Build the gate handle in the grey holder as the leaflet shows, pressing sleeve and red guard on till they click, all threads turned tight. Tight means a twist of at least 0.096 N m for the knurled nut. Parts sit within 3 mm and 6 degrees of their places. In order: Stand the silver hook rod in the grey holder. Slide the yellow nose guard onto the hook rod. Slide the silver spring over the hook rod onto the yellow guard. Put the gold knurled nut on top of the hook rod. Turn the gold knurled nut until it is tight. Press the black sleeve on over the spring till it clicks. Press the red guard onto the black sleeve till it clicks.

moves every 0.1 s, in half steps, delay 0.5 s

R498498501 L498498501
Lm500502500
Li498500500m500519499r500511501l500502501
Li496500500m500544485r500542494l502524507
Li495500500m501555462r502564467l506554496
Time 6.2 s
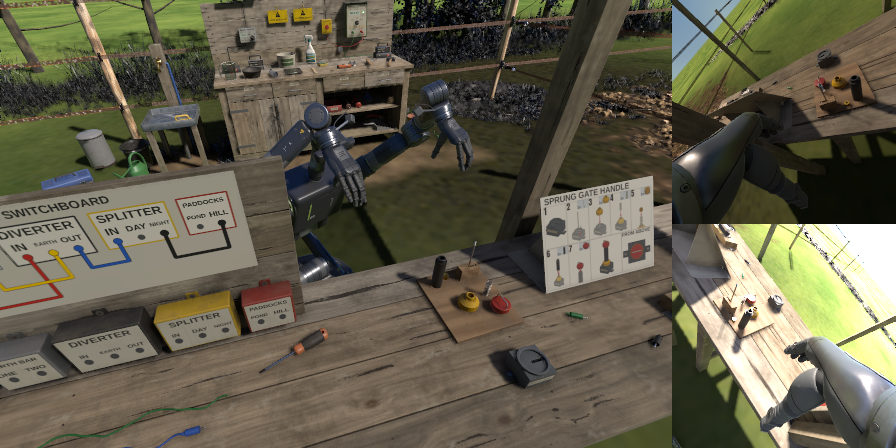C538 R505632453500600500565500424096t515488623i521606624m504606625r487607622l472604602e430632454 L590634500500600500435500576096t515512623i521394624m504394625r487393622l472396602e576640575

Lm502541456r503551448l507561468
Li498500500l504538454
Lm501504487r501504479l502512463
Lm501501493l500500483
Lr500500495l501499494
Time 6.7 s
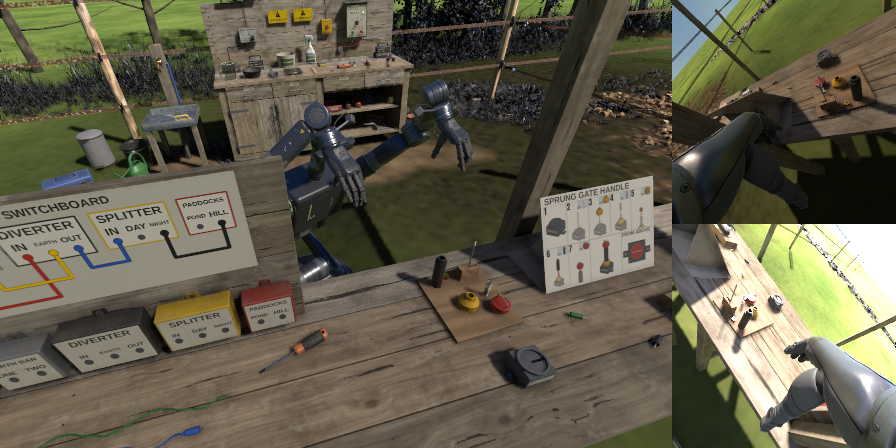C538 R505632453500600500565500424096t515488623i521606624m504606625r487607622l472604602e430632454 L590635500500600500435500576081t515512623i517394624m504438610r488437614l474423609e576640575

R495492504 L495492504
R494482505499500498500e510496493 L494480505499500498500r500500498e504496489
R493468508e516488491 L493464508r500499499e504488485
R494456507e515476495 L494454505e500476487
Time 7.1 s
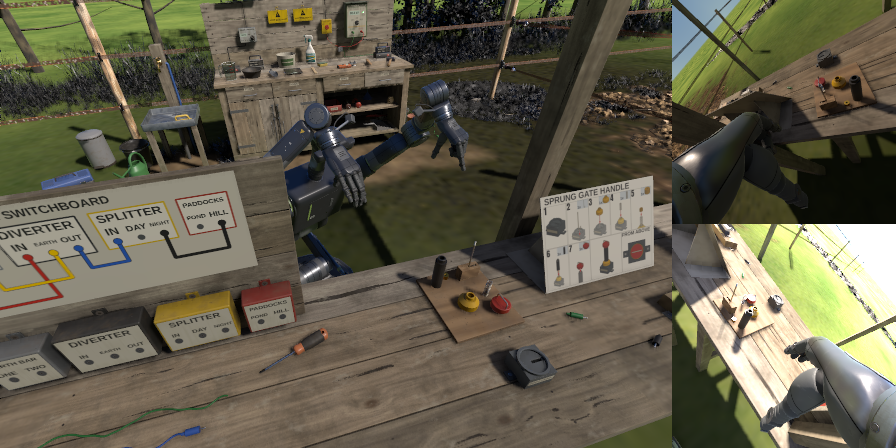C538 R505632453500600500565500424096t515488623i521606624m504606625r487607622l472604602e430632454 L590635500500600500435500576072t515512623i516395624m506456578r490461571l479462562e576640575

R494448507498500501500e513466500 L494448505500500500500e494466487
R495440504e516460506 L495440503e489458485
R496438502e515458509 L496436502499500498500e484454485
R499446498500500500500e510460507 L500446500e486456489
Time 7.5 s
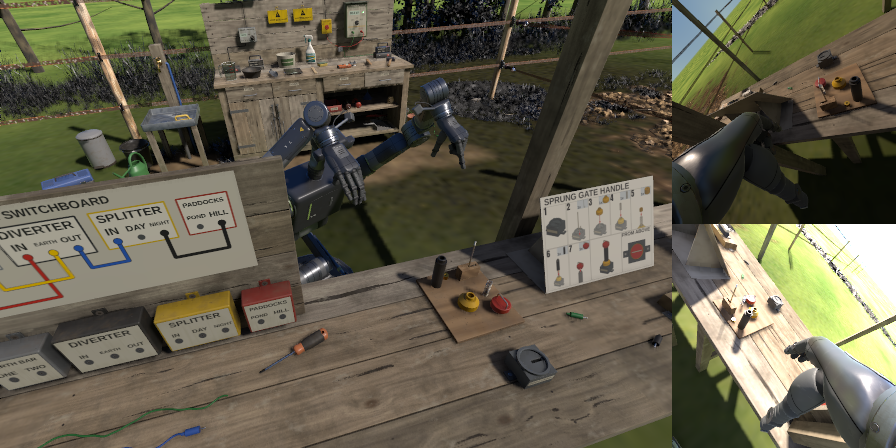C538 R504628454501600500565499424096t515488623i521606624m504606625r487607622l472604602e431631453 L589631500500600499435501576072t515512623i515395624m507457575r490460567l479460559e576638574

R499450498e506460508 L500450500e486456493
R500456500e502462508 L500456500e488458497
R498460501e501464506 L497458499e489462496
R498458501e503464505 L498458501e489462496
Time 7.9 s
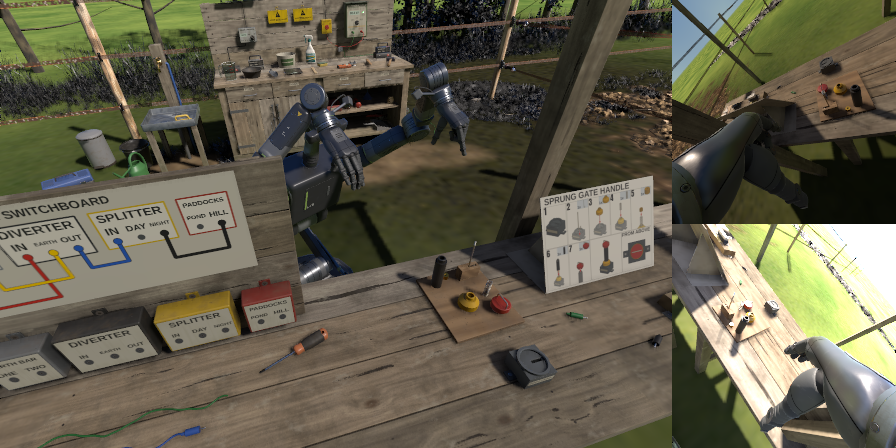C538 R503616455500600499565499424096t515488623i521606624m504606625r487607622l472604602e434622455 L588619501501600499435501576072t515512623i515395624m507457575r490460566l479460559e574630571

R500452500e506462508 L498452501500500500500e486458493
R500452500e507462510 L500452500e485456491
R500458500e503464507 L499458498e489460494
R499460498e503464505 L499460498e489460494
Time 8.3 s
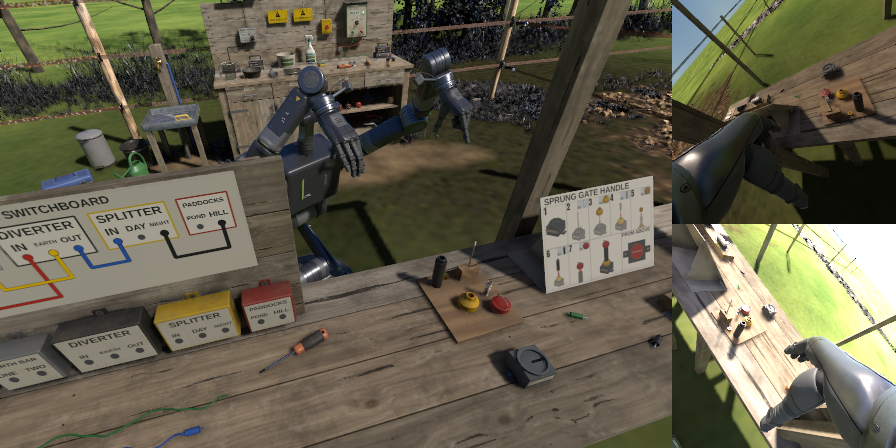C538 R504607454500600499565499424096t515488623i521606624m504606625r487607622l472604602e434614456 L589610501501600499435501576072t515512623i515394624m507457575r490460566l479460559e571621571

R499456498e503462507 L499456498500500500500e488460492
R499454498e504460509 L500456500e487458491
R500456500e504460509 L500456500e487460491
R500460500502500499500e503464507 L499460498500500500500e488464488
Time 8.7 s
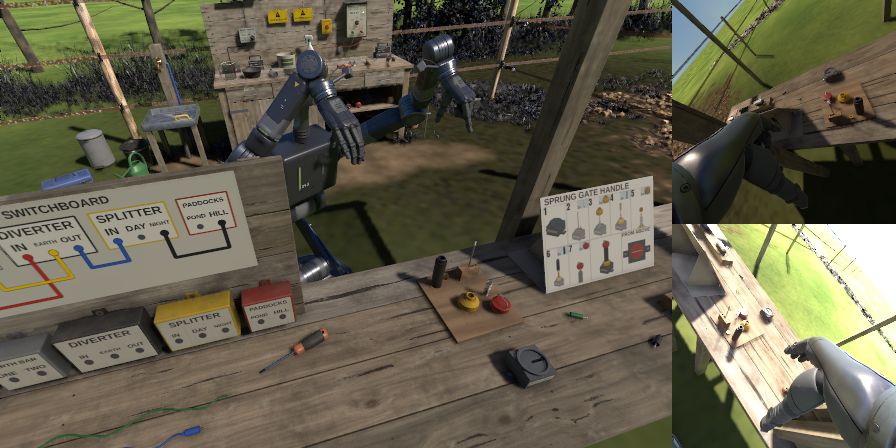C538 R504598454500600499565499424096t515488623i521606624m504606625r487607622l472604602e435606458 L589601501501600499435501576072t515512623i515394624m507457575r490460566l479460559e569612570

R501466497e503466505 L501466497e490468487
R501474497e501472502 L501474497501500502500e495478489
R499486498501500502500e501482497 Le499490489
R500494500
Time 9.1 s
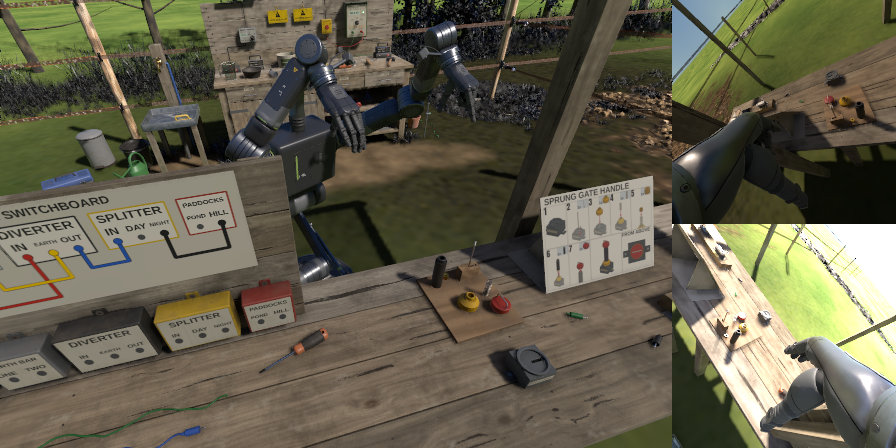C538 R504590454500600499565499424096t515488623i521606624m504606625r487607622l472604602e436598460 L589592500501600499435501576072t515512623i515394624m507457575r490460566l479460559e566604568

L498500501
hold
hold
hold
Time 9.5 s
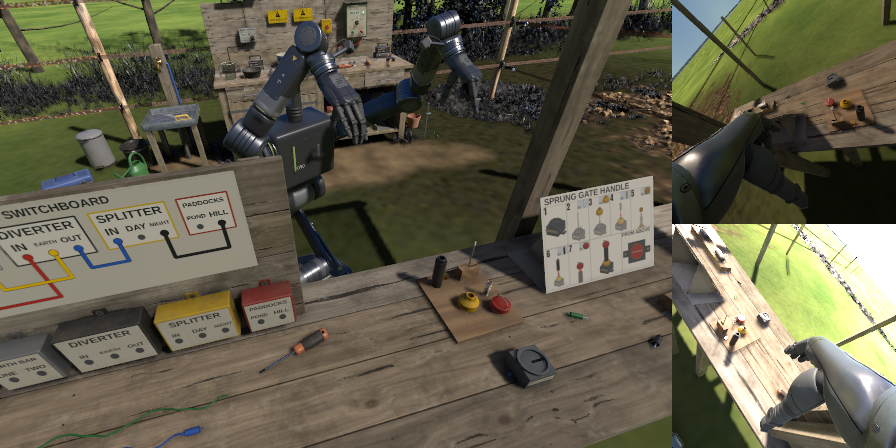C538 R505584453500600500565500424096t515488623i521606624m504606625r487607622l472604602e436593460 L590587500499600500435500576072t515512623i515394624m507457575r490460566l479460559e565599566

R483514506e477508489 L497504523499498498500t500497501i500502501
R469538510e452516478 L498516547499494498500t500492501i500508501e533520547
R453562513e422524470 L499530575500490500500t500489501i500512501e545526583
R444576517499500498500e404522474 L499536593500490500500t500488500i500512500e544524605
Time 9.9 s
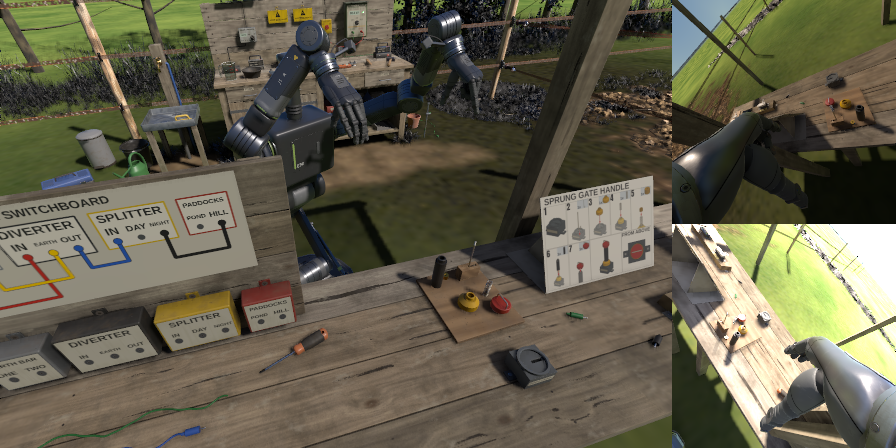C538 R505585453500600501565501424096t515488623i521606624m504606625r487607622l472604602e436593460 L590588499499600500435500576072t515512623i515394624m507457575r490460566l479460559e565600566

R436586519e390520480 L498542606500488500500t500488500e538522621
R434590519500500500500e394518489 L497542607501488502500t500488500i500508499e525518627
R434590519e405530491 L498544606501488502500t500486500i500511500e513514628
R436592519e420544488 L499544604501488502500t500487500i500513500e503522622
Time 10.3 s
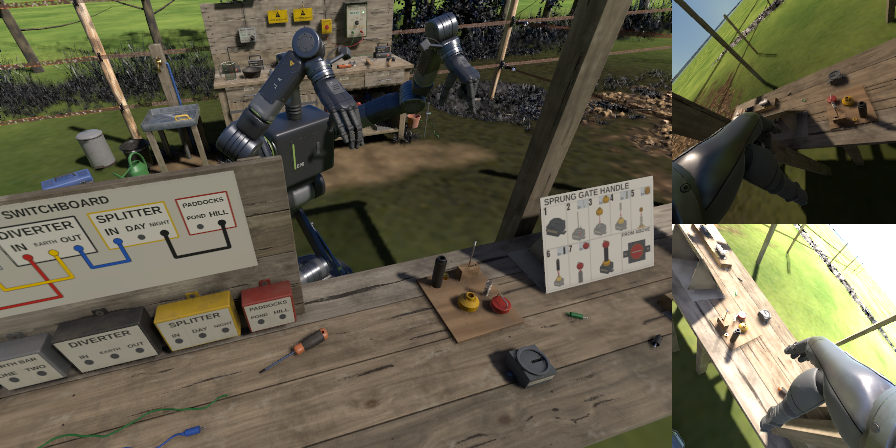C538 R500592454500600500565500424096t515488623i521606624m504606625r487607622l472604602e427595457 L590591507500600500432501574060t515505624i515403626m507457575r490460566l479460559e571604575

R438592518e425552490 L501546603501488502500t500489500i500513500
R437592516 L499544604501488502500t500491500i500512500
R437590516 L500544606501488502500t500492500i500511500
R437590516 L500544606500488500500t500492500i500504500
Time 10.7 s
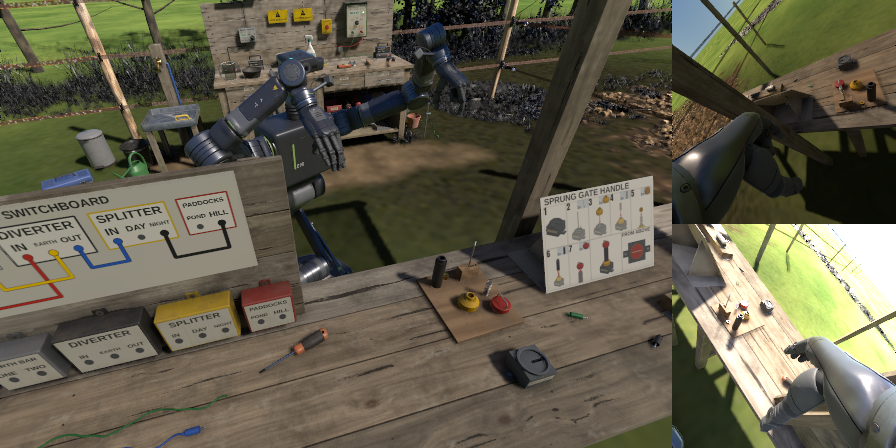C538 R488610458500600499565499424096t515488623i521606624m504606625r487607622l472604602e406600453 L590600529501600500426501568039t515490624i516415625m507457575r490460566l479460559e576608600

R438588518500502500500 L500544606502488499500t500497500i500504500
R441584516 L499546604502488499500t500497500
R453566513 L499544604501488502500t501493498i501509498m500500498r500500499
R468544508 L499544604501488502500t500498500i500501500m500500499
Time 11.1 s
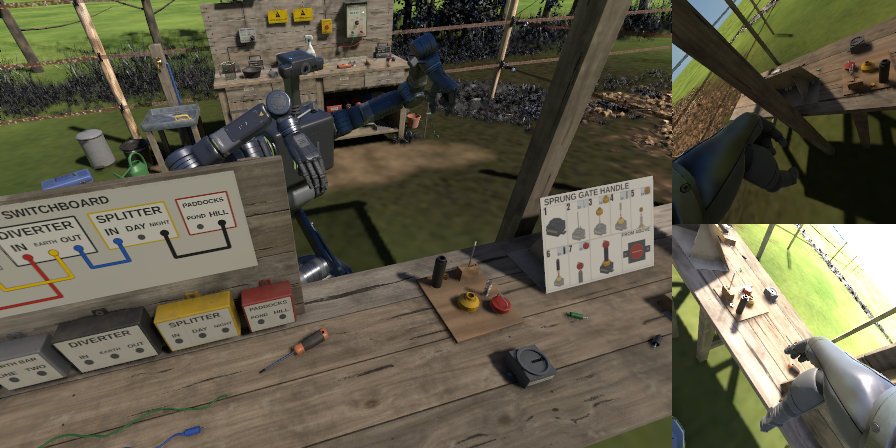C538 R475630461500600500565499424096t515488623i521606624m504606625r487607622l472604602e391611452 L590610550500600500421500561019t515477624i516431625m507457575r490460566l479460559e576616621

R484522503 L501544603500488500500t500492498i500507498m500500499l500500499
L502546600502488499500t499503501i499496501m500500501l500501500
L503546602502488499500
L502546600501488502500e429554566
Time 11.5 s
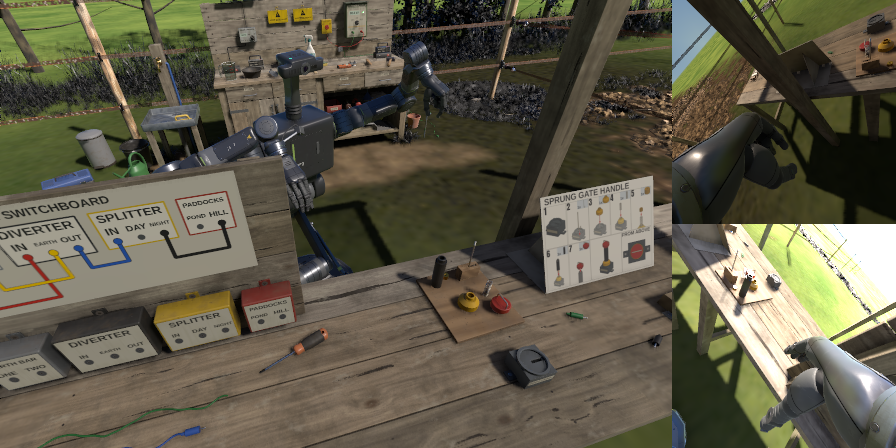C538 R464647464501600499564499423096t515488623i521606624m504606625r487607622l472604602e377622455 L590620571500600500416500554010t516472624i516436625m507457574r490460566l479460559e570627640

L500546601501488502500t500502500e422548565
L500546601500488500500e404536569
L500544601502488499500e389516569
Re498498501 L500544601502488499500e381504562
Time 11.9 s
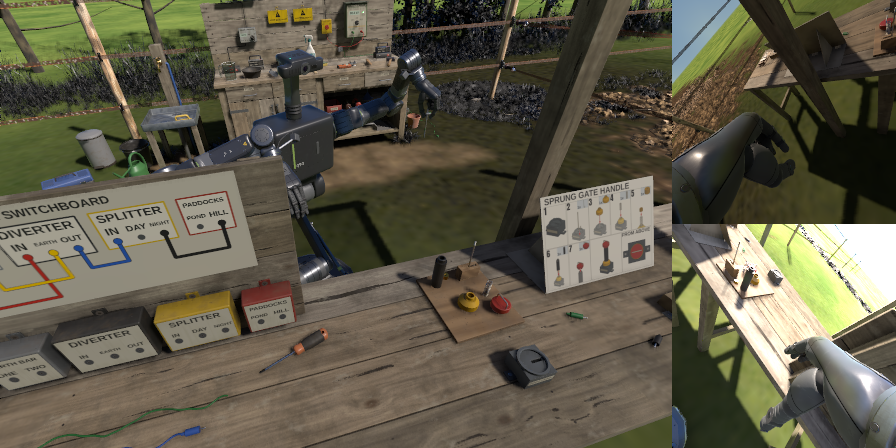C538 R462650465501600499564499423096t515488623i521606624m504606625r487607622l472604602e374624456 L590630592501600500412501547009t515470624i515436625m507457574r490460566l479461559e557638657

L501542598502488499500e392510548
L501542592500488500500
L501530570500492500500
L503524549500494500500
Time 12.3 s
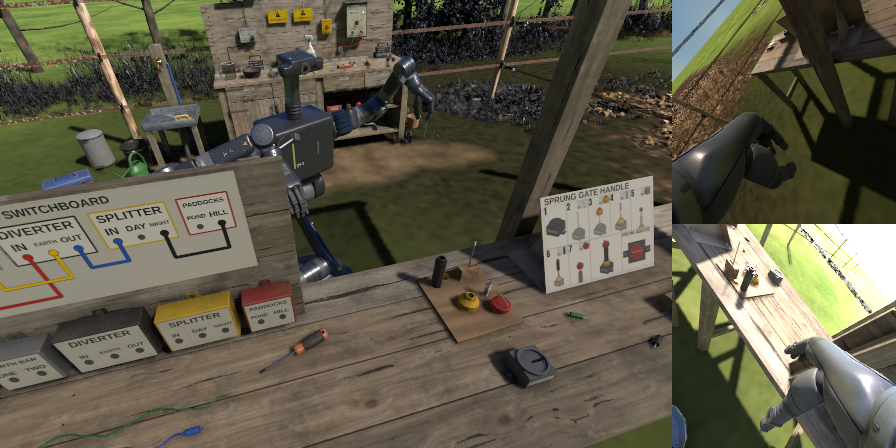C538 R462649465500600499564499423096t515488623i521606624m504606625r487607622l472604602e374623456 L590639614500600500408500539011t515472624i515435625m507457574r490460566l479461559e538645670

L502510523
L501502506
hold
hold
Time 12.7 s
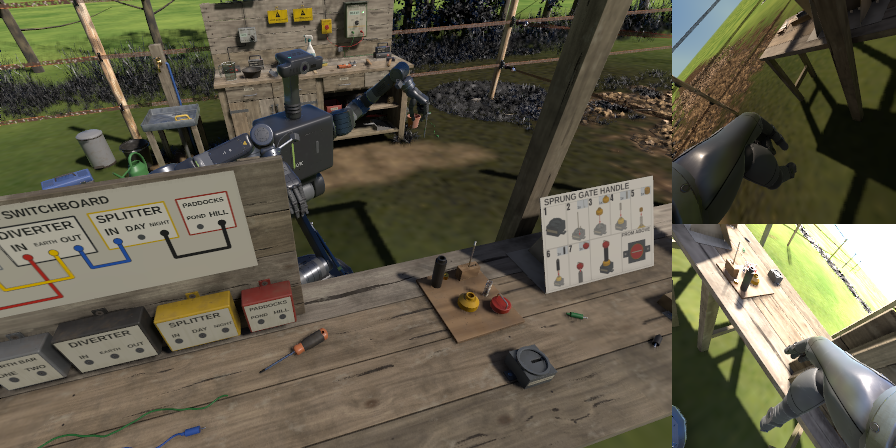C538 R461649465500600499564499423096t515488623i521606624m504606625r487607622l472604602e374623456 L590648632500600500405500532012t515472624i515435625m507457574r490460566l479461559e520648677

hold
hold
R500500496 L500496496
hold
hold
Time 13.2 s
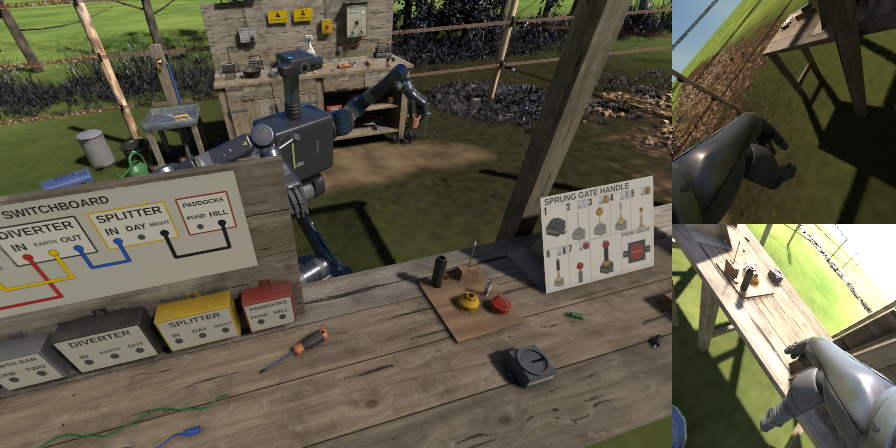C538 R462649465500600499564499423096t515488623i521606624m504606625r487607622l472604602e374623456 L590649636500600500405500531012t515472624i515435625m507457574r490460566l479461559e518649678

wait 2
B502500495
B507500486
B512500475
B516500466
B520499457
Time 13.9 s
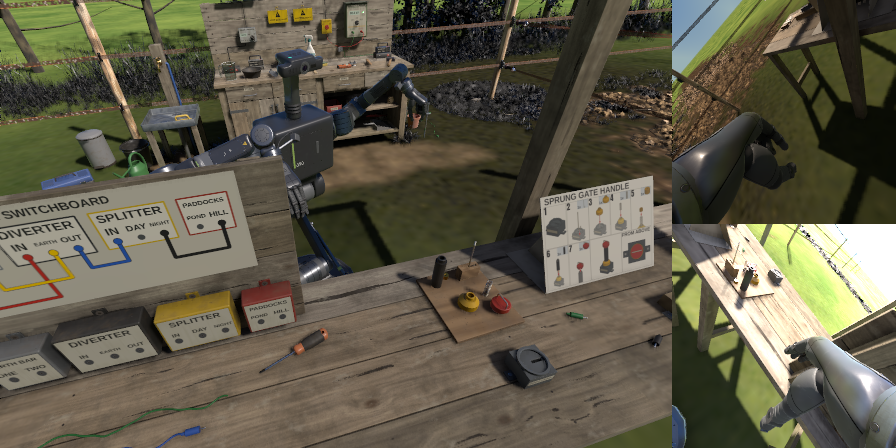C538 R462649465500600499564499423096t515488623i521606624m504606625r487607622l472604602e374623456 L590649636500600500405500531012t515472624i515435625m507457574r490460566l479461559e518649678

B524499449
B527499441
B530498434
L500498496 B533498430
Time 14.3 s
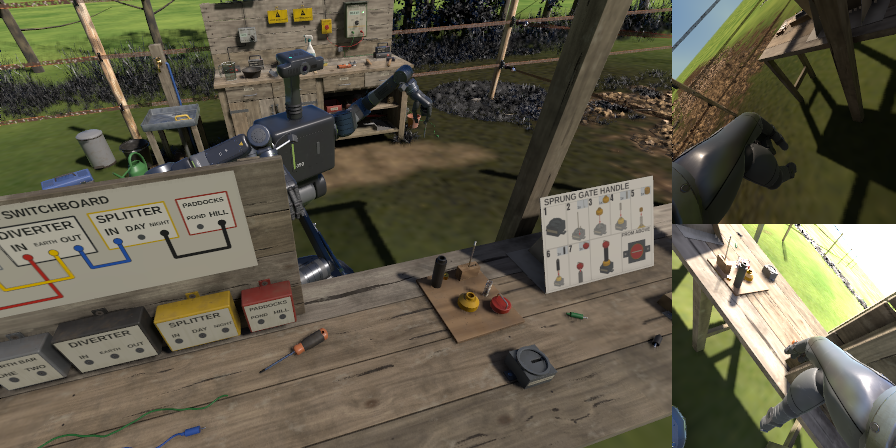C538 R457649461500600499559499419096t515488623i521606624m504606625r487607622l472604602e370623458 L598649622501600500407501537012t515472624i515435625m507457574r490460566l479461559e529649669

B535498425
B535498423
B536497422
B537497421
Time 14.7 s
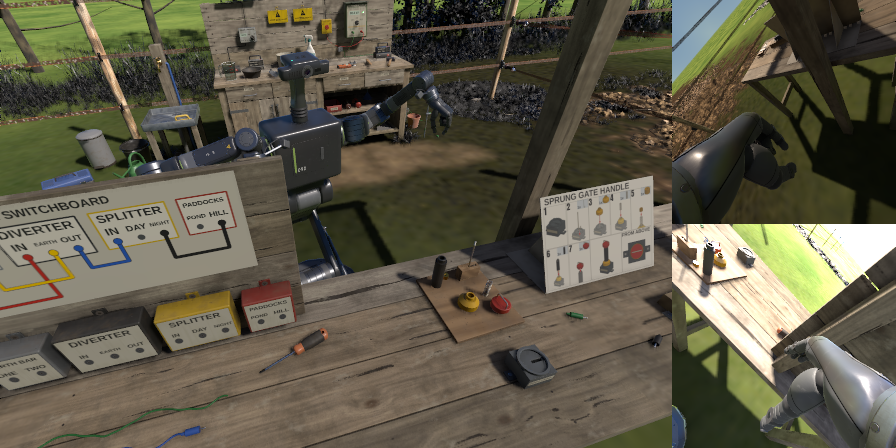C538 R446649452500600499544499410096t515488623i521606624m504606625r487607622l472604602e359623465 L612649587500600500415500553012t515472624i515435625m507457574r490460566l479461559e552649645

B536498422
B534498425
B533498428
B531498434
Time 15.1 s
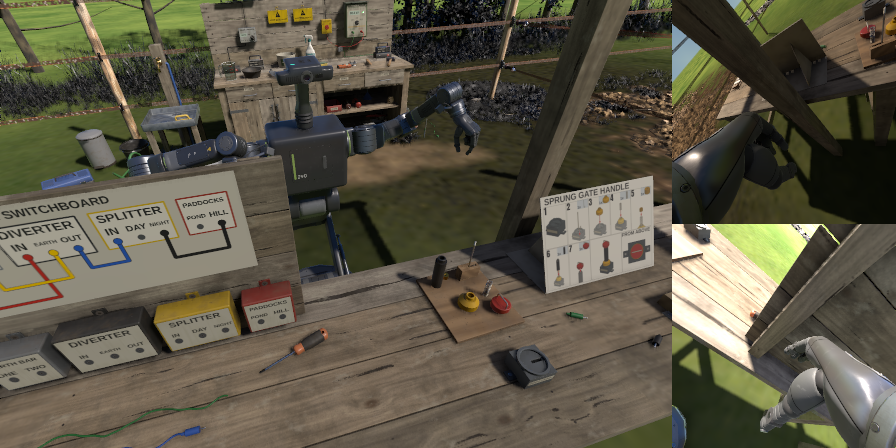C538 R428649444500600499521499402096t515488623i521606624m504606625r487607622l472604602e346623477 L621649536500600500430500571012t515472624i515435625m507457574r490460566l479461559e576649606

B529498439
B525499446
B521499455
B517500463
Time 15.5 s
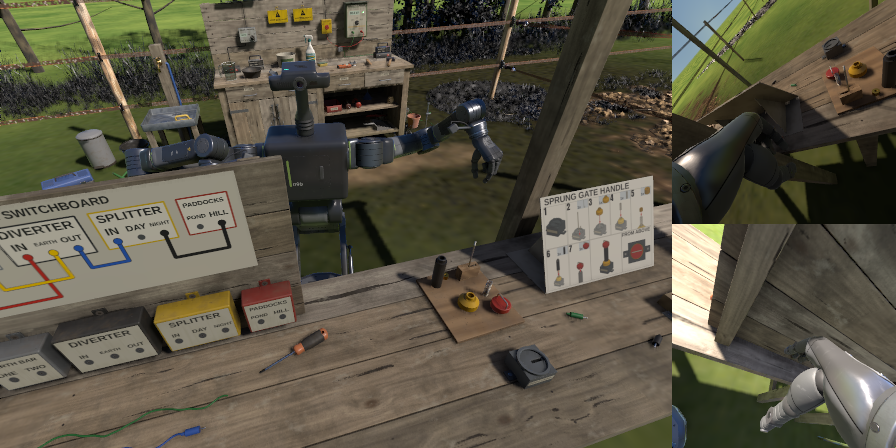C538 R408649440500600499498499400096t515488623i521606624m504606625r487607622l472604602e336623491 L618649485500600500448500586012t515472624i515435625m507457574r490460566l479461559e590649564

R498498501 B512500473
B507500483
hold
hold
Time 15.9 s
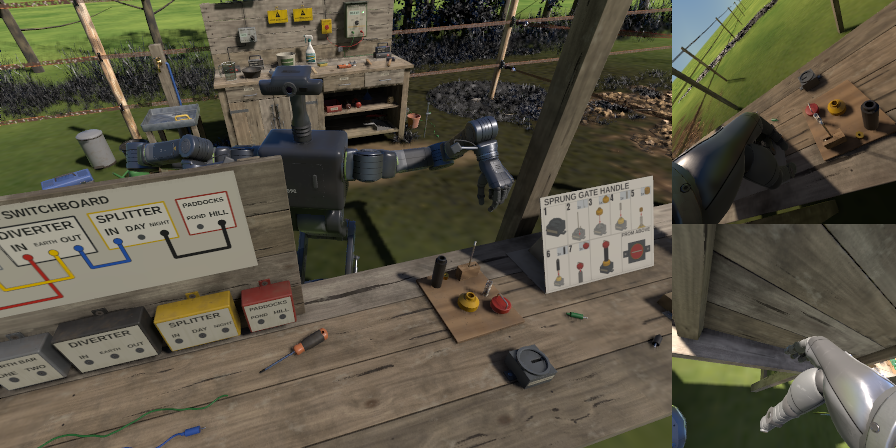C538 R394650440500600499482499402096t515488623i521606624m504606625r487607622l472604602e332623503 L608649449500600500463500593012t515472624i515435625m507457574r490460566l479461559e594649532

hold
hold
hold
hold
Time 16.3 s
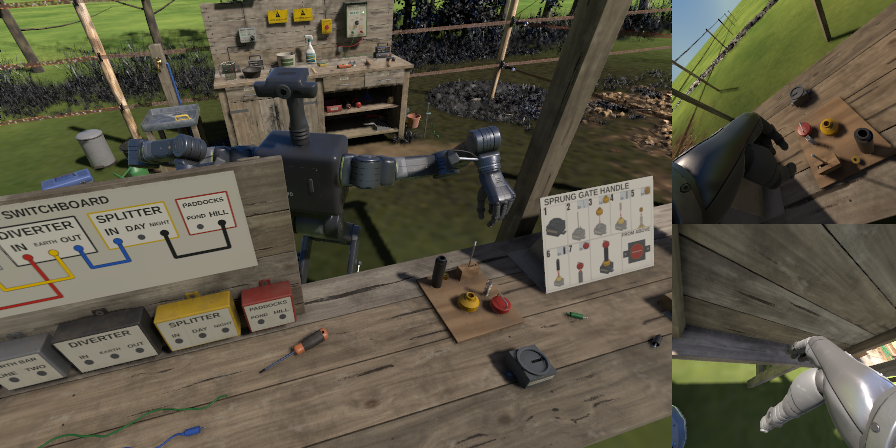C538 R389649441500600499476499403096t515488623i521606624m504606625r487607622l472604602e331623507 L603649437500600500469500595012t515472624i515435625m507457574r490460566l479461559e594649521

hold
hold
L494512496
L489528490500502500500
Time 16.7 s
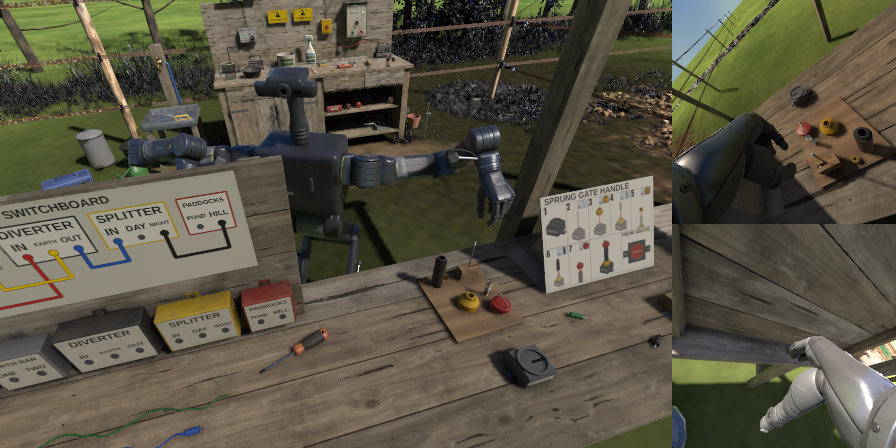C538 R389649441500600499476499403096t515488623i521606624m504606625r487607622l472604602e331623507 L603649438500600500469500595012t515472624i515435625m507457574r490460566l479461559e594649521

L486544484
L484548483500502500500
L485542487500502500500
L489530490
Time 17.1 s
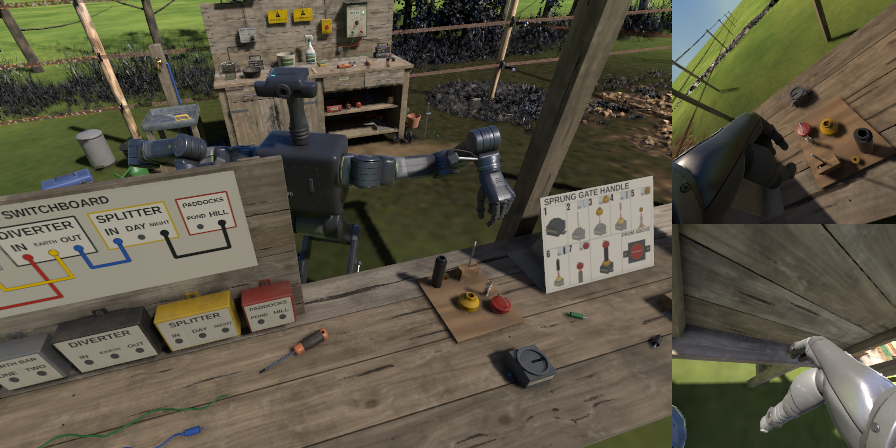C538 R389649441500600499476499403096t515488623i521606624m504606625r487607622l472604602e331623507 L603650438500600500469500595012t515472624i515435625m507457574r490460566l479461559e594649522

L495516494500502500500
L496506495
hold
hold
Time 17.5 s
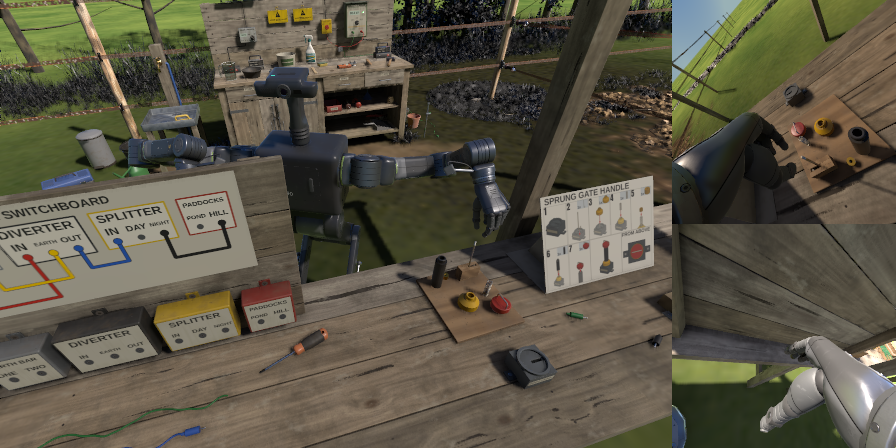C538 R389649441500600499476499403096t515488623i521606624m504606625r487607622l472604602e331623507 L600659435500600500470500595012t515472624i515435625m507457574r490460566l479461559e593652524

hold
hold
hold
L497512499t500495500i500504500e495510504
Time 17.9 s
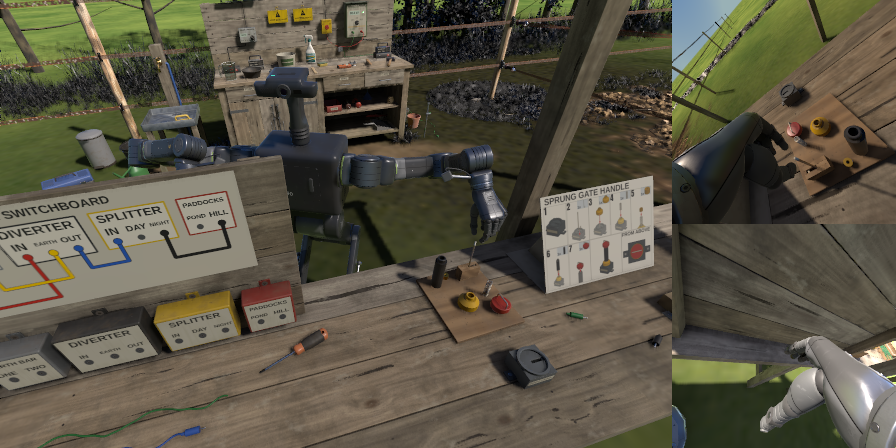C538 R389649441500600499476499403096t515488623i521606624m504606625r487607622l472604602e331623507 L600661434500600500471500596012t515472624i515435625m507457574r490460566l479461559e592652525

L497526499502500499500e494516505
L497536499i500505500
L497538499t500496500i500505500
L497530499i501505500
L497520499t500497500i501505500
Lt500496500i501505500
Li500505500
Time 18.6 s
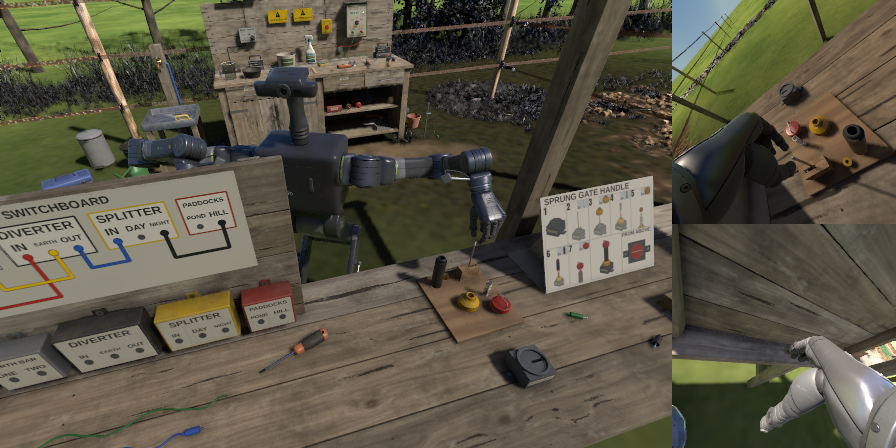C538 R389649441500600499476499403096t515488623i521606624m504606625r487607622l472604602e331623507 L599665435500600500471500596006t515468624i515438625m507457574r490460566l479461559e591655526

Lt500496500i500505500
Lt500498499i500503499
Lt500494498i501507497m500500497r500500498l500499498
Li501506497r500500497
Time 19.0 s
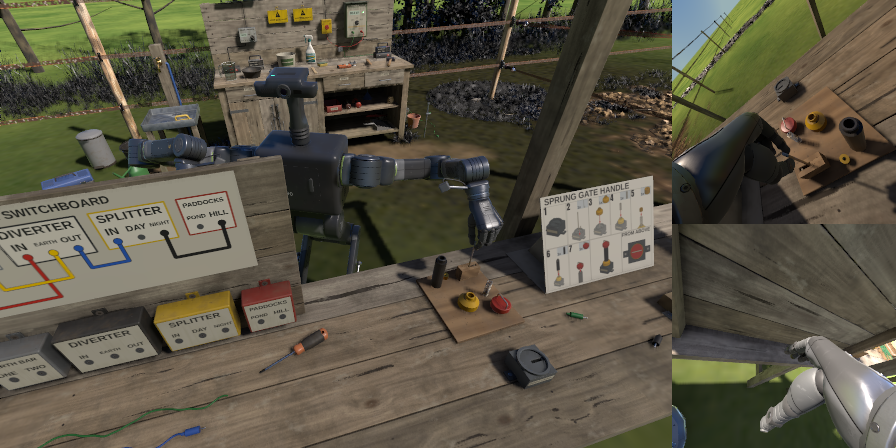C538 R389649441500600499476499403096t515488623i521606624m504606625r487607622l472604602e331623507 L599671435500600500471500596000t515465624i516444626m507457574r490460566l479461559e590656528

Lt501489497i501505498m500500497l501500497
Lt501490498m500500497r500500497l501500498
Lm500500497r500500497l500500498
L500498500m500500497l500500498
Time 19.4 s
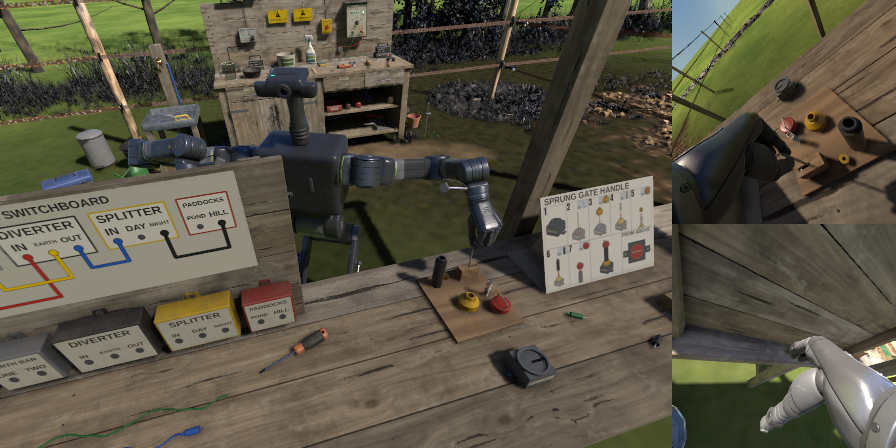C538 R389649441500600499476499403096t515488623i521606624m504606625r487607622l472604602e331623507 L599670435500600500471500596000t515464625i516448626m507457574r490460566l479461559e590656528

L502498499t501490497m500500497r500499498l500499498
L504486498
L502466499
L499442498m500499498r499499498l500499499e514484483
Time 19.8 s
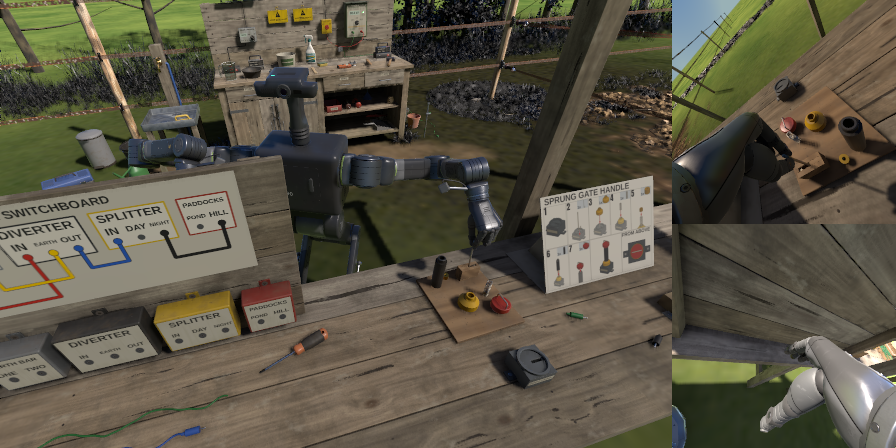C538 R389649441500600499476499403096t515488623i521606624m504606625r487607622l472604602e331623507 L599670435500600500471500596000t515464625i517449625m507456570r490460562l479461556e590656528

L498422496e521476468
L502418479e528468452
L505428454501500502500e533462434
L511452424e534462421
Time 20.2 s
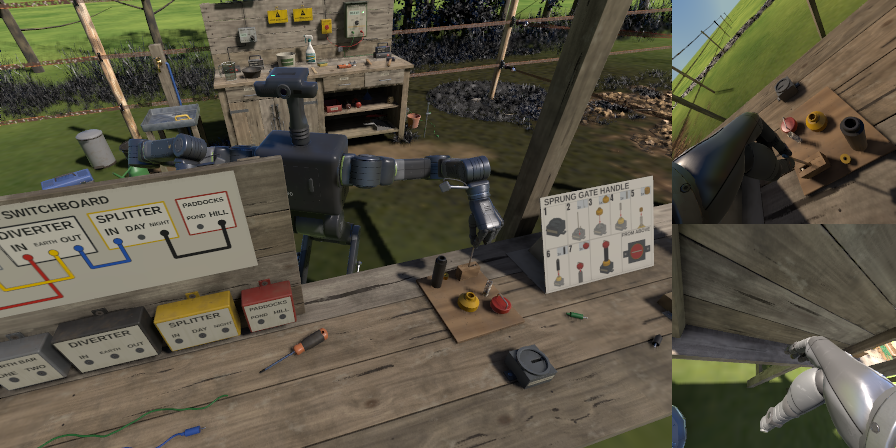C538 R389649441500600499476499403096t515488623i521606624m504606625r487607622l472604602e331623507 L600668435500600500471500596000t515464625i517449625m507456567r491459560l479460554e591655527

L517480402e528466417
L518502390
L519510388500502500500
L519514388
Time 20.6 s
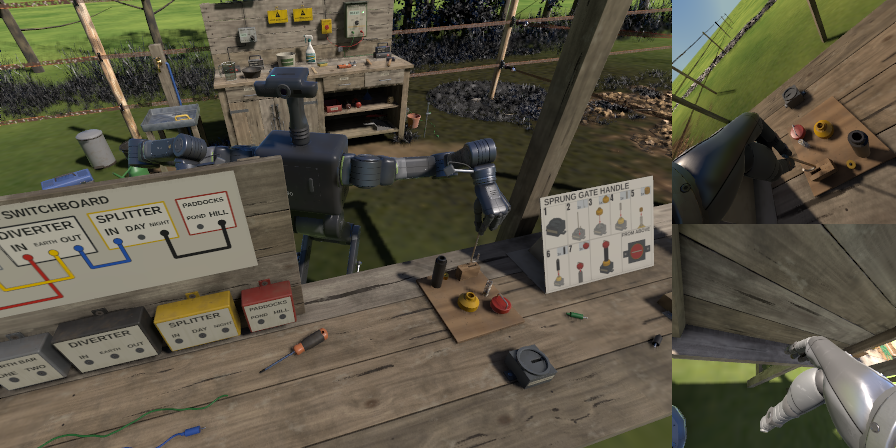C538 R389649441500600499476499403096t515488623i521606624m504606625r487607622l472604602e331623507 L601653431500600500471500596000t515464625i517449625m507455565r490458558l478459553e596649517

L518514390
L518516390497500499500
L517514389
L519514388t502490497i500503499
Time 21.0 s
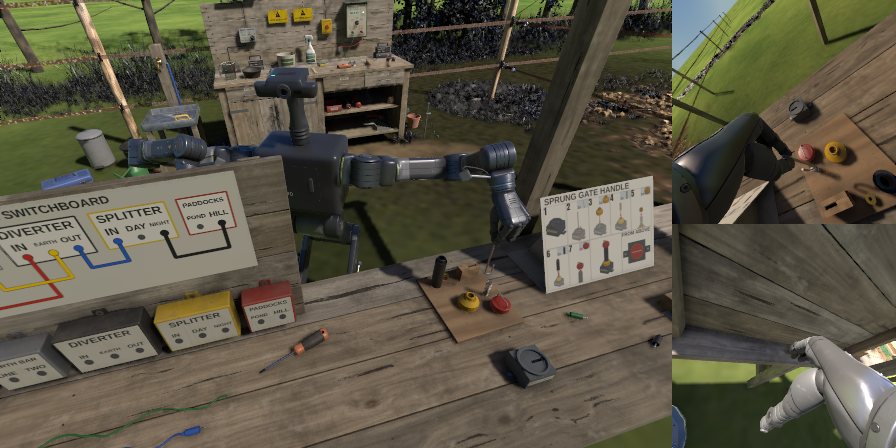C538 R389649441500600499476499403096t515488623i521606624m504606625r487607622l472604602e331623507 L605651410499600501472499596000t515464625i517449625m507455565r490458558l478459553e601642500

L519516388497500499500
L520516390
L518514395497502499500
L515510409
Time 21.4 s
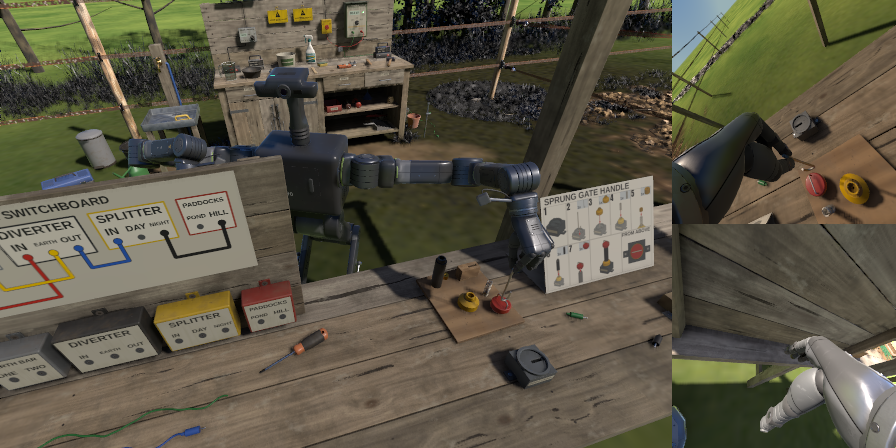C538 R389649441500600499476499403096t515488623i521606624m504606625r487607622l472604602e331623507 L609654388498600501472499596000t515464625i517449625m507455565r490458558l478459553e601637482

L509506434
L507502462
L503498483
L502496495
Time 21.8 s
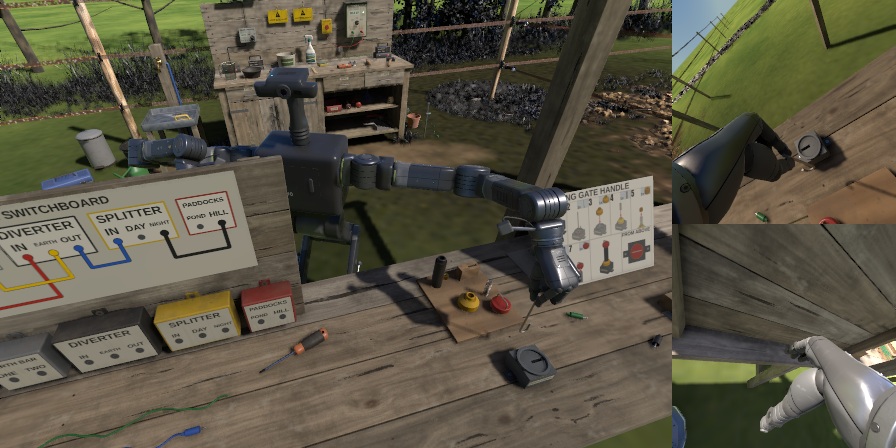C538 R389649441500600499476499403096t515488623i521606624m504606625r487607622l472604602e331623507 L613658366497600500473499596000t515464625i517448626m507455565r490458558l478459553e597634462

hold
hold
L498498501
hold
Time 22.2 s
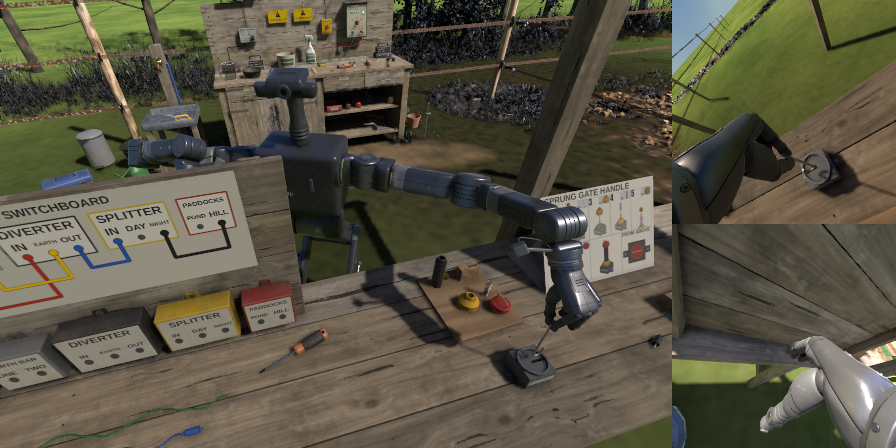C538 R389649441500600499476499403096t515488623i521606624m504606625r487607622l472604602e331623507 L614659356498600500473499596000t515464625i517448626m507455565r490458558l478459553e593633452

hold
hold
hold
hold
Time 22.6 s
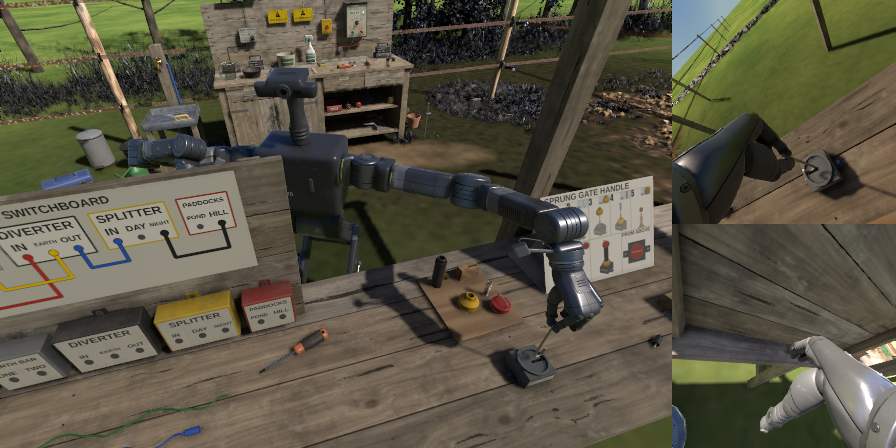C538 R389649441500600499476499403096t515488623i521606624m504606625r487607622l472604602e331623507 L615659356498600499473500596000t515464625i517448626m507455565r490458558l478459553e592633452

L499496503
hold
hold
hold
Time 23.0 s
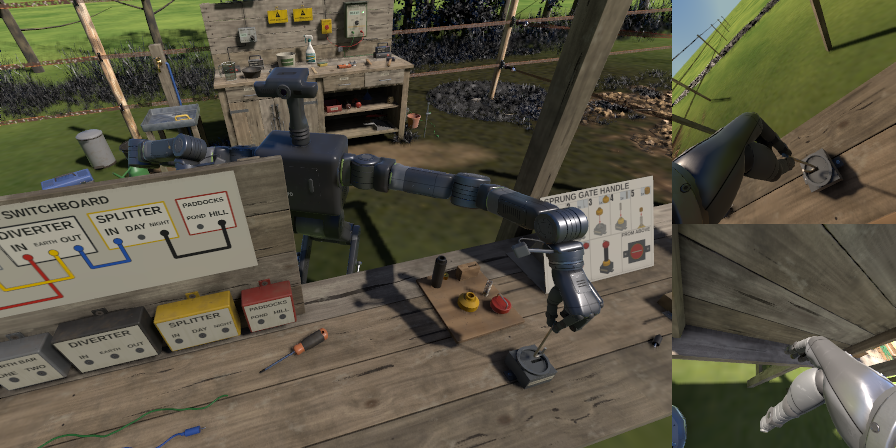C538 R389649441500600499476499403096t515488623i521606624m504606625r487607622l472604602e331623507 L615659356498600499473500596000t515463625i517448626m507455565r490458558l478459553e593633452

hold
hold
hold
L498506501
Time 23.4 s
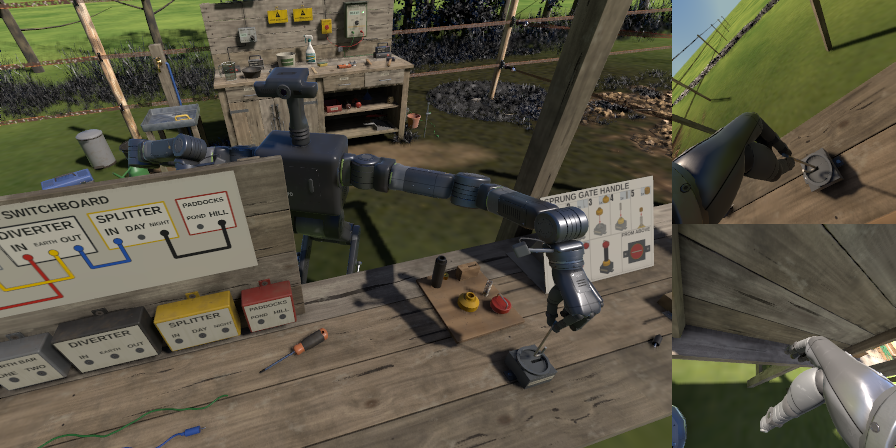C538 R389649441500600499476499403096t515488623i521606624m504606625r487607622l472604602e331623507 L615659356498600499473500596000t515463625i517448626m507455565r490458558l478459553e593633452

L499514498
L499516498
L497512499
L498510501
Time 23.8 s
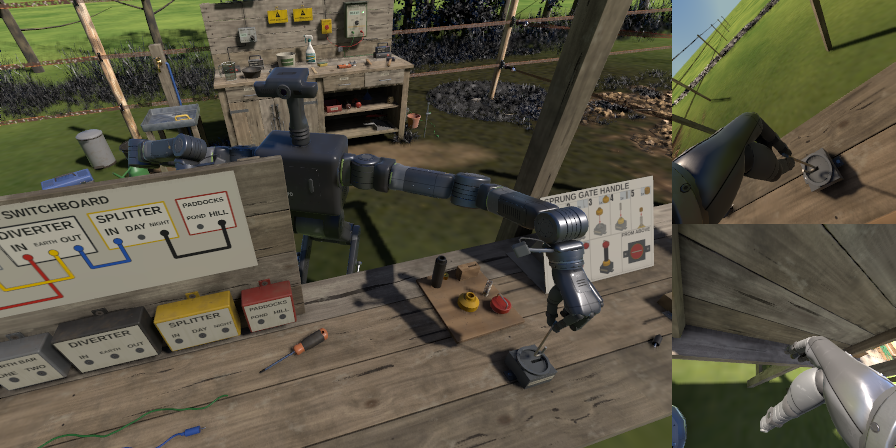C538 R389649441500600499476499403096t515488623i521606624m504606625r487607622l472604602e331623507 L615659356498600499473500596000t515463625i517448626m507455565r490458558l478459553e593633452

L498512501
L498520501
L498530501
L499534503
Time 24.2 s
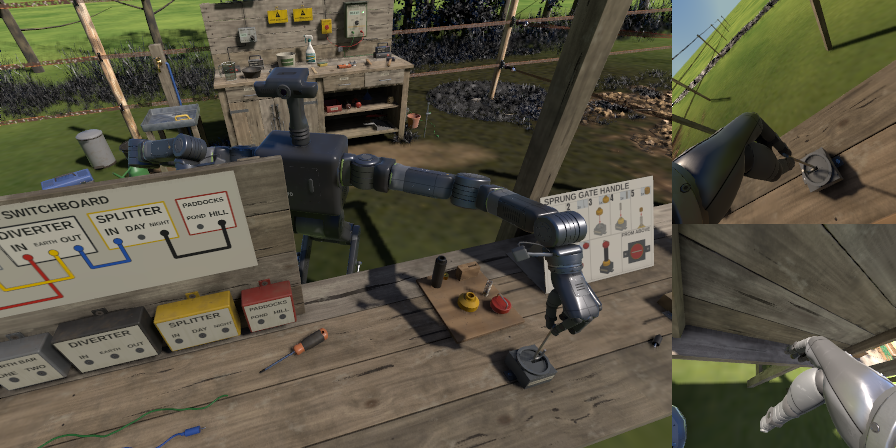C538 R389649441500600499476499403096t515488623i521606624m504606625r487607622l472604602e331623507 L615663356498600500473500596000t515463625i516448626m507455565r490458558l478459553e593634453

L498532501
L498526501
L498518501
L498508501
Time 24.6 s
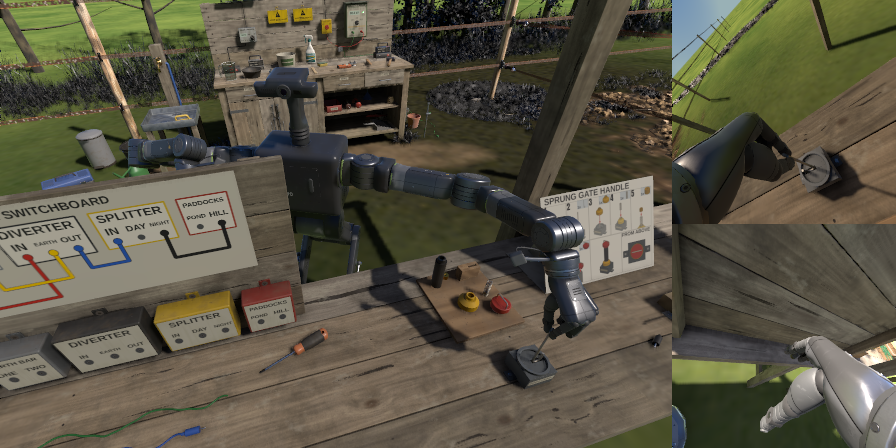C538 R389649441500600499476499403096t515488623i521606624m504606625r487607622l472604602e331623507 L615667356498600500473500596000t515463625i516448626m507455565r490458558l478459553e593635454

hold
hold
L498498501i500502499
Lt501496499i500495501m500501504
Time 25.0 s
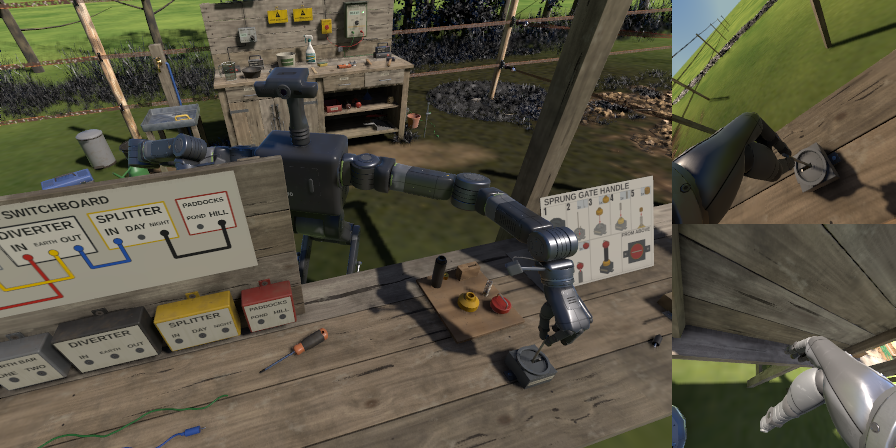C538 R389649441500600499476499403096t515488623i521606624m504606625r487607622l472604602e331623507 L615673356498600499473500596000t515463625i516448626m507455565r490458558l478459553e594636455

Lt500513502i499477503m499501523r500500501
Lt499531502i503459502m498477551r500501504l501500501
Lt500542500i506456499m499452553l500500503
Lt500537496i507467496m501437534l501502505
Lt500522496m502464511r500500502l500501503
Lt500511497i502490497m501482500r500500502
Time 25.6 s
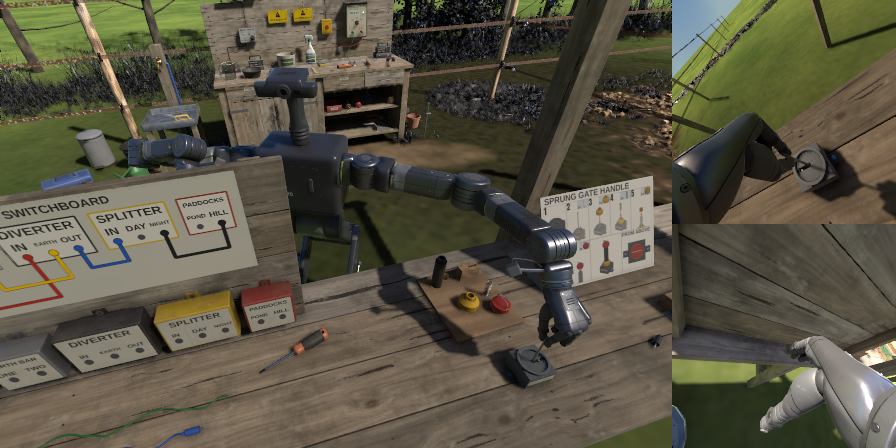C538 R389649441500600499476499403096t515488623i521606624m504606625r487607622l472604602e331623507 L615673356498600499473500596000t515463625i516446626m507456568r490458558l478459553e594636455

Lt500504499i501493498m500493500r500500502l500500502
Lm500494500r500500502l501501502
Lr500500502
L498494501t500497501i500503501m500503500
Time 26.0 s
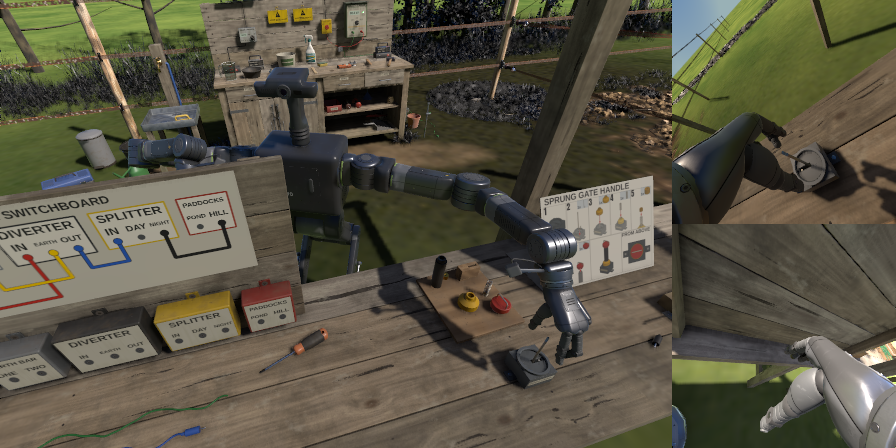C538 R389649441500600499476499403096t515488623i521606624m504606625r487607622l472604602e331623507 L615674356498600500473500596087t515506625i522402627m506405626r490459562l479460557e594636455

L498474501t500492502i500510501m500509500r500500501e500490496
L496450502t500489501i500512501m500511500e500484496
L492428510t500488501i500510500m500511500
L484426527501502497500t500490500i500509500m500511500
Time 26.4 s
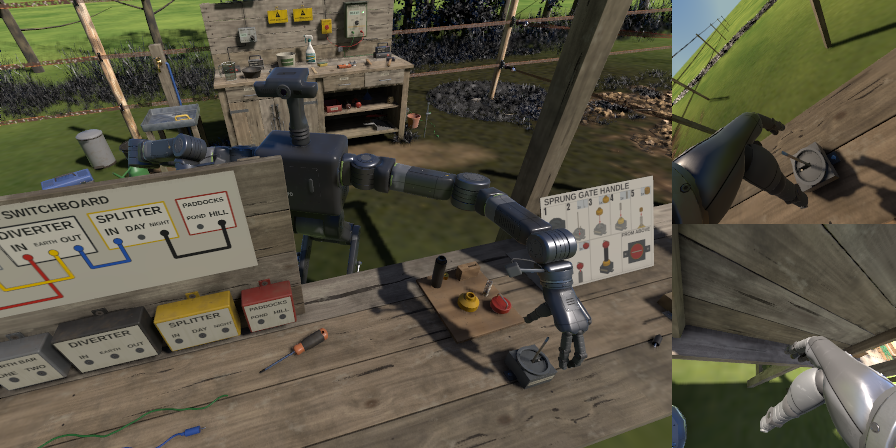C538 R389649441500600499476499403096t515488623i521606624m504606625r487607622l472604602e331623507 L615674356498600499473500596096t515512623i523395625m506394626r490460565l479461559e594636455

L473458556t500490500i500510500m500511500
L462498584t500490500i500510500m500512500
L456532600502502499500t500490500i500510500m500512500
L454544601t500491500i500509500m500505500
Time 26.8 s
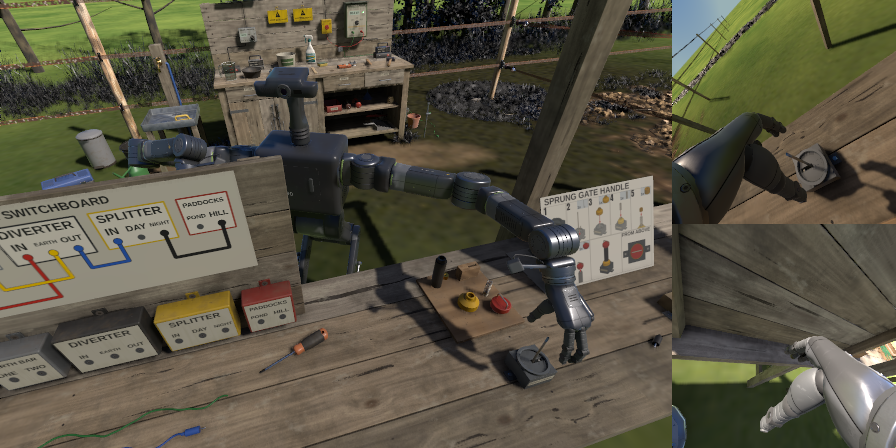C538 R389649441500600499476499403096t515488623i521606624m504606625r487607622l472604602e331623507 L615667356498600499473500596083t515503625i523406626m506404626r490460566l479461559e594634455

L453552599501504502500t500492500i500505500m500505500
L451552595501504502500t500500499i500502499m500503499e511514605
L452552592t500496499i500504499m500506499r500500498l500500498
L454552587502502499500t500501500i500501500m500501500r500500501l500500501
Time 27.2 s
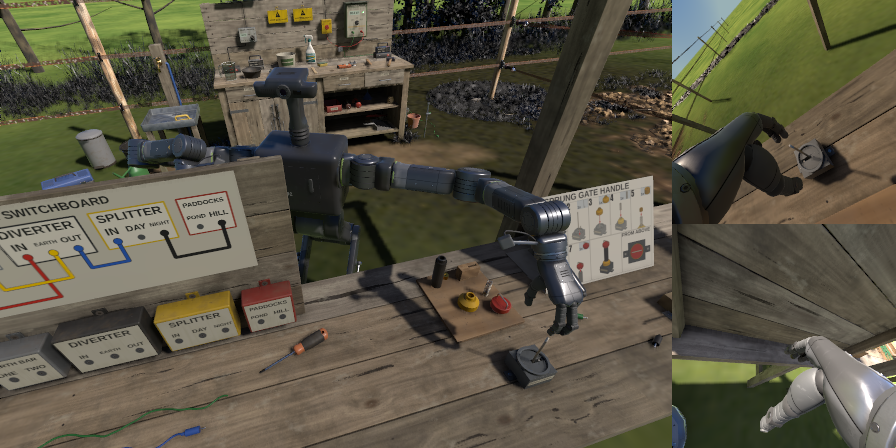C538 R389649441500600499476499403096t515488623i521606624m504606625r487607622l472604602e331623507 L609662368500600499474500597058t515491625i523418626m506418626r490460566l479461559e599635470

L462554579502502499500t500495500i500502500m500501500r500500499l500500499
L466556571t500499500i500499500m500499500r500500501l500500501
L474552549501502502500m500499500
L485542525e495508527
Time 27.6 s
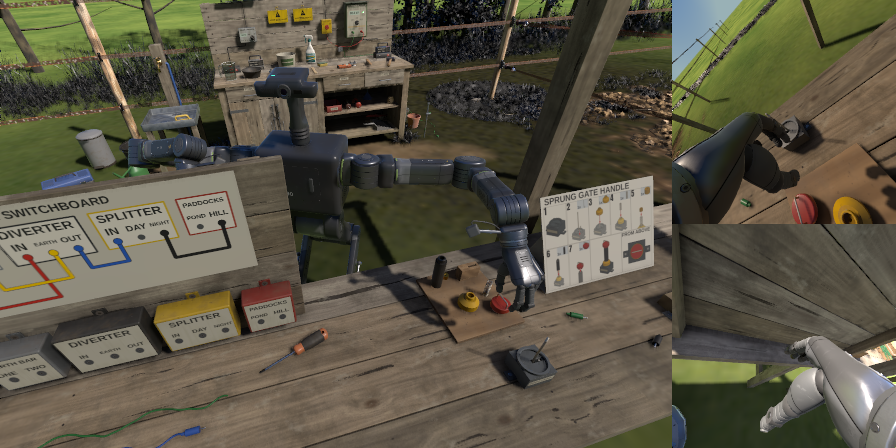C538 R389649441500600499476499403096t515488623i521606624m504606625r487607622l472604602e331623507 L600672388500600500476500597044t515484624i523425625m506425625r490460566l479461559e602638491

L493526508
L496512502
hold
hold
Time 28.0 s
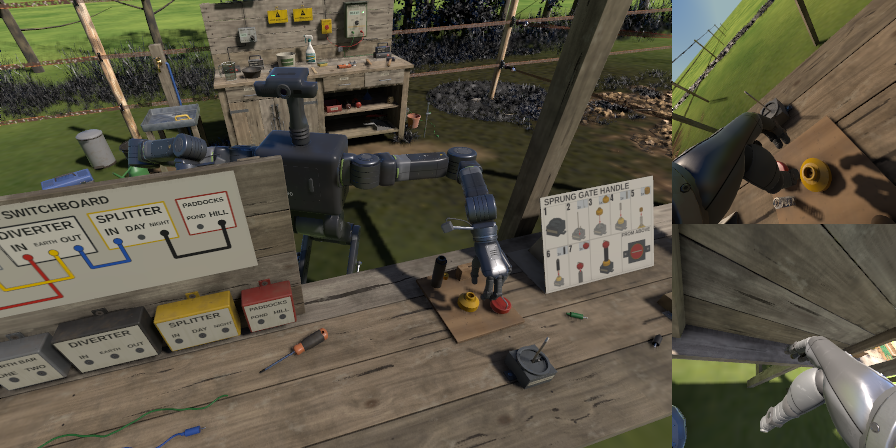C538 R389649441500600499476499403096t515488623i521606624m504606625r487607622l472604602e331623507 L593683404501600500477500597040t515481624i523426625m506426625r490460565l479461559e600638506

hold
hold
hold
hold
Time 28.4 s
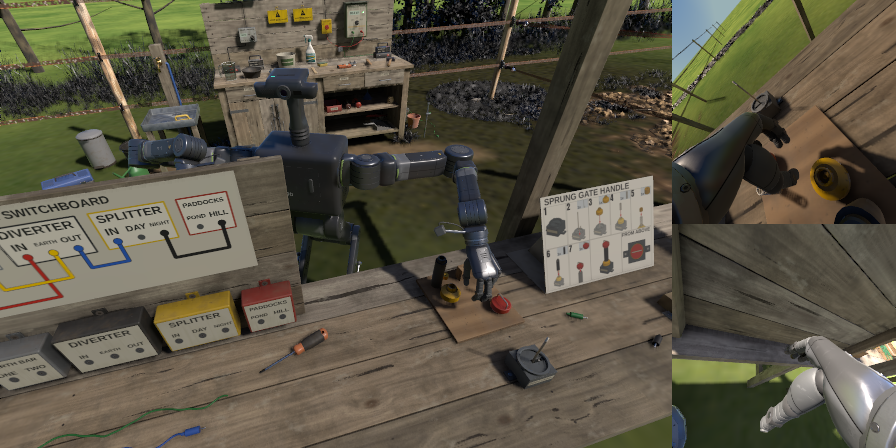C538 R389649441500600499476499403096t515488623i521606624m504606625r487607622l472604602e331623507 L592688406500600500478500598041t515481624i523426625m506425625r490460566l479461560e600639507

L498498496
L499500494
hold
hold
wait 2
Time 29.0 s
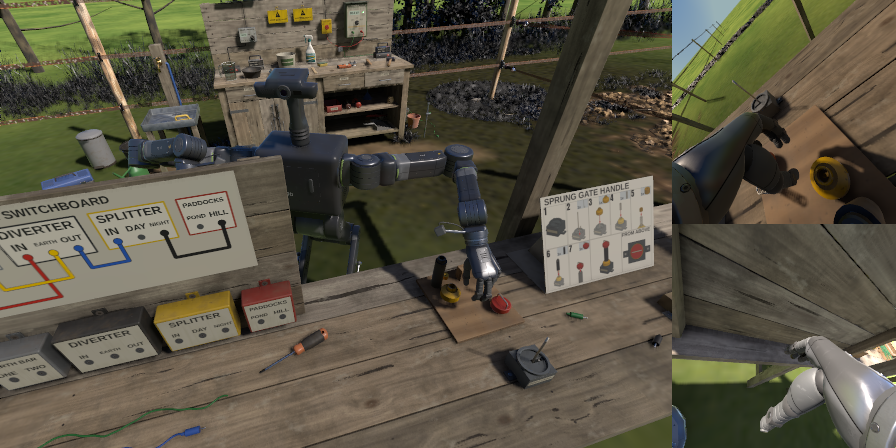C538 R389649441500600499476499403096t515488623i521606624m504606625r487607622l472604602e331623507 L592688406500600500478500597041t515481624i523426625m506425625r490460566l479461560e600639507

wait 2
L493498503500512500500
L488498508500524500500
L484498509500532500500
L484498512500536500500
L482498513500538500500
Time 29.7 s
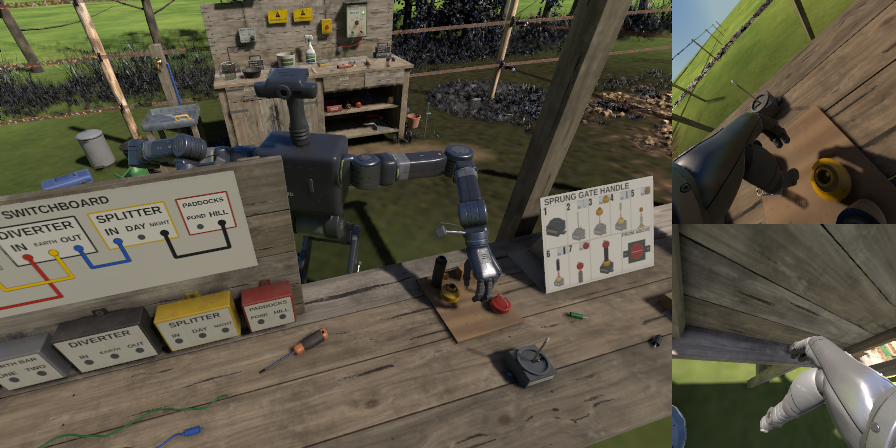C538 R389649441500600499476499403096t515488623i521606624m504606625r487607622l472604602e331623507 L592688406500600500478500598041t515481624i523426625m506425625r490460566l479461560e600639507

L482498513500540500500
L481500511500540500500e499510507
L482500513500540500500e499512503
L482500513500538500500e499512503
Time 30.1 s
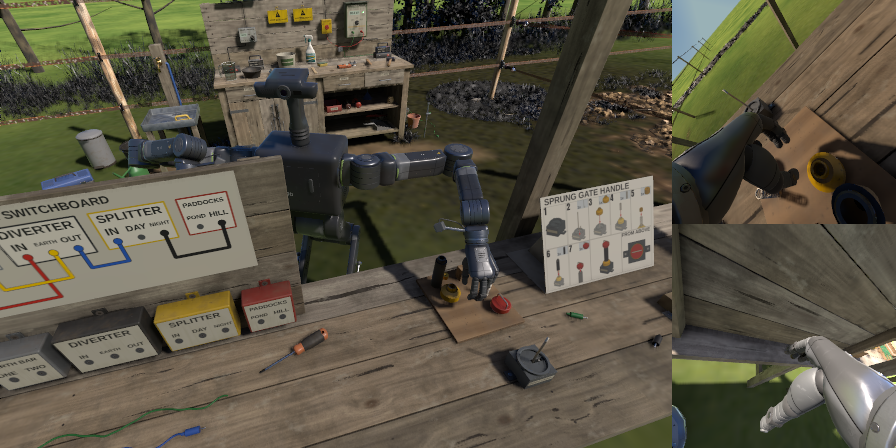C538 R389649441500600499476499403096t515488623i521606624m504606625r487607622l472604602e331623507 L589688408500600500498500600041t515481624i523426625m506425625r490460566l479461560e599639509

L484500512500538500500e499514498
L482498513500540500500
L481498511500538500500
L484498509500532500500
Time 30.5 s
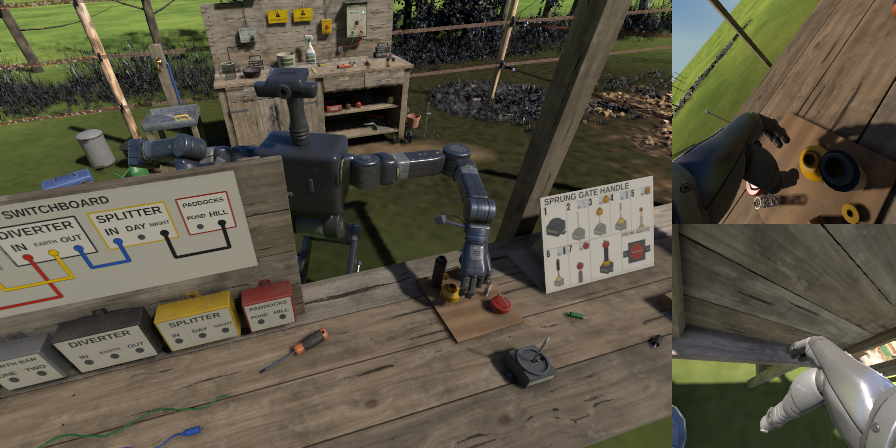C538 R389649441500600499476499403096t515488623i521606624m504606625r487607622l472604602e331623507 L586688411500600500526500597041t515481624i523426625m506425625r490460566l479461560e599640511

L488500508502524499500
L494498505502514499500
L496498500500506500500
L497498499500502500500
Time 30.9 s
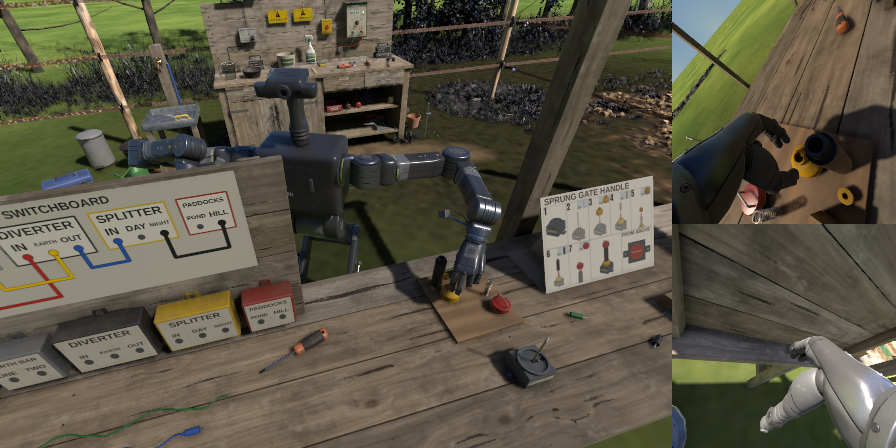C538 R389649441500600499476499403096t515488623i521606624m504606625r487607622l472604602e331623507 L583688414500600499550500586041t515481624i523426625m506425625r490460566l479461560e599642510

hold
hold
hold
hold
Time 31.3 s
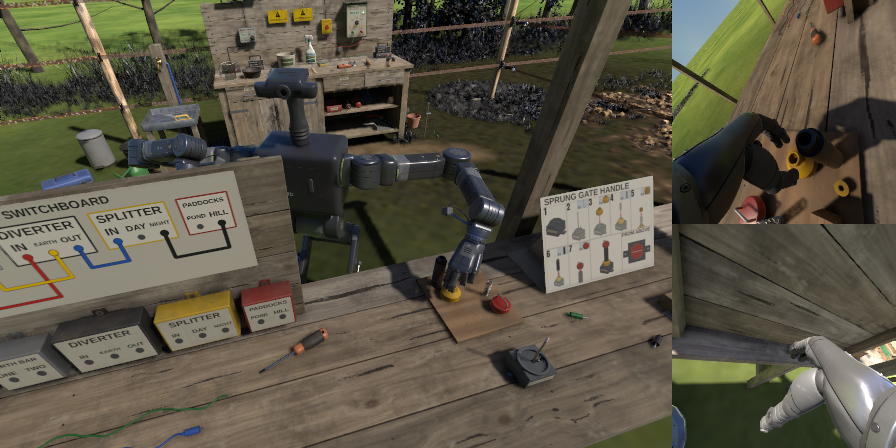C538 R389649441500600499476499403096t515488623i521606624m504606625r487607622l472604602e331623507 L581688415500600500560500580041t515481624i523426625m506425625r490460566l479461560e599643509

L497512499t500495500i500504500m500505500
L497524499501500502500
L497528499i500504500m500505500
L499520498t500496500i500504500m500505500
L499510498i500504500m500505500
Lt500496500i500504500m500505500
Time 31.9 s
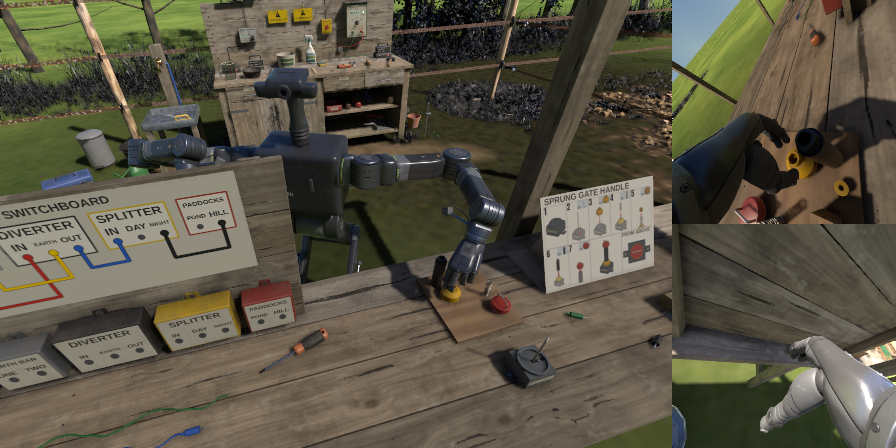C538 R389649441500600499476499403096t515488623i521606624m504606625r487607622l472604602e331623507 L581689415500600500561500580040t515481624i523426625m506426625r490460566l479461560e599643509

Lt500496500i500504500m500502500
Lt500496500i500504500m500499500
Lt499501500i500504500
Li500504500
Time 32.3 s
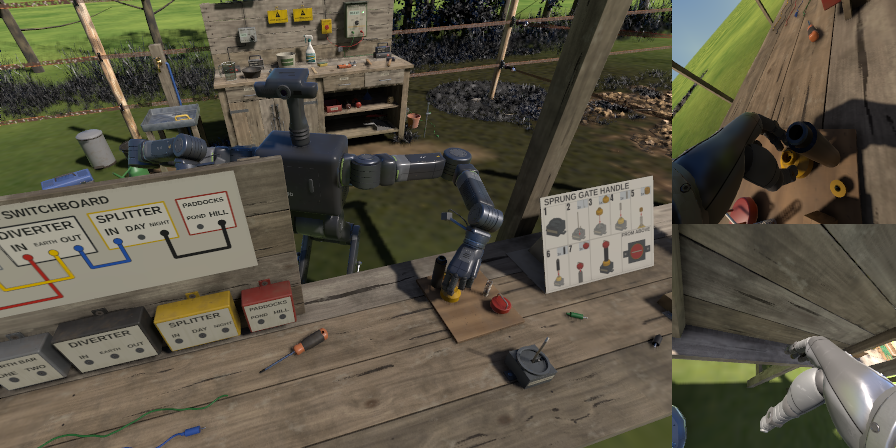C538 R389649441500600499476499403096t515488623i521606624m504606625r487607622l472604602e331623507 L581694415499600500561500580028t515475624i523432625m506433625r490460566l479461560e599643509

Li500504500
Lt500501500i500505500
Lt500498500i501500500
Lt501493499i500501499m500503499r500500499l500500499
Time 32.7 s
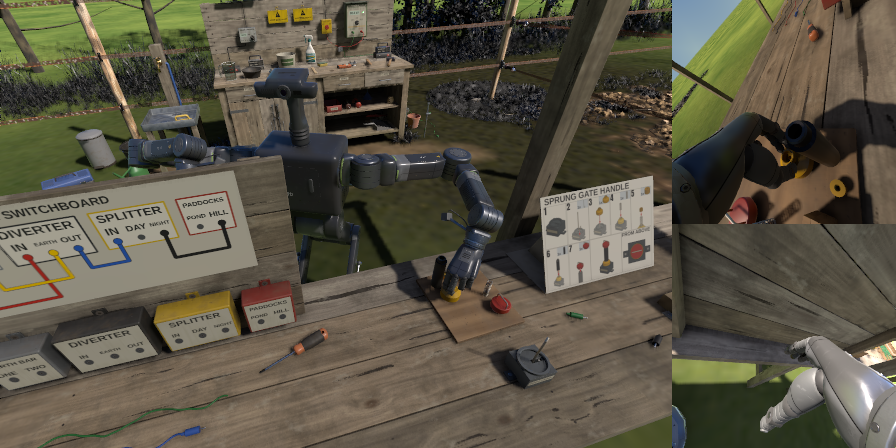C538 R389649441500600499476499403096t515488623i521606624m504606625r487607622l472604602e331623507 L581694415500600500560500580023t515472624i523437625m506433625r490460566l479461560e599643509

Lt501492498i500501499r500500497l501500497
Li499503499
Lt500495499i499505499m500502500r500500497
Lr500500497l500500498
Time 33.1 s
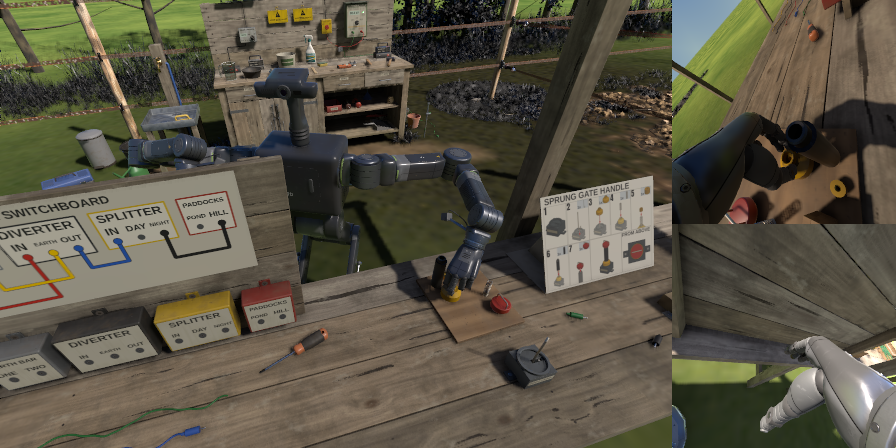C538 R389649441500600499476499403096t515488623i521606624m504606625r487607622l472604602e331623507 L581694415500600500561500580023t515475625i524440626m506433625r490460566l479461560e599643509

L498496496l500500498
L501480493502496499500t501493499i499506498m500502499r500500497l500499498
L509460485502490499500l501499498
L523444468500482500500t501491498i499506498m500503499r500499497l501499498
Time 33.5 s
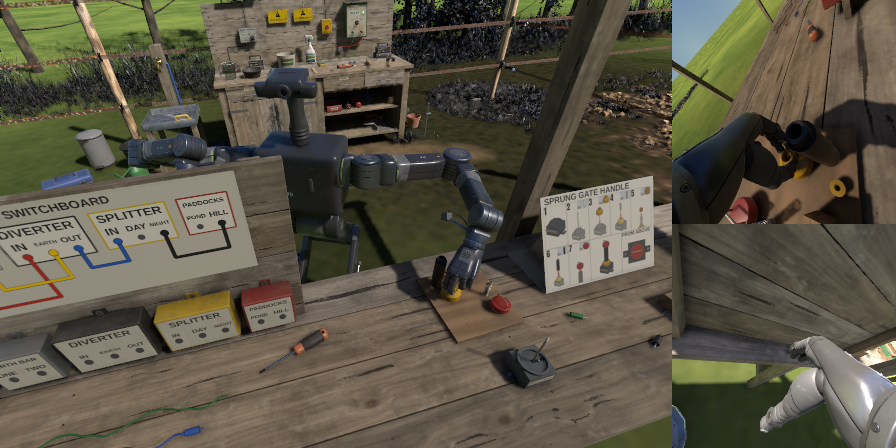C538 R389649441500600499476499403096t515488623i521606624m504606625r487607622l472604602e331623507 L581693415500600500561500580019t515471624i524438626m506436624r490460563l479461557e599643509

L536440450500476500500t502490498i499506498l500499498
L545444435500472500500i499507498e510494449
L551450428500470500500m500503499r499499498l500499498
L553450425499470498500
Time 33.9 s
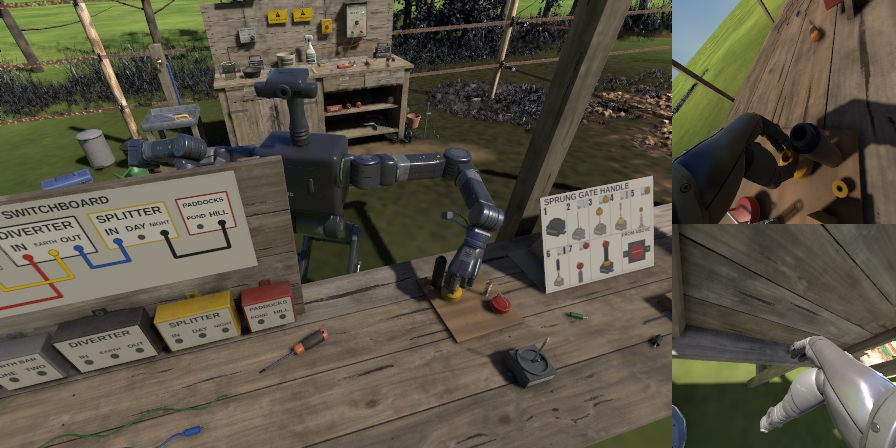C538 R389649441500600499476499403096t515488623i521606624m504606625r487607622l472604602e331623507 L582690414500600500558500581018t514471624i524440625m506437624r490460560l479460554e599642508

L556450421499468498500
L557448419499468498500t501488497i498508498m500504499r500498499
L557450419499468498500t501487496i498509497
L559448418499468498500t501486496m500505498
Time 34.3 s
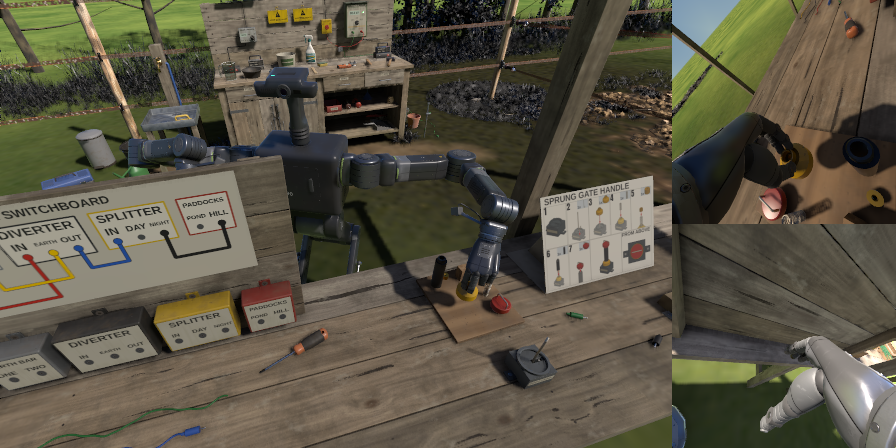C538 R389649441500600499476499403096t515488623i521606624m504606625r487607622l472604602e331623507 L592678400499600500540500592017t515471624i524440625m506438624r490459557l479459552e601640499

L557448419501468497500
L556450421501468497500
L552454426499470498500t502487496
L541462441499478498500
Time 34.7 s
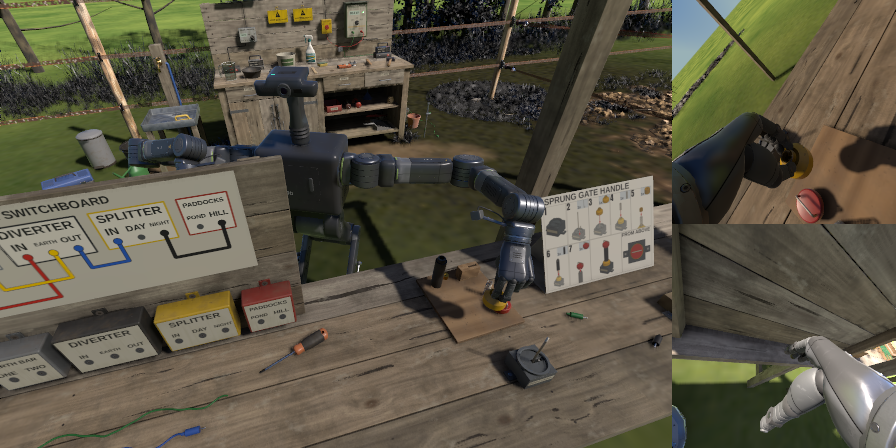C538 R389649441500600499476499403096t515488623i521606624m504606625r487607622l472604602e331623507 L603669386499600500521500598017t515471624i524440626m506438625r490457556l478458551e602637484

L526474461499486498500
L513484481499492498500
L506490493499496498500
L502494499
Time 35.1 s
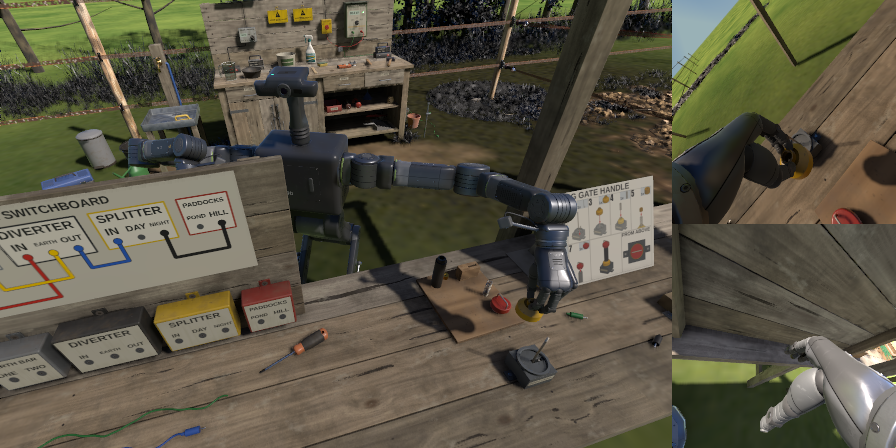C538 R389649441500600499476499403096t515488623i521606624m504606625r487607622l472604602e331623507 L615659371499600501499499600017t514471624i524440625m506438624r490457556l479458551e598634466

hold
hold
hold
hold
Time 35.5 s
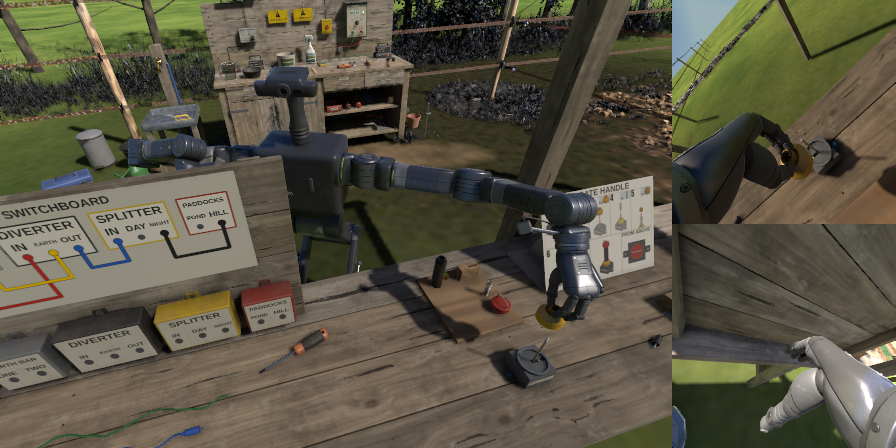C538 R389649441500600499476499403096t515488623i521606624m504606625r487607622l472604602e331623507 L619656365499600500492500600017t514471624i524440625m506438624r490457556l479458551e595632458

hold
hold
L497496503
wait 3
L497498499
hold
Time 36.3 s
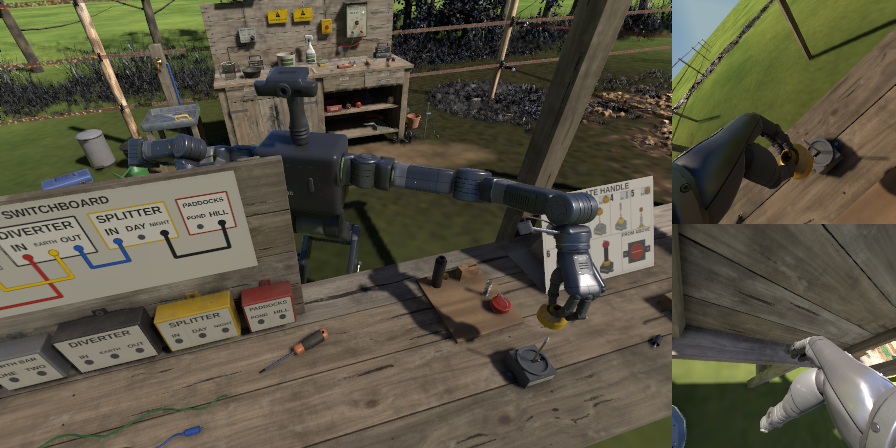C538 R389649441500600499476499403096t515488623i521606624m504606625r487607622l472604602e331623507 L619656365500600500492500600017t514471624i524440625m506438624r490457556l479458551e595632458

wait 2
L493498490498500501500
L486498480t503486496
L480498465496500500500
L476500458494500501500
L478500462
L483500473496498502500
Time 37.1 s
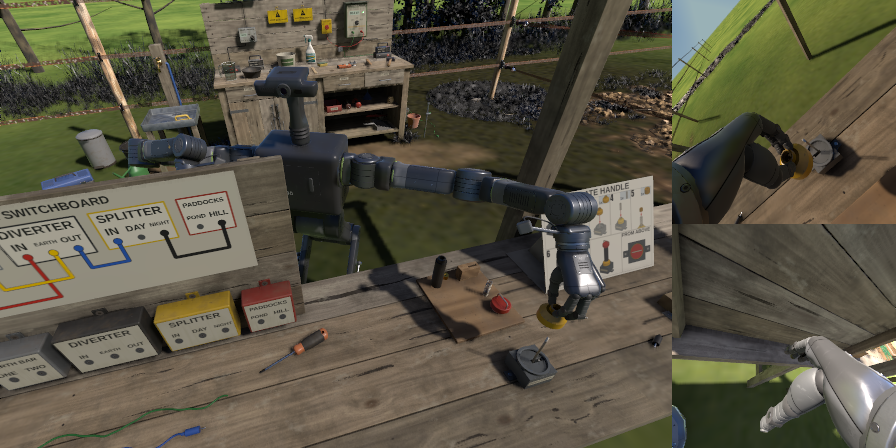C538 R389649441500600499476499403096t515488623i521606624m504606625r487607622l472604602e331623507 L619656365499600500492500600017t514471624i524440625m506438624r490457556l479458551e595632458

L491502484
L496506495
L498510501
L499514503
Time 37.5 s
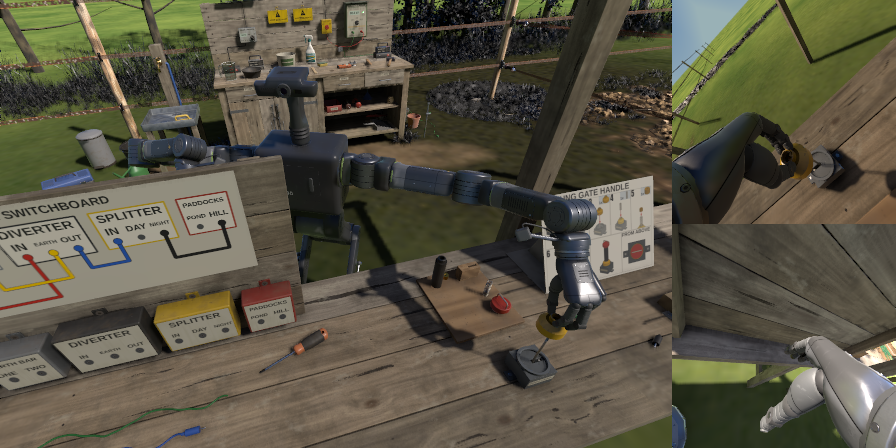C538 R389649441500600499476499403096t515488623i521606624m504606625r487607622l472604602e331623507 L615656357499600497492503600017t515471624i524440625m506438624r490457556l479458551e593632453

L498526501
L498538501
L499554503
L499562503
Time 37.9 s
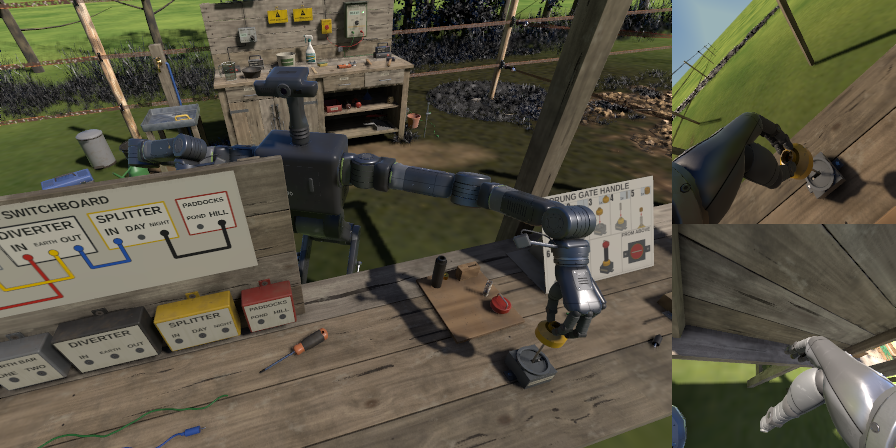C538 R389649441500600499476499403096t515488623i521606624m504606625r487607622l472604602e331623507 L614658355498600496491504600017t515471624i524440625m506438624r490457556l479458551e593632452

L497566503
L497564503
L497558503
L498548501
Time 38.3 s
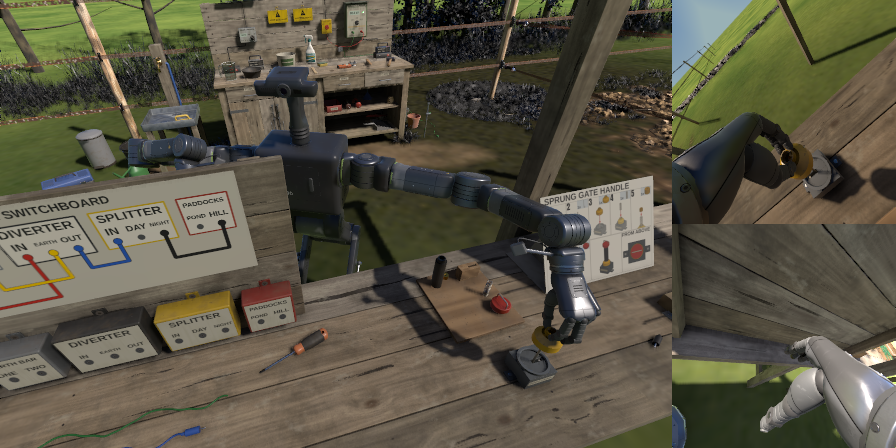C538 R389649441500600499476499403096t515488623i521606624m504606625r487607622l472604602e331623507 L614668356498600496491504600017t515471624i524440625m506438624r490457556l479458551e594634454

L498534501
L498520501
L498508501
hold
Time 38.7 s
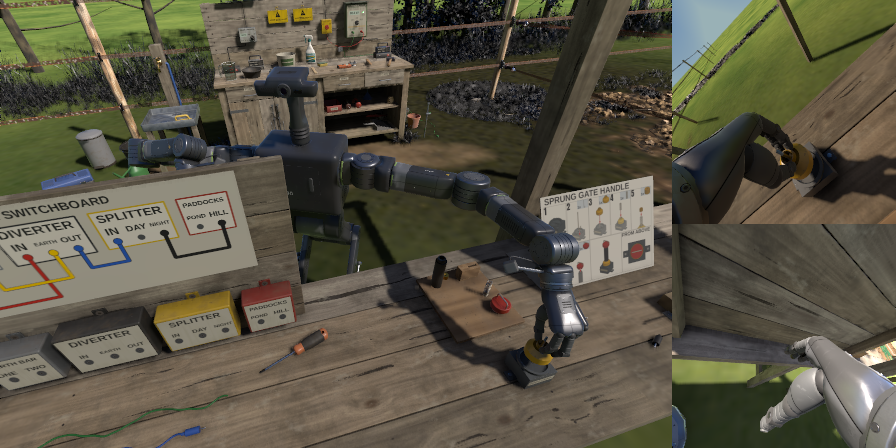C538 R389649441500600499476499403096t515488623i521606624m504606625r487607622l472604602e331623507 L614679356498600496491504600017t515471624i524440625m506438624r490457556l479458551e595637457

hold
Lt501490498i499507498m499503499
Lt500497499i500502499m500501499
Lt500501500i500499500m500499500
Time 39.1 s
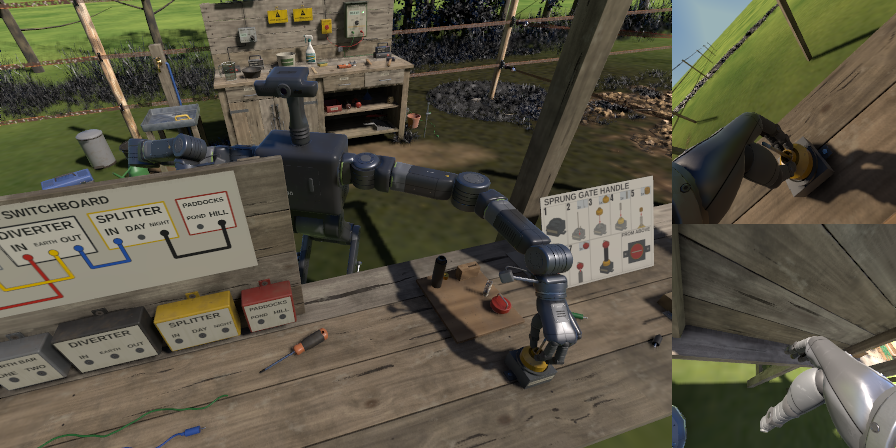C538 R389649441500600499476499403096t515488623i521606624m504606625r487607622l472604602e331623507 L614685356498600496491504600017t515471624i524440625m506438624r490457556l479458551e595637457

Lt500501500i500498500
Lt500502500i500498500m500498500
Lt500502500i500498500m500497500
Lt500506500i500493500m500494500r500501501l500501501
Lt500504500i500492500m500495501r500501502l501503503
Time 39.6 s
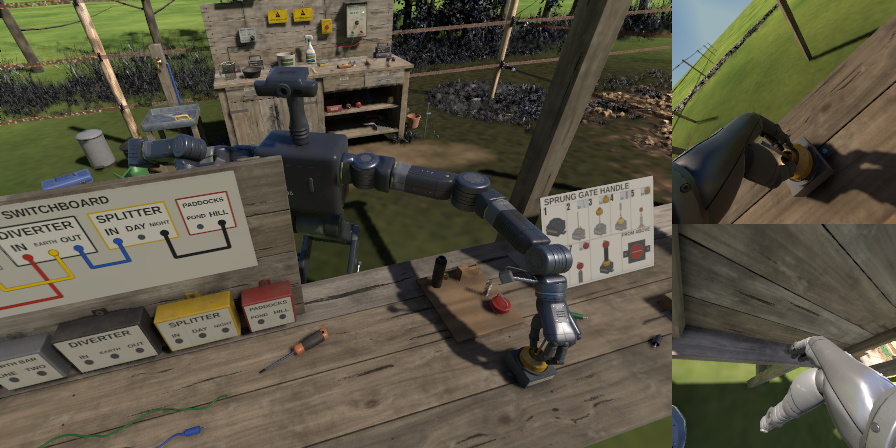C538 R389649441500600499476499403096t515488623i521606624m504606625r487607622l472604602e331623507 L614685356498600496491504600019t515472624i524439625m506437624r490457556l479458551e595637457

Lt500502500m500496501r500502506l500502505
Lr500501504
L498492501
L498474501r500502503l501500502
L498450501r500502503
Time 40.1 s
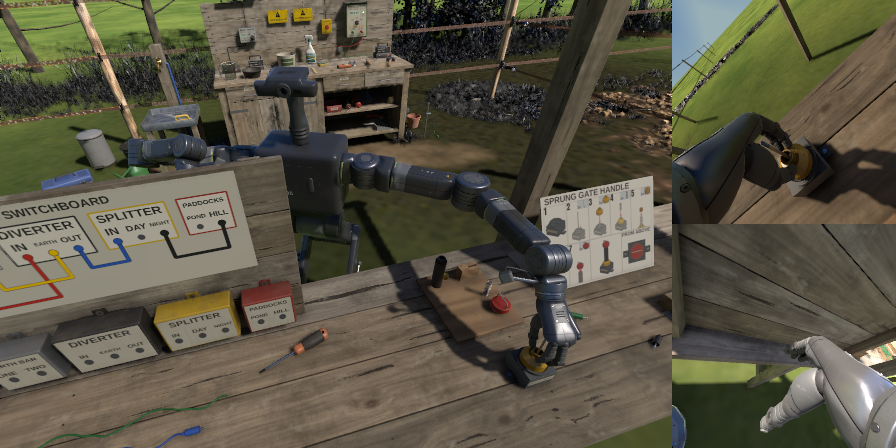C538 R389649441500600499476499403096t515488623i521606624m504606625r487607622l472604602e331623507 L614685356498600496491504600030t515477624i524432626m506432625r490458557l478460552e595637457

L498424501r500501503
L498408501500502500500r500500502l500500502
L498404505500506500500
L495414518502508499500r500499501l500500502
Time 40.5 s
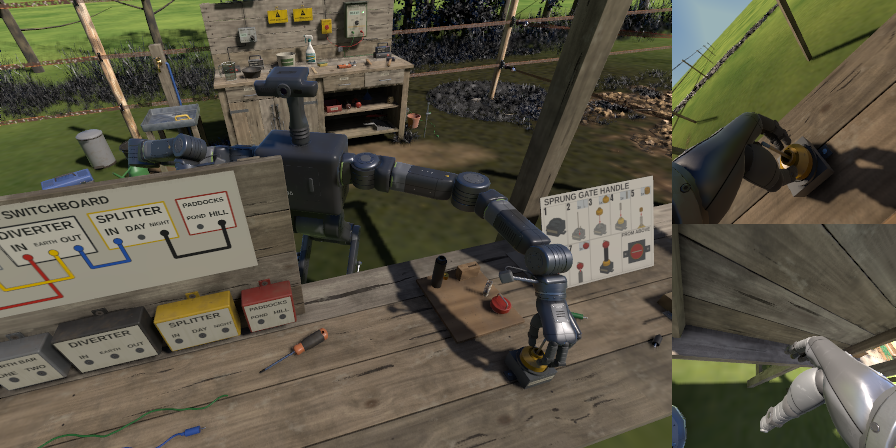C538 R389649441500600499476499403096t515488623i521606624m504606625r487607622l472604602e331623507 L614683356498600496491504600032t515477624i524429625m506430625r490459561l478461556e595637457

L493446552501512497500r500499501
L491486586501516497500
L489522606502518499500e536510611
L487542610503520501500e530514614
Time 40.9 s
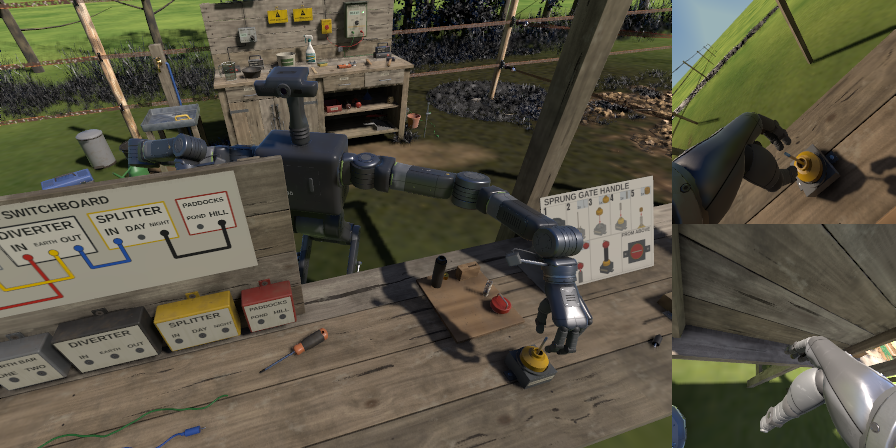C538 R389649441500600499476499403096t515488623i521606624m504606625r487607622l472604602e331623507 L614665357498600496494504600032t515477624i524429625m506430625r490461565l479461559e594635455

L486552608503520501500e521516612
L487552605503520501500e512512607
L486554603502518499500e505512601
L486556603504518498500
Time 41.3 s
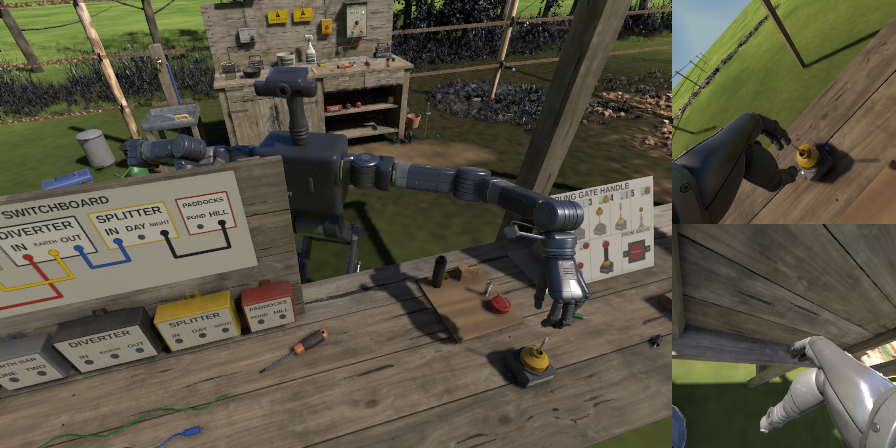C538 R389649441500600499476499403096t515488623i521606624m504606625r487607622l472604602e331623507 L613662371499600497503504600032t515477624i524429625m506430625r490460566l479461560e599635469

L486554603504518498500
L489548595503518501500
L490538575503514501500
L492524550503510501500
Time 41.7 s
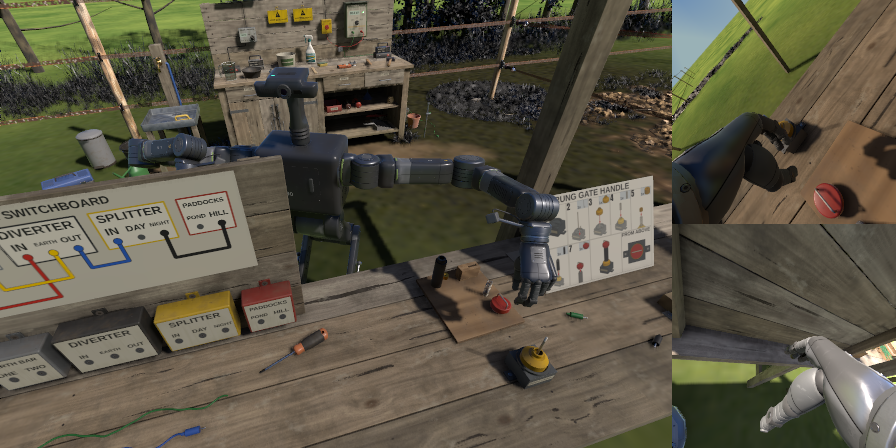C538 R389649441500600499476499403096t515488623i521606624m504606625r487607622l472604602e331623507 L611673392500600498516502599032t515477624i524429625m506430625r490460566l479461560e602637491

L494512525
L497504508500502500500
hold
hold
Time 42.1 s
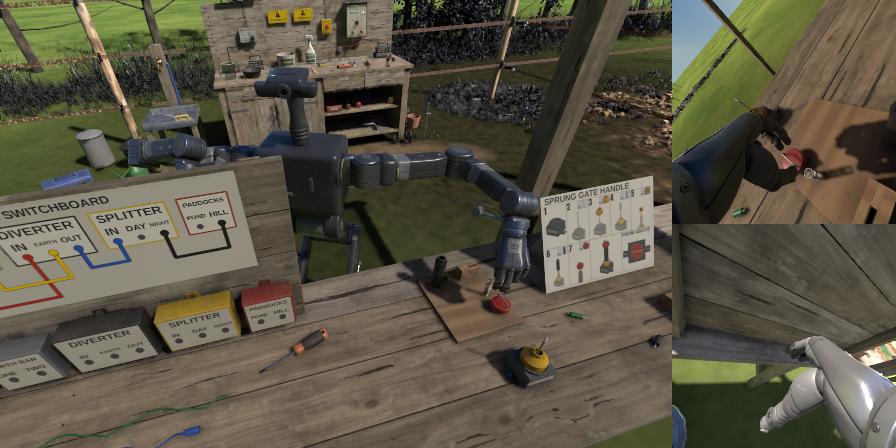C538 R389649441500600499476499403096t515488623i521606624m504606625r487607622l472604602e331623507 L609683412500600499528501596032t515477624i524429625m506430625r490460566l479461560e599640509

L497498499
hold
hold
hold
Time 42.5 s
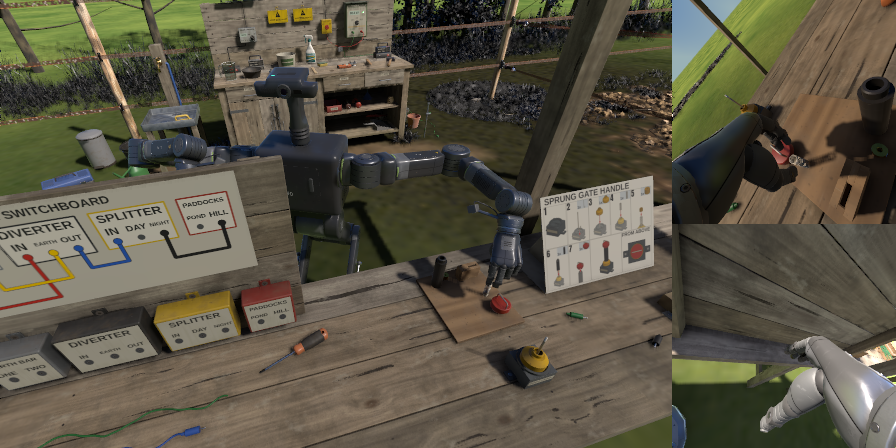C538 R389649441500600499476499403096t515488623i521606624m504606625r487607622l472604602e331623507 L608685415500600499530501595032t515477624i524429625m506430625r490460566l479461560e599640512

hold
hold
L498498496
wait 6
L497508499t500495500i500505500m500505500
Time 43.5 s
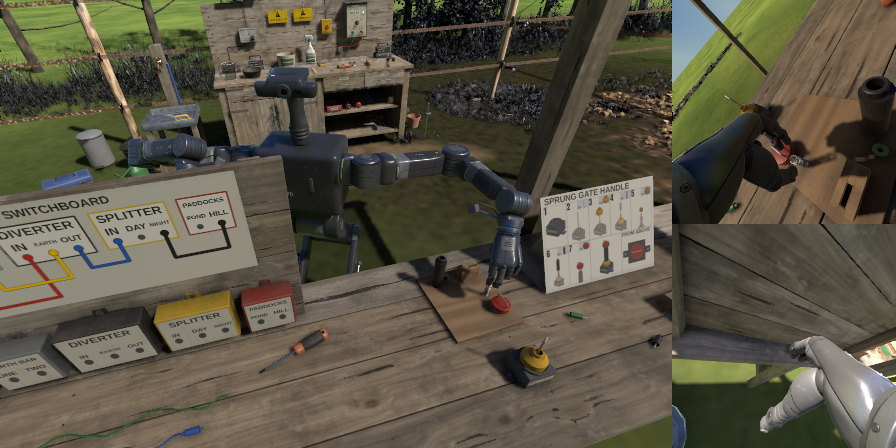C538 R389649441500600499476499403096t515488623i521606624m504606625r487607622l472604602e331623507 L608685415500600499530500595032t515477624i524429625m506430625r490460566l479461560e599640511

L498520501502500499500
L498528501t500495500i500506500m500505500
L498528501t500496500i500506500m500505500
L497522499t500496500i500506500m500505500e499510503
L497514499t500496500i500506500m500505500e499508503
Lt500496500i500506500m500505500e499506503
Lt500496500i500506500m500505500
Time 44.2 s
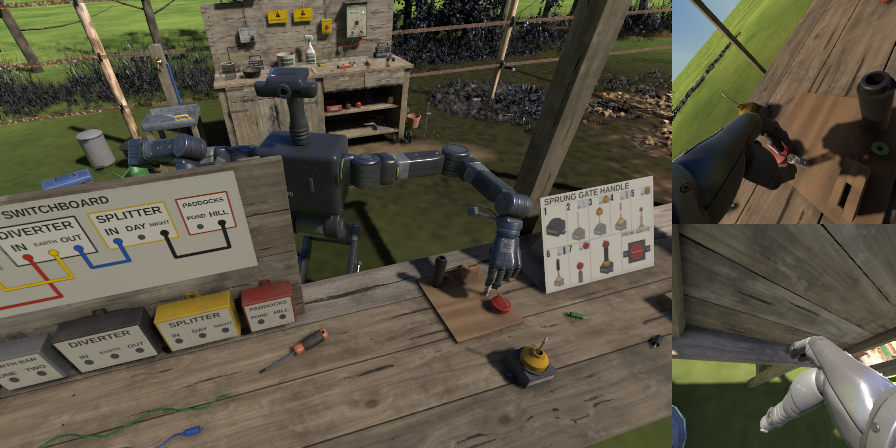C538 R389649441500600499476499403096t515488623i521606624m504606625r487607622l472604602e331623507 L608688415500600500530500595023t515472624i524434626m506435625r490460566l479461560e599640512

Lt500501500i500506500m500501500
Lt500501500
Lt500494499i499502499m500503499l500500499
Lt501490497m500504498r500500497l500500497
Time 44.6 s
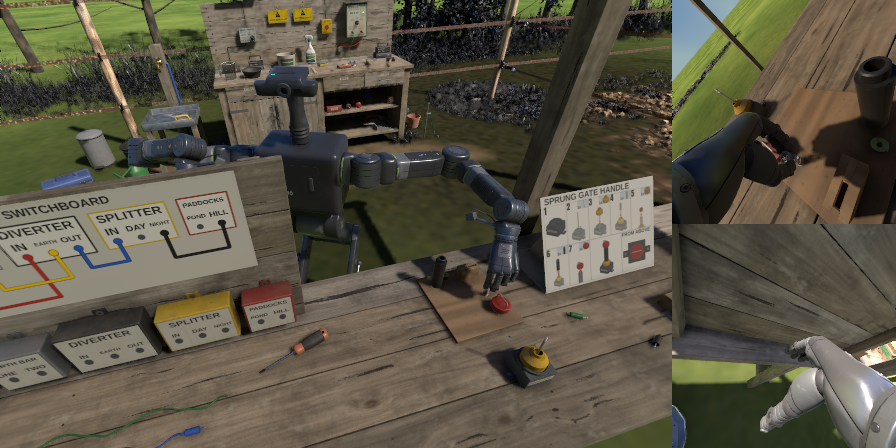C538 R389649441500600499476499403096t515488623i521606624m504606625r487607622l472604602e331623507 L608692415500600500530500595012t515468624i524442626m506441626r490460566l479461560e599642512

Lt501493498m500503499
L499486498t501493498i499503499m500504499r500500497
L499462498t500494499r500500497l501499498
L499438489501496502500r500499498
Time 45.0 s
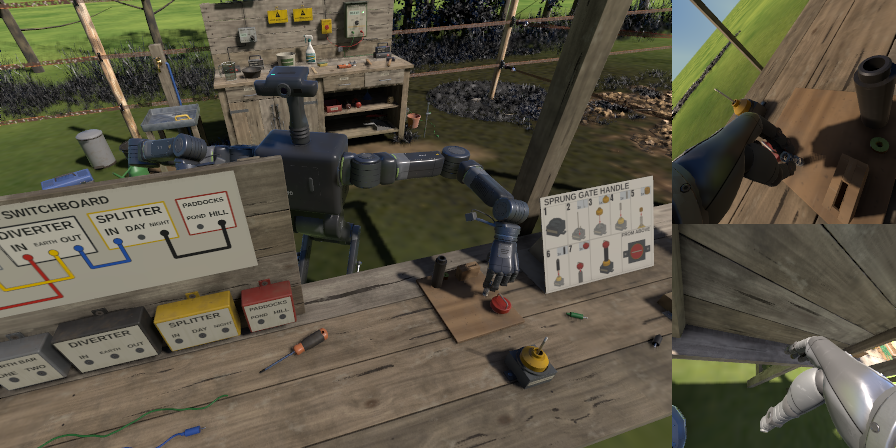C538 R389649441500600499476499403096t515488623i521606624m504606625r487607622l472604602e331623507 L608692415500600500530500595010t515469625i524446626m506442626r490460566l479461559e599642512

L499420470500488500500r500499498l500499498
L504420446500480500500
L508430426500476500500
L507440411500476500500
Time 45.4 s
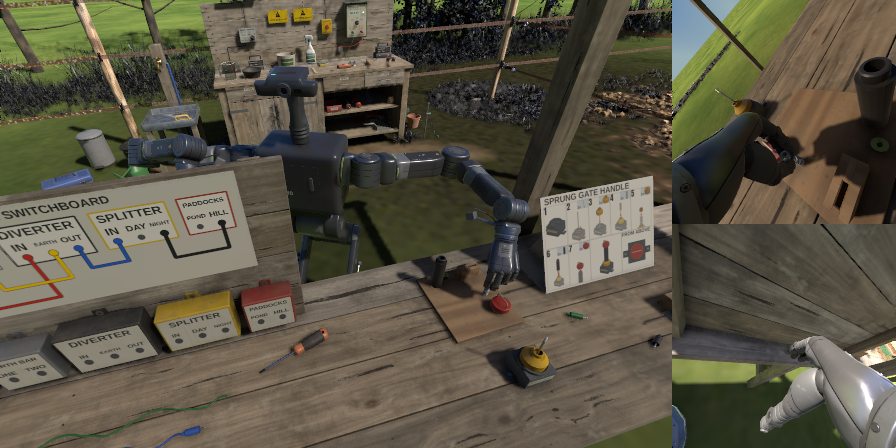C538 R389649441500600499476499403096t515488623i521606624m504606625r487607622l472604602e331623507 L608689415500600500530500595009t515467624i524445626m507442626r490460562l479461556e599641512

L509444401500474500500e508490404
L510446396500472500500t500492498m499504498r500499499
L511444394499472498500l500500499
L511442394499472498500t500491498i499504499m500505498r499499498
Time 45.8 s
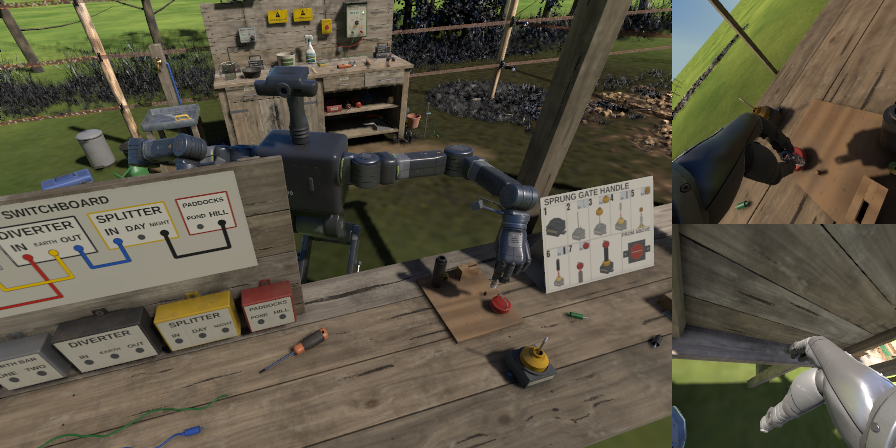C538 R389649441500600499476499403096t515488623i521606624m504606625r487607622l472604602e331623507 L610674406500600500519500598009t515467625i524445626m507443626r490459560l478460554e601637503

L509444395499472498500l500499498
L510448396499472498500
L510454398501474497500i499504498r500500499
L509474414501480497500
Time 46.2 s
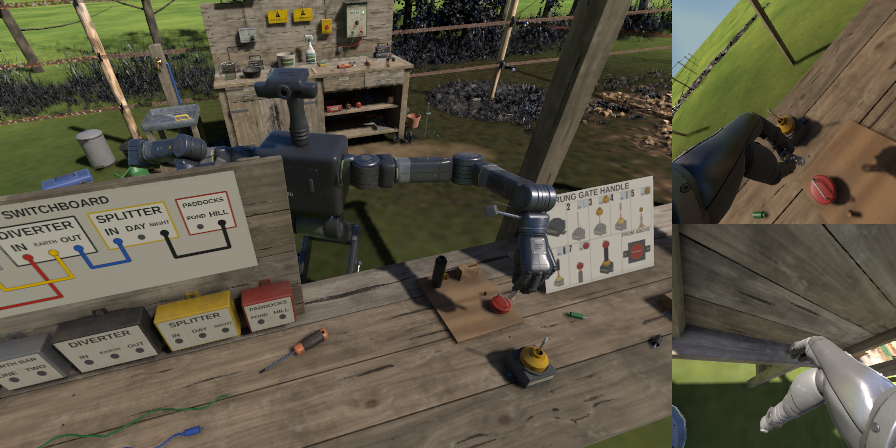C538 R389649441500600499476499403096t515488623i521606624m504606625r487607622l472604602e331623507 L612663386499600500500500600008t515467625i524445626m506443626r490458560l478460554e601635483

L505498443499488498500e475488446
L504512472499492498500
L504508489t499493498i500503499
Lt499494498i500502499m499504498r500500501l501500501
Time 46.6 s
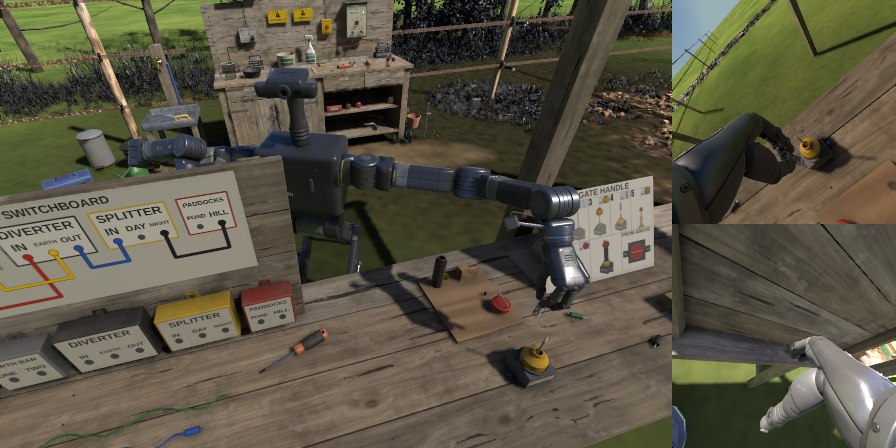C538 R389649441500600499476499403096t515488623i521606624m504606625r487607622l472604602e331623507 L615653365499600501481499598008t515467625i524445626m507443626r490458558l478459552e595634458

hold
L498496501499500498500l501501501
Li499502500r500500501
L498498501
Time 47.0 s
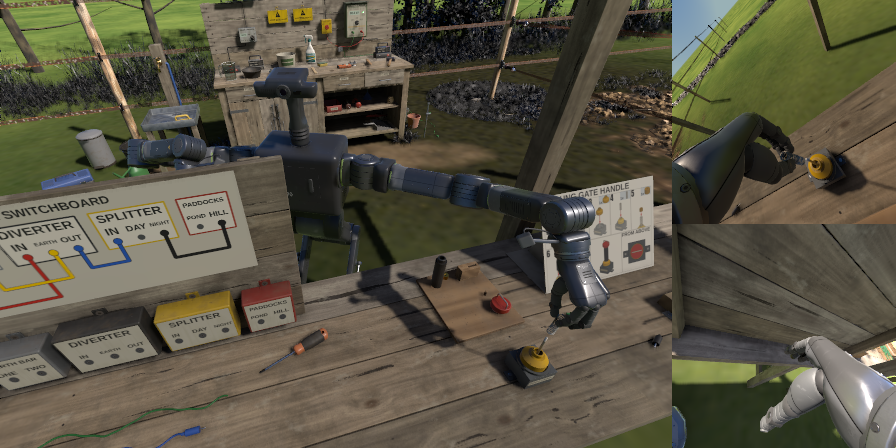C538 R389649441500600499476499403096t515488623i521606624m504606625r487607622l472604602e331623507 L616654357499600501474499597008t515467625i524445625m507443626r490458558l478459552e591632450

hold
Li499503499
Lt500493498
hold
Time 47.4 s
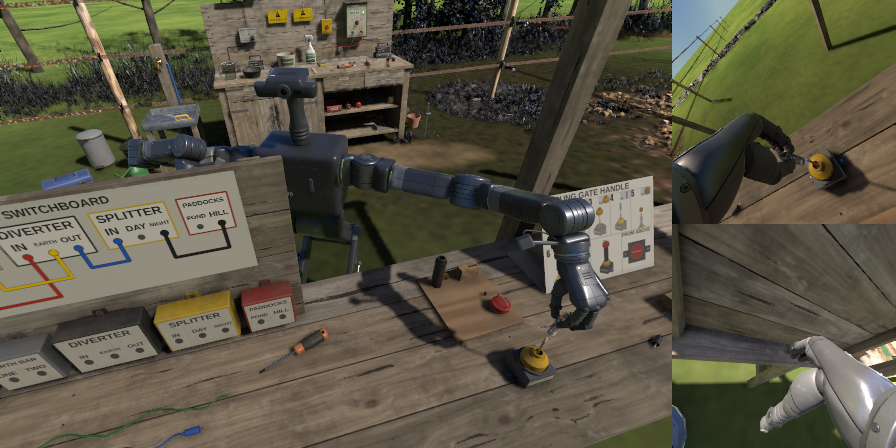C538 R389649441500600499476499403096t515488623i521606624m504606625r487607622l472604602e331623507 L616654356500600500474499597008t515467625i524445625m506443626r490458559l479459553e591632450

Lm500505498r500500499
hold
L498496501
L497496503
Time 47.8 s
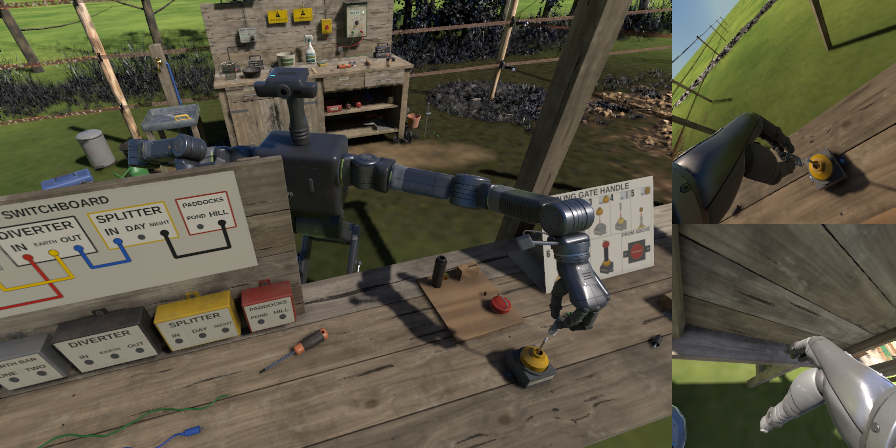C538 R389649441500600499476499403096t515488623i521606624m504606625r487607622l472604602e331623507 L616654356500600500474499597008t515467625i524445626m506443626r490458559l479460554e591633450

hold
hold
hold
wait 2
L497496499
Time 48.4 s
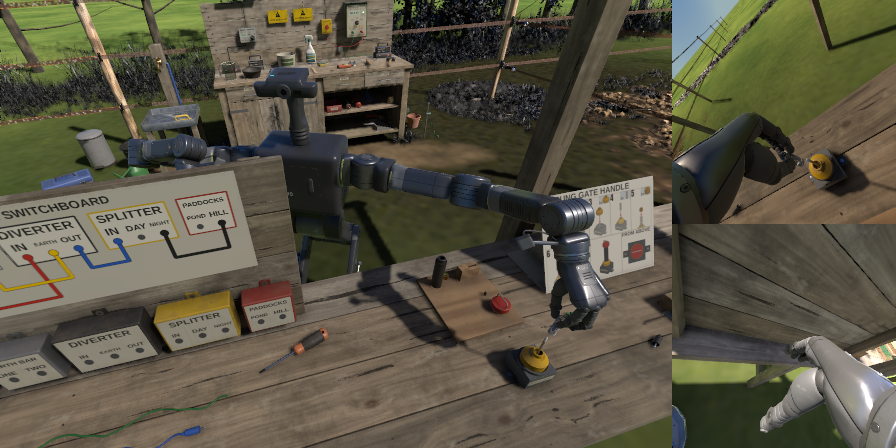C538 R389649441500600499476499403096t515488623i521606624m504606625r487607622l472604602e331623507 L616654357500600500474499597008t515467625i524445626m506443626r490458559l479460553e592633450

hold
Lt499493498
hold
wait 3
Lt499493498i500502499
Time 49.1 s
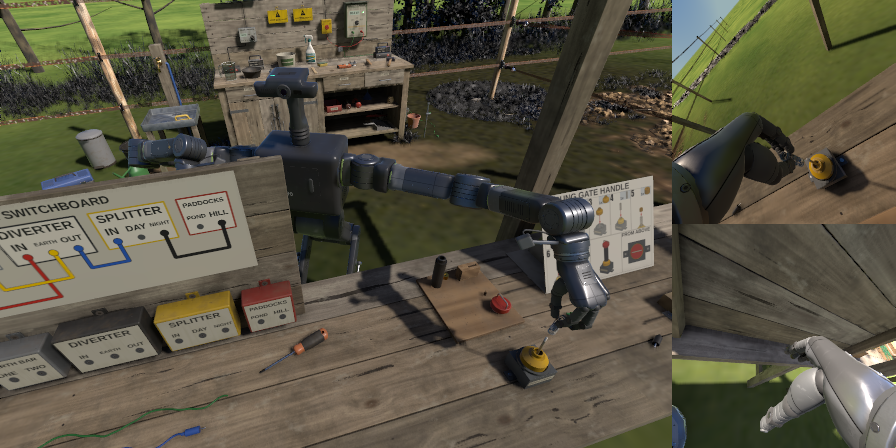C538 R389649441500600499476499403096t515488623i521606624m504606625r487607622l472604602e331623507 L616654357500600500474499597008t515467625i524445626m506443626r490458559l479460553e592632450

hold
hold
L493500499497500499500m500505497
L488502497l500499499
L485502496497500497500t499492498
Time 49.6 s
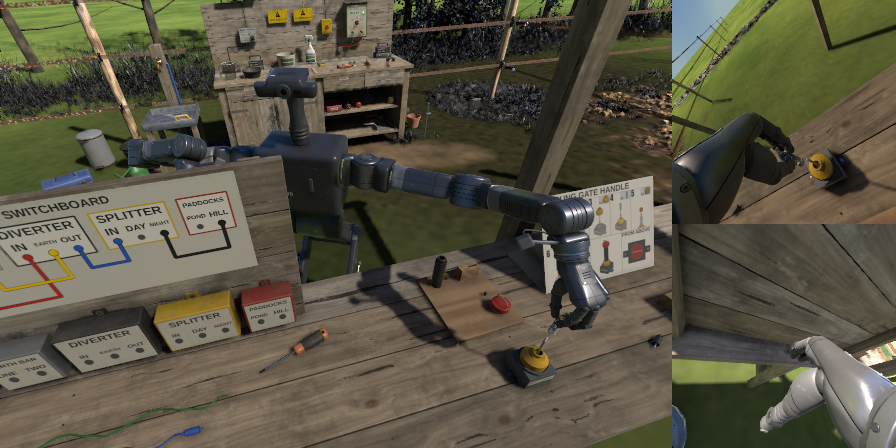C538 R389649441500600499476499403096t515488623i521606624m504606625r487607622l472604602e331623507 L616654357500600500474499597008t515467624i524445626m506443626r490458559l479460553e591632450

L487502495497500497500r500499499
L490504498
L496506500
L498510501
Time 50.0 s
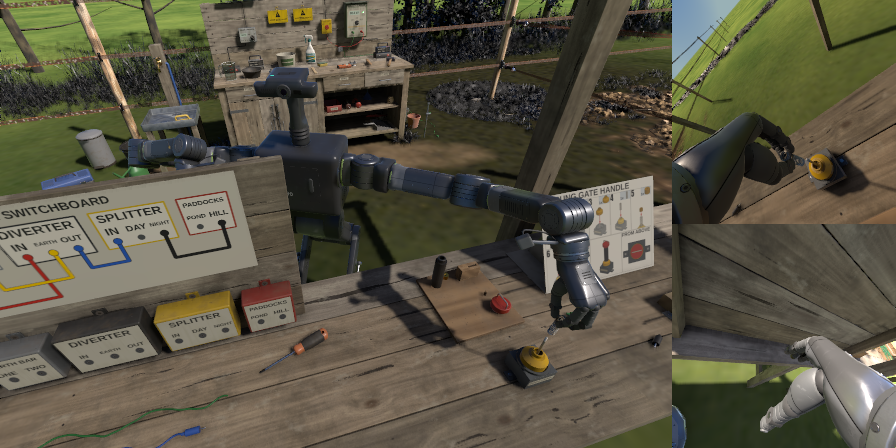C538 R389649441500600499476499403096t515488623i521606624m504606625r487607622l472604602e331623507 L615654356500600499474501597008t515467624i524445625m506443626r490458559l479460553e592633451

L498516501
L498528501
L499540503
L502550504
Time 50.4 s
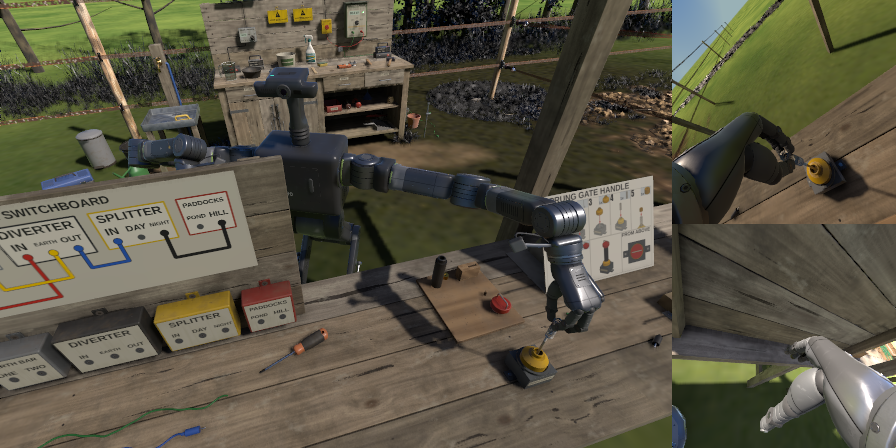C538 R389649441500600499476499403096t515488623i521606624m504606625r487607622l472604602e331623507 L613656355501600498474503597008t515467625i524445625m506443625r490457558l478459552e593634452

L502552504
L499538503
L498522501
L498510501
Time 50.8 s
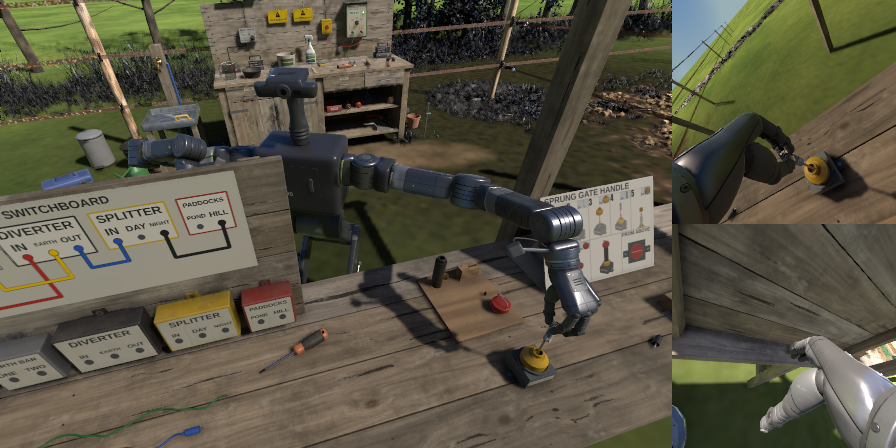C538 R389649441500600499476499403096t515488623i521606624m504606625r487607622l472604602e331623507 L613660355501600498474502597008t515466625i524445625m506443625r490457558l478459552e593635454

hold
hold
hold
hold
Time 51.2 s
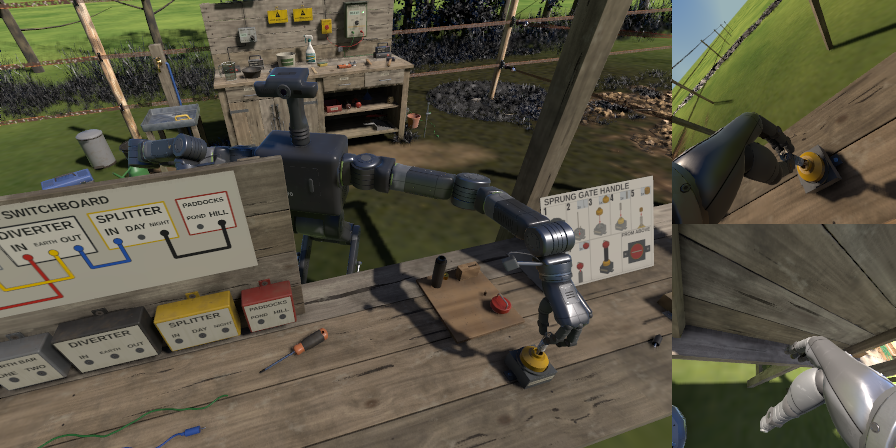C538 R389649441500600499476499403096t515488623i521606624m504606625r487607622l472604602e331623507 L614670356501600498474502597008t515466625i524445625m506443625r490457558l478459552e595636456

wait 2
L497498499503500501500
hold
L497500499503500501500
L498502501
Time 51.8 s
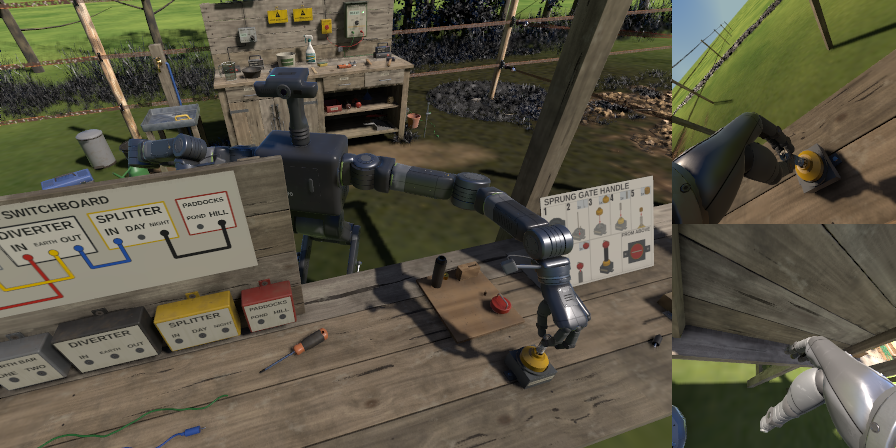C538 R389649441500600499476499403096t515488623i521606624m504606625r487607622l472604602e331623507 L614671356501600498474502597008t515466625i524445625m506443625r490457558l478459552e595636456

L498506501
L498510501
L498512501
L498510501
L498506501
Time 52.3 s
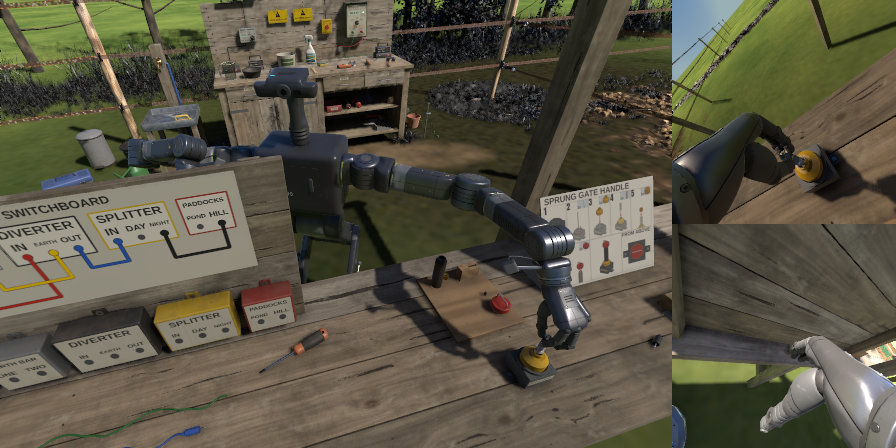C538 R389649441500600499476499403096t515488623i521606624m504606625r487607622l472604602e331623507 L614671356500600499474501597008t515466625i524445625m506443625r490457558l478459552e594636455

hold
hold
Lt500494498m500504498
Lt500498500i500501500m500501500
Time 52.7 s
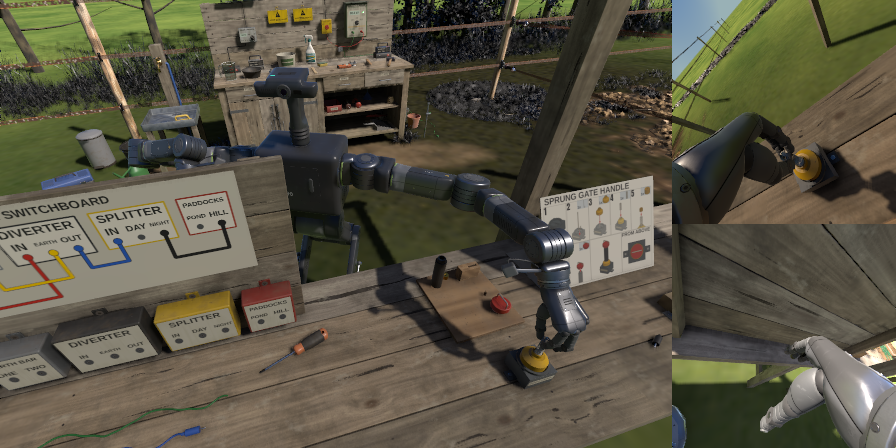C538 R389649441500600499476499403096t515488623i521606624m504606625r487607622l472604602e331623507 L614674356500600500474500597008t515466625i524445625m506443625r490457558l478459552e594637455

Lt500501500i500499500m500499500
Lt500501500i500498500m500499500
Lt500502500i500498500m500498500
L497496499t500502500i500497500m500498500
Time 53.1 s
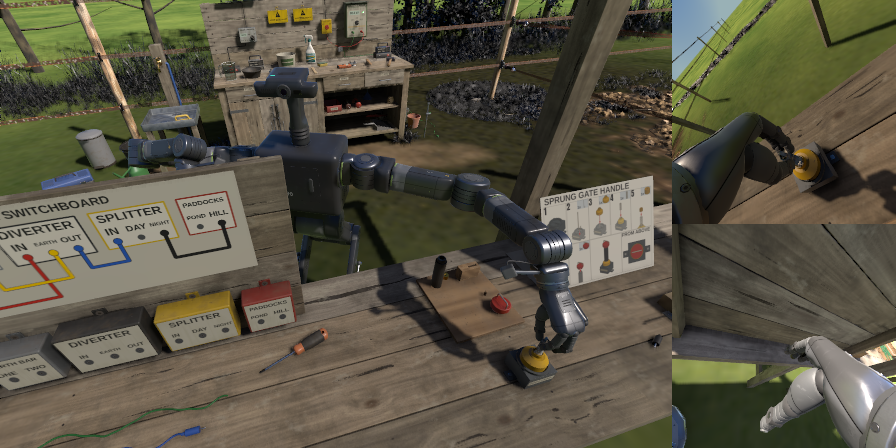C538 R389649441500600499476499403096t515488623i521606624m504606625r487607622l472604602e331623507 L614675356500600499474501597008t515466625i524445625m506443625r490457558l478459552e594637456

Lt500505500i500493500m500494500r500501501l500500501
Lt500509500i500488500m500490500r500500502
Lt500506500r500503504l501503503
Li499493500r500503504l501502504
Li499498500r500502504l500501502
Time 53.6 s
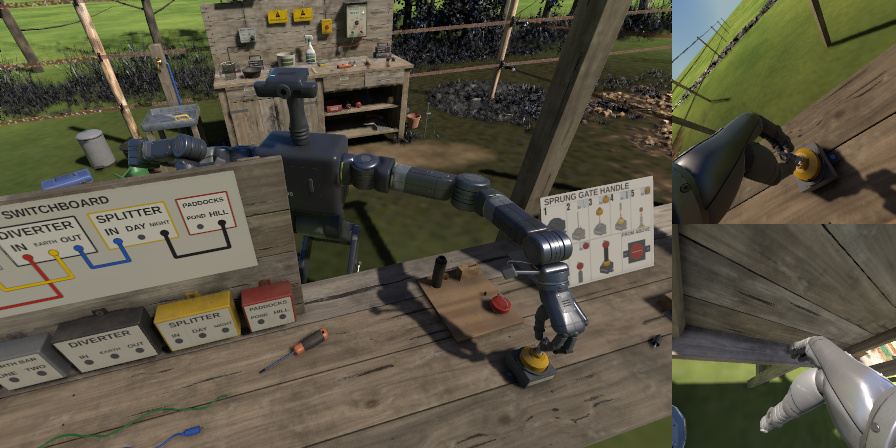C538 R389649441500600499476499403096t515488623i521606624m504606625r487607622l472604602e331623507 L614675356500600500474500597013t515469625i524443626m506440626r490457558l478459552e594637455

Ll500501502
L496494502r500500502l500500502
L496474502r500500502
L497448503
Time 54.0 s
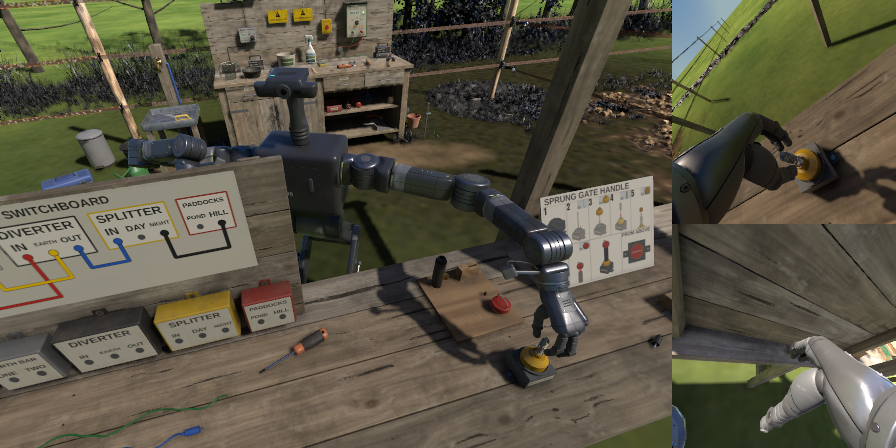C538 R389649441500600499476499403096t515488623i521606624m504606625r487607622l472604602e331623507 L614675356500600500474501597031t515476625i524431626m506431626r490460562l479461555e594637455

L495424509r500499501l500500502
L490420522r500499501
L476452553
L464494585500498500500
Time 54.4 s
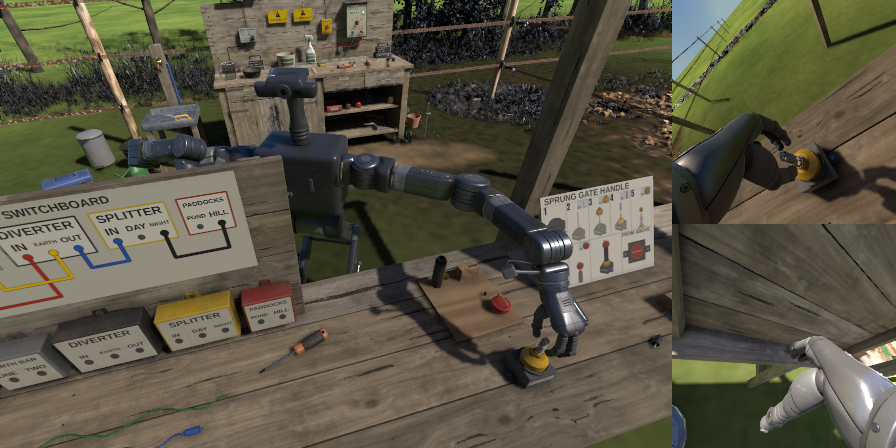C538 R389649441500600499476499403096t515488623i521606624m504606625r487607622l472604602e331623507 L614673356500600500474500597031t515476625i523430626m506430626r490461565l479461558e594637455

L457528603
L456544606501498502500e529496621
L456552604e518494615
L454554601e509496606
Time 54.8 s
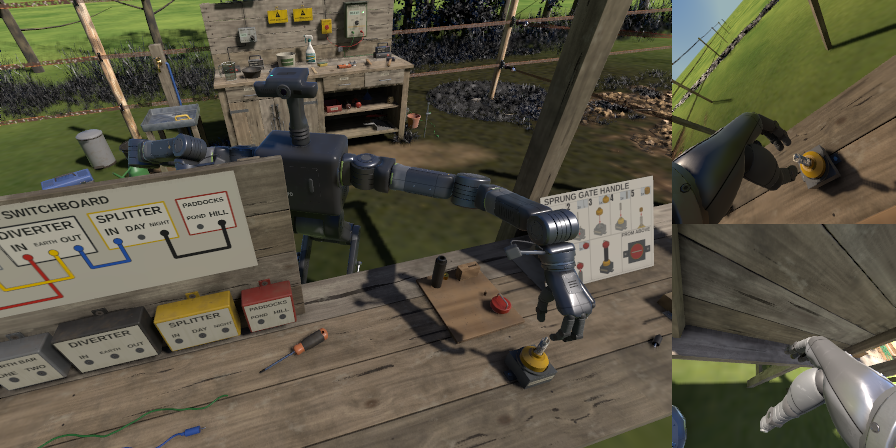C538 R389649441500600499476499403096t515488623i521606624m504606625r487607622l472604602e331623507 L612660361500600499474501597031t515476625i523430626m506430626r490460566l478461560e595635458

L454554601503498501500
L456554600501498502500
L456556602
L456554600e482496601
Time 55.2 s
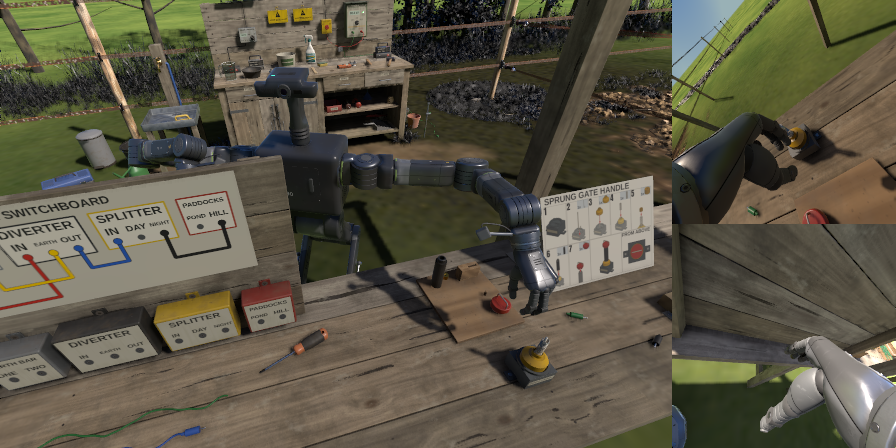C538 R389649441500600499476499403096t515488623i521606624m504606625r487607622l472604602e331623507 L604667381501600499473501596031t515476625i523430626m506430626r490460566l478461560e601634482

L456552600501498502500e476498597
L457550597e471498590
L458550596503498501500e467498590
L460548591e463500583
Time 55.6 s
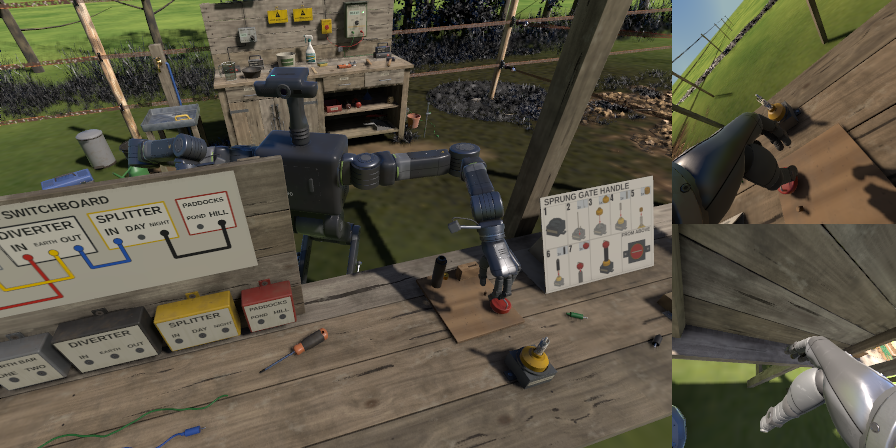C538 R389649441500600499476499403096t515488623i521606624m504606625r487607622l472604602e331623507 L594680405501600499472501596031t515476625i523430626m506430626r490460566l478461560e601632503

L467538572
L478524548
L489514523
L495506509
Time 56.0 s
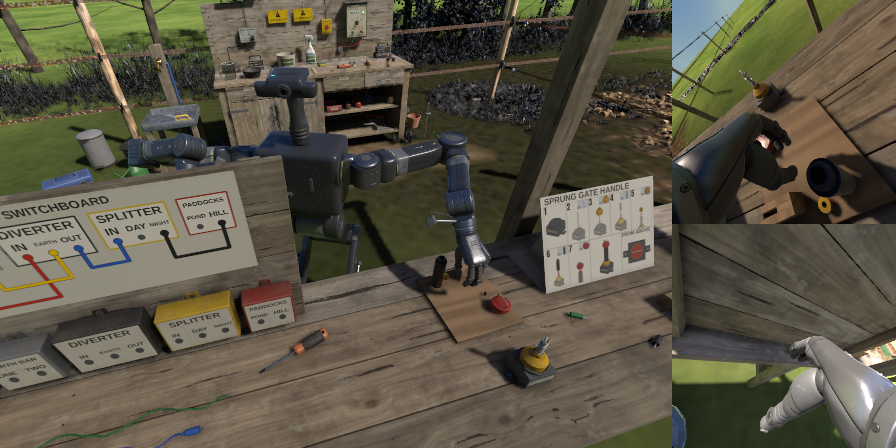C538 R389649441500600499476499403096t515488623i521606624m504606625r487607622l472604602e331623507 L587689422500600499470501595031t515476625i523431626m506430626r490460566l478461560e595632522

L498502501
hold
hold
hold
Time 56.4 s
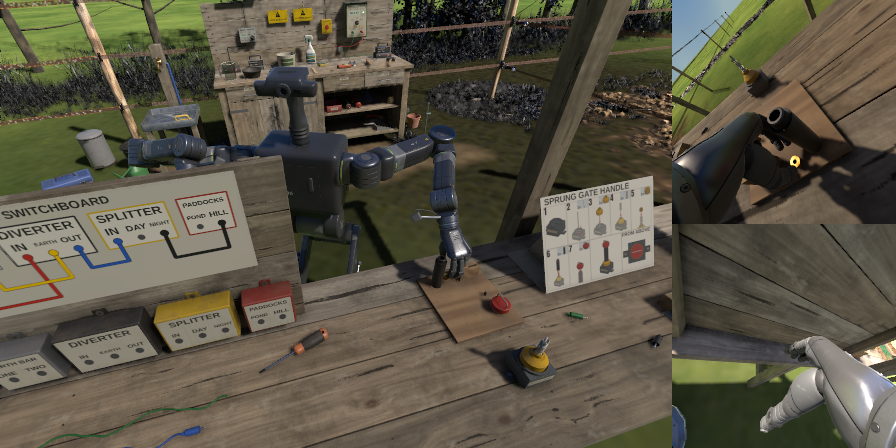C538 R389649441500600499476499403096t515488623i521606624m504606625r487607622l472604602e331623507 L582695434500600500470500595031t515476625i523431626m506430626r490460566l478461560e590632533

hold
hold
hold
L500500496
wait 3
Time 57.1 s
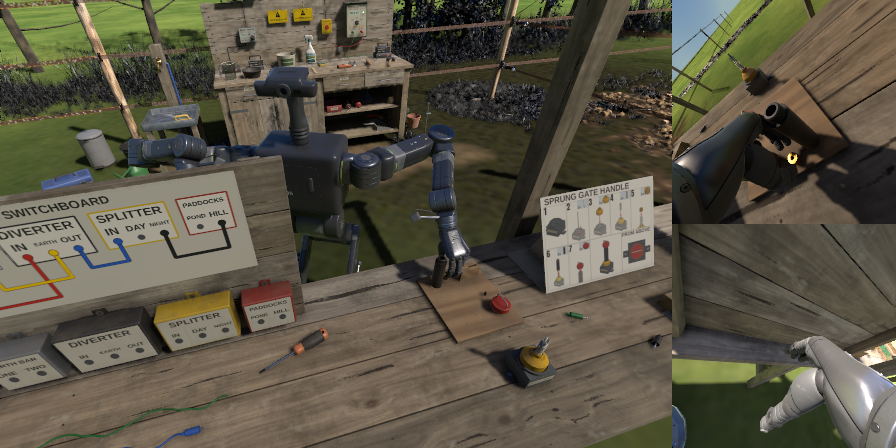C538 R389649441500600499476499403096t515488623i521606624m504606625r487607622l472604602e331623507 L582696434500600500470500595031t515476625i523431626m506430626r490460566l478461560e589632533

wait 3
L499512498500498500500t500493500i500506500m500506500
L501526497
L501528497t500493500i500506500m500506500
L499520498t500494500i500506500m500506500
L499510498t500494500i500506500m500506500
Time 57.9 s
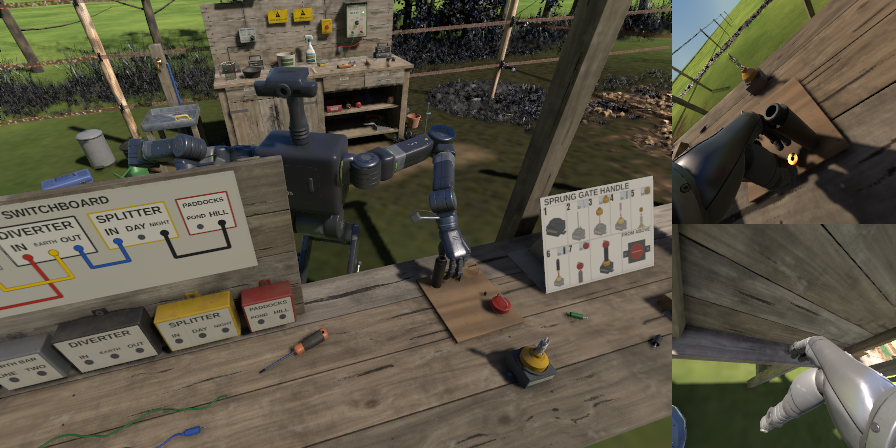C538 R389649441500600499476499403096t515488623i521606624m504606625r487607622l472604602e331623507 L582696434500600500470500595031t515476625i523431626m506430626r490460566l478461560e590632533

L499502498t500500499i500506500m500506500
Lt500497499i500502499m500502499
Lt501492498i499503499m500503498r500500499l501500499
Lt501486496i499503498m500504497r500500497l501500497
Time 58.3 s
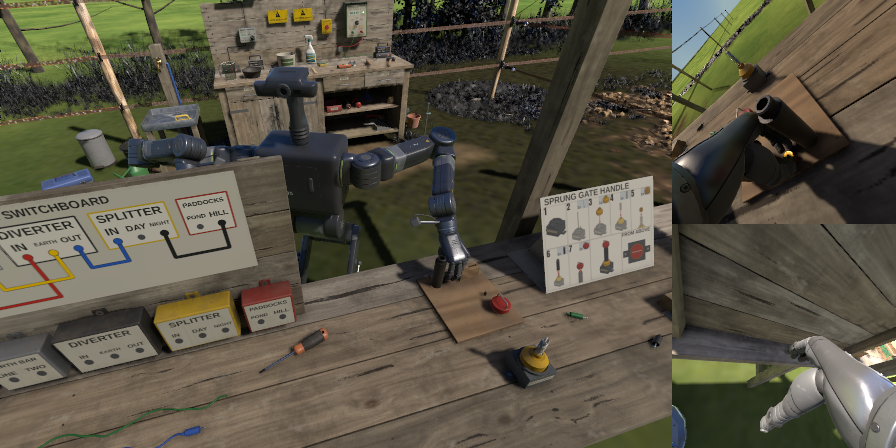C538 R389649441500600499476499403096t515488623i521606624m504606625r487607622l472604602e331623507 L582701434500600500469500595017t515469625i524438626m506437626r490460566l478461560e590634532

Lt501484495i499505498m500506497
Lt501486496r500500497l501500497
L500488496500496500500i499506498r500500497l501500497
L502468490500492500500r500500497e500502496
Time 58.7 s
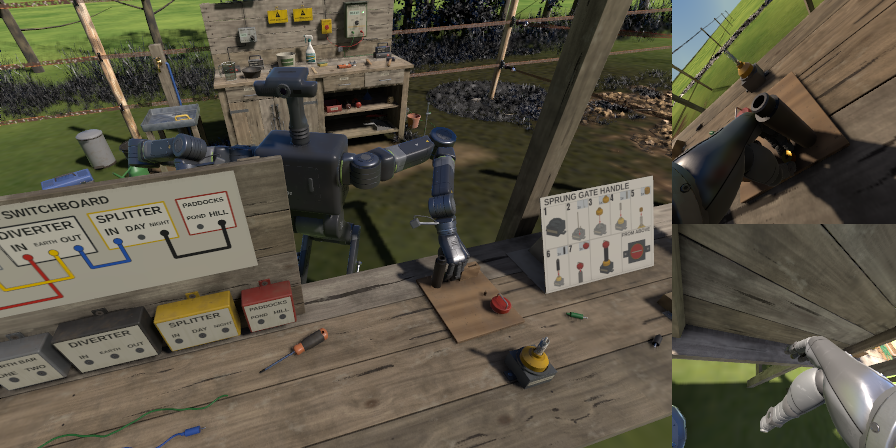C538 R389649441500600499476499403096t515488623i521606624m504606625r487607622l472604602e331623507 L582701434500600500469500595014t515469625i524441626m506440626r490460566l479461560e590634532

L509452472500484500500r500500497l500500498
L518444448500476500500r500500497l500500498
L526444428500470500500
L533450419500468500500
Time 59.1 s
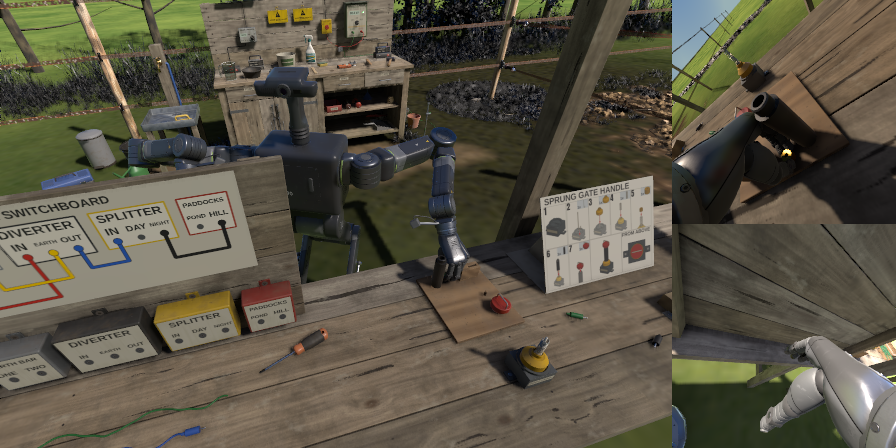C538 R389649441500600499476499403096t515488623i521606624m504606625r487607622l472604602e331623507 L582700433500600500469500595012t515467624i524440625m507439625r490460562l479461556e590634532

L535454413500466500500r499499498l500499499
L535454409500464500500e529508390
L535452404499464498500e522508384
L537452404499464498500r500499499l500499499e513504386
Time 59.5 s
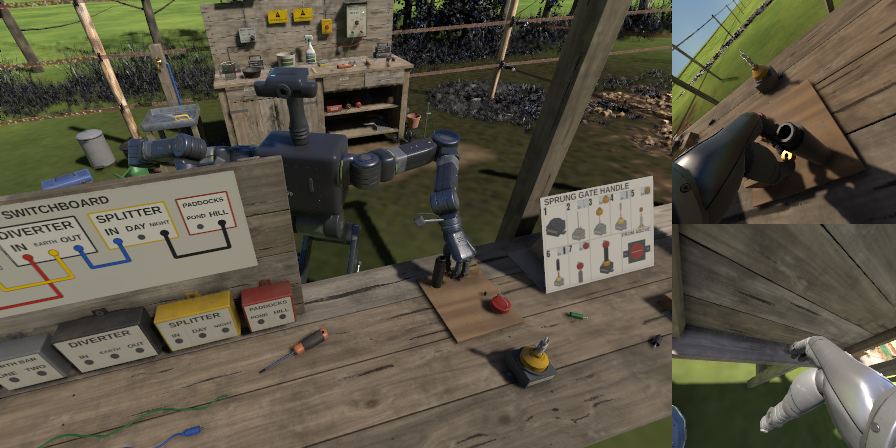C538 R389649441500600499476499403096t515488623i521606624m504606625r487607622l472604602e331623507 L586690425500600500455500589012t515467625i524440625m507439625r491460559l479461553e595634523

L537454404501464497500
L537452404500464500500
L535452404499464498500r500498499l500499499
L535452404499464498500
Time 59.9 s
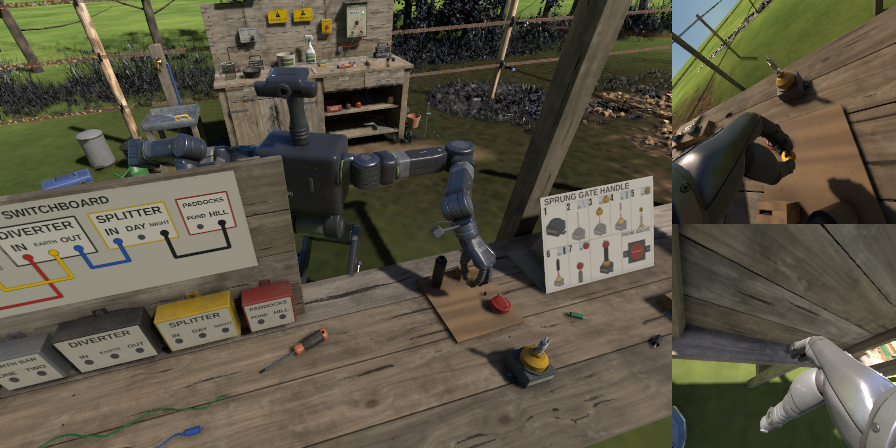C538 R389649441500600499476499403096t515488623i521606624m504606625r487607622l472604602e331623507 L593681407499600500434500575012t515467625i524440625m507439625r490459557l479460552e601635501

L536452406501464497500
L537454408499464498500
L534460412499466498500e454488385
L534466412499468498500
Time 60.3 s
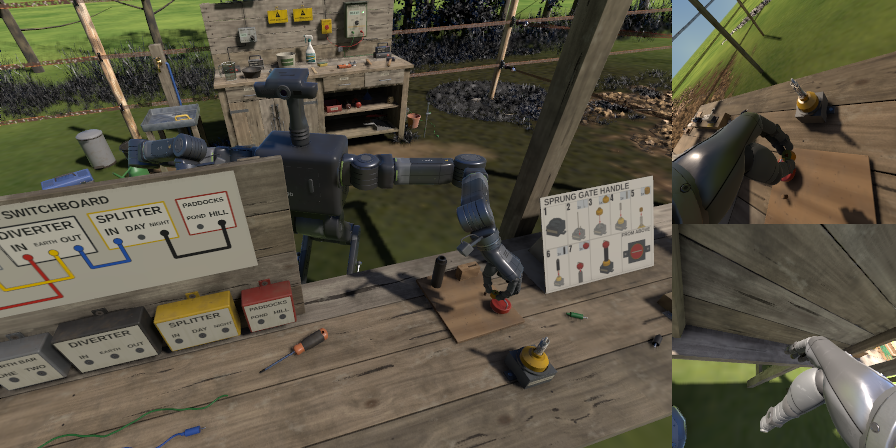C538 R389649441500600499476499403096t515488623i521606624m504606625r487607622l472604602e331623507 L602672387499600500417499556012t515467625i524440625m507439625r490458556l478459551e601635477

L528480428498474496500
L518504454498484496500
L511514477498492496500
L506510493
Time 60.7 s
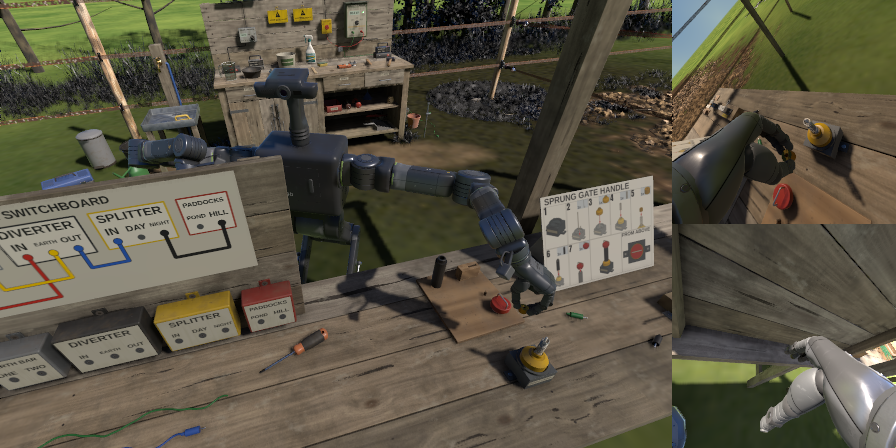C538 R389649441500600499476499403096t515488623i521606624m504606625r487607622l472604602e331623507 L609663369499600500406499534012t515467625i524440625m507439625r490457556l478458551e593635453

L502502499
hold
hold
hold
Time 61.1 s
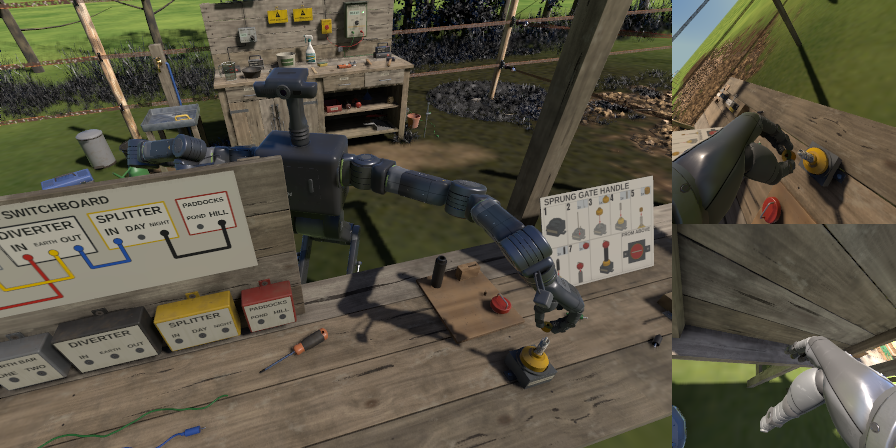C538 R389650441500600499476499403096t515488623i521606624m504606625r487607622l472604602e331623507 L613663358499600500402499521012t515467625i524440625m507439625r490457556l478458551e585633440

hold
hold
hold
hold
L497496503
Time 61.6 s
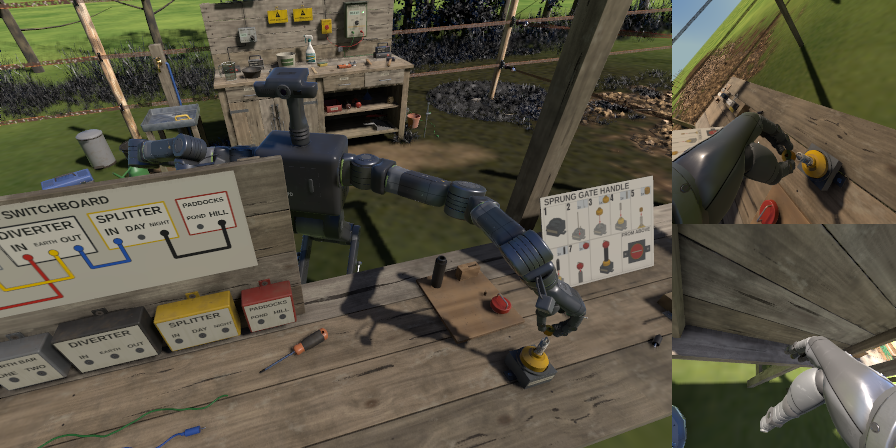C538 R389649441500600499476499403096t515488623i521606624m504606625r487607622l472604602e331623507 L614664357500600500402500521012t515467625i524440625m507439625r490457556l478458551e585633440

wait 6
L497496497
L495496494
L495496489
L496498491
L497502495
L497506499
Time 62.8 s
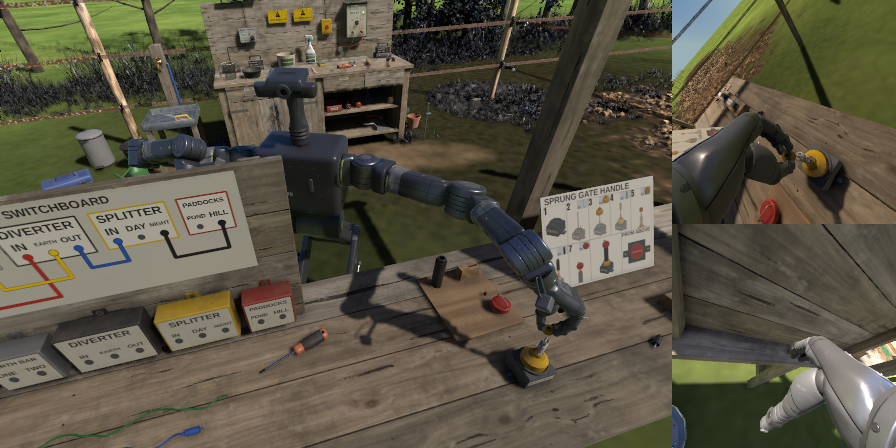C538 R389649441500600499476499403096t515488623i521606624m504606625r487607622l472604602e331623507 L614663358500600500402500521012t515467625i524440625m507439625r490457556l478458551e585633440

L498510501
L499512503
L502512504
L503510503
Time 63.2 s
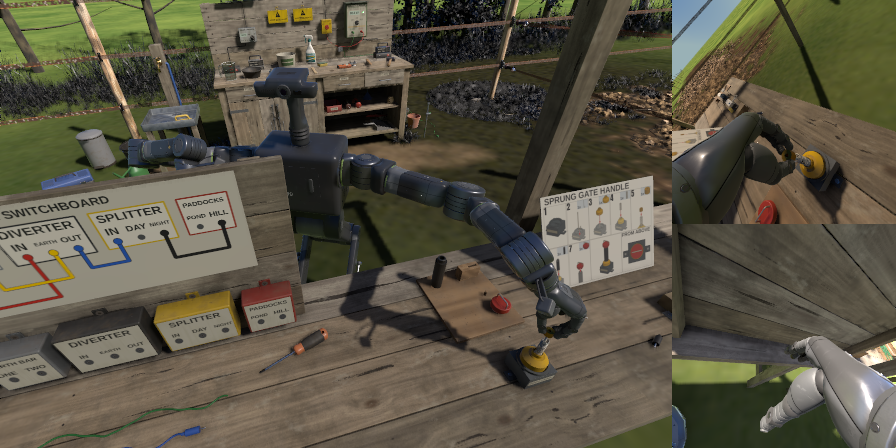C538 R389649441500600499476499403096t515488623i521606624m504606625r487607622l472604602e331623507 L613664356500600500402500521012t515467625i524440625m507439625r490457556l478458551e584633438

L503504503
hold
hold
hold
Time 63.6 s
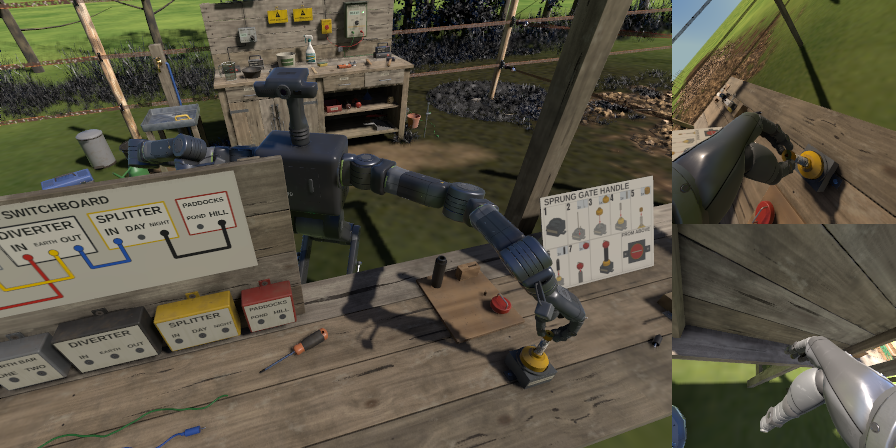C538 R389649441500600499476499403096t515488623i521606624m504606625r487607622l472604602e331623507 L613666356500600500402500521012t515467625i524440625m507439625r490457556l478458551e584634439

L498498501500506500500t501485496i499507498m499508497
L498500501500514500500i499508498
L499498503500526500500t501485495
L499498503500540500500
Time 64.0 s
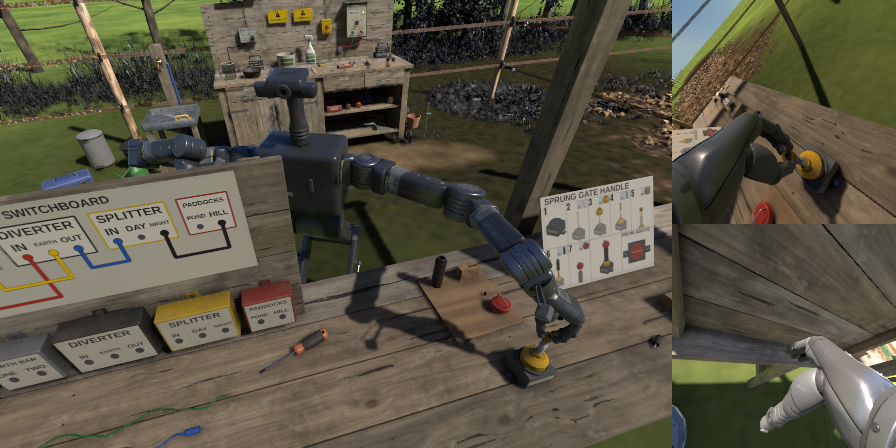C538 R389649441500600499476499403096t515488623i521606624m504606625r487607622l472604602e331623507 L614668356500600500402500521012t515467625i524440625m507439625r490457556l478458551e584635439

L499496503500560500500
L499496503500578500500
L499496503500588500500
L498496501498590501500
L498496501498590501500
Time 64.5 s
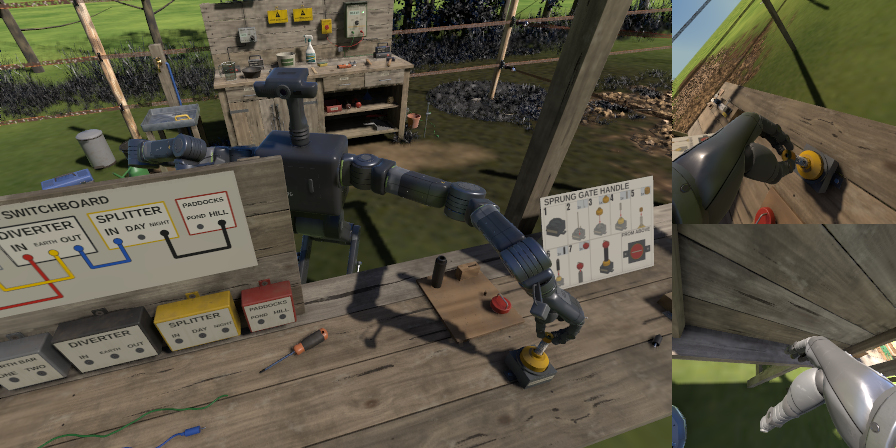C538 R389649441500600499476499403096t515488623i521606624m504606625r487607622l472604602e331623507 L614668356500600500406500533012t515466625i524441626m506439625r490457556l478458551e587635443

L498496501500590500500
L498496501500590500500
L498496501500588500500e485490467
L500496500498576501500
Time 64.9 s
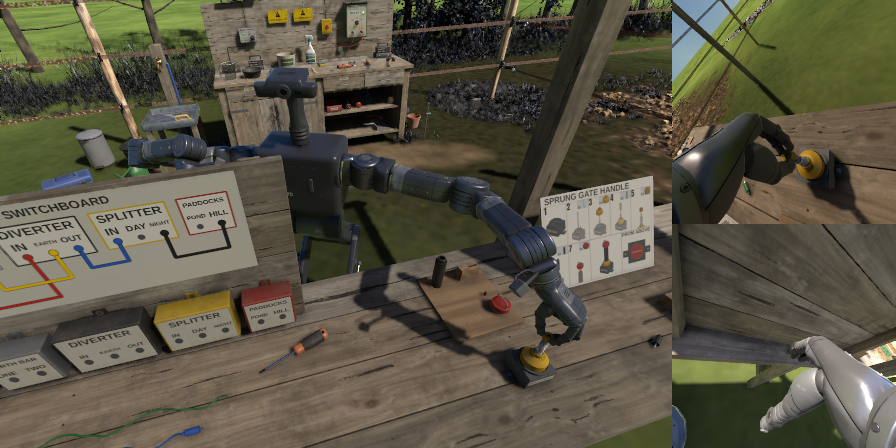C538 R389649441500600499476499403096t515488623i521606624m504606625r487607622l472604602e331623507 L614668356500600501437500577011t516466625i524441626m506439625r490457556l478458551e593636453

L499496498497560499500
L496498500500536500500
L496498502
hold
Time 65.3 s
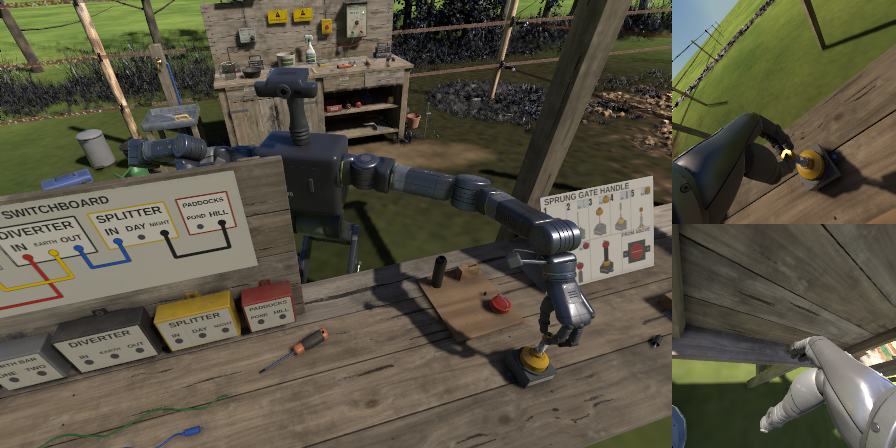C538 R389649441500600499476499403096t515488623i521606624m504606625r487607622l472604602e331623507 L614668356500600501493499600011t516466625i524441626m506439625r490457556l478458551e592636451

L499498503499500498500t499486496i498508497
hold
hold
hold
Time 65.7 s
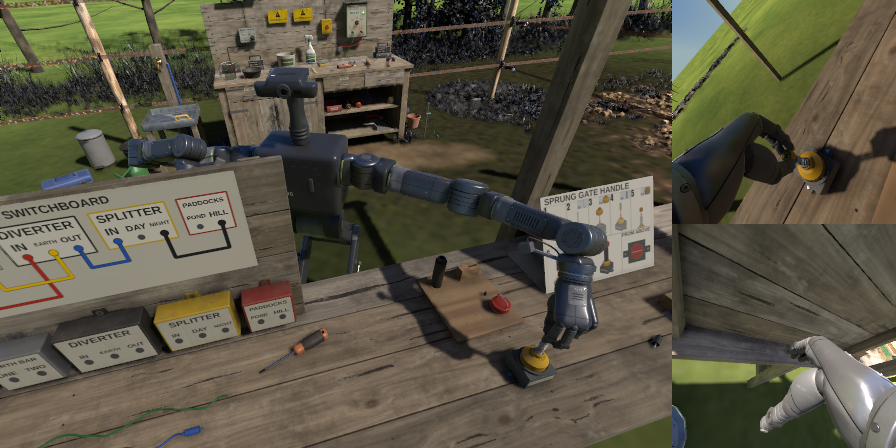C538 R389649441500600499476499403096t515488623i521606624m504606625r487607622l472604602e331623507 L614668356499600500529500596011t516466624i524441626m506439626r490457556l478458551e588634444

L498496501500496500500t500492498i499503499m500504499
L498496501500488500500t501500500i500499500m500501500
L498498501500466500500t500501500m500499500
L498498501500442500500t500501500i500499500m500498500
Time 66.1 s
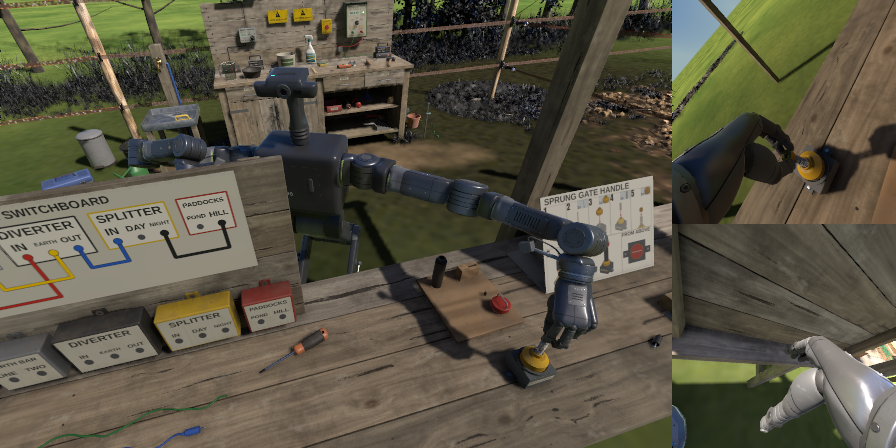C538 R389649441500600499476499403096t515488623i521606624m504606625r487607622l472604602e331623507 L614668356500600500529500596011t515467625i524441625m506440625r490457556l478458551e588634445

L496498502500420500500t500502500i500498500m500498500
L496498500500410500500t500502500i500497500m500497500
L496500500500404500500t500506499i500494499m500495499r500502504l500501503
L497500497500398500500t500504499m500496499r500501504
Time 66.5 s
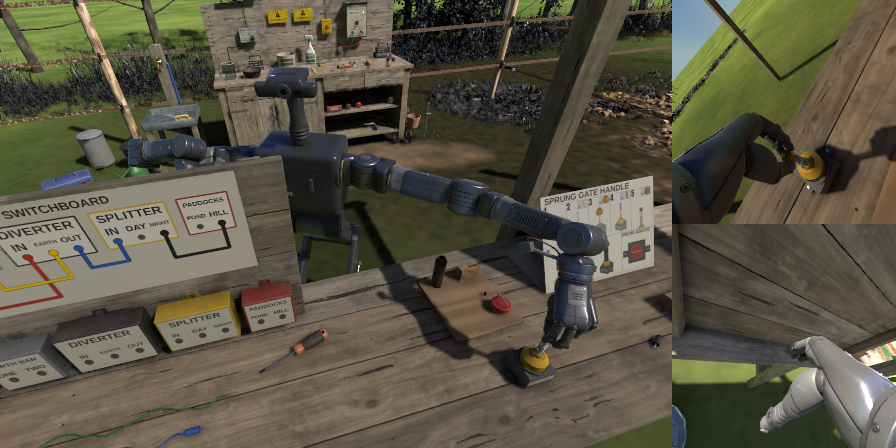C538 R389649441500600499476499403096t515488623i521606624m504606625r487607622l472604602e331623507 L615668356500600500519500598014t515468625i524440626m506439626r490457556l478458551e590635448

L497500497500394500500i500497500r500502507l501502506
L498500496500390500500l501501503
L499500498500386500500r500500503e451492423
L497500499500384500500t500499500r500500502l500500502
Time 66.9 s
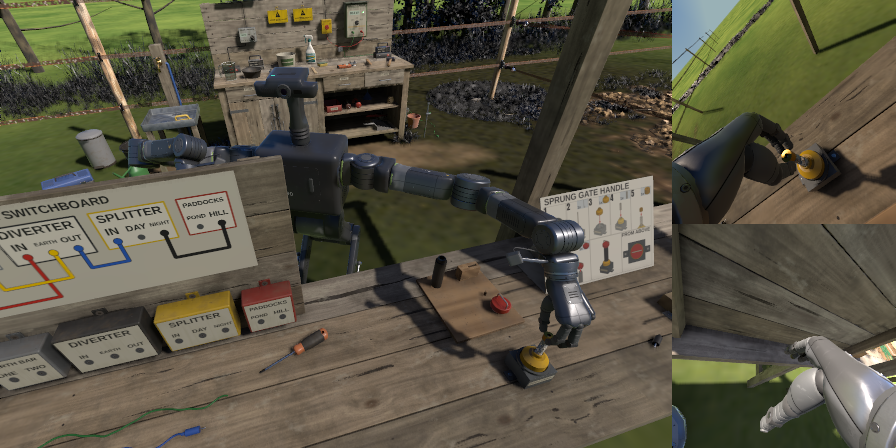C538 R389649441500600499476499403096t515488623i521606624m504606625r487607622l472604602e331623507 L614668357500600500469500595019t515470625i524437626m506436626r490457556l478458551e594636454

L497496499501394497500r500500502
L496498500502416499500
L496498502502444499500r500500502l500500502
L497498503500472500500
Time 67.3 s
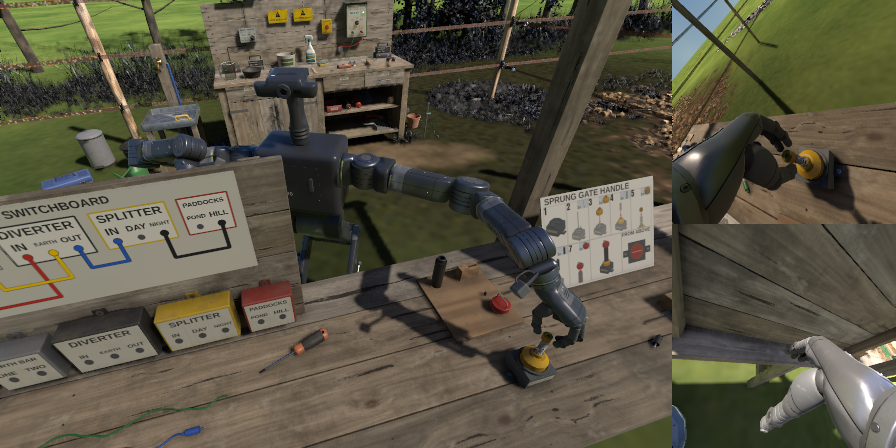C538 R389649441500600499476499403096t515488623i521606624m504606625r487607622l472604602e331623507 L614669356499600500413499549026t515474624i524433625m506433625r490459563l479460556e588635444

hold
hold
hold
L497498503t500499500i499502500m500502500
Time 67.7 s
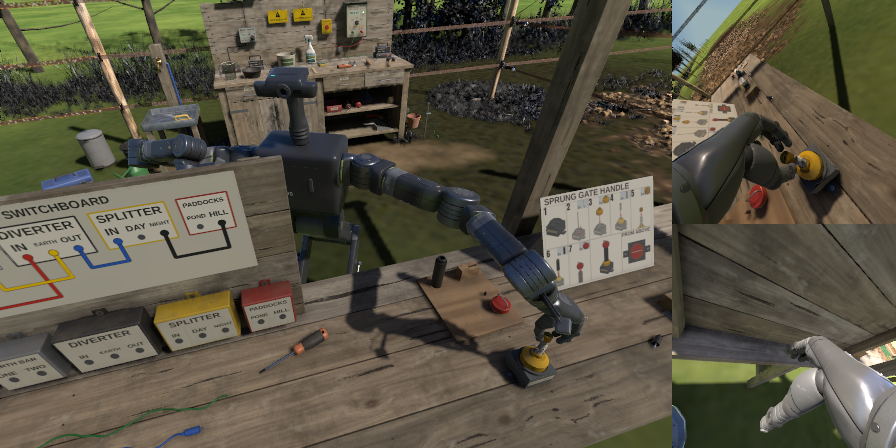C538 R389650441500600499476499403096t515488623i521606624m504606625r487607622l472604602e331623507 L614669355500600499401500485025t515473624i524434625m506433625r490459565l478460558e574633428

L496498506t500496500i499505500m500504500
L497498508500504500500m500504500
L498498505501510502500t500496500i500505500m500505500
L499498503501520502500t500496500i500505500m500505500
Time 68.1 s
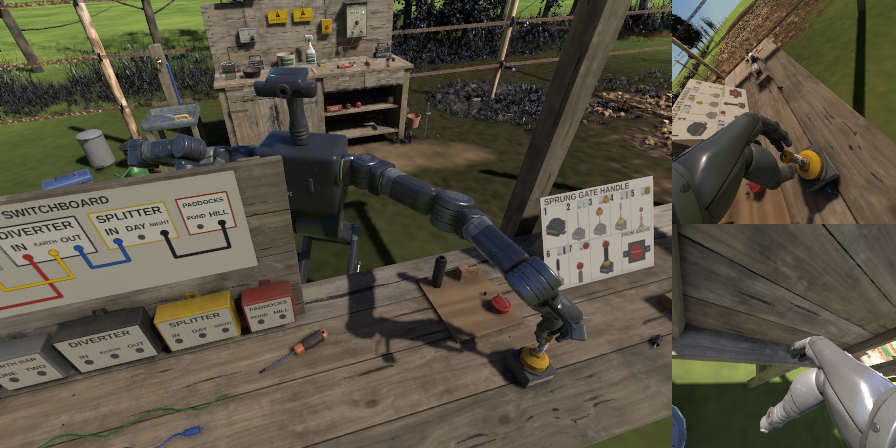C538 R389649441500600499476499403096t515488623i521606624m504606625r487607622l472604602e331623507 L614669356500600499403500477025t515473624i524434625m506433625r490459566l478460559e573633427

L498496501500532500500t500501500i500503500m500505500
L498496501500548500500i500500499m500505500
L499498503500566500500t500498499i500503499m501500500e556504560
L501498502500582500500t500490498i500505499m500500499r500500499l501500499
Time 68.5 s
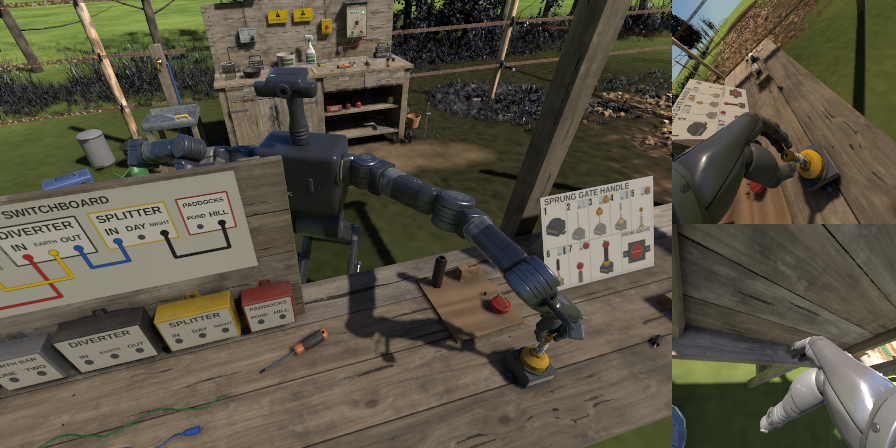C538 R389649441500600499476499403096t515488623i521606624m504606625r487607622l472604602e331623507 L614669356500600500402500479018t515470624i523438625m506436625r490459566l478460559e575634429

L499498503498592501500t500486496i499507498m500502498r500500497l501500497
L499496503498600501500t501484495i498508497m499505497
L499496503498600501500t501486496m500506497r500500497
L500496500500600500500i498509497r500500497l500500498
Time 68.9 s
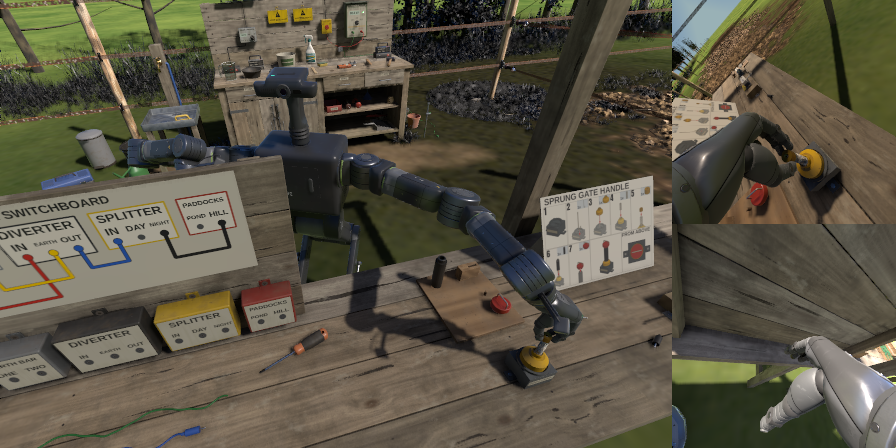C538 R389650441500600499476499403096t515488623i521606624m504606625r487607622l472604602e331623507 L614669356500600500401500513015t516471624i524440625m506442625r490459566l478460559e583635438

L500496500500598500500l501500498
L500496500498598501500t500487496r500500497l501499498
L500496500498596501500m499505498r500500497l500499498
L500496500498582501500
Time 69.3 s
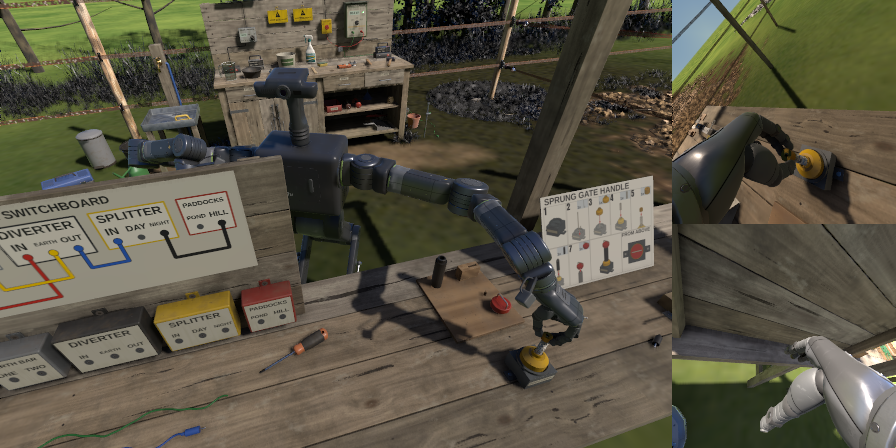C538 R389649441500600499476499403096t515488623i521606624m504606625r487607622l472604602e331623507 L614669357500600500424500565012t516467624i524440625m506441625r490459564l479460557e593636452

L497496499498564501500r500499497l500500498e480492461
L497496499498538501500
L498496501499516498500l500499498
Lr499499499
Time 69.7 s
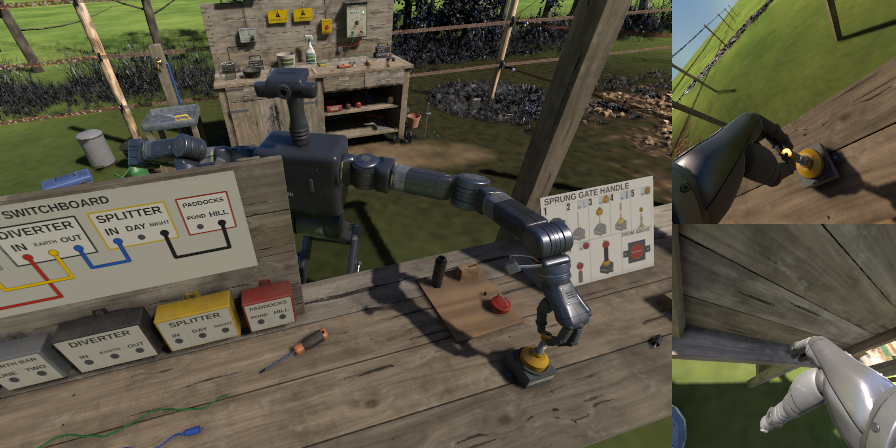C538 R389649441500600499476499403096t515488623i521606624m504606625r487607622l472604602e331623507 L614669357500600501482499598012t516468624i524440625m506441624r490459560l479460554e593636454

hold
L498498501500500500500
hold
hold
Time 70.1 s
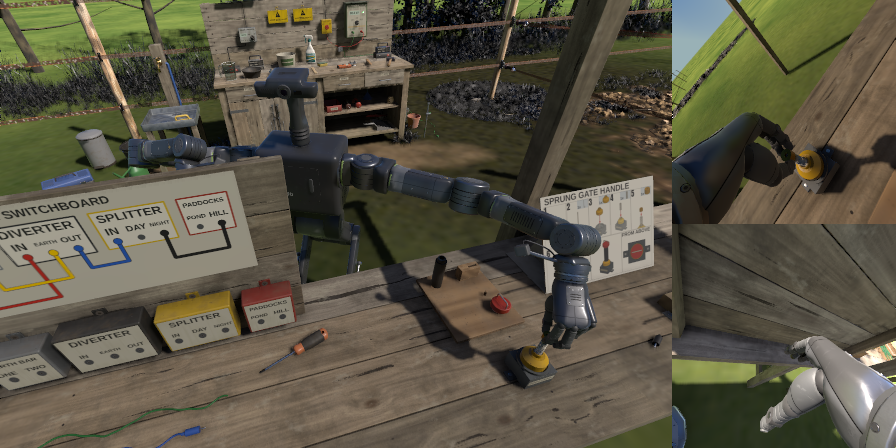C538 R389649441500600499476499403096t515488623i521606624m504606625r487607622l472604602e331623507 L615669356499600500521500598012t515467624i524440625m506441625r491459557l479459552e591635448

L498496501500496500500t500493498i499505499m500503499
L498496501500488500500t500499500i500501500m500501500
L498498501500464500500t500501500i500499500m500499500
L498498501500440500500t500501500i500498500m500498500
L496498502500422500500t500502500i500498500m500498500
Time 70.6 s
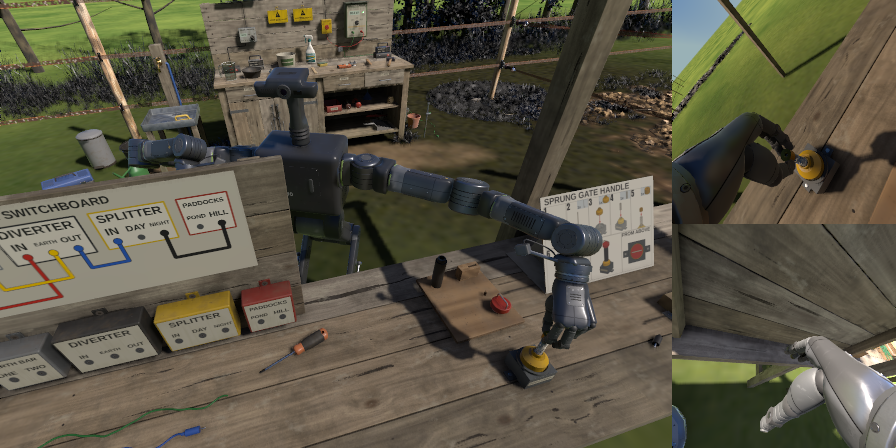C538 R389649441500600499476499403096t515488623i521606624m504606625r487607622l472604602e331623507 L615669357500600500521500598012t515467624i524440625m506441625r490458557l478458551e590635448

L496496502500412500500t500502500i500497500m500497500
L496498500500402500500t500504500i500496500m500497500
L497498497500394500500t500502500i500496500m500496500r500500502l500501501
L497498497500390500500l501503503
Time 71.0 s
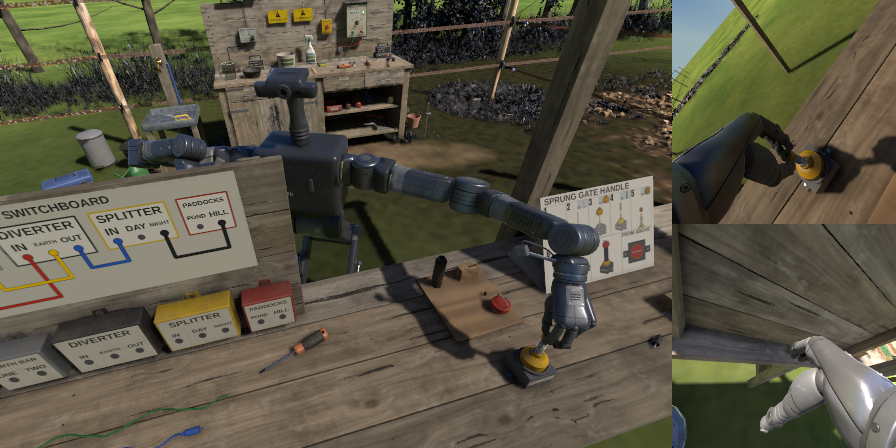C538 R389649441500600499476499403096t515488623i521606624m504606625r487607622l472604602e331623507 L615669357500600500504500600015t515469624i524439626m506440625r490458557l478458551e593636453

L497496497500390500500r500502506l500502505e461494434
L497496497500390500500m501499500r500501504l500501503
L497496497502390499500t500501500l500500502
L496498500502406499500r500500502l501500502
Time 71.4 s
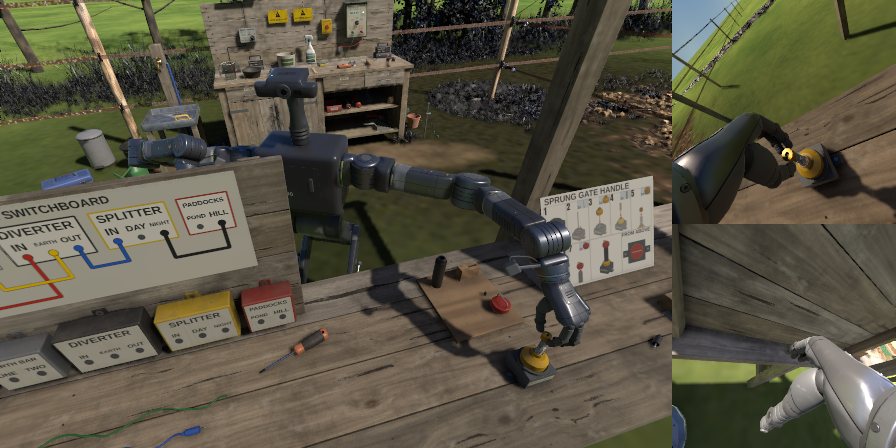C538 R389649441500600499476499403096t515488623i521606624m504606625r487607622l472604602e331623507 L614669357500600500445500584022t515472624i524435626m506436625r490458557l478458551e593636453

L496498500502426499500m500499500r500500502
L496498502500454500500r500500502
Lr500500502l500500502
L500496504r500500502
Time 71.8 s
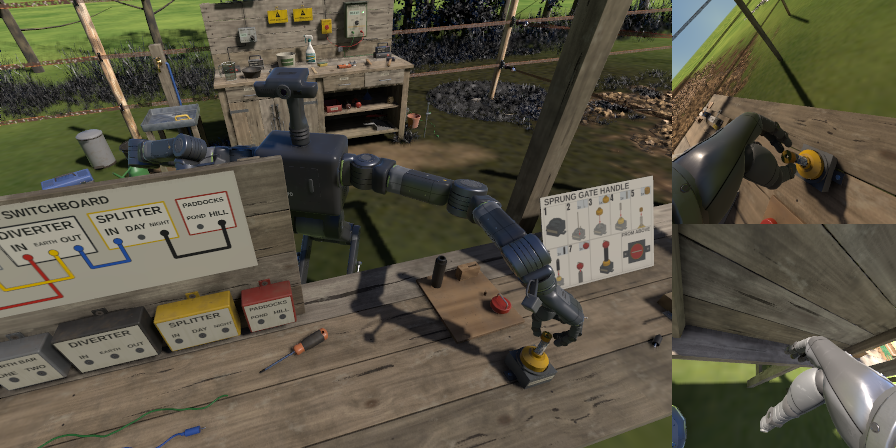C538 R389649441500600499476499403096t515488623i521606624m504606625r487607622l472604602e331623507 L614669356500600499403500523024t515473624i524433626m506434625r490459562l478461556e583635438

Ll500500502
Lr500501501
Lt501496500i500506499m500504500
L497498503t501495500i500507499m500505500
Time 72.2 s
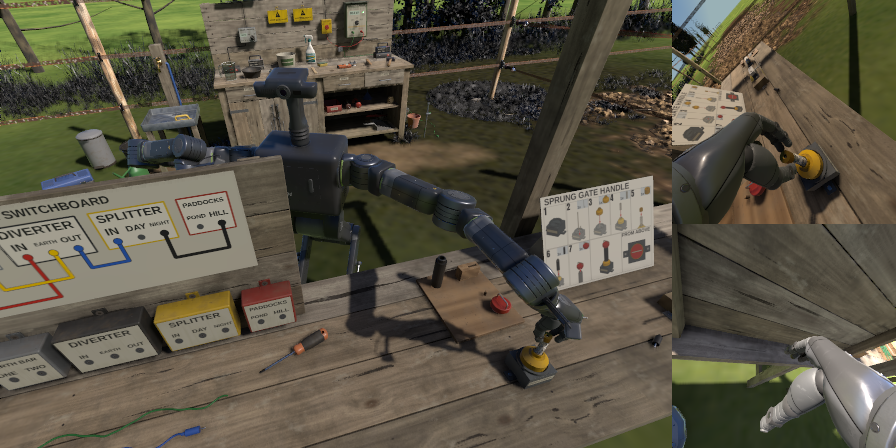C538 R389650441500600499476499403096t515488623i521606624m504606625r487607622l472604602e331623507 L614669356500600499402500478025t514473624i524433626m506433625r490459564l479461557e573633428

L498498505i500506500
L498498505500504500500t500496500i500504500m500505500
L497498503500512500500t500501500i500505500m500505500
L499498503500522500500t499500500i500501500m500501500
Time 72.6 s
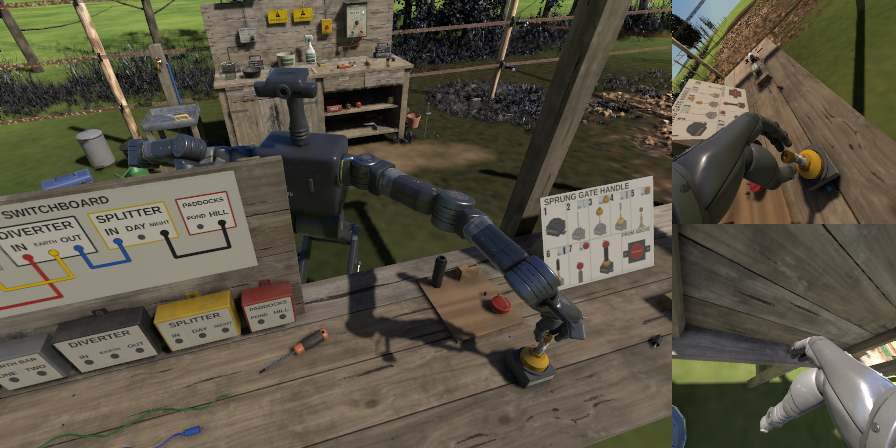C538 R389649441500600499476499403096t515488623i521606624m504606625r487607622l472604602e331623507 L614669356500600499403500478025t514473624i524433626m506433625r490460566l478461560e573633428

L501498502500534500500t500493498i499502499m500501499r500500499l501500499e536500534
L501498502500552500500t501486496i499503498m500502498r500500497l501500497
L499498503500570500500t501484495i499506497m500505497
L499498503500588500500t500487496i499507497r500500497l501500497
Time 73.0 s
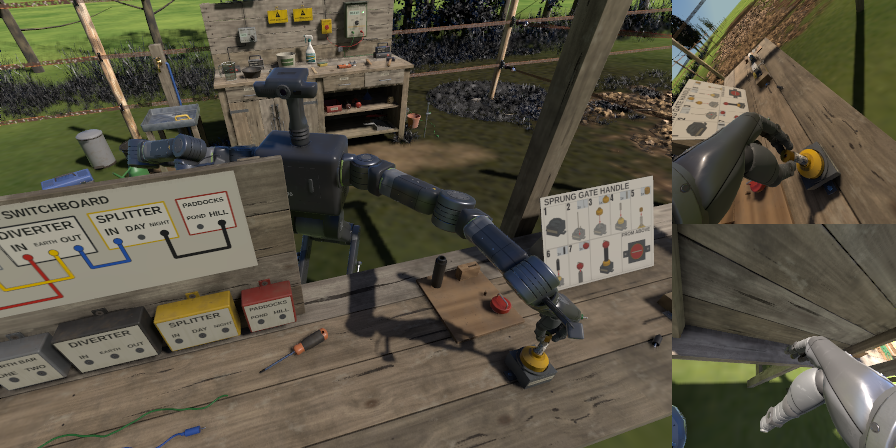C538 R389649441500600499476499403096t515488623i521606624m504606625r487607622l472604602e331623507 L614669357500600500402500480015t515469625i524440626m506439625r490460566l478461560e575634429

L499496503500600500500m499507498r500500497l501499497
L499496503500604500500m499507498
L499496503499604503500r500500497l500500498
L500496500499604503500i499506498r500499497l500500498
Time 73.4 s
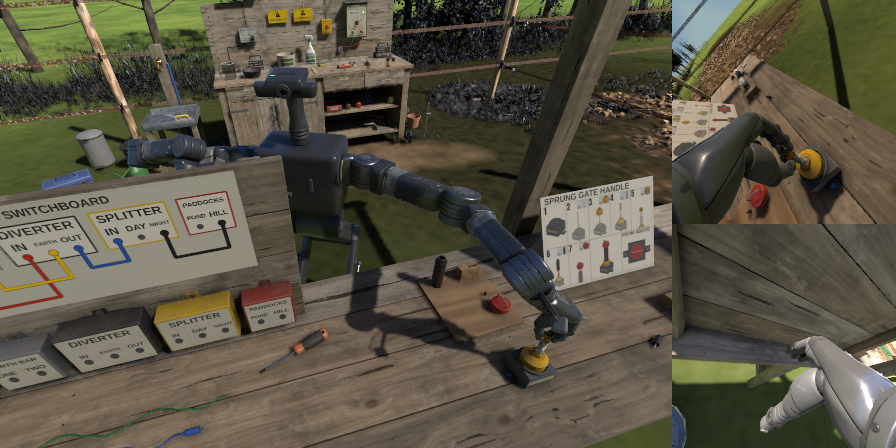C538 R389649441500600499476499403096t515488623i521606624m504606625r487607622l472604602e331623507 L614669356500600500400500508013t516467624i524441625m506439625r490460564l479461558e584635439

L502496499498602501500
L500496500498598501500
L500496500498592501500r500499498l500499498
L499498498498580501500
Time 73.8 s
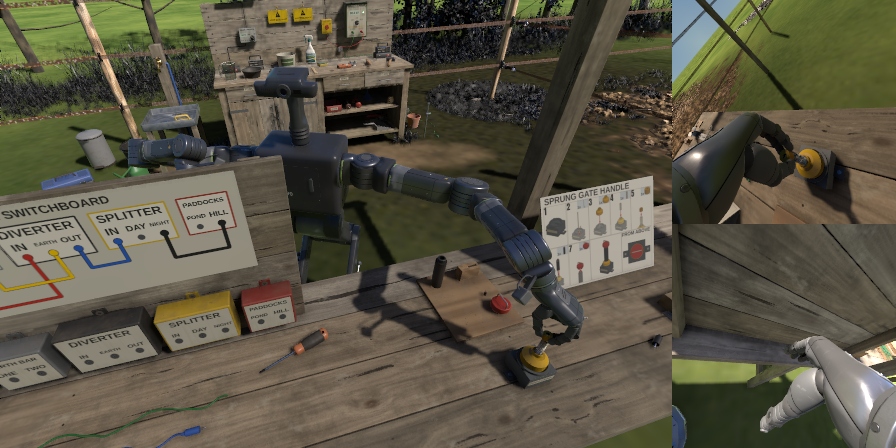C538 R389649441500600499476499403096t515488623i521606624m504606625r487607622l472604602e331623507 L614669357500600501435499576012t516467624i524442624m506439625r490460560l479460554e593636453

L499498498498566501500e470488450
L497496499499542498500i498506499r499499499l500499499
L498496501499518498500
Lt499492498i499504499m500505498r500499499
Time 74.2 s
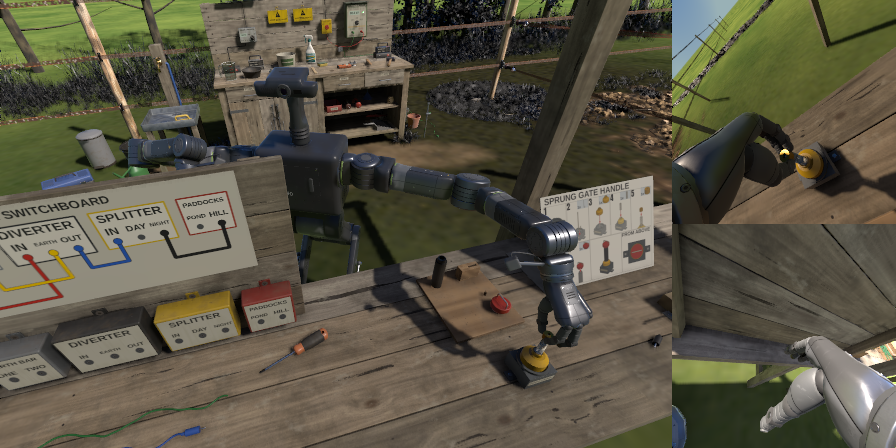C538 R389649441500600499476499403096t515488623i521606624m504606625r487607622l472604602e331623507 L615669357500600501490499599011t516467624i524442624m506439625r490459558l479460553e593636453

Lr500498499
hold
Lt499495499i499502500m500503499r500499500
L498498501500496500500t500499500i499500500m500501500r500501500
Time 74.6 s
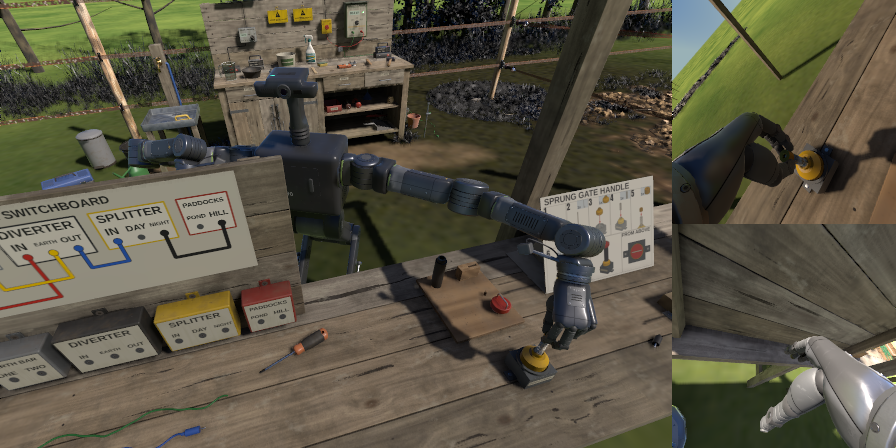C538 R389649441500600499476499403096t515488623i521606624m504606625r487607622l472604602e331623507 L615669357500600500529500596012t516467624i524442625m506439625r490458556l478459551e589634445

L498498501500482500500t500501500i500499500m500499500
L498498501500458500500i500498500m500498500r500501500
L498498501502434499500t500502500i500498500m500498500
L496498502500420500500t501502500i500497500m500497500
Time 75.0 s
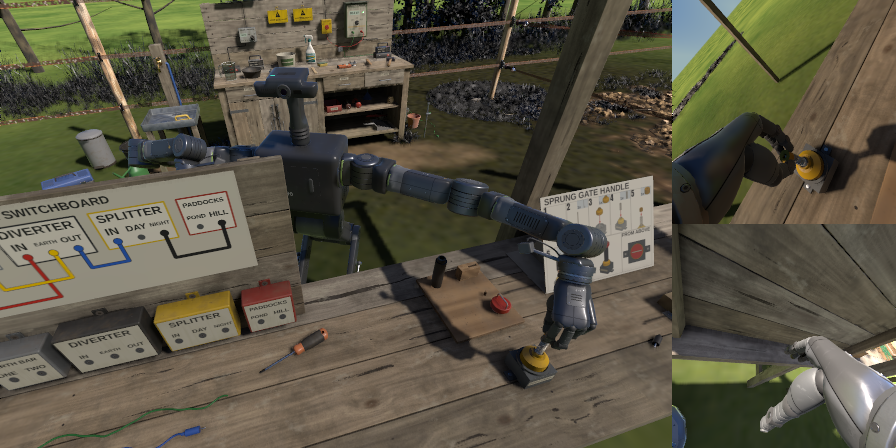C538 R389649441500600499476499403096t515488623i521606624m504606625r487607622l472604602e331623507 L615669357500600500529500596012t515468624i524443625m506439625r490457555l478458551e589634445

L496496500500412500500t501504500i500496500m500496500
L496496500500404500500t500502500i500494500r500501502l500501501
L495496498500398500500l501502503
L497498497499392498500r500501506l501502505
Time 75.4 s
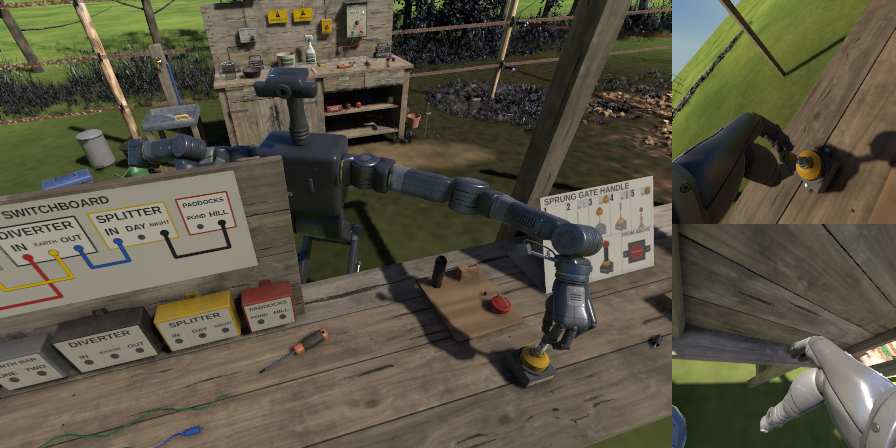C538 R389649441500600499476499403096t515488623i521606624m504606625r487607622l472604602e331623507 L615669357500600500510500600016t515470624i524441625m506437625r490458556l478458551e593635452

L497498497499386498500r500501504l500501503
L497496499500384500500l500500505e449490418
L497496499500384500500t500501500r500500502
L497496499502398499500r500500502l501500504
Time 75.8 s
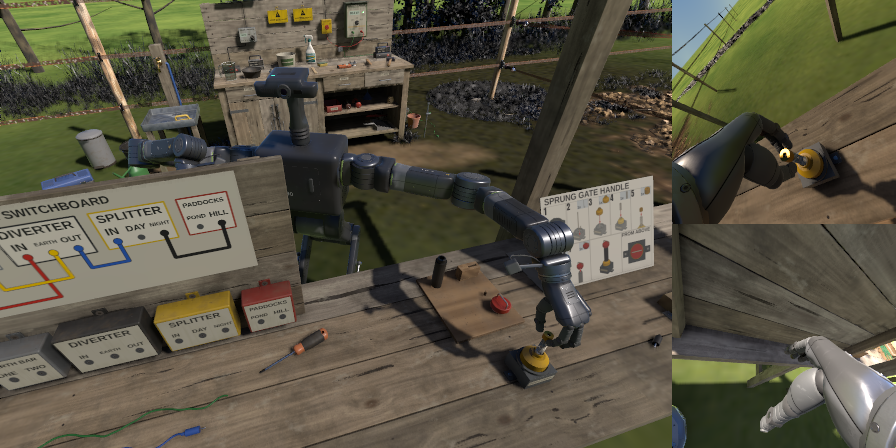C538 R389649441500600499476499403096t515488623i521606624m504606625r487607622l472604602e331623507 L614669357499600501450499586023t516473624i523435625m506433626r490459557l478459551e593636454

L496498500502420499500r500500502
L496498502500450500500r500500502
L497498503500478500500r500500502
Lr500500502
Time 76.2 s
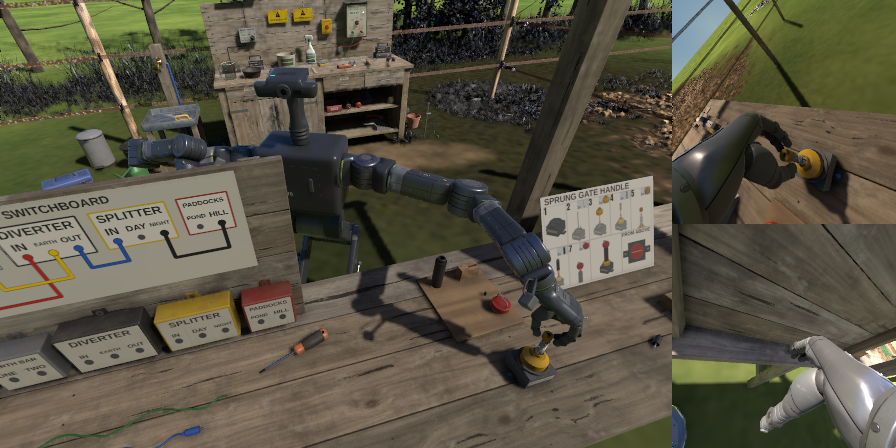C538 R389649441500600499476499403096t515488623i521606624m504606625r487607622l472604602e331623507 L614669357499600500404500526024t515473624i523434625m506433626r490460561l478461557e584634439

hold
hold
L499496503t500497500i500503500m500504500
L501496506t500495500i500505500m500505500
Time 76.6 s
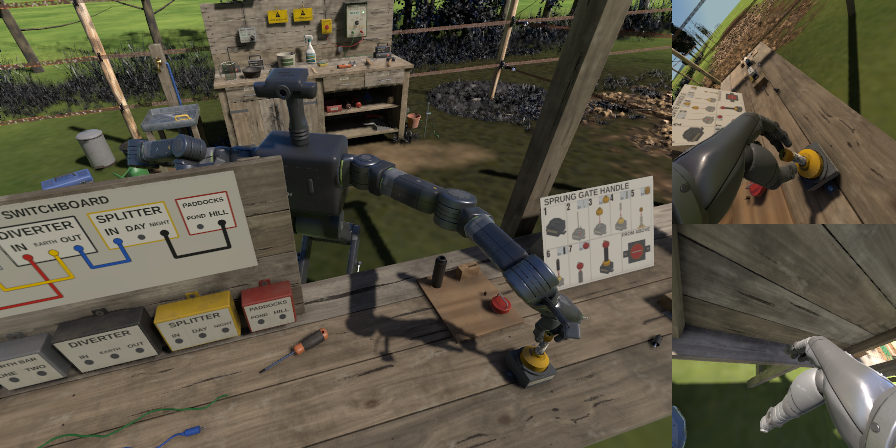C538 R389650441500600499476499403096t515488623i521606624m504606625r487607622l472604602e331623507 L614669356500600499402500478025t515473624i523434625m506433626r490460564l479461559e574633428

L501496506500504500500i500505500m500505500
L500496504500510500500t499496500i500505500m500506500
L499496503500520500500t499496500i500505500m500506500
L499498503500530500500t500501500i500506500m500506500
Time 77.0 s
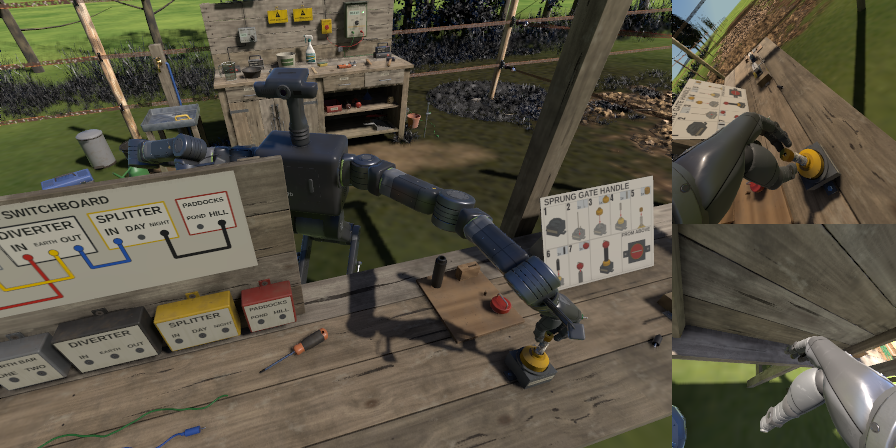C538 R389649441500600499476499403096t515488623i521606624m504606625r487607622l472604602e331623507 L614669356500600500403500478025t515473624i523434625m506433626r490460566l479461560e574633428

L501498502500548500500t500495498i500502499m500502498
L498498501500562500500t501488496i499503498m500503497r500500498l500500498
L498496501500558500500t501482494i499504497m500503497r500500497
L499496503500544500500t500485496i499506498l501500497
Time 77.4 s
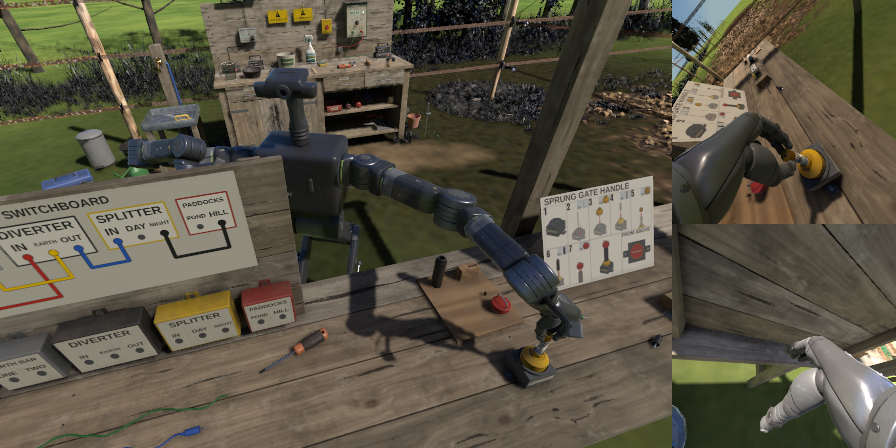C538 R389649441500600499476499403096t515488623i521606624m504606625r487607622l472604602e331623507 L614669357500600500401500485015t515469625i524440626m506440626r490460566l479461560e577633431

L498496501498536501500i499508497m500506497r500500497
L498496501498536501500t499490497i499507498m500505498r500500497l501499497
L498496501500536500500t499492498m500504498
L498496501500540500500r500500497l500500498e519494531
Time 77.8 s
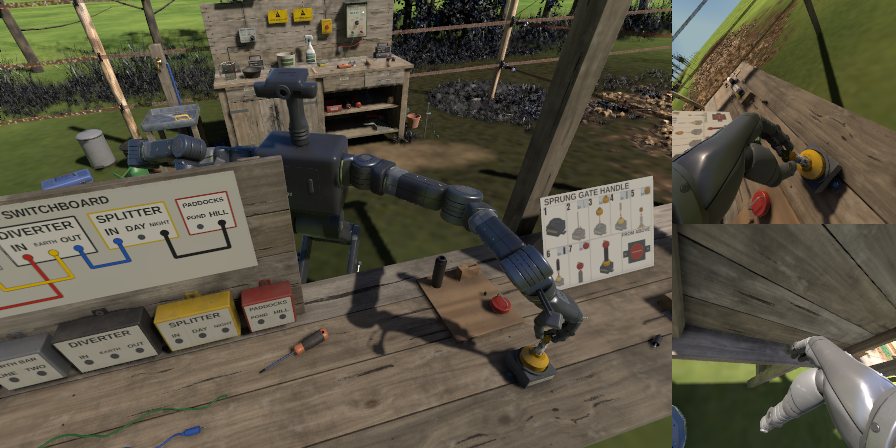C538 R389649441500600499476499403096t515488623i521606624m504606625r487607622l472604602e331623507 L615669357500600500402500521012t516467624i524440625m506441625r490460564l479461558e585635440

L496498502500562500500l500500498
L496498502500586500500i499505498m500504499r499499497l500500498
L499496503500600500500
L501496502498602501500t499488496i498506498m500505498l500499498
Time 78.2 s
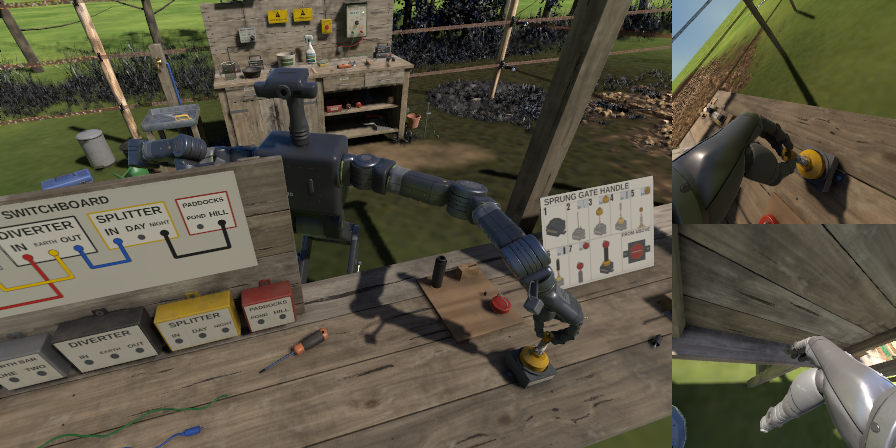C538 R389649441500600499476499403096t515488623i521606624m504606625r487607622l472604602e331623507 L615669357500600500409500543012t516467624i524440625m506441625r491460561l479460555e589636446

L500496500498598501500t500486496i498507498r500499499
L499496498498594501500l500499499
L497496499498584501500i499508498r500499499l500499499
L497496499500570500500t499488496m500506498r500499499
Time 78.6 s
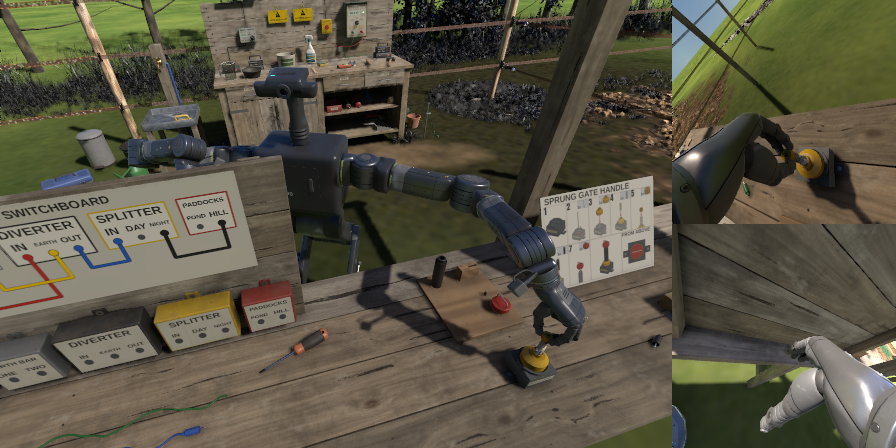C538 R389649441500600499476499403096t515488623i521606624m504606625r487607622l472604602e331623507 L614669357500600501439500580012t516468624i524440625m506441625r490459558l479460553e594635454

L497496499500548500500
hold
hold
hold
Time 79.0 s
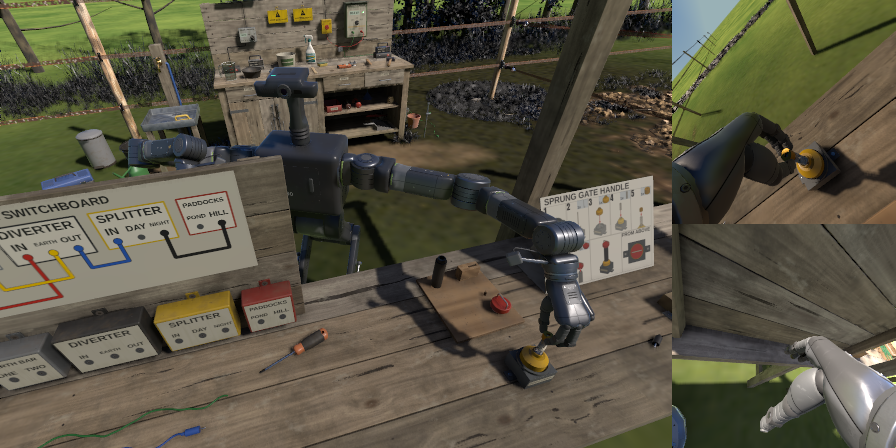C538 R389649441500600499476499403096t515488623i521606624m504606625r487607622l472604602e331623507 L615669357500600500502500600012t516467624i524439625m506441625r490458557l478459551e592636451

L499498503499496498500t500491497i499505498m500504498
L499498503500488500500t500497499i500502499m500501499
L499498503500466500500t500501500i500499500m500499500
L498496501500442500500t500501500i500498500m500499500
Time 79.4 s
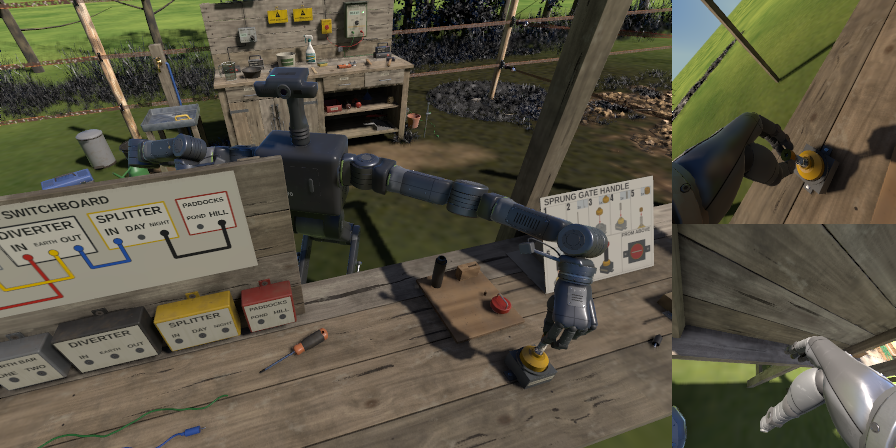C538 R389649441500600499476499403096t515488623i521606624m504606625r487607622l472604602e331623507 L615669356499600500529500596012t515467624i524440626m506441625r490458556l478458551e588635445

L496498502500422500500t500502500i500498500m500498500
L495498503500412500500t500502500i500497500m500498500
L496498502500406500500t500505500i500494500m500494500r500501502l500501501
L496498500500400500500t500503500i499495500r500501504l500502504e497494488
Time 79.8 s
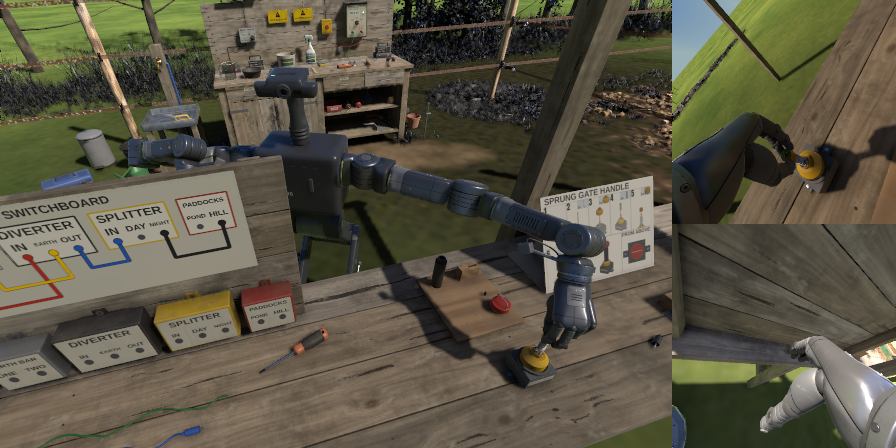C538 R389649441500600499476499403096t515488623i521606624m504606625r487607622l472604602e331623507 L615669357499600500523500597013t515468624i524440625m506440625r490458556l478458551e591636448

L497498499500396500500i499497500r500503505l501503504
L497496499500390500500m500499500r500501506l501501505
L497498499500386500500
L497498499500384500500r500499503l500500503
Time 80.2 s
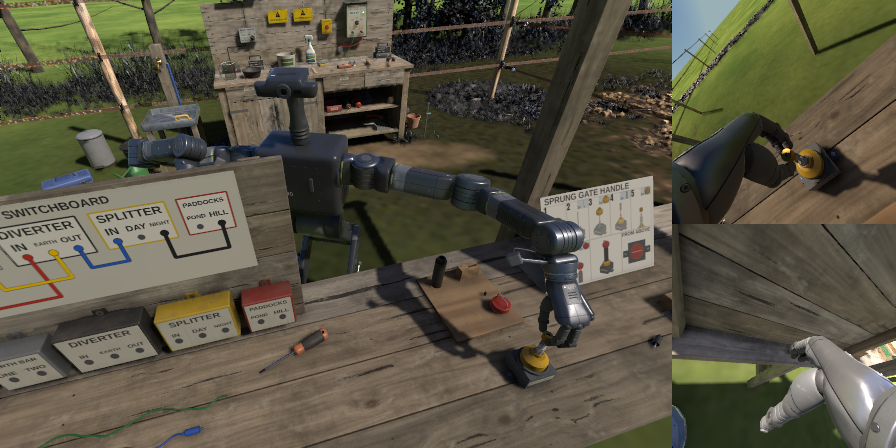C538 R389649441500600499476499403096t515488623i521606624m504606625r487607622l472604602e331623507 L615669357500600500469500595019t515471624i524437625m506438625r490458556l478458551e594636455

L498498501502392499500r500500502e426486406
L496496502502412499500r500500502l500500502
L496496502502440499500r500500502
L497498503502470499500
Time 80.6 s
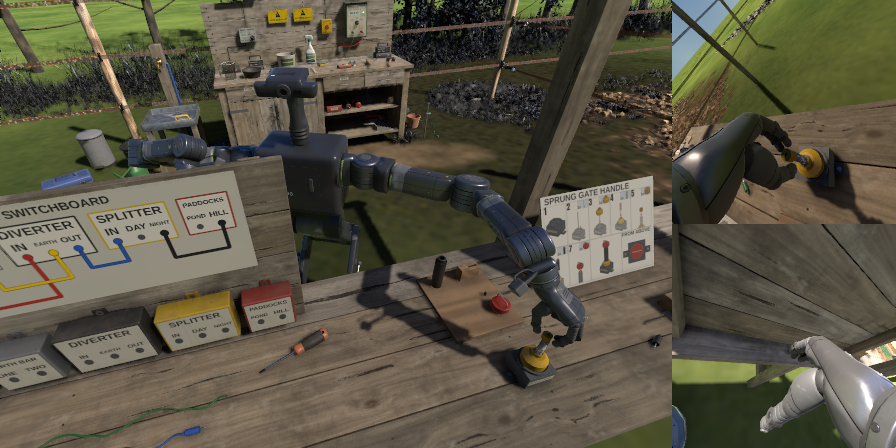C538 R389649441500600499476499403096t515488623i521606624m504606625r487607622l472604602e331623507 L615669357499600500414500550026t515473624i523433625m506433625r490460562l479461556e589635446

hold
hold
hold
Lt500499500i500502500m500502500
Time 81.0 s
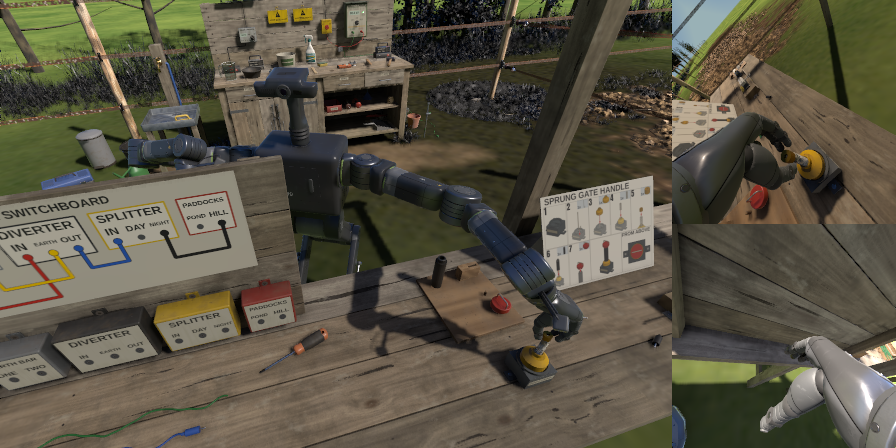C538 R389649441500600499476499403096t515488623i521606624m504606625r487607622l472604602e331623507 L615669357500600499401500485026t515473624i523433625m506433625r490460565l478461559e576633430

Lt500495500i500505500m500505500
L498496501i500505500m500505500
Lt500496500i500505500m500506500
Lt500496500i500506500m500506500
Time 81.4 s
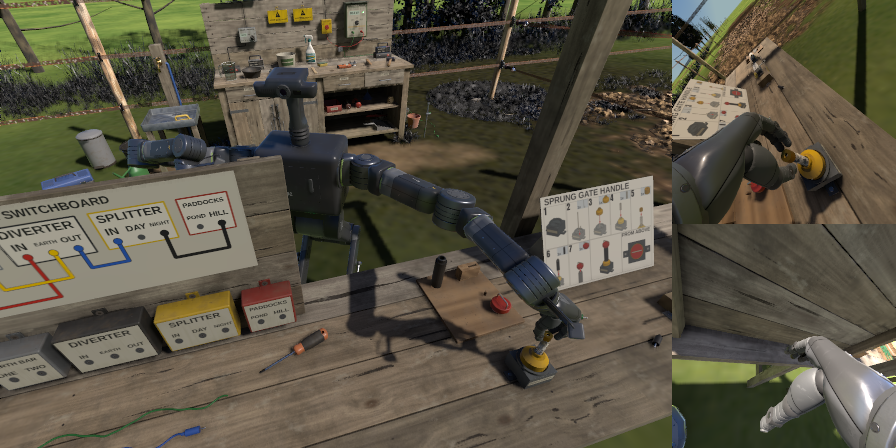C538 R389649441500600499476499403096t515488623i521606624m504606625r487607622l472604602e331623507 L615669357500600500403500477026t515473624i523433625m506433625r490460566l478461559e574633429

Lt500501500i500506500m500506500
Lt500498499i500501499m500501499
Lt501492498i500502499m500502498r500500499
Lt502485495i499503498m500504497r500500497l501500497
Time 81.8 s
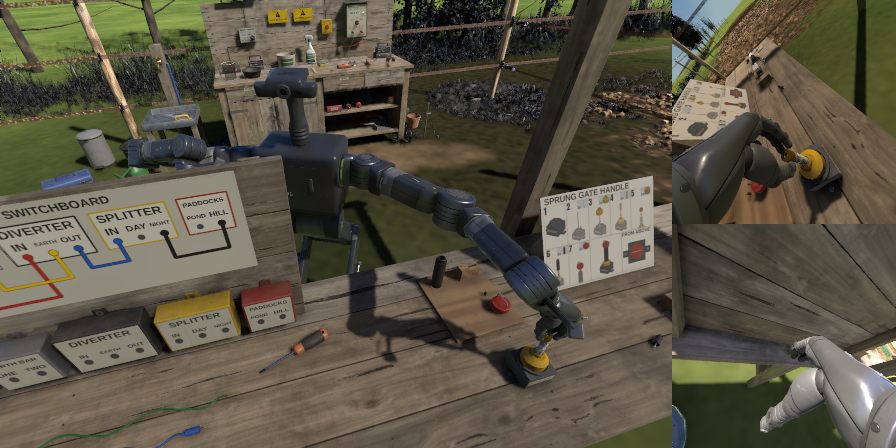C538 R389649441500600499476499403096t515488623i521606624m504606625r487607622l472604602e331623507 L615669357500600500403500478017t515469624i523437626m506438626r490460566l478461559e574633428

Lt502484495i499506498m499506497
Lt501486496i499507498m499507497r500500497
L497496503500504500500r500500497l501500498
L497496503500508500500l500500498
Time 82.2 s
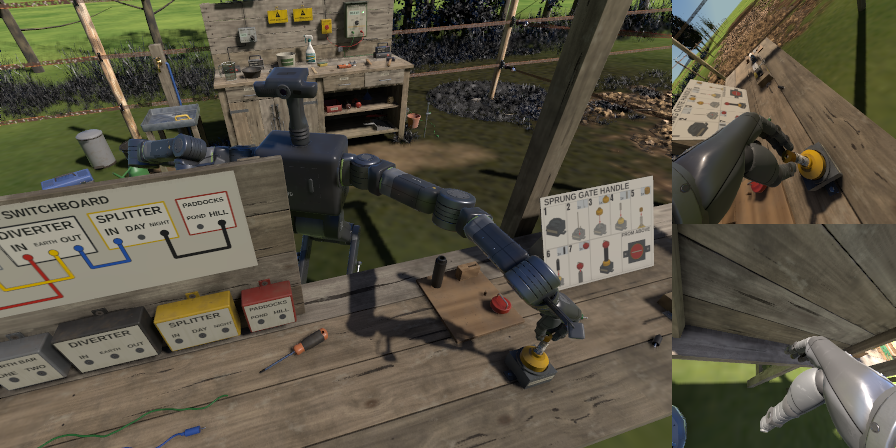C538 R389649441500600499476499403096t515488623i521606624m504606625r487607622l472604602e331623507 L615669357500600500403500478015t515471625i524441626m506441626r490460566l478461559e574633428

L499496503498516501500r500500497l500500498
L498498501498528501500
L498498501500546500500i498508497r500500497l500499498
L498496501500562500500
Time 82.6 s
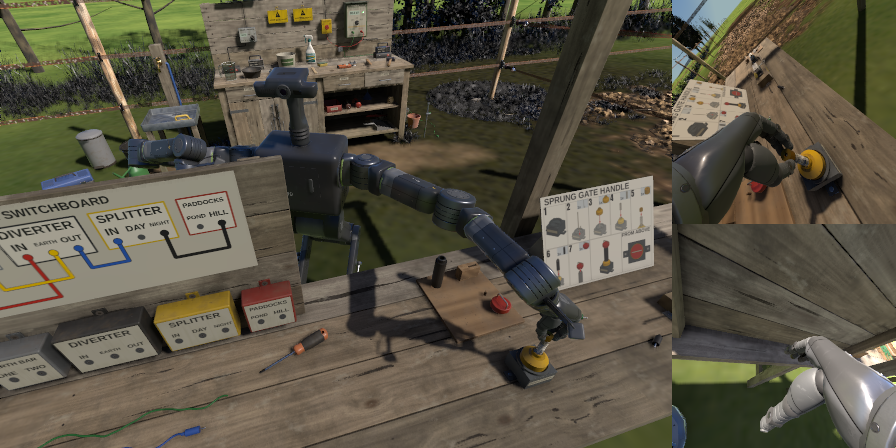C538 R389649441500600499476499403096t515488623i521606624m504606625r487607622l472604602e331623507 L615669357500600500402500478012t515467624i524440626m506441625r490460563l479461556e575633429

L498496501500582500500
L499498503500596500500r499499498l500499498
L499496503500604500500
L499496503499606503500
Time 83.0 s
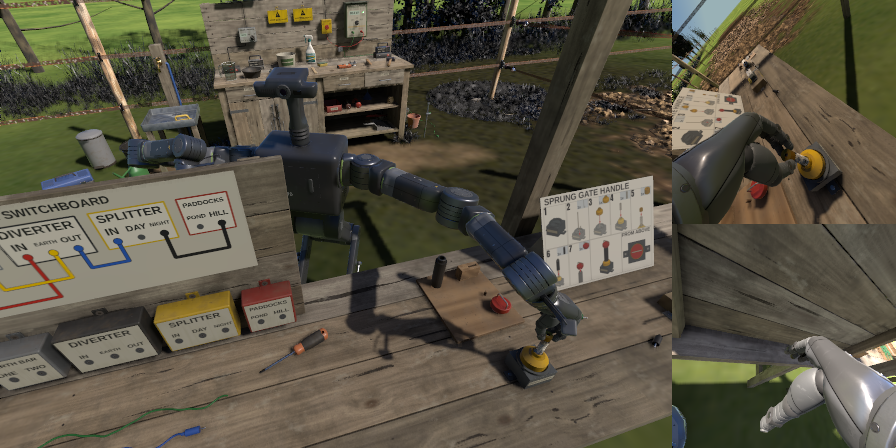C538 R389649441500600499476499403096t515488623i521606624m504606625r487607622l472604602e331623507 L614669357500600500400500493012t515467624i524440626m506441625r491460560l479460554e580634434

L498496501499604503500i499507498m500506498r500498499
L500496500498602501500
L499496498498600501500
L499498498498596501500e492494484
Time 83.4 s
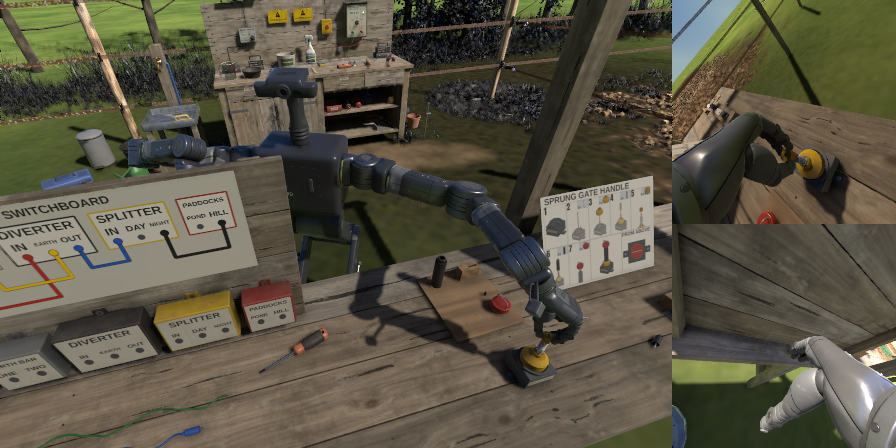C538 R389649441500600499476499403096t515488623i521606624m504606625r487607622l472604602e331623507 L614669357500600501418500557012t515468624i524440625m506441625r490459557l478459551e591636449

L499498498498586501500
L500496500500572500500
L498498501500552500500
L496498500500528500500
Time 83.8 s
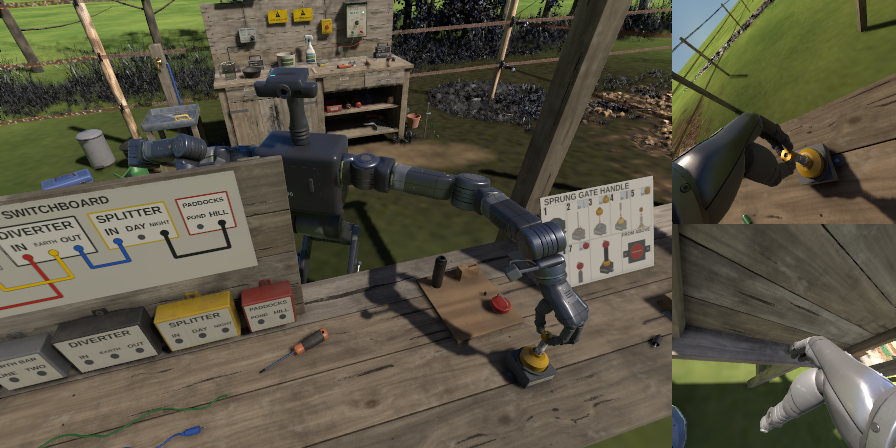C538 R389649441500600499476499403096t515488623i521606624m504606625r487607622l472604602e331623507 L615669357500600501467499595012t516468624i524440626m506441625r490458556l478459551e594636455

hold
L499496503
hold
hold
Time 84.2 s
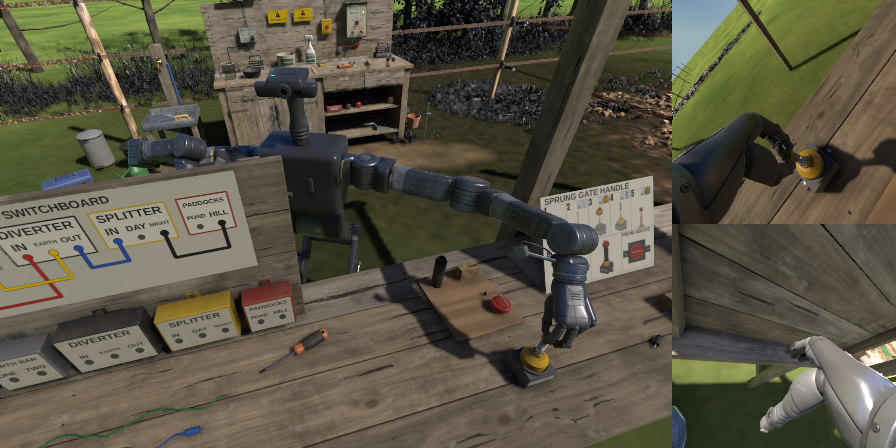C538 R389649441500600499476499403096t515488623i521606624m504606625r487607622l472604602e331623507 L615669357499600500522500597012t516468624i524440626m506441625r490457556l478459551e589635446

L498498501499498498500t499487496
L498498501499496498500t500494499i499504499m500503499
L498496501500488500500t501500500i500499500m500499500
L498496501500466500500t500501500
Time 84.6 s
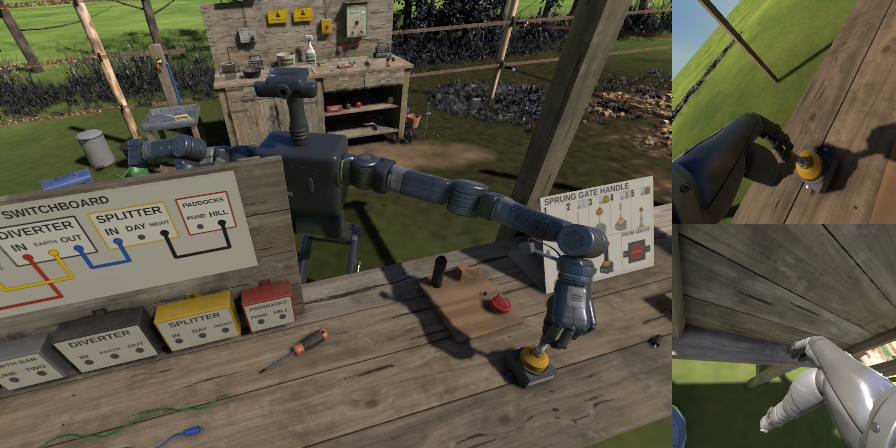C538 R389649441500600499476499403096t515488623i521606624m504606625r487607622l472604602e331623507 L615669357499600500530500596012t516468624i524440626m506441625r490457556l478459551e588634445

L498498501500440500500t500501500i500498500m500498500
L497498503500422500500t500502500i500498500m500498500
L495498503500414500500t500503500i500496500m500497500
L496498500500406500500t500504500i500495500m500494500r500502503l501502502
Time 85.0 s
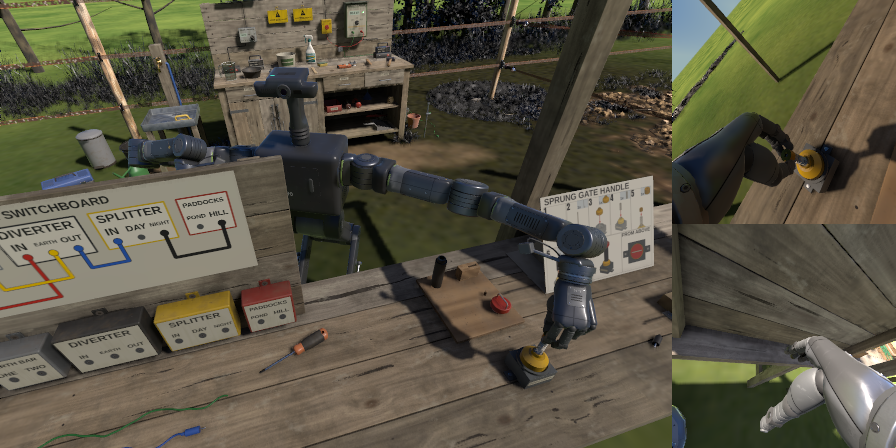C538 R389649441500600499476499403096t515488623i521606624m504606625r487607622l472604602e331623507 L615669357500600500528500596013t515468624i524440626m506441625r490457556l478459551e589635446

L496498500500400500500t500502500r500502506l500502505
L497496499498394501500r500501505l500501504
L497496499500390500500r500500503l500501503e470492445
L499498498500386500500r500500502
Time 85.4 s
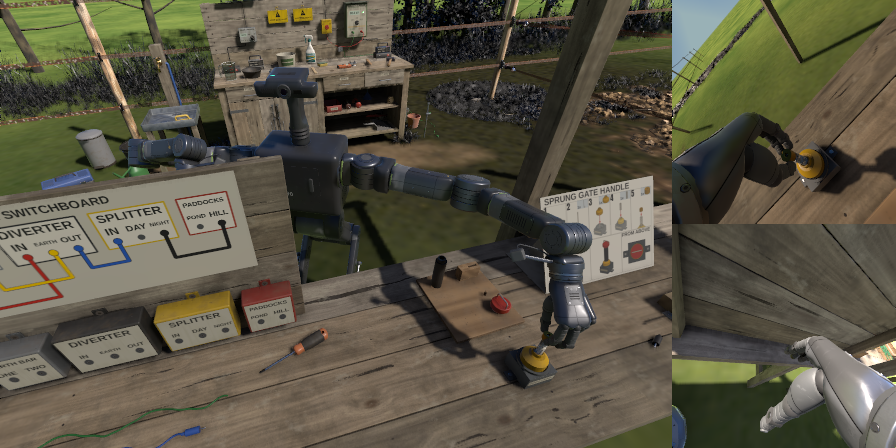C538 R389649441500600499476499403096t515488623i521606624m504606625r487607622l472604602e331623507 L615669357500600501485499599018t515470624i524437626m506438626r490457556l478459551e594636455

L499496498499384498500r500500502l500500502
L497496499502392499500r500500502l501500502
L496496500502414499500r500500502
L496496502502442499500r500500502l501500502
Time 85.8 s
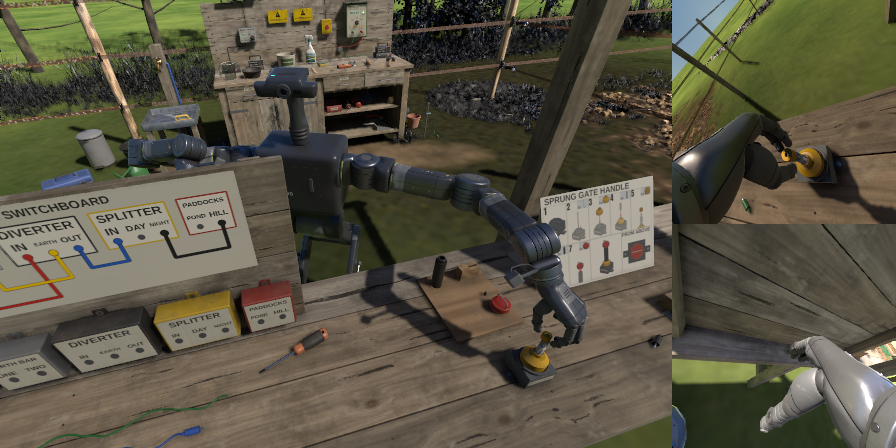C538 R389649441500600499476499403096t515488623i521606624m504606625r487607622l472604602e331623507 L615669357499600500425499566025t515473624i524433626m506433626r490459561l478460555e591635450

L497498503500470500500r500500502
hold
Ll500500501
hold
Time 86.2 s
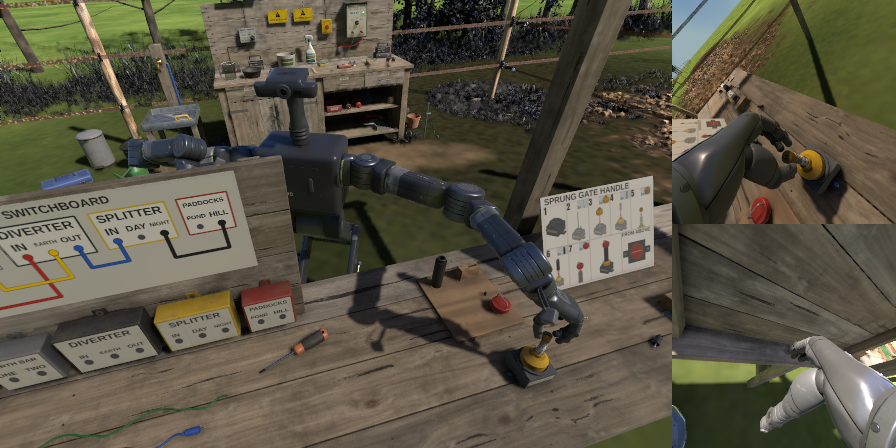C538 R389649441500600499476499403096t515488623i521606624m504606625r487607622l472604602e331623507 L615669357500600499400500497025t515473624i524433626m506433626r490459563l479461557e578634432

Lt500498500i500503500m500502500
L496498500t500495500i500506500m500506500
L494498501t500495500i500506500
L494498501500504500500t500495500i500507500m500506500
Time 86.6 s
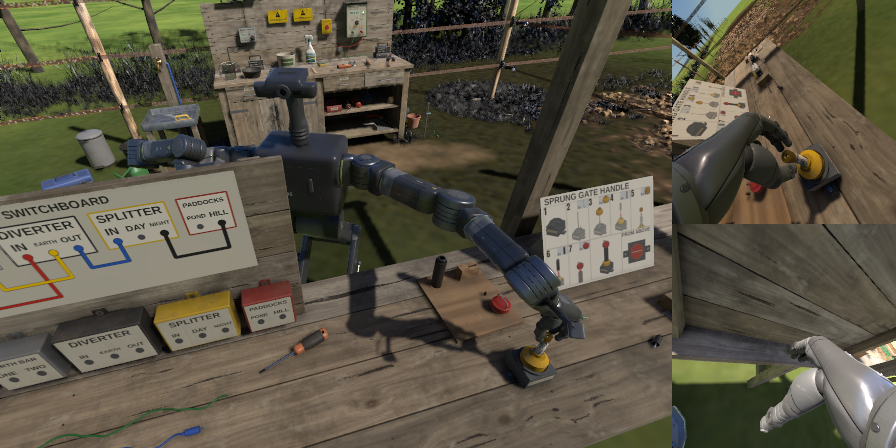C538 R389649441500600499476499403096t515488623i521606624m504606625r487607622l472604602e331623507 L615669357500600499403500477025t515473624i524433626m506433626r490459565l479461559e574633428

L496498502500508500500t500495500i500507500m500506500
L499498503500516500500t500500499i499501499m500506499
L501498502500528500500t500496499i499504499m500502499
L500498500500546500500t501489497i499505498m500502498r500500499l500500499
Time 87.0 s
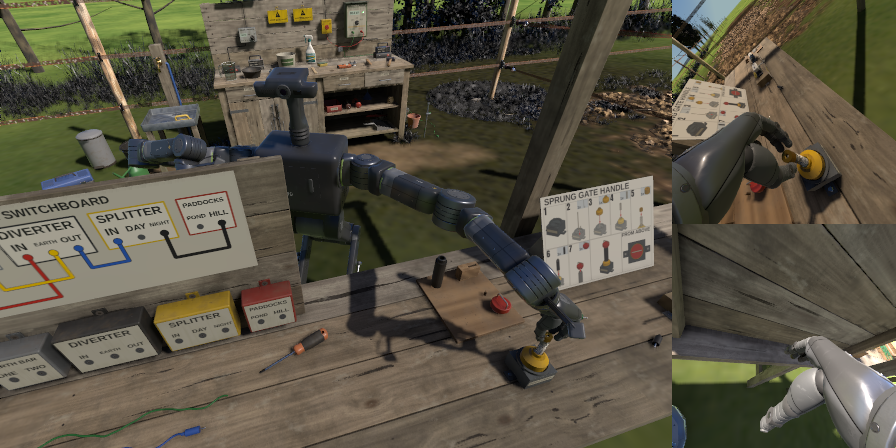C538 R389649441500600499476499403096t515488623i521606624m504606625r487607622l472604602e331623507 L614669357500600500403500478019t515470625i524437626m506436626r490459566l479461560e574633428

L501496502500562500500t501486496i499507498m500502498r500500497l501500497e553502557
L499496503500558500500t500486496m500504498
L499496503500548500500t500486496i498508497m500505498r500500497l501499497
L496498502500538500500t500487496r500500497l501500497
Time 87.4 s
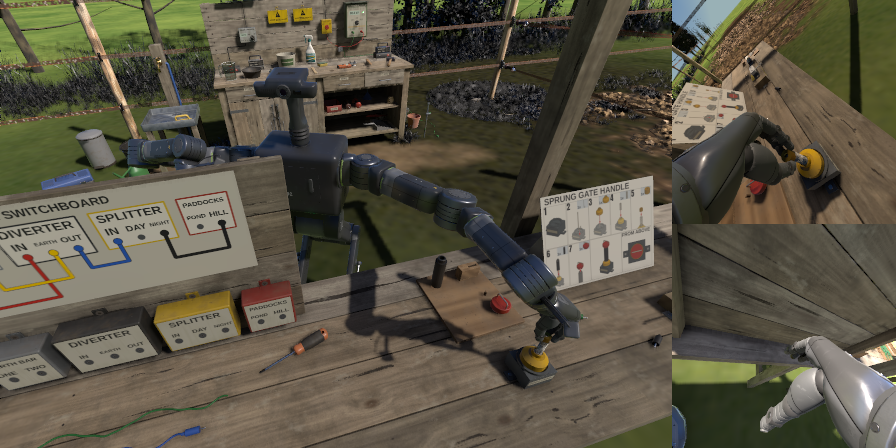C538 R389649441500600499476499403096t515488623i521606624m504606625r487607622l472604602e331623507 L614669357500600500401500485014t515470625i524440626m506442626r490459566l479461560e578634432

L498496501500536500500t500489497i498507498
L498496501498534501500m500504498r500500497l500500498
L498496501498536501500l500500498
L499498503500558500500r500499497
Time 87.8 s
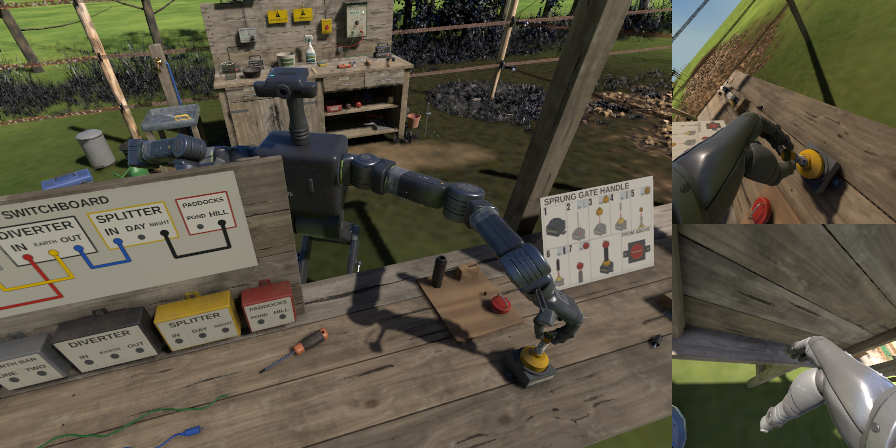C538 R389649441500600499476499403096t515488623i521606624m504606625r487607622l472604602e331623507 L614669357500600500403500523012t516468624i524440626m506441625r490459563l479461557e586635442

L499498503500582500500t500490497l500499498
L499496503500576500500t500488496i499509497m500505498r499499498
L501496502498554501500t500487496r499499498
L500496500498538501500t500488496l500499499
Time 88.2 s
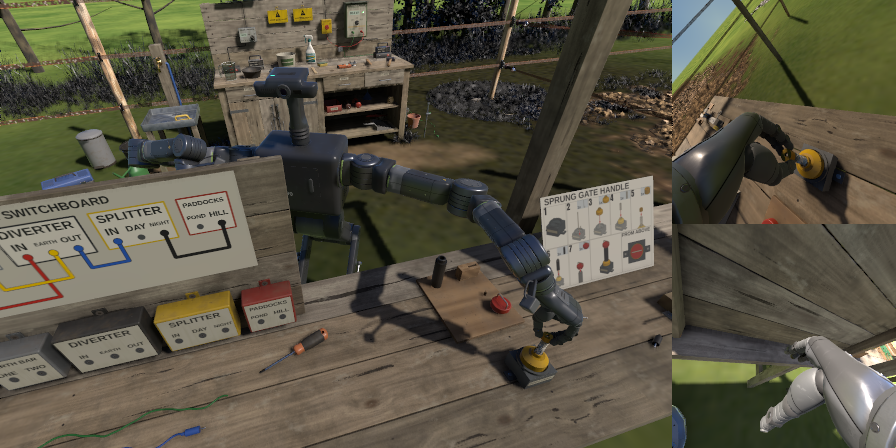C538 R389649441500600499476499403096t515488623i521606624m504606625r487607622l472604602e331623507 L614669357500600500412500547012t516468624i524440626m506441625r491459560l479461554e590635447

L498498501500534500500t500490497i498507497m500504498r500499499
L498498501500532500500r500499499l500499499
L498496501500532500500i498507498
L498496501500540500500m500504499
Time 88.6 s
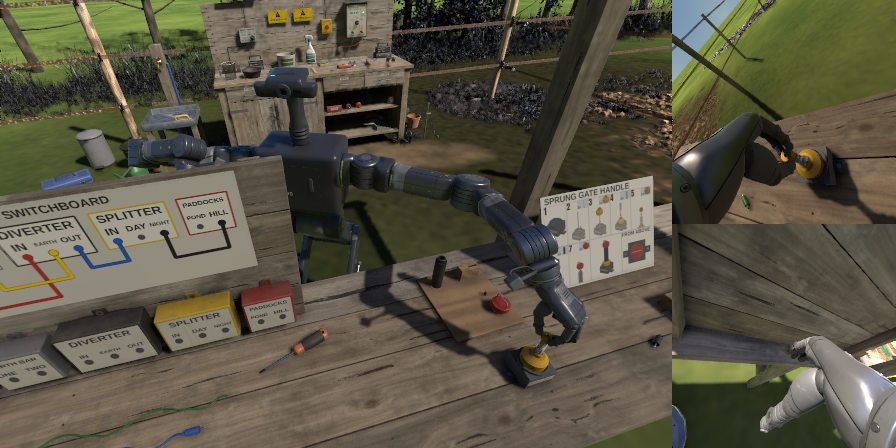C538 R389649441500600499476499403096t515488623i521606624m504606625r487607622l472604602e331623507 L614669357500600500443500582012t516468624i524440626m506441625r490458557l479460552e594636455

L498498501500562500500
L498498501500578500500
L498498501500578500500
L499498498500562500500t500488497m500505498
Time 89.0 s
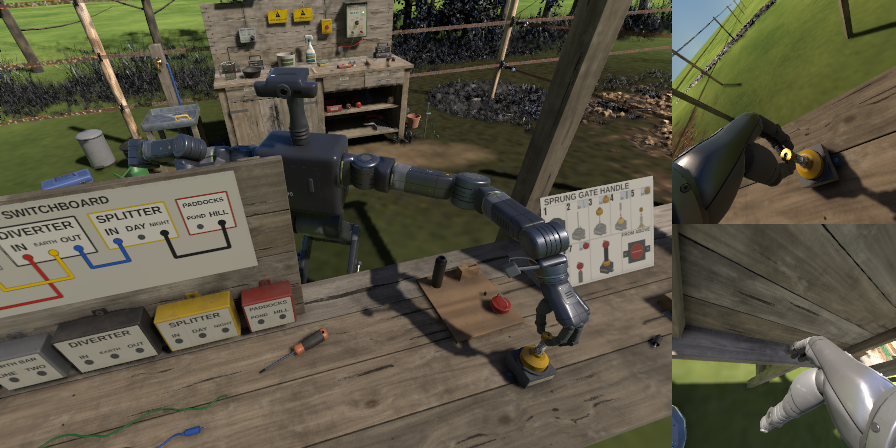C538 R389649441500600499476499403096t515488623i521606624m504606625r487607622l472604602e331623507 L614669357500600500464500593012t515468624i524440626m506441625r490457556l478459551e594636456

L498498501499536498500t500486496i498509497
L496498502499514498500t500489497i498507497m500504498
hold
hold
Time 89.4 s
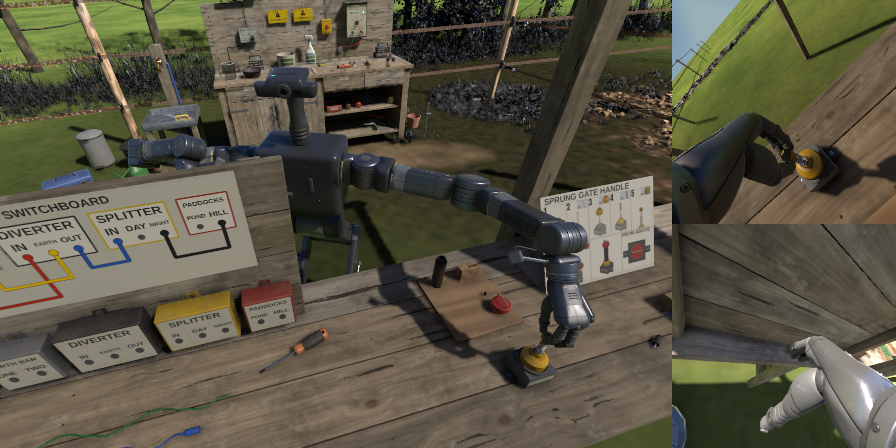C538 R389649441500600499476499403096t515488623i521606624m504606625r487607622l472604602e331623507 L615669357499600500507500600012t515468624i524440626m506441625r490457556l478459551e591636450

hold
L498496501500496500500t500492498i499506499m500503499
L498496501500488500500t500497499i500502499m500501499
L498498501500466500500t500501500i500499500m500499500e523498536
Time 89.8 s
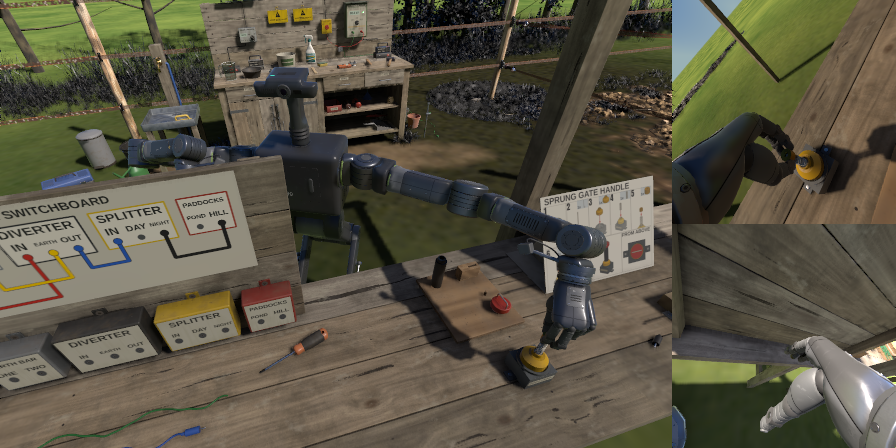C538 R389649441500600499476499403096t515488623i521606624m504606625r487607622l472604602e331623507 L614669357500600500529500596012t515468624i524440626m506441625r490457556l478459551e589635446

L498498501500440500500t500501500m500499500
L496498502500422500500t500501500i500498500m500498500
L496496502500414500500t500502500i500498500m500498500
L496496500500406500500t500505500i500494500m500495500r500500501l500500501
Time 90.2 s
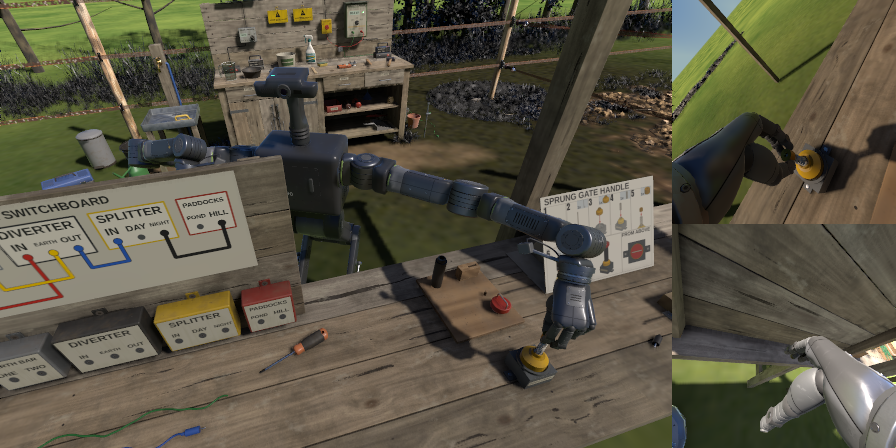C538 R389649441500600499476499403096t515488623i521606624m504606625r487607622l472604602e331623507 L615669357500600500527500596013t515468624i524440626m506440625r490457556l478459551e590636447

L497496499500400500500m500495500r500501504l500501503
L497498497500394500500t500502500r500503505l501503504
L497498497500388500500i500499500r500502506l501502505
L497496497499386498500r500501503l500501503e454490424
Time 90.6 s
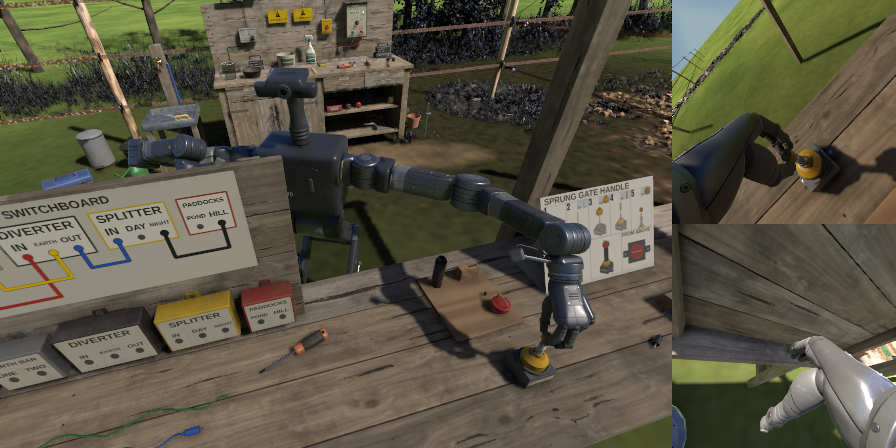C538 R389649441500600499476499403096t515488623i521606624m504606625r487607622l472604602e331623507 L615669357500600500485500599017t515470625i524438626m506438625r490457556l478459551e594635455

L497496499499386498500r500500502l500500502
L498494501500392500500r500500502l500500502
L496498502502414499500
L496498502502442499500r500500502l501500502
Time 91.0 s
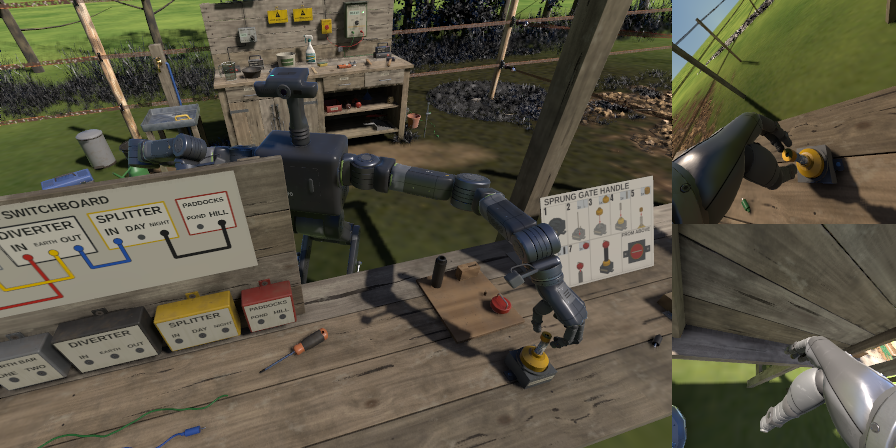C538 R389649441500600499476499403096t515488623i521606624m504606625r487607622l472604602e331623507 L614669357499600500425499566026t515474625i524433626m506433625r490459560l478461554e591636449

L496498502502470499500r500500502l501500502
Lr500500502
hold
hold
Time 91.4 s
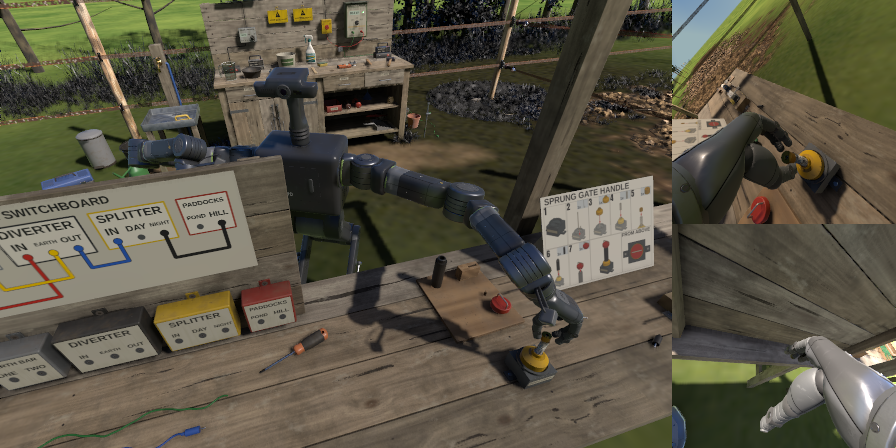C538 R389649441500600499476499403096t515488623i521606624m504606625r487607622l472604602e331623507 L614669356500600499400500497026t515473625i524433626m506433625r490460563l478461557e578633432

Lt500498500i499503500m500502500
L495498503t500494500i499507500m500505500
L495496503500504500500m500505500
L497496503500510500500t500495500i500507500m500505500
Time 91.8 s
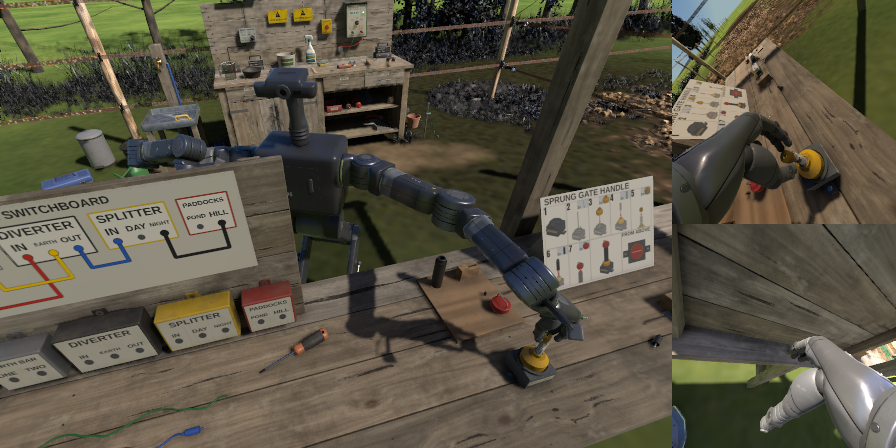C538 R389649441500600499476499403096t515488623i521606624m504606625r487607622l472604602e331623507 L614669356501600500403501477026t515473625i524433626m506433625r490460566l479461559e574633428

L499498503498520501500i500507500m500505500
L501498502498530501500t500499499i500503499m500501499
L501498502500548500500t501492498i499503498m500502499r500500499l500500499
L501498502501566502500t501486496i499505498m500503498r500500497l500500498
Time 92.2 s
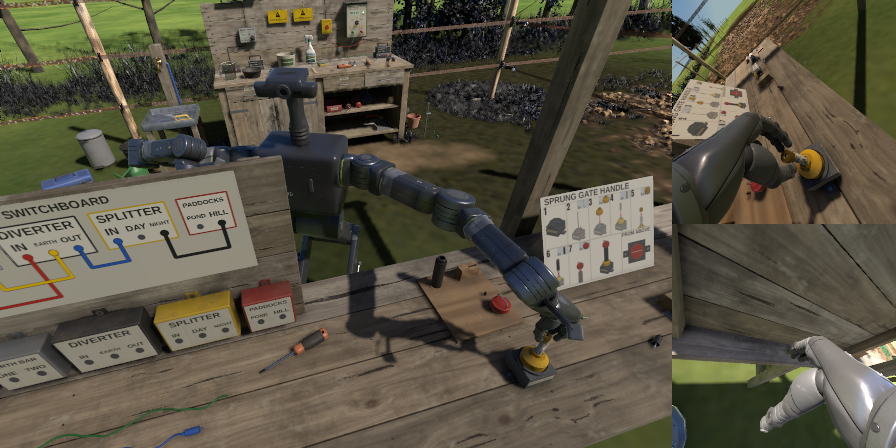C538 R389649441500600499476499403096t515488623i521606624m504606625r487607622l472604602e331623507 L614669357501600500402501478019t515470625i523437626m506436625r490460566l479461560e574633428

L501498502501584502500t501483495i499507498m499506498l501500497
L499498503500598500500t500485495i499508497r500500497e557500581
L499498503500606500500i498509497r500500497l501499497
L499498503498606501500r500500497
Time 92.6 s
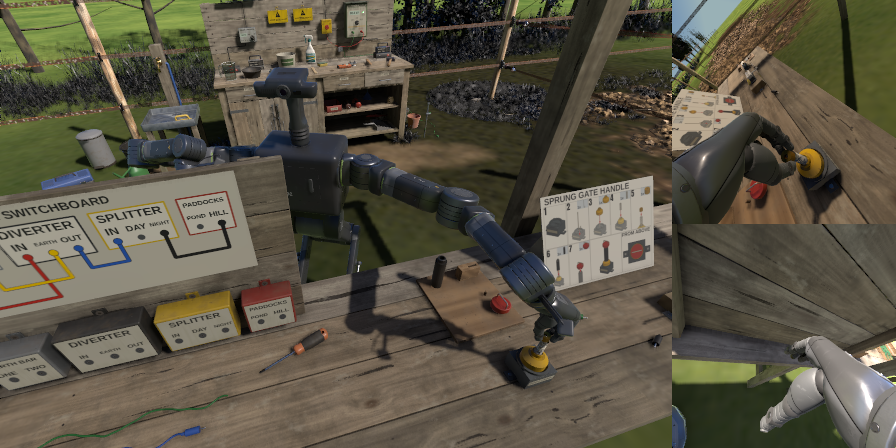C538 R389649441500600499476499403096t515488623i521606624m504606625r487607622l472604602e331623507 L614669357500600500400500494015t515470625i524441626m506440625r490460566l479461560e581634435

L501498502498602501500m500507497r500500497l500500498
L500496500498600501500r500500497l500500498
L500498500498596501500
L502496499498594501500i499509497m500506498r500499498l500499498
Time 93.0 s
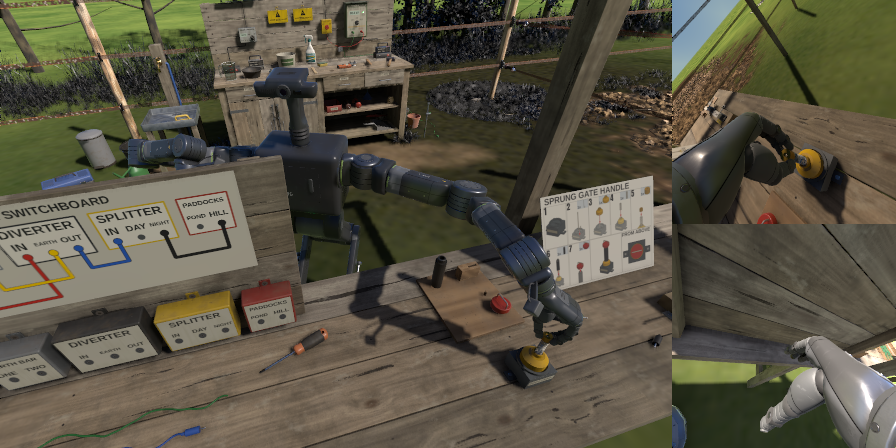C538 R389649441500600499476499403096t515488623i521606624m504606625r487607622l472604602e331623507 L614669357500600501415500552012t516467624i524441626m506440625r490460562l479461557e591635449

L500496500500584500500
L497498499500572500500
L497498499500550500500t499486496r499499499l500499499
L498496501500524500500
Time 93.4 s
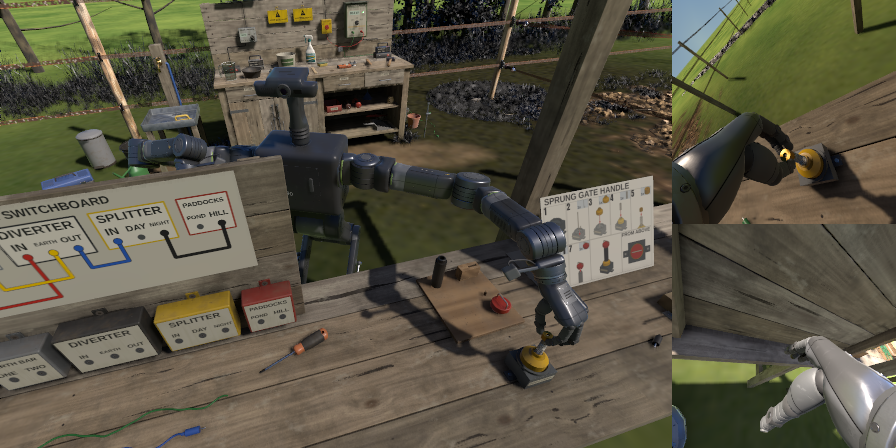C538 R389649441500600499476499403096t515488623i521606624m504606625r487607622l472604602e331623507 L614669357500600500469500595012t516467624i523440626m506440625r490460559l479460554e594635455

L498496501
Lr500499499l500499499
hold
Lt499490497i498506498m500505498
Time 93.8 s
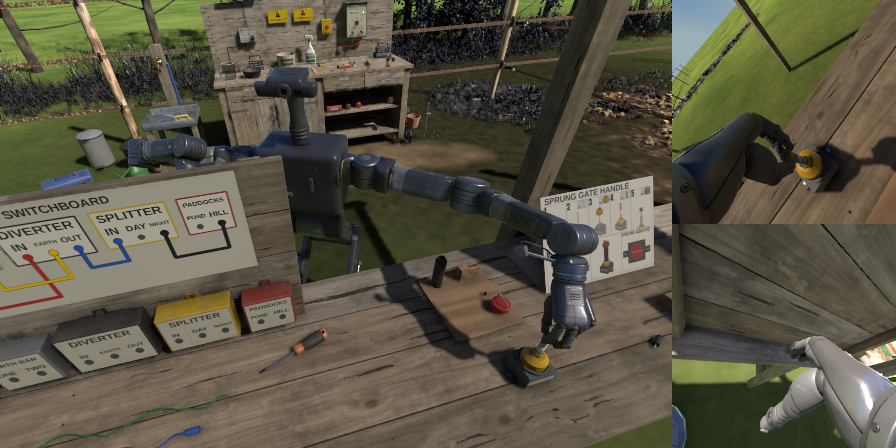C538 R389649441500600499476499403096t515488623i521606624m504606625r487607622l472604602e331623507 L615669357499600500524500597011t516466624i524441626m506440625r490459558l479460552e589635446

L498498501500496500500t500497499i499502499m500502499
L498498501500488500500t500501500i500499500m500499500r500501501l500501501
L498498501500466500500t500501500i500499500
L498498501499440498500t500501500i500498500m500498500
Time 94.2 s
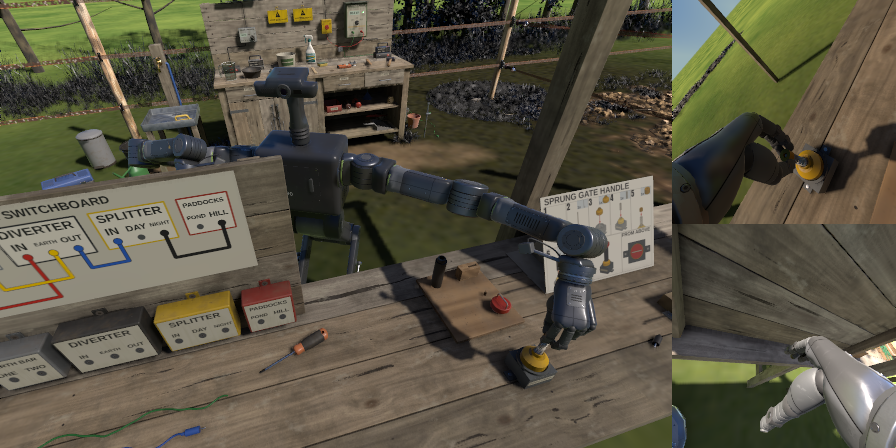C538 R389649441500600499476499403096t515488623i521606624m504606625r487607622l472604602e331623507 L615669357500600500529500596011t515466624i524441626m506439625r490458556l478458551e588635445

L497498503499422498500t500502500i500498500m500497500
L495498503500414500500t500505500i500493500m500494500r500500501l501500501
L496496500498406501500r500501504l501502503
L495498498500400500500t500503500i500496500m501498500r500501503l501502503
L497498499500396500500r500499505l501502503e484494465
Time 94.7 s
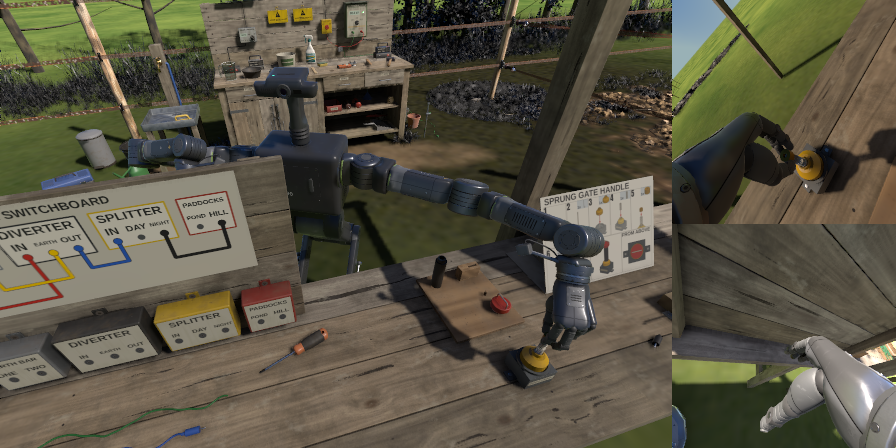C538 R389649441500600499476499403096t515488623i521606624m504606625r487607622l472604602e331623507 L615669356500600500513500599015t515469625i524440626m505438626r490459557l478459552e592636451

L497498497500390500500r500500505l500500505
L497496499500384500500
L496496500500382500500r500501503
L496496500500392500500e427486408
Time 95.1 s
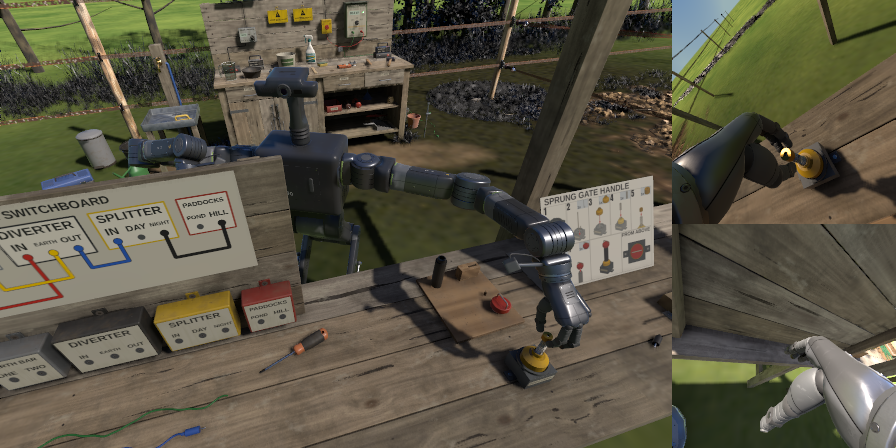C538 R389649441500600499476499403096t515488623i521606624m504606625r487607622l472604602e331623507 L614669357500600500454500589025t515473625i524433626m506432626r490460559l478460554e594636454

L496496500502414499500
L496496502502440499500
L496498502502472499500
hold
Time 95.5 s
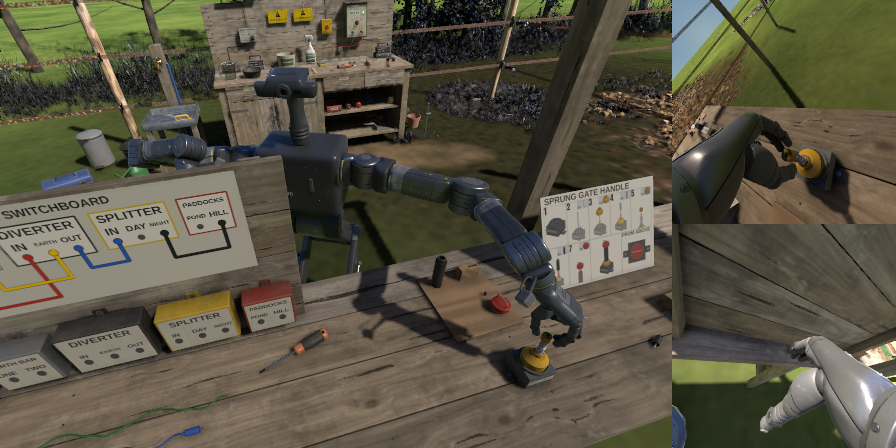C538 R389649441500600499476499403096t515488623i521606624m504606625r487607622l472604602e331623507 L614670357499600500405500532026t515473625i524433626m506433626r490460565l478461559e586635441

hold
L499496503500500500500
Lt500498500i500504500m500502500
Lt500494500i500507500m500506500
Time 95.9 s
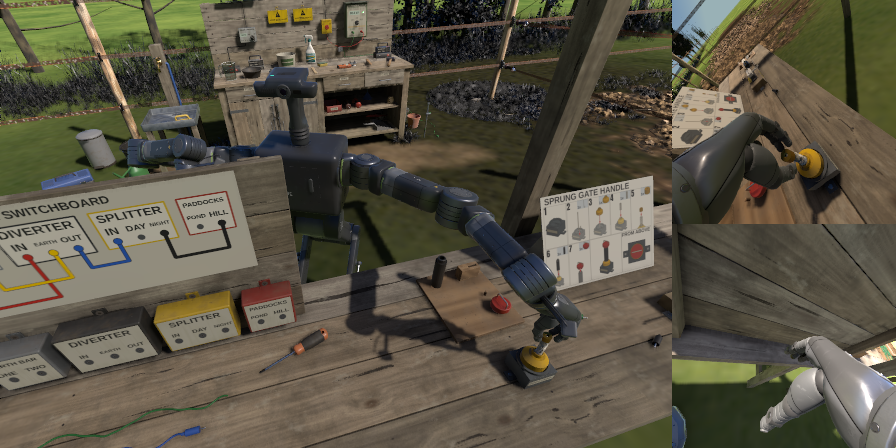C538 R389650441500600499476499403096t515488623i521606624m504606625r487607622l472604602e331623507 L614669356500600500402500479026t515473625i524433626m506433626r490460566l478461559e574632428

L501496502i500507500
L501496502500504500500t500495500i499507500m500506500
L499496503500508500500t500499500i499503500m500506500
L499498503500516500500i499502499m500506500
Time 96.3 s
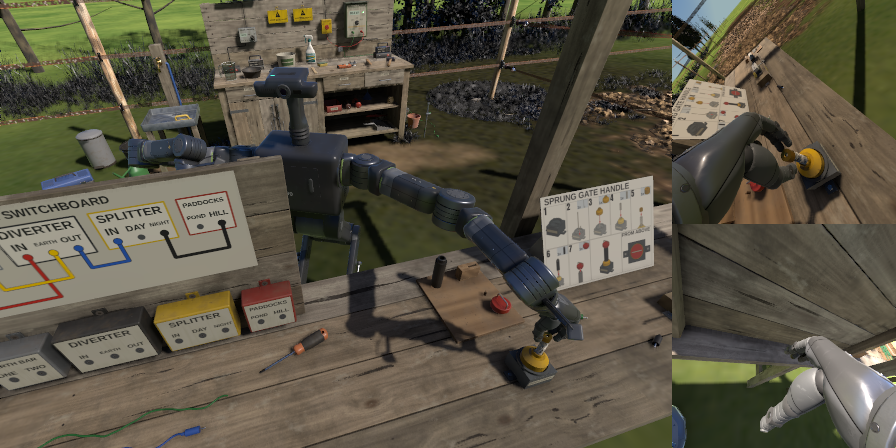C538 R389649441500600499476499403096t515488623i521606624m504606625r487607622l472604602e331623507 L614669357500600500403500478026t515473625i524433626m506433626r490460566l478461559e574632428

L499498503500528500500t501494498i500505498m500502498
L500498500498546501500t501487497i499507498m500502498r500499498l501500498
L501498502498562501500t500486496m500502498r500500497
L502498504500580500500t500486496i499507498m499504498l501499497
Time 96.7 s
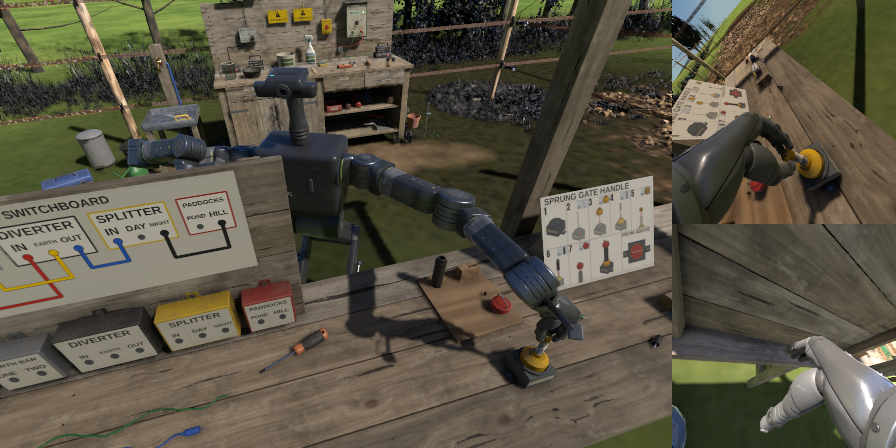C538 R389649441500600499476499403096t515488623i521606624m504606625r487607622l472604602e331623507 L614669356500600500402500479015t515469625i524440626m506439626r490460566l478461559e575632429

L499498503500596500500t500486496i499508497m499505498r500500497
L499498503500604500500t501485496i498509497m499506498r500500497l500500498
L499498503498606501500t501485495i498509497m500506497r500500497l500500498
L499498503498604501500r500500497l500500498
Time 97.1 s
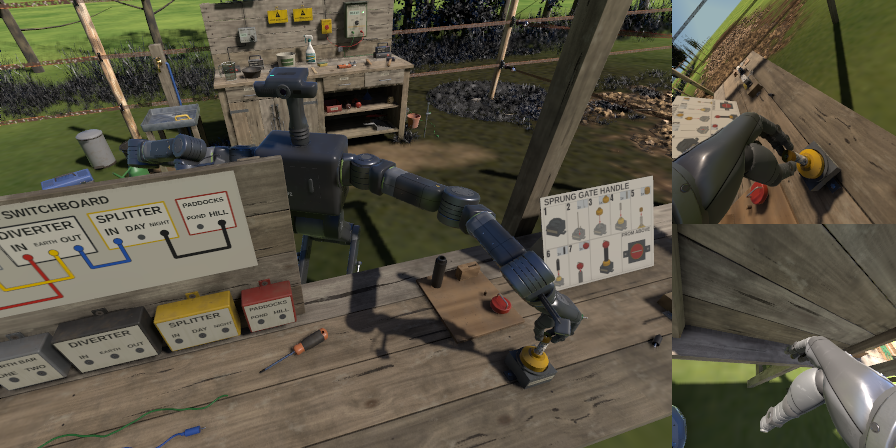C538 R389649441500600499476499403096t515488623i521606624m504606625r487607622l472604602e331623507 L614669356500600500400500503013t516469625i524441626m507441625r490460565l479461558e583634437

L500498500500600500500l500499498
L500496500500596500500r500499497l500499498
L500498500499594503500e494494483
L500498500498588501500m500507497l500499498
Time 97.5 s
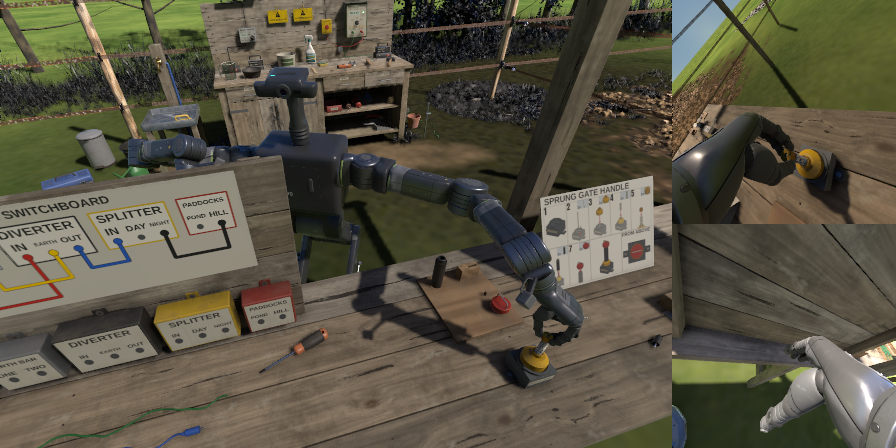C538 R389649441500600499476499403096t515488623i521606624m504606625r487607622l472604602e331623507 L614669357500600500424500564011t515467625i524441626m506441625r490460561l479460555e592636452

L499496498497574499500r499499499
L497496499500554500500
L498498501500528500500
Lt500486496r500498499
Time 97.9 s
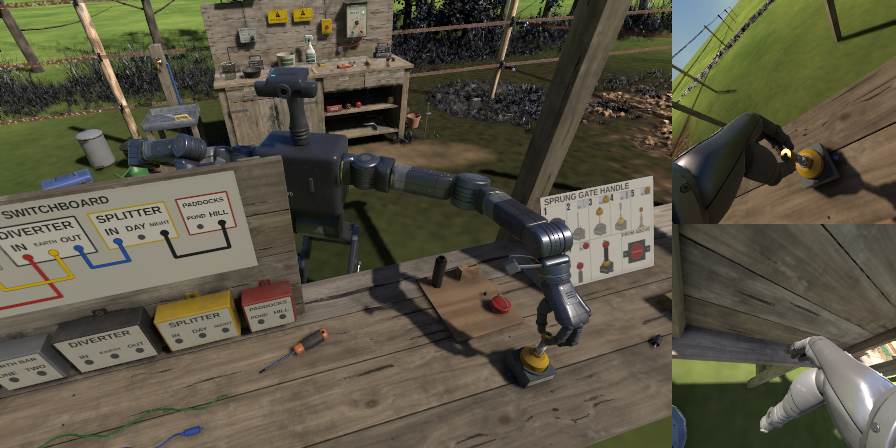C538 R389649441500600499476499403096t515488623i521606624m504606625r487607622l472604602e331623507 L614669357500600501482499598011t515467624i525441626m506440625r490459558l478459553e594636454

hold
hold
hold
L497498499500496500500t500491497i498505498m500504498
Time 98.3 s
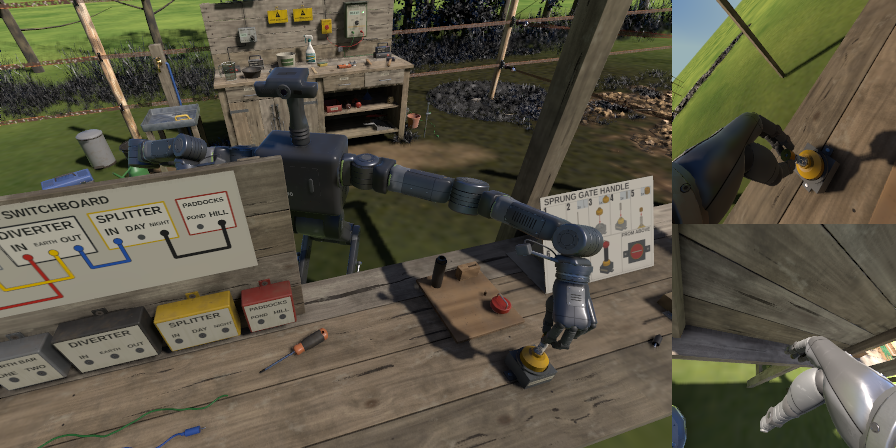C538 R389649441500600499476499403096t515488623i521606624m504606625r487607622l472604602e331623507 L615669357499600500528500596011t515467624i525441626m506440625r490458557l478458551e589634445

L497496499500488500500t500498500i500501500m500501500
L496496502502466499500t500501500i500499500m500499500
L499498503502442499500t501501500i500498500m500498500
L496498502499422498500t501502500i500498500m500498500
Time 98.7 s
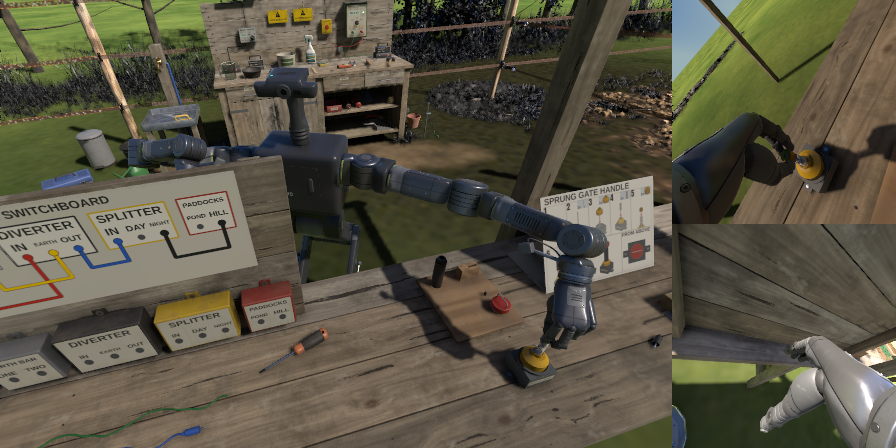C538 R389649441500600499476499403096t515488623i521606624m504606625r487607622l472604602e331623507 L615669357500600500529500596011t515467624i525442626m506441625r490457556l478458551e589634445

L496498502497412499500t501502500i500497500m500498500
L494496501498406501500t500505500i500492500m500495500r500502502l500501502
L495496498498400501500t500503500i499494500r500501504l501502503
L497498497500394500500r500502507l501502506
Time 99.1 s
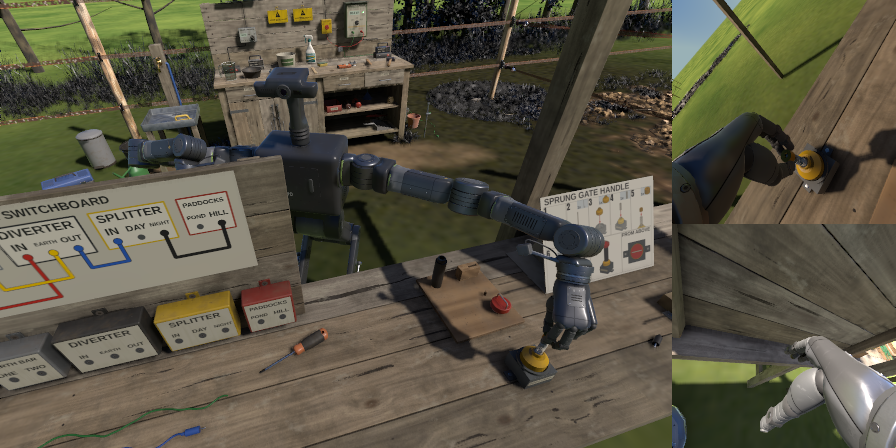C538 R389649441500600499476499403096t515488623i521606624m504606625r487607622l472604602e331623507 L615669357500600501513499599015t514469625i525440626m506439625r490457556l478458551e592635451

L497498497500390500500l500501503e469494442
L497498497500388500500i500500499r500500504
L497496497500384500500r500500502l500500502
L496498500502392499500r500500502
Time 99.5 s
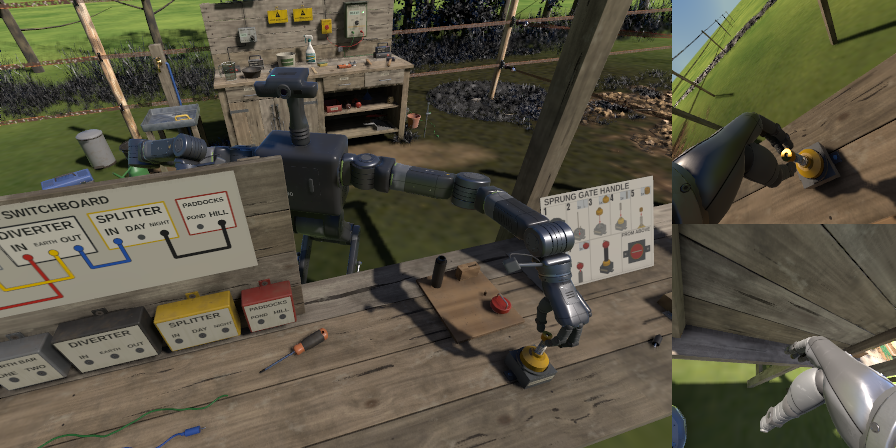C538 R389649441500600499476499403096t515488623i521606624m504606625r487607622l472604602e331623507 L614669357500600500454500589023t515473625i525435626m506435625r490458557l478459552e594636455

L494498501502414499500e427482417
L495498503503442501500r500500502l500500502
L497496503500470500500r500501501
Ll501500501
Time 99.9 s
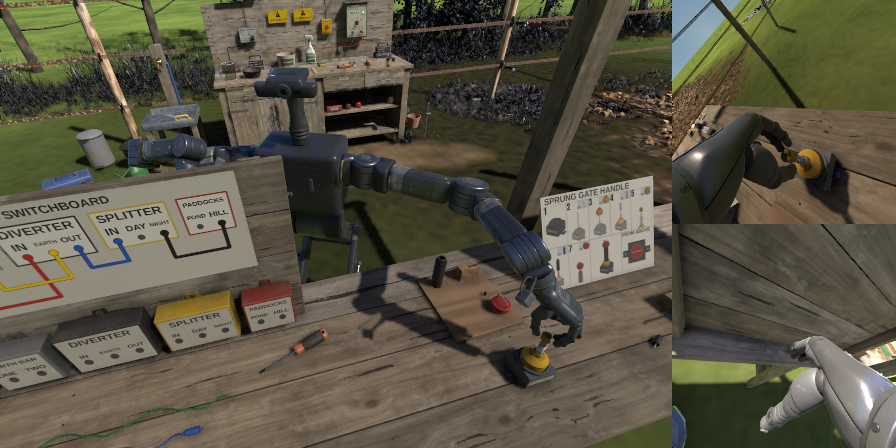C538 R389649441500600499476499403096t515488623i521606624m504606625r487607622l472604602e331623507 L614669356500600499405500532026t515474625i524433626m506433625r490459563l478460556e586635441

hold
hold
L501496502t500497500i500501500m500502500
L502496504t500494500i500504500m500505500
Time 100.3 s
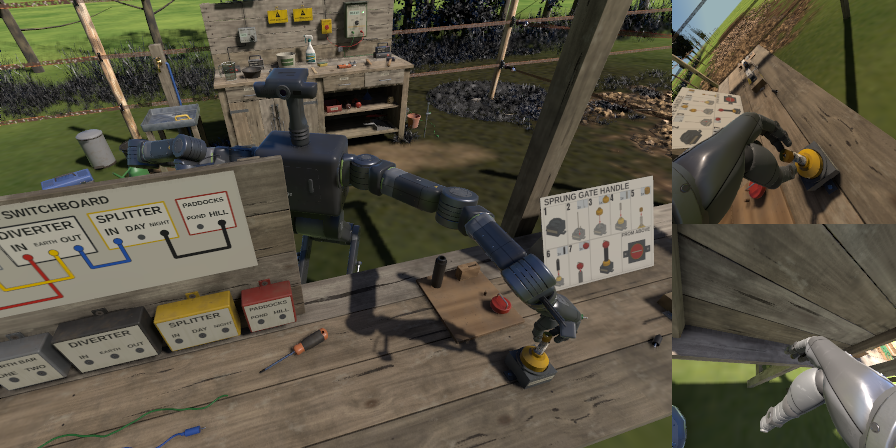C538 R389650441500600500476499403096t515488623i521606624m504606625r487607622l472604602e331623507 L614669356500600500402500479026t515474625i524433625m506433625r490459566l478460559e574632428

L502496504500504500500t500494500m500505500
L500498504500510500500t500494500i500504500m500505500
L499498503500520500500t500494500i500504500m500505500
L498498501500532500500t500500499i500504500m500500499
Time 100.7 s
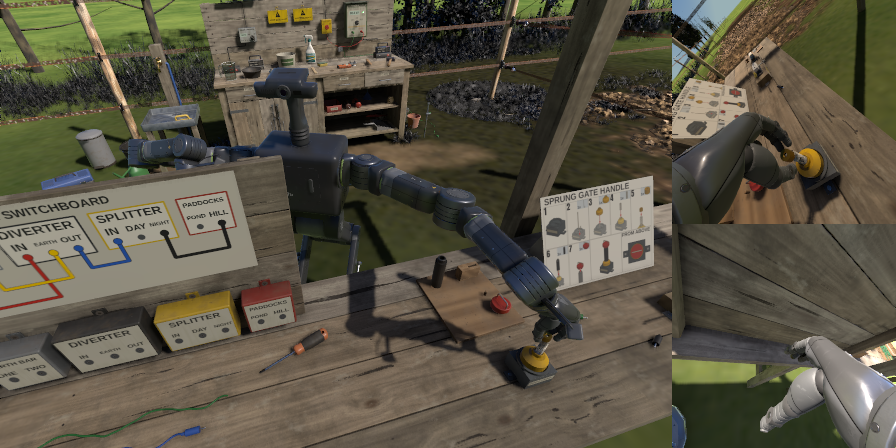C538 R389649441500600499476499403096t515488623i521606624m504606625r487607622l472604602e331623507 L614670356500600499403500477026t515474625i524433625m506433625r490460566l479460559e574632428

L498498501500548500500t500500499i500505500m500500499
L499498503500566500500t500493498i499501500m500504499
L501498502500584500500t501487497i499502499m500506499r500499498l500500498
L501496502501598502500t501482495i499504498m500508497r500500497
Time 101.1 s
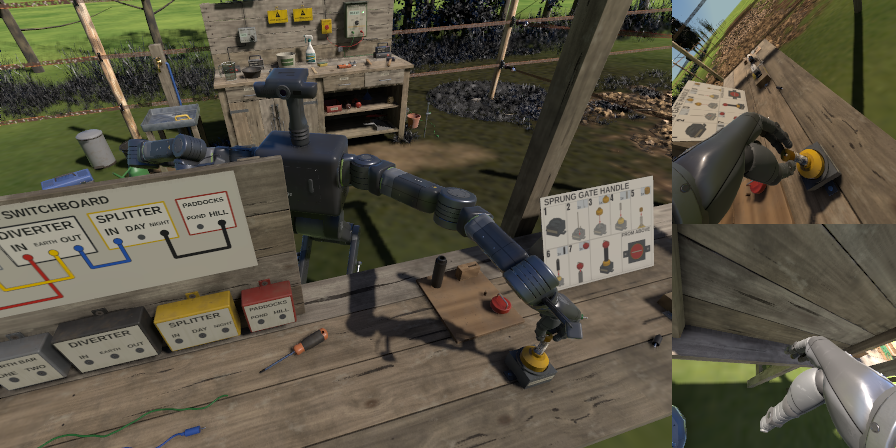C538 R389649441500600499476499403096t515488623i521606624m504606625r487607622l472604602e331623507 L614669357500600500401500484015t515468625i524438625m506438626r490460566l479460559e577633431

L499496503501604502500i499506498m500508497r500500497l500500497
L499498503498604501500t499485495i499507497m499509496r500500497
L498498501498602501500r500500497l501499498
L500498500498600501500r500500497l501499498
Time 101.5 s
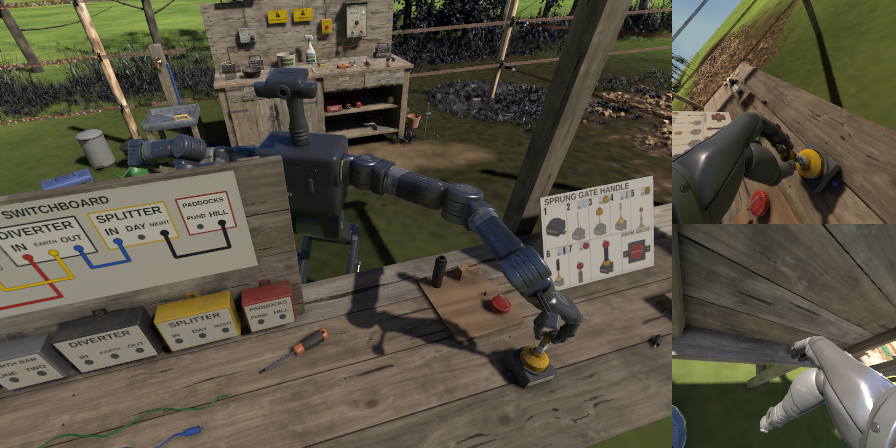C538 R389649441500600499476499403096t515488623i521606624m504606625r487607622l472604602e331623507 L614670357500600500402500520014t515467625i524439626m506439626r490460566l479460559e587635442

L499496498498596501500
L500496500498594501500r500500497l500500498e492494482
L499496498498586501500
L499496498500572500500r500499497l500500498
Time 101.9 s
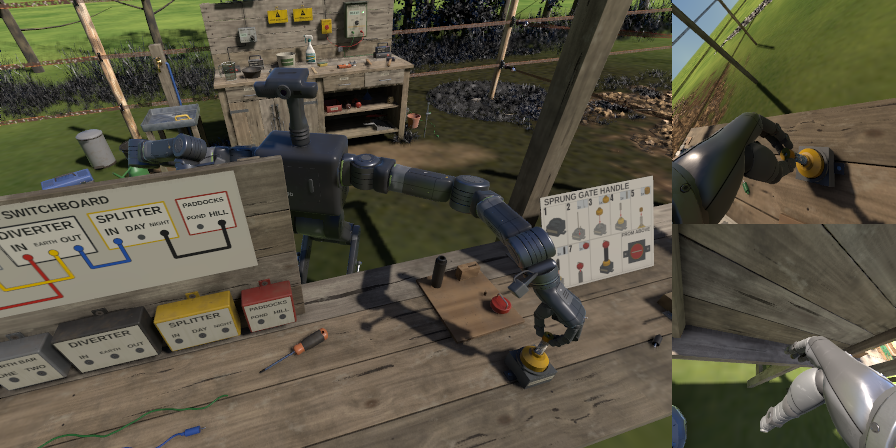C538 R389649441500600499476499403096t515488623i521606624m504606625r487607622l472604602e331623507 L614670357500600501439499579012t516465624i524439625m506439626r490460562l479460556e594636454

L497498499500548500500
L496498500499524498500t497488496i499505499m501507497l500499498
Lt497490497i499504499m501506498r499499499
hold
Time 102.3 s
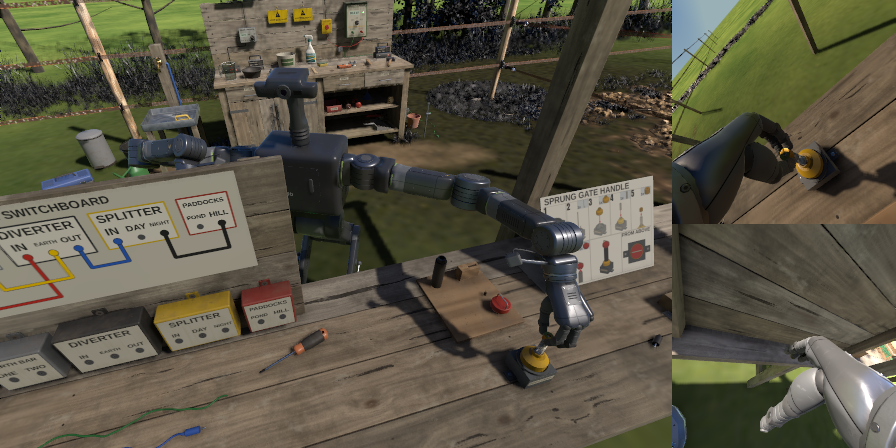C538 R389649441500600499476499403096t515488623i521606624m504606625r487607622l472604602e331623507 L615670357500600500501500600011t516465624i524439625m505439625r490460559l479459554e592635451

Lr499498499
Lt498492498i499503499m500505498r500499500
L498496501500496500500t500497499i500501500m500502499
L498496501500488500500t501500500i500499500m500499500r500501500
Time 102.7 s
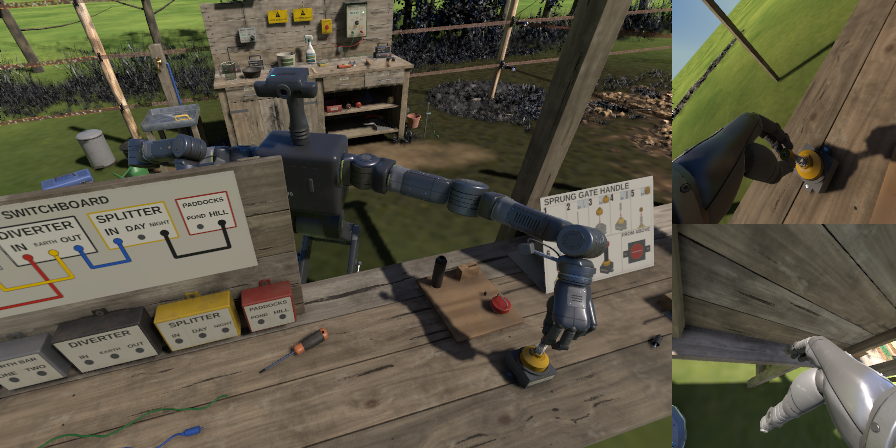C538 R389650441500600499476499403096t515488623i521606624m504606625r487607622l472604602e331623507 L615670357500600500529500596011t516465624i524439625m506439626r490459557l479459552e589634445

L498498501500464500500t500501500i500498500m500499500r500501500
L499498503500440500500t500502500i500498500m500498500
L497498503500422500500t500502500i500498500m500498500
L496496502500412500500t500506500i500495500m500495500r500500502l500501501
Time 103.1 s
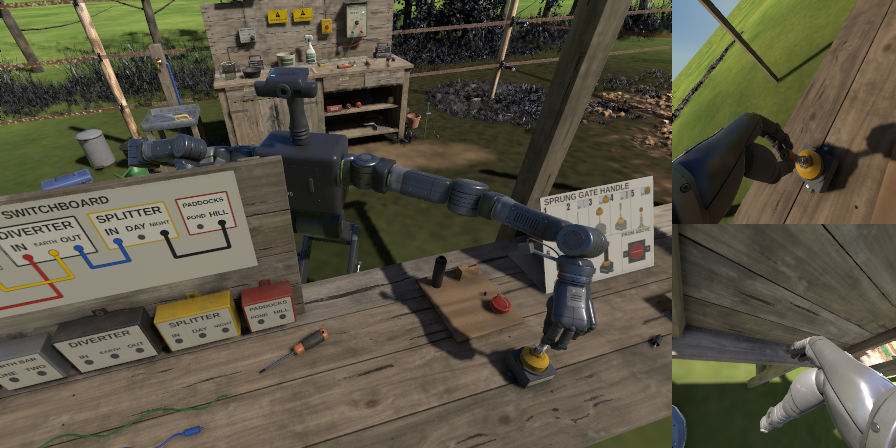C538 R389649441500600499476499403096t515488623i521606624m504606625r487607622l472604602e331623507 L615669357500600500529500596012t515466625i524439625m506438626r490458556l478458551e589634446

L496498500500406500500m500497499
L495498498498402501500i500498500r500501505l500502505
L497498497498396501500l501501504e485494467
L497498497500390500500
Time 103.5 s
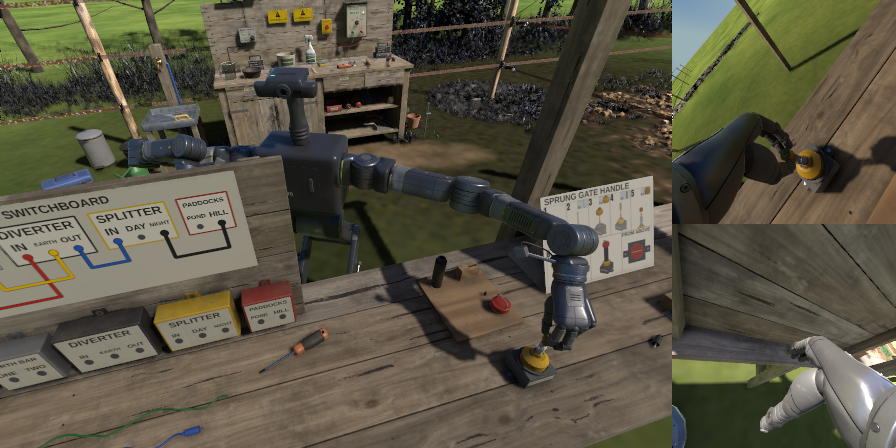C538 R389649441500600499476499403096t515488623i521606624m504606625r487607622l472604602e331623507 L615670357500600501500499600017t515468625i524437625m506436626r490459556l478458551e593635454

L497494499500386500500r500500502l501501503
L496496500502382499500r500500502
L496496500502392499500i499500500r500500502
L496498500502414499500r500500502l500500502
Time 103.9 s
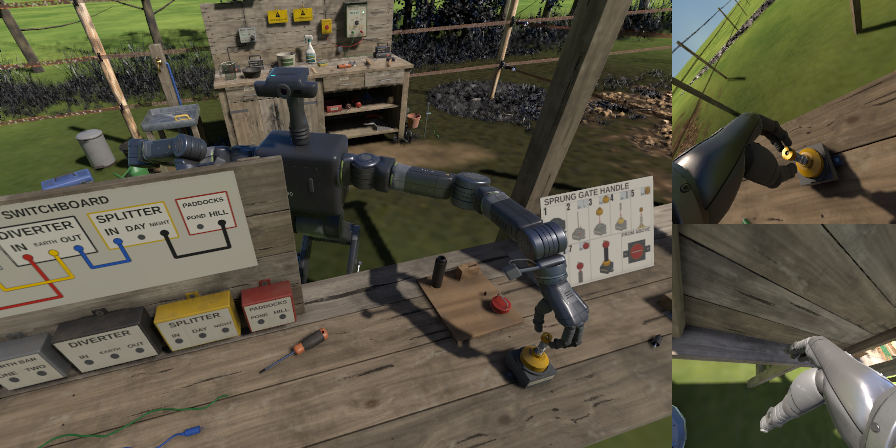C538 R389649441500600499476499403096t515488623i521606624m504606625r487607622l472604602e331623507 L614670357499600500439500579026t515473625i524433625m506433625r490459560l478460554e593635453

L496498502502442499500r500500502
L497498503500472500500r500500502
L499496503500490500500
hold
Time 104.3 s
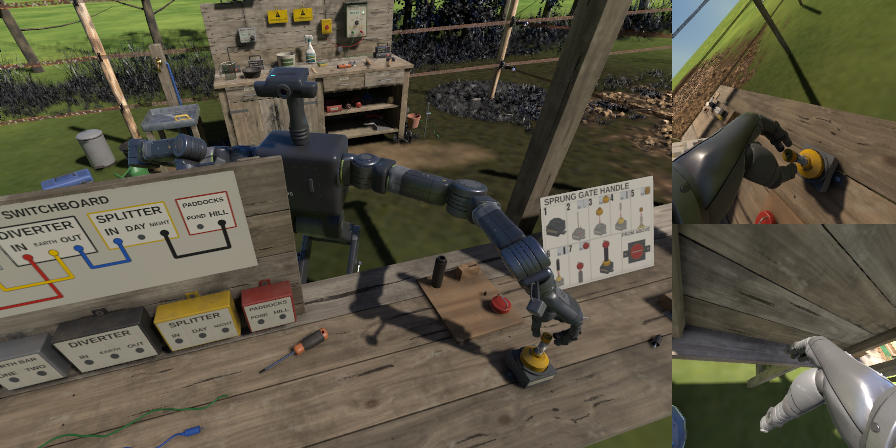C538 R389649441500600499476499403096t515488623i521606624m504606625r487607622l472604602e331623507 L614669357500600499401500512026t515474625i524433625m506433625r490460563l479461558e582634436

hold
Lt500497499i500501500m500501500
Lt500493499i500504500m500505500
L498498501t500494500
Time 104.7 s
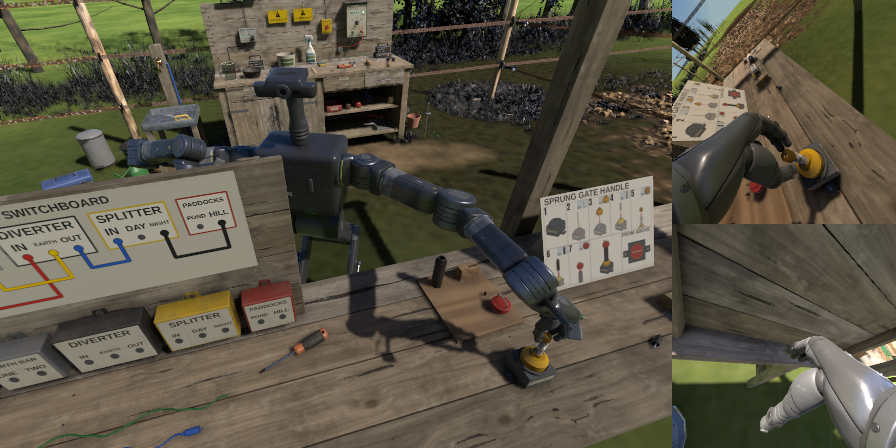C538 R389649441500600499476499403096t515488623i521606624m504606625r487607622l472604602e331623507 L614669357500600500403500477026t515474625i523433625m506433625r490460566l479461559e574633428

Li500504500m500505500
Lt500497500i500504500m500505500
Lt500501500i500504500m500505500
L498498501t500498499i501500500m500501500
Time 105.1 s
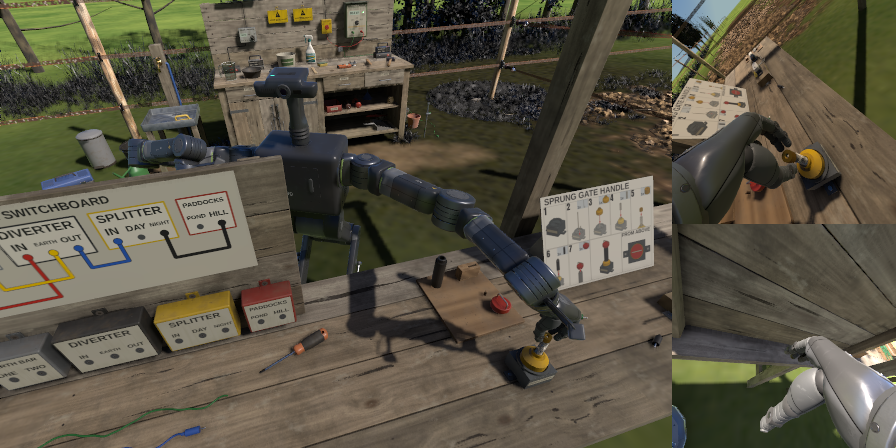C538 R389649441500600499476499403096t515488623i521606624m504606625r487607622l472604602e331623507 L614669357500600500403500477022t515471624i523434625m506434625r490460566l479461559e574633428

Lt500491497i500501499m500501498r500500499
Lt501485496i499503499m500503498r500500497l501499498
Lt501484495i499506498m499506497
Lt501487496i499507498m499507497r500500497l501500497
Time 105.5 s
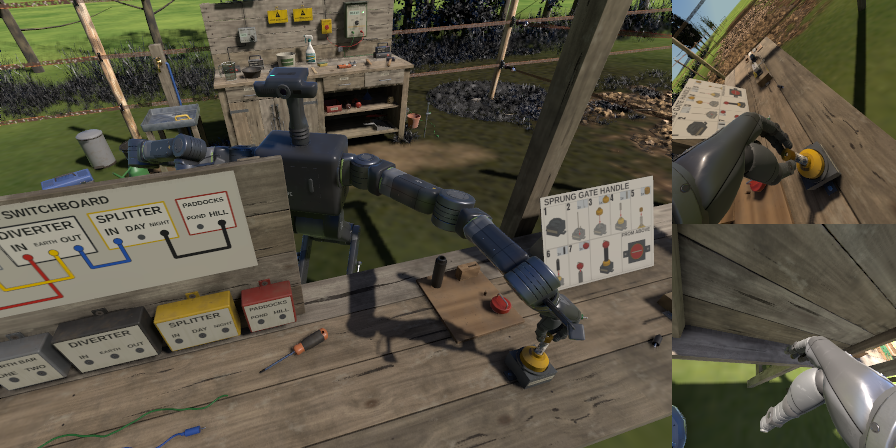C538 R389649441500600499476499403096t515488623i521606624m504606625r487607622l472604602e331623507 L614669357500600500403500477015t515469625i524439626m506440626r490460566l479461559e574633428

L499498503500504500500r500500497l500500497
L499498503500508500500
L499498503500518500500r500500497l500500498e523500522
L499498503500528500500r500500497l500499498
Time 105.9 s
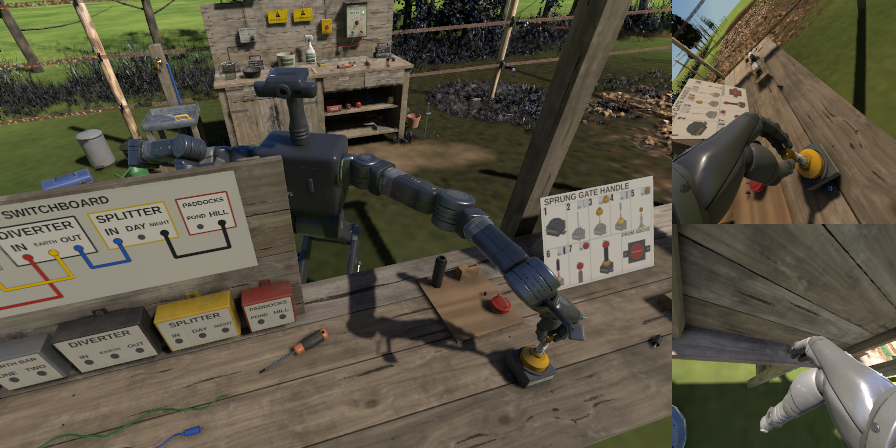C538 R389649441500600499476499403096t515488623i521606624m504606625r487607622l472604602e331623507 L614670356500600500403500477012t515465624i524438625m506439625r490460563l479461558e573633428

L499498503500546500500
L500498500500562500500i498507498r500499498l500499498
L501498502500582500500
L499498503498596501500
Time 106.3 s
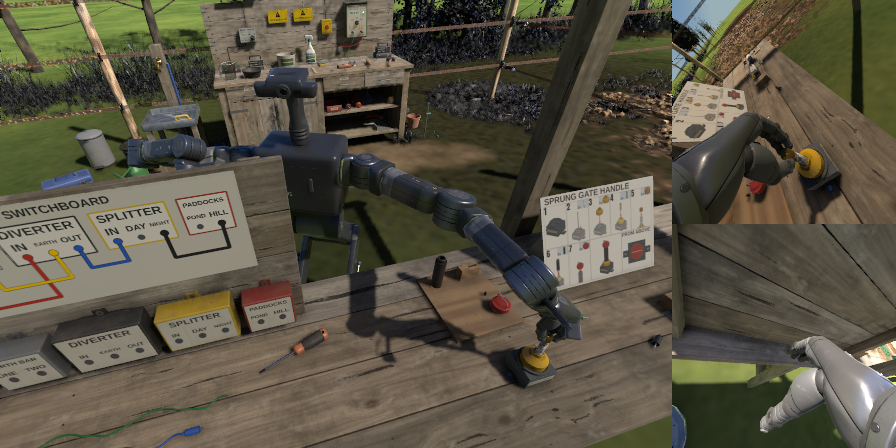C538 R389650441500600499476499403096t515488623i521606624m504606625r487607622l472604602e331623507 L614670356500600500401500483012t515466624i524438625m506439625r490460560l479461555e576633430

L499498503498602501500r499499499l500499499
L499498503500606500500
L500498500500604500500
L500498500499600503500r500499499
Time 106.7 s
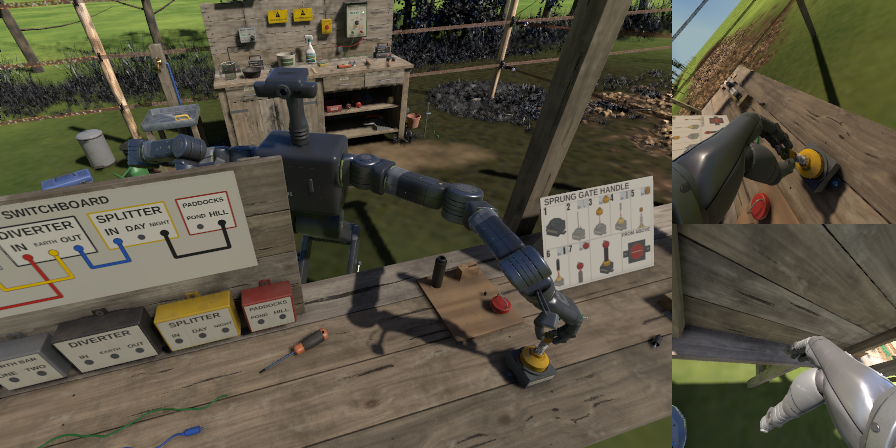C538 R389649441500600499476499403096t515488623i521606624m504606625r487607622l472604602e331623507 L614670356500600500403500525012t515466624i523438625m506440625r490459558l478460552e586635441

L500498500499594503500
L500498500498592501500e495496485
L499498498498588501500
L499496498499574498500
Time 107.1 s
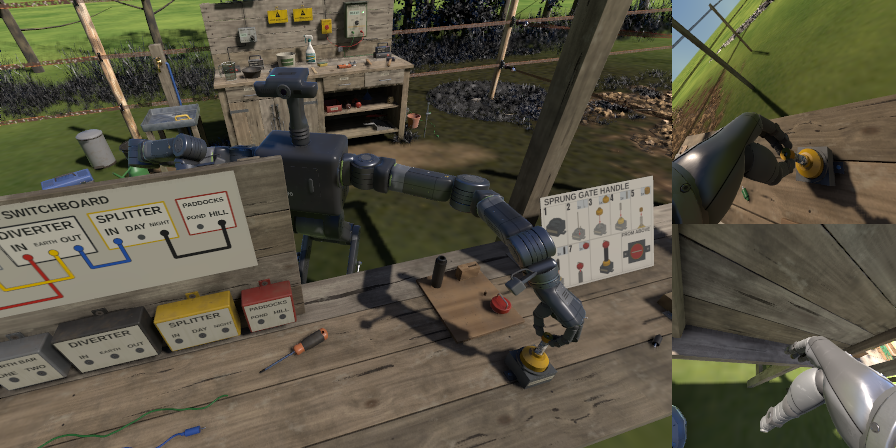C538 R389649441500600499476499403096t515488623i521606624m504606625r487607622l472604602e331623507 L614670357500600501444500583012t515466624i523438625m506440625r490458557l478459552e594636454

L497498499499554498500
L497498499500530500500
hold
hold
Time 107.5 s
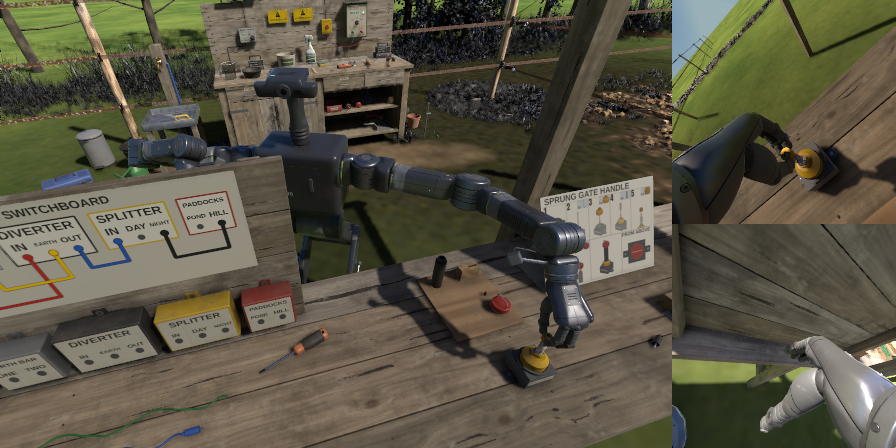C538 R389649441500600499476499403096t515488623i521606624m504606625r487607622l472604602e331623507 L615670357499600500505500600012t516466624i523438625m506440625r490458556l478458551e592635452

L499496503
hold
Lt500490497m500505498r500499500
L498498501499496498500t500496499i500503499m500502499
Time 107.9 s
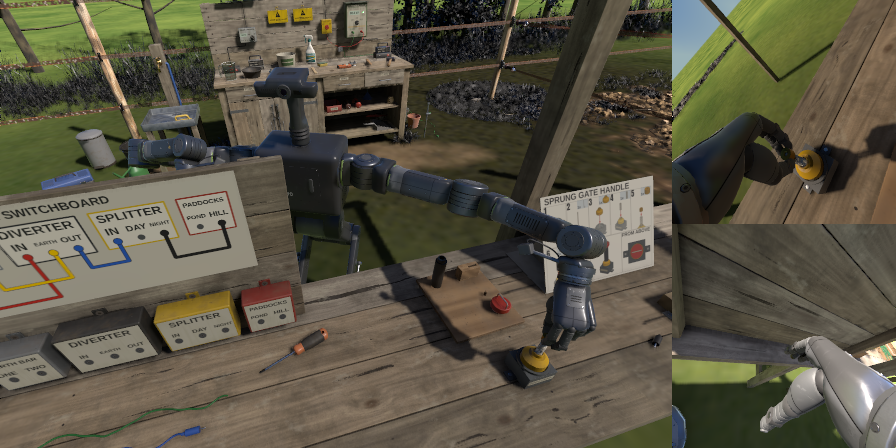C538 R389649441500600499476499403096t515488623i521606624m504606625r487607622l472604602e331623507 L615670356499600500530500596012t516466624i523438625m506440625r490458556l478458551e588635445

L498498501499492498500t500501500i500499500m500499500r500501500
L498498501500470500500t500501500r500501500
L498498501500444500500t500501500i500498500m500498500
L496498502500424500500t500502500i500497500m500498500
L496496502500414500500t500503500i500496500m500497500
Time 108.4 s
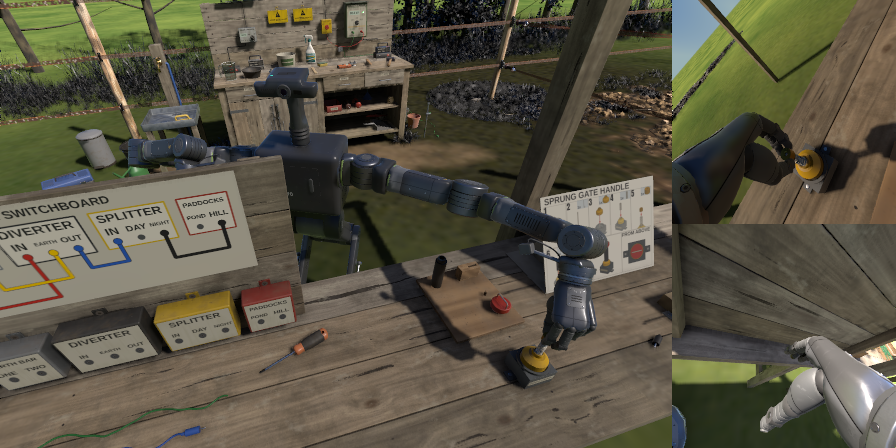C538 R389649441500600499476499403096t515488623i521606624m504606625r487607622l472604602e331623507 L615670357500600500529500596012t515466624i523438625m506440625r490457556l478458551e589635445

L496496500498408501500t500504500
L496498500498402501500i500499500m500498500r500502503l500501504
L496498500500396500500t500502500m500498500r500501506l500501503e487492473
L497498497500392500500r500501505l501503504
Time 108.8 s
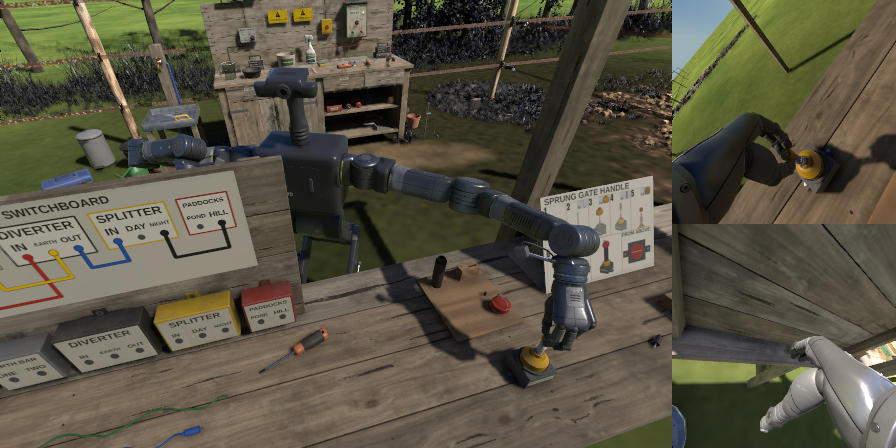C538 R389649441500600499476499403096t515488623i521606624m504606625r487607622l472604602e331623507 L615670357500600501503499600016t515468624i523436625m506437625r490458556l478459551e593636453

L498494496500386500500t500501500l501502503
L497498499502384499500r500500502l501501503
L496496500502390499500m501500500r500500502
L496496500502410499500r500500502l500500502
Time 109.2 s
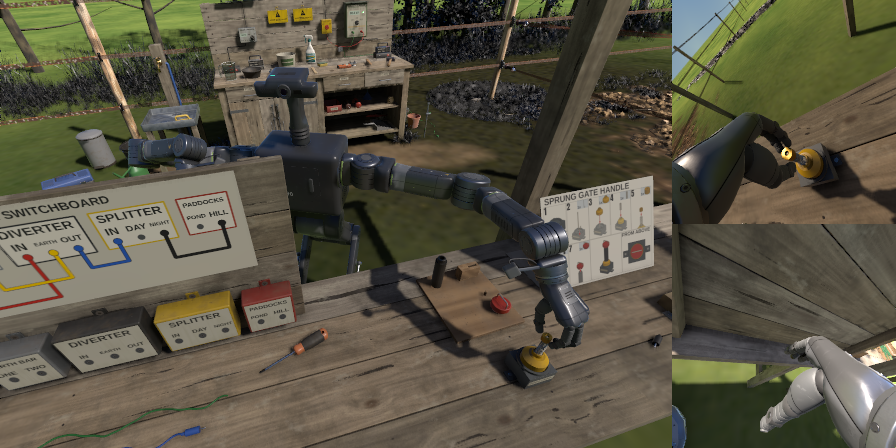C538 R389649441500600499476499403096t515488623i521606624m504606625r487607622l472604602e331623507 L614670357499600500434499575023t515472624i523433625m506434625r490460559l478459554e593635453

L496496502500434500500r500500502
L497498503500464500500r500500502l500500502
Lr500500502
hold
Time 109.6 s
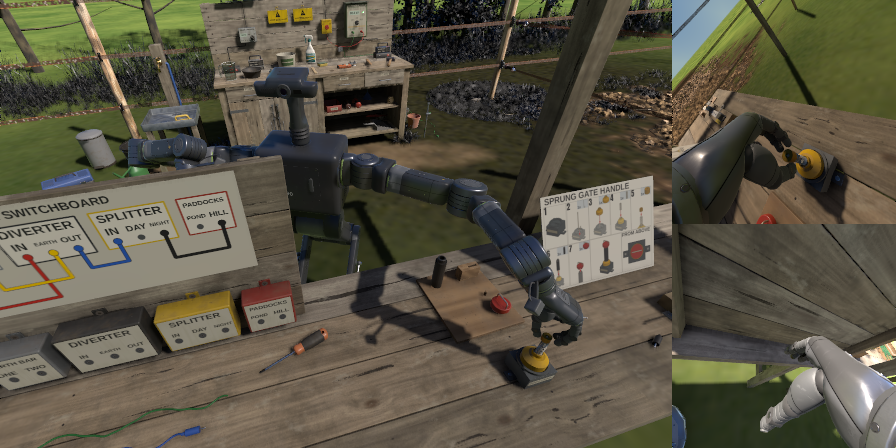C538 R389649441500600499476499403096t515488623i521606624m504606625r487607622l472604602e331623507 L614670357500600500401500517024t515472624i523433625m506433625r490460563l479461557e583634437

hold
hold
Lt500496500i500505500m500504500
L496496500
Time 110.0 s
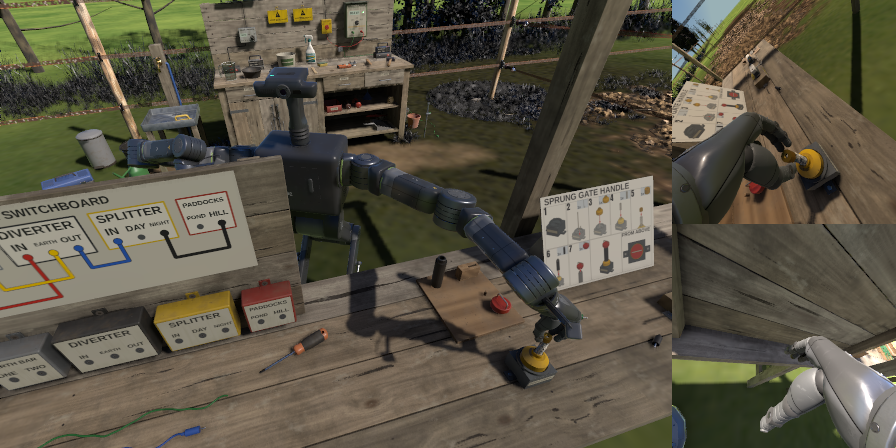C538 R389650441500600499476499403096t515488623i521606624m504606625r487607622l472604602e331623507 L614670356500600499403500477025t515473624i523433625m507434625r490460566l479461559e574633428

L496496500500504500500t500496500i500505500m500504500
L498496501500510500500t500496500i500505500m500504500
L499498503500520500500t500496500i500503500m500504500e525496521
L499498503500530500500t500501500i500500499m500504500
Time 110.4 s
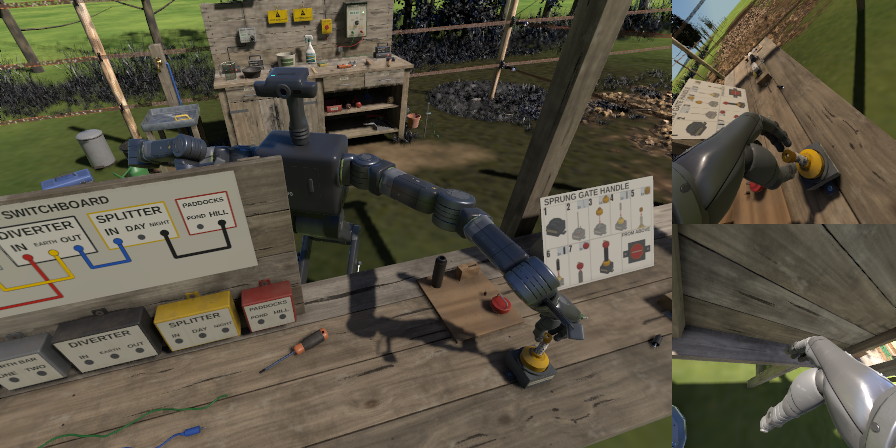C538 R389649441500600499476499403096t515488623i521606624m504606625r487607622l472604602e331623507 L614670356500600500403500478023t515472624i523434625m507434625r490460566l479461560e574633428

L499498503500548500500t500498499i500502499m499500500
L501498502500566500500t501493498i500505499m499501499r500500499l500500499
L501498502500584500500t501487497i499507499m500503499r500500497l501500497
L499496503500598500500i499507498m500504498
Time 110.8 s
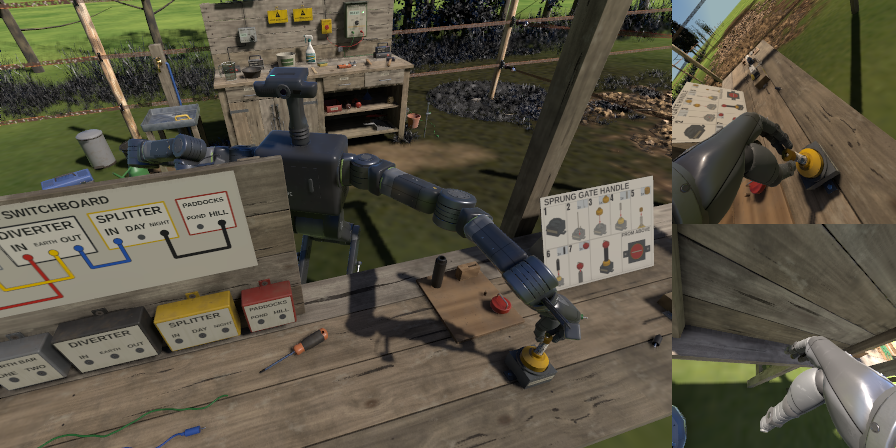C538 R389650441500600499476499403096t515488623i521606624m504606625r487607622l472604602e331623507 L614669356500600500401500484015t515469625i524439626m507439625r490460566l479461560e576633430

L499496503498606501500t500487496i499508497m500505498r500500497l501499497
L499498503499604503500t500487496i498509497m500506497r500500497l501499497
L501498502498602501500r500500497
L500496500500600500500r500500497l500500498
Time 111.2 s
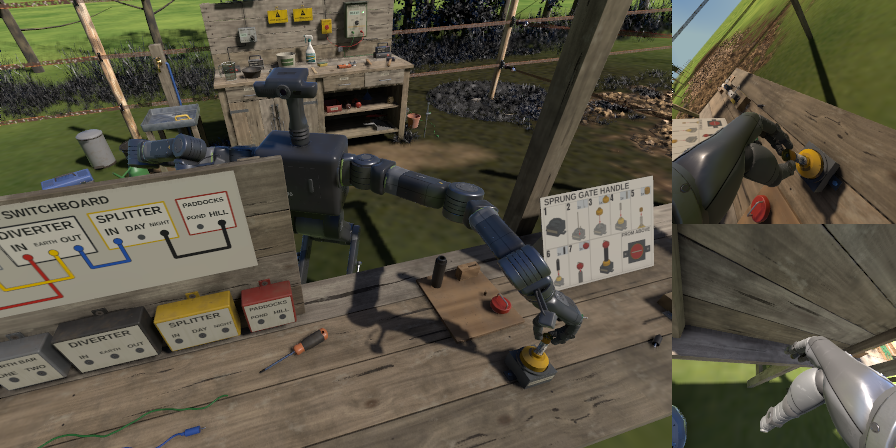C538 R389649441500600499476499403096t515488623i521606624m504606625r487607622l472604602e331623507 L614670356500600500404500527013t516468624i524439626m506440625r490460565l479461559e586634442

L500496500500596500500r500500497l500500498
L500496500498594501500
L500496500498586501500r500499497l500499498
L499498498498570501500e472490449
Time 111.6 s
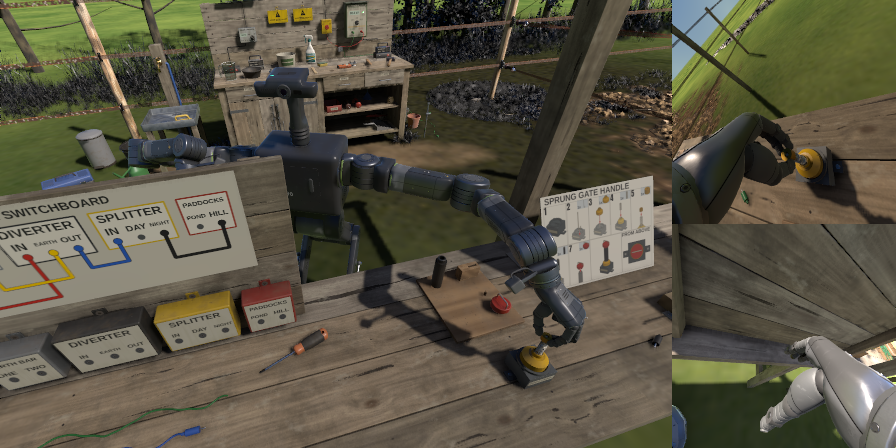C538 R389649441500600499476499403096t515488623i521606624m504606625r487607622l472604602e331623507 L614670357500600500446499584012t515467624i524440626m506441625r490460561l479460555e594636454

L497498499500548500500
L498496501499524498500
Lm500505498r499499499l500499499
hold
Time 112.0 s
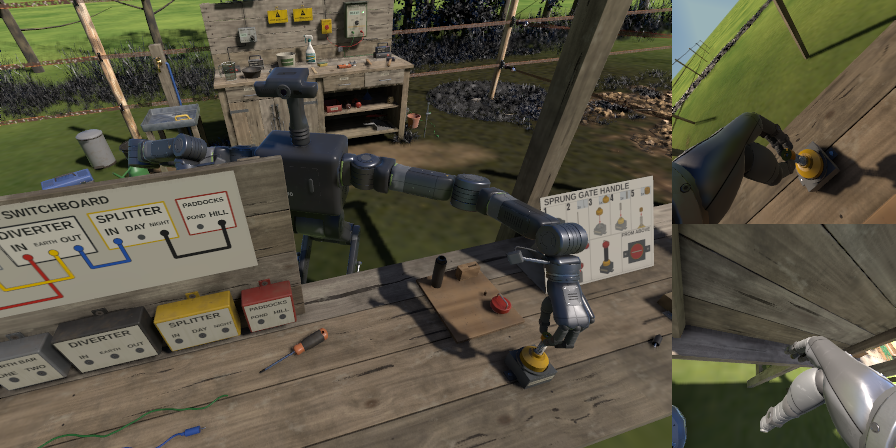C538 R389649441500600499476499403096t515488623i521606624m504606625r487607622l472604602e331623507 L615670357500600500508500600012t515467624i523440626m506441625r490460558l479460553e592636451

hold
L498496501500496500500t500493498i500504499m500503499
L498496501500488500500t501500500i500501500m500501500r501501500l500501501
L498498501500466500500t500501500i500499500m500499500
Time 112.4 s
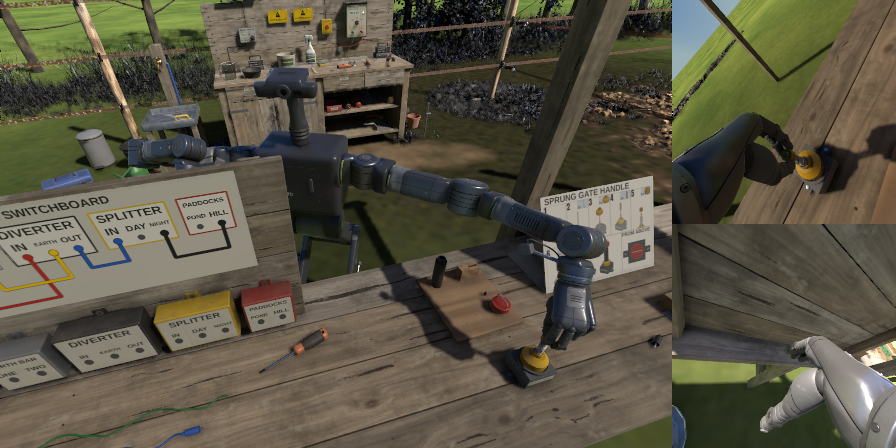C538 R389649441500600499476499403096t515488623i521606624m504606625r487607622l472604602e331623507 L615670356500600500529500596012t515467624i523440626m506441625r490459557l479459551e589634445

L496498502500440500500t500501500i499498500m500498500
L496498502500422500500t500502500i499497500m500497500
L496498502500414500500t500502500i500497500m500497500
L496498500500406500500t500504500i500496500m500495500r499500503l501500502
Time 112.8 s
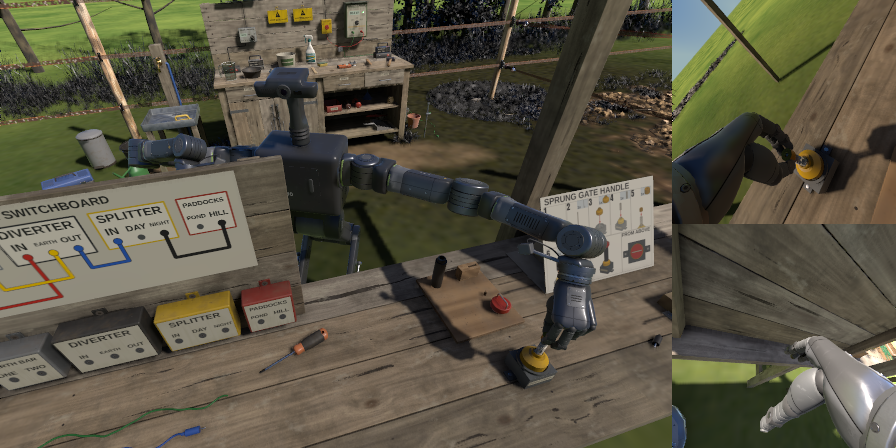C538 R389649441500600499476499403096t515488623i521606624m504606625r487607622l472604602e331623507 L615670356500600500526500597013t515468624i524439626m507440625r490458556l478459551e589634446

L495498498500400500500r499501503l501501503
L497496497500394500500r500501507
L497496499500390500500l500501505e470492444
L497496499500386500500
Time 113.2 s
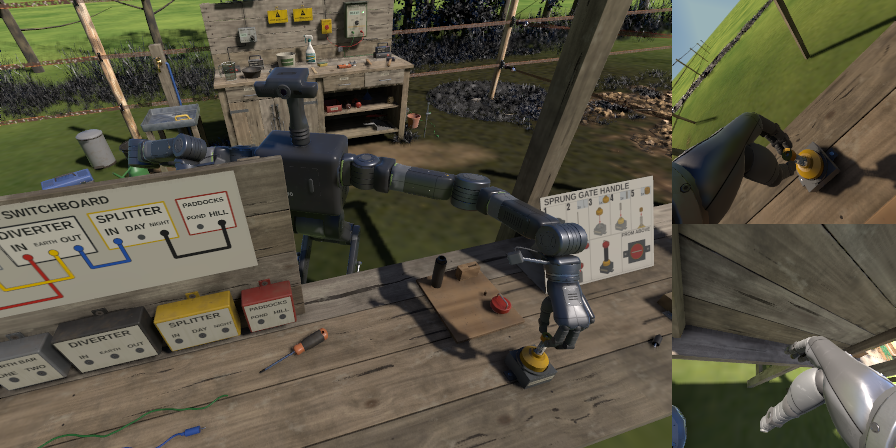C538 R389649441500600499476499403096t515488623i521606624m504606625r487607622l472604602e331623507 L615670357500600500478500598019t515470625i523436626m507437625r491459556l478459552e594635455

L497496499499384498500i500500499r500500502l500500504
L496498500502392499500r500500502
L496498500502414499500
L496498502503440501500
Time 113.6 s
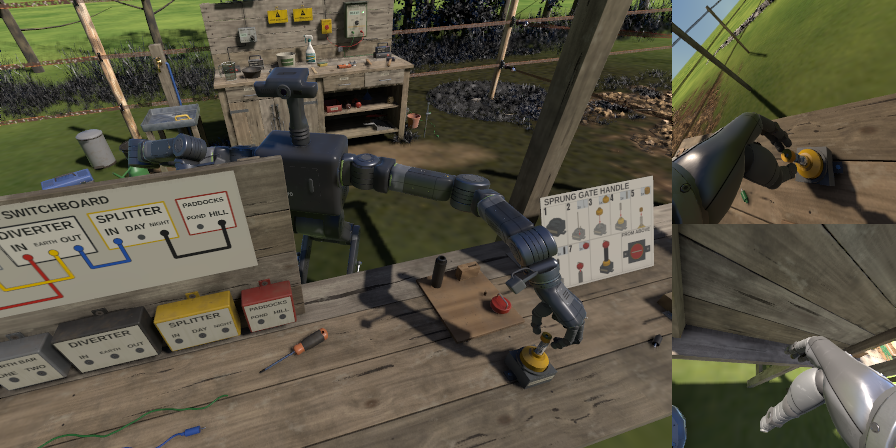C538 R389649441500600499476499403096t515488623i521606624m504606625r487607622l472604602e331623507 L614670357499600500414500551025t515473625i523433626m507433625r491460563l479461557e591635449

L497498503502470499500
hold
hold
hold
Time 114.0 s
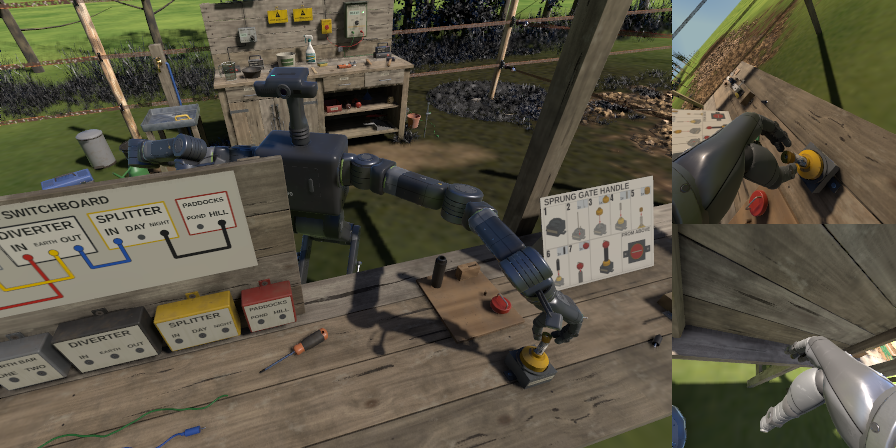C538 R389649441500600499476499403096t515488623i521606624m504606625r487607622l472604602e331623507 L614669356500600499400500491025t515473625i523433625m507433625r491460565l478461559e578633432

L497498503t500498500m500502500
L497498503t500494500i500504500m500505500
L498498505500504500500
L500498504500508500500t500495500m500505500
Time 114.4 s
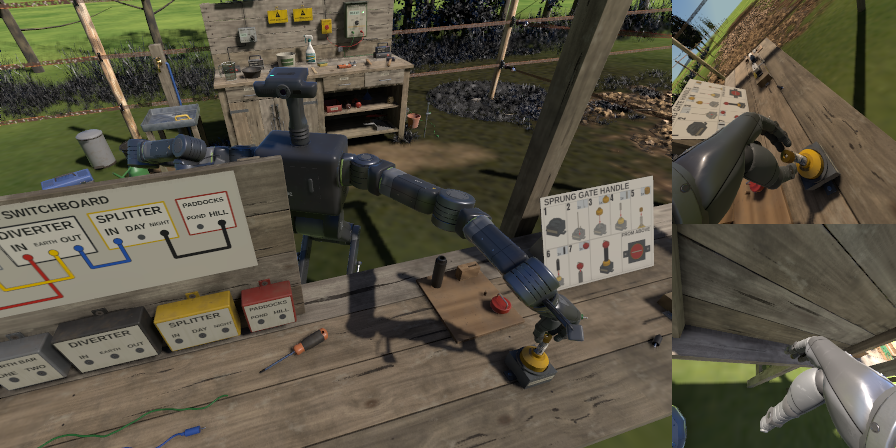C538 R389649441500600499476499403096t515488623i521606624m504606625r487607622l472604602e331623507 L614670356500600500403500478025t515473625i523433625m507433625r491460565l478461559e574633428

L499498503500518500500t500495500i500504500m500505500e523496520
L498498501501530502500t500500499m499500500
L498496501499544503500t500500499i500504500
L501498502498556501500t500494499i500501500m500503499
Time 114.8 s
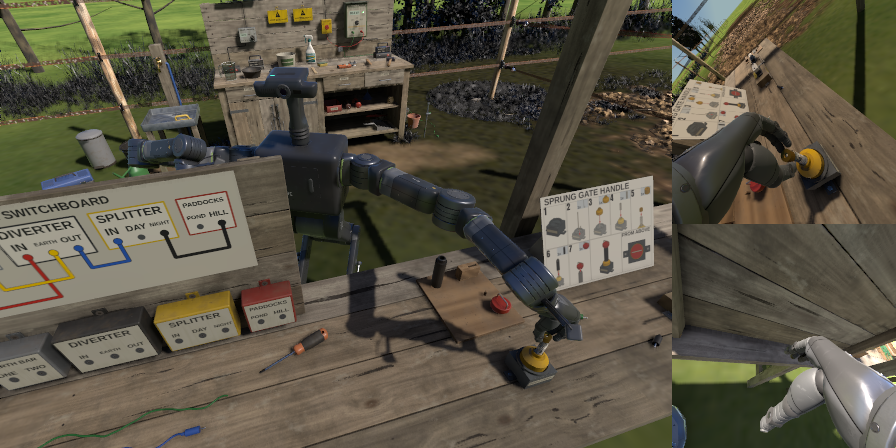C538 R389649441500600499476499403096t515488623i521606624m504606625r487607622l472604602e331623507 L614670357501600500402501479018t515469625i523436625m507437625r491460565l478461559e574633429

L501498502500570500500t500487497i500503499m500507498r499499498l501500498
L501498502500584500500t501484495i499504498m500508497r500500497
L499498503500598500500t500484495i499506498m499508497l501500497
L499498503498608501500t500483494i499507497m499509496r500500497
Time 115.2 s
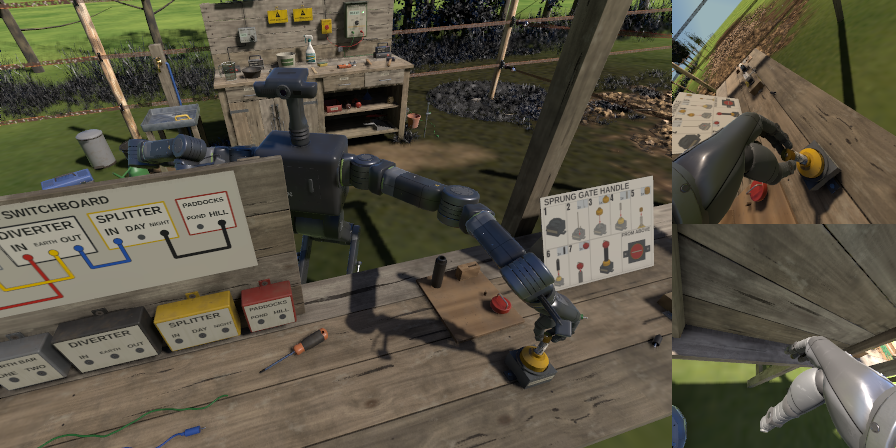C538 R389649441500600499476499403096t515488623i521606624m504606625r487607622l472604602e331623507 L614670357500600500400500498016t516469624i524438625m506438626r491460565l478461559e580633434

L498496501498610501500i499508497r500500497l500500498
L500496500498604501500t499484494m500509496l500500498
L502496499498600501500r500500497l500500498
L500496500498596501500
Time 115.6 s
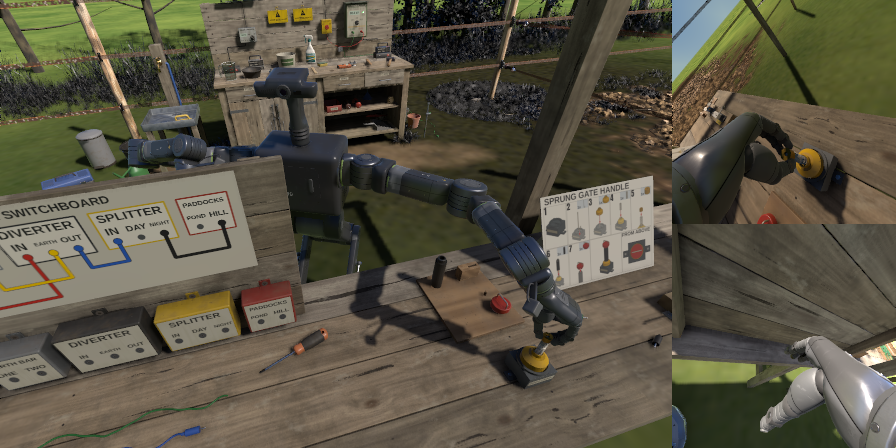C538 R389649441500600499476499403096t515488623i521606624m504606625r487607622l472604602e331623507 L614670357500600501415500552012t517466624i524438625m506440625r490460563l479461557e590635448

L499496498498590501500t498484495r500499497l500499498
L497496499500576500500e475488450
L497496499500558500500
L498496501499532498500r499499499l500499498
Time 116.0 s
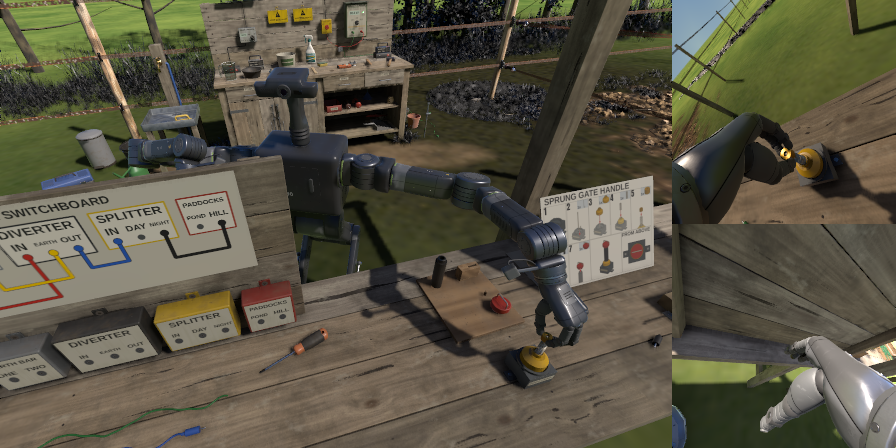C538 R389649441500600499476499403096t515488623i521606624m504606625r487607622l472604602e331623507 L614670357500600501472500596011t517465624i524438625m506440625r491460560l479460555e594636455

hold
hold
Lr500498499
Lt498485495m500508497r500499499
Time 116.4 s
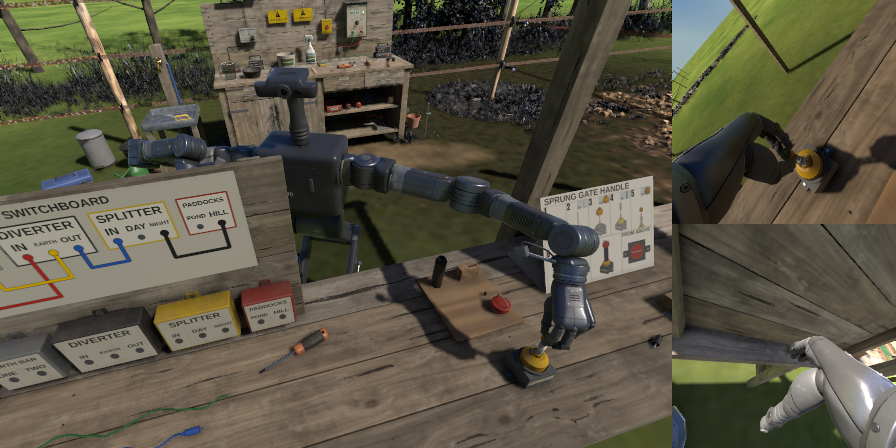C538 R389649441500600499476499403096t515488623i521606624m504606625r487607622l472604602e331623507 L615670357500600500524500597011t516465624i524438625m506440625r491459557l479460553e590634447

L498498501500498500500t499493498i499503499m500504499
L498498501500492500500t500501500i500499500m500499500r500501501
L498498501500472500500
L498496501500448500500t500501500i500498500m500499500
L496496502500428500500t500502500i500498500m500498500
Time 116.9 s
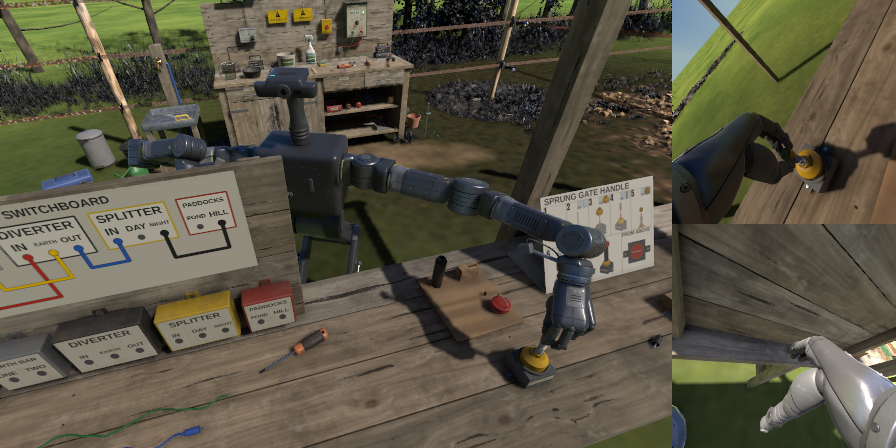C538 R389649441500600499476499403096t515488623i521606624m504606625r487607622l472604602e331623507 L615670357500600500529500596011t516465624i524438625m506440625r490458556l478459551e589634446

L496498502500414500500t500504500i500496500m500496500
L496498500500408500500t500506499i500495500m500495499r500501502l501502502
L495498498498402501500t499504500r500501506l500502505
L497498497500396500500i500499500l500501504
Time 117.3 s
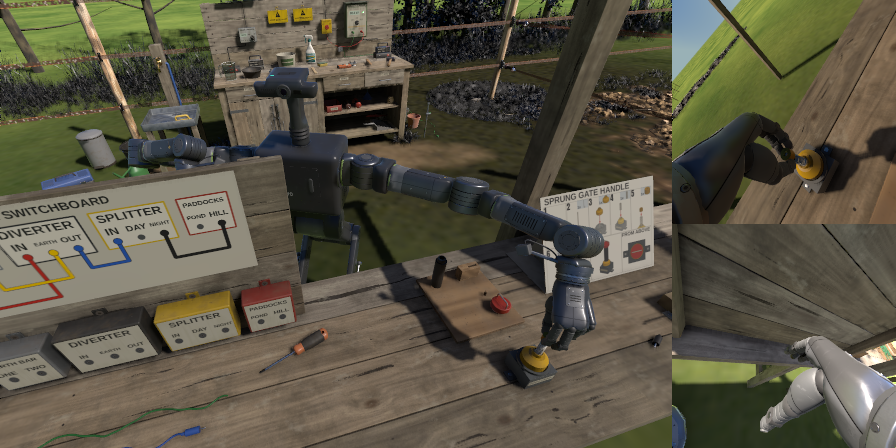C538 R389649441500600499476499403096t515488623i521606624m504606625r487607622l472604602e331623507 L615670357500600500517500599015t516467625i524437625m506438626r490459557l478459551e592635451

L497498497500390500500i500502500m501500500l500500503
L497496497500388500500r500500502e458492429
L497496499499384498500r500500502l500500502
L497496499501388497500r500500502
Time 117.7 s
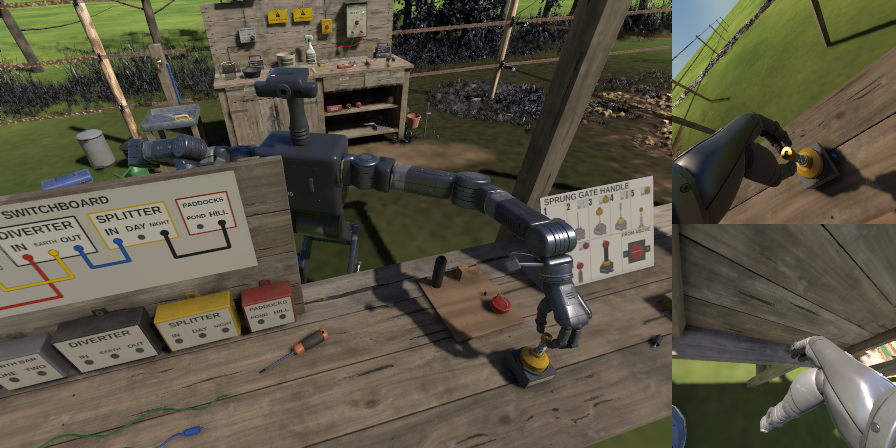C538 R389649441500600499476499403096t515488623i521606624m504606625r487607622l472604602e331623507 L614670357500600501459499591024t516472624i524432625m506434625r490459558l479460552e594635455

L496498500502406499500r500500502l500500502
L496498502501430502500r500500502
L497498503501462502500l501500502
L497496503
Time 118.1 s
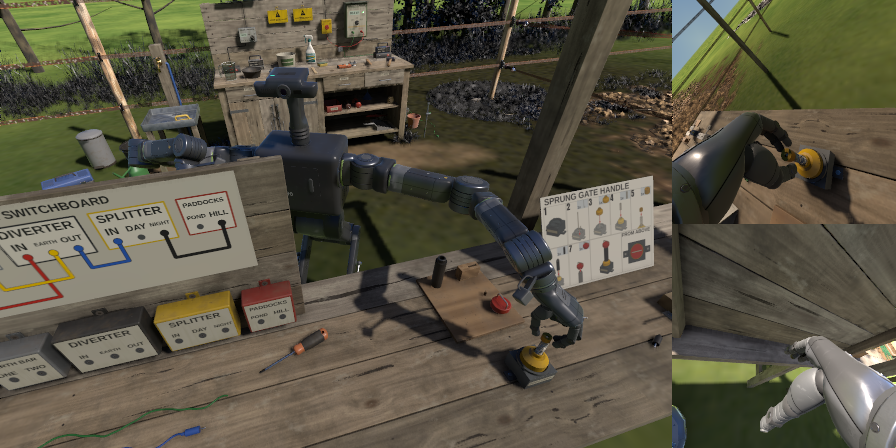C538 R389649441500600499476499403096t515488623i521606624m504606625r487607622l472604602e331623507 L614670356499600500407500538025t515473625i524433625m506433625r490460563l478460556e587634442

hold
L499496503500500500500
L498498501
hold
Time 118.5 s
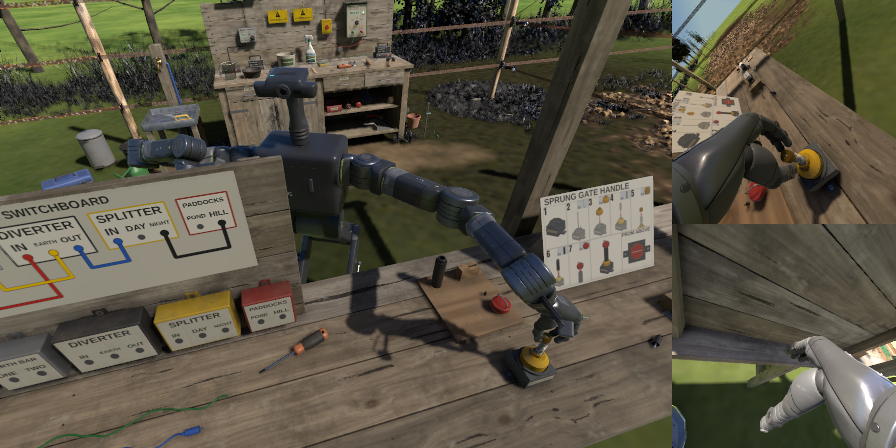C538 R389650441500600499476499403096t515488623i521606624m504606625r487607622l472604602e331623507 L614670356500600499402500480025t515473625i524433625m507433625r490460566l478461558e574633429

Lt500494500i500504501m500504501
hold
Lt500494500i500505500m500505500
Lt500495500i500507500m500506500
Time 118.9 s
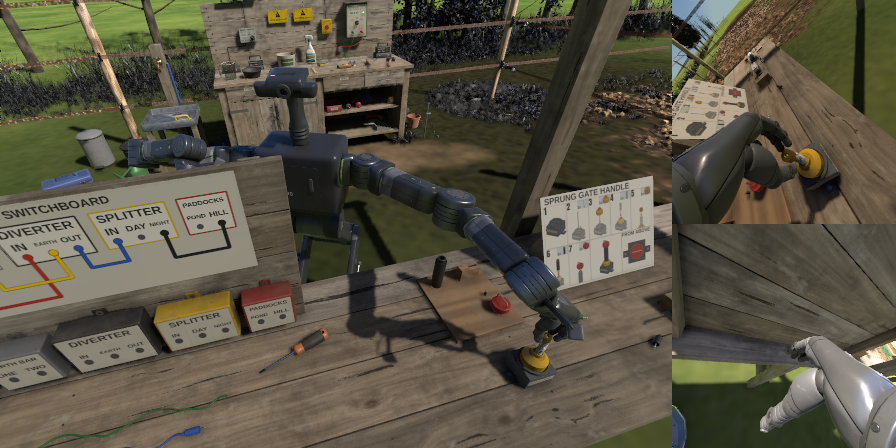C538 R389649441500600499476499403096t515488623i521606624m504606625r487607622l472604602e331623507 L614670356500600500403500478025t515473625i524433625m507433625r490460566l479461559e574632428

Lt500499500i500507500m500506500
Lt500496499i499502499m500502499
Lt501488496i499503498m499503497r500500498l500500499
Lt502481493i498505497m499505496r500500497l500500497
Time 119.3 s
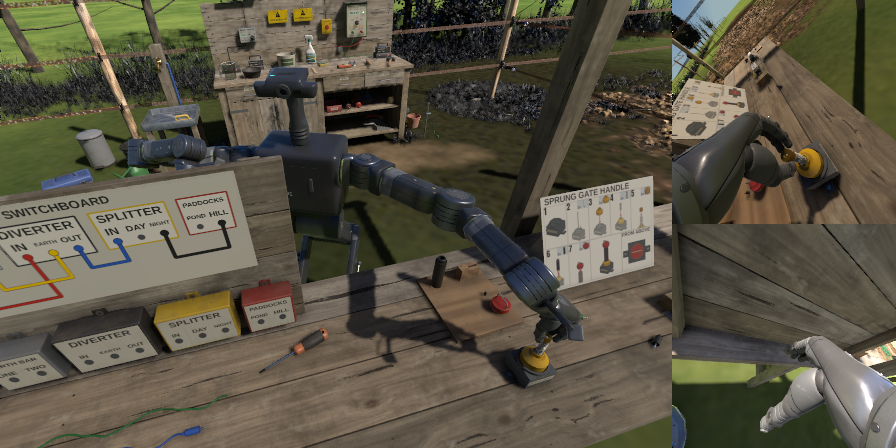C538 R389649441500600499476499403096t515488623i521606624m504606625r487607622l472604602e331623507 L614670356500600500403500478017t515468625i524437626m507437626r490460566l479460559e574632428

L499498503500502500500t502481493i498508497m499507496
L499496503500506500500i498509497m500508497r500500497
L499496503500514500500t501484495m500509497r500500497l501499498
L499496503500524500500i499510497l501499498
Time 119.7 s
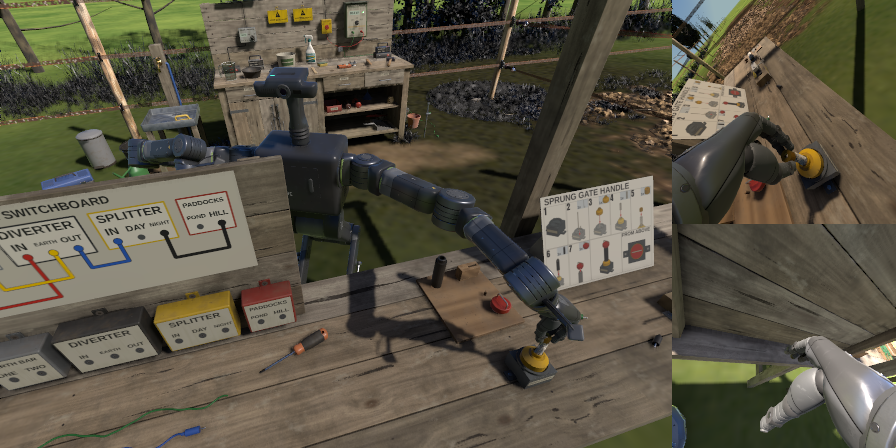C538 R389649441500600499476499403096t515488623i521606624m504606625r487607622l472604602e331623507 L614670356500600500403500478014t515469625i524440626m507440626r490460566l479461559e574632428

L499496503500536500500r500500497l501499498e539500542
L499496503500548500500l500500498
L499498503500562500500t501483494r500500497l500500498
L499498503500578500500
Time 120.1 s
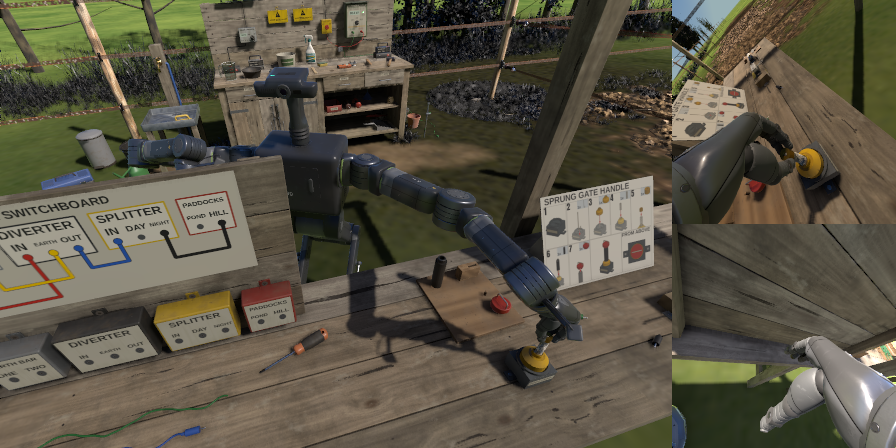C538 R389649441500600499476499403096t515488623i521606624m504606625r487607622l472604602e331623507 L614670356500600500402500481012t515465624i524439626m506439625r490460563l479460556e575633429

L499496503498592501500r500499498l500499498
L499498503498604501500
L501498502498610501500
L501498502500608500500r499499499
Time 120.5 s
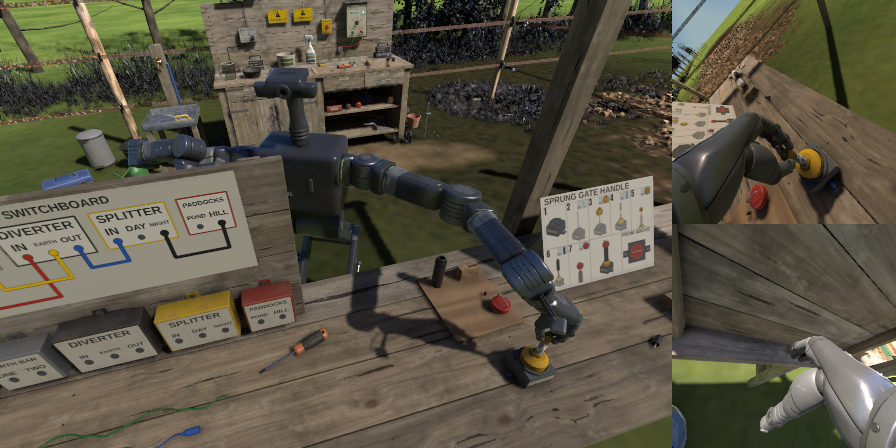C538 R389649441500600499476499403096t515488623i521606624m504606625r487607622l472604602e331623507 L614670356500600500401500515011t515466624i524440625m506440625r490460559l479460553e584634438

L500496500500602500500
L500496500498598501500
L502498499498594501500r500498499l500500499
L500498500498584501500e480492456
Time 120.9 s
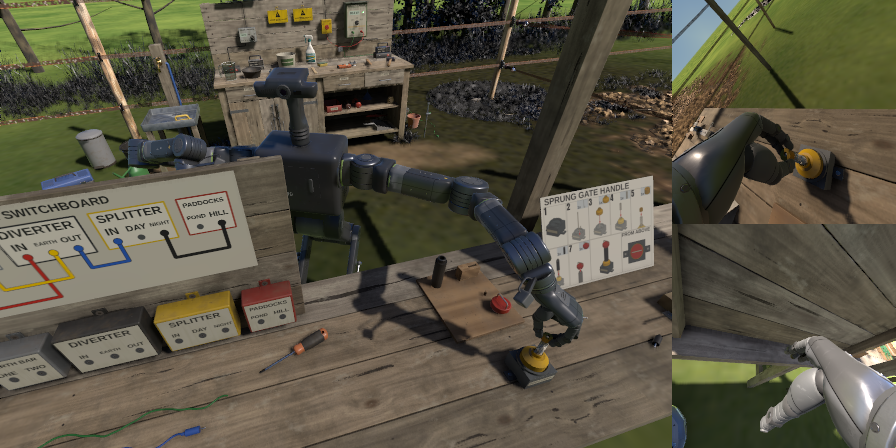C538 R389649441500600499476499403096t515488623i521606624m504606625r487607622l472604602e331623507 L614670357500600500427500568011t515466624i524440625m506440625r491459557l479459552e593635453

L497498499500570500500
L497496499500544500500
L496498500500520500500
hold
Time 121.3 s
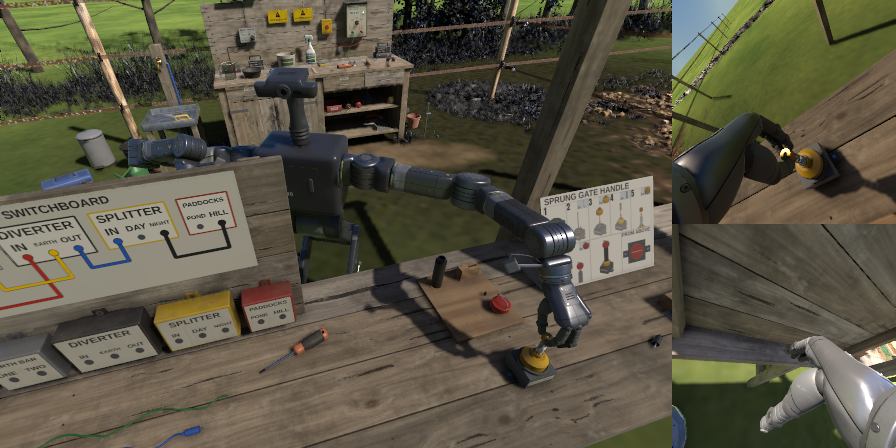C538 R389649441500600499476499403096t515488623i521606624m504606625r487607622l472604602e331623507 L615670357500600500488500599011t515466624i524440626m506440625r490458557l478458551e593636453

hold
hold
L498496501499496498500t501489497i498506498m500505498
L498496501499488498500t500497499i500501499m500501499
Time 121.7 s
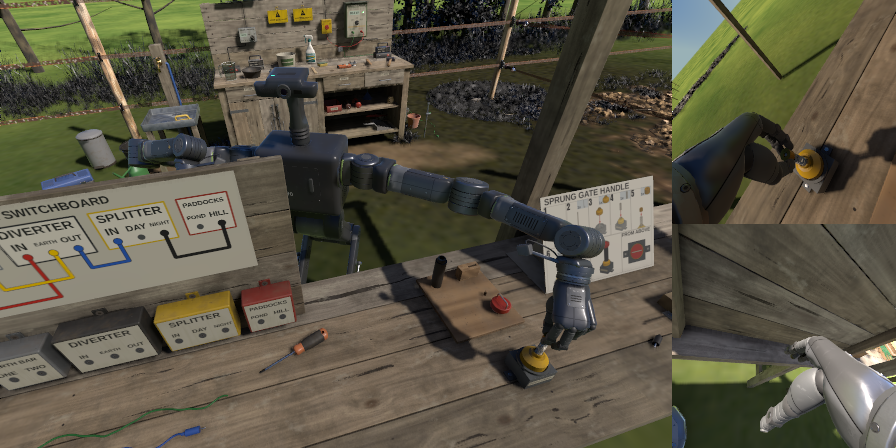C538 R389649441500600499476499403096t515488623i521606624m504606625r487607622l472604602e331623507 L615670356499600500529500596011t515466624i524440626m506440625r490457556l478458551e589634445

L498498501500464500500t500501500i500499500m500499500
L498498501500440500500t500501500i500499500m500499500
L496498502500422500500t500502500i500498500m500498500
L496496502500414500500t500502500i500497500m500498500
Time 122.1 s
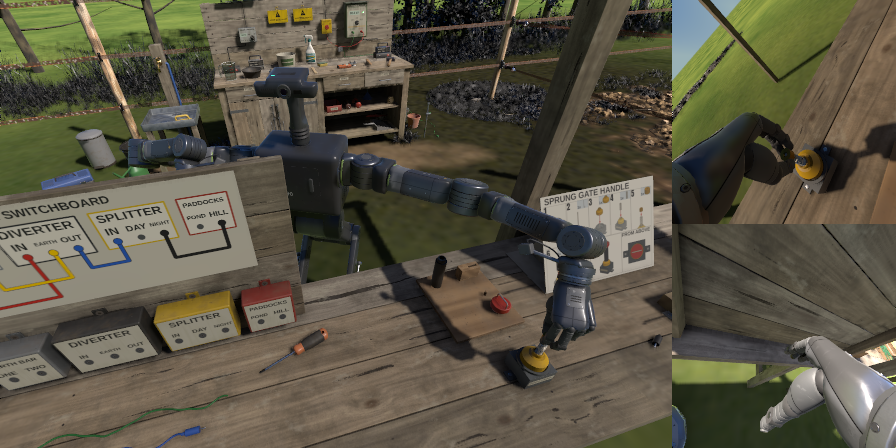C538 R389649441500600499476499403096t515488623i521606624m504606625r487607622l472604602e331623507 L615670357499600500529500596011t515466624i524440626m506440625r490457556l478458551e589634446

L496496500500406500500t501505500i500494500m500495500r500501502l500501501
L497498499500400500500t500504500i500496500m500496500r500503504l501502505
L497498497498394501500i499498500r500501505l500501504
L497496497500390500500r500501503l501502504e470490444
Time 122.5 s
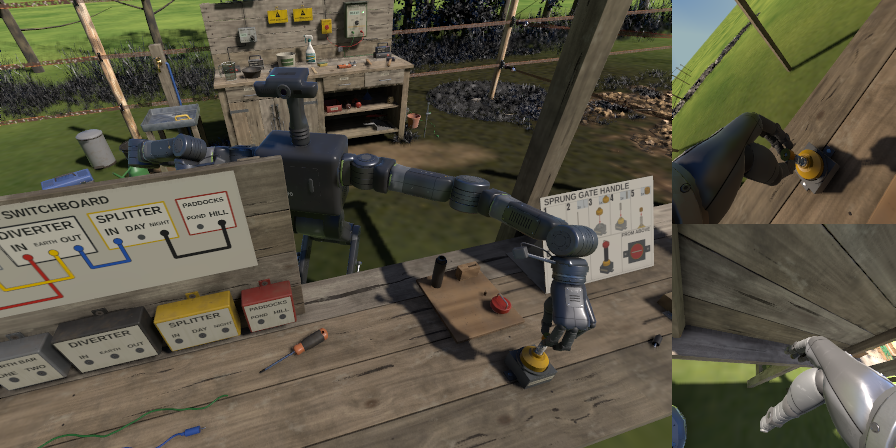C538 R389649441500600499476499403096t515488623i521606624m504606625r487607622l472604602e331623507 L615670357500600500500500600015t515468625i524438626m506438626r490457556l478458551e593635454

L497496499500386500500r500500502l500501504
L497494499499384498500r500500502l501501504
L496498500502392499500r500500502l500499503
L496498500502414499500r500500502l501500502
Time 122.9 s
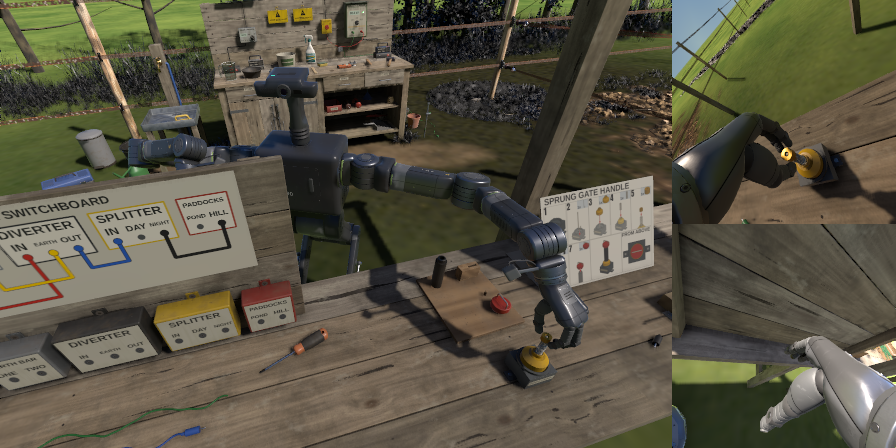C538 R389649441500600499476499403096t515488623i521606624m504606625r487607622l472604602e331623507 L614670357500600500439499579025t515473625i524433626m506433626r490459559l478460553e593635452

L496498502502442499500r500500502l500500501
L497498503502470499500r500500502
Lr500500502
hold
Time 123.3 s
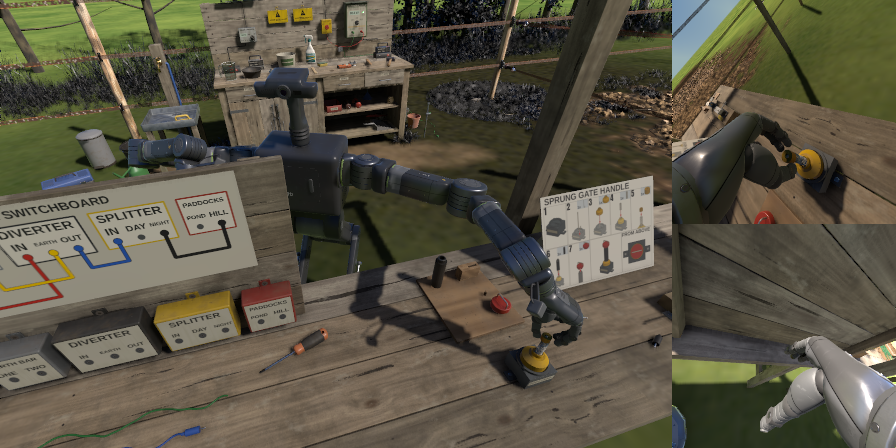C538 R389649441500600499476499403096t515488623i521606624m504606625r487607622l472604602e331623507 L614670356500600499401500513025t515473625i523433626m506433626r490459562l479461558e582633436

L499496503r500501501
Lt500498500i500502500m500502500
Lt500494500i500505500m500506500
Li500506500
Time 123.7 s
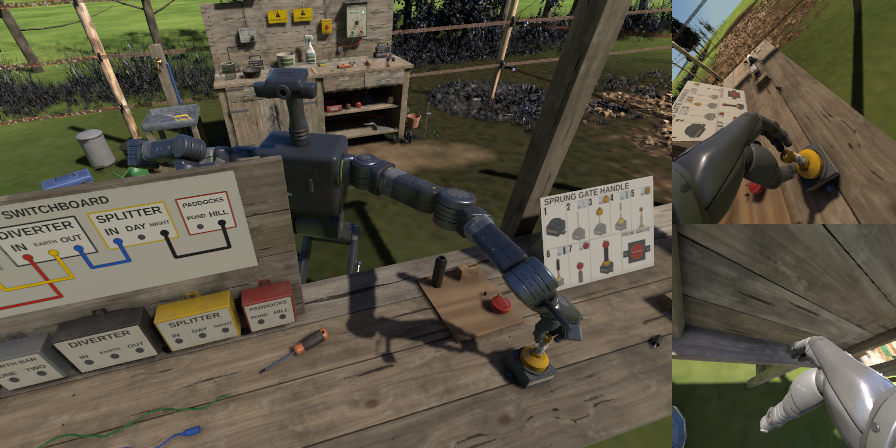C538 R389649441500600499476499403096t515488623i521606624m504606625r487607622l472604602e331623507 L614670356500600500403500477025t515473625i523433626m506433626r490459565l478461560e573632428

L497498503500504500500t500495500i500506500m500506500
L497498503500508500500i500506500m500506500
L499498503500518500500i500502499m500502499
L501498502498528501500t501490497i499503498m500503498r500500499l501499499
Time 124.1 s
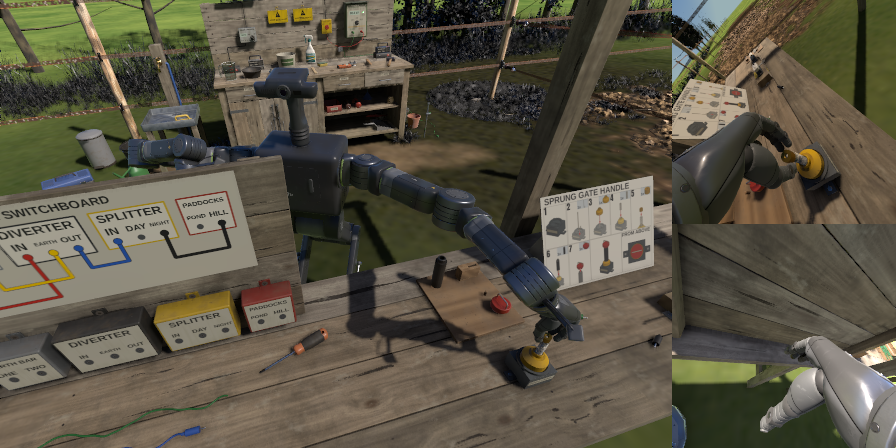C538 R389649441500600499476499403096t515488623i521606624m504606625r487607622l472604602e331623507 L614670356500600500403501477021t515471625i524435626m506435626r490460566l478461560e573632428

L501498502498540501500t502483494i499505497m500505496r500500497l501500497
L499496503500552500500t502481493i499508497m500507496l501500497e546500547
L499496503501568502500t501483494r500500497l501500497
L499496503501580502500m499509497r500500497l501500497
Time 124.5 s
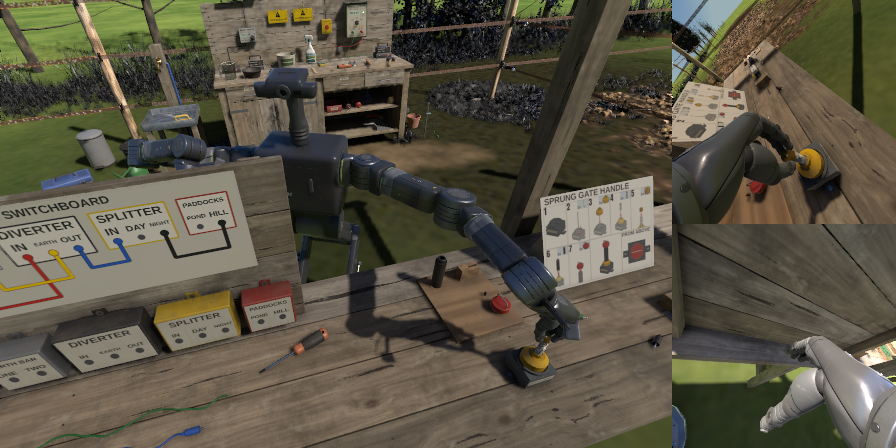C538 R389649441500600499476499403096t515488623i521606624m504606625r487607622l472604602e331623507 L614670356501600500401501483014t515469625i524440626m506440626r490460566l478461560e576633430

L499496503500594500500t500485495r500500497
L498496501498608501500r500500497l500500498
L499496503498610501500
L501496502498606501500r500499497l500499498
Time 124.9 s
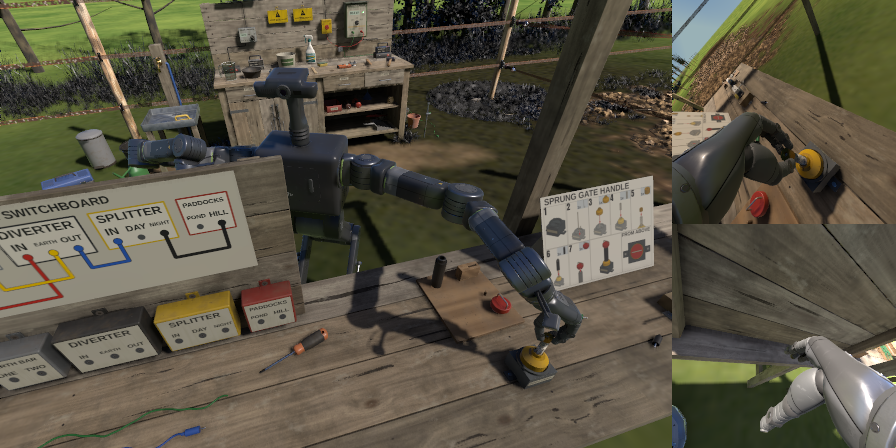C538 R389649441500600499476499403096t515488623i521606624m504606625r487607622l472604602e331623507 L614670356500600500402500519012t516466624i524439625m507439625r490460563l479461556e585633440

L500496500498600501500
L500496500498596501500
L500496500498592501500i498509497r499499499l500499499
L499496498500580500500
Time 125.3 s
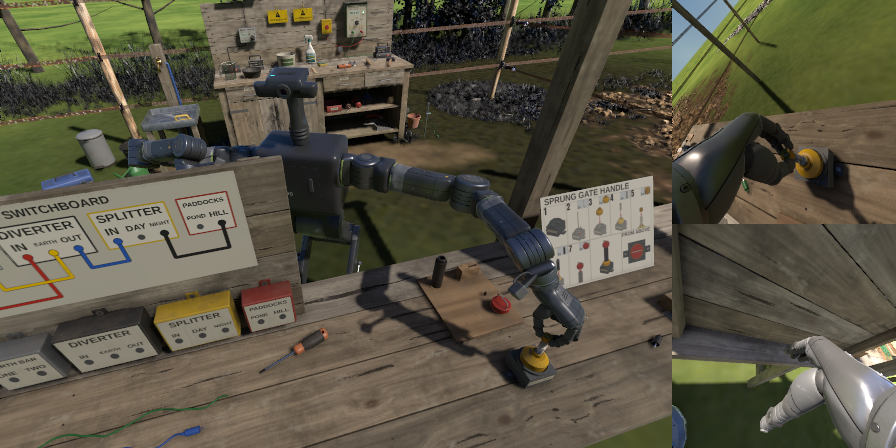C538 R389649441500600499476499403096t515488623i521606624m504606625r487607622l472604602e331623507 L614670357500600501438499578011t516466624i524440625m506440625r491460559l479461554e593635453

L497496499500562500500t496489496i498507498m501503498r499499499e470488444
L496496500500536500500t494489496r500499499l500499499
L496496502499514498500t494488496i498508498
Lt494486495i499509497m500504498r500498499
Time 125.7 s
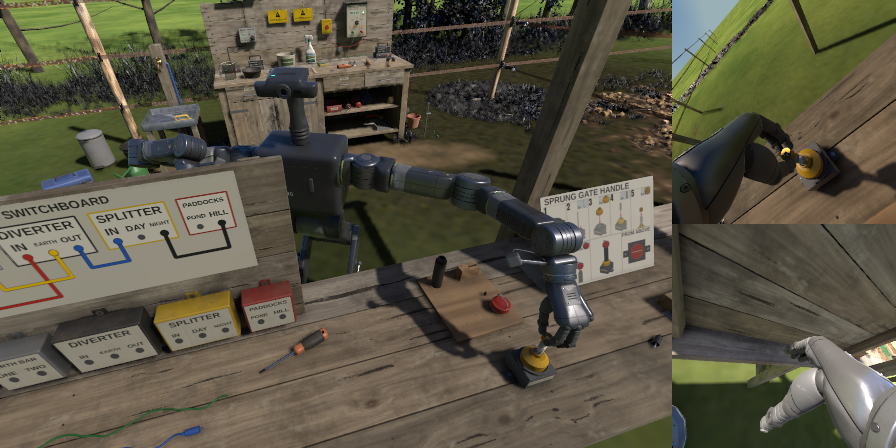C538 R389649441500600499476499403096t515488623i521606624m504606625r487607622l472604602e331623507 L615670357500600500500500600011t518466624i524439625m505441625r490459557l479460552e593635453

Lt494485495i499510497m500505498
Lt494484495
Li498510497
hold
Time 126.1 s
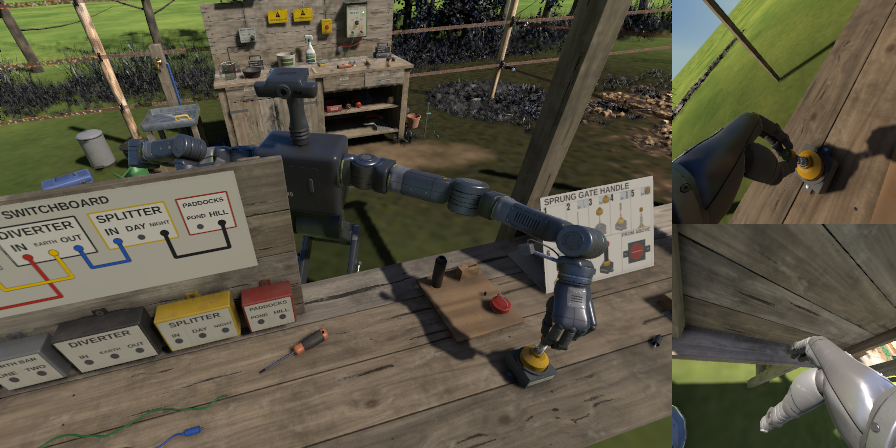C538 R389649441500600499476499403096t515488623i521606624m504606625r487607622l472604602e331623507 L615670356500600500529500596012t518466624i523438626m506441625r490458556l478458551e589634446

hold
hold
L498498501500494500500t496491497i499506498m500503499
L496498502500486500500t500499500i500501500m500501500
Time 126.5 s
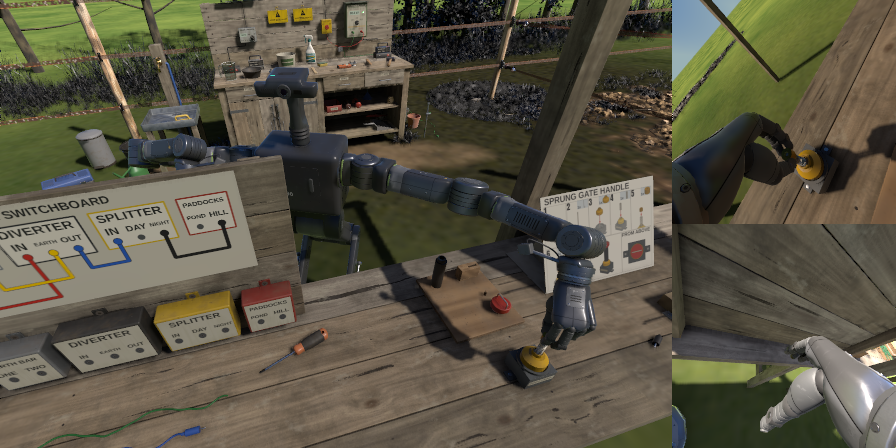C538 R389649441500600499476499403096t515488623i521606624m504606625r487607622l472604602e331623507 L615670357500600500529500596011t518466624i524439626m506441625r490457556l478458551e589634446

L497498503500464500500t500501500i500499500m500499500
L498498501500444500500t500501500i500498500m500498500
L498498501500432500500t500502500i500498500m500498500
L496498500500432500500t500502500i500497500m500497500
L496498500500436500500t499507500i500494500m500493500r500501502l500501501
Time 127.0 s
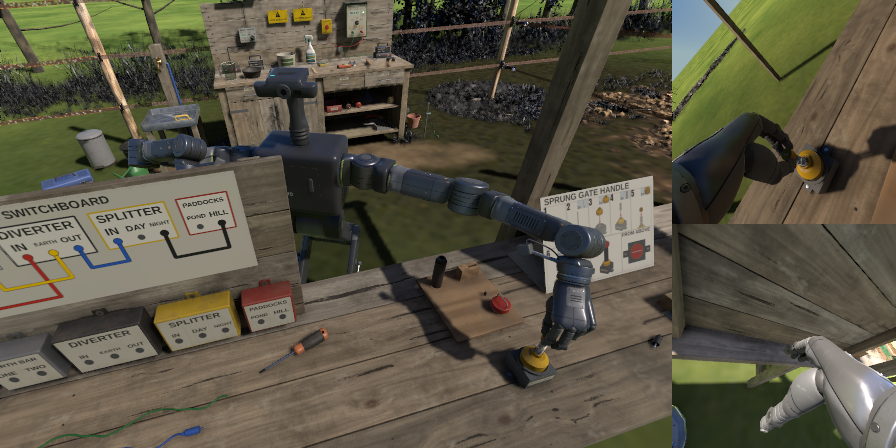C538 R389649441500600499476499403096t515488623i521606624m504606625r487607622l472604602e331623507 L614670357500600500524500597012t518467625i524438626m506441625r490457556l478458551e590634447

L497496499498444501500t498506500i500496500m500494500r500502506l501502505
L500496500498464501500r500501504l500501504
Lt498501500r500503504l500501503
Lr500502504l501502503
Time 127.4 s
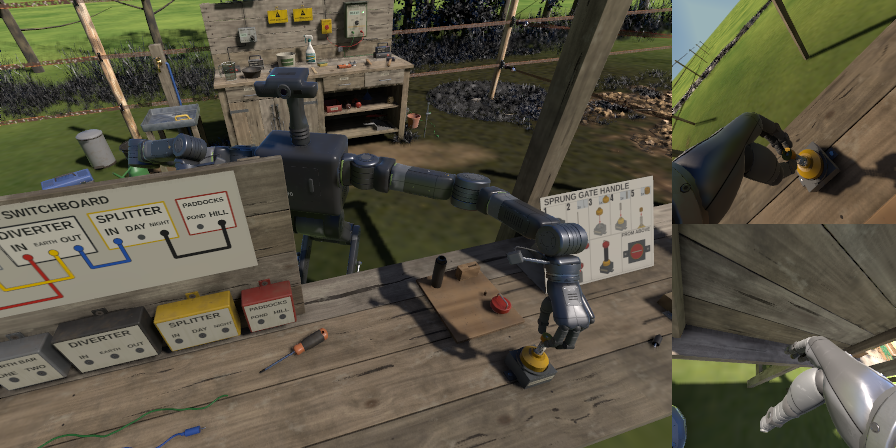C538 R389649441500600499476499403096t515488623i521606624m504606625r487607622l472604602e331623507 L614670357500600500482500598018t518469625i524436626m506438625r490457556l478458551e594635455

Ll501502503
hold
Lr500500502l500500502
hold
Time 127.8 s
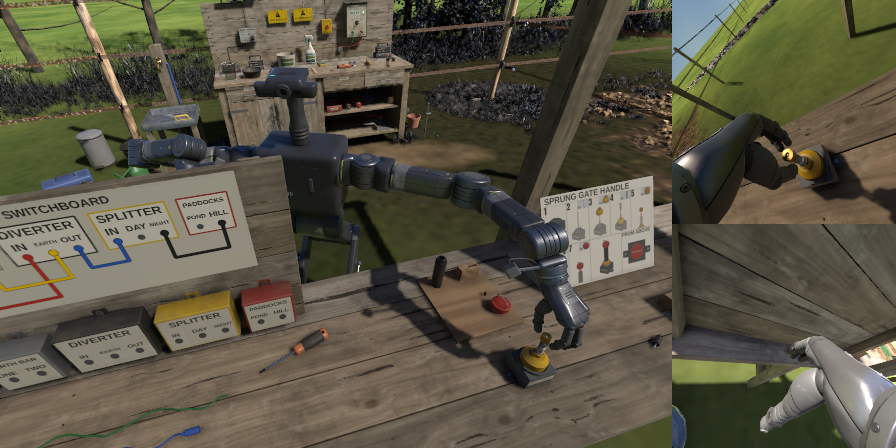C538 R389649441500600499476499403096t515488623i521606624m504606625r487607622l472604602e331623507 L615670357500600499457500590028t516475625i524432626m506432625r490459561l478460555e594635456

Lr500499501l500499501
Lr500499501l500499501
hold
hold
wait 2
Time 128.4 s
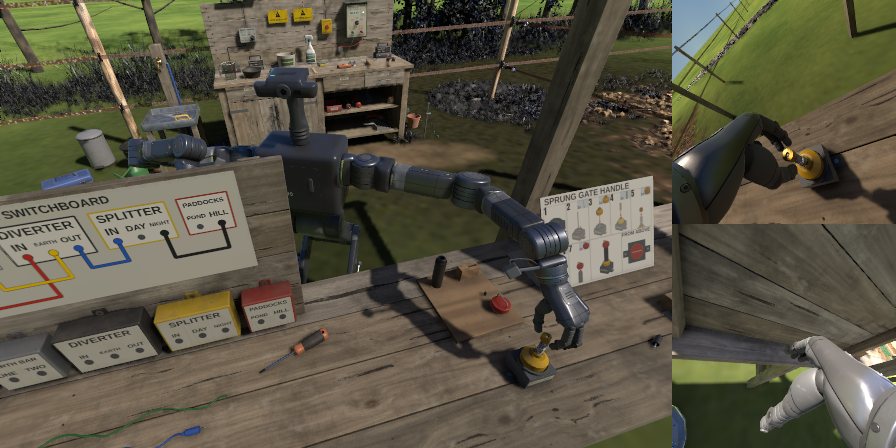C538 R389649441500600499476499403096t515488623i521606624m504606625r487607622l472604602e331623507 L615670357500600500457500590028t515475625i524432626m506432625r490460566l478461559e594635455

hold
L494498501t500493500i500507500m500505500
L491498500
Li500507499m500505500
Lt500494499i500507499m500505500
Lt500494500i500507500m500505500
Lt500499500i500501500m500505500
Lt501489497i499504498m500504498r500500499l501500499
Lt502479492i498508496m500508496r500500497l501500497
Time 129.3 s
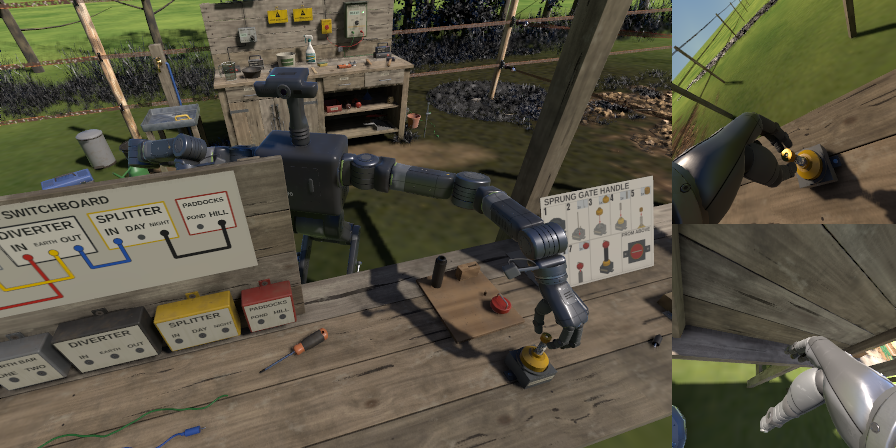C538 R389649441500600499476499403096t515488623i521606624m504606625r487607622l472604602e331623507 L614670357499600500457500590017t515469625i524437626m506436625r490460566l478461560e594635456

L498498501500504500500t503475490i498511496m499509495
L498498501500508500500t502481493i498509497m499508496r500500497l501500497
L498498501500516500500m499509495r500500497l501500497
L496498502500522500500i497510496
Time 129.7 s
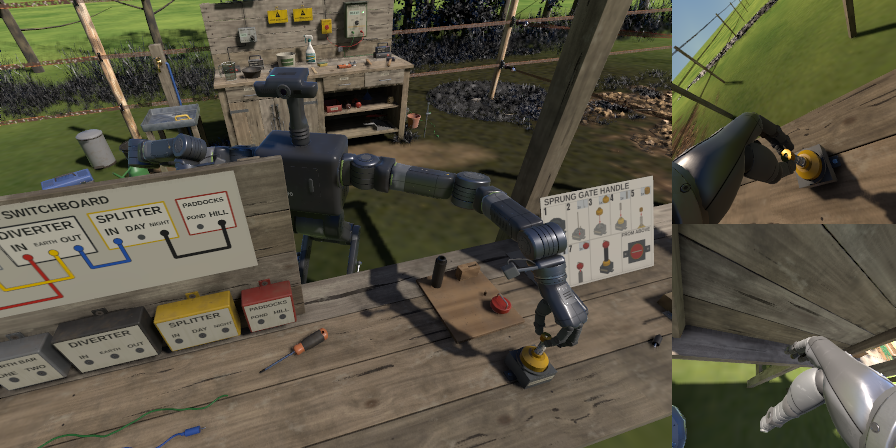C538 R389649441500600499476499403096t515488623i521606624m504606625r487607622l472604602e331623507 L614670357500600500457500590014t515469626i524441626m506440626r490460566l478461560e594635455

L498496501500524500500r500500497l500500498
L498496501500524500500t501482493r500500497l500500498
L497496499500524500500t501481493m501510496l500500498
L498496501500524500500i498511496r500499497l500499498
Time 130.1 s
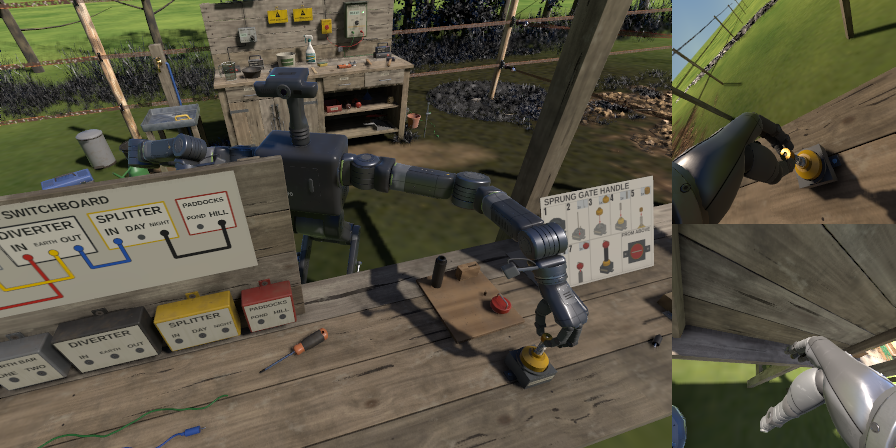C538 R389649441500600499476499403096t515488623i521606624m504606625r487607622l472604602e331623507 L614670356500600500460500592011t516465624i525440625m505439625r490460563l479461556e594635456

L496496502500524500500t500480492
L496498502500526500500t499479491i498512495
L496498500500526500500t498476490i498514495m499511495r499499499l500499499
L497496499500526500500t497476490
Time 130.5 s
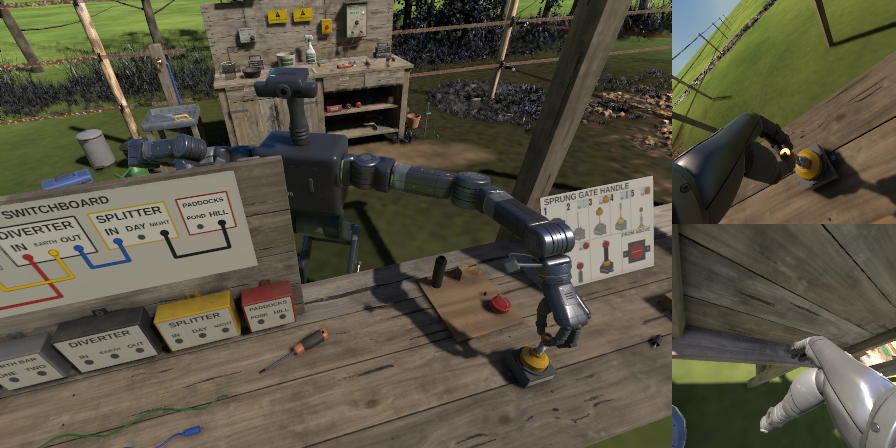C538 R389649441500600499476499403096t515488623i521606624m504606625r487607622l472604602e331623507 L614670357499600500476500597011t516465624i524440625m505439625r490460559l479461553e594635455

L498496501500524500500t496476490i497514495r499499499
L498496501500520500500m500511495r500498499l500499500
L498496501500520500500
L496496502500520500500
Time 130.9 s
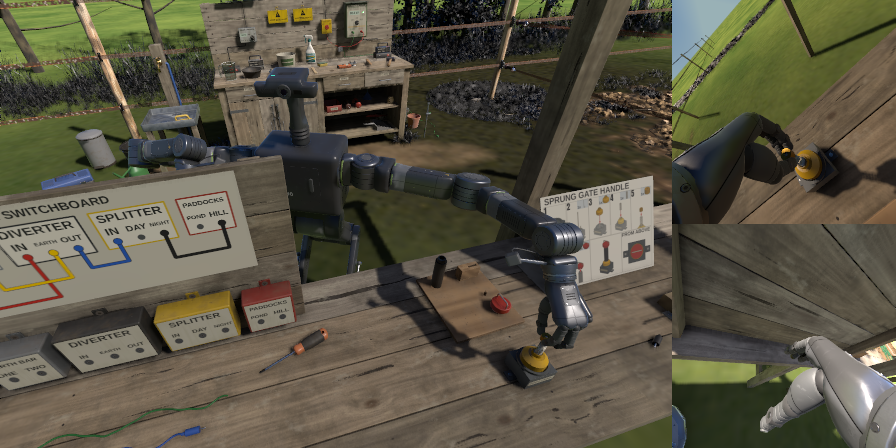C538 R389649441500600499476499403096t515488623i521606624m504606625r487607622l472604602e331623507 L614670357499600500493500600011t519465624i524440625m506440625r490459557l479460552e594635454

L496496502500516500500t494476490
L498496501500510500500
L498496501500508500500
L498496501500508500500
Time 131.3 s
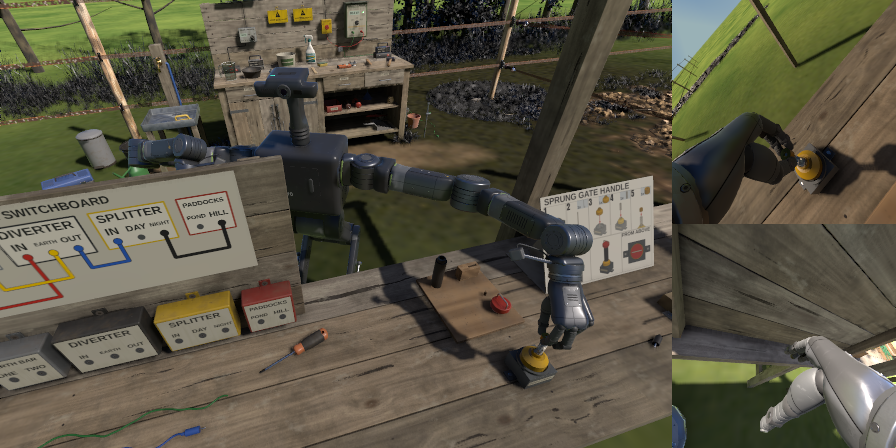C538 R389649441500600499476499403096t515488623i521606624m504606625r487607622l472604602e331623507 L614670357500600500509500600010t519465624i524440625m505440625r490457556l478458551e592635451

L498498501500508500500t492476490
L498498501500506500500
L498498501500506500500
L498496501500508500500
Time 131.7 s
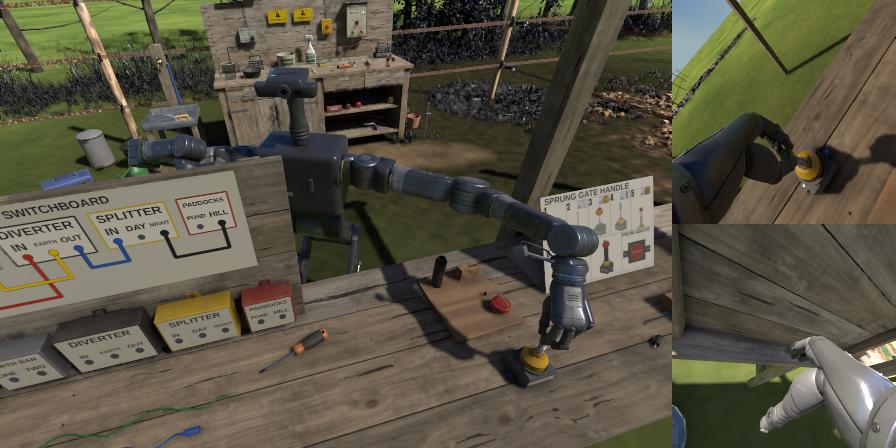C538 R389649441500600499476499403096t515488623i521606624m504606625r487607622l472604602e331623507 L614670357499600500518500598010t519465624i524440625m505440625r490457556l478458551e591635449

L498498501499508498500
L498498501501508497500t492477490i498511496m501512494
L498498501502508499500
L498498501500508500500
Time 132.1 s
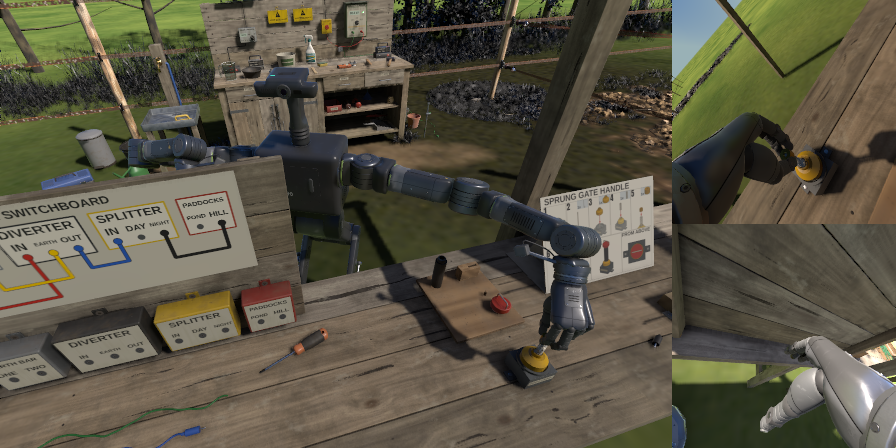C538 R389649441500600499476499403096t515488623i521606624m504606625r487607622l472604602e331623507 L614670357499600500523500597009t519465624i524442625m505440625r490457556l478458551e590635448

L498496501500512500500t491477490i498509496m500513494
L498498501500498500500
hold
hold
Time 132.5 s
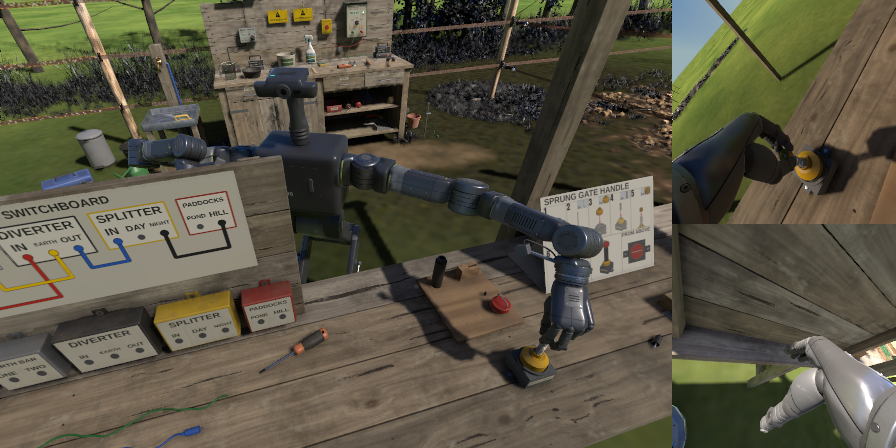C538 R389649441500600499476499403096t515488623i521606624m504606625r487607622l472604602e331623507 L614670357500600500527500596008t518464624i524443625m505439625r490457556l478458551e589635446

hold
hold
Lt494486495i499504499m500509497
Lt499498500i500501500m500502500
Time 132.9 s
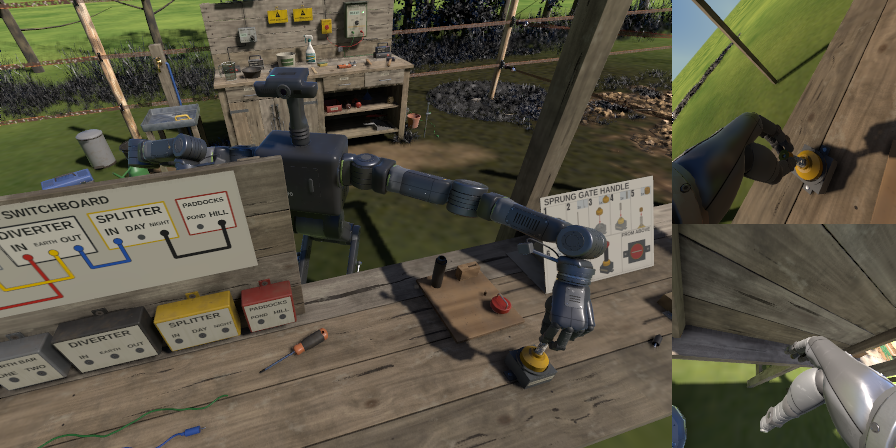C538 R389649441500600499476499403096t515488623i521606624m504606625r487607622l472604602e331623507 L614670357500600500529500596008t517465624i524444624m505439625r490457556l478458551e589635446

L498496501t500501500i500499500m500499500
Lt500501500i500499500m500498500
Lt499501499i500498499m500498499
Lt499502500i500497500m500498500
Lt499508499i500492500m500493499r500502502l500501502
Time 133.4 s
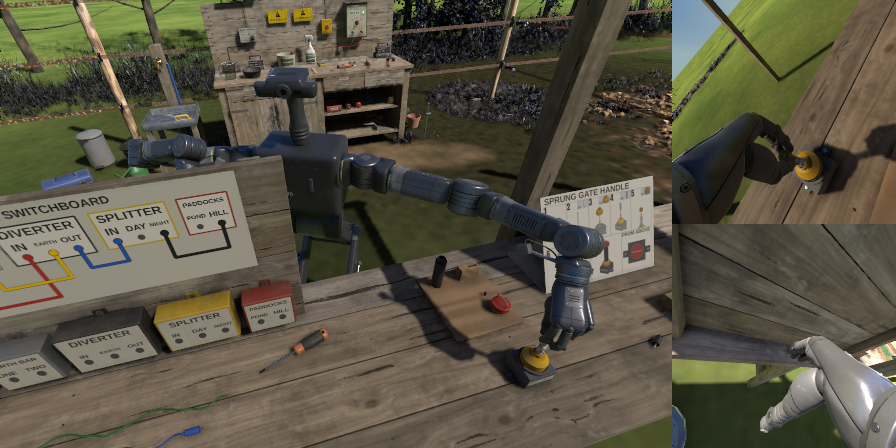C538 R389649441500600499476499403096t515488623i521606624m504606625r487607622l472604602e331623507 L614670357500600500528500596010t517466624i524443625m505438626r490457556l478458551e589635446

Lt498514500i500486501m501488500r500501504l501502503
Li500487501m501490500r500502507l501502506
Lt499507500m501495500l500501503
Li500496500r500500504
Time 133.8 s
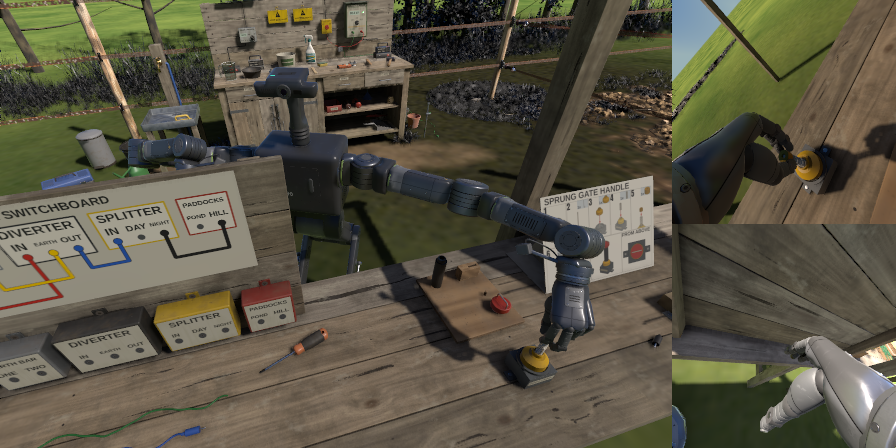C538 R389649441500600499476499403096t515488623i521606624m504606625r487607622l472604602e331623507 L614670357500600500528500596015t517468624i524441624m505436625r490457556l478458551e589635446

Lr500500502l500500502
L498490501r500500502
L495468504500498500500
L489452514500496500500r500500502l501500502
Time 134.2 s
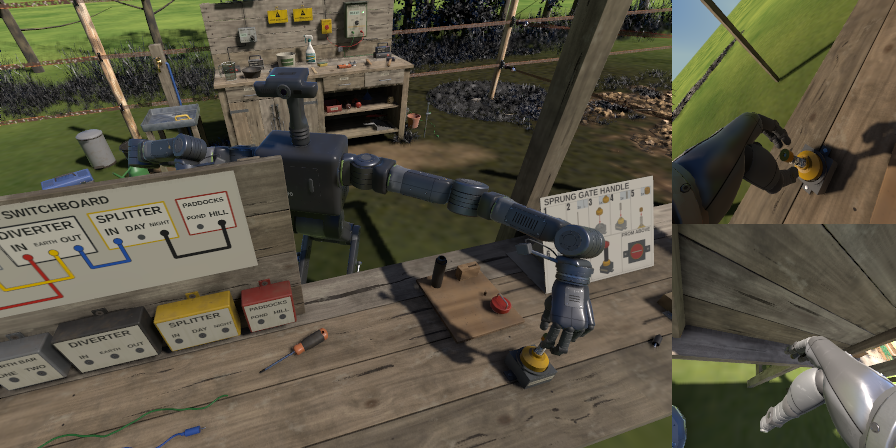C538 R389649441500600499476499403096t515488623i521606624m504606625r487607622l472604602e331623507 L614670357500600500528500596040t515481624i524427625m506425625r490459562l478460556e589635446

L477456537500492500500r500501501
L466468560500486500500
L456482577500484500500
L448494588500482500500
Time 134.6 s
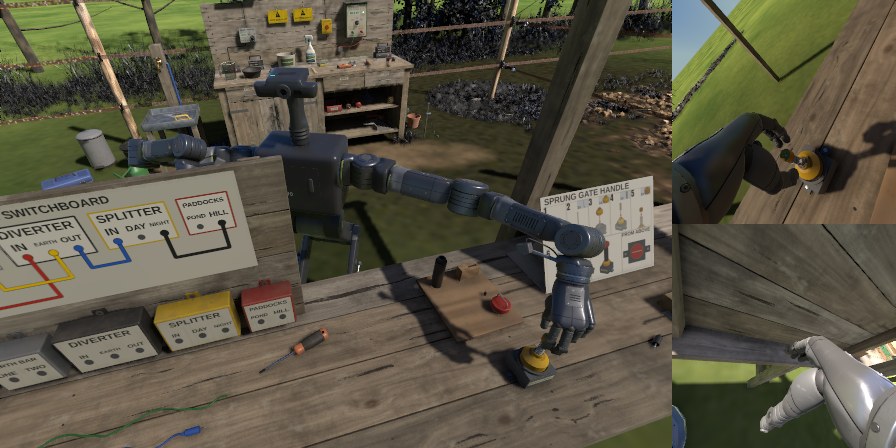C538 R389649441500600499476499403096t515488623i521606624m504606625r487607622l472604602e331623507 L614668357500600500528500596041t515481624i524425625m506425625r490459565l478460558e589634446

L442500595500482500500
L439504601501480502500
L438504604501480502500e513500609
L438504604503480501500e505504601
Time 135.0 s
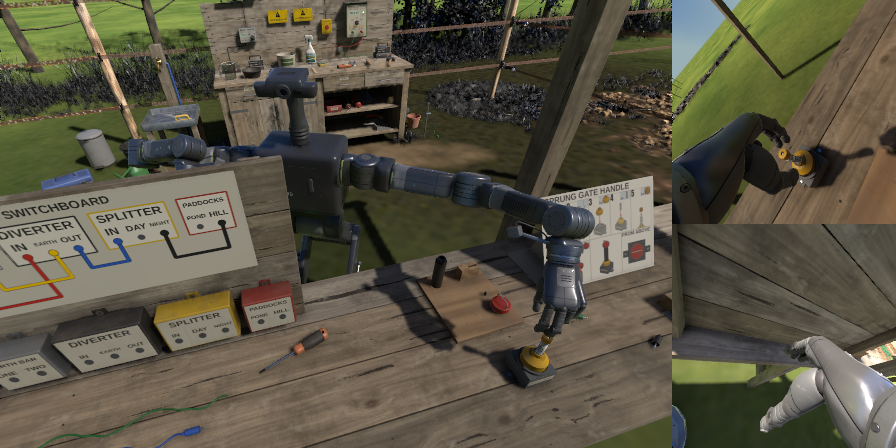C538 R389649441500600499476499403096t515488623i521606624m504606625r487607622l472604602e331623507 L608661367500600500520500598041t515481624i524425625m506425625r490460566l479460559e597635462

L437504602501480502500
L439504601501480502500
L440504598503480501500
L442504595503482501500
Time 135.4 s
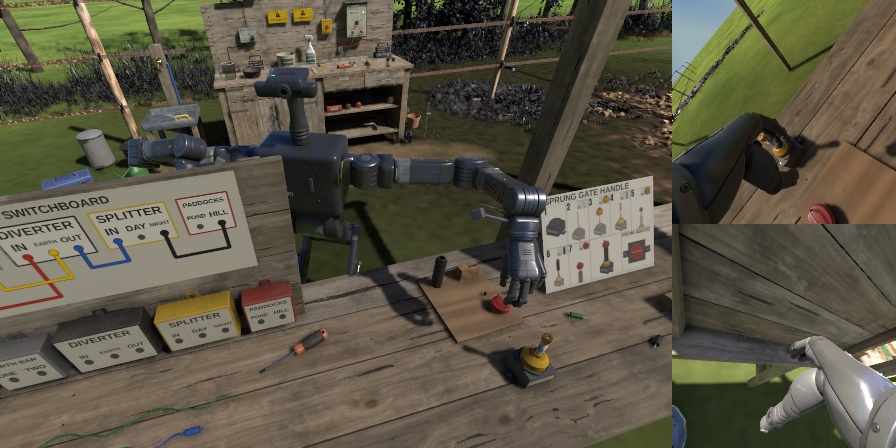C538 R389649441500600499476499403096t515488623i521606624m504606625r487607622l472604602e331623507 L597662387501600500506500600041t515481624i524425625m506425625r490460566l479460559e602634486

L445512591503482501500e480506580
L449518585501482502500e476512577
L460526562500486500500
L477530535
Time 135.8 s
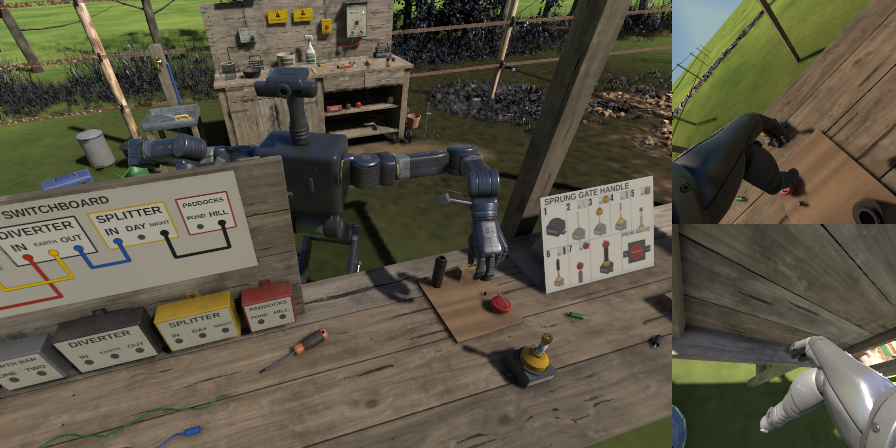C538 R389649441500600499476499403096t515488623i521606624m504606625r487607622l472604602e331623507 L584663408500600500492500600041t515481624i524425625m506425625r490460566l479460559e600634506

L489526514503498501500
L495514504
hold
hold
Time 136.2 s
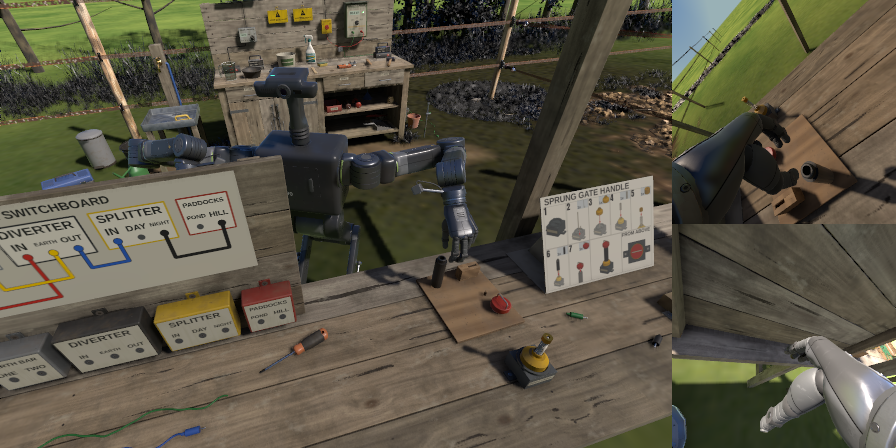C538 R389649441500600499476499403096t515488623i521606624m504606625r487607622l472604602e331623507 L574666425500600499480501598041t515481624i524425625m506425625r490460566l479460559e596635521

hold
hold
hold
hold
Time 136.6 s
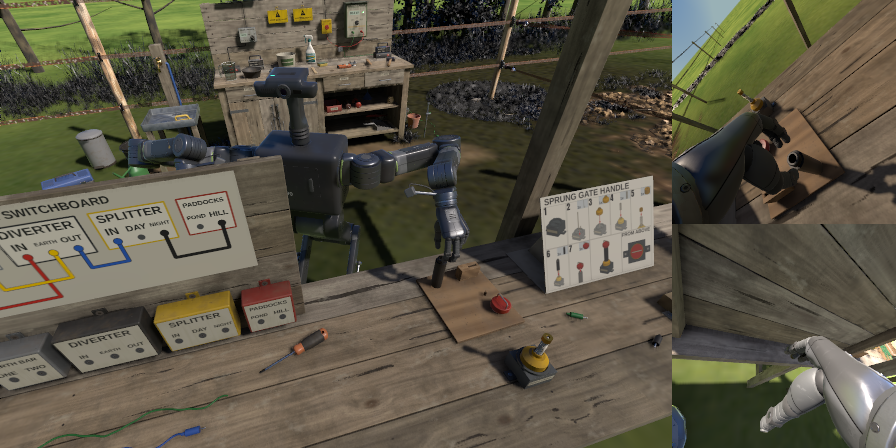C538 R389649441500600499476499403096t515488623i521606624m504606625r487607622l472604602e331623507 L573670427500600500479500598041t515481624i524425625m506425625r490460566l479460559e595635523

hold
L500500496
L499502494
hold
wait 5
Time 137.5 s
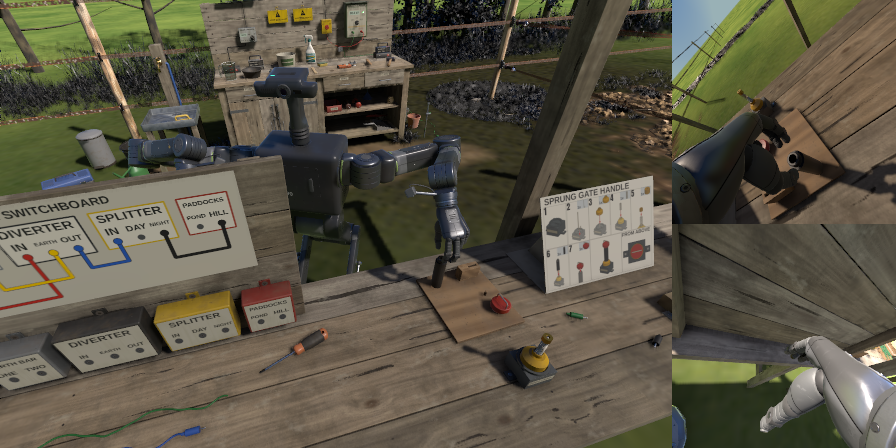C538 R389649441500600499476499403096t515488623i521606624m504606625r487607622l472604602e331623507 L573670426500600500479500598041t515481624i524425625m506425625r490460566l479460559e595635523

L500512500500498500500t500496500i500504500m500505500
L501524502
L501526502t500496500i500504500
L499518498t500497500i500504500m500505500
L497510499t500497500i500504500
Lt500497500i500504500m500505500
L499500498t500497500i500504500m500505500
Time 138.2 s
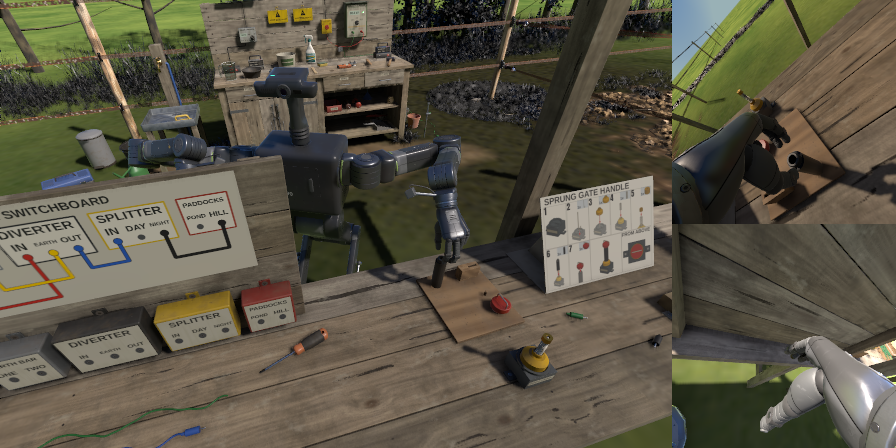C538 R389649441500600499476499403096t515488623i521606624m504606625r487607622l472604602e331623507 L573673427500600500478500598035t515479624i524428625m506428625r490460566l479460559e594635524

Lt500497500i500504500m500505500
Lt500497500i500504500m500505500
Lt500497500i500504500m500505500
Lt499501500i500504500m500499500
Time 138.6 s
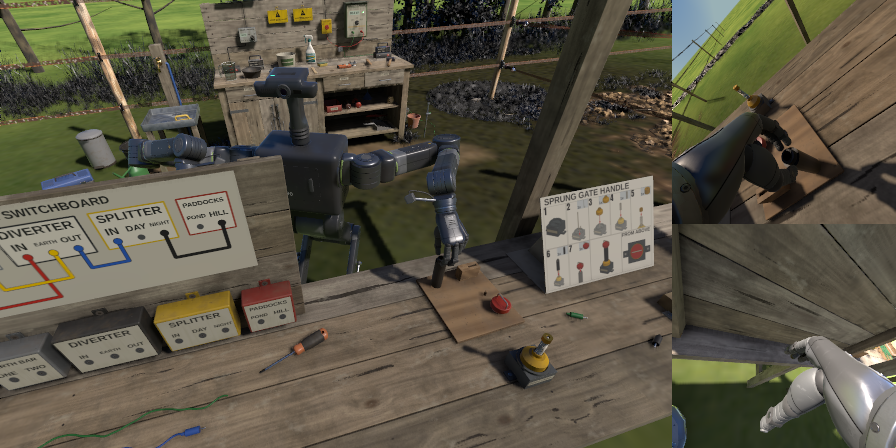C538 R389649441500600499476499403096t515488623i521606624m504606625r487607622l472604602e331623507 L573675427500600500478500598028t515476624i524432625m506433625r490460566l479460559e594635524

Li500504500m500499500
Li500505500
Lt501495499i499501499m500503499
Lt501489498i499502499m500505498r500499498l500500498
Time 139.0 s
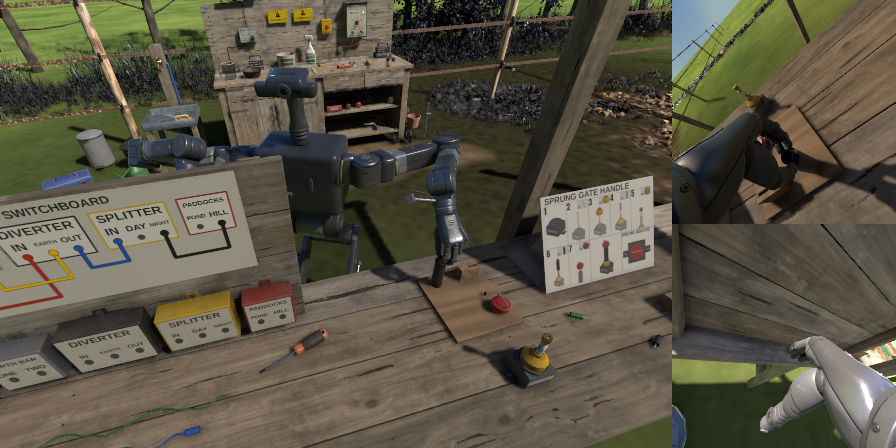C538 R389649441500600499476499403096t515488623i521606624m504606625r487607622l472604602e331623507 L574675427500600500478500598021t516473624i524437625m506438625r490460566l479460559e594635524

Li499501499r500500497
Lt501490498i499503499m500505499r500500497l501500497
Lt501490497i499505498m499506498r500500497
L499494498t501489497i499506498r500500497l501500498
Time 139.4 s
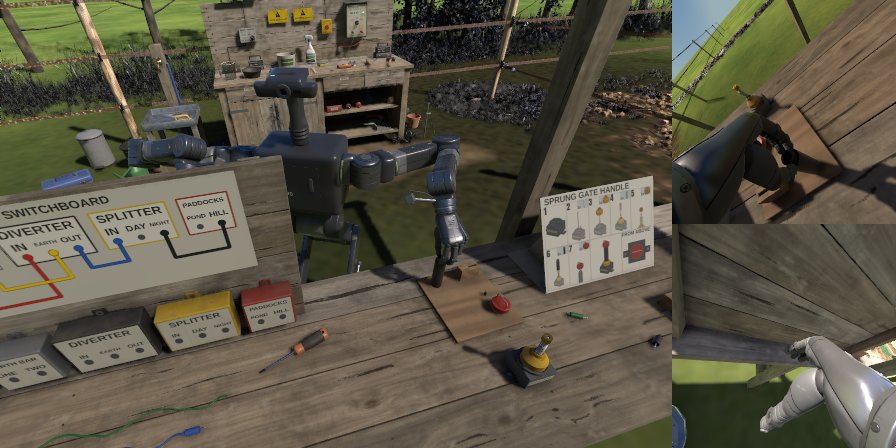C538 R389649441500600499476499403096t515488623i521606624m504606625r487607622l472604602e331623507 L574675427500600500478500598021t515475624i524441626m506438625r490460566l479460559e594635524

L499474498r500500497l500500498
L501452493r500500497l500500498e507500490
L512436474499498498500l500500498e515498466
L529432454r500499497l500499498
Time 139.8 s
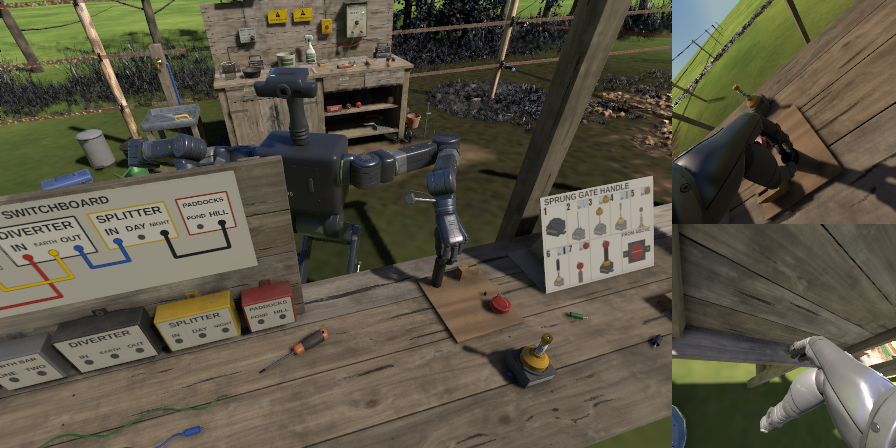C538 R389649441500600499476499403096t515488623i521606624m504606625r487607622l472604602e331623507 L574675427500600500478500598018t515472624i524439625m507439625r490460563l479460557e594635524

L542442434m500506497l500499498
L551454424t501487497i499506498m500507497
L556460415t501485496i499507498m500508497r499499499l500499499
L560460411500498500500t500484496i499508498l500499499
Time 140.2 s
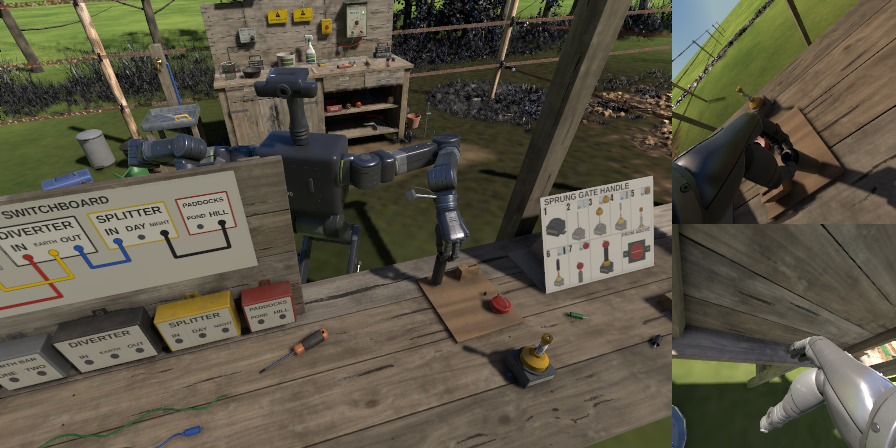C538 R389649441500600499476499403096t515488623i521606624m504606625r487607622l472604602e331623507 L574669426500600500478500598017t516471624i524440625m506439625r490460559l479460554e595635521

L561460408r499499499
L563460407r500498499e507508400
L562460405499498498500e501508396
L562460405
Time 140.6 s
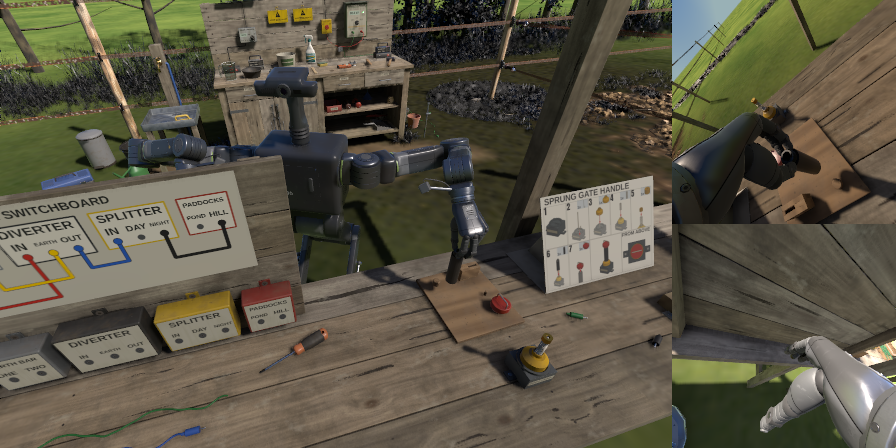C538 R389649441500600499476499403096t515488623i521606624m504606625r487607622l472604602e331623507 L583658413500600500477500597017t516471624i524440625m506439625r490459557l479459552e600632506

L564460404
L562458405499498498500
L561458408
L557462414498496496500
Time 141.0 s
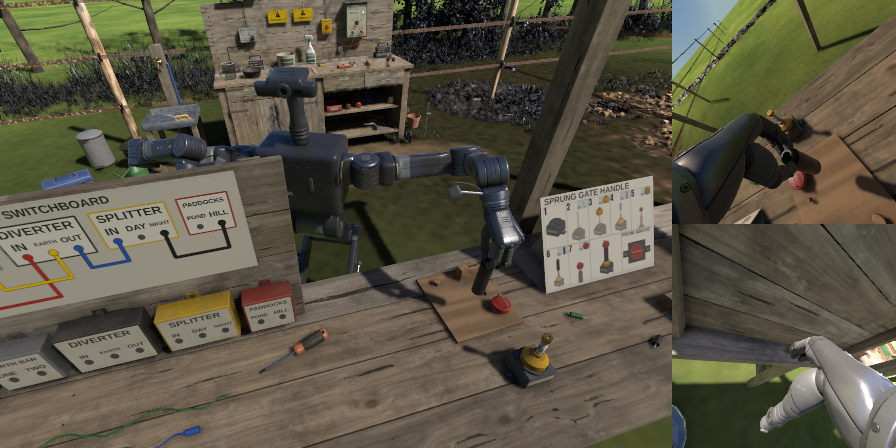C538 R389649441500600499476499403096t515488623i521606624m504606625r487607622l472604602e331623507 L596650395499600501476499597016t515471624i524440625m506439625r490458556l478458551e602633486

L544470433
L528478456
L517484479
L507490492
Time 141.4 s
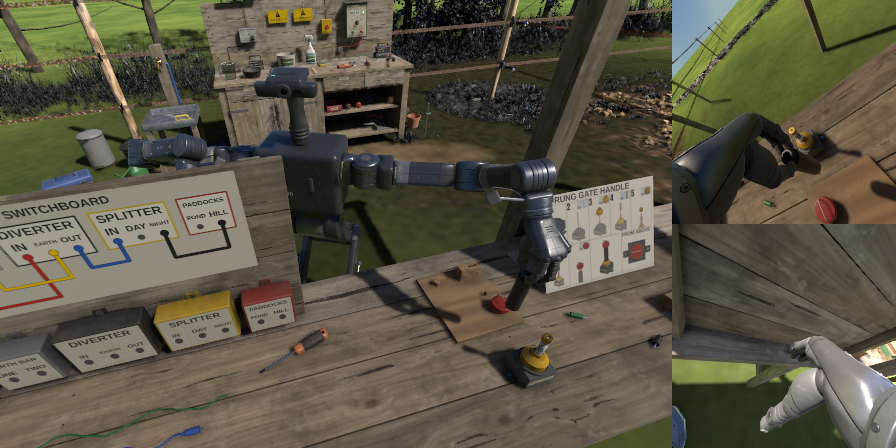C538 R389649441500600499476499403096t515488623i521606624m504606625r487607622l472604602e331623507 L609642376499600501475499597016t515471624i524440625m506439625r490457556l478458551e597634462

L502494499499500498500t501487497i498506498m500507497
L500496500t500490497i499505498m500506497
hold
hold
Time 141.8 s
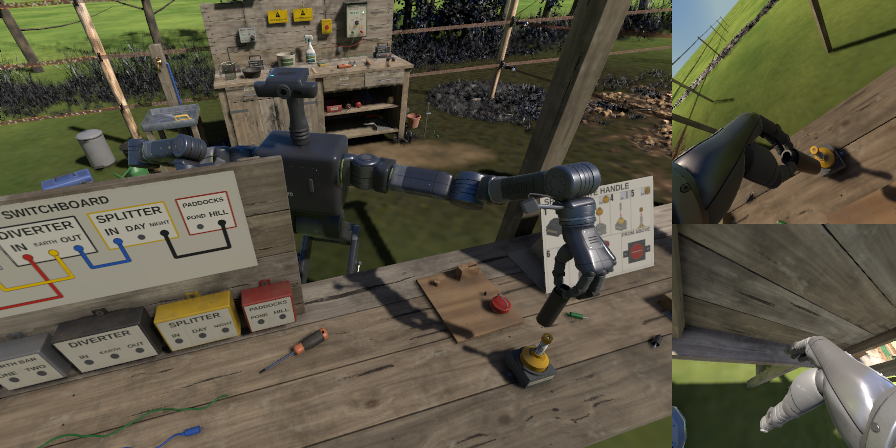C538 R389649441500600499476499403096t515488623i521606624m504606625r487607622l472604602e331623507 L618638363499600500474499597016t515471624i524440625m506439625r490457556l478458551e590631447

Lm500505498
hold
hold
hold
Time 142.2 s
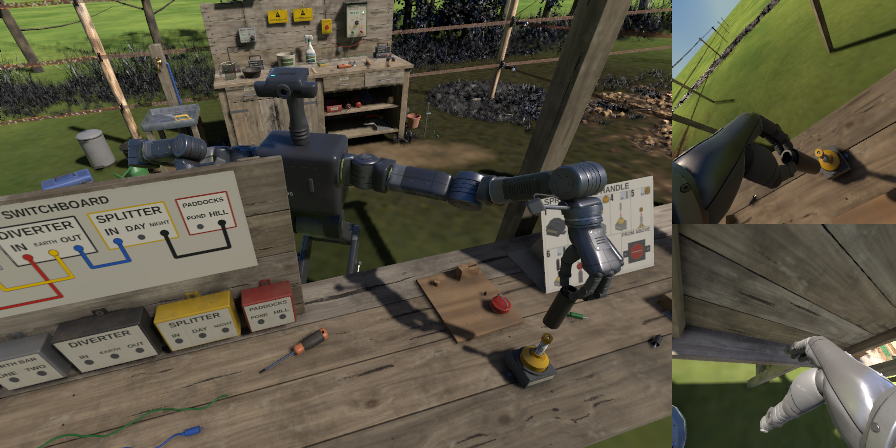C538 R389649441500600499476499403096t515488623i521606624m504606625r487607622l472604602e331623507 L619637363500600500474500597017t515472624i524440625m506439625r490457556l478458551e589630447

hold
L497496503
L495494504
hold
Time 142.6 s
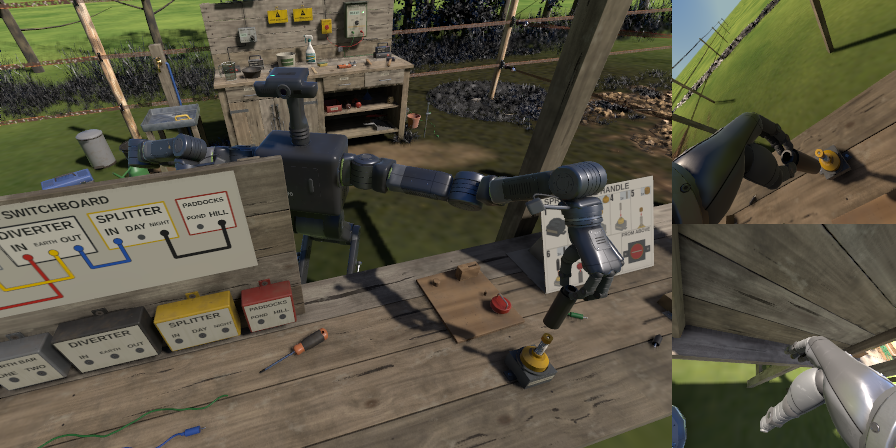C538 R389649441500600499476499403096t515488623i521606624m504606625r487607622l472604602e331623507 L619637363500600500474500597017t515472624i524440625m506439625r490457556l478458551e589630447

hold
L498498501
hold
hold
hold
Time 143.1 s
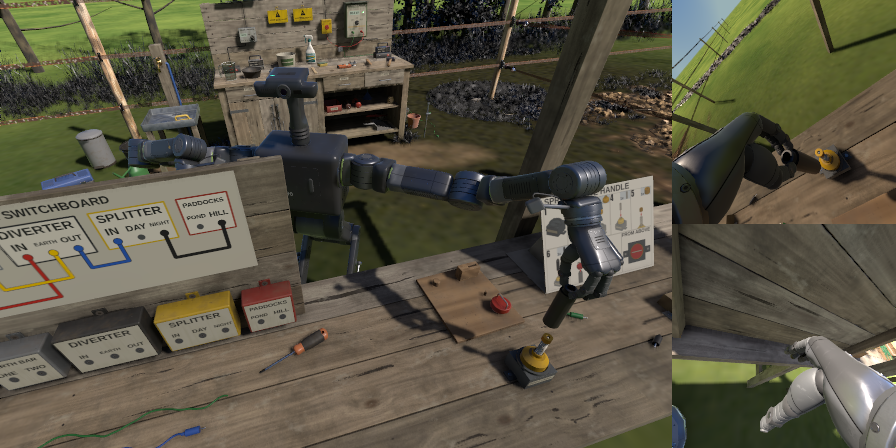C538 R389649441500600499476499403096t515488623i521606624m504606625r487607622l472604602e331623507 L618637363500600500474500597017t515472624i524440625m506439625r490457556l478458551e590630447

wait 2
L494498492
L488498484
L481500473502500499500
L479500468
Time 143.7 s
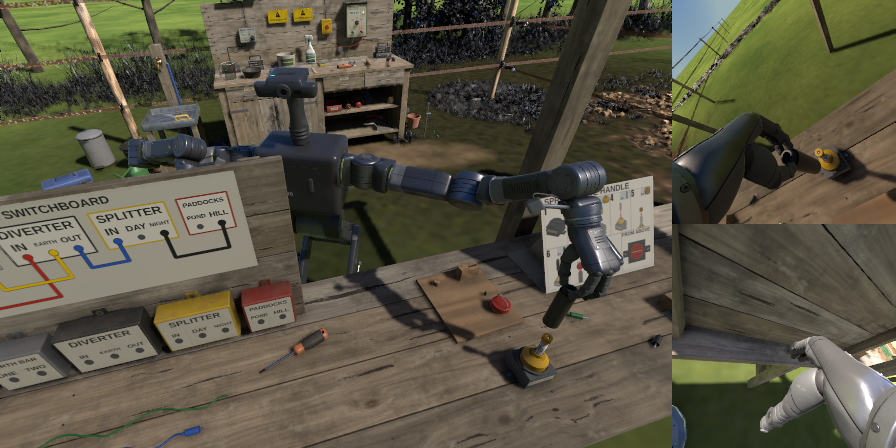C538 R389649441500600499476499403096t515488623i521606624m504606625r487607622l472604602e331623507 L618637363500600500474500597017t515472624i524440625m506439625r490457556l478458551e590630447

L479500470
L485500476
L492504488499500498500
L497506497
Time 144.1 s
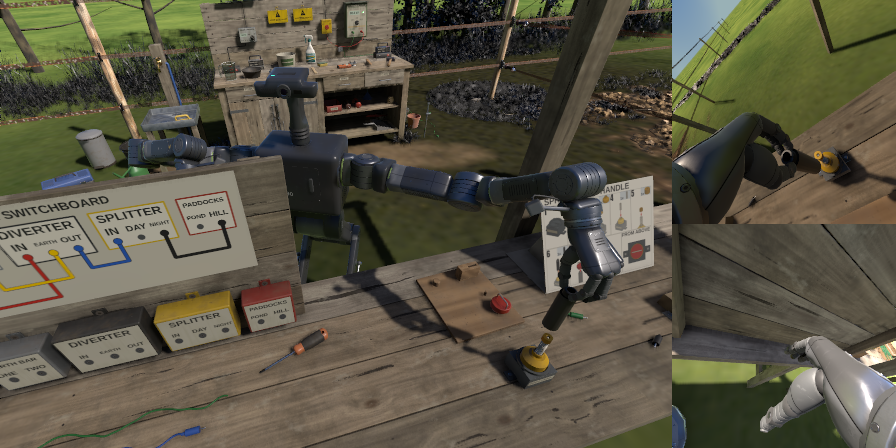C538 R389649441500600499476499403096t515488623i521606624m504606625r487607622l472604602e331623507 L617637360500600500474500597017t515472624i524440625m506439625r490457556l478458551e588630444

L496510502
L497514503
L499528503
L499542503
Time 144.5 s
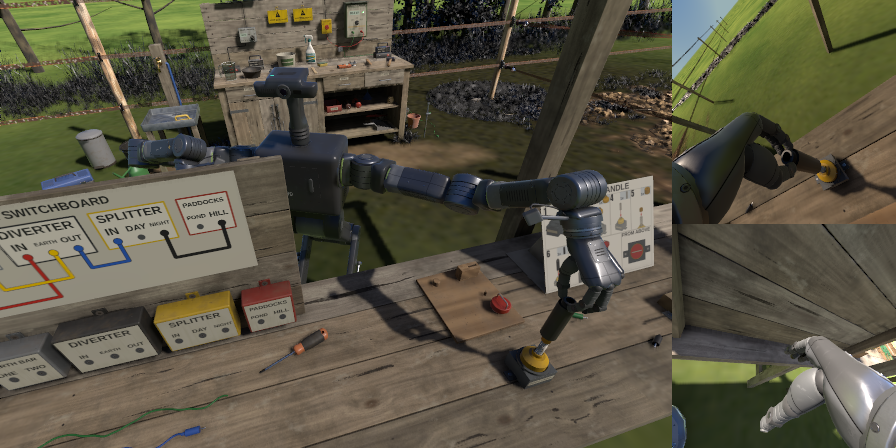C538 R389649441500600499476499403096t515488623i521606624m504606625r487607622l472604602e331623507 L614638355501600501474499597017t515472624i524440625m506439625r490457556l478458551e585629440

L499552503
L502552504e521514526
L499540503
L498524501
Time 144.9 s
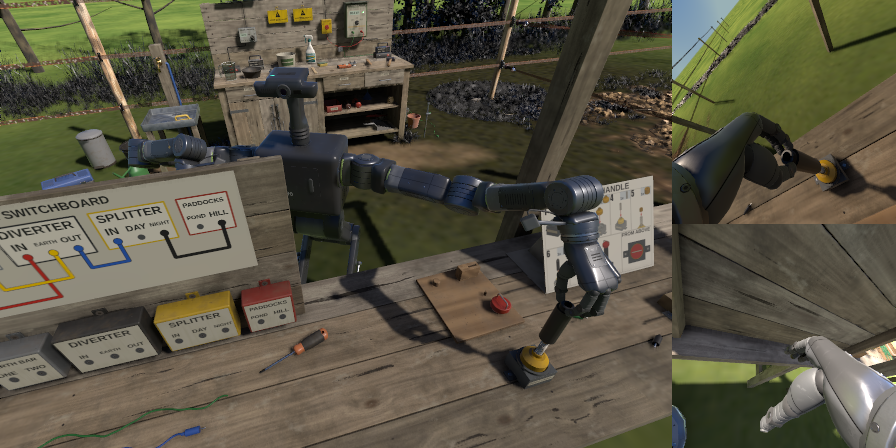C538 R389649441500600499476499403096t515488623i521606624m504606625r487607622l472604602e331623507 L614642355501600501474500597017t515472624i524440625m506439625r490457556l478458551e586631442

L496508502t501489497
L498502501
hold
L498498501
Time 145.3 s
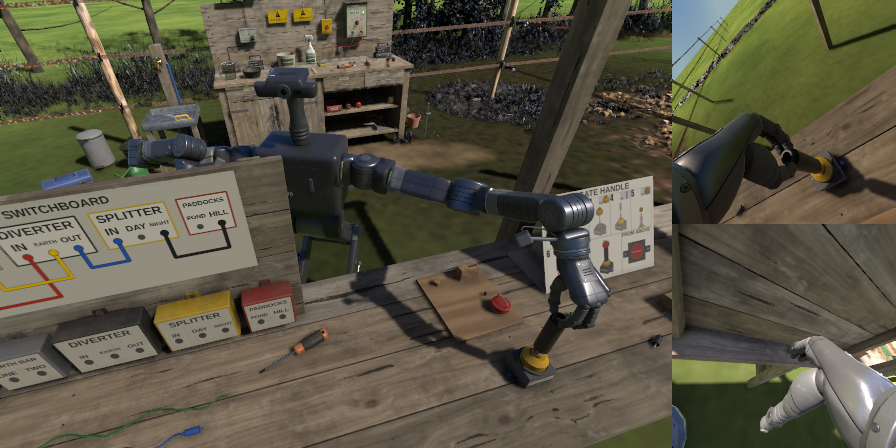C538 R389649441500600499476499403096t515488623i521606624m504606625r487607622l472604602e331623507 L614653356501600501474499597017t515472624i524440625m506439625r490457556l478458551e590635447

hold
hold
hold
hold
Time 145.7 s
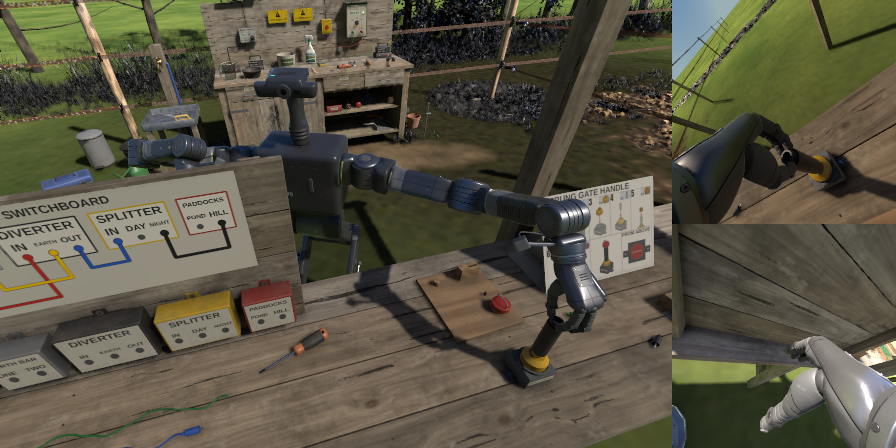C538 R389649441500600499476499403096t515488623i521606624m504606625r487607622l472604602e331623507 L614654356501600501474500597017t515472624i524440625m506439625r490457556l478458551e590636448

L496498502
L496502502
L496506502
L498508501
L498510501
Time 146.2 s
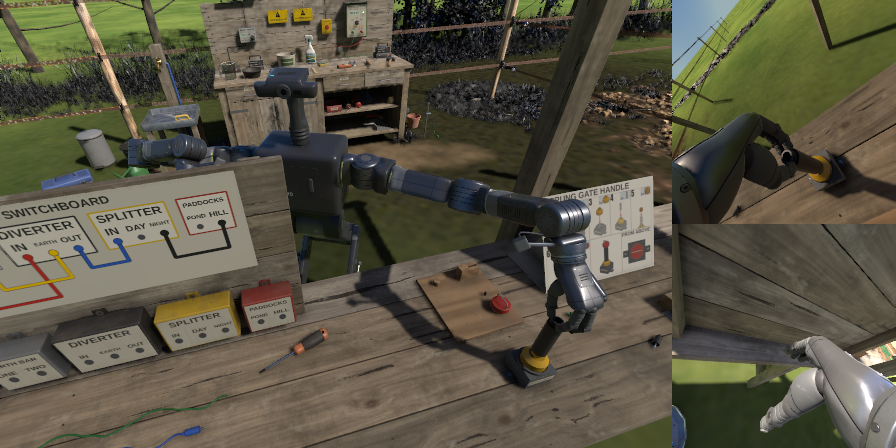C538 R389649441500600499476499403096t515488623i521606624m504606625r487607622l472604602e331623507 L614654356501600501474500597017t515472624i524440625m506439625r490457556l478458551e590636448

L498510501
L498508501
L498508501
L496510502
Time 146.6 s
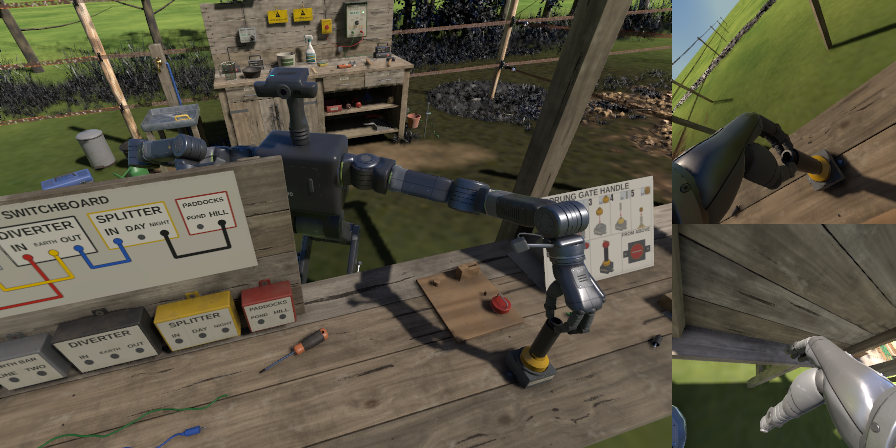C538 R389649441500600499476499403096t515488623i521606624m504606625r487607622l472604602e331623507 L614656356501600501474499597017t515472624i524440625m506439625r490457556l478458551e591636449

L496512502
L498516501t501487497m500506498
L500520500t501485496i498506498m500507497
L500524500t501484495i498507498
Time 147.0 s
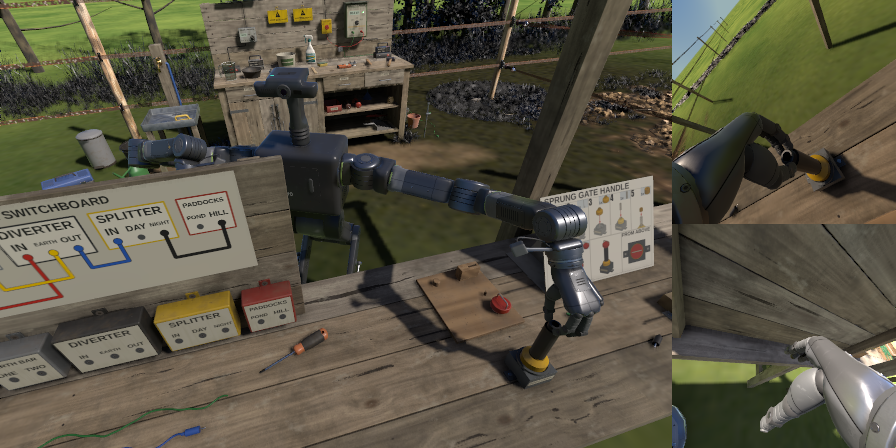C538 R389649441500600499476499403096t515488623i521606624m504606625r487607622l472604602e331623507 L614658356501600500474500597017t515472624i524440625m506439625r490457556l478458551e591637450

L502530499
L502534499
L504538500
L502542499
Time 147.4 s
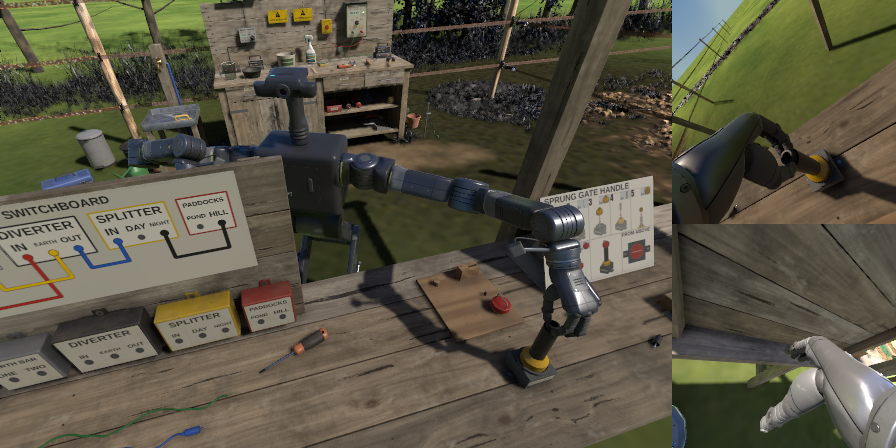C538 R389649441500600499476499403096t515488623i521606624m504606625r487607622l472604602e331623507 L614658356501600499474501597017t515472624i524441625m506440624r490457556l478458551e592637451

L502504495500500500500
hold
hold
hold
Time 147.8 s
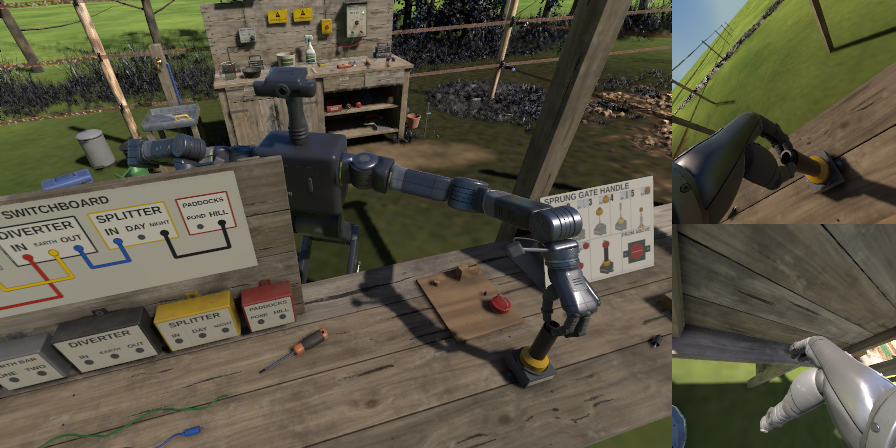C538 R389649442500600499476499403096t515488623i521606624m504606625r487607622l472604602e331623507 L614659356501600497474503597017t515472624i523441624m506440624r490457556l478458551e592637451

hold
hold
L499498498500500500500
hold
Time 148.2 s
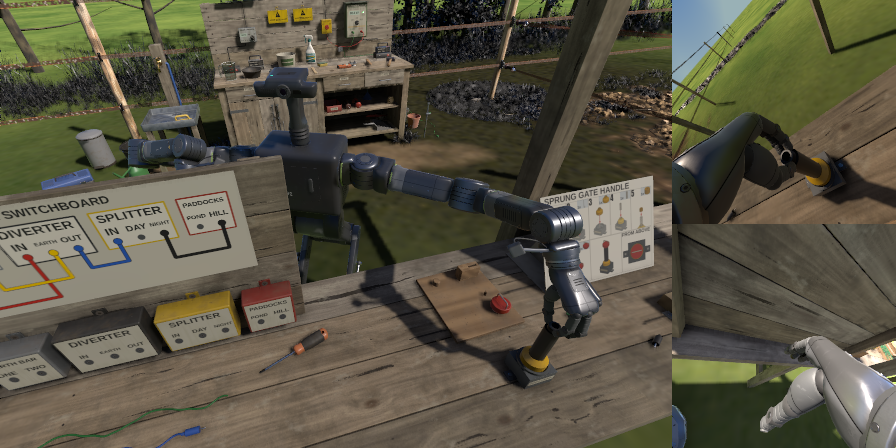C538 R389649441500600499476499403096t515488623i521606624m504606625r487607622l472604602e331623507 L614659355501600496474504596016t515471624i523440625m506439625r490457556l478458551e592637452

hold
hold
hold
L498498501
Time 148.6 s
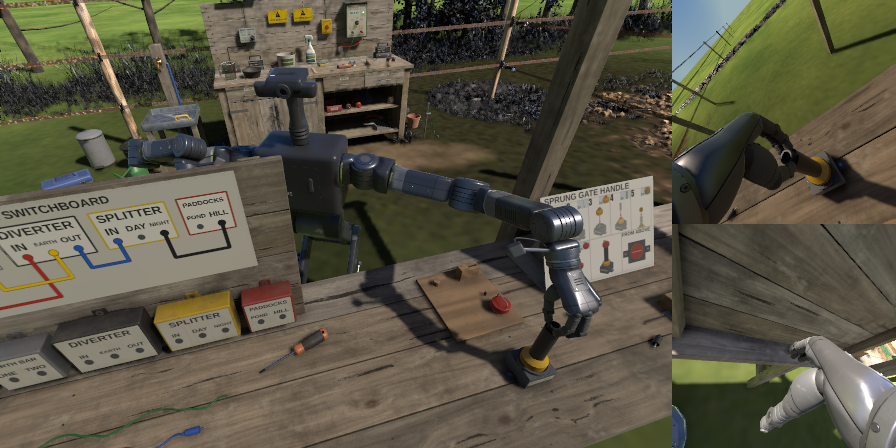C538 R389649441500600499476499403096t515488623i521606624m504606625r487607622l472604602e331623507 L614658355501600497474503596017t515471624i523440625m506439625r490457556l478458551e592637452

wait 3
L497498499t501490498i499505498m500506498
L497502499502500499500t500498500i500501500m500501500
L497504499t500501500i500499500m500499500
L497504499t500501500i500498500m500498500
Lt500501500i500498500m500497500
Lt500502500i500497500m500496501
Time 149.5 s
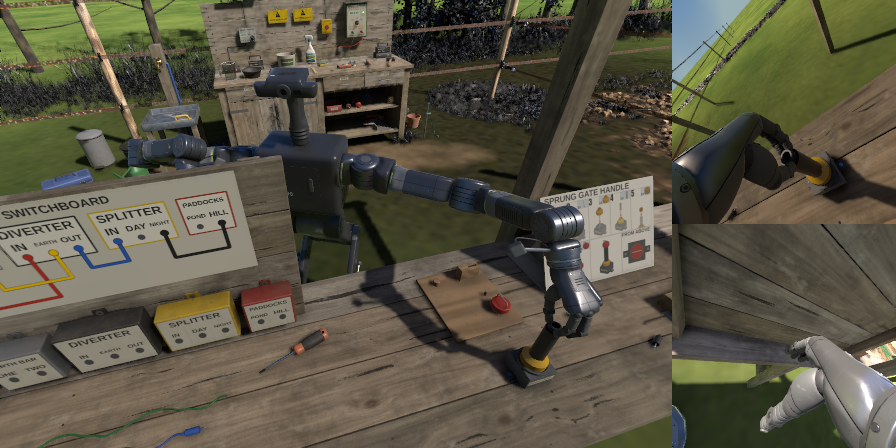C538 R389649441500600499476499403096t515488623i521606624m504606625r487607622l472604602e331623507 L614658355501600497474503596017t515471624i523440625m507439625r490457556l478458551e592637452

Lt500507500i500491500m500489501r500501502l500501501
Lt500514500i500486500m500481501r500500504l500501503
Lt500518500i500482500m500473500r500501504l500501503
Lt500518500i500482500m499470499r500502506l501502506
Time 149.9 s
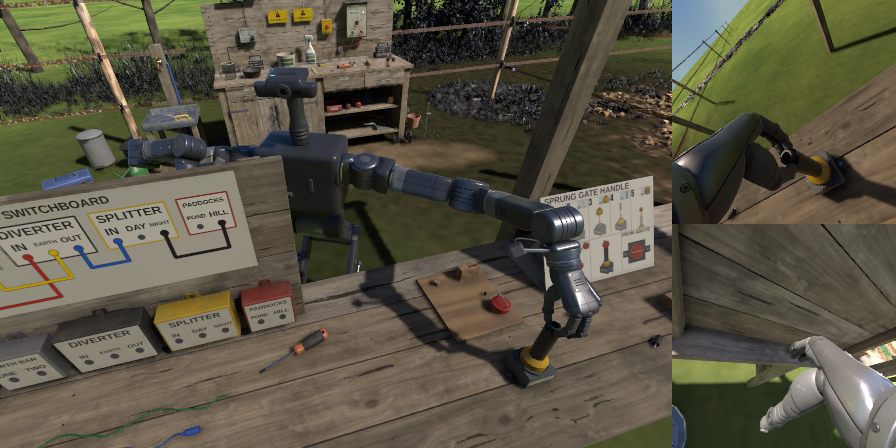C538 R389649441500600499476499403096t515488623i521606624m504606625r487607622l472604602e331623507 L614659355501600497474503597020t515474624i523438625m506439624r490457556l478458551e592637451

Lt500510500i500487500m500486500r500502505l500500503
Lt500504500m500499501r500500503l500500503
Lm500506501r500500502l500500502
Lr500500502l501501503
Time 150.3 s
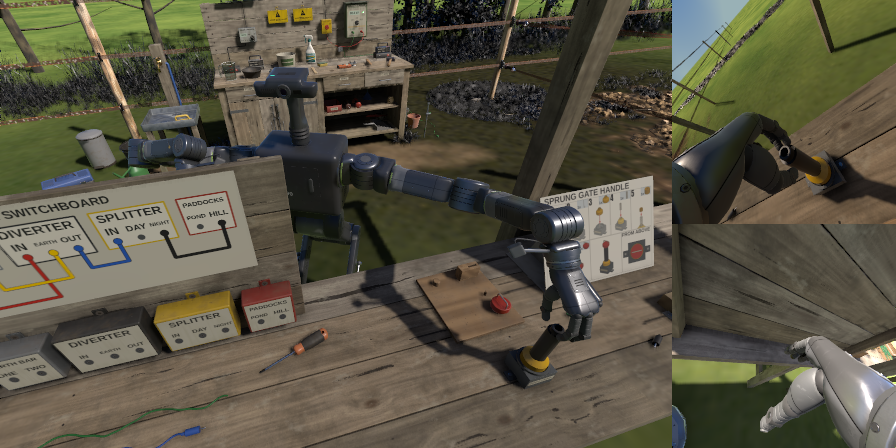C538 R389649441500600499476499403096t515488623i521606624m504606625r487607622l472604602e331623507 L614659355501600498474503597049t515486624i523424625m506421625r490458559l478459554e592637451

L498490501m500502500l501500501
L498472501500502500500l501500501
L496456506500504500500
L496452528500510500500
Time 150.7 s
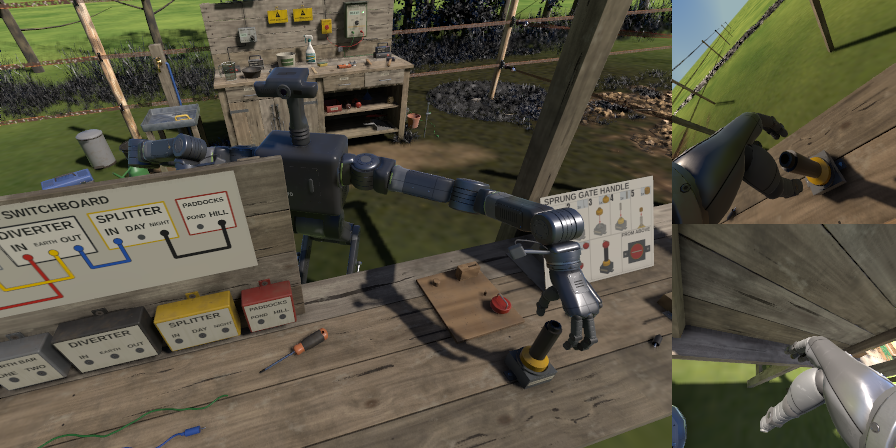C538 R389649441500600499476499403096t515488623i521606624m504606625r487607622l472604602e331623507 L614659355501600498474503597071t515496624i523412625m506409625r490459564l478460558e592637451

L497468552502514499500
L501506574502516499500
L498542587503518501500
L497562589503520501500
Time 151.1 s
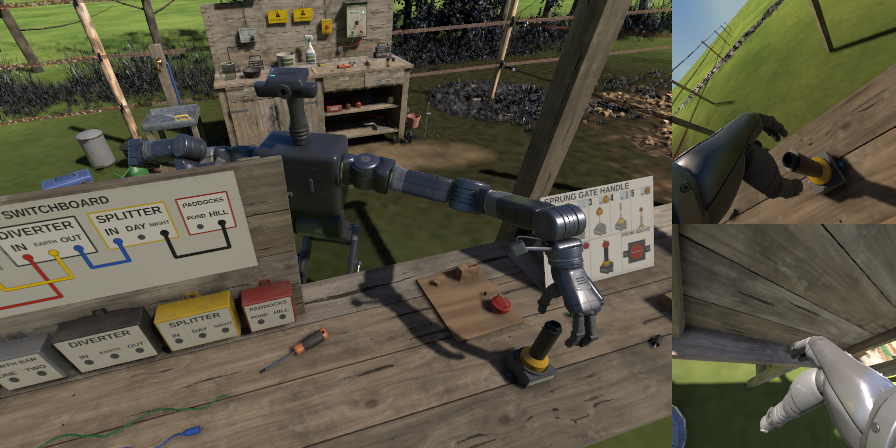C538 R389649441500600499476499403096t515488623i521606624m504606625r487607622l472604602e331623507 L614655356501600498475503597070t515496624i523411625m506411625r490459566l479461559e592636450

L496566588503520501500
L497586589507518501500i500507501e516472601
L498602587513518500500i500522504
L501610583518520501500i500539509
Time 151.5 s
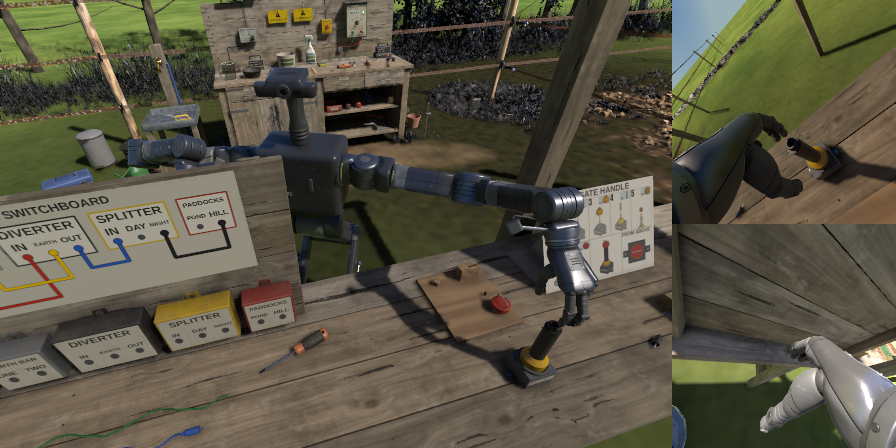C538 R389649441500600499476499403096t515488623i521606624m504606625r487607622l472604602e331623507 L614655369502600499486502599070t515496624i523411625m506411625r490459566l479461560e598635464

L503582569510518502500i500516502
L499566564507516501500i501500500
L495562557504514500500i500495500
L494552536503510501500i500496500
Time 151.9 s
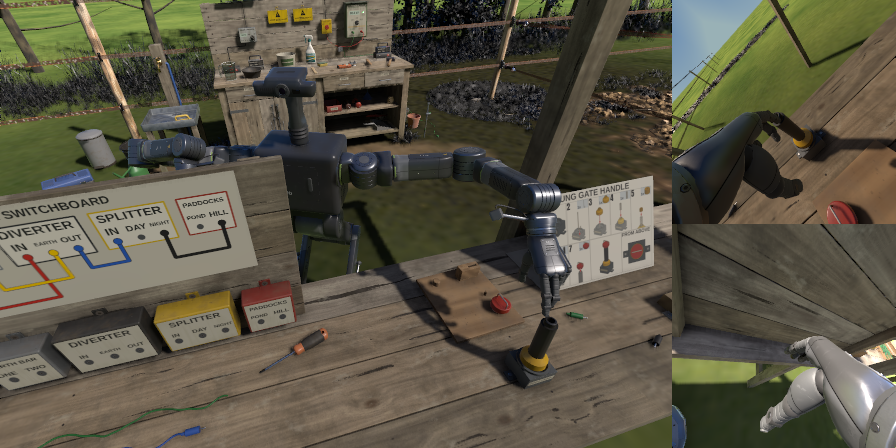C538 R388650442500600499476499403096t515488623i521606624m504606625r487607622l472604602e331623507 L613667386501600496498504600076t515496624i524400623m506411625r490459566l479461560e601629487

L497538517502506499500
L499522503i500499500
hold
hold
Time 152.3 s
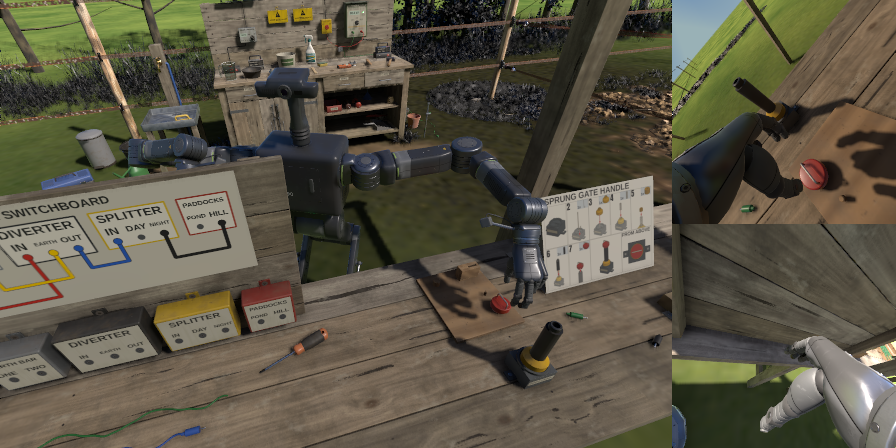C538 R389649441500600499476499403096t515488623i521606624m504606625r487607622l472604602e331623507 L614683400500600500510500599069t515496624i524413626m506411625r490459566l479461560e601627498

hold
L497498499
hold
hold
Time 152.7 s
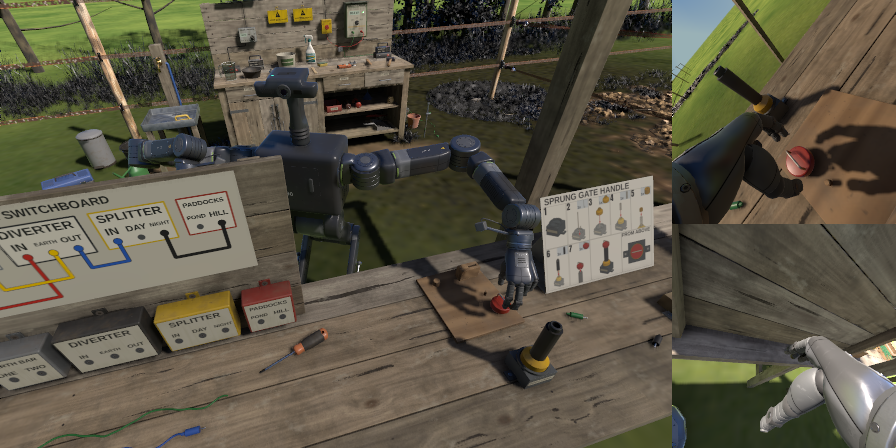C538 R389649441500600499476499403096t515488623i521606624m504606625r487607622l472604602e331623507 L614688402501600501513499599069t515496624i524412626m506411625r490459566l479461560e601628499

L497498499
hold
hold
L497498497
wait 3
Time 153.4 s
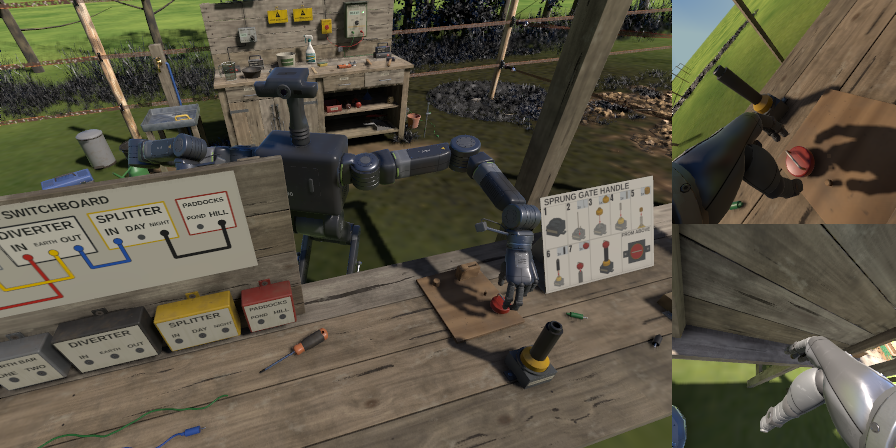C538 R389649441500600499476499403096t515488623i521606624m504606625r487607622l472604602e331623507 L614688402501600501513499599070t515496624i524412626m506411625r490459566l479461560e601628499

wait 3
L497512499499500503500t500494500i500504500m500505500
L500528500
L500540500t500494500i500504500m500505500
L500542500t500495500i500504500m500505500
L497534499t500495500i500504500m500505500
L497522499t500496500i500504500m500505500
Lt500496500i500505500m500505500
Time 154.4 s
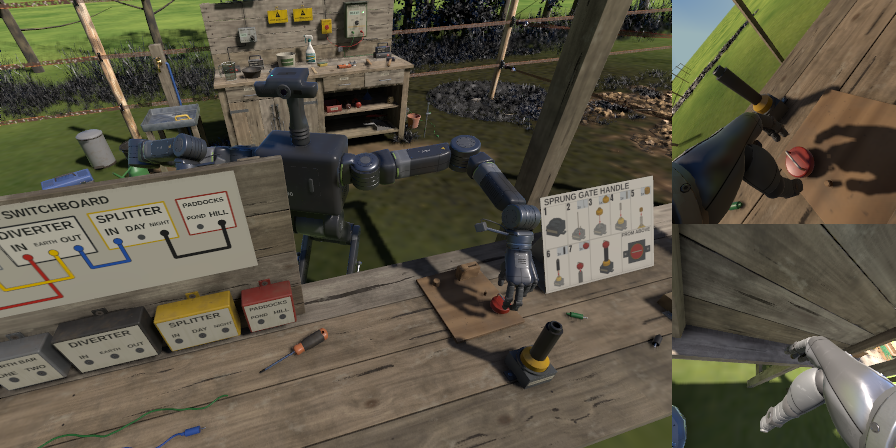C538 R389649441500600499476499403096t515488623i521606624m504606625r487607622l472604602e331623507 L613690402500600500513500599065t515493624i524413626m506414625r490459566l479461560e601628499

L497502499t500501500i500505500m500505500
Li500505500m501500500
Li500506500m500499500
Li500503500
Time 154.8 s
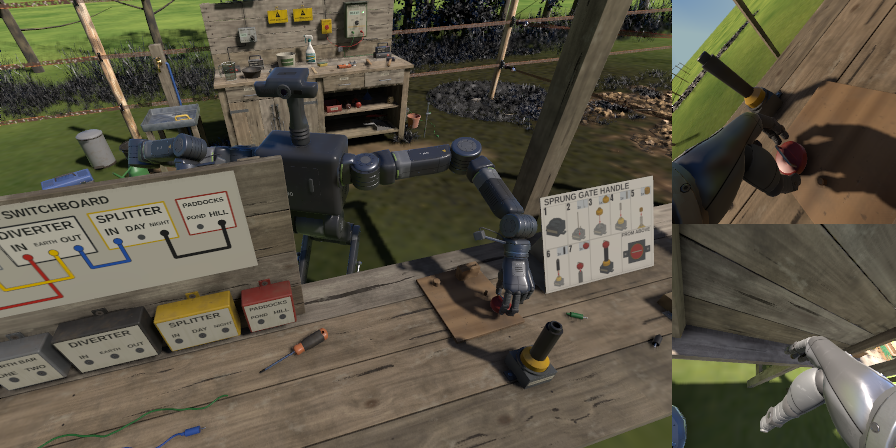C538 R389649441500600499476499403096t515488623i521606624m504606625r487607622l472604602e331623507 L614698402499600500513500599053t515487624i524418626m506420625r490459566l479461560e601629498

Lt501491499i500503499m500505499l500500499
Lt501481498i499506499m500509498r500500497l500500497
Lt502476496i499510498m500511497
Li499511498r500500497
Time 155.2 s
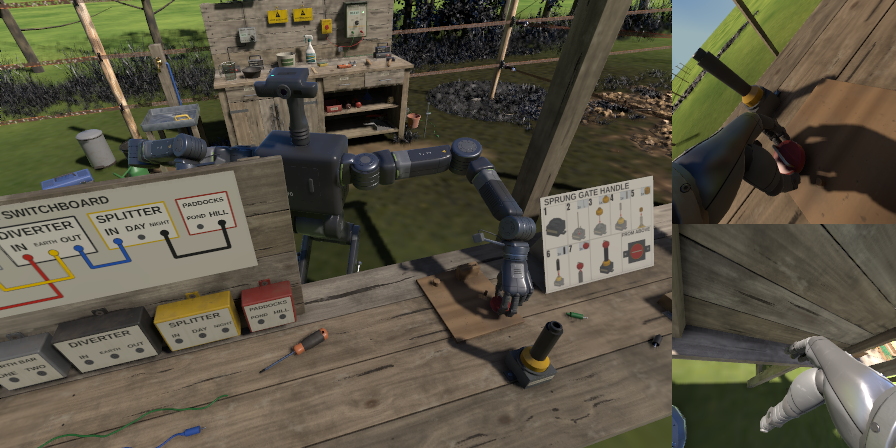C538 R389649441500600499476499403096t515488623i521606624m504606625r487607622l472604602e331623507 L614698402499600500513500599050t515488624i524424626m506423625r490459566l479461560e601629498

L497488499500496500500t501478496i499513497m500512497r500500497l501499498
L497468497500488500500l501499498
L497450495500478500500i498512498r500500497l501499498
L497440488499468498500t502477496r500500497l500500498
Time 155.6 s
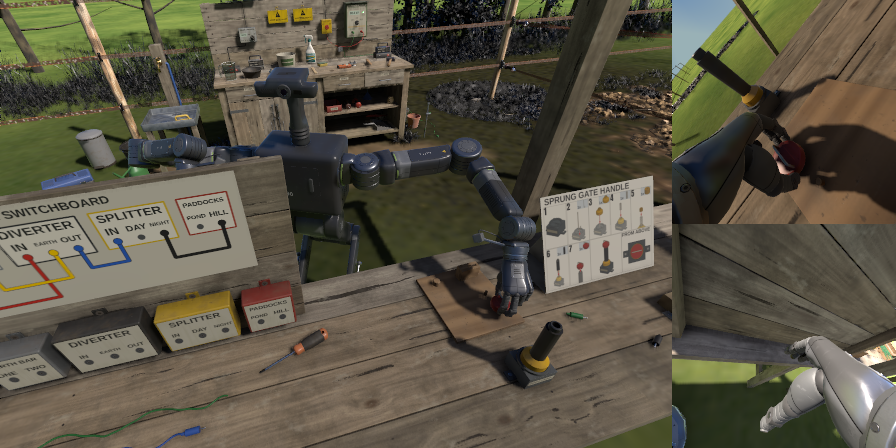C538 R389649441500600499476499403096t515488623i521606624m504606625r487607622l472604602e331623507 L614699402499600500513500599047t515485624i524424625m506424625r490459564l479461558e601629498

L498438481499462498500e496476502
L496440473500460500500r500499497l500500498
L498444468500460500500
L498446463500460500500
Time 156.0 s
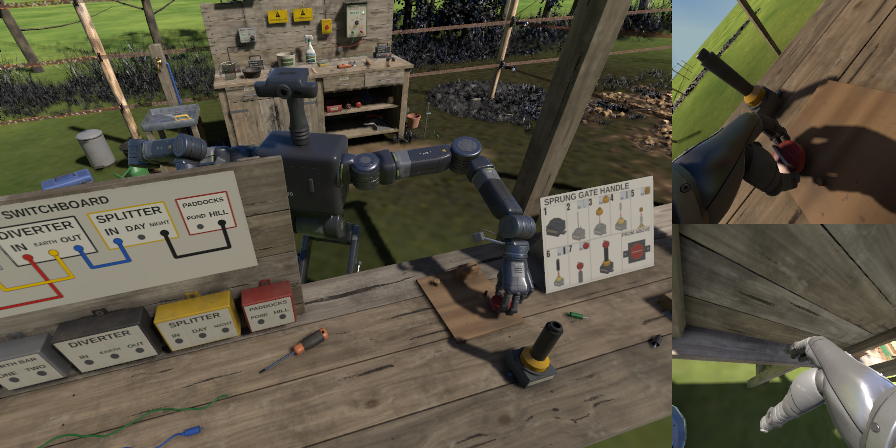C538 R389649441500600499476499403096t515488623i521606624m504606625r487607622l472604602e331623507 L614695402499600500507500600046t515485624i524425625m507424625r490459561l479460555e601627499

L497446460500460500500r499499499l500499499
L498448457500460500500
L497450455500460500500
L497454455500460500500
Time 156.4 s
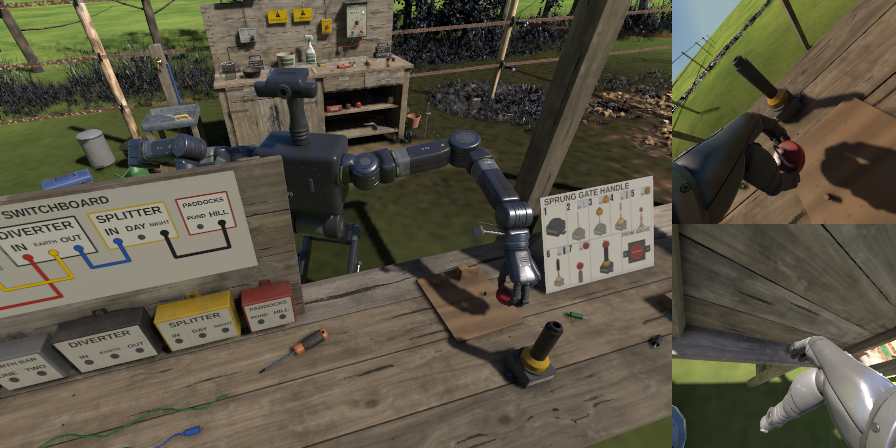C538 R389649441500600499476499403096t515488623i521606624m504606625r487607622l472604602e331623507 L614683398500600500481500598046t515485624i524425625m507424625r490459558l479460553e600622498

L497454455500462500500
L497452455500462500500
L497452455500460500500
L499452454500460500500
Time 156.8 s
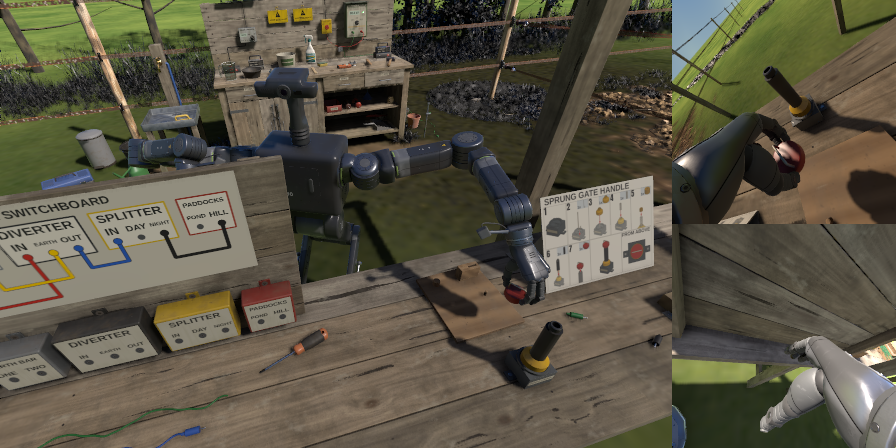C538 R389649441500600499476499403096t515488623i521606624m504606625r487607622l472604602e331623507 L614673390500600500455500589046t515485624i524425625m507424625r490458557l478459552e601623489

L499452454501460497500
L497452455501462497500
L495454456500462500500e457536397
L497452455500460500500e447514395
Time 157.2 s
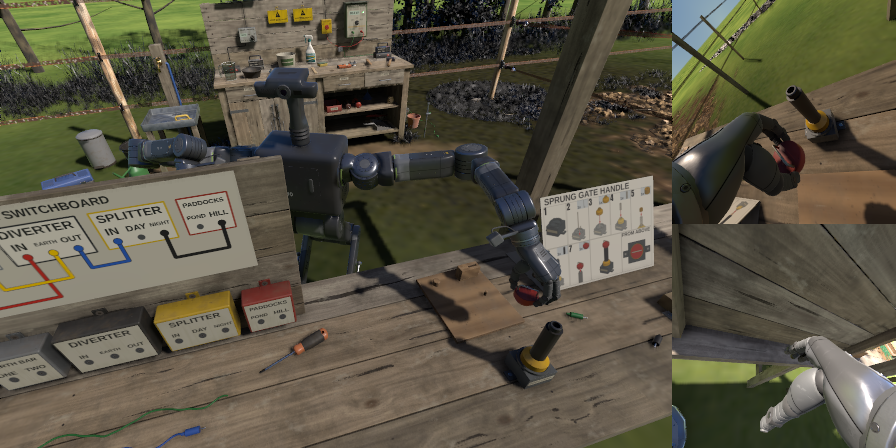C538 R389649441500600499476499403096t515488623i521606624m504606625r487607622l472604602e331623507 L614663381499600500433500574046t515485624i524425625m507424625r490458557l478459552e600629476

L497452455501460497500
L496454453501462497500
L497464451501462497500
L498482448499462498500
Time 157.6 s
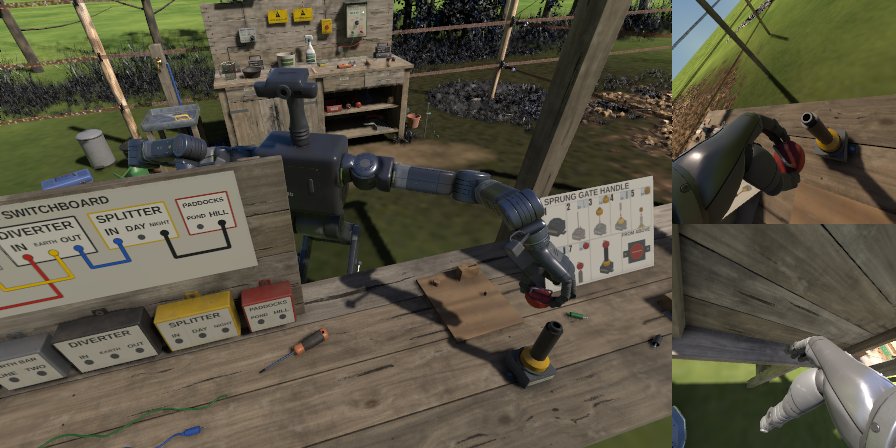C538 R389649441500600499476499403096t515488623i521606624m504606625r487607622l472604602e331623507 L614654372499600500415500552046t515485624i524425625m507424625r490458557l478459552e594639455

L498502457501470497500
L498522477
L501528493499496498500
L503518501
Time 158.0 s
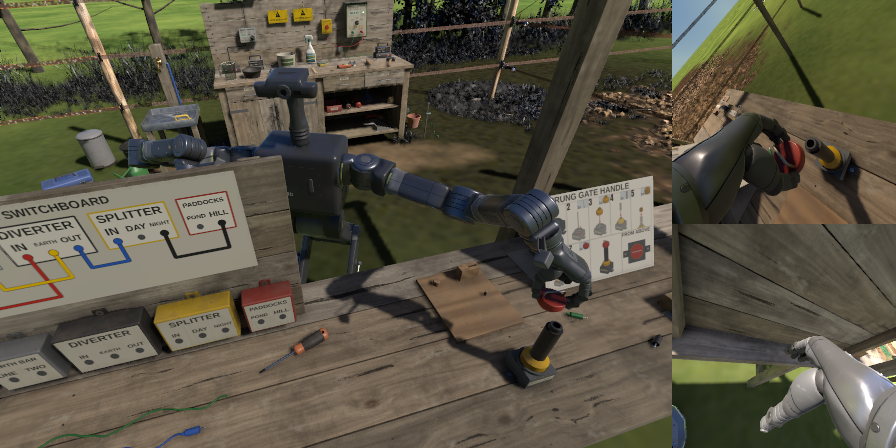C538 R389649441500600499476499403096t515488623i521606624m504606625r487607622l472604602e331623507 L614646363499600499404499527046t515485624i524425625m507425625r490458557l478459552e581636435

hold
L498498501
hold
hold
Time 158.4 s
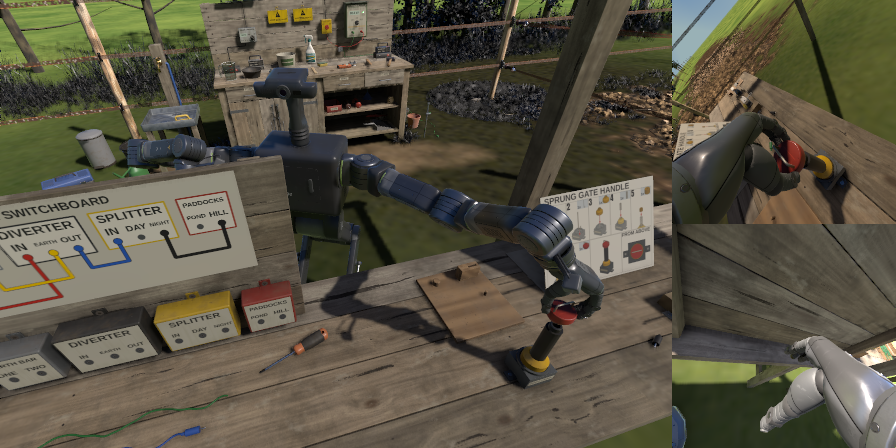C538 R389650441500600499476499403096t515488623i521606624m504606625r487607622l472604602e331623507 L614648356499600500401499510046t515485624i524425625m507425625r490458557l478459552e574634428

hold
hold
hold
hold
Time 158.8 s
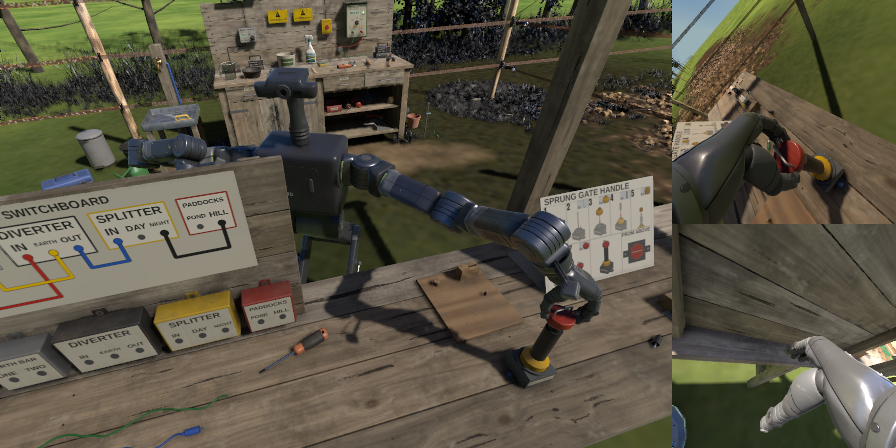C538 R389649441500600499476499403096t515488623i521606624m504606625r487607622l472604602e331623507 L614650356499600500400499510046t515485624i524425625m507425625r490458557l478459552e574635428

L500496504
hold
hold
hold
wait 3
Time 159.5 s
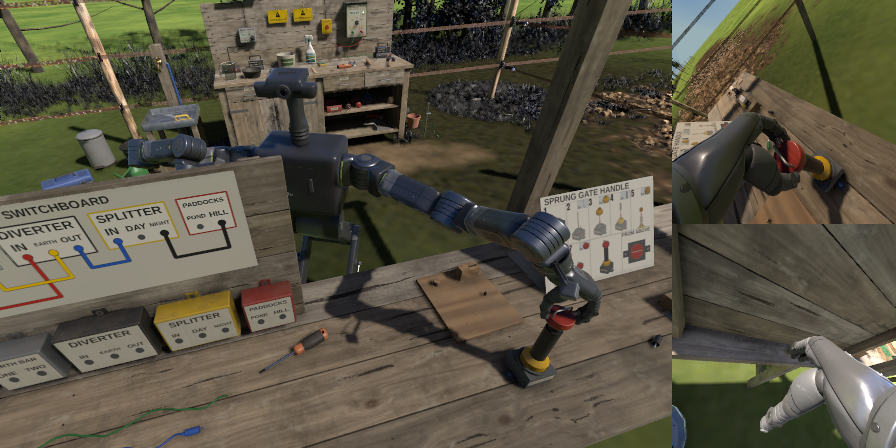C538 R389649441500600499476499403096t515488623i521606624m504606625r487607622l472604602e331623507 L614650356500600500401500510046t515485624i524425625m507425625r490458557l478459552e575635429

L499498503t502466491i498517496m499516495r500499500
L501502502499498498500t503458486i498521494m499520493
L503506501t504457486i498522495r500499499
L503508501t504457485i498523494m499521493
L503508501
L501508502t504459486i497522494l500500499
L499508503t503467491i498518496m500517495l500499499
L498510501t502469492i498517496m501516496
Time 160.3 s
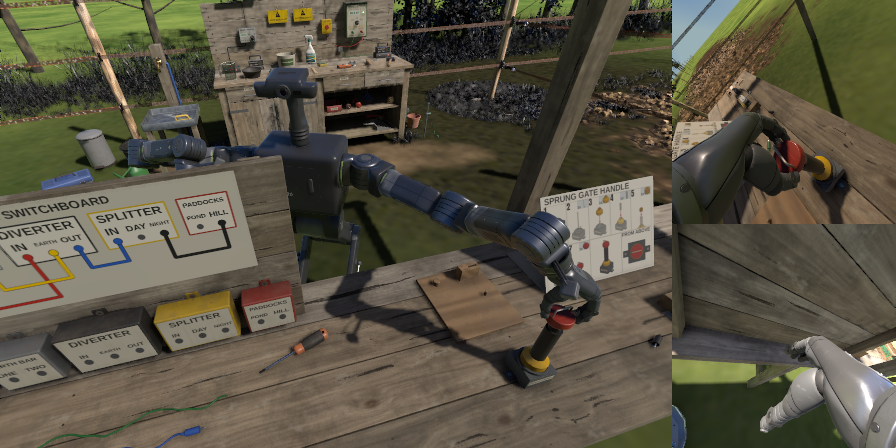C538 R389649441500600499476499403096t515488623i521606624m504606625r487607622l472604602e331623507 L615650356500600499400500509045t515484624i524425625m506425625r490457557l478459552e575636429

L498510501
L498508501
L499508503
L499512503t503466491i498518496m499517495
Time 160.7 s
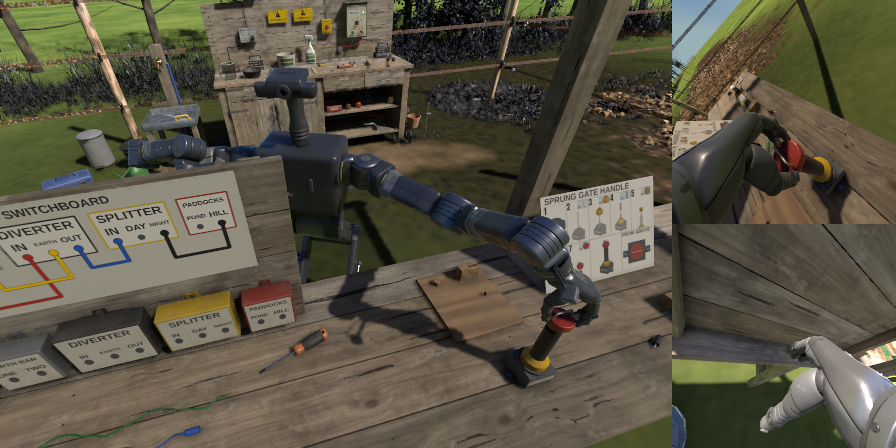C538 R389649441500600499476499403096t515488623i521606624m504606625r487607622l472604602e331623507 L615653356500600499400500509044t515484624i524425625m505425625r490457556l478459551e575637429

L498516501t503462489i497520495m499519494
L498520501t504459486i497522494m499521492
L500524500t504457485i497523494m499522492
L502528499
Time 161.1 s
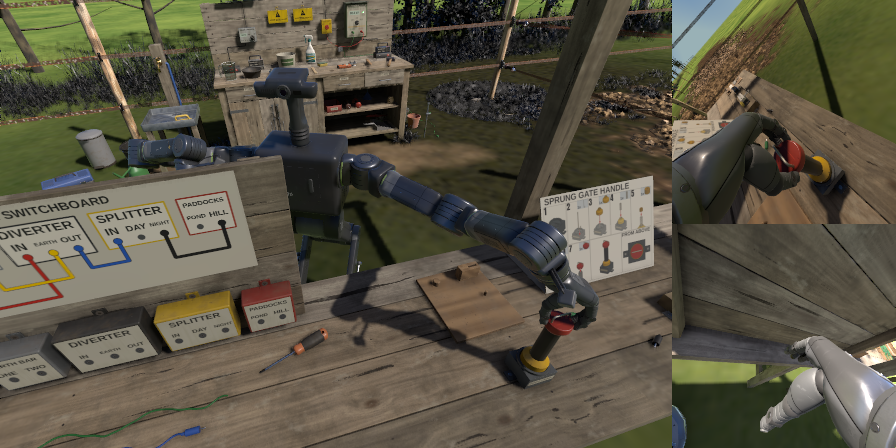C538 R389649441500600499476499403096t515488623i521606624m504606625r487607622l472604602e331623507 L615655356500600499400500509045t515485624i525425625m507424625r490457556l478458550e576638430

L502532499
L502536499
L505504496500500500500
L503502497503500501500
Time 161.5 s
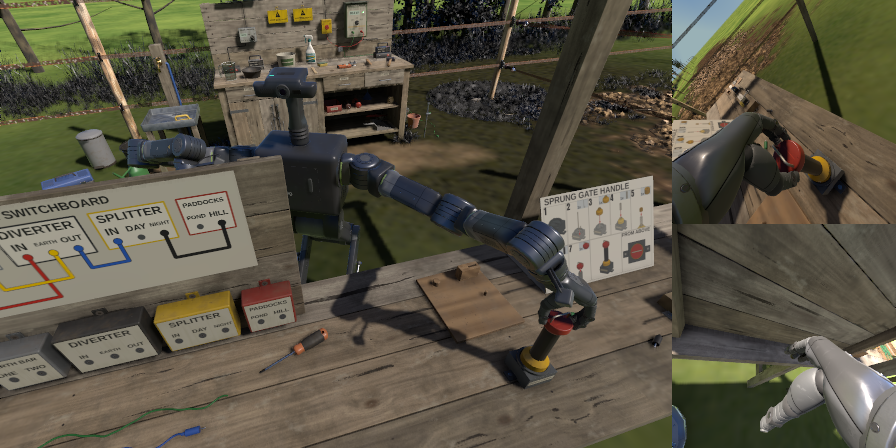C538 R389649441500600499476499403096t515488623i521606624m504606625r487607622l472604602e331623507 L615655356501600498400501509044t515484624i524425625m506425625r490457556l478458550e576639430

L503506497
hold
hold
hold
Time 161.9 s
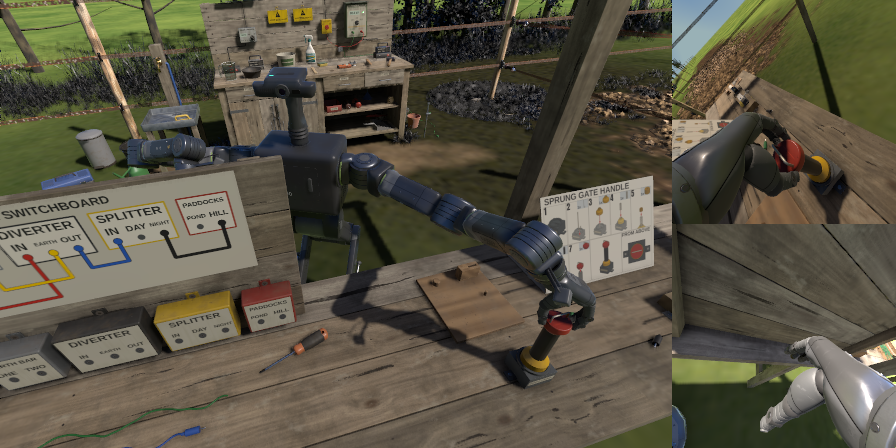C538 R388650442500600499476499403096t515488623i521606624m504606625r487607622l472604602e331623507 L615655356501600497400501510044t515484624i525425625m506425625r490457556l478458550e576639430

L500500500500500500500
hold
L500500500
hold
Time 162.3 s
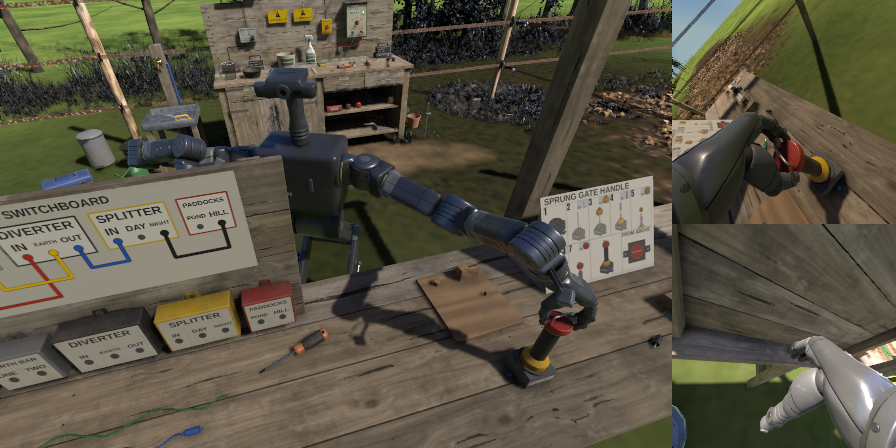C538 R389649441500600499476499403096t515488623i521606624m504606625r487607622l472604602e331623507 L615655356500600498400500510044t515484624i524426625m505425625r490457556l478458550e576639430

hold
L498498501500500500500
hold
hold
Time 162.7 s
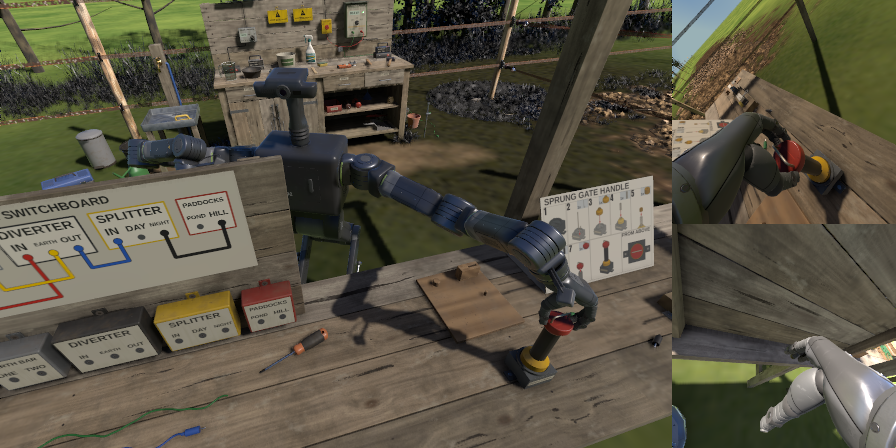C538 R389649441500600499476499403096t515488623i521606624m504606625r487607622l472604602e331623507 L615655356500600498400500510044t515484624i524426625m505425625r490457556l478458550e576639430

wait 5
Lt503466491i498517496m500516495
L498502501502500499500t501488499i499506499m500506499
L498504501504498498500t500501500i500499500m500499500
L498506501t500501500i500499500m500499500
Lt500501500i500498500m500498500
Lt500501500i500498500m500498500
Lt500505500i500495500m500495500r500501501l500501501
Lt500509500i499489500m500488500r500501502l501503503
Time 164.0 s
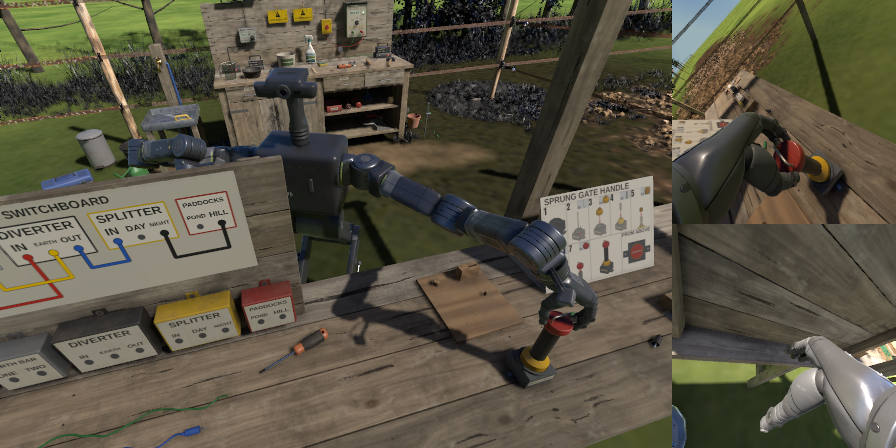C538 R389649441500600499476499403096t515488623i521606624m504606625r487607622l472604602e331623507 L615655356500600499400500509046t515486624i524425625m505425625r490457556l478458550e576639430

Lt500512500i499485500m501485500r500502506l501503505
Lt500508500i500490500m501490500r500501504l501502506
Lr500503504
Li500499500r500502503l500500503
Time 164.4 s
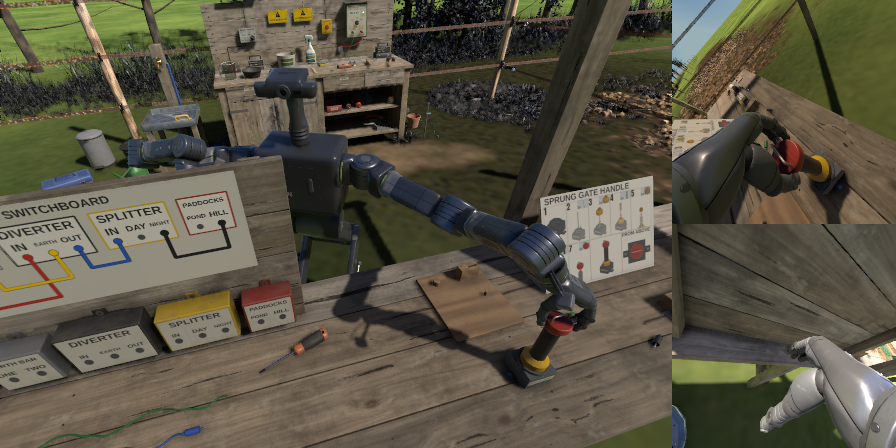C538 R389649441500600499476499403096t515488623i521606624m504606625r487607622l472604602e331623507 L615656356500600500400500509051t515488624i524422625m505421625r490457556l478458551e576639430

Lr500501503
Lt500499500r500500502l500500502
L499494503r500500502
L499480503r500499502
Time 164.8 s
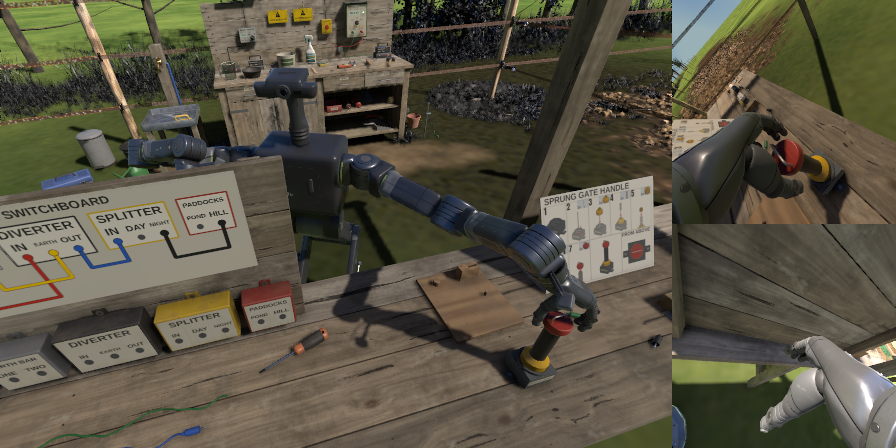C538 R389649441500600499476499403096t515488623i521606624m504606625r487607622l472604602e331623507 L615656356500600500400500509077t515499624i524408626m506407625r490459561l479461556e576639430

L498462501
L496440502l501500500
L495422504
L484416514
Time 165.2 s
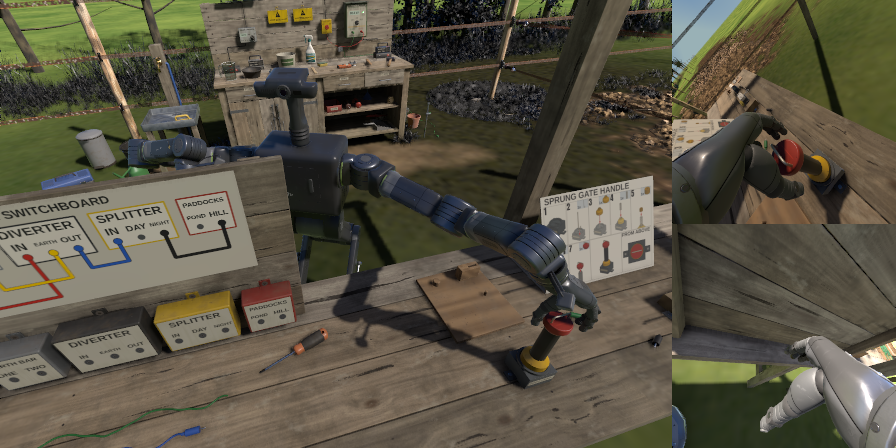C538 R389649441500600499476499403096t515488623i521606624m504606625r487607622l472604602e331623507 L615656356500600500400500509077t515499624i524407626m506407625r490461564l478461559e576639430

L474424525
L470448531
L474468530499500498500e522500519
L475482527e536486534
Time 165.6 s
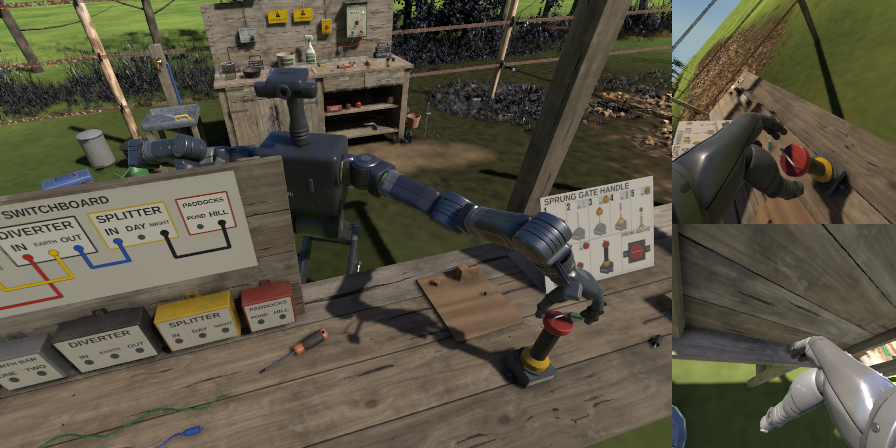C538 R389649441500600499476499403096t515488623i521606624m504606625r487607622l472604602e331623507 L615646356500600500400500509077t515499624i524407626m506407625r490460566l479461560e573632427

Re501498502 L474484525e541466545
L473488528e539454550
L473494532e534456546
L474494530e527464540
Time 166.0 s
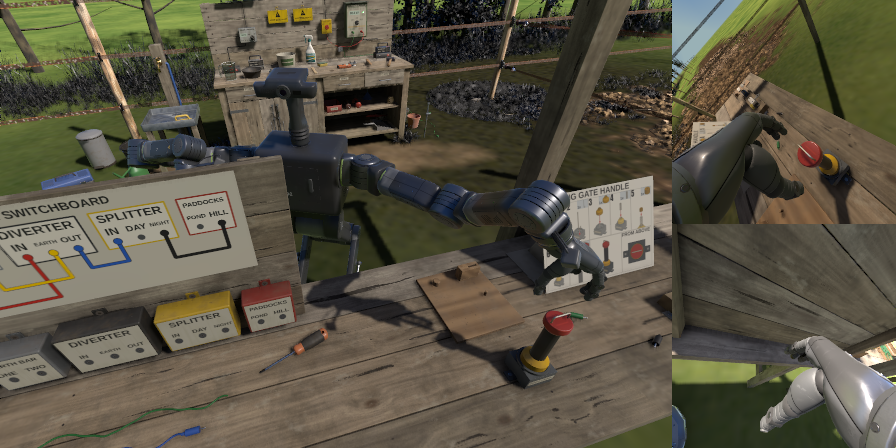C538 R389650441500600499476499403096t515488623i521606624m504606625r487607622l472604602e331623507 L610634361501600499400501509077t515499624i524407626m506407625r490460566l479461559e574630429

L484500518e515480522
hold
hold
hold
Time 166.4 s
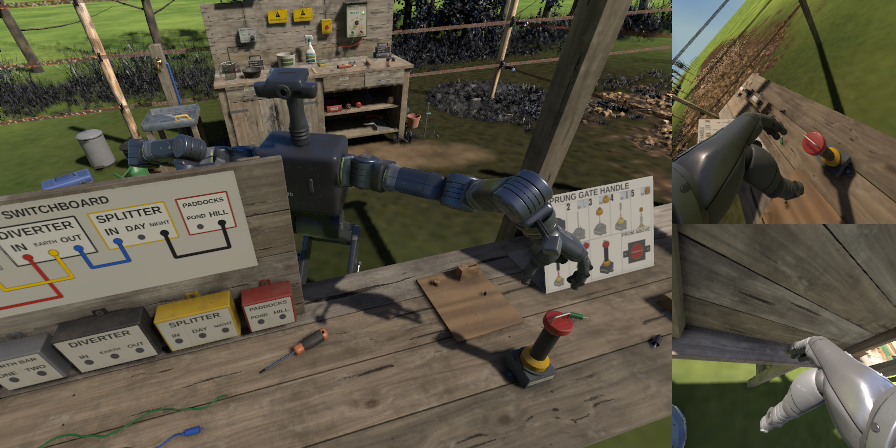C538 R389649441500600499476499403096t515488623i521606624m504606625r487607622l472604602e331623507 L605632366501600499400502509077t515499624i524407626m506407625r490460566l479461559e582622438

hold
hold
hold
hold
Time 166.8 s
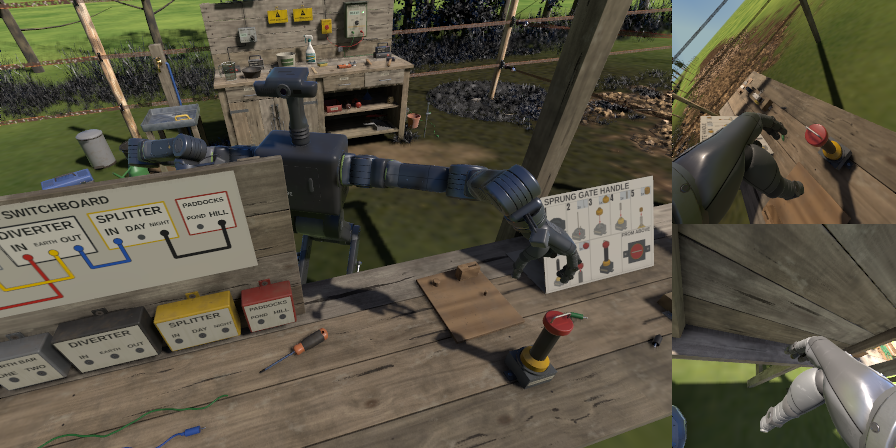C538 R389649441500600499476499403096t515488623i521606624m504606625r487607622l472604602e331623507 L603632369501600499400501509077t515499624i524407626m506407625r490460566l479461559e584620441

hold
hold
hold
hold
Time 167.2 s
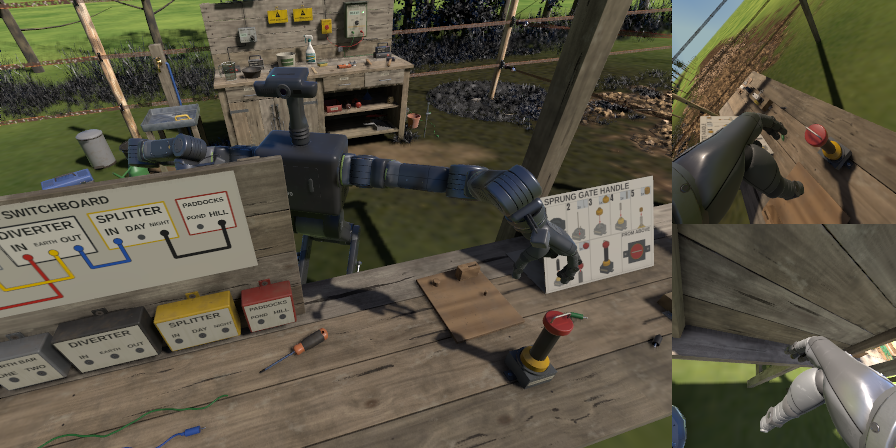C538 R389649441500600499476499403096t515488623i521606624m504606625r487607622l472604602e331623507 L603632368501600499400501509077t515499624i524407626m506407625r490460566l479461559e584620441

hold
hold
hold
hold
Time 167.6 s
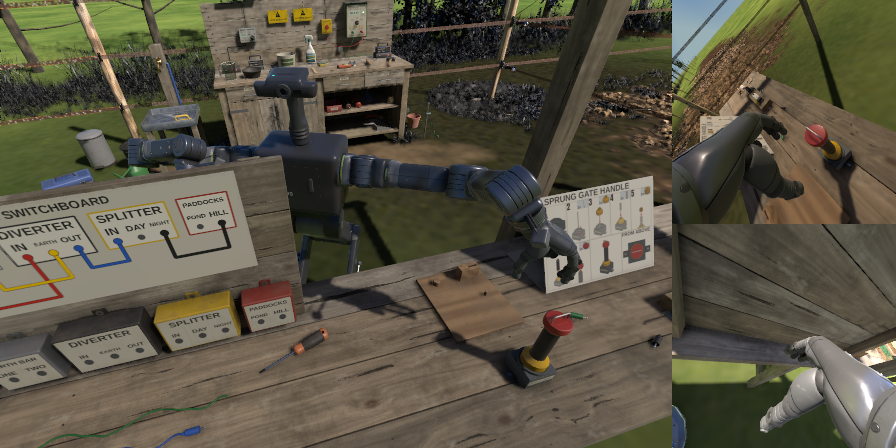C538 R389649441500600499476499403096t515488623i521606624m504606625r487607622l472604602e331623507 L603632368501600499400501509077t515499624i524407626m506407625r490460566l479461559e584620441

done
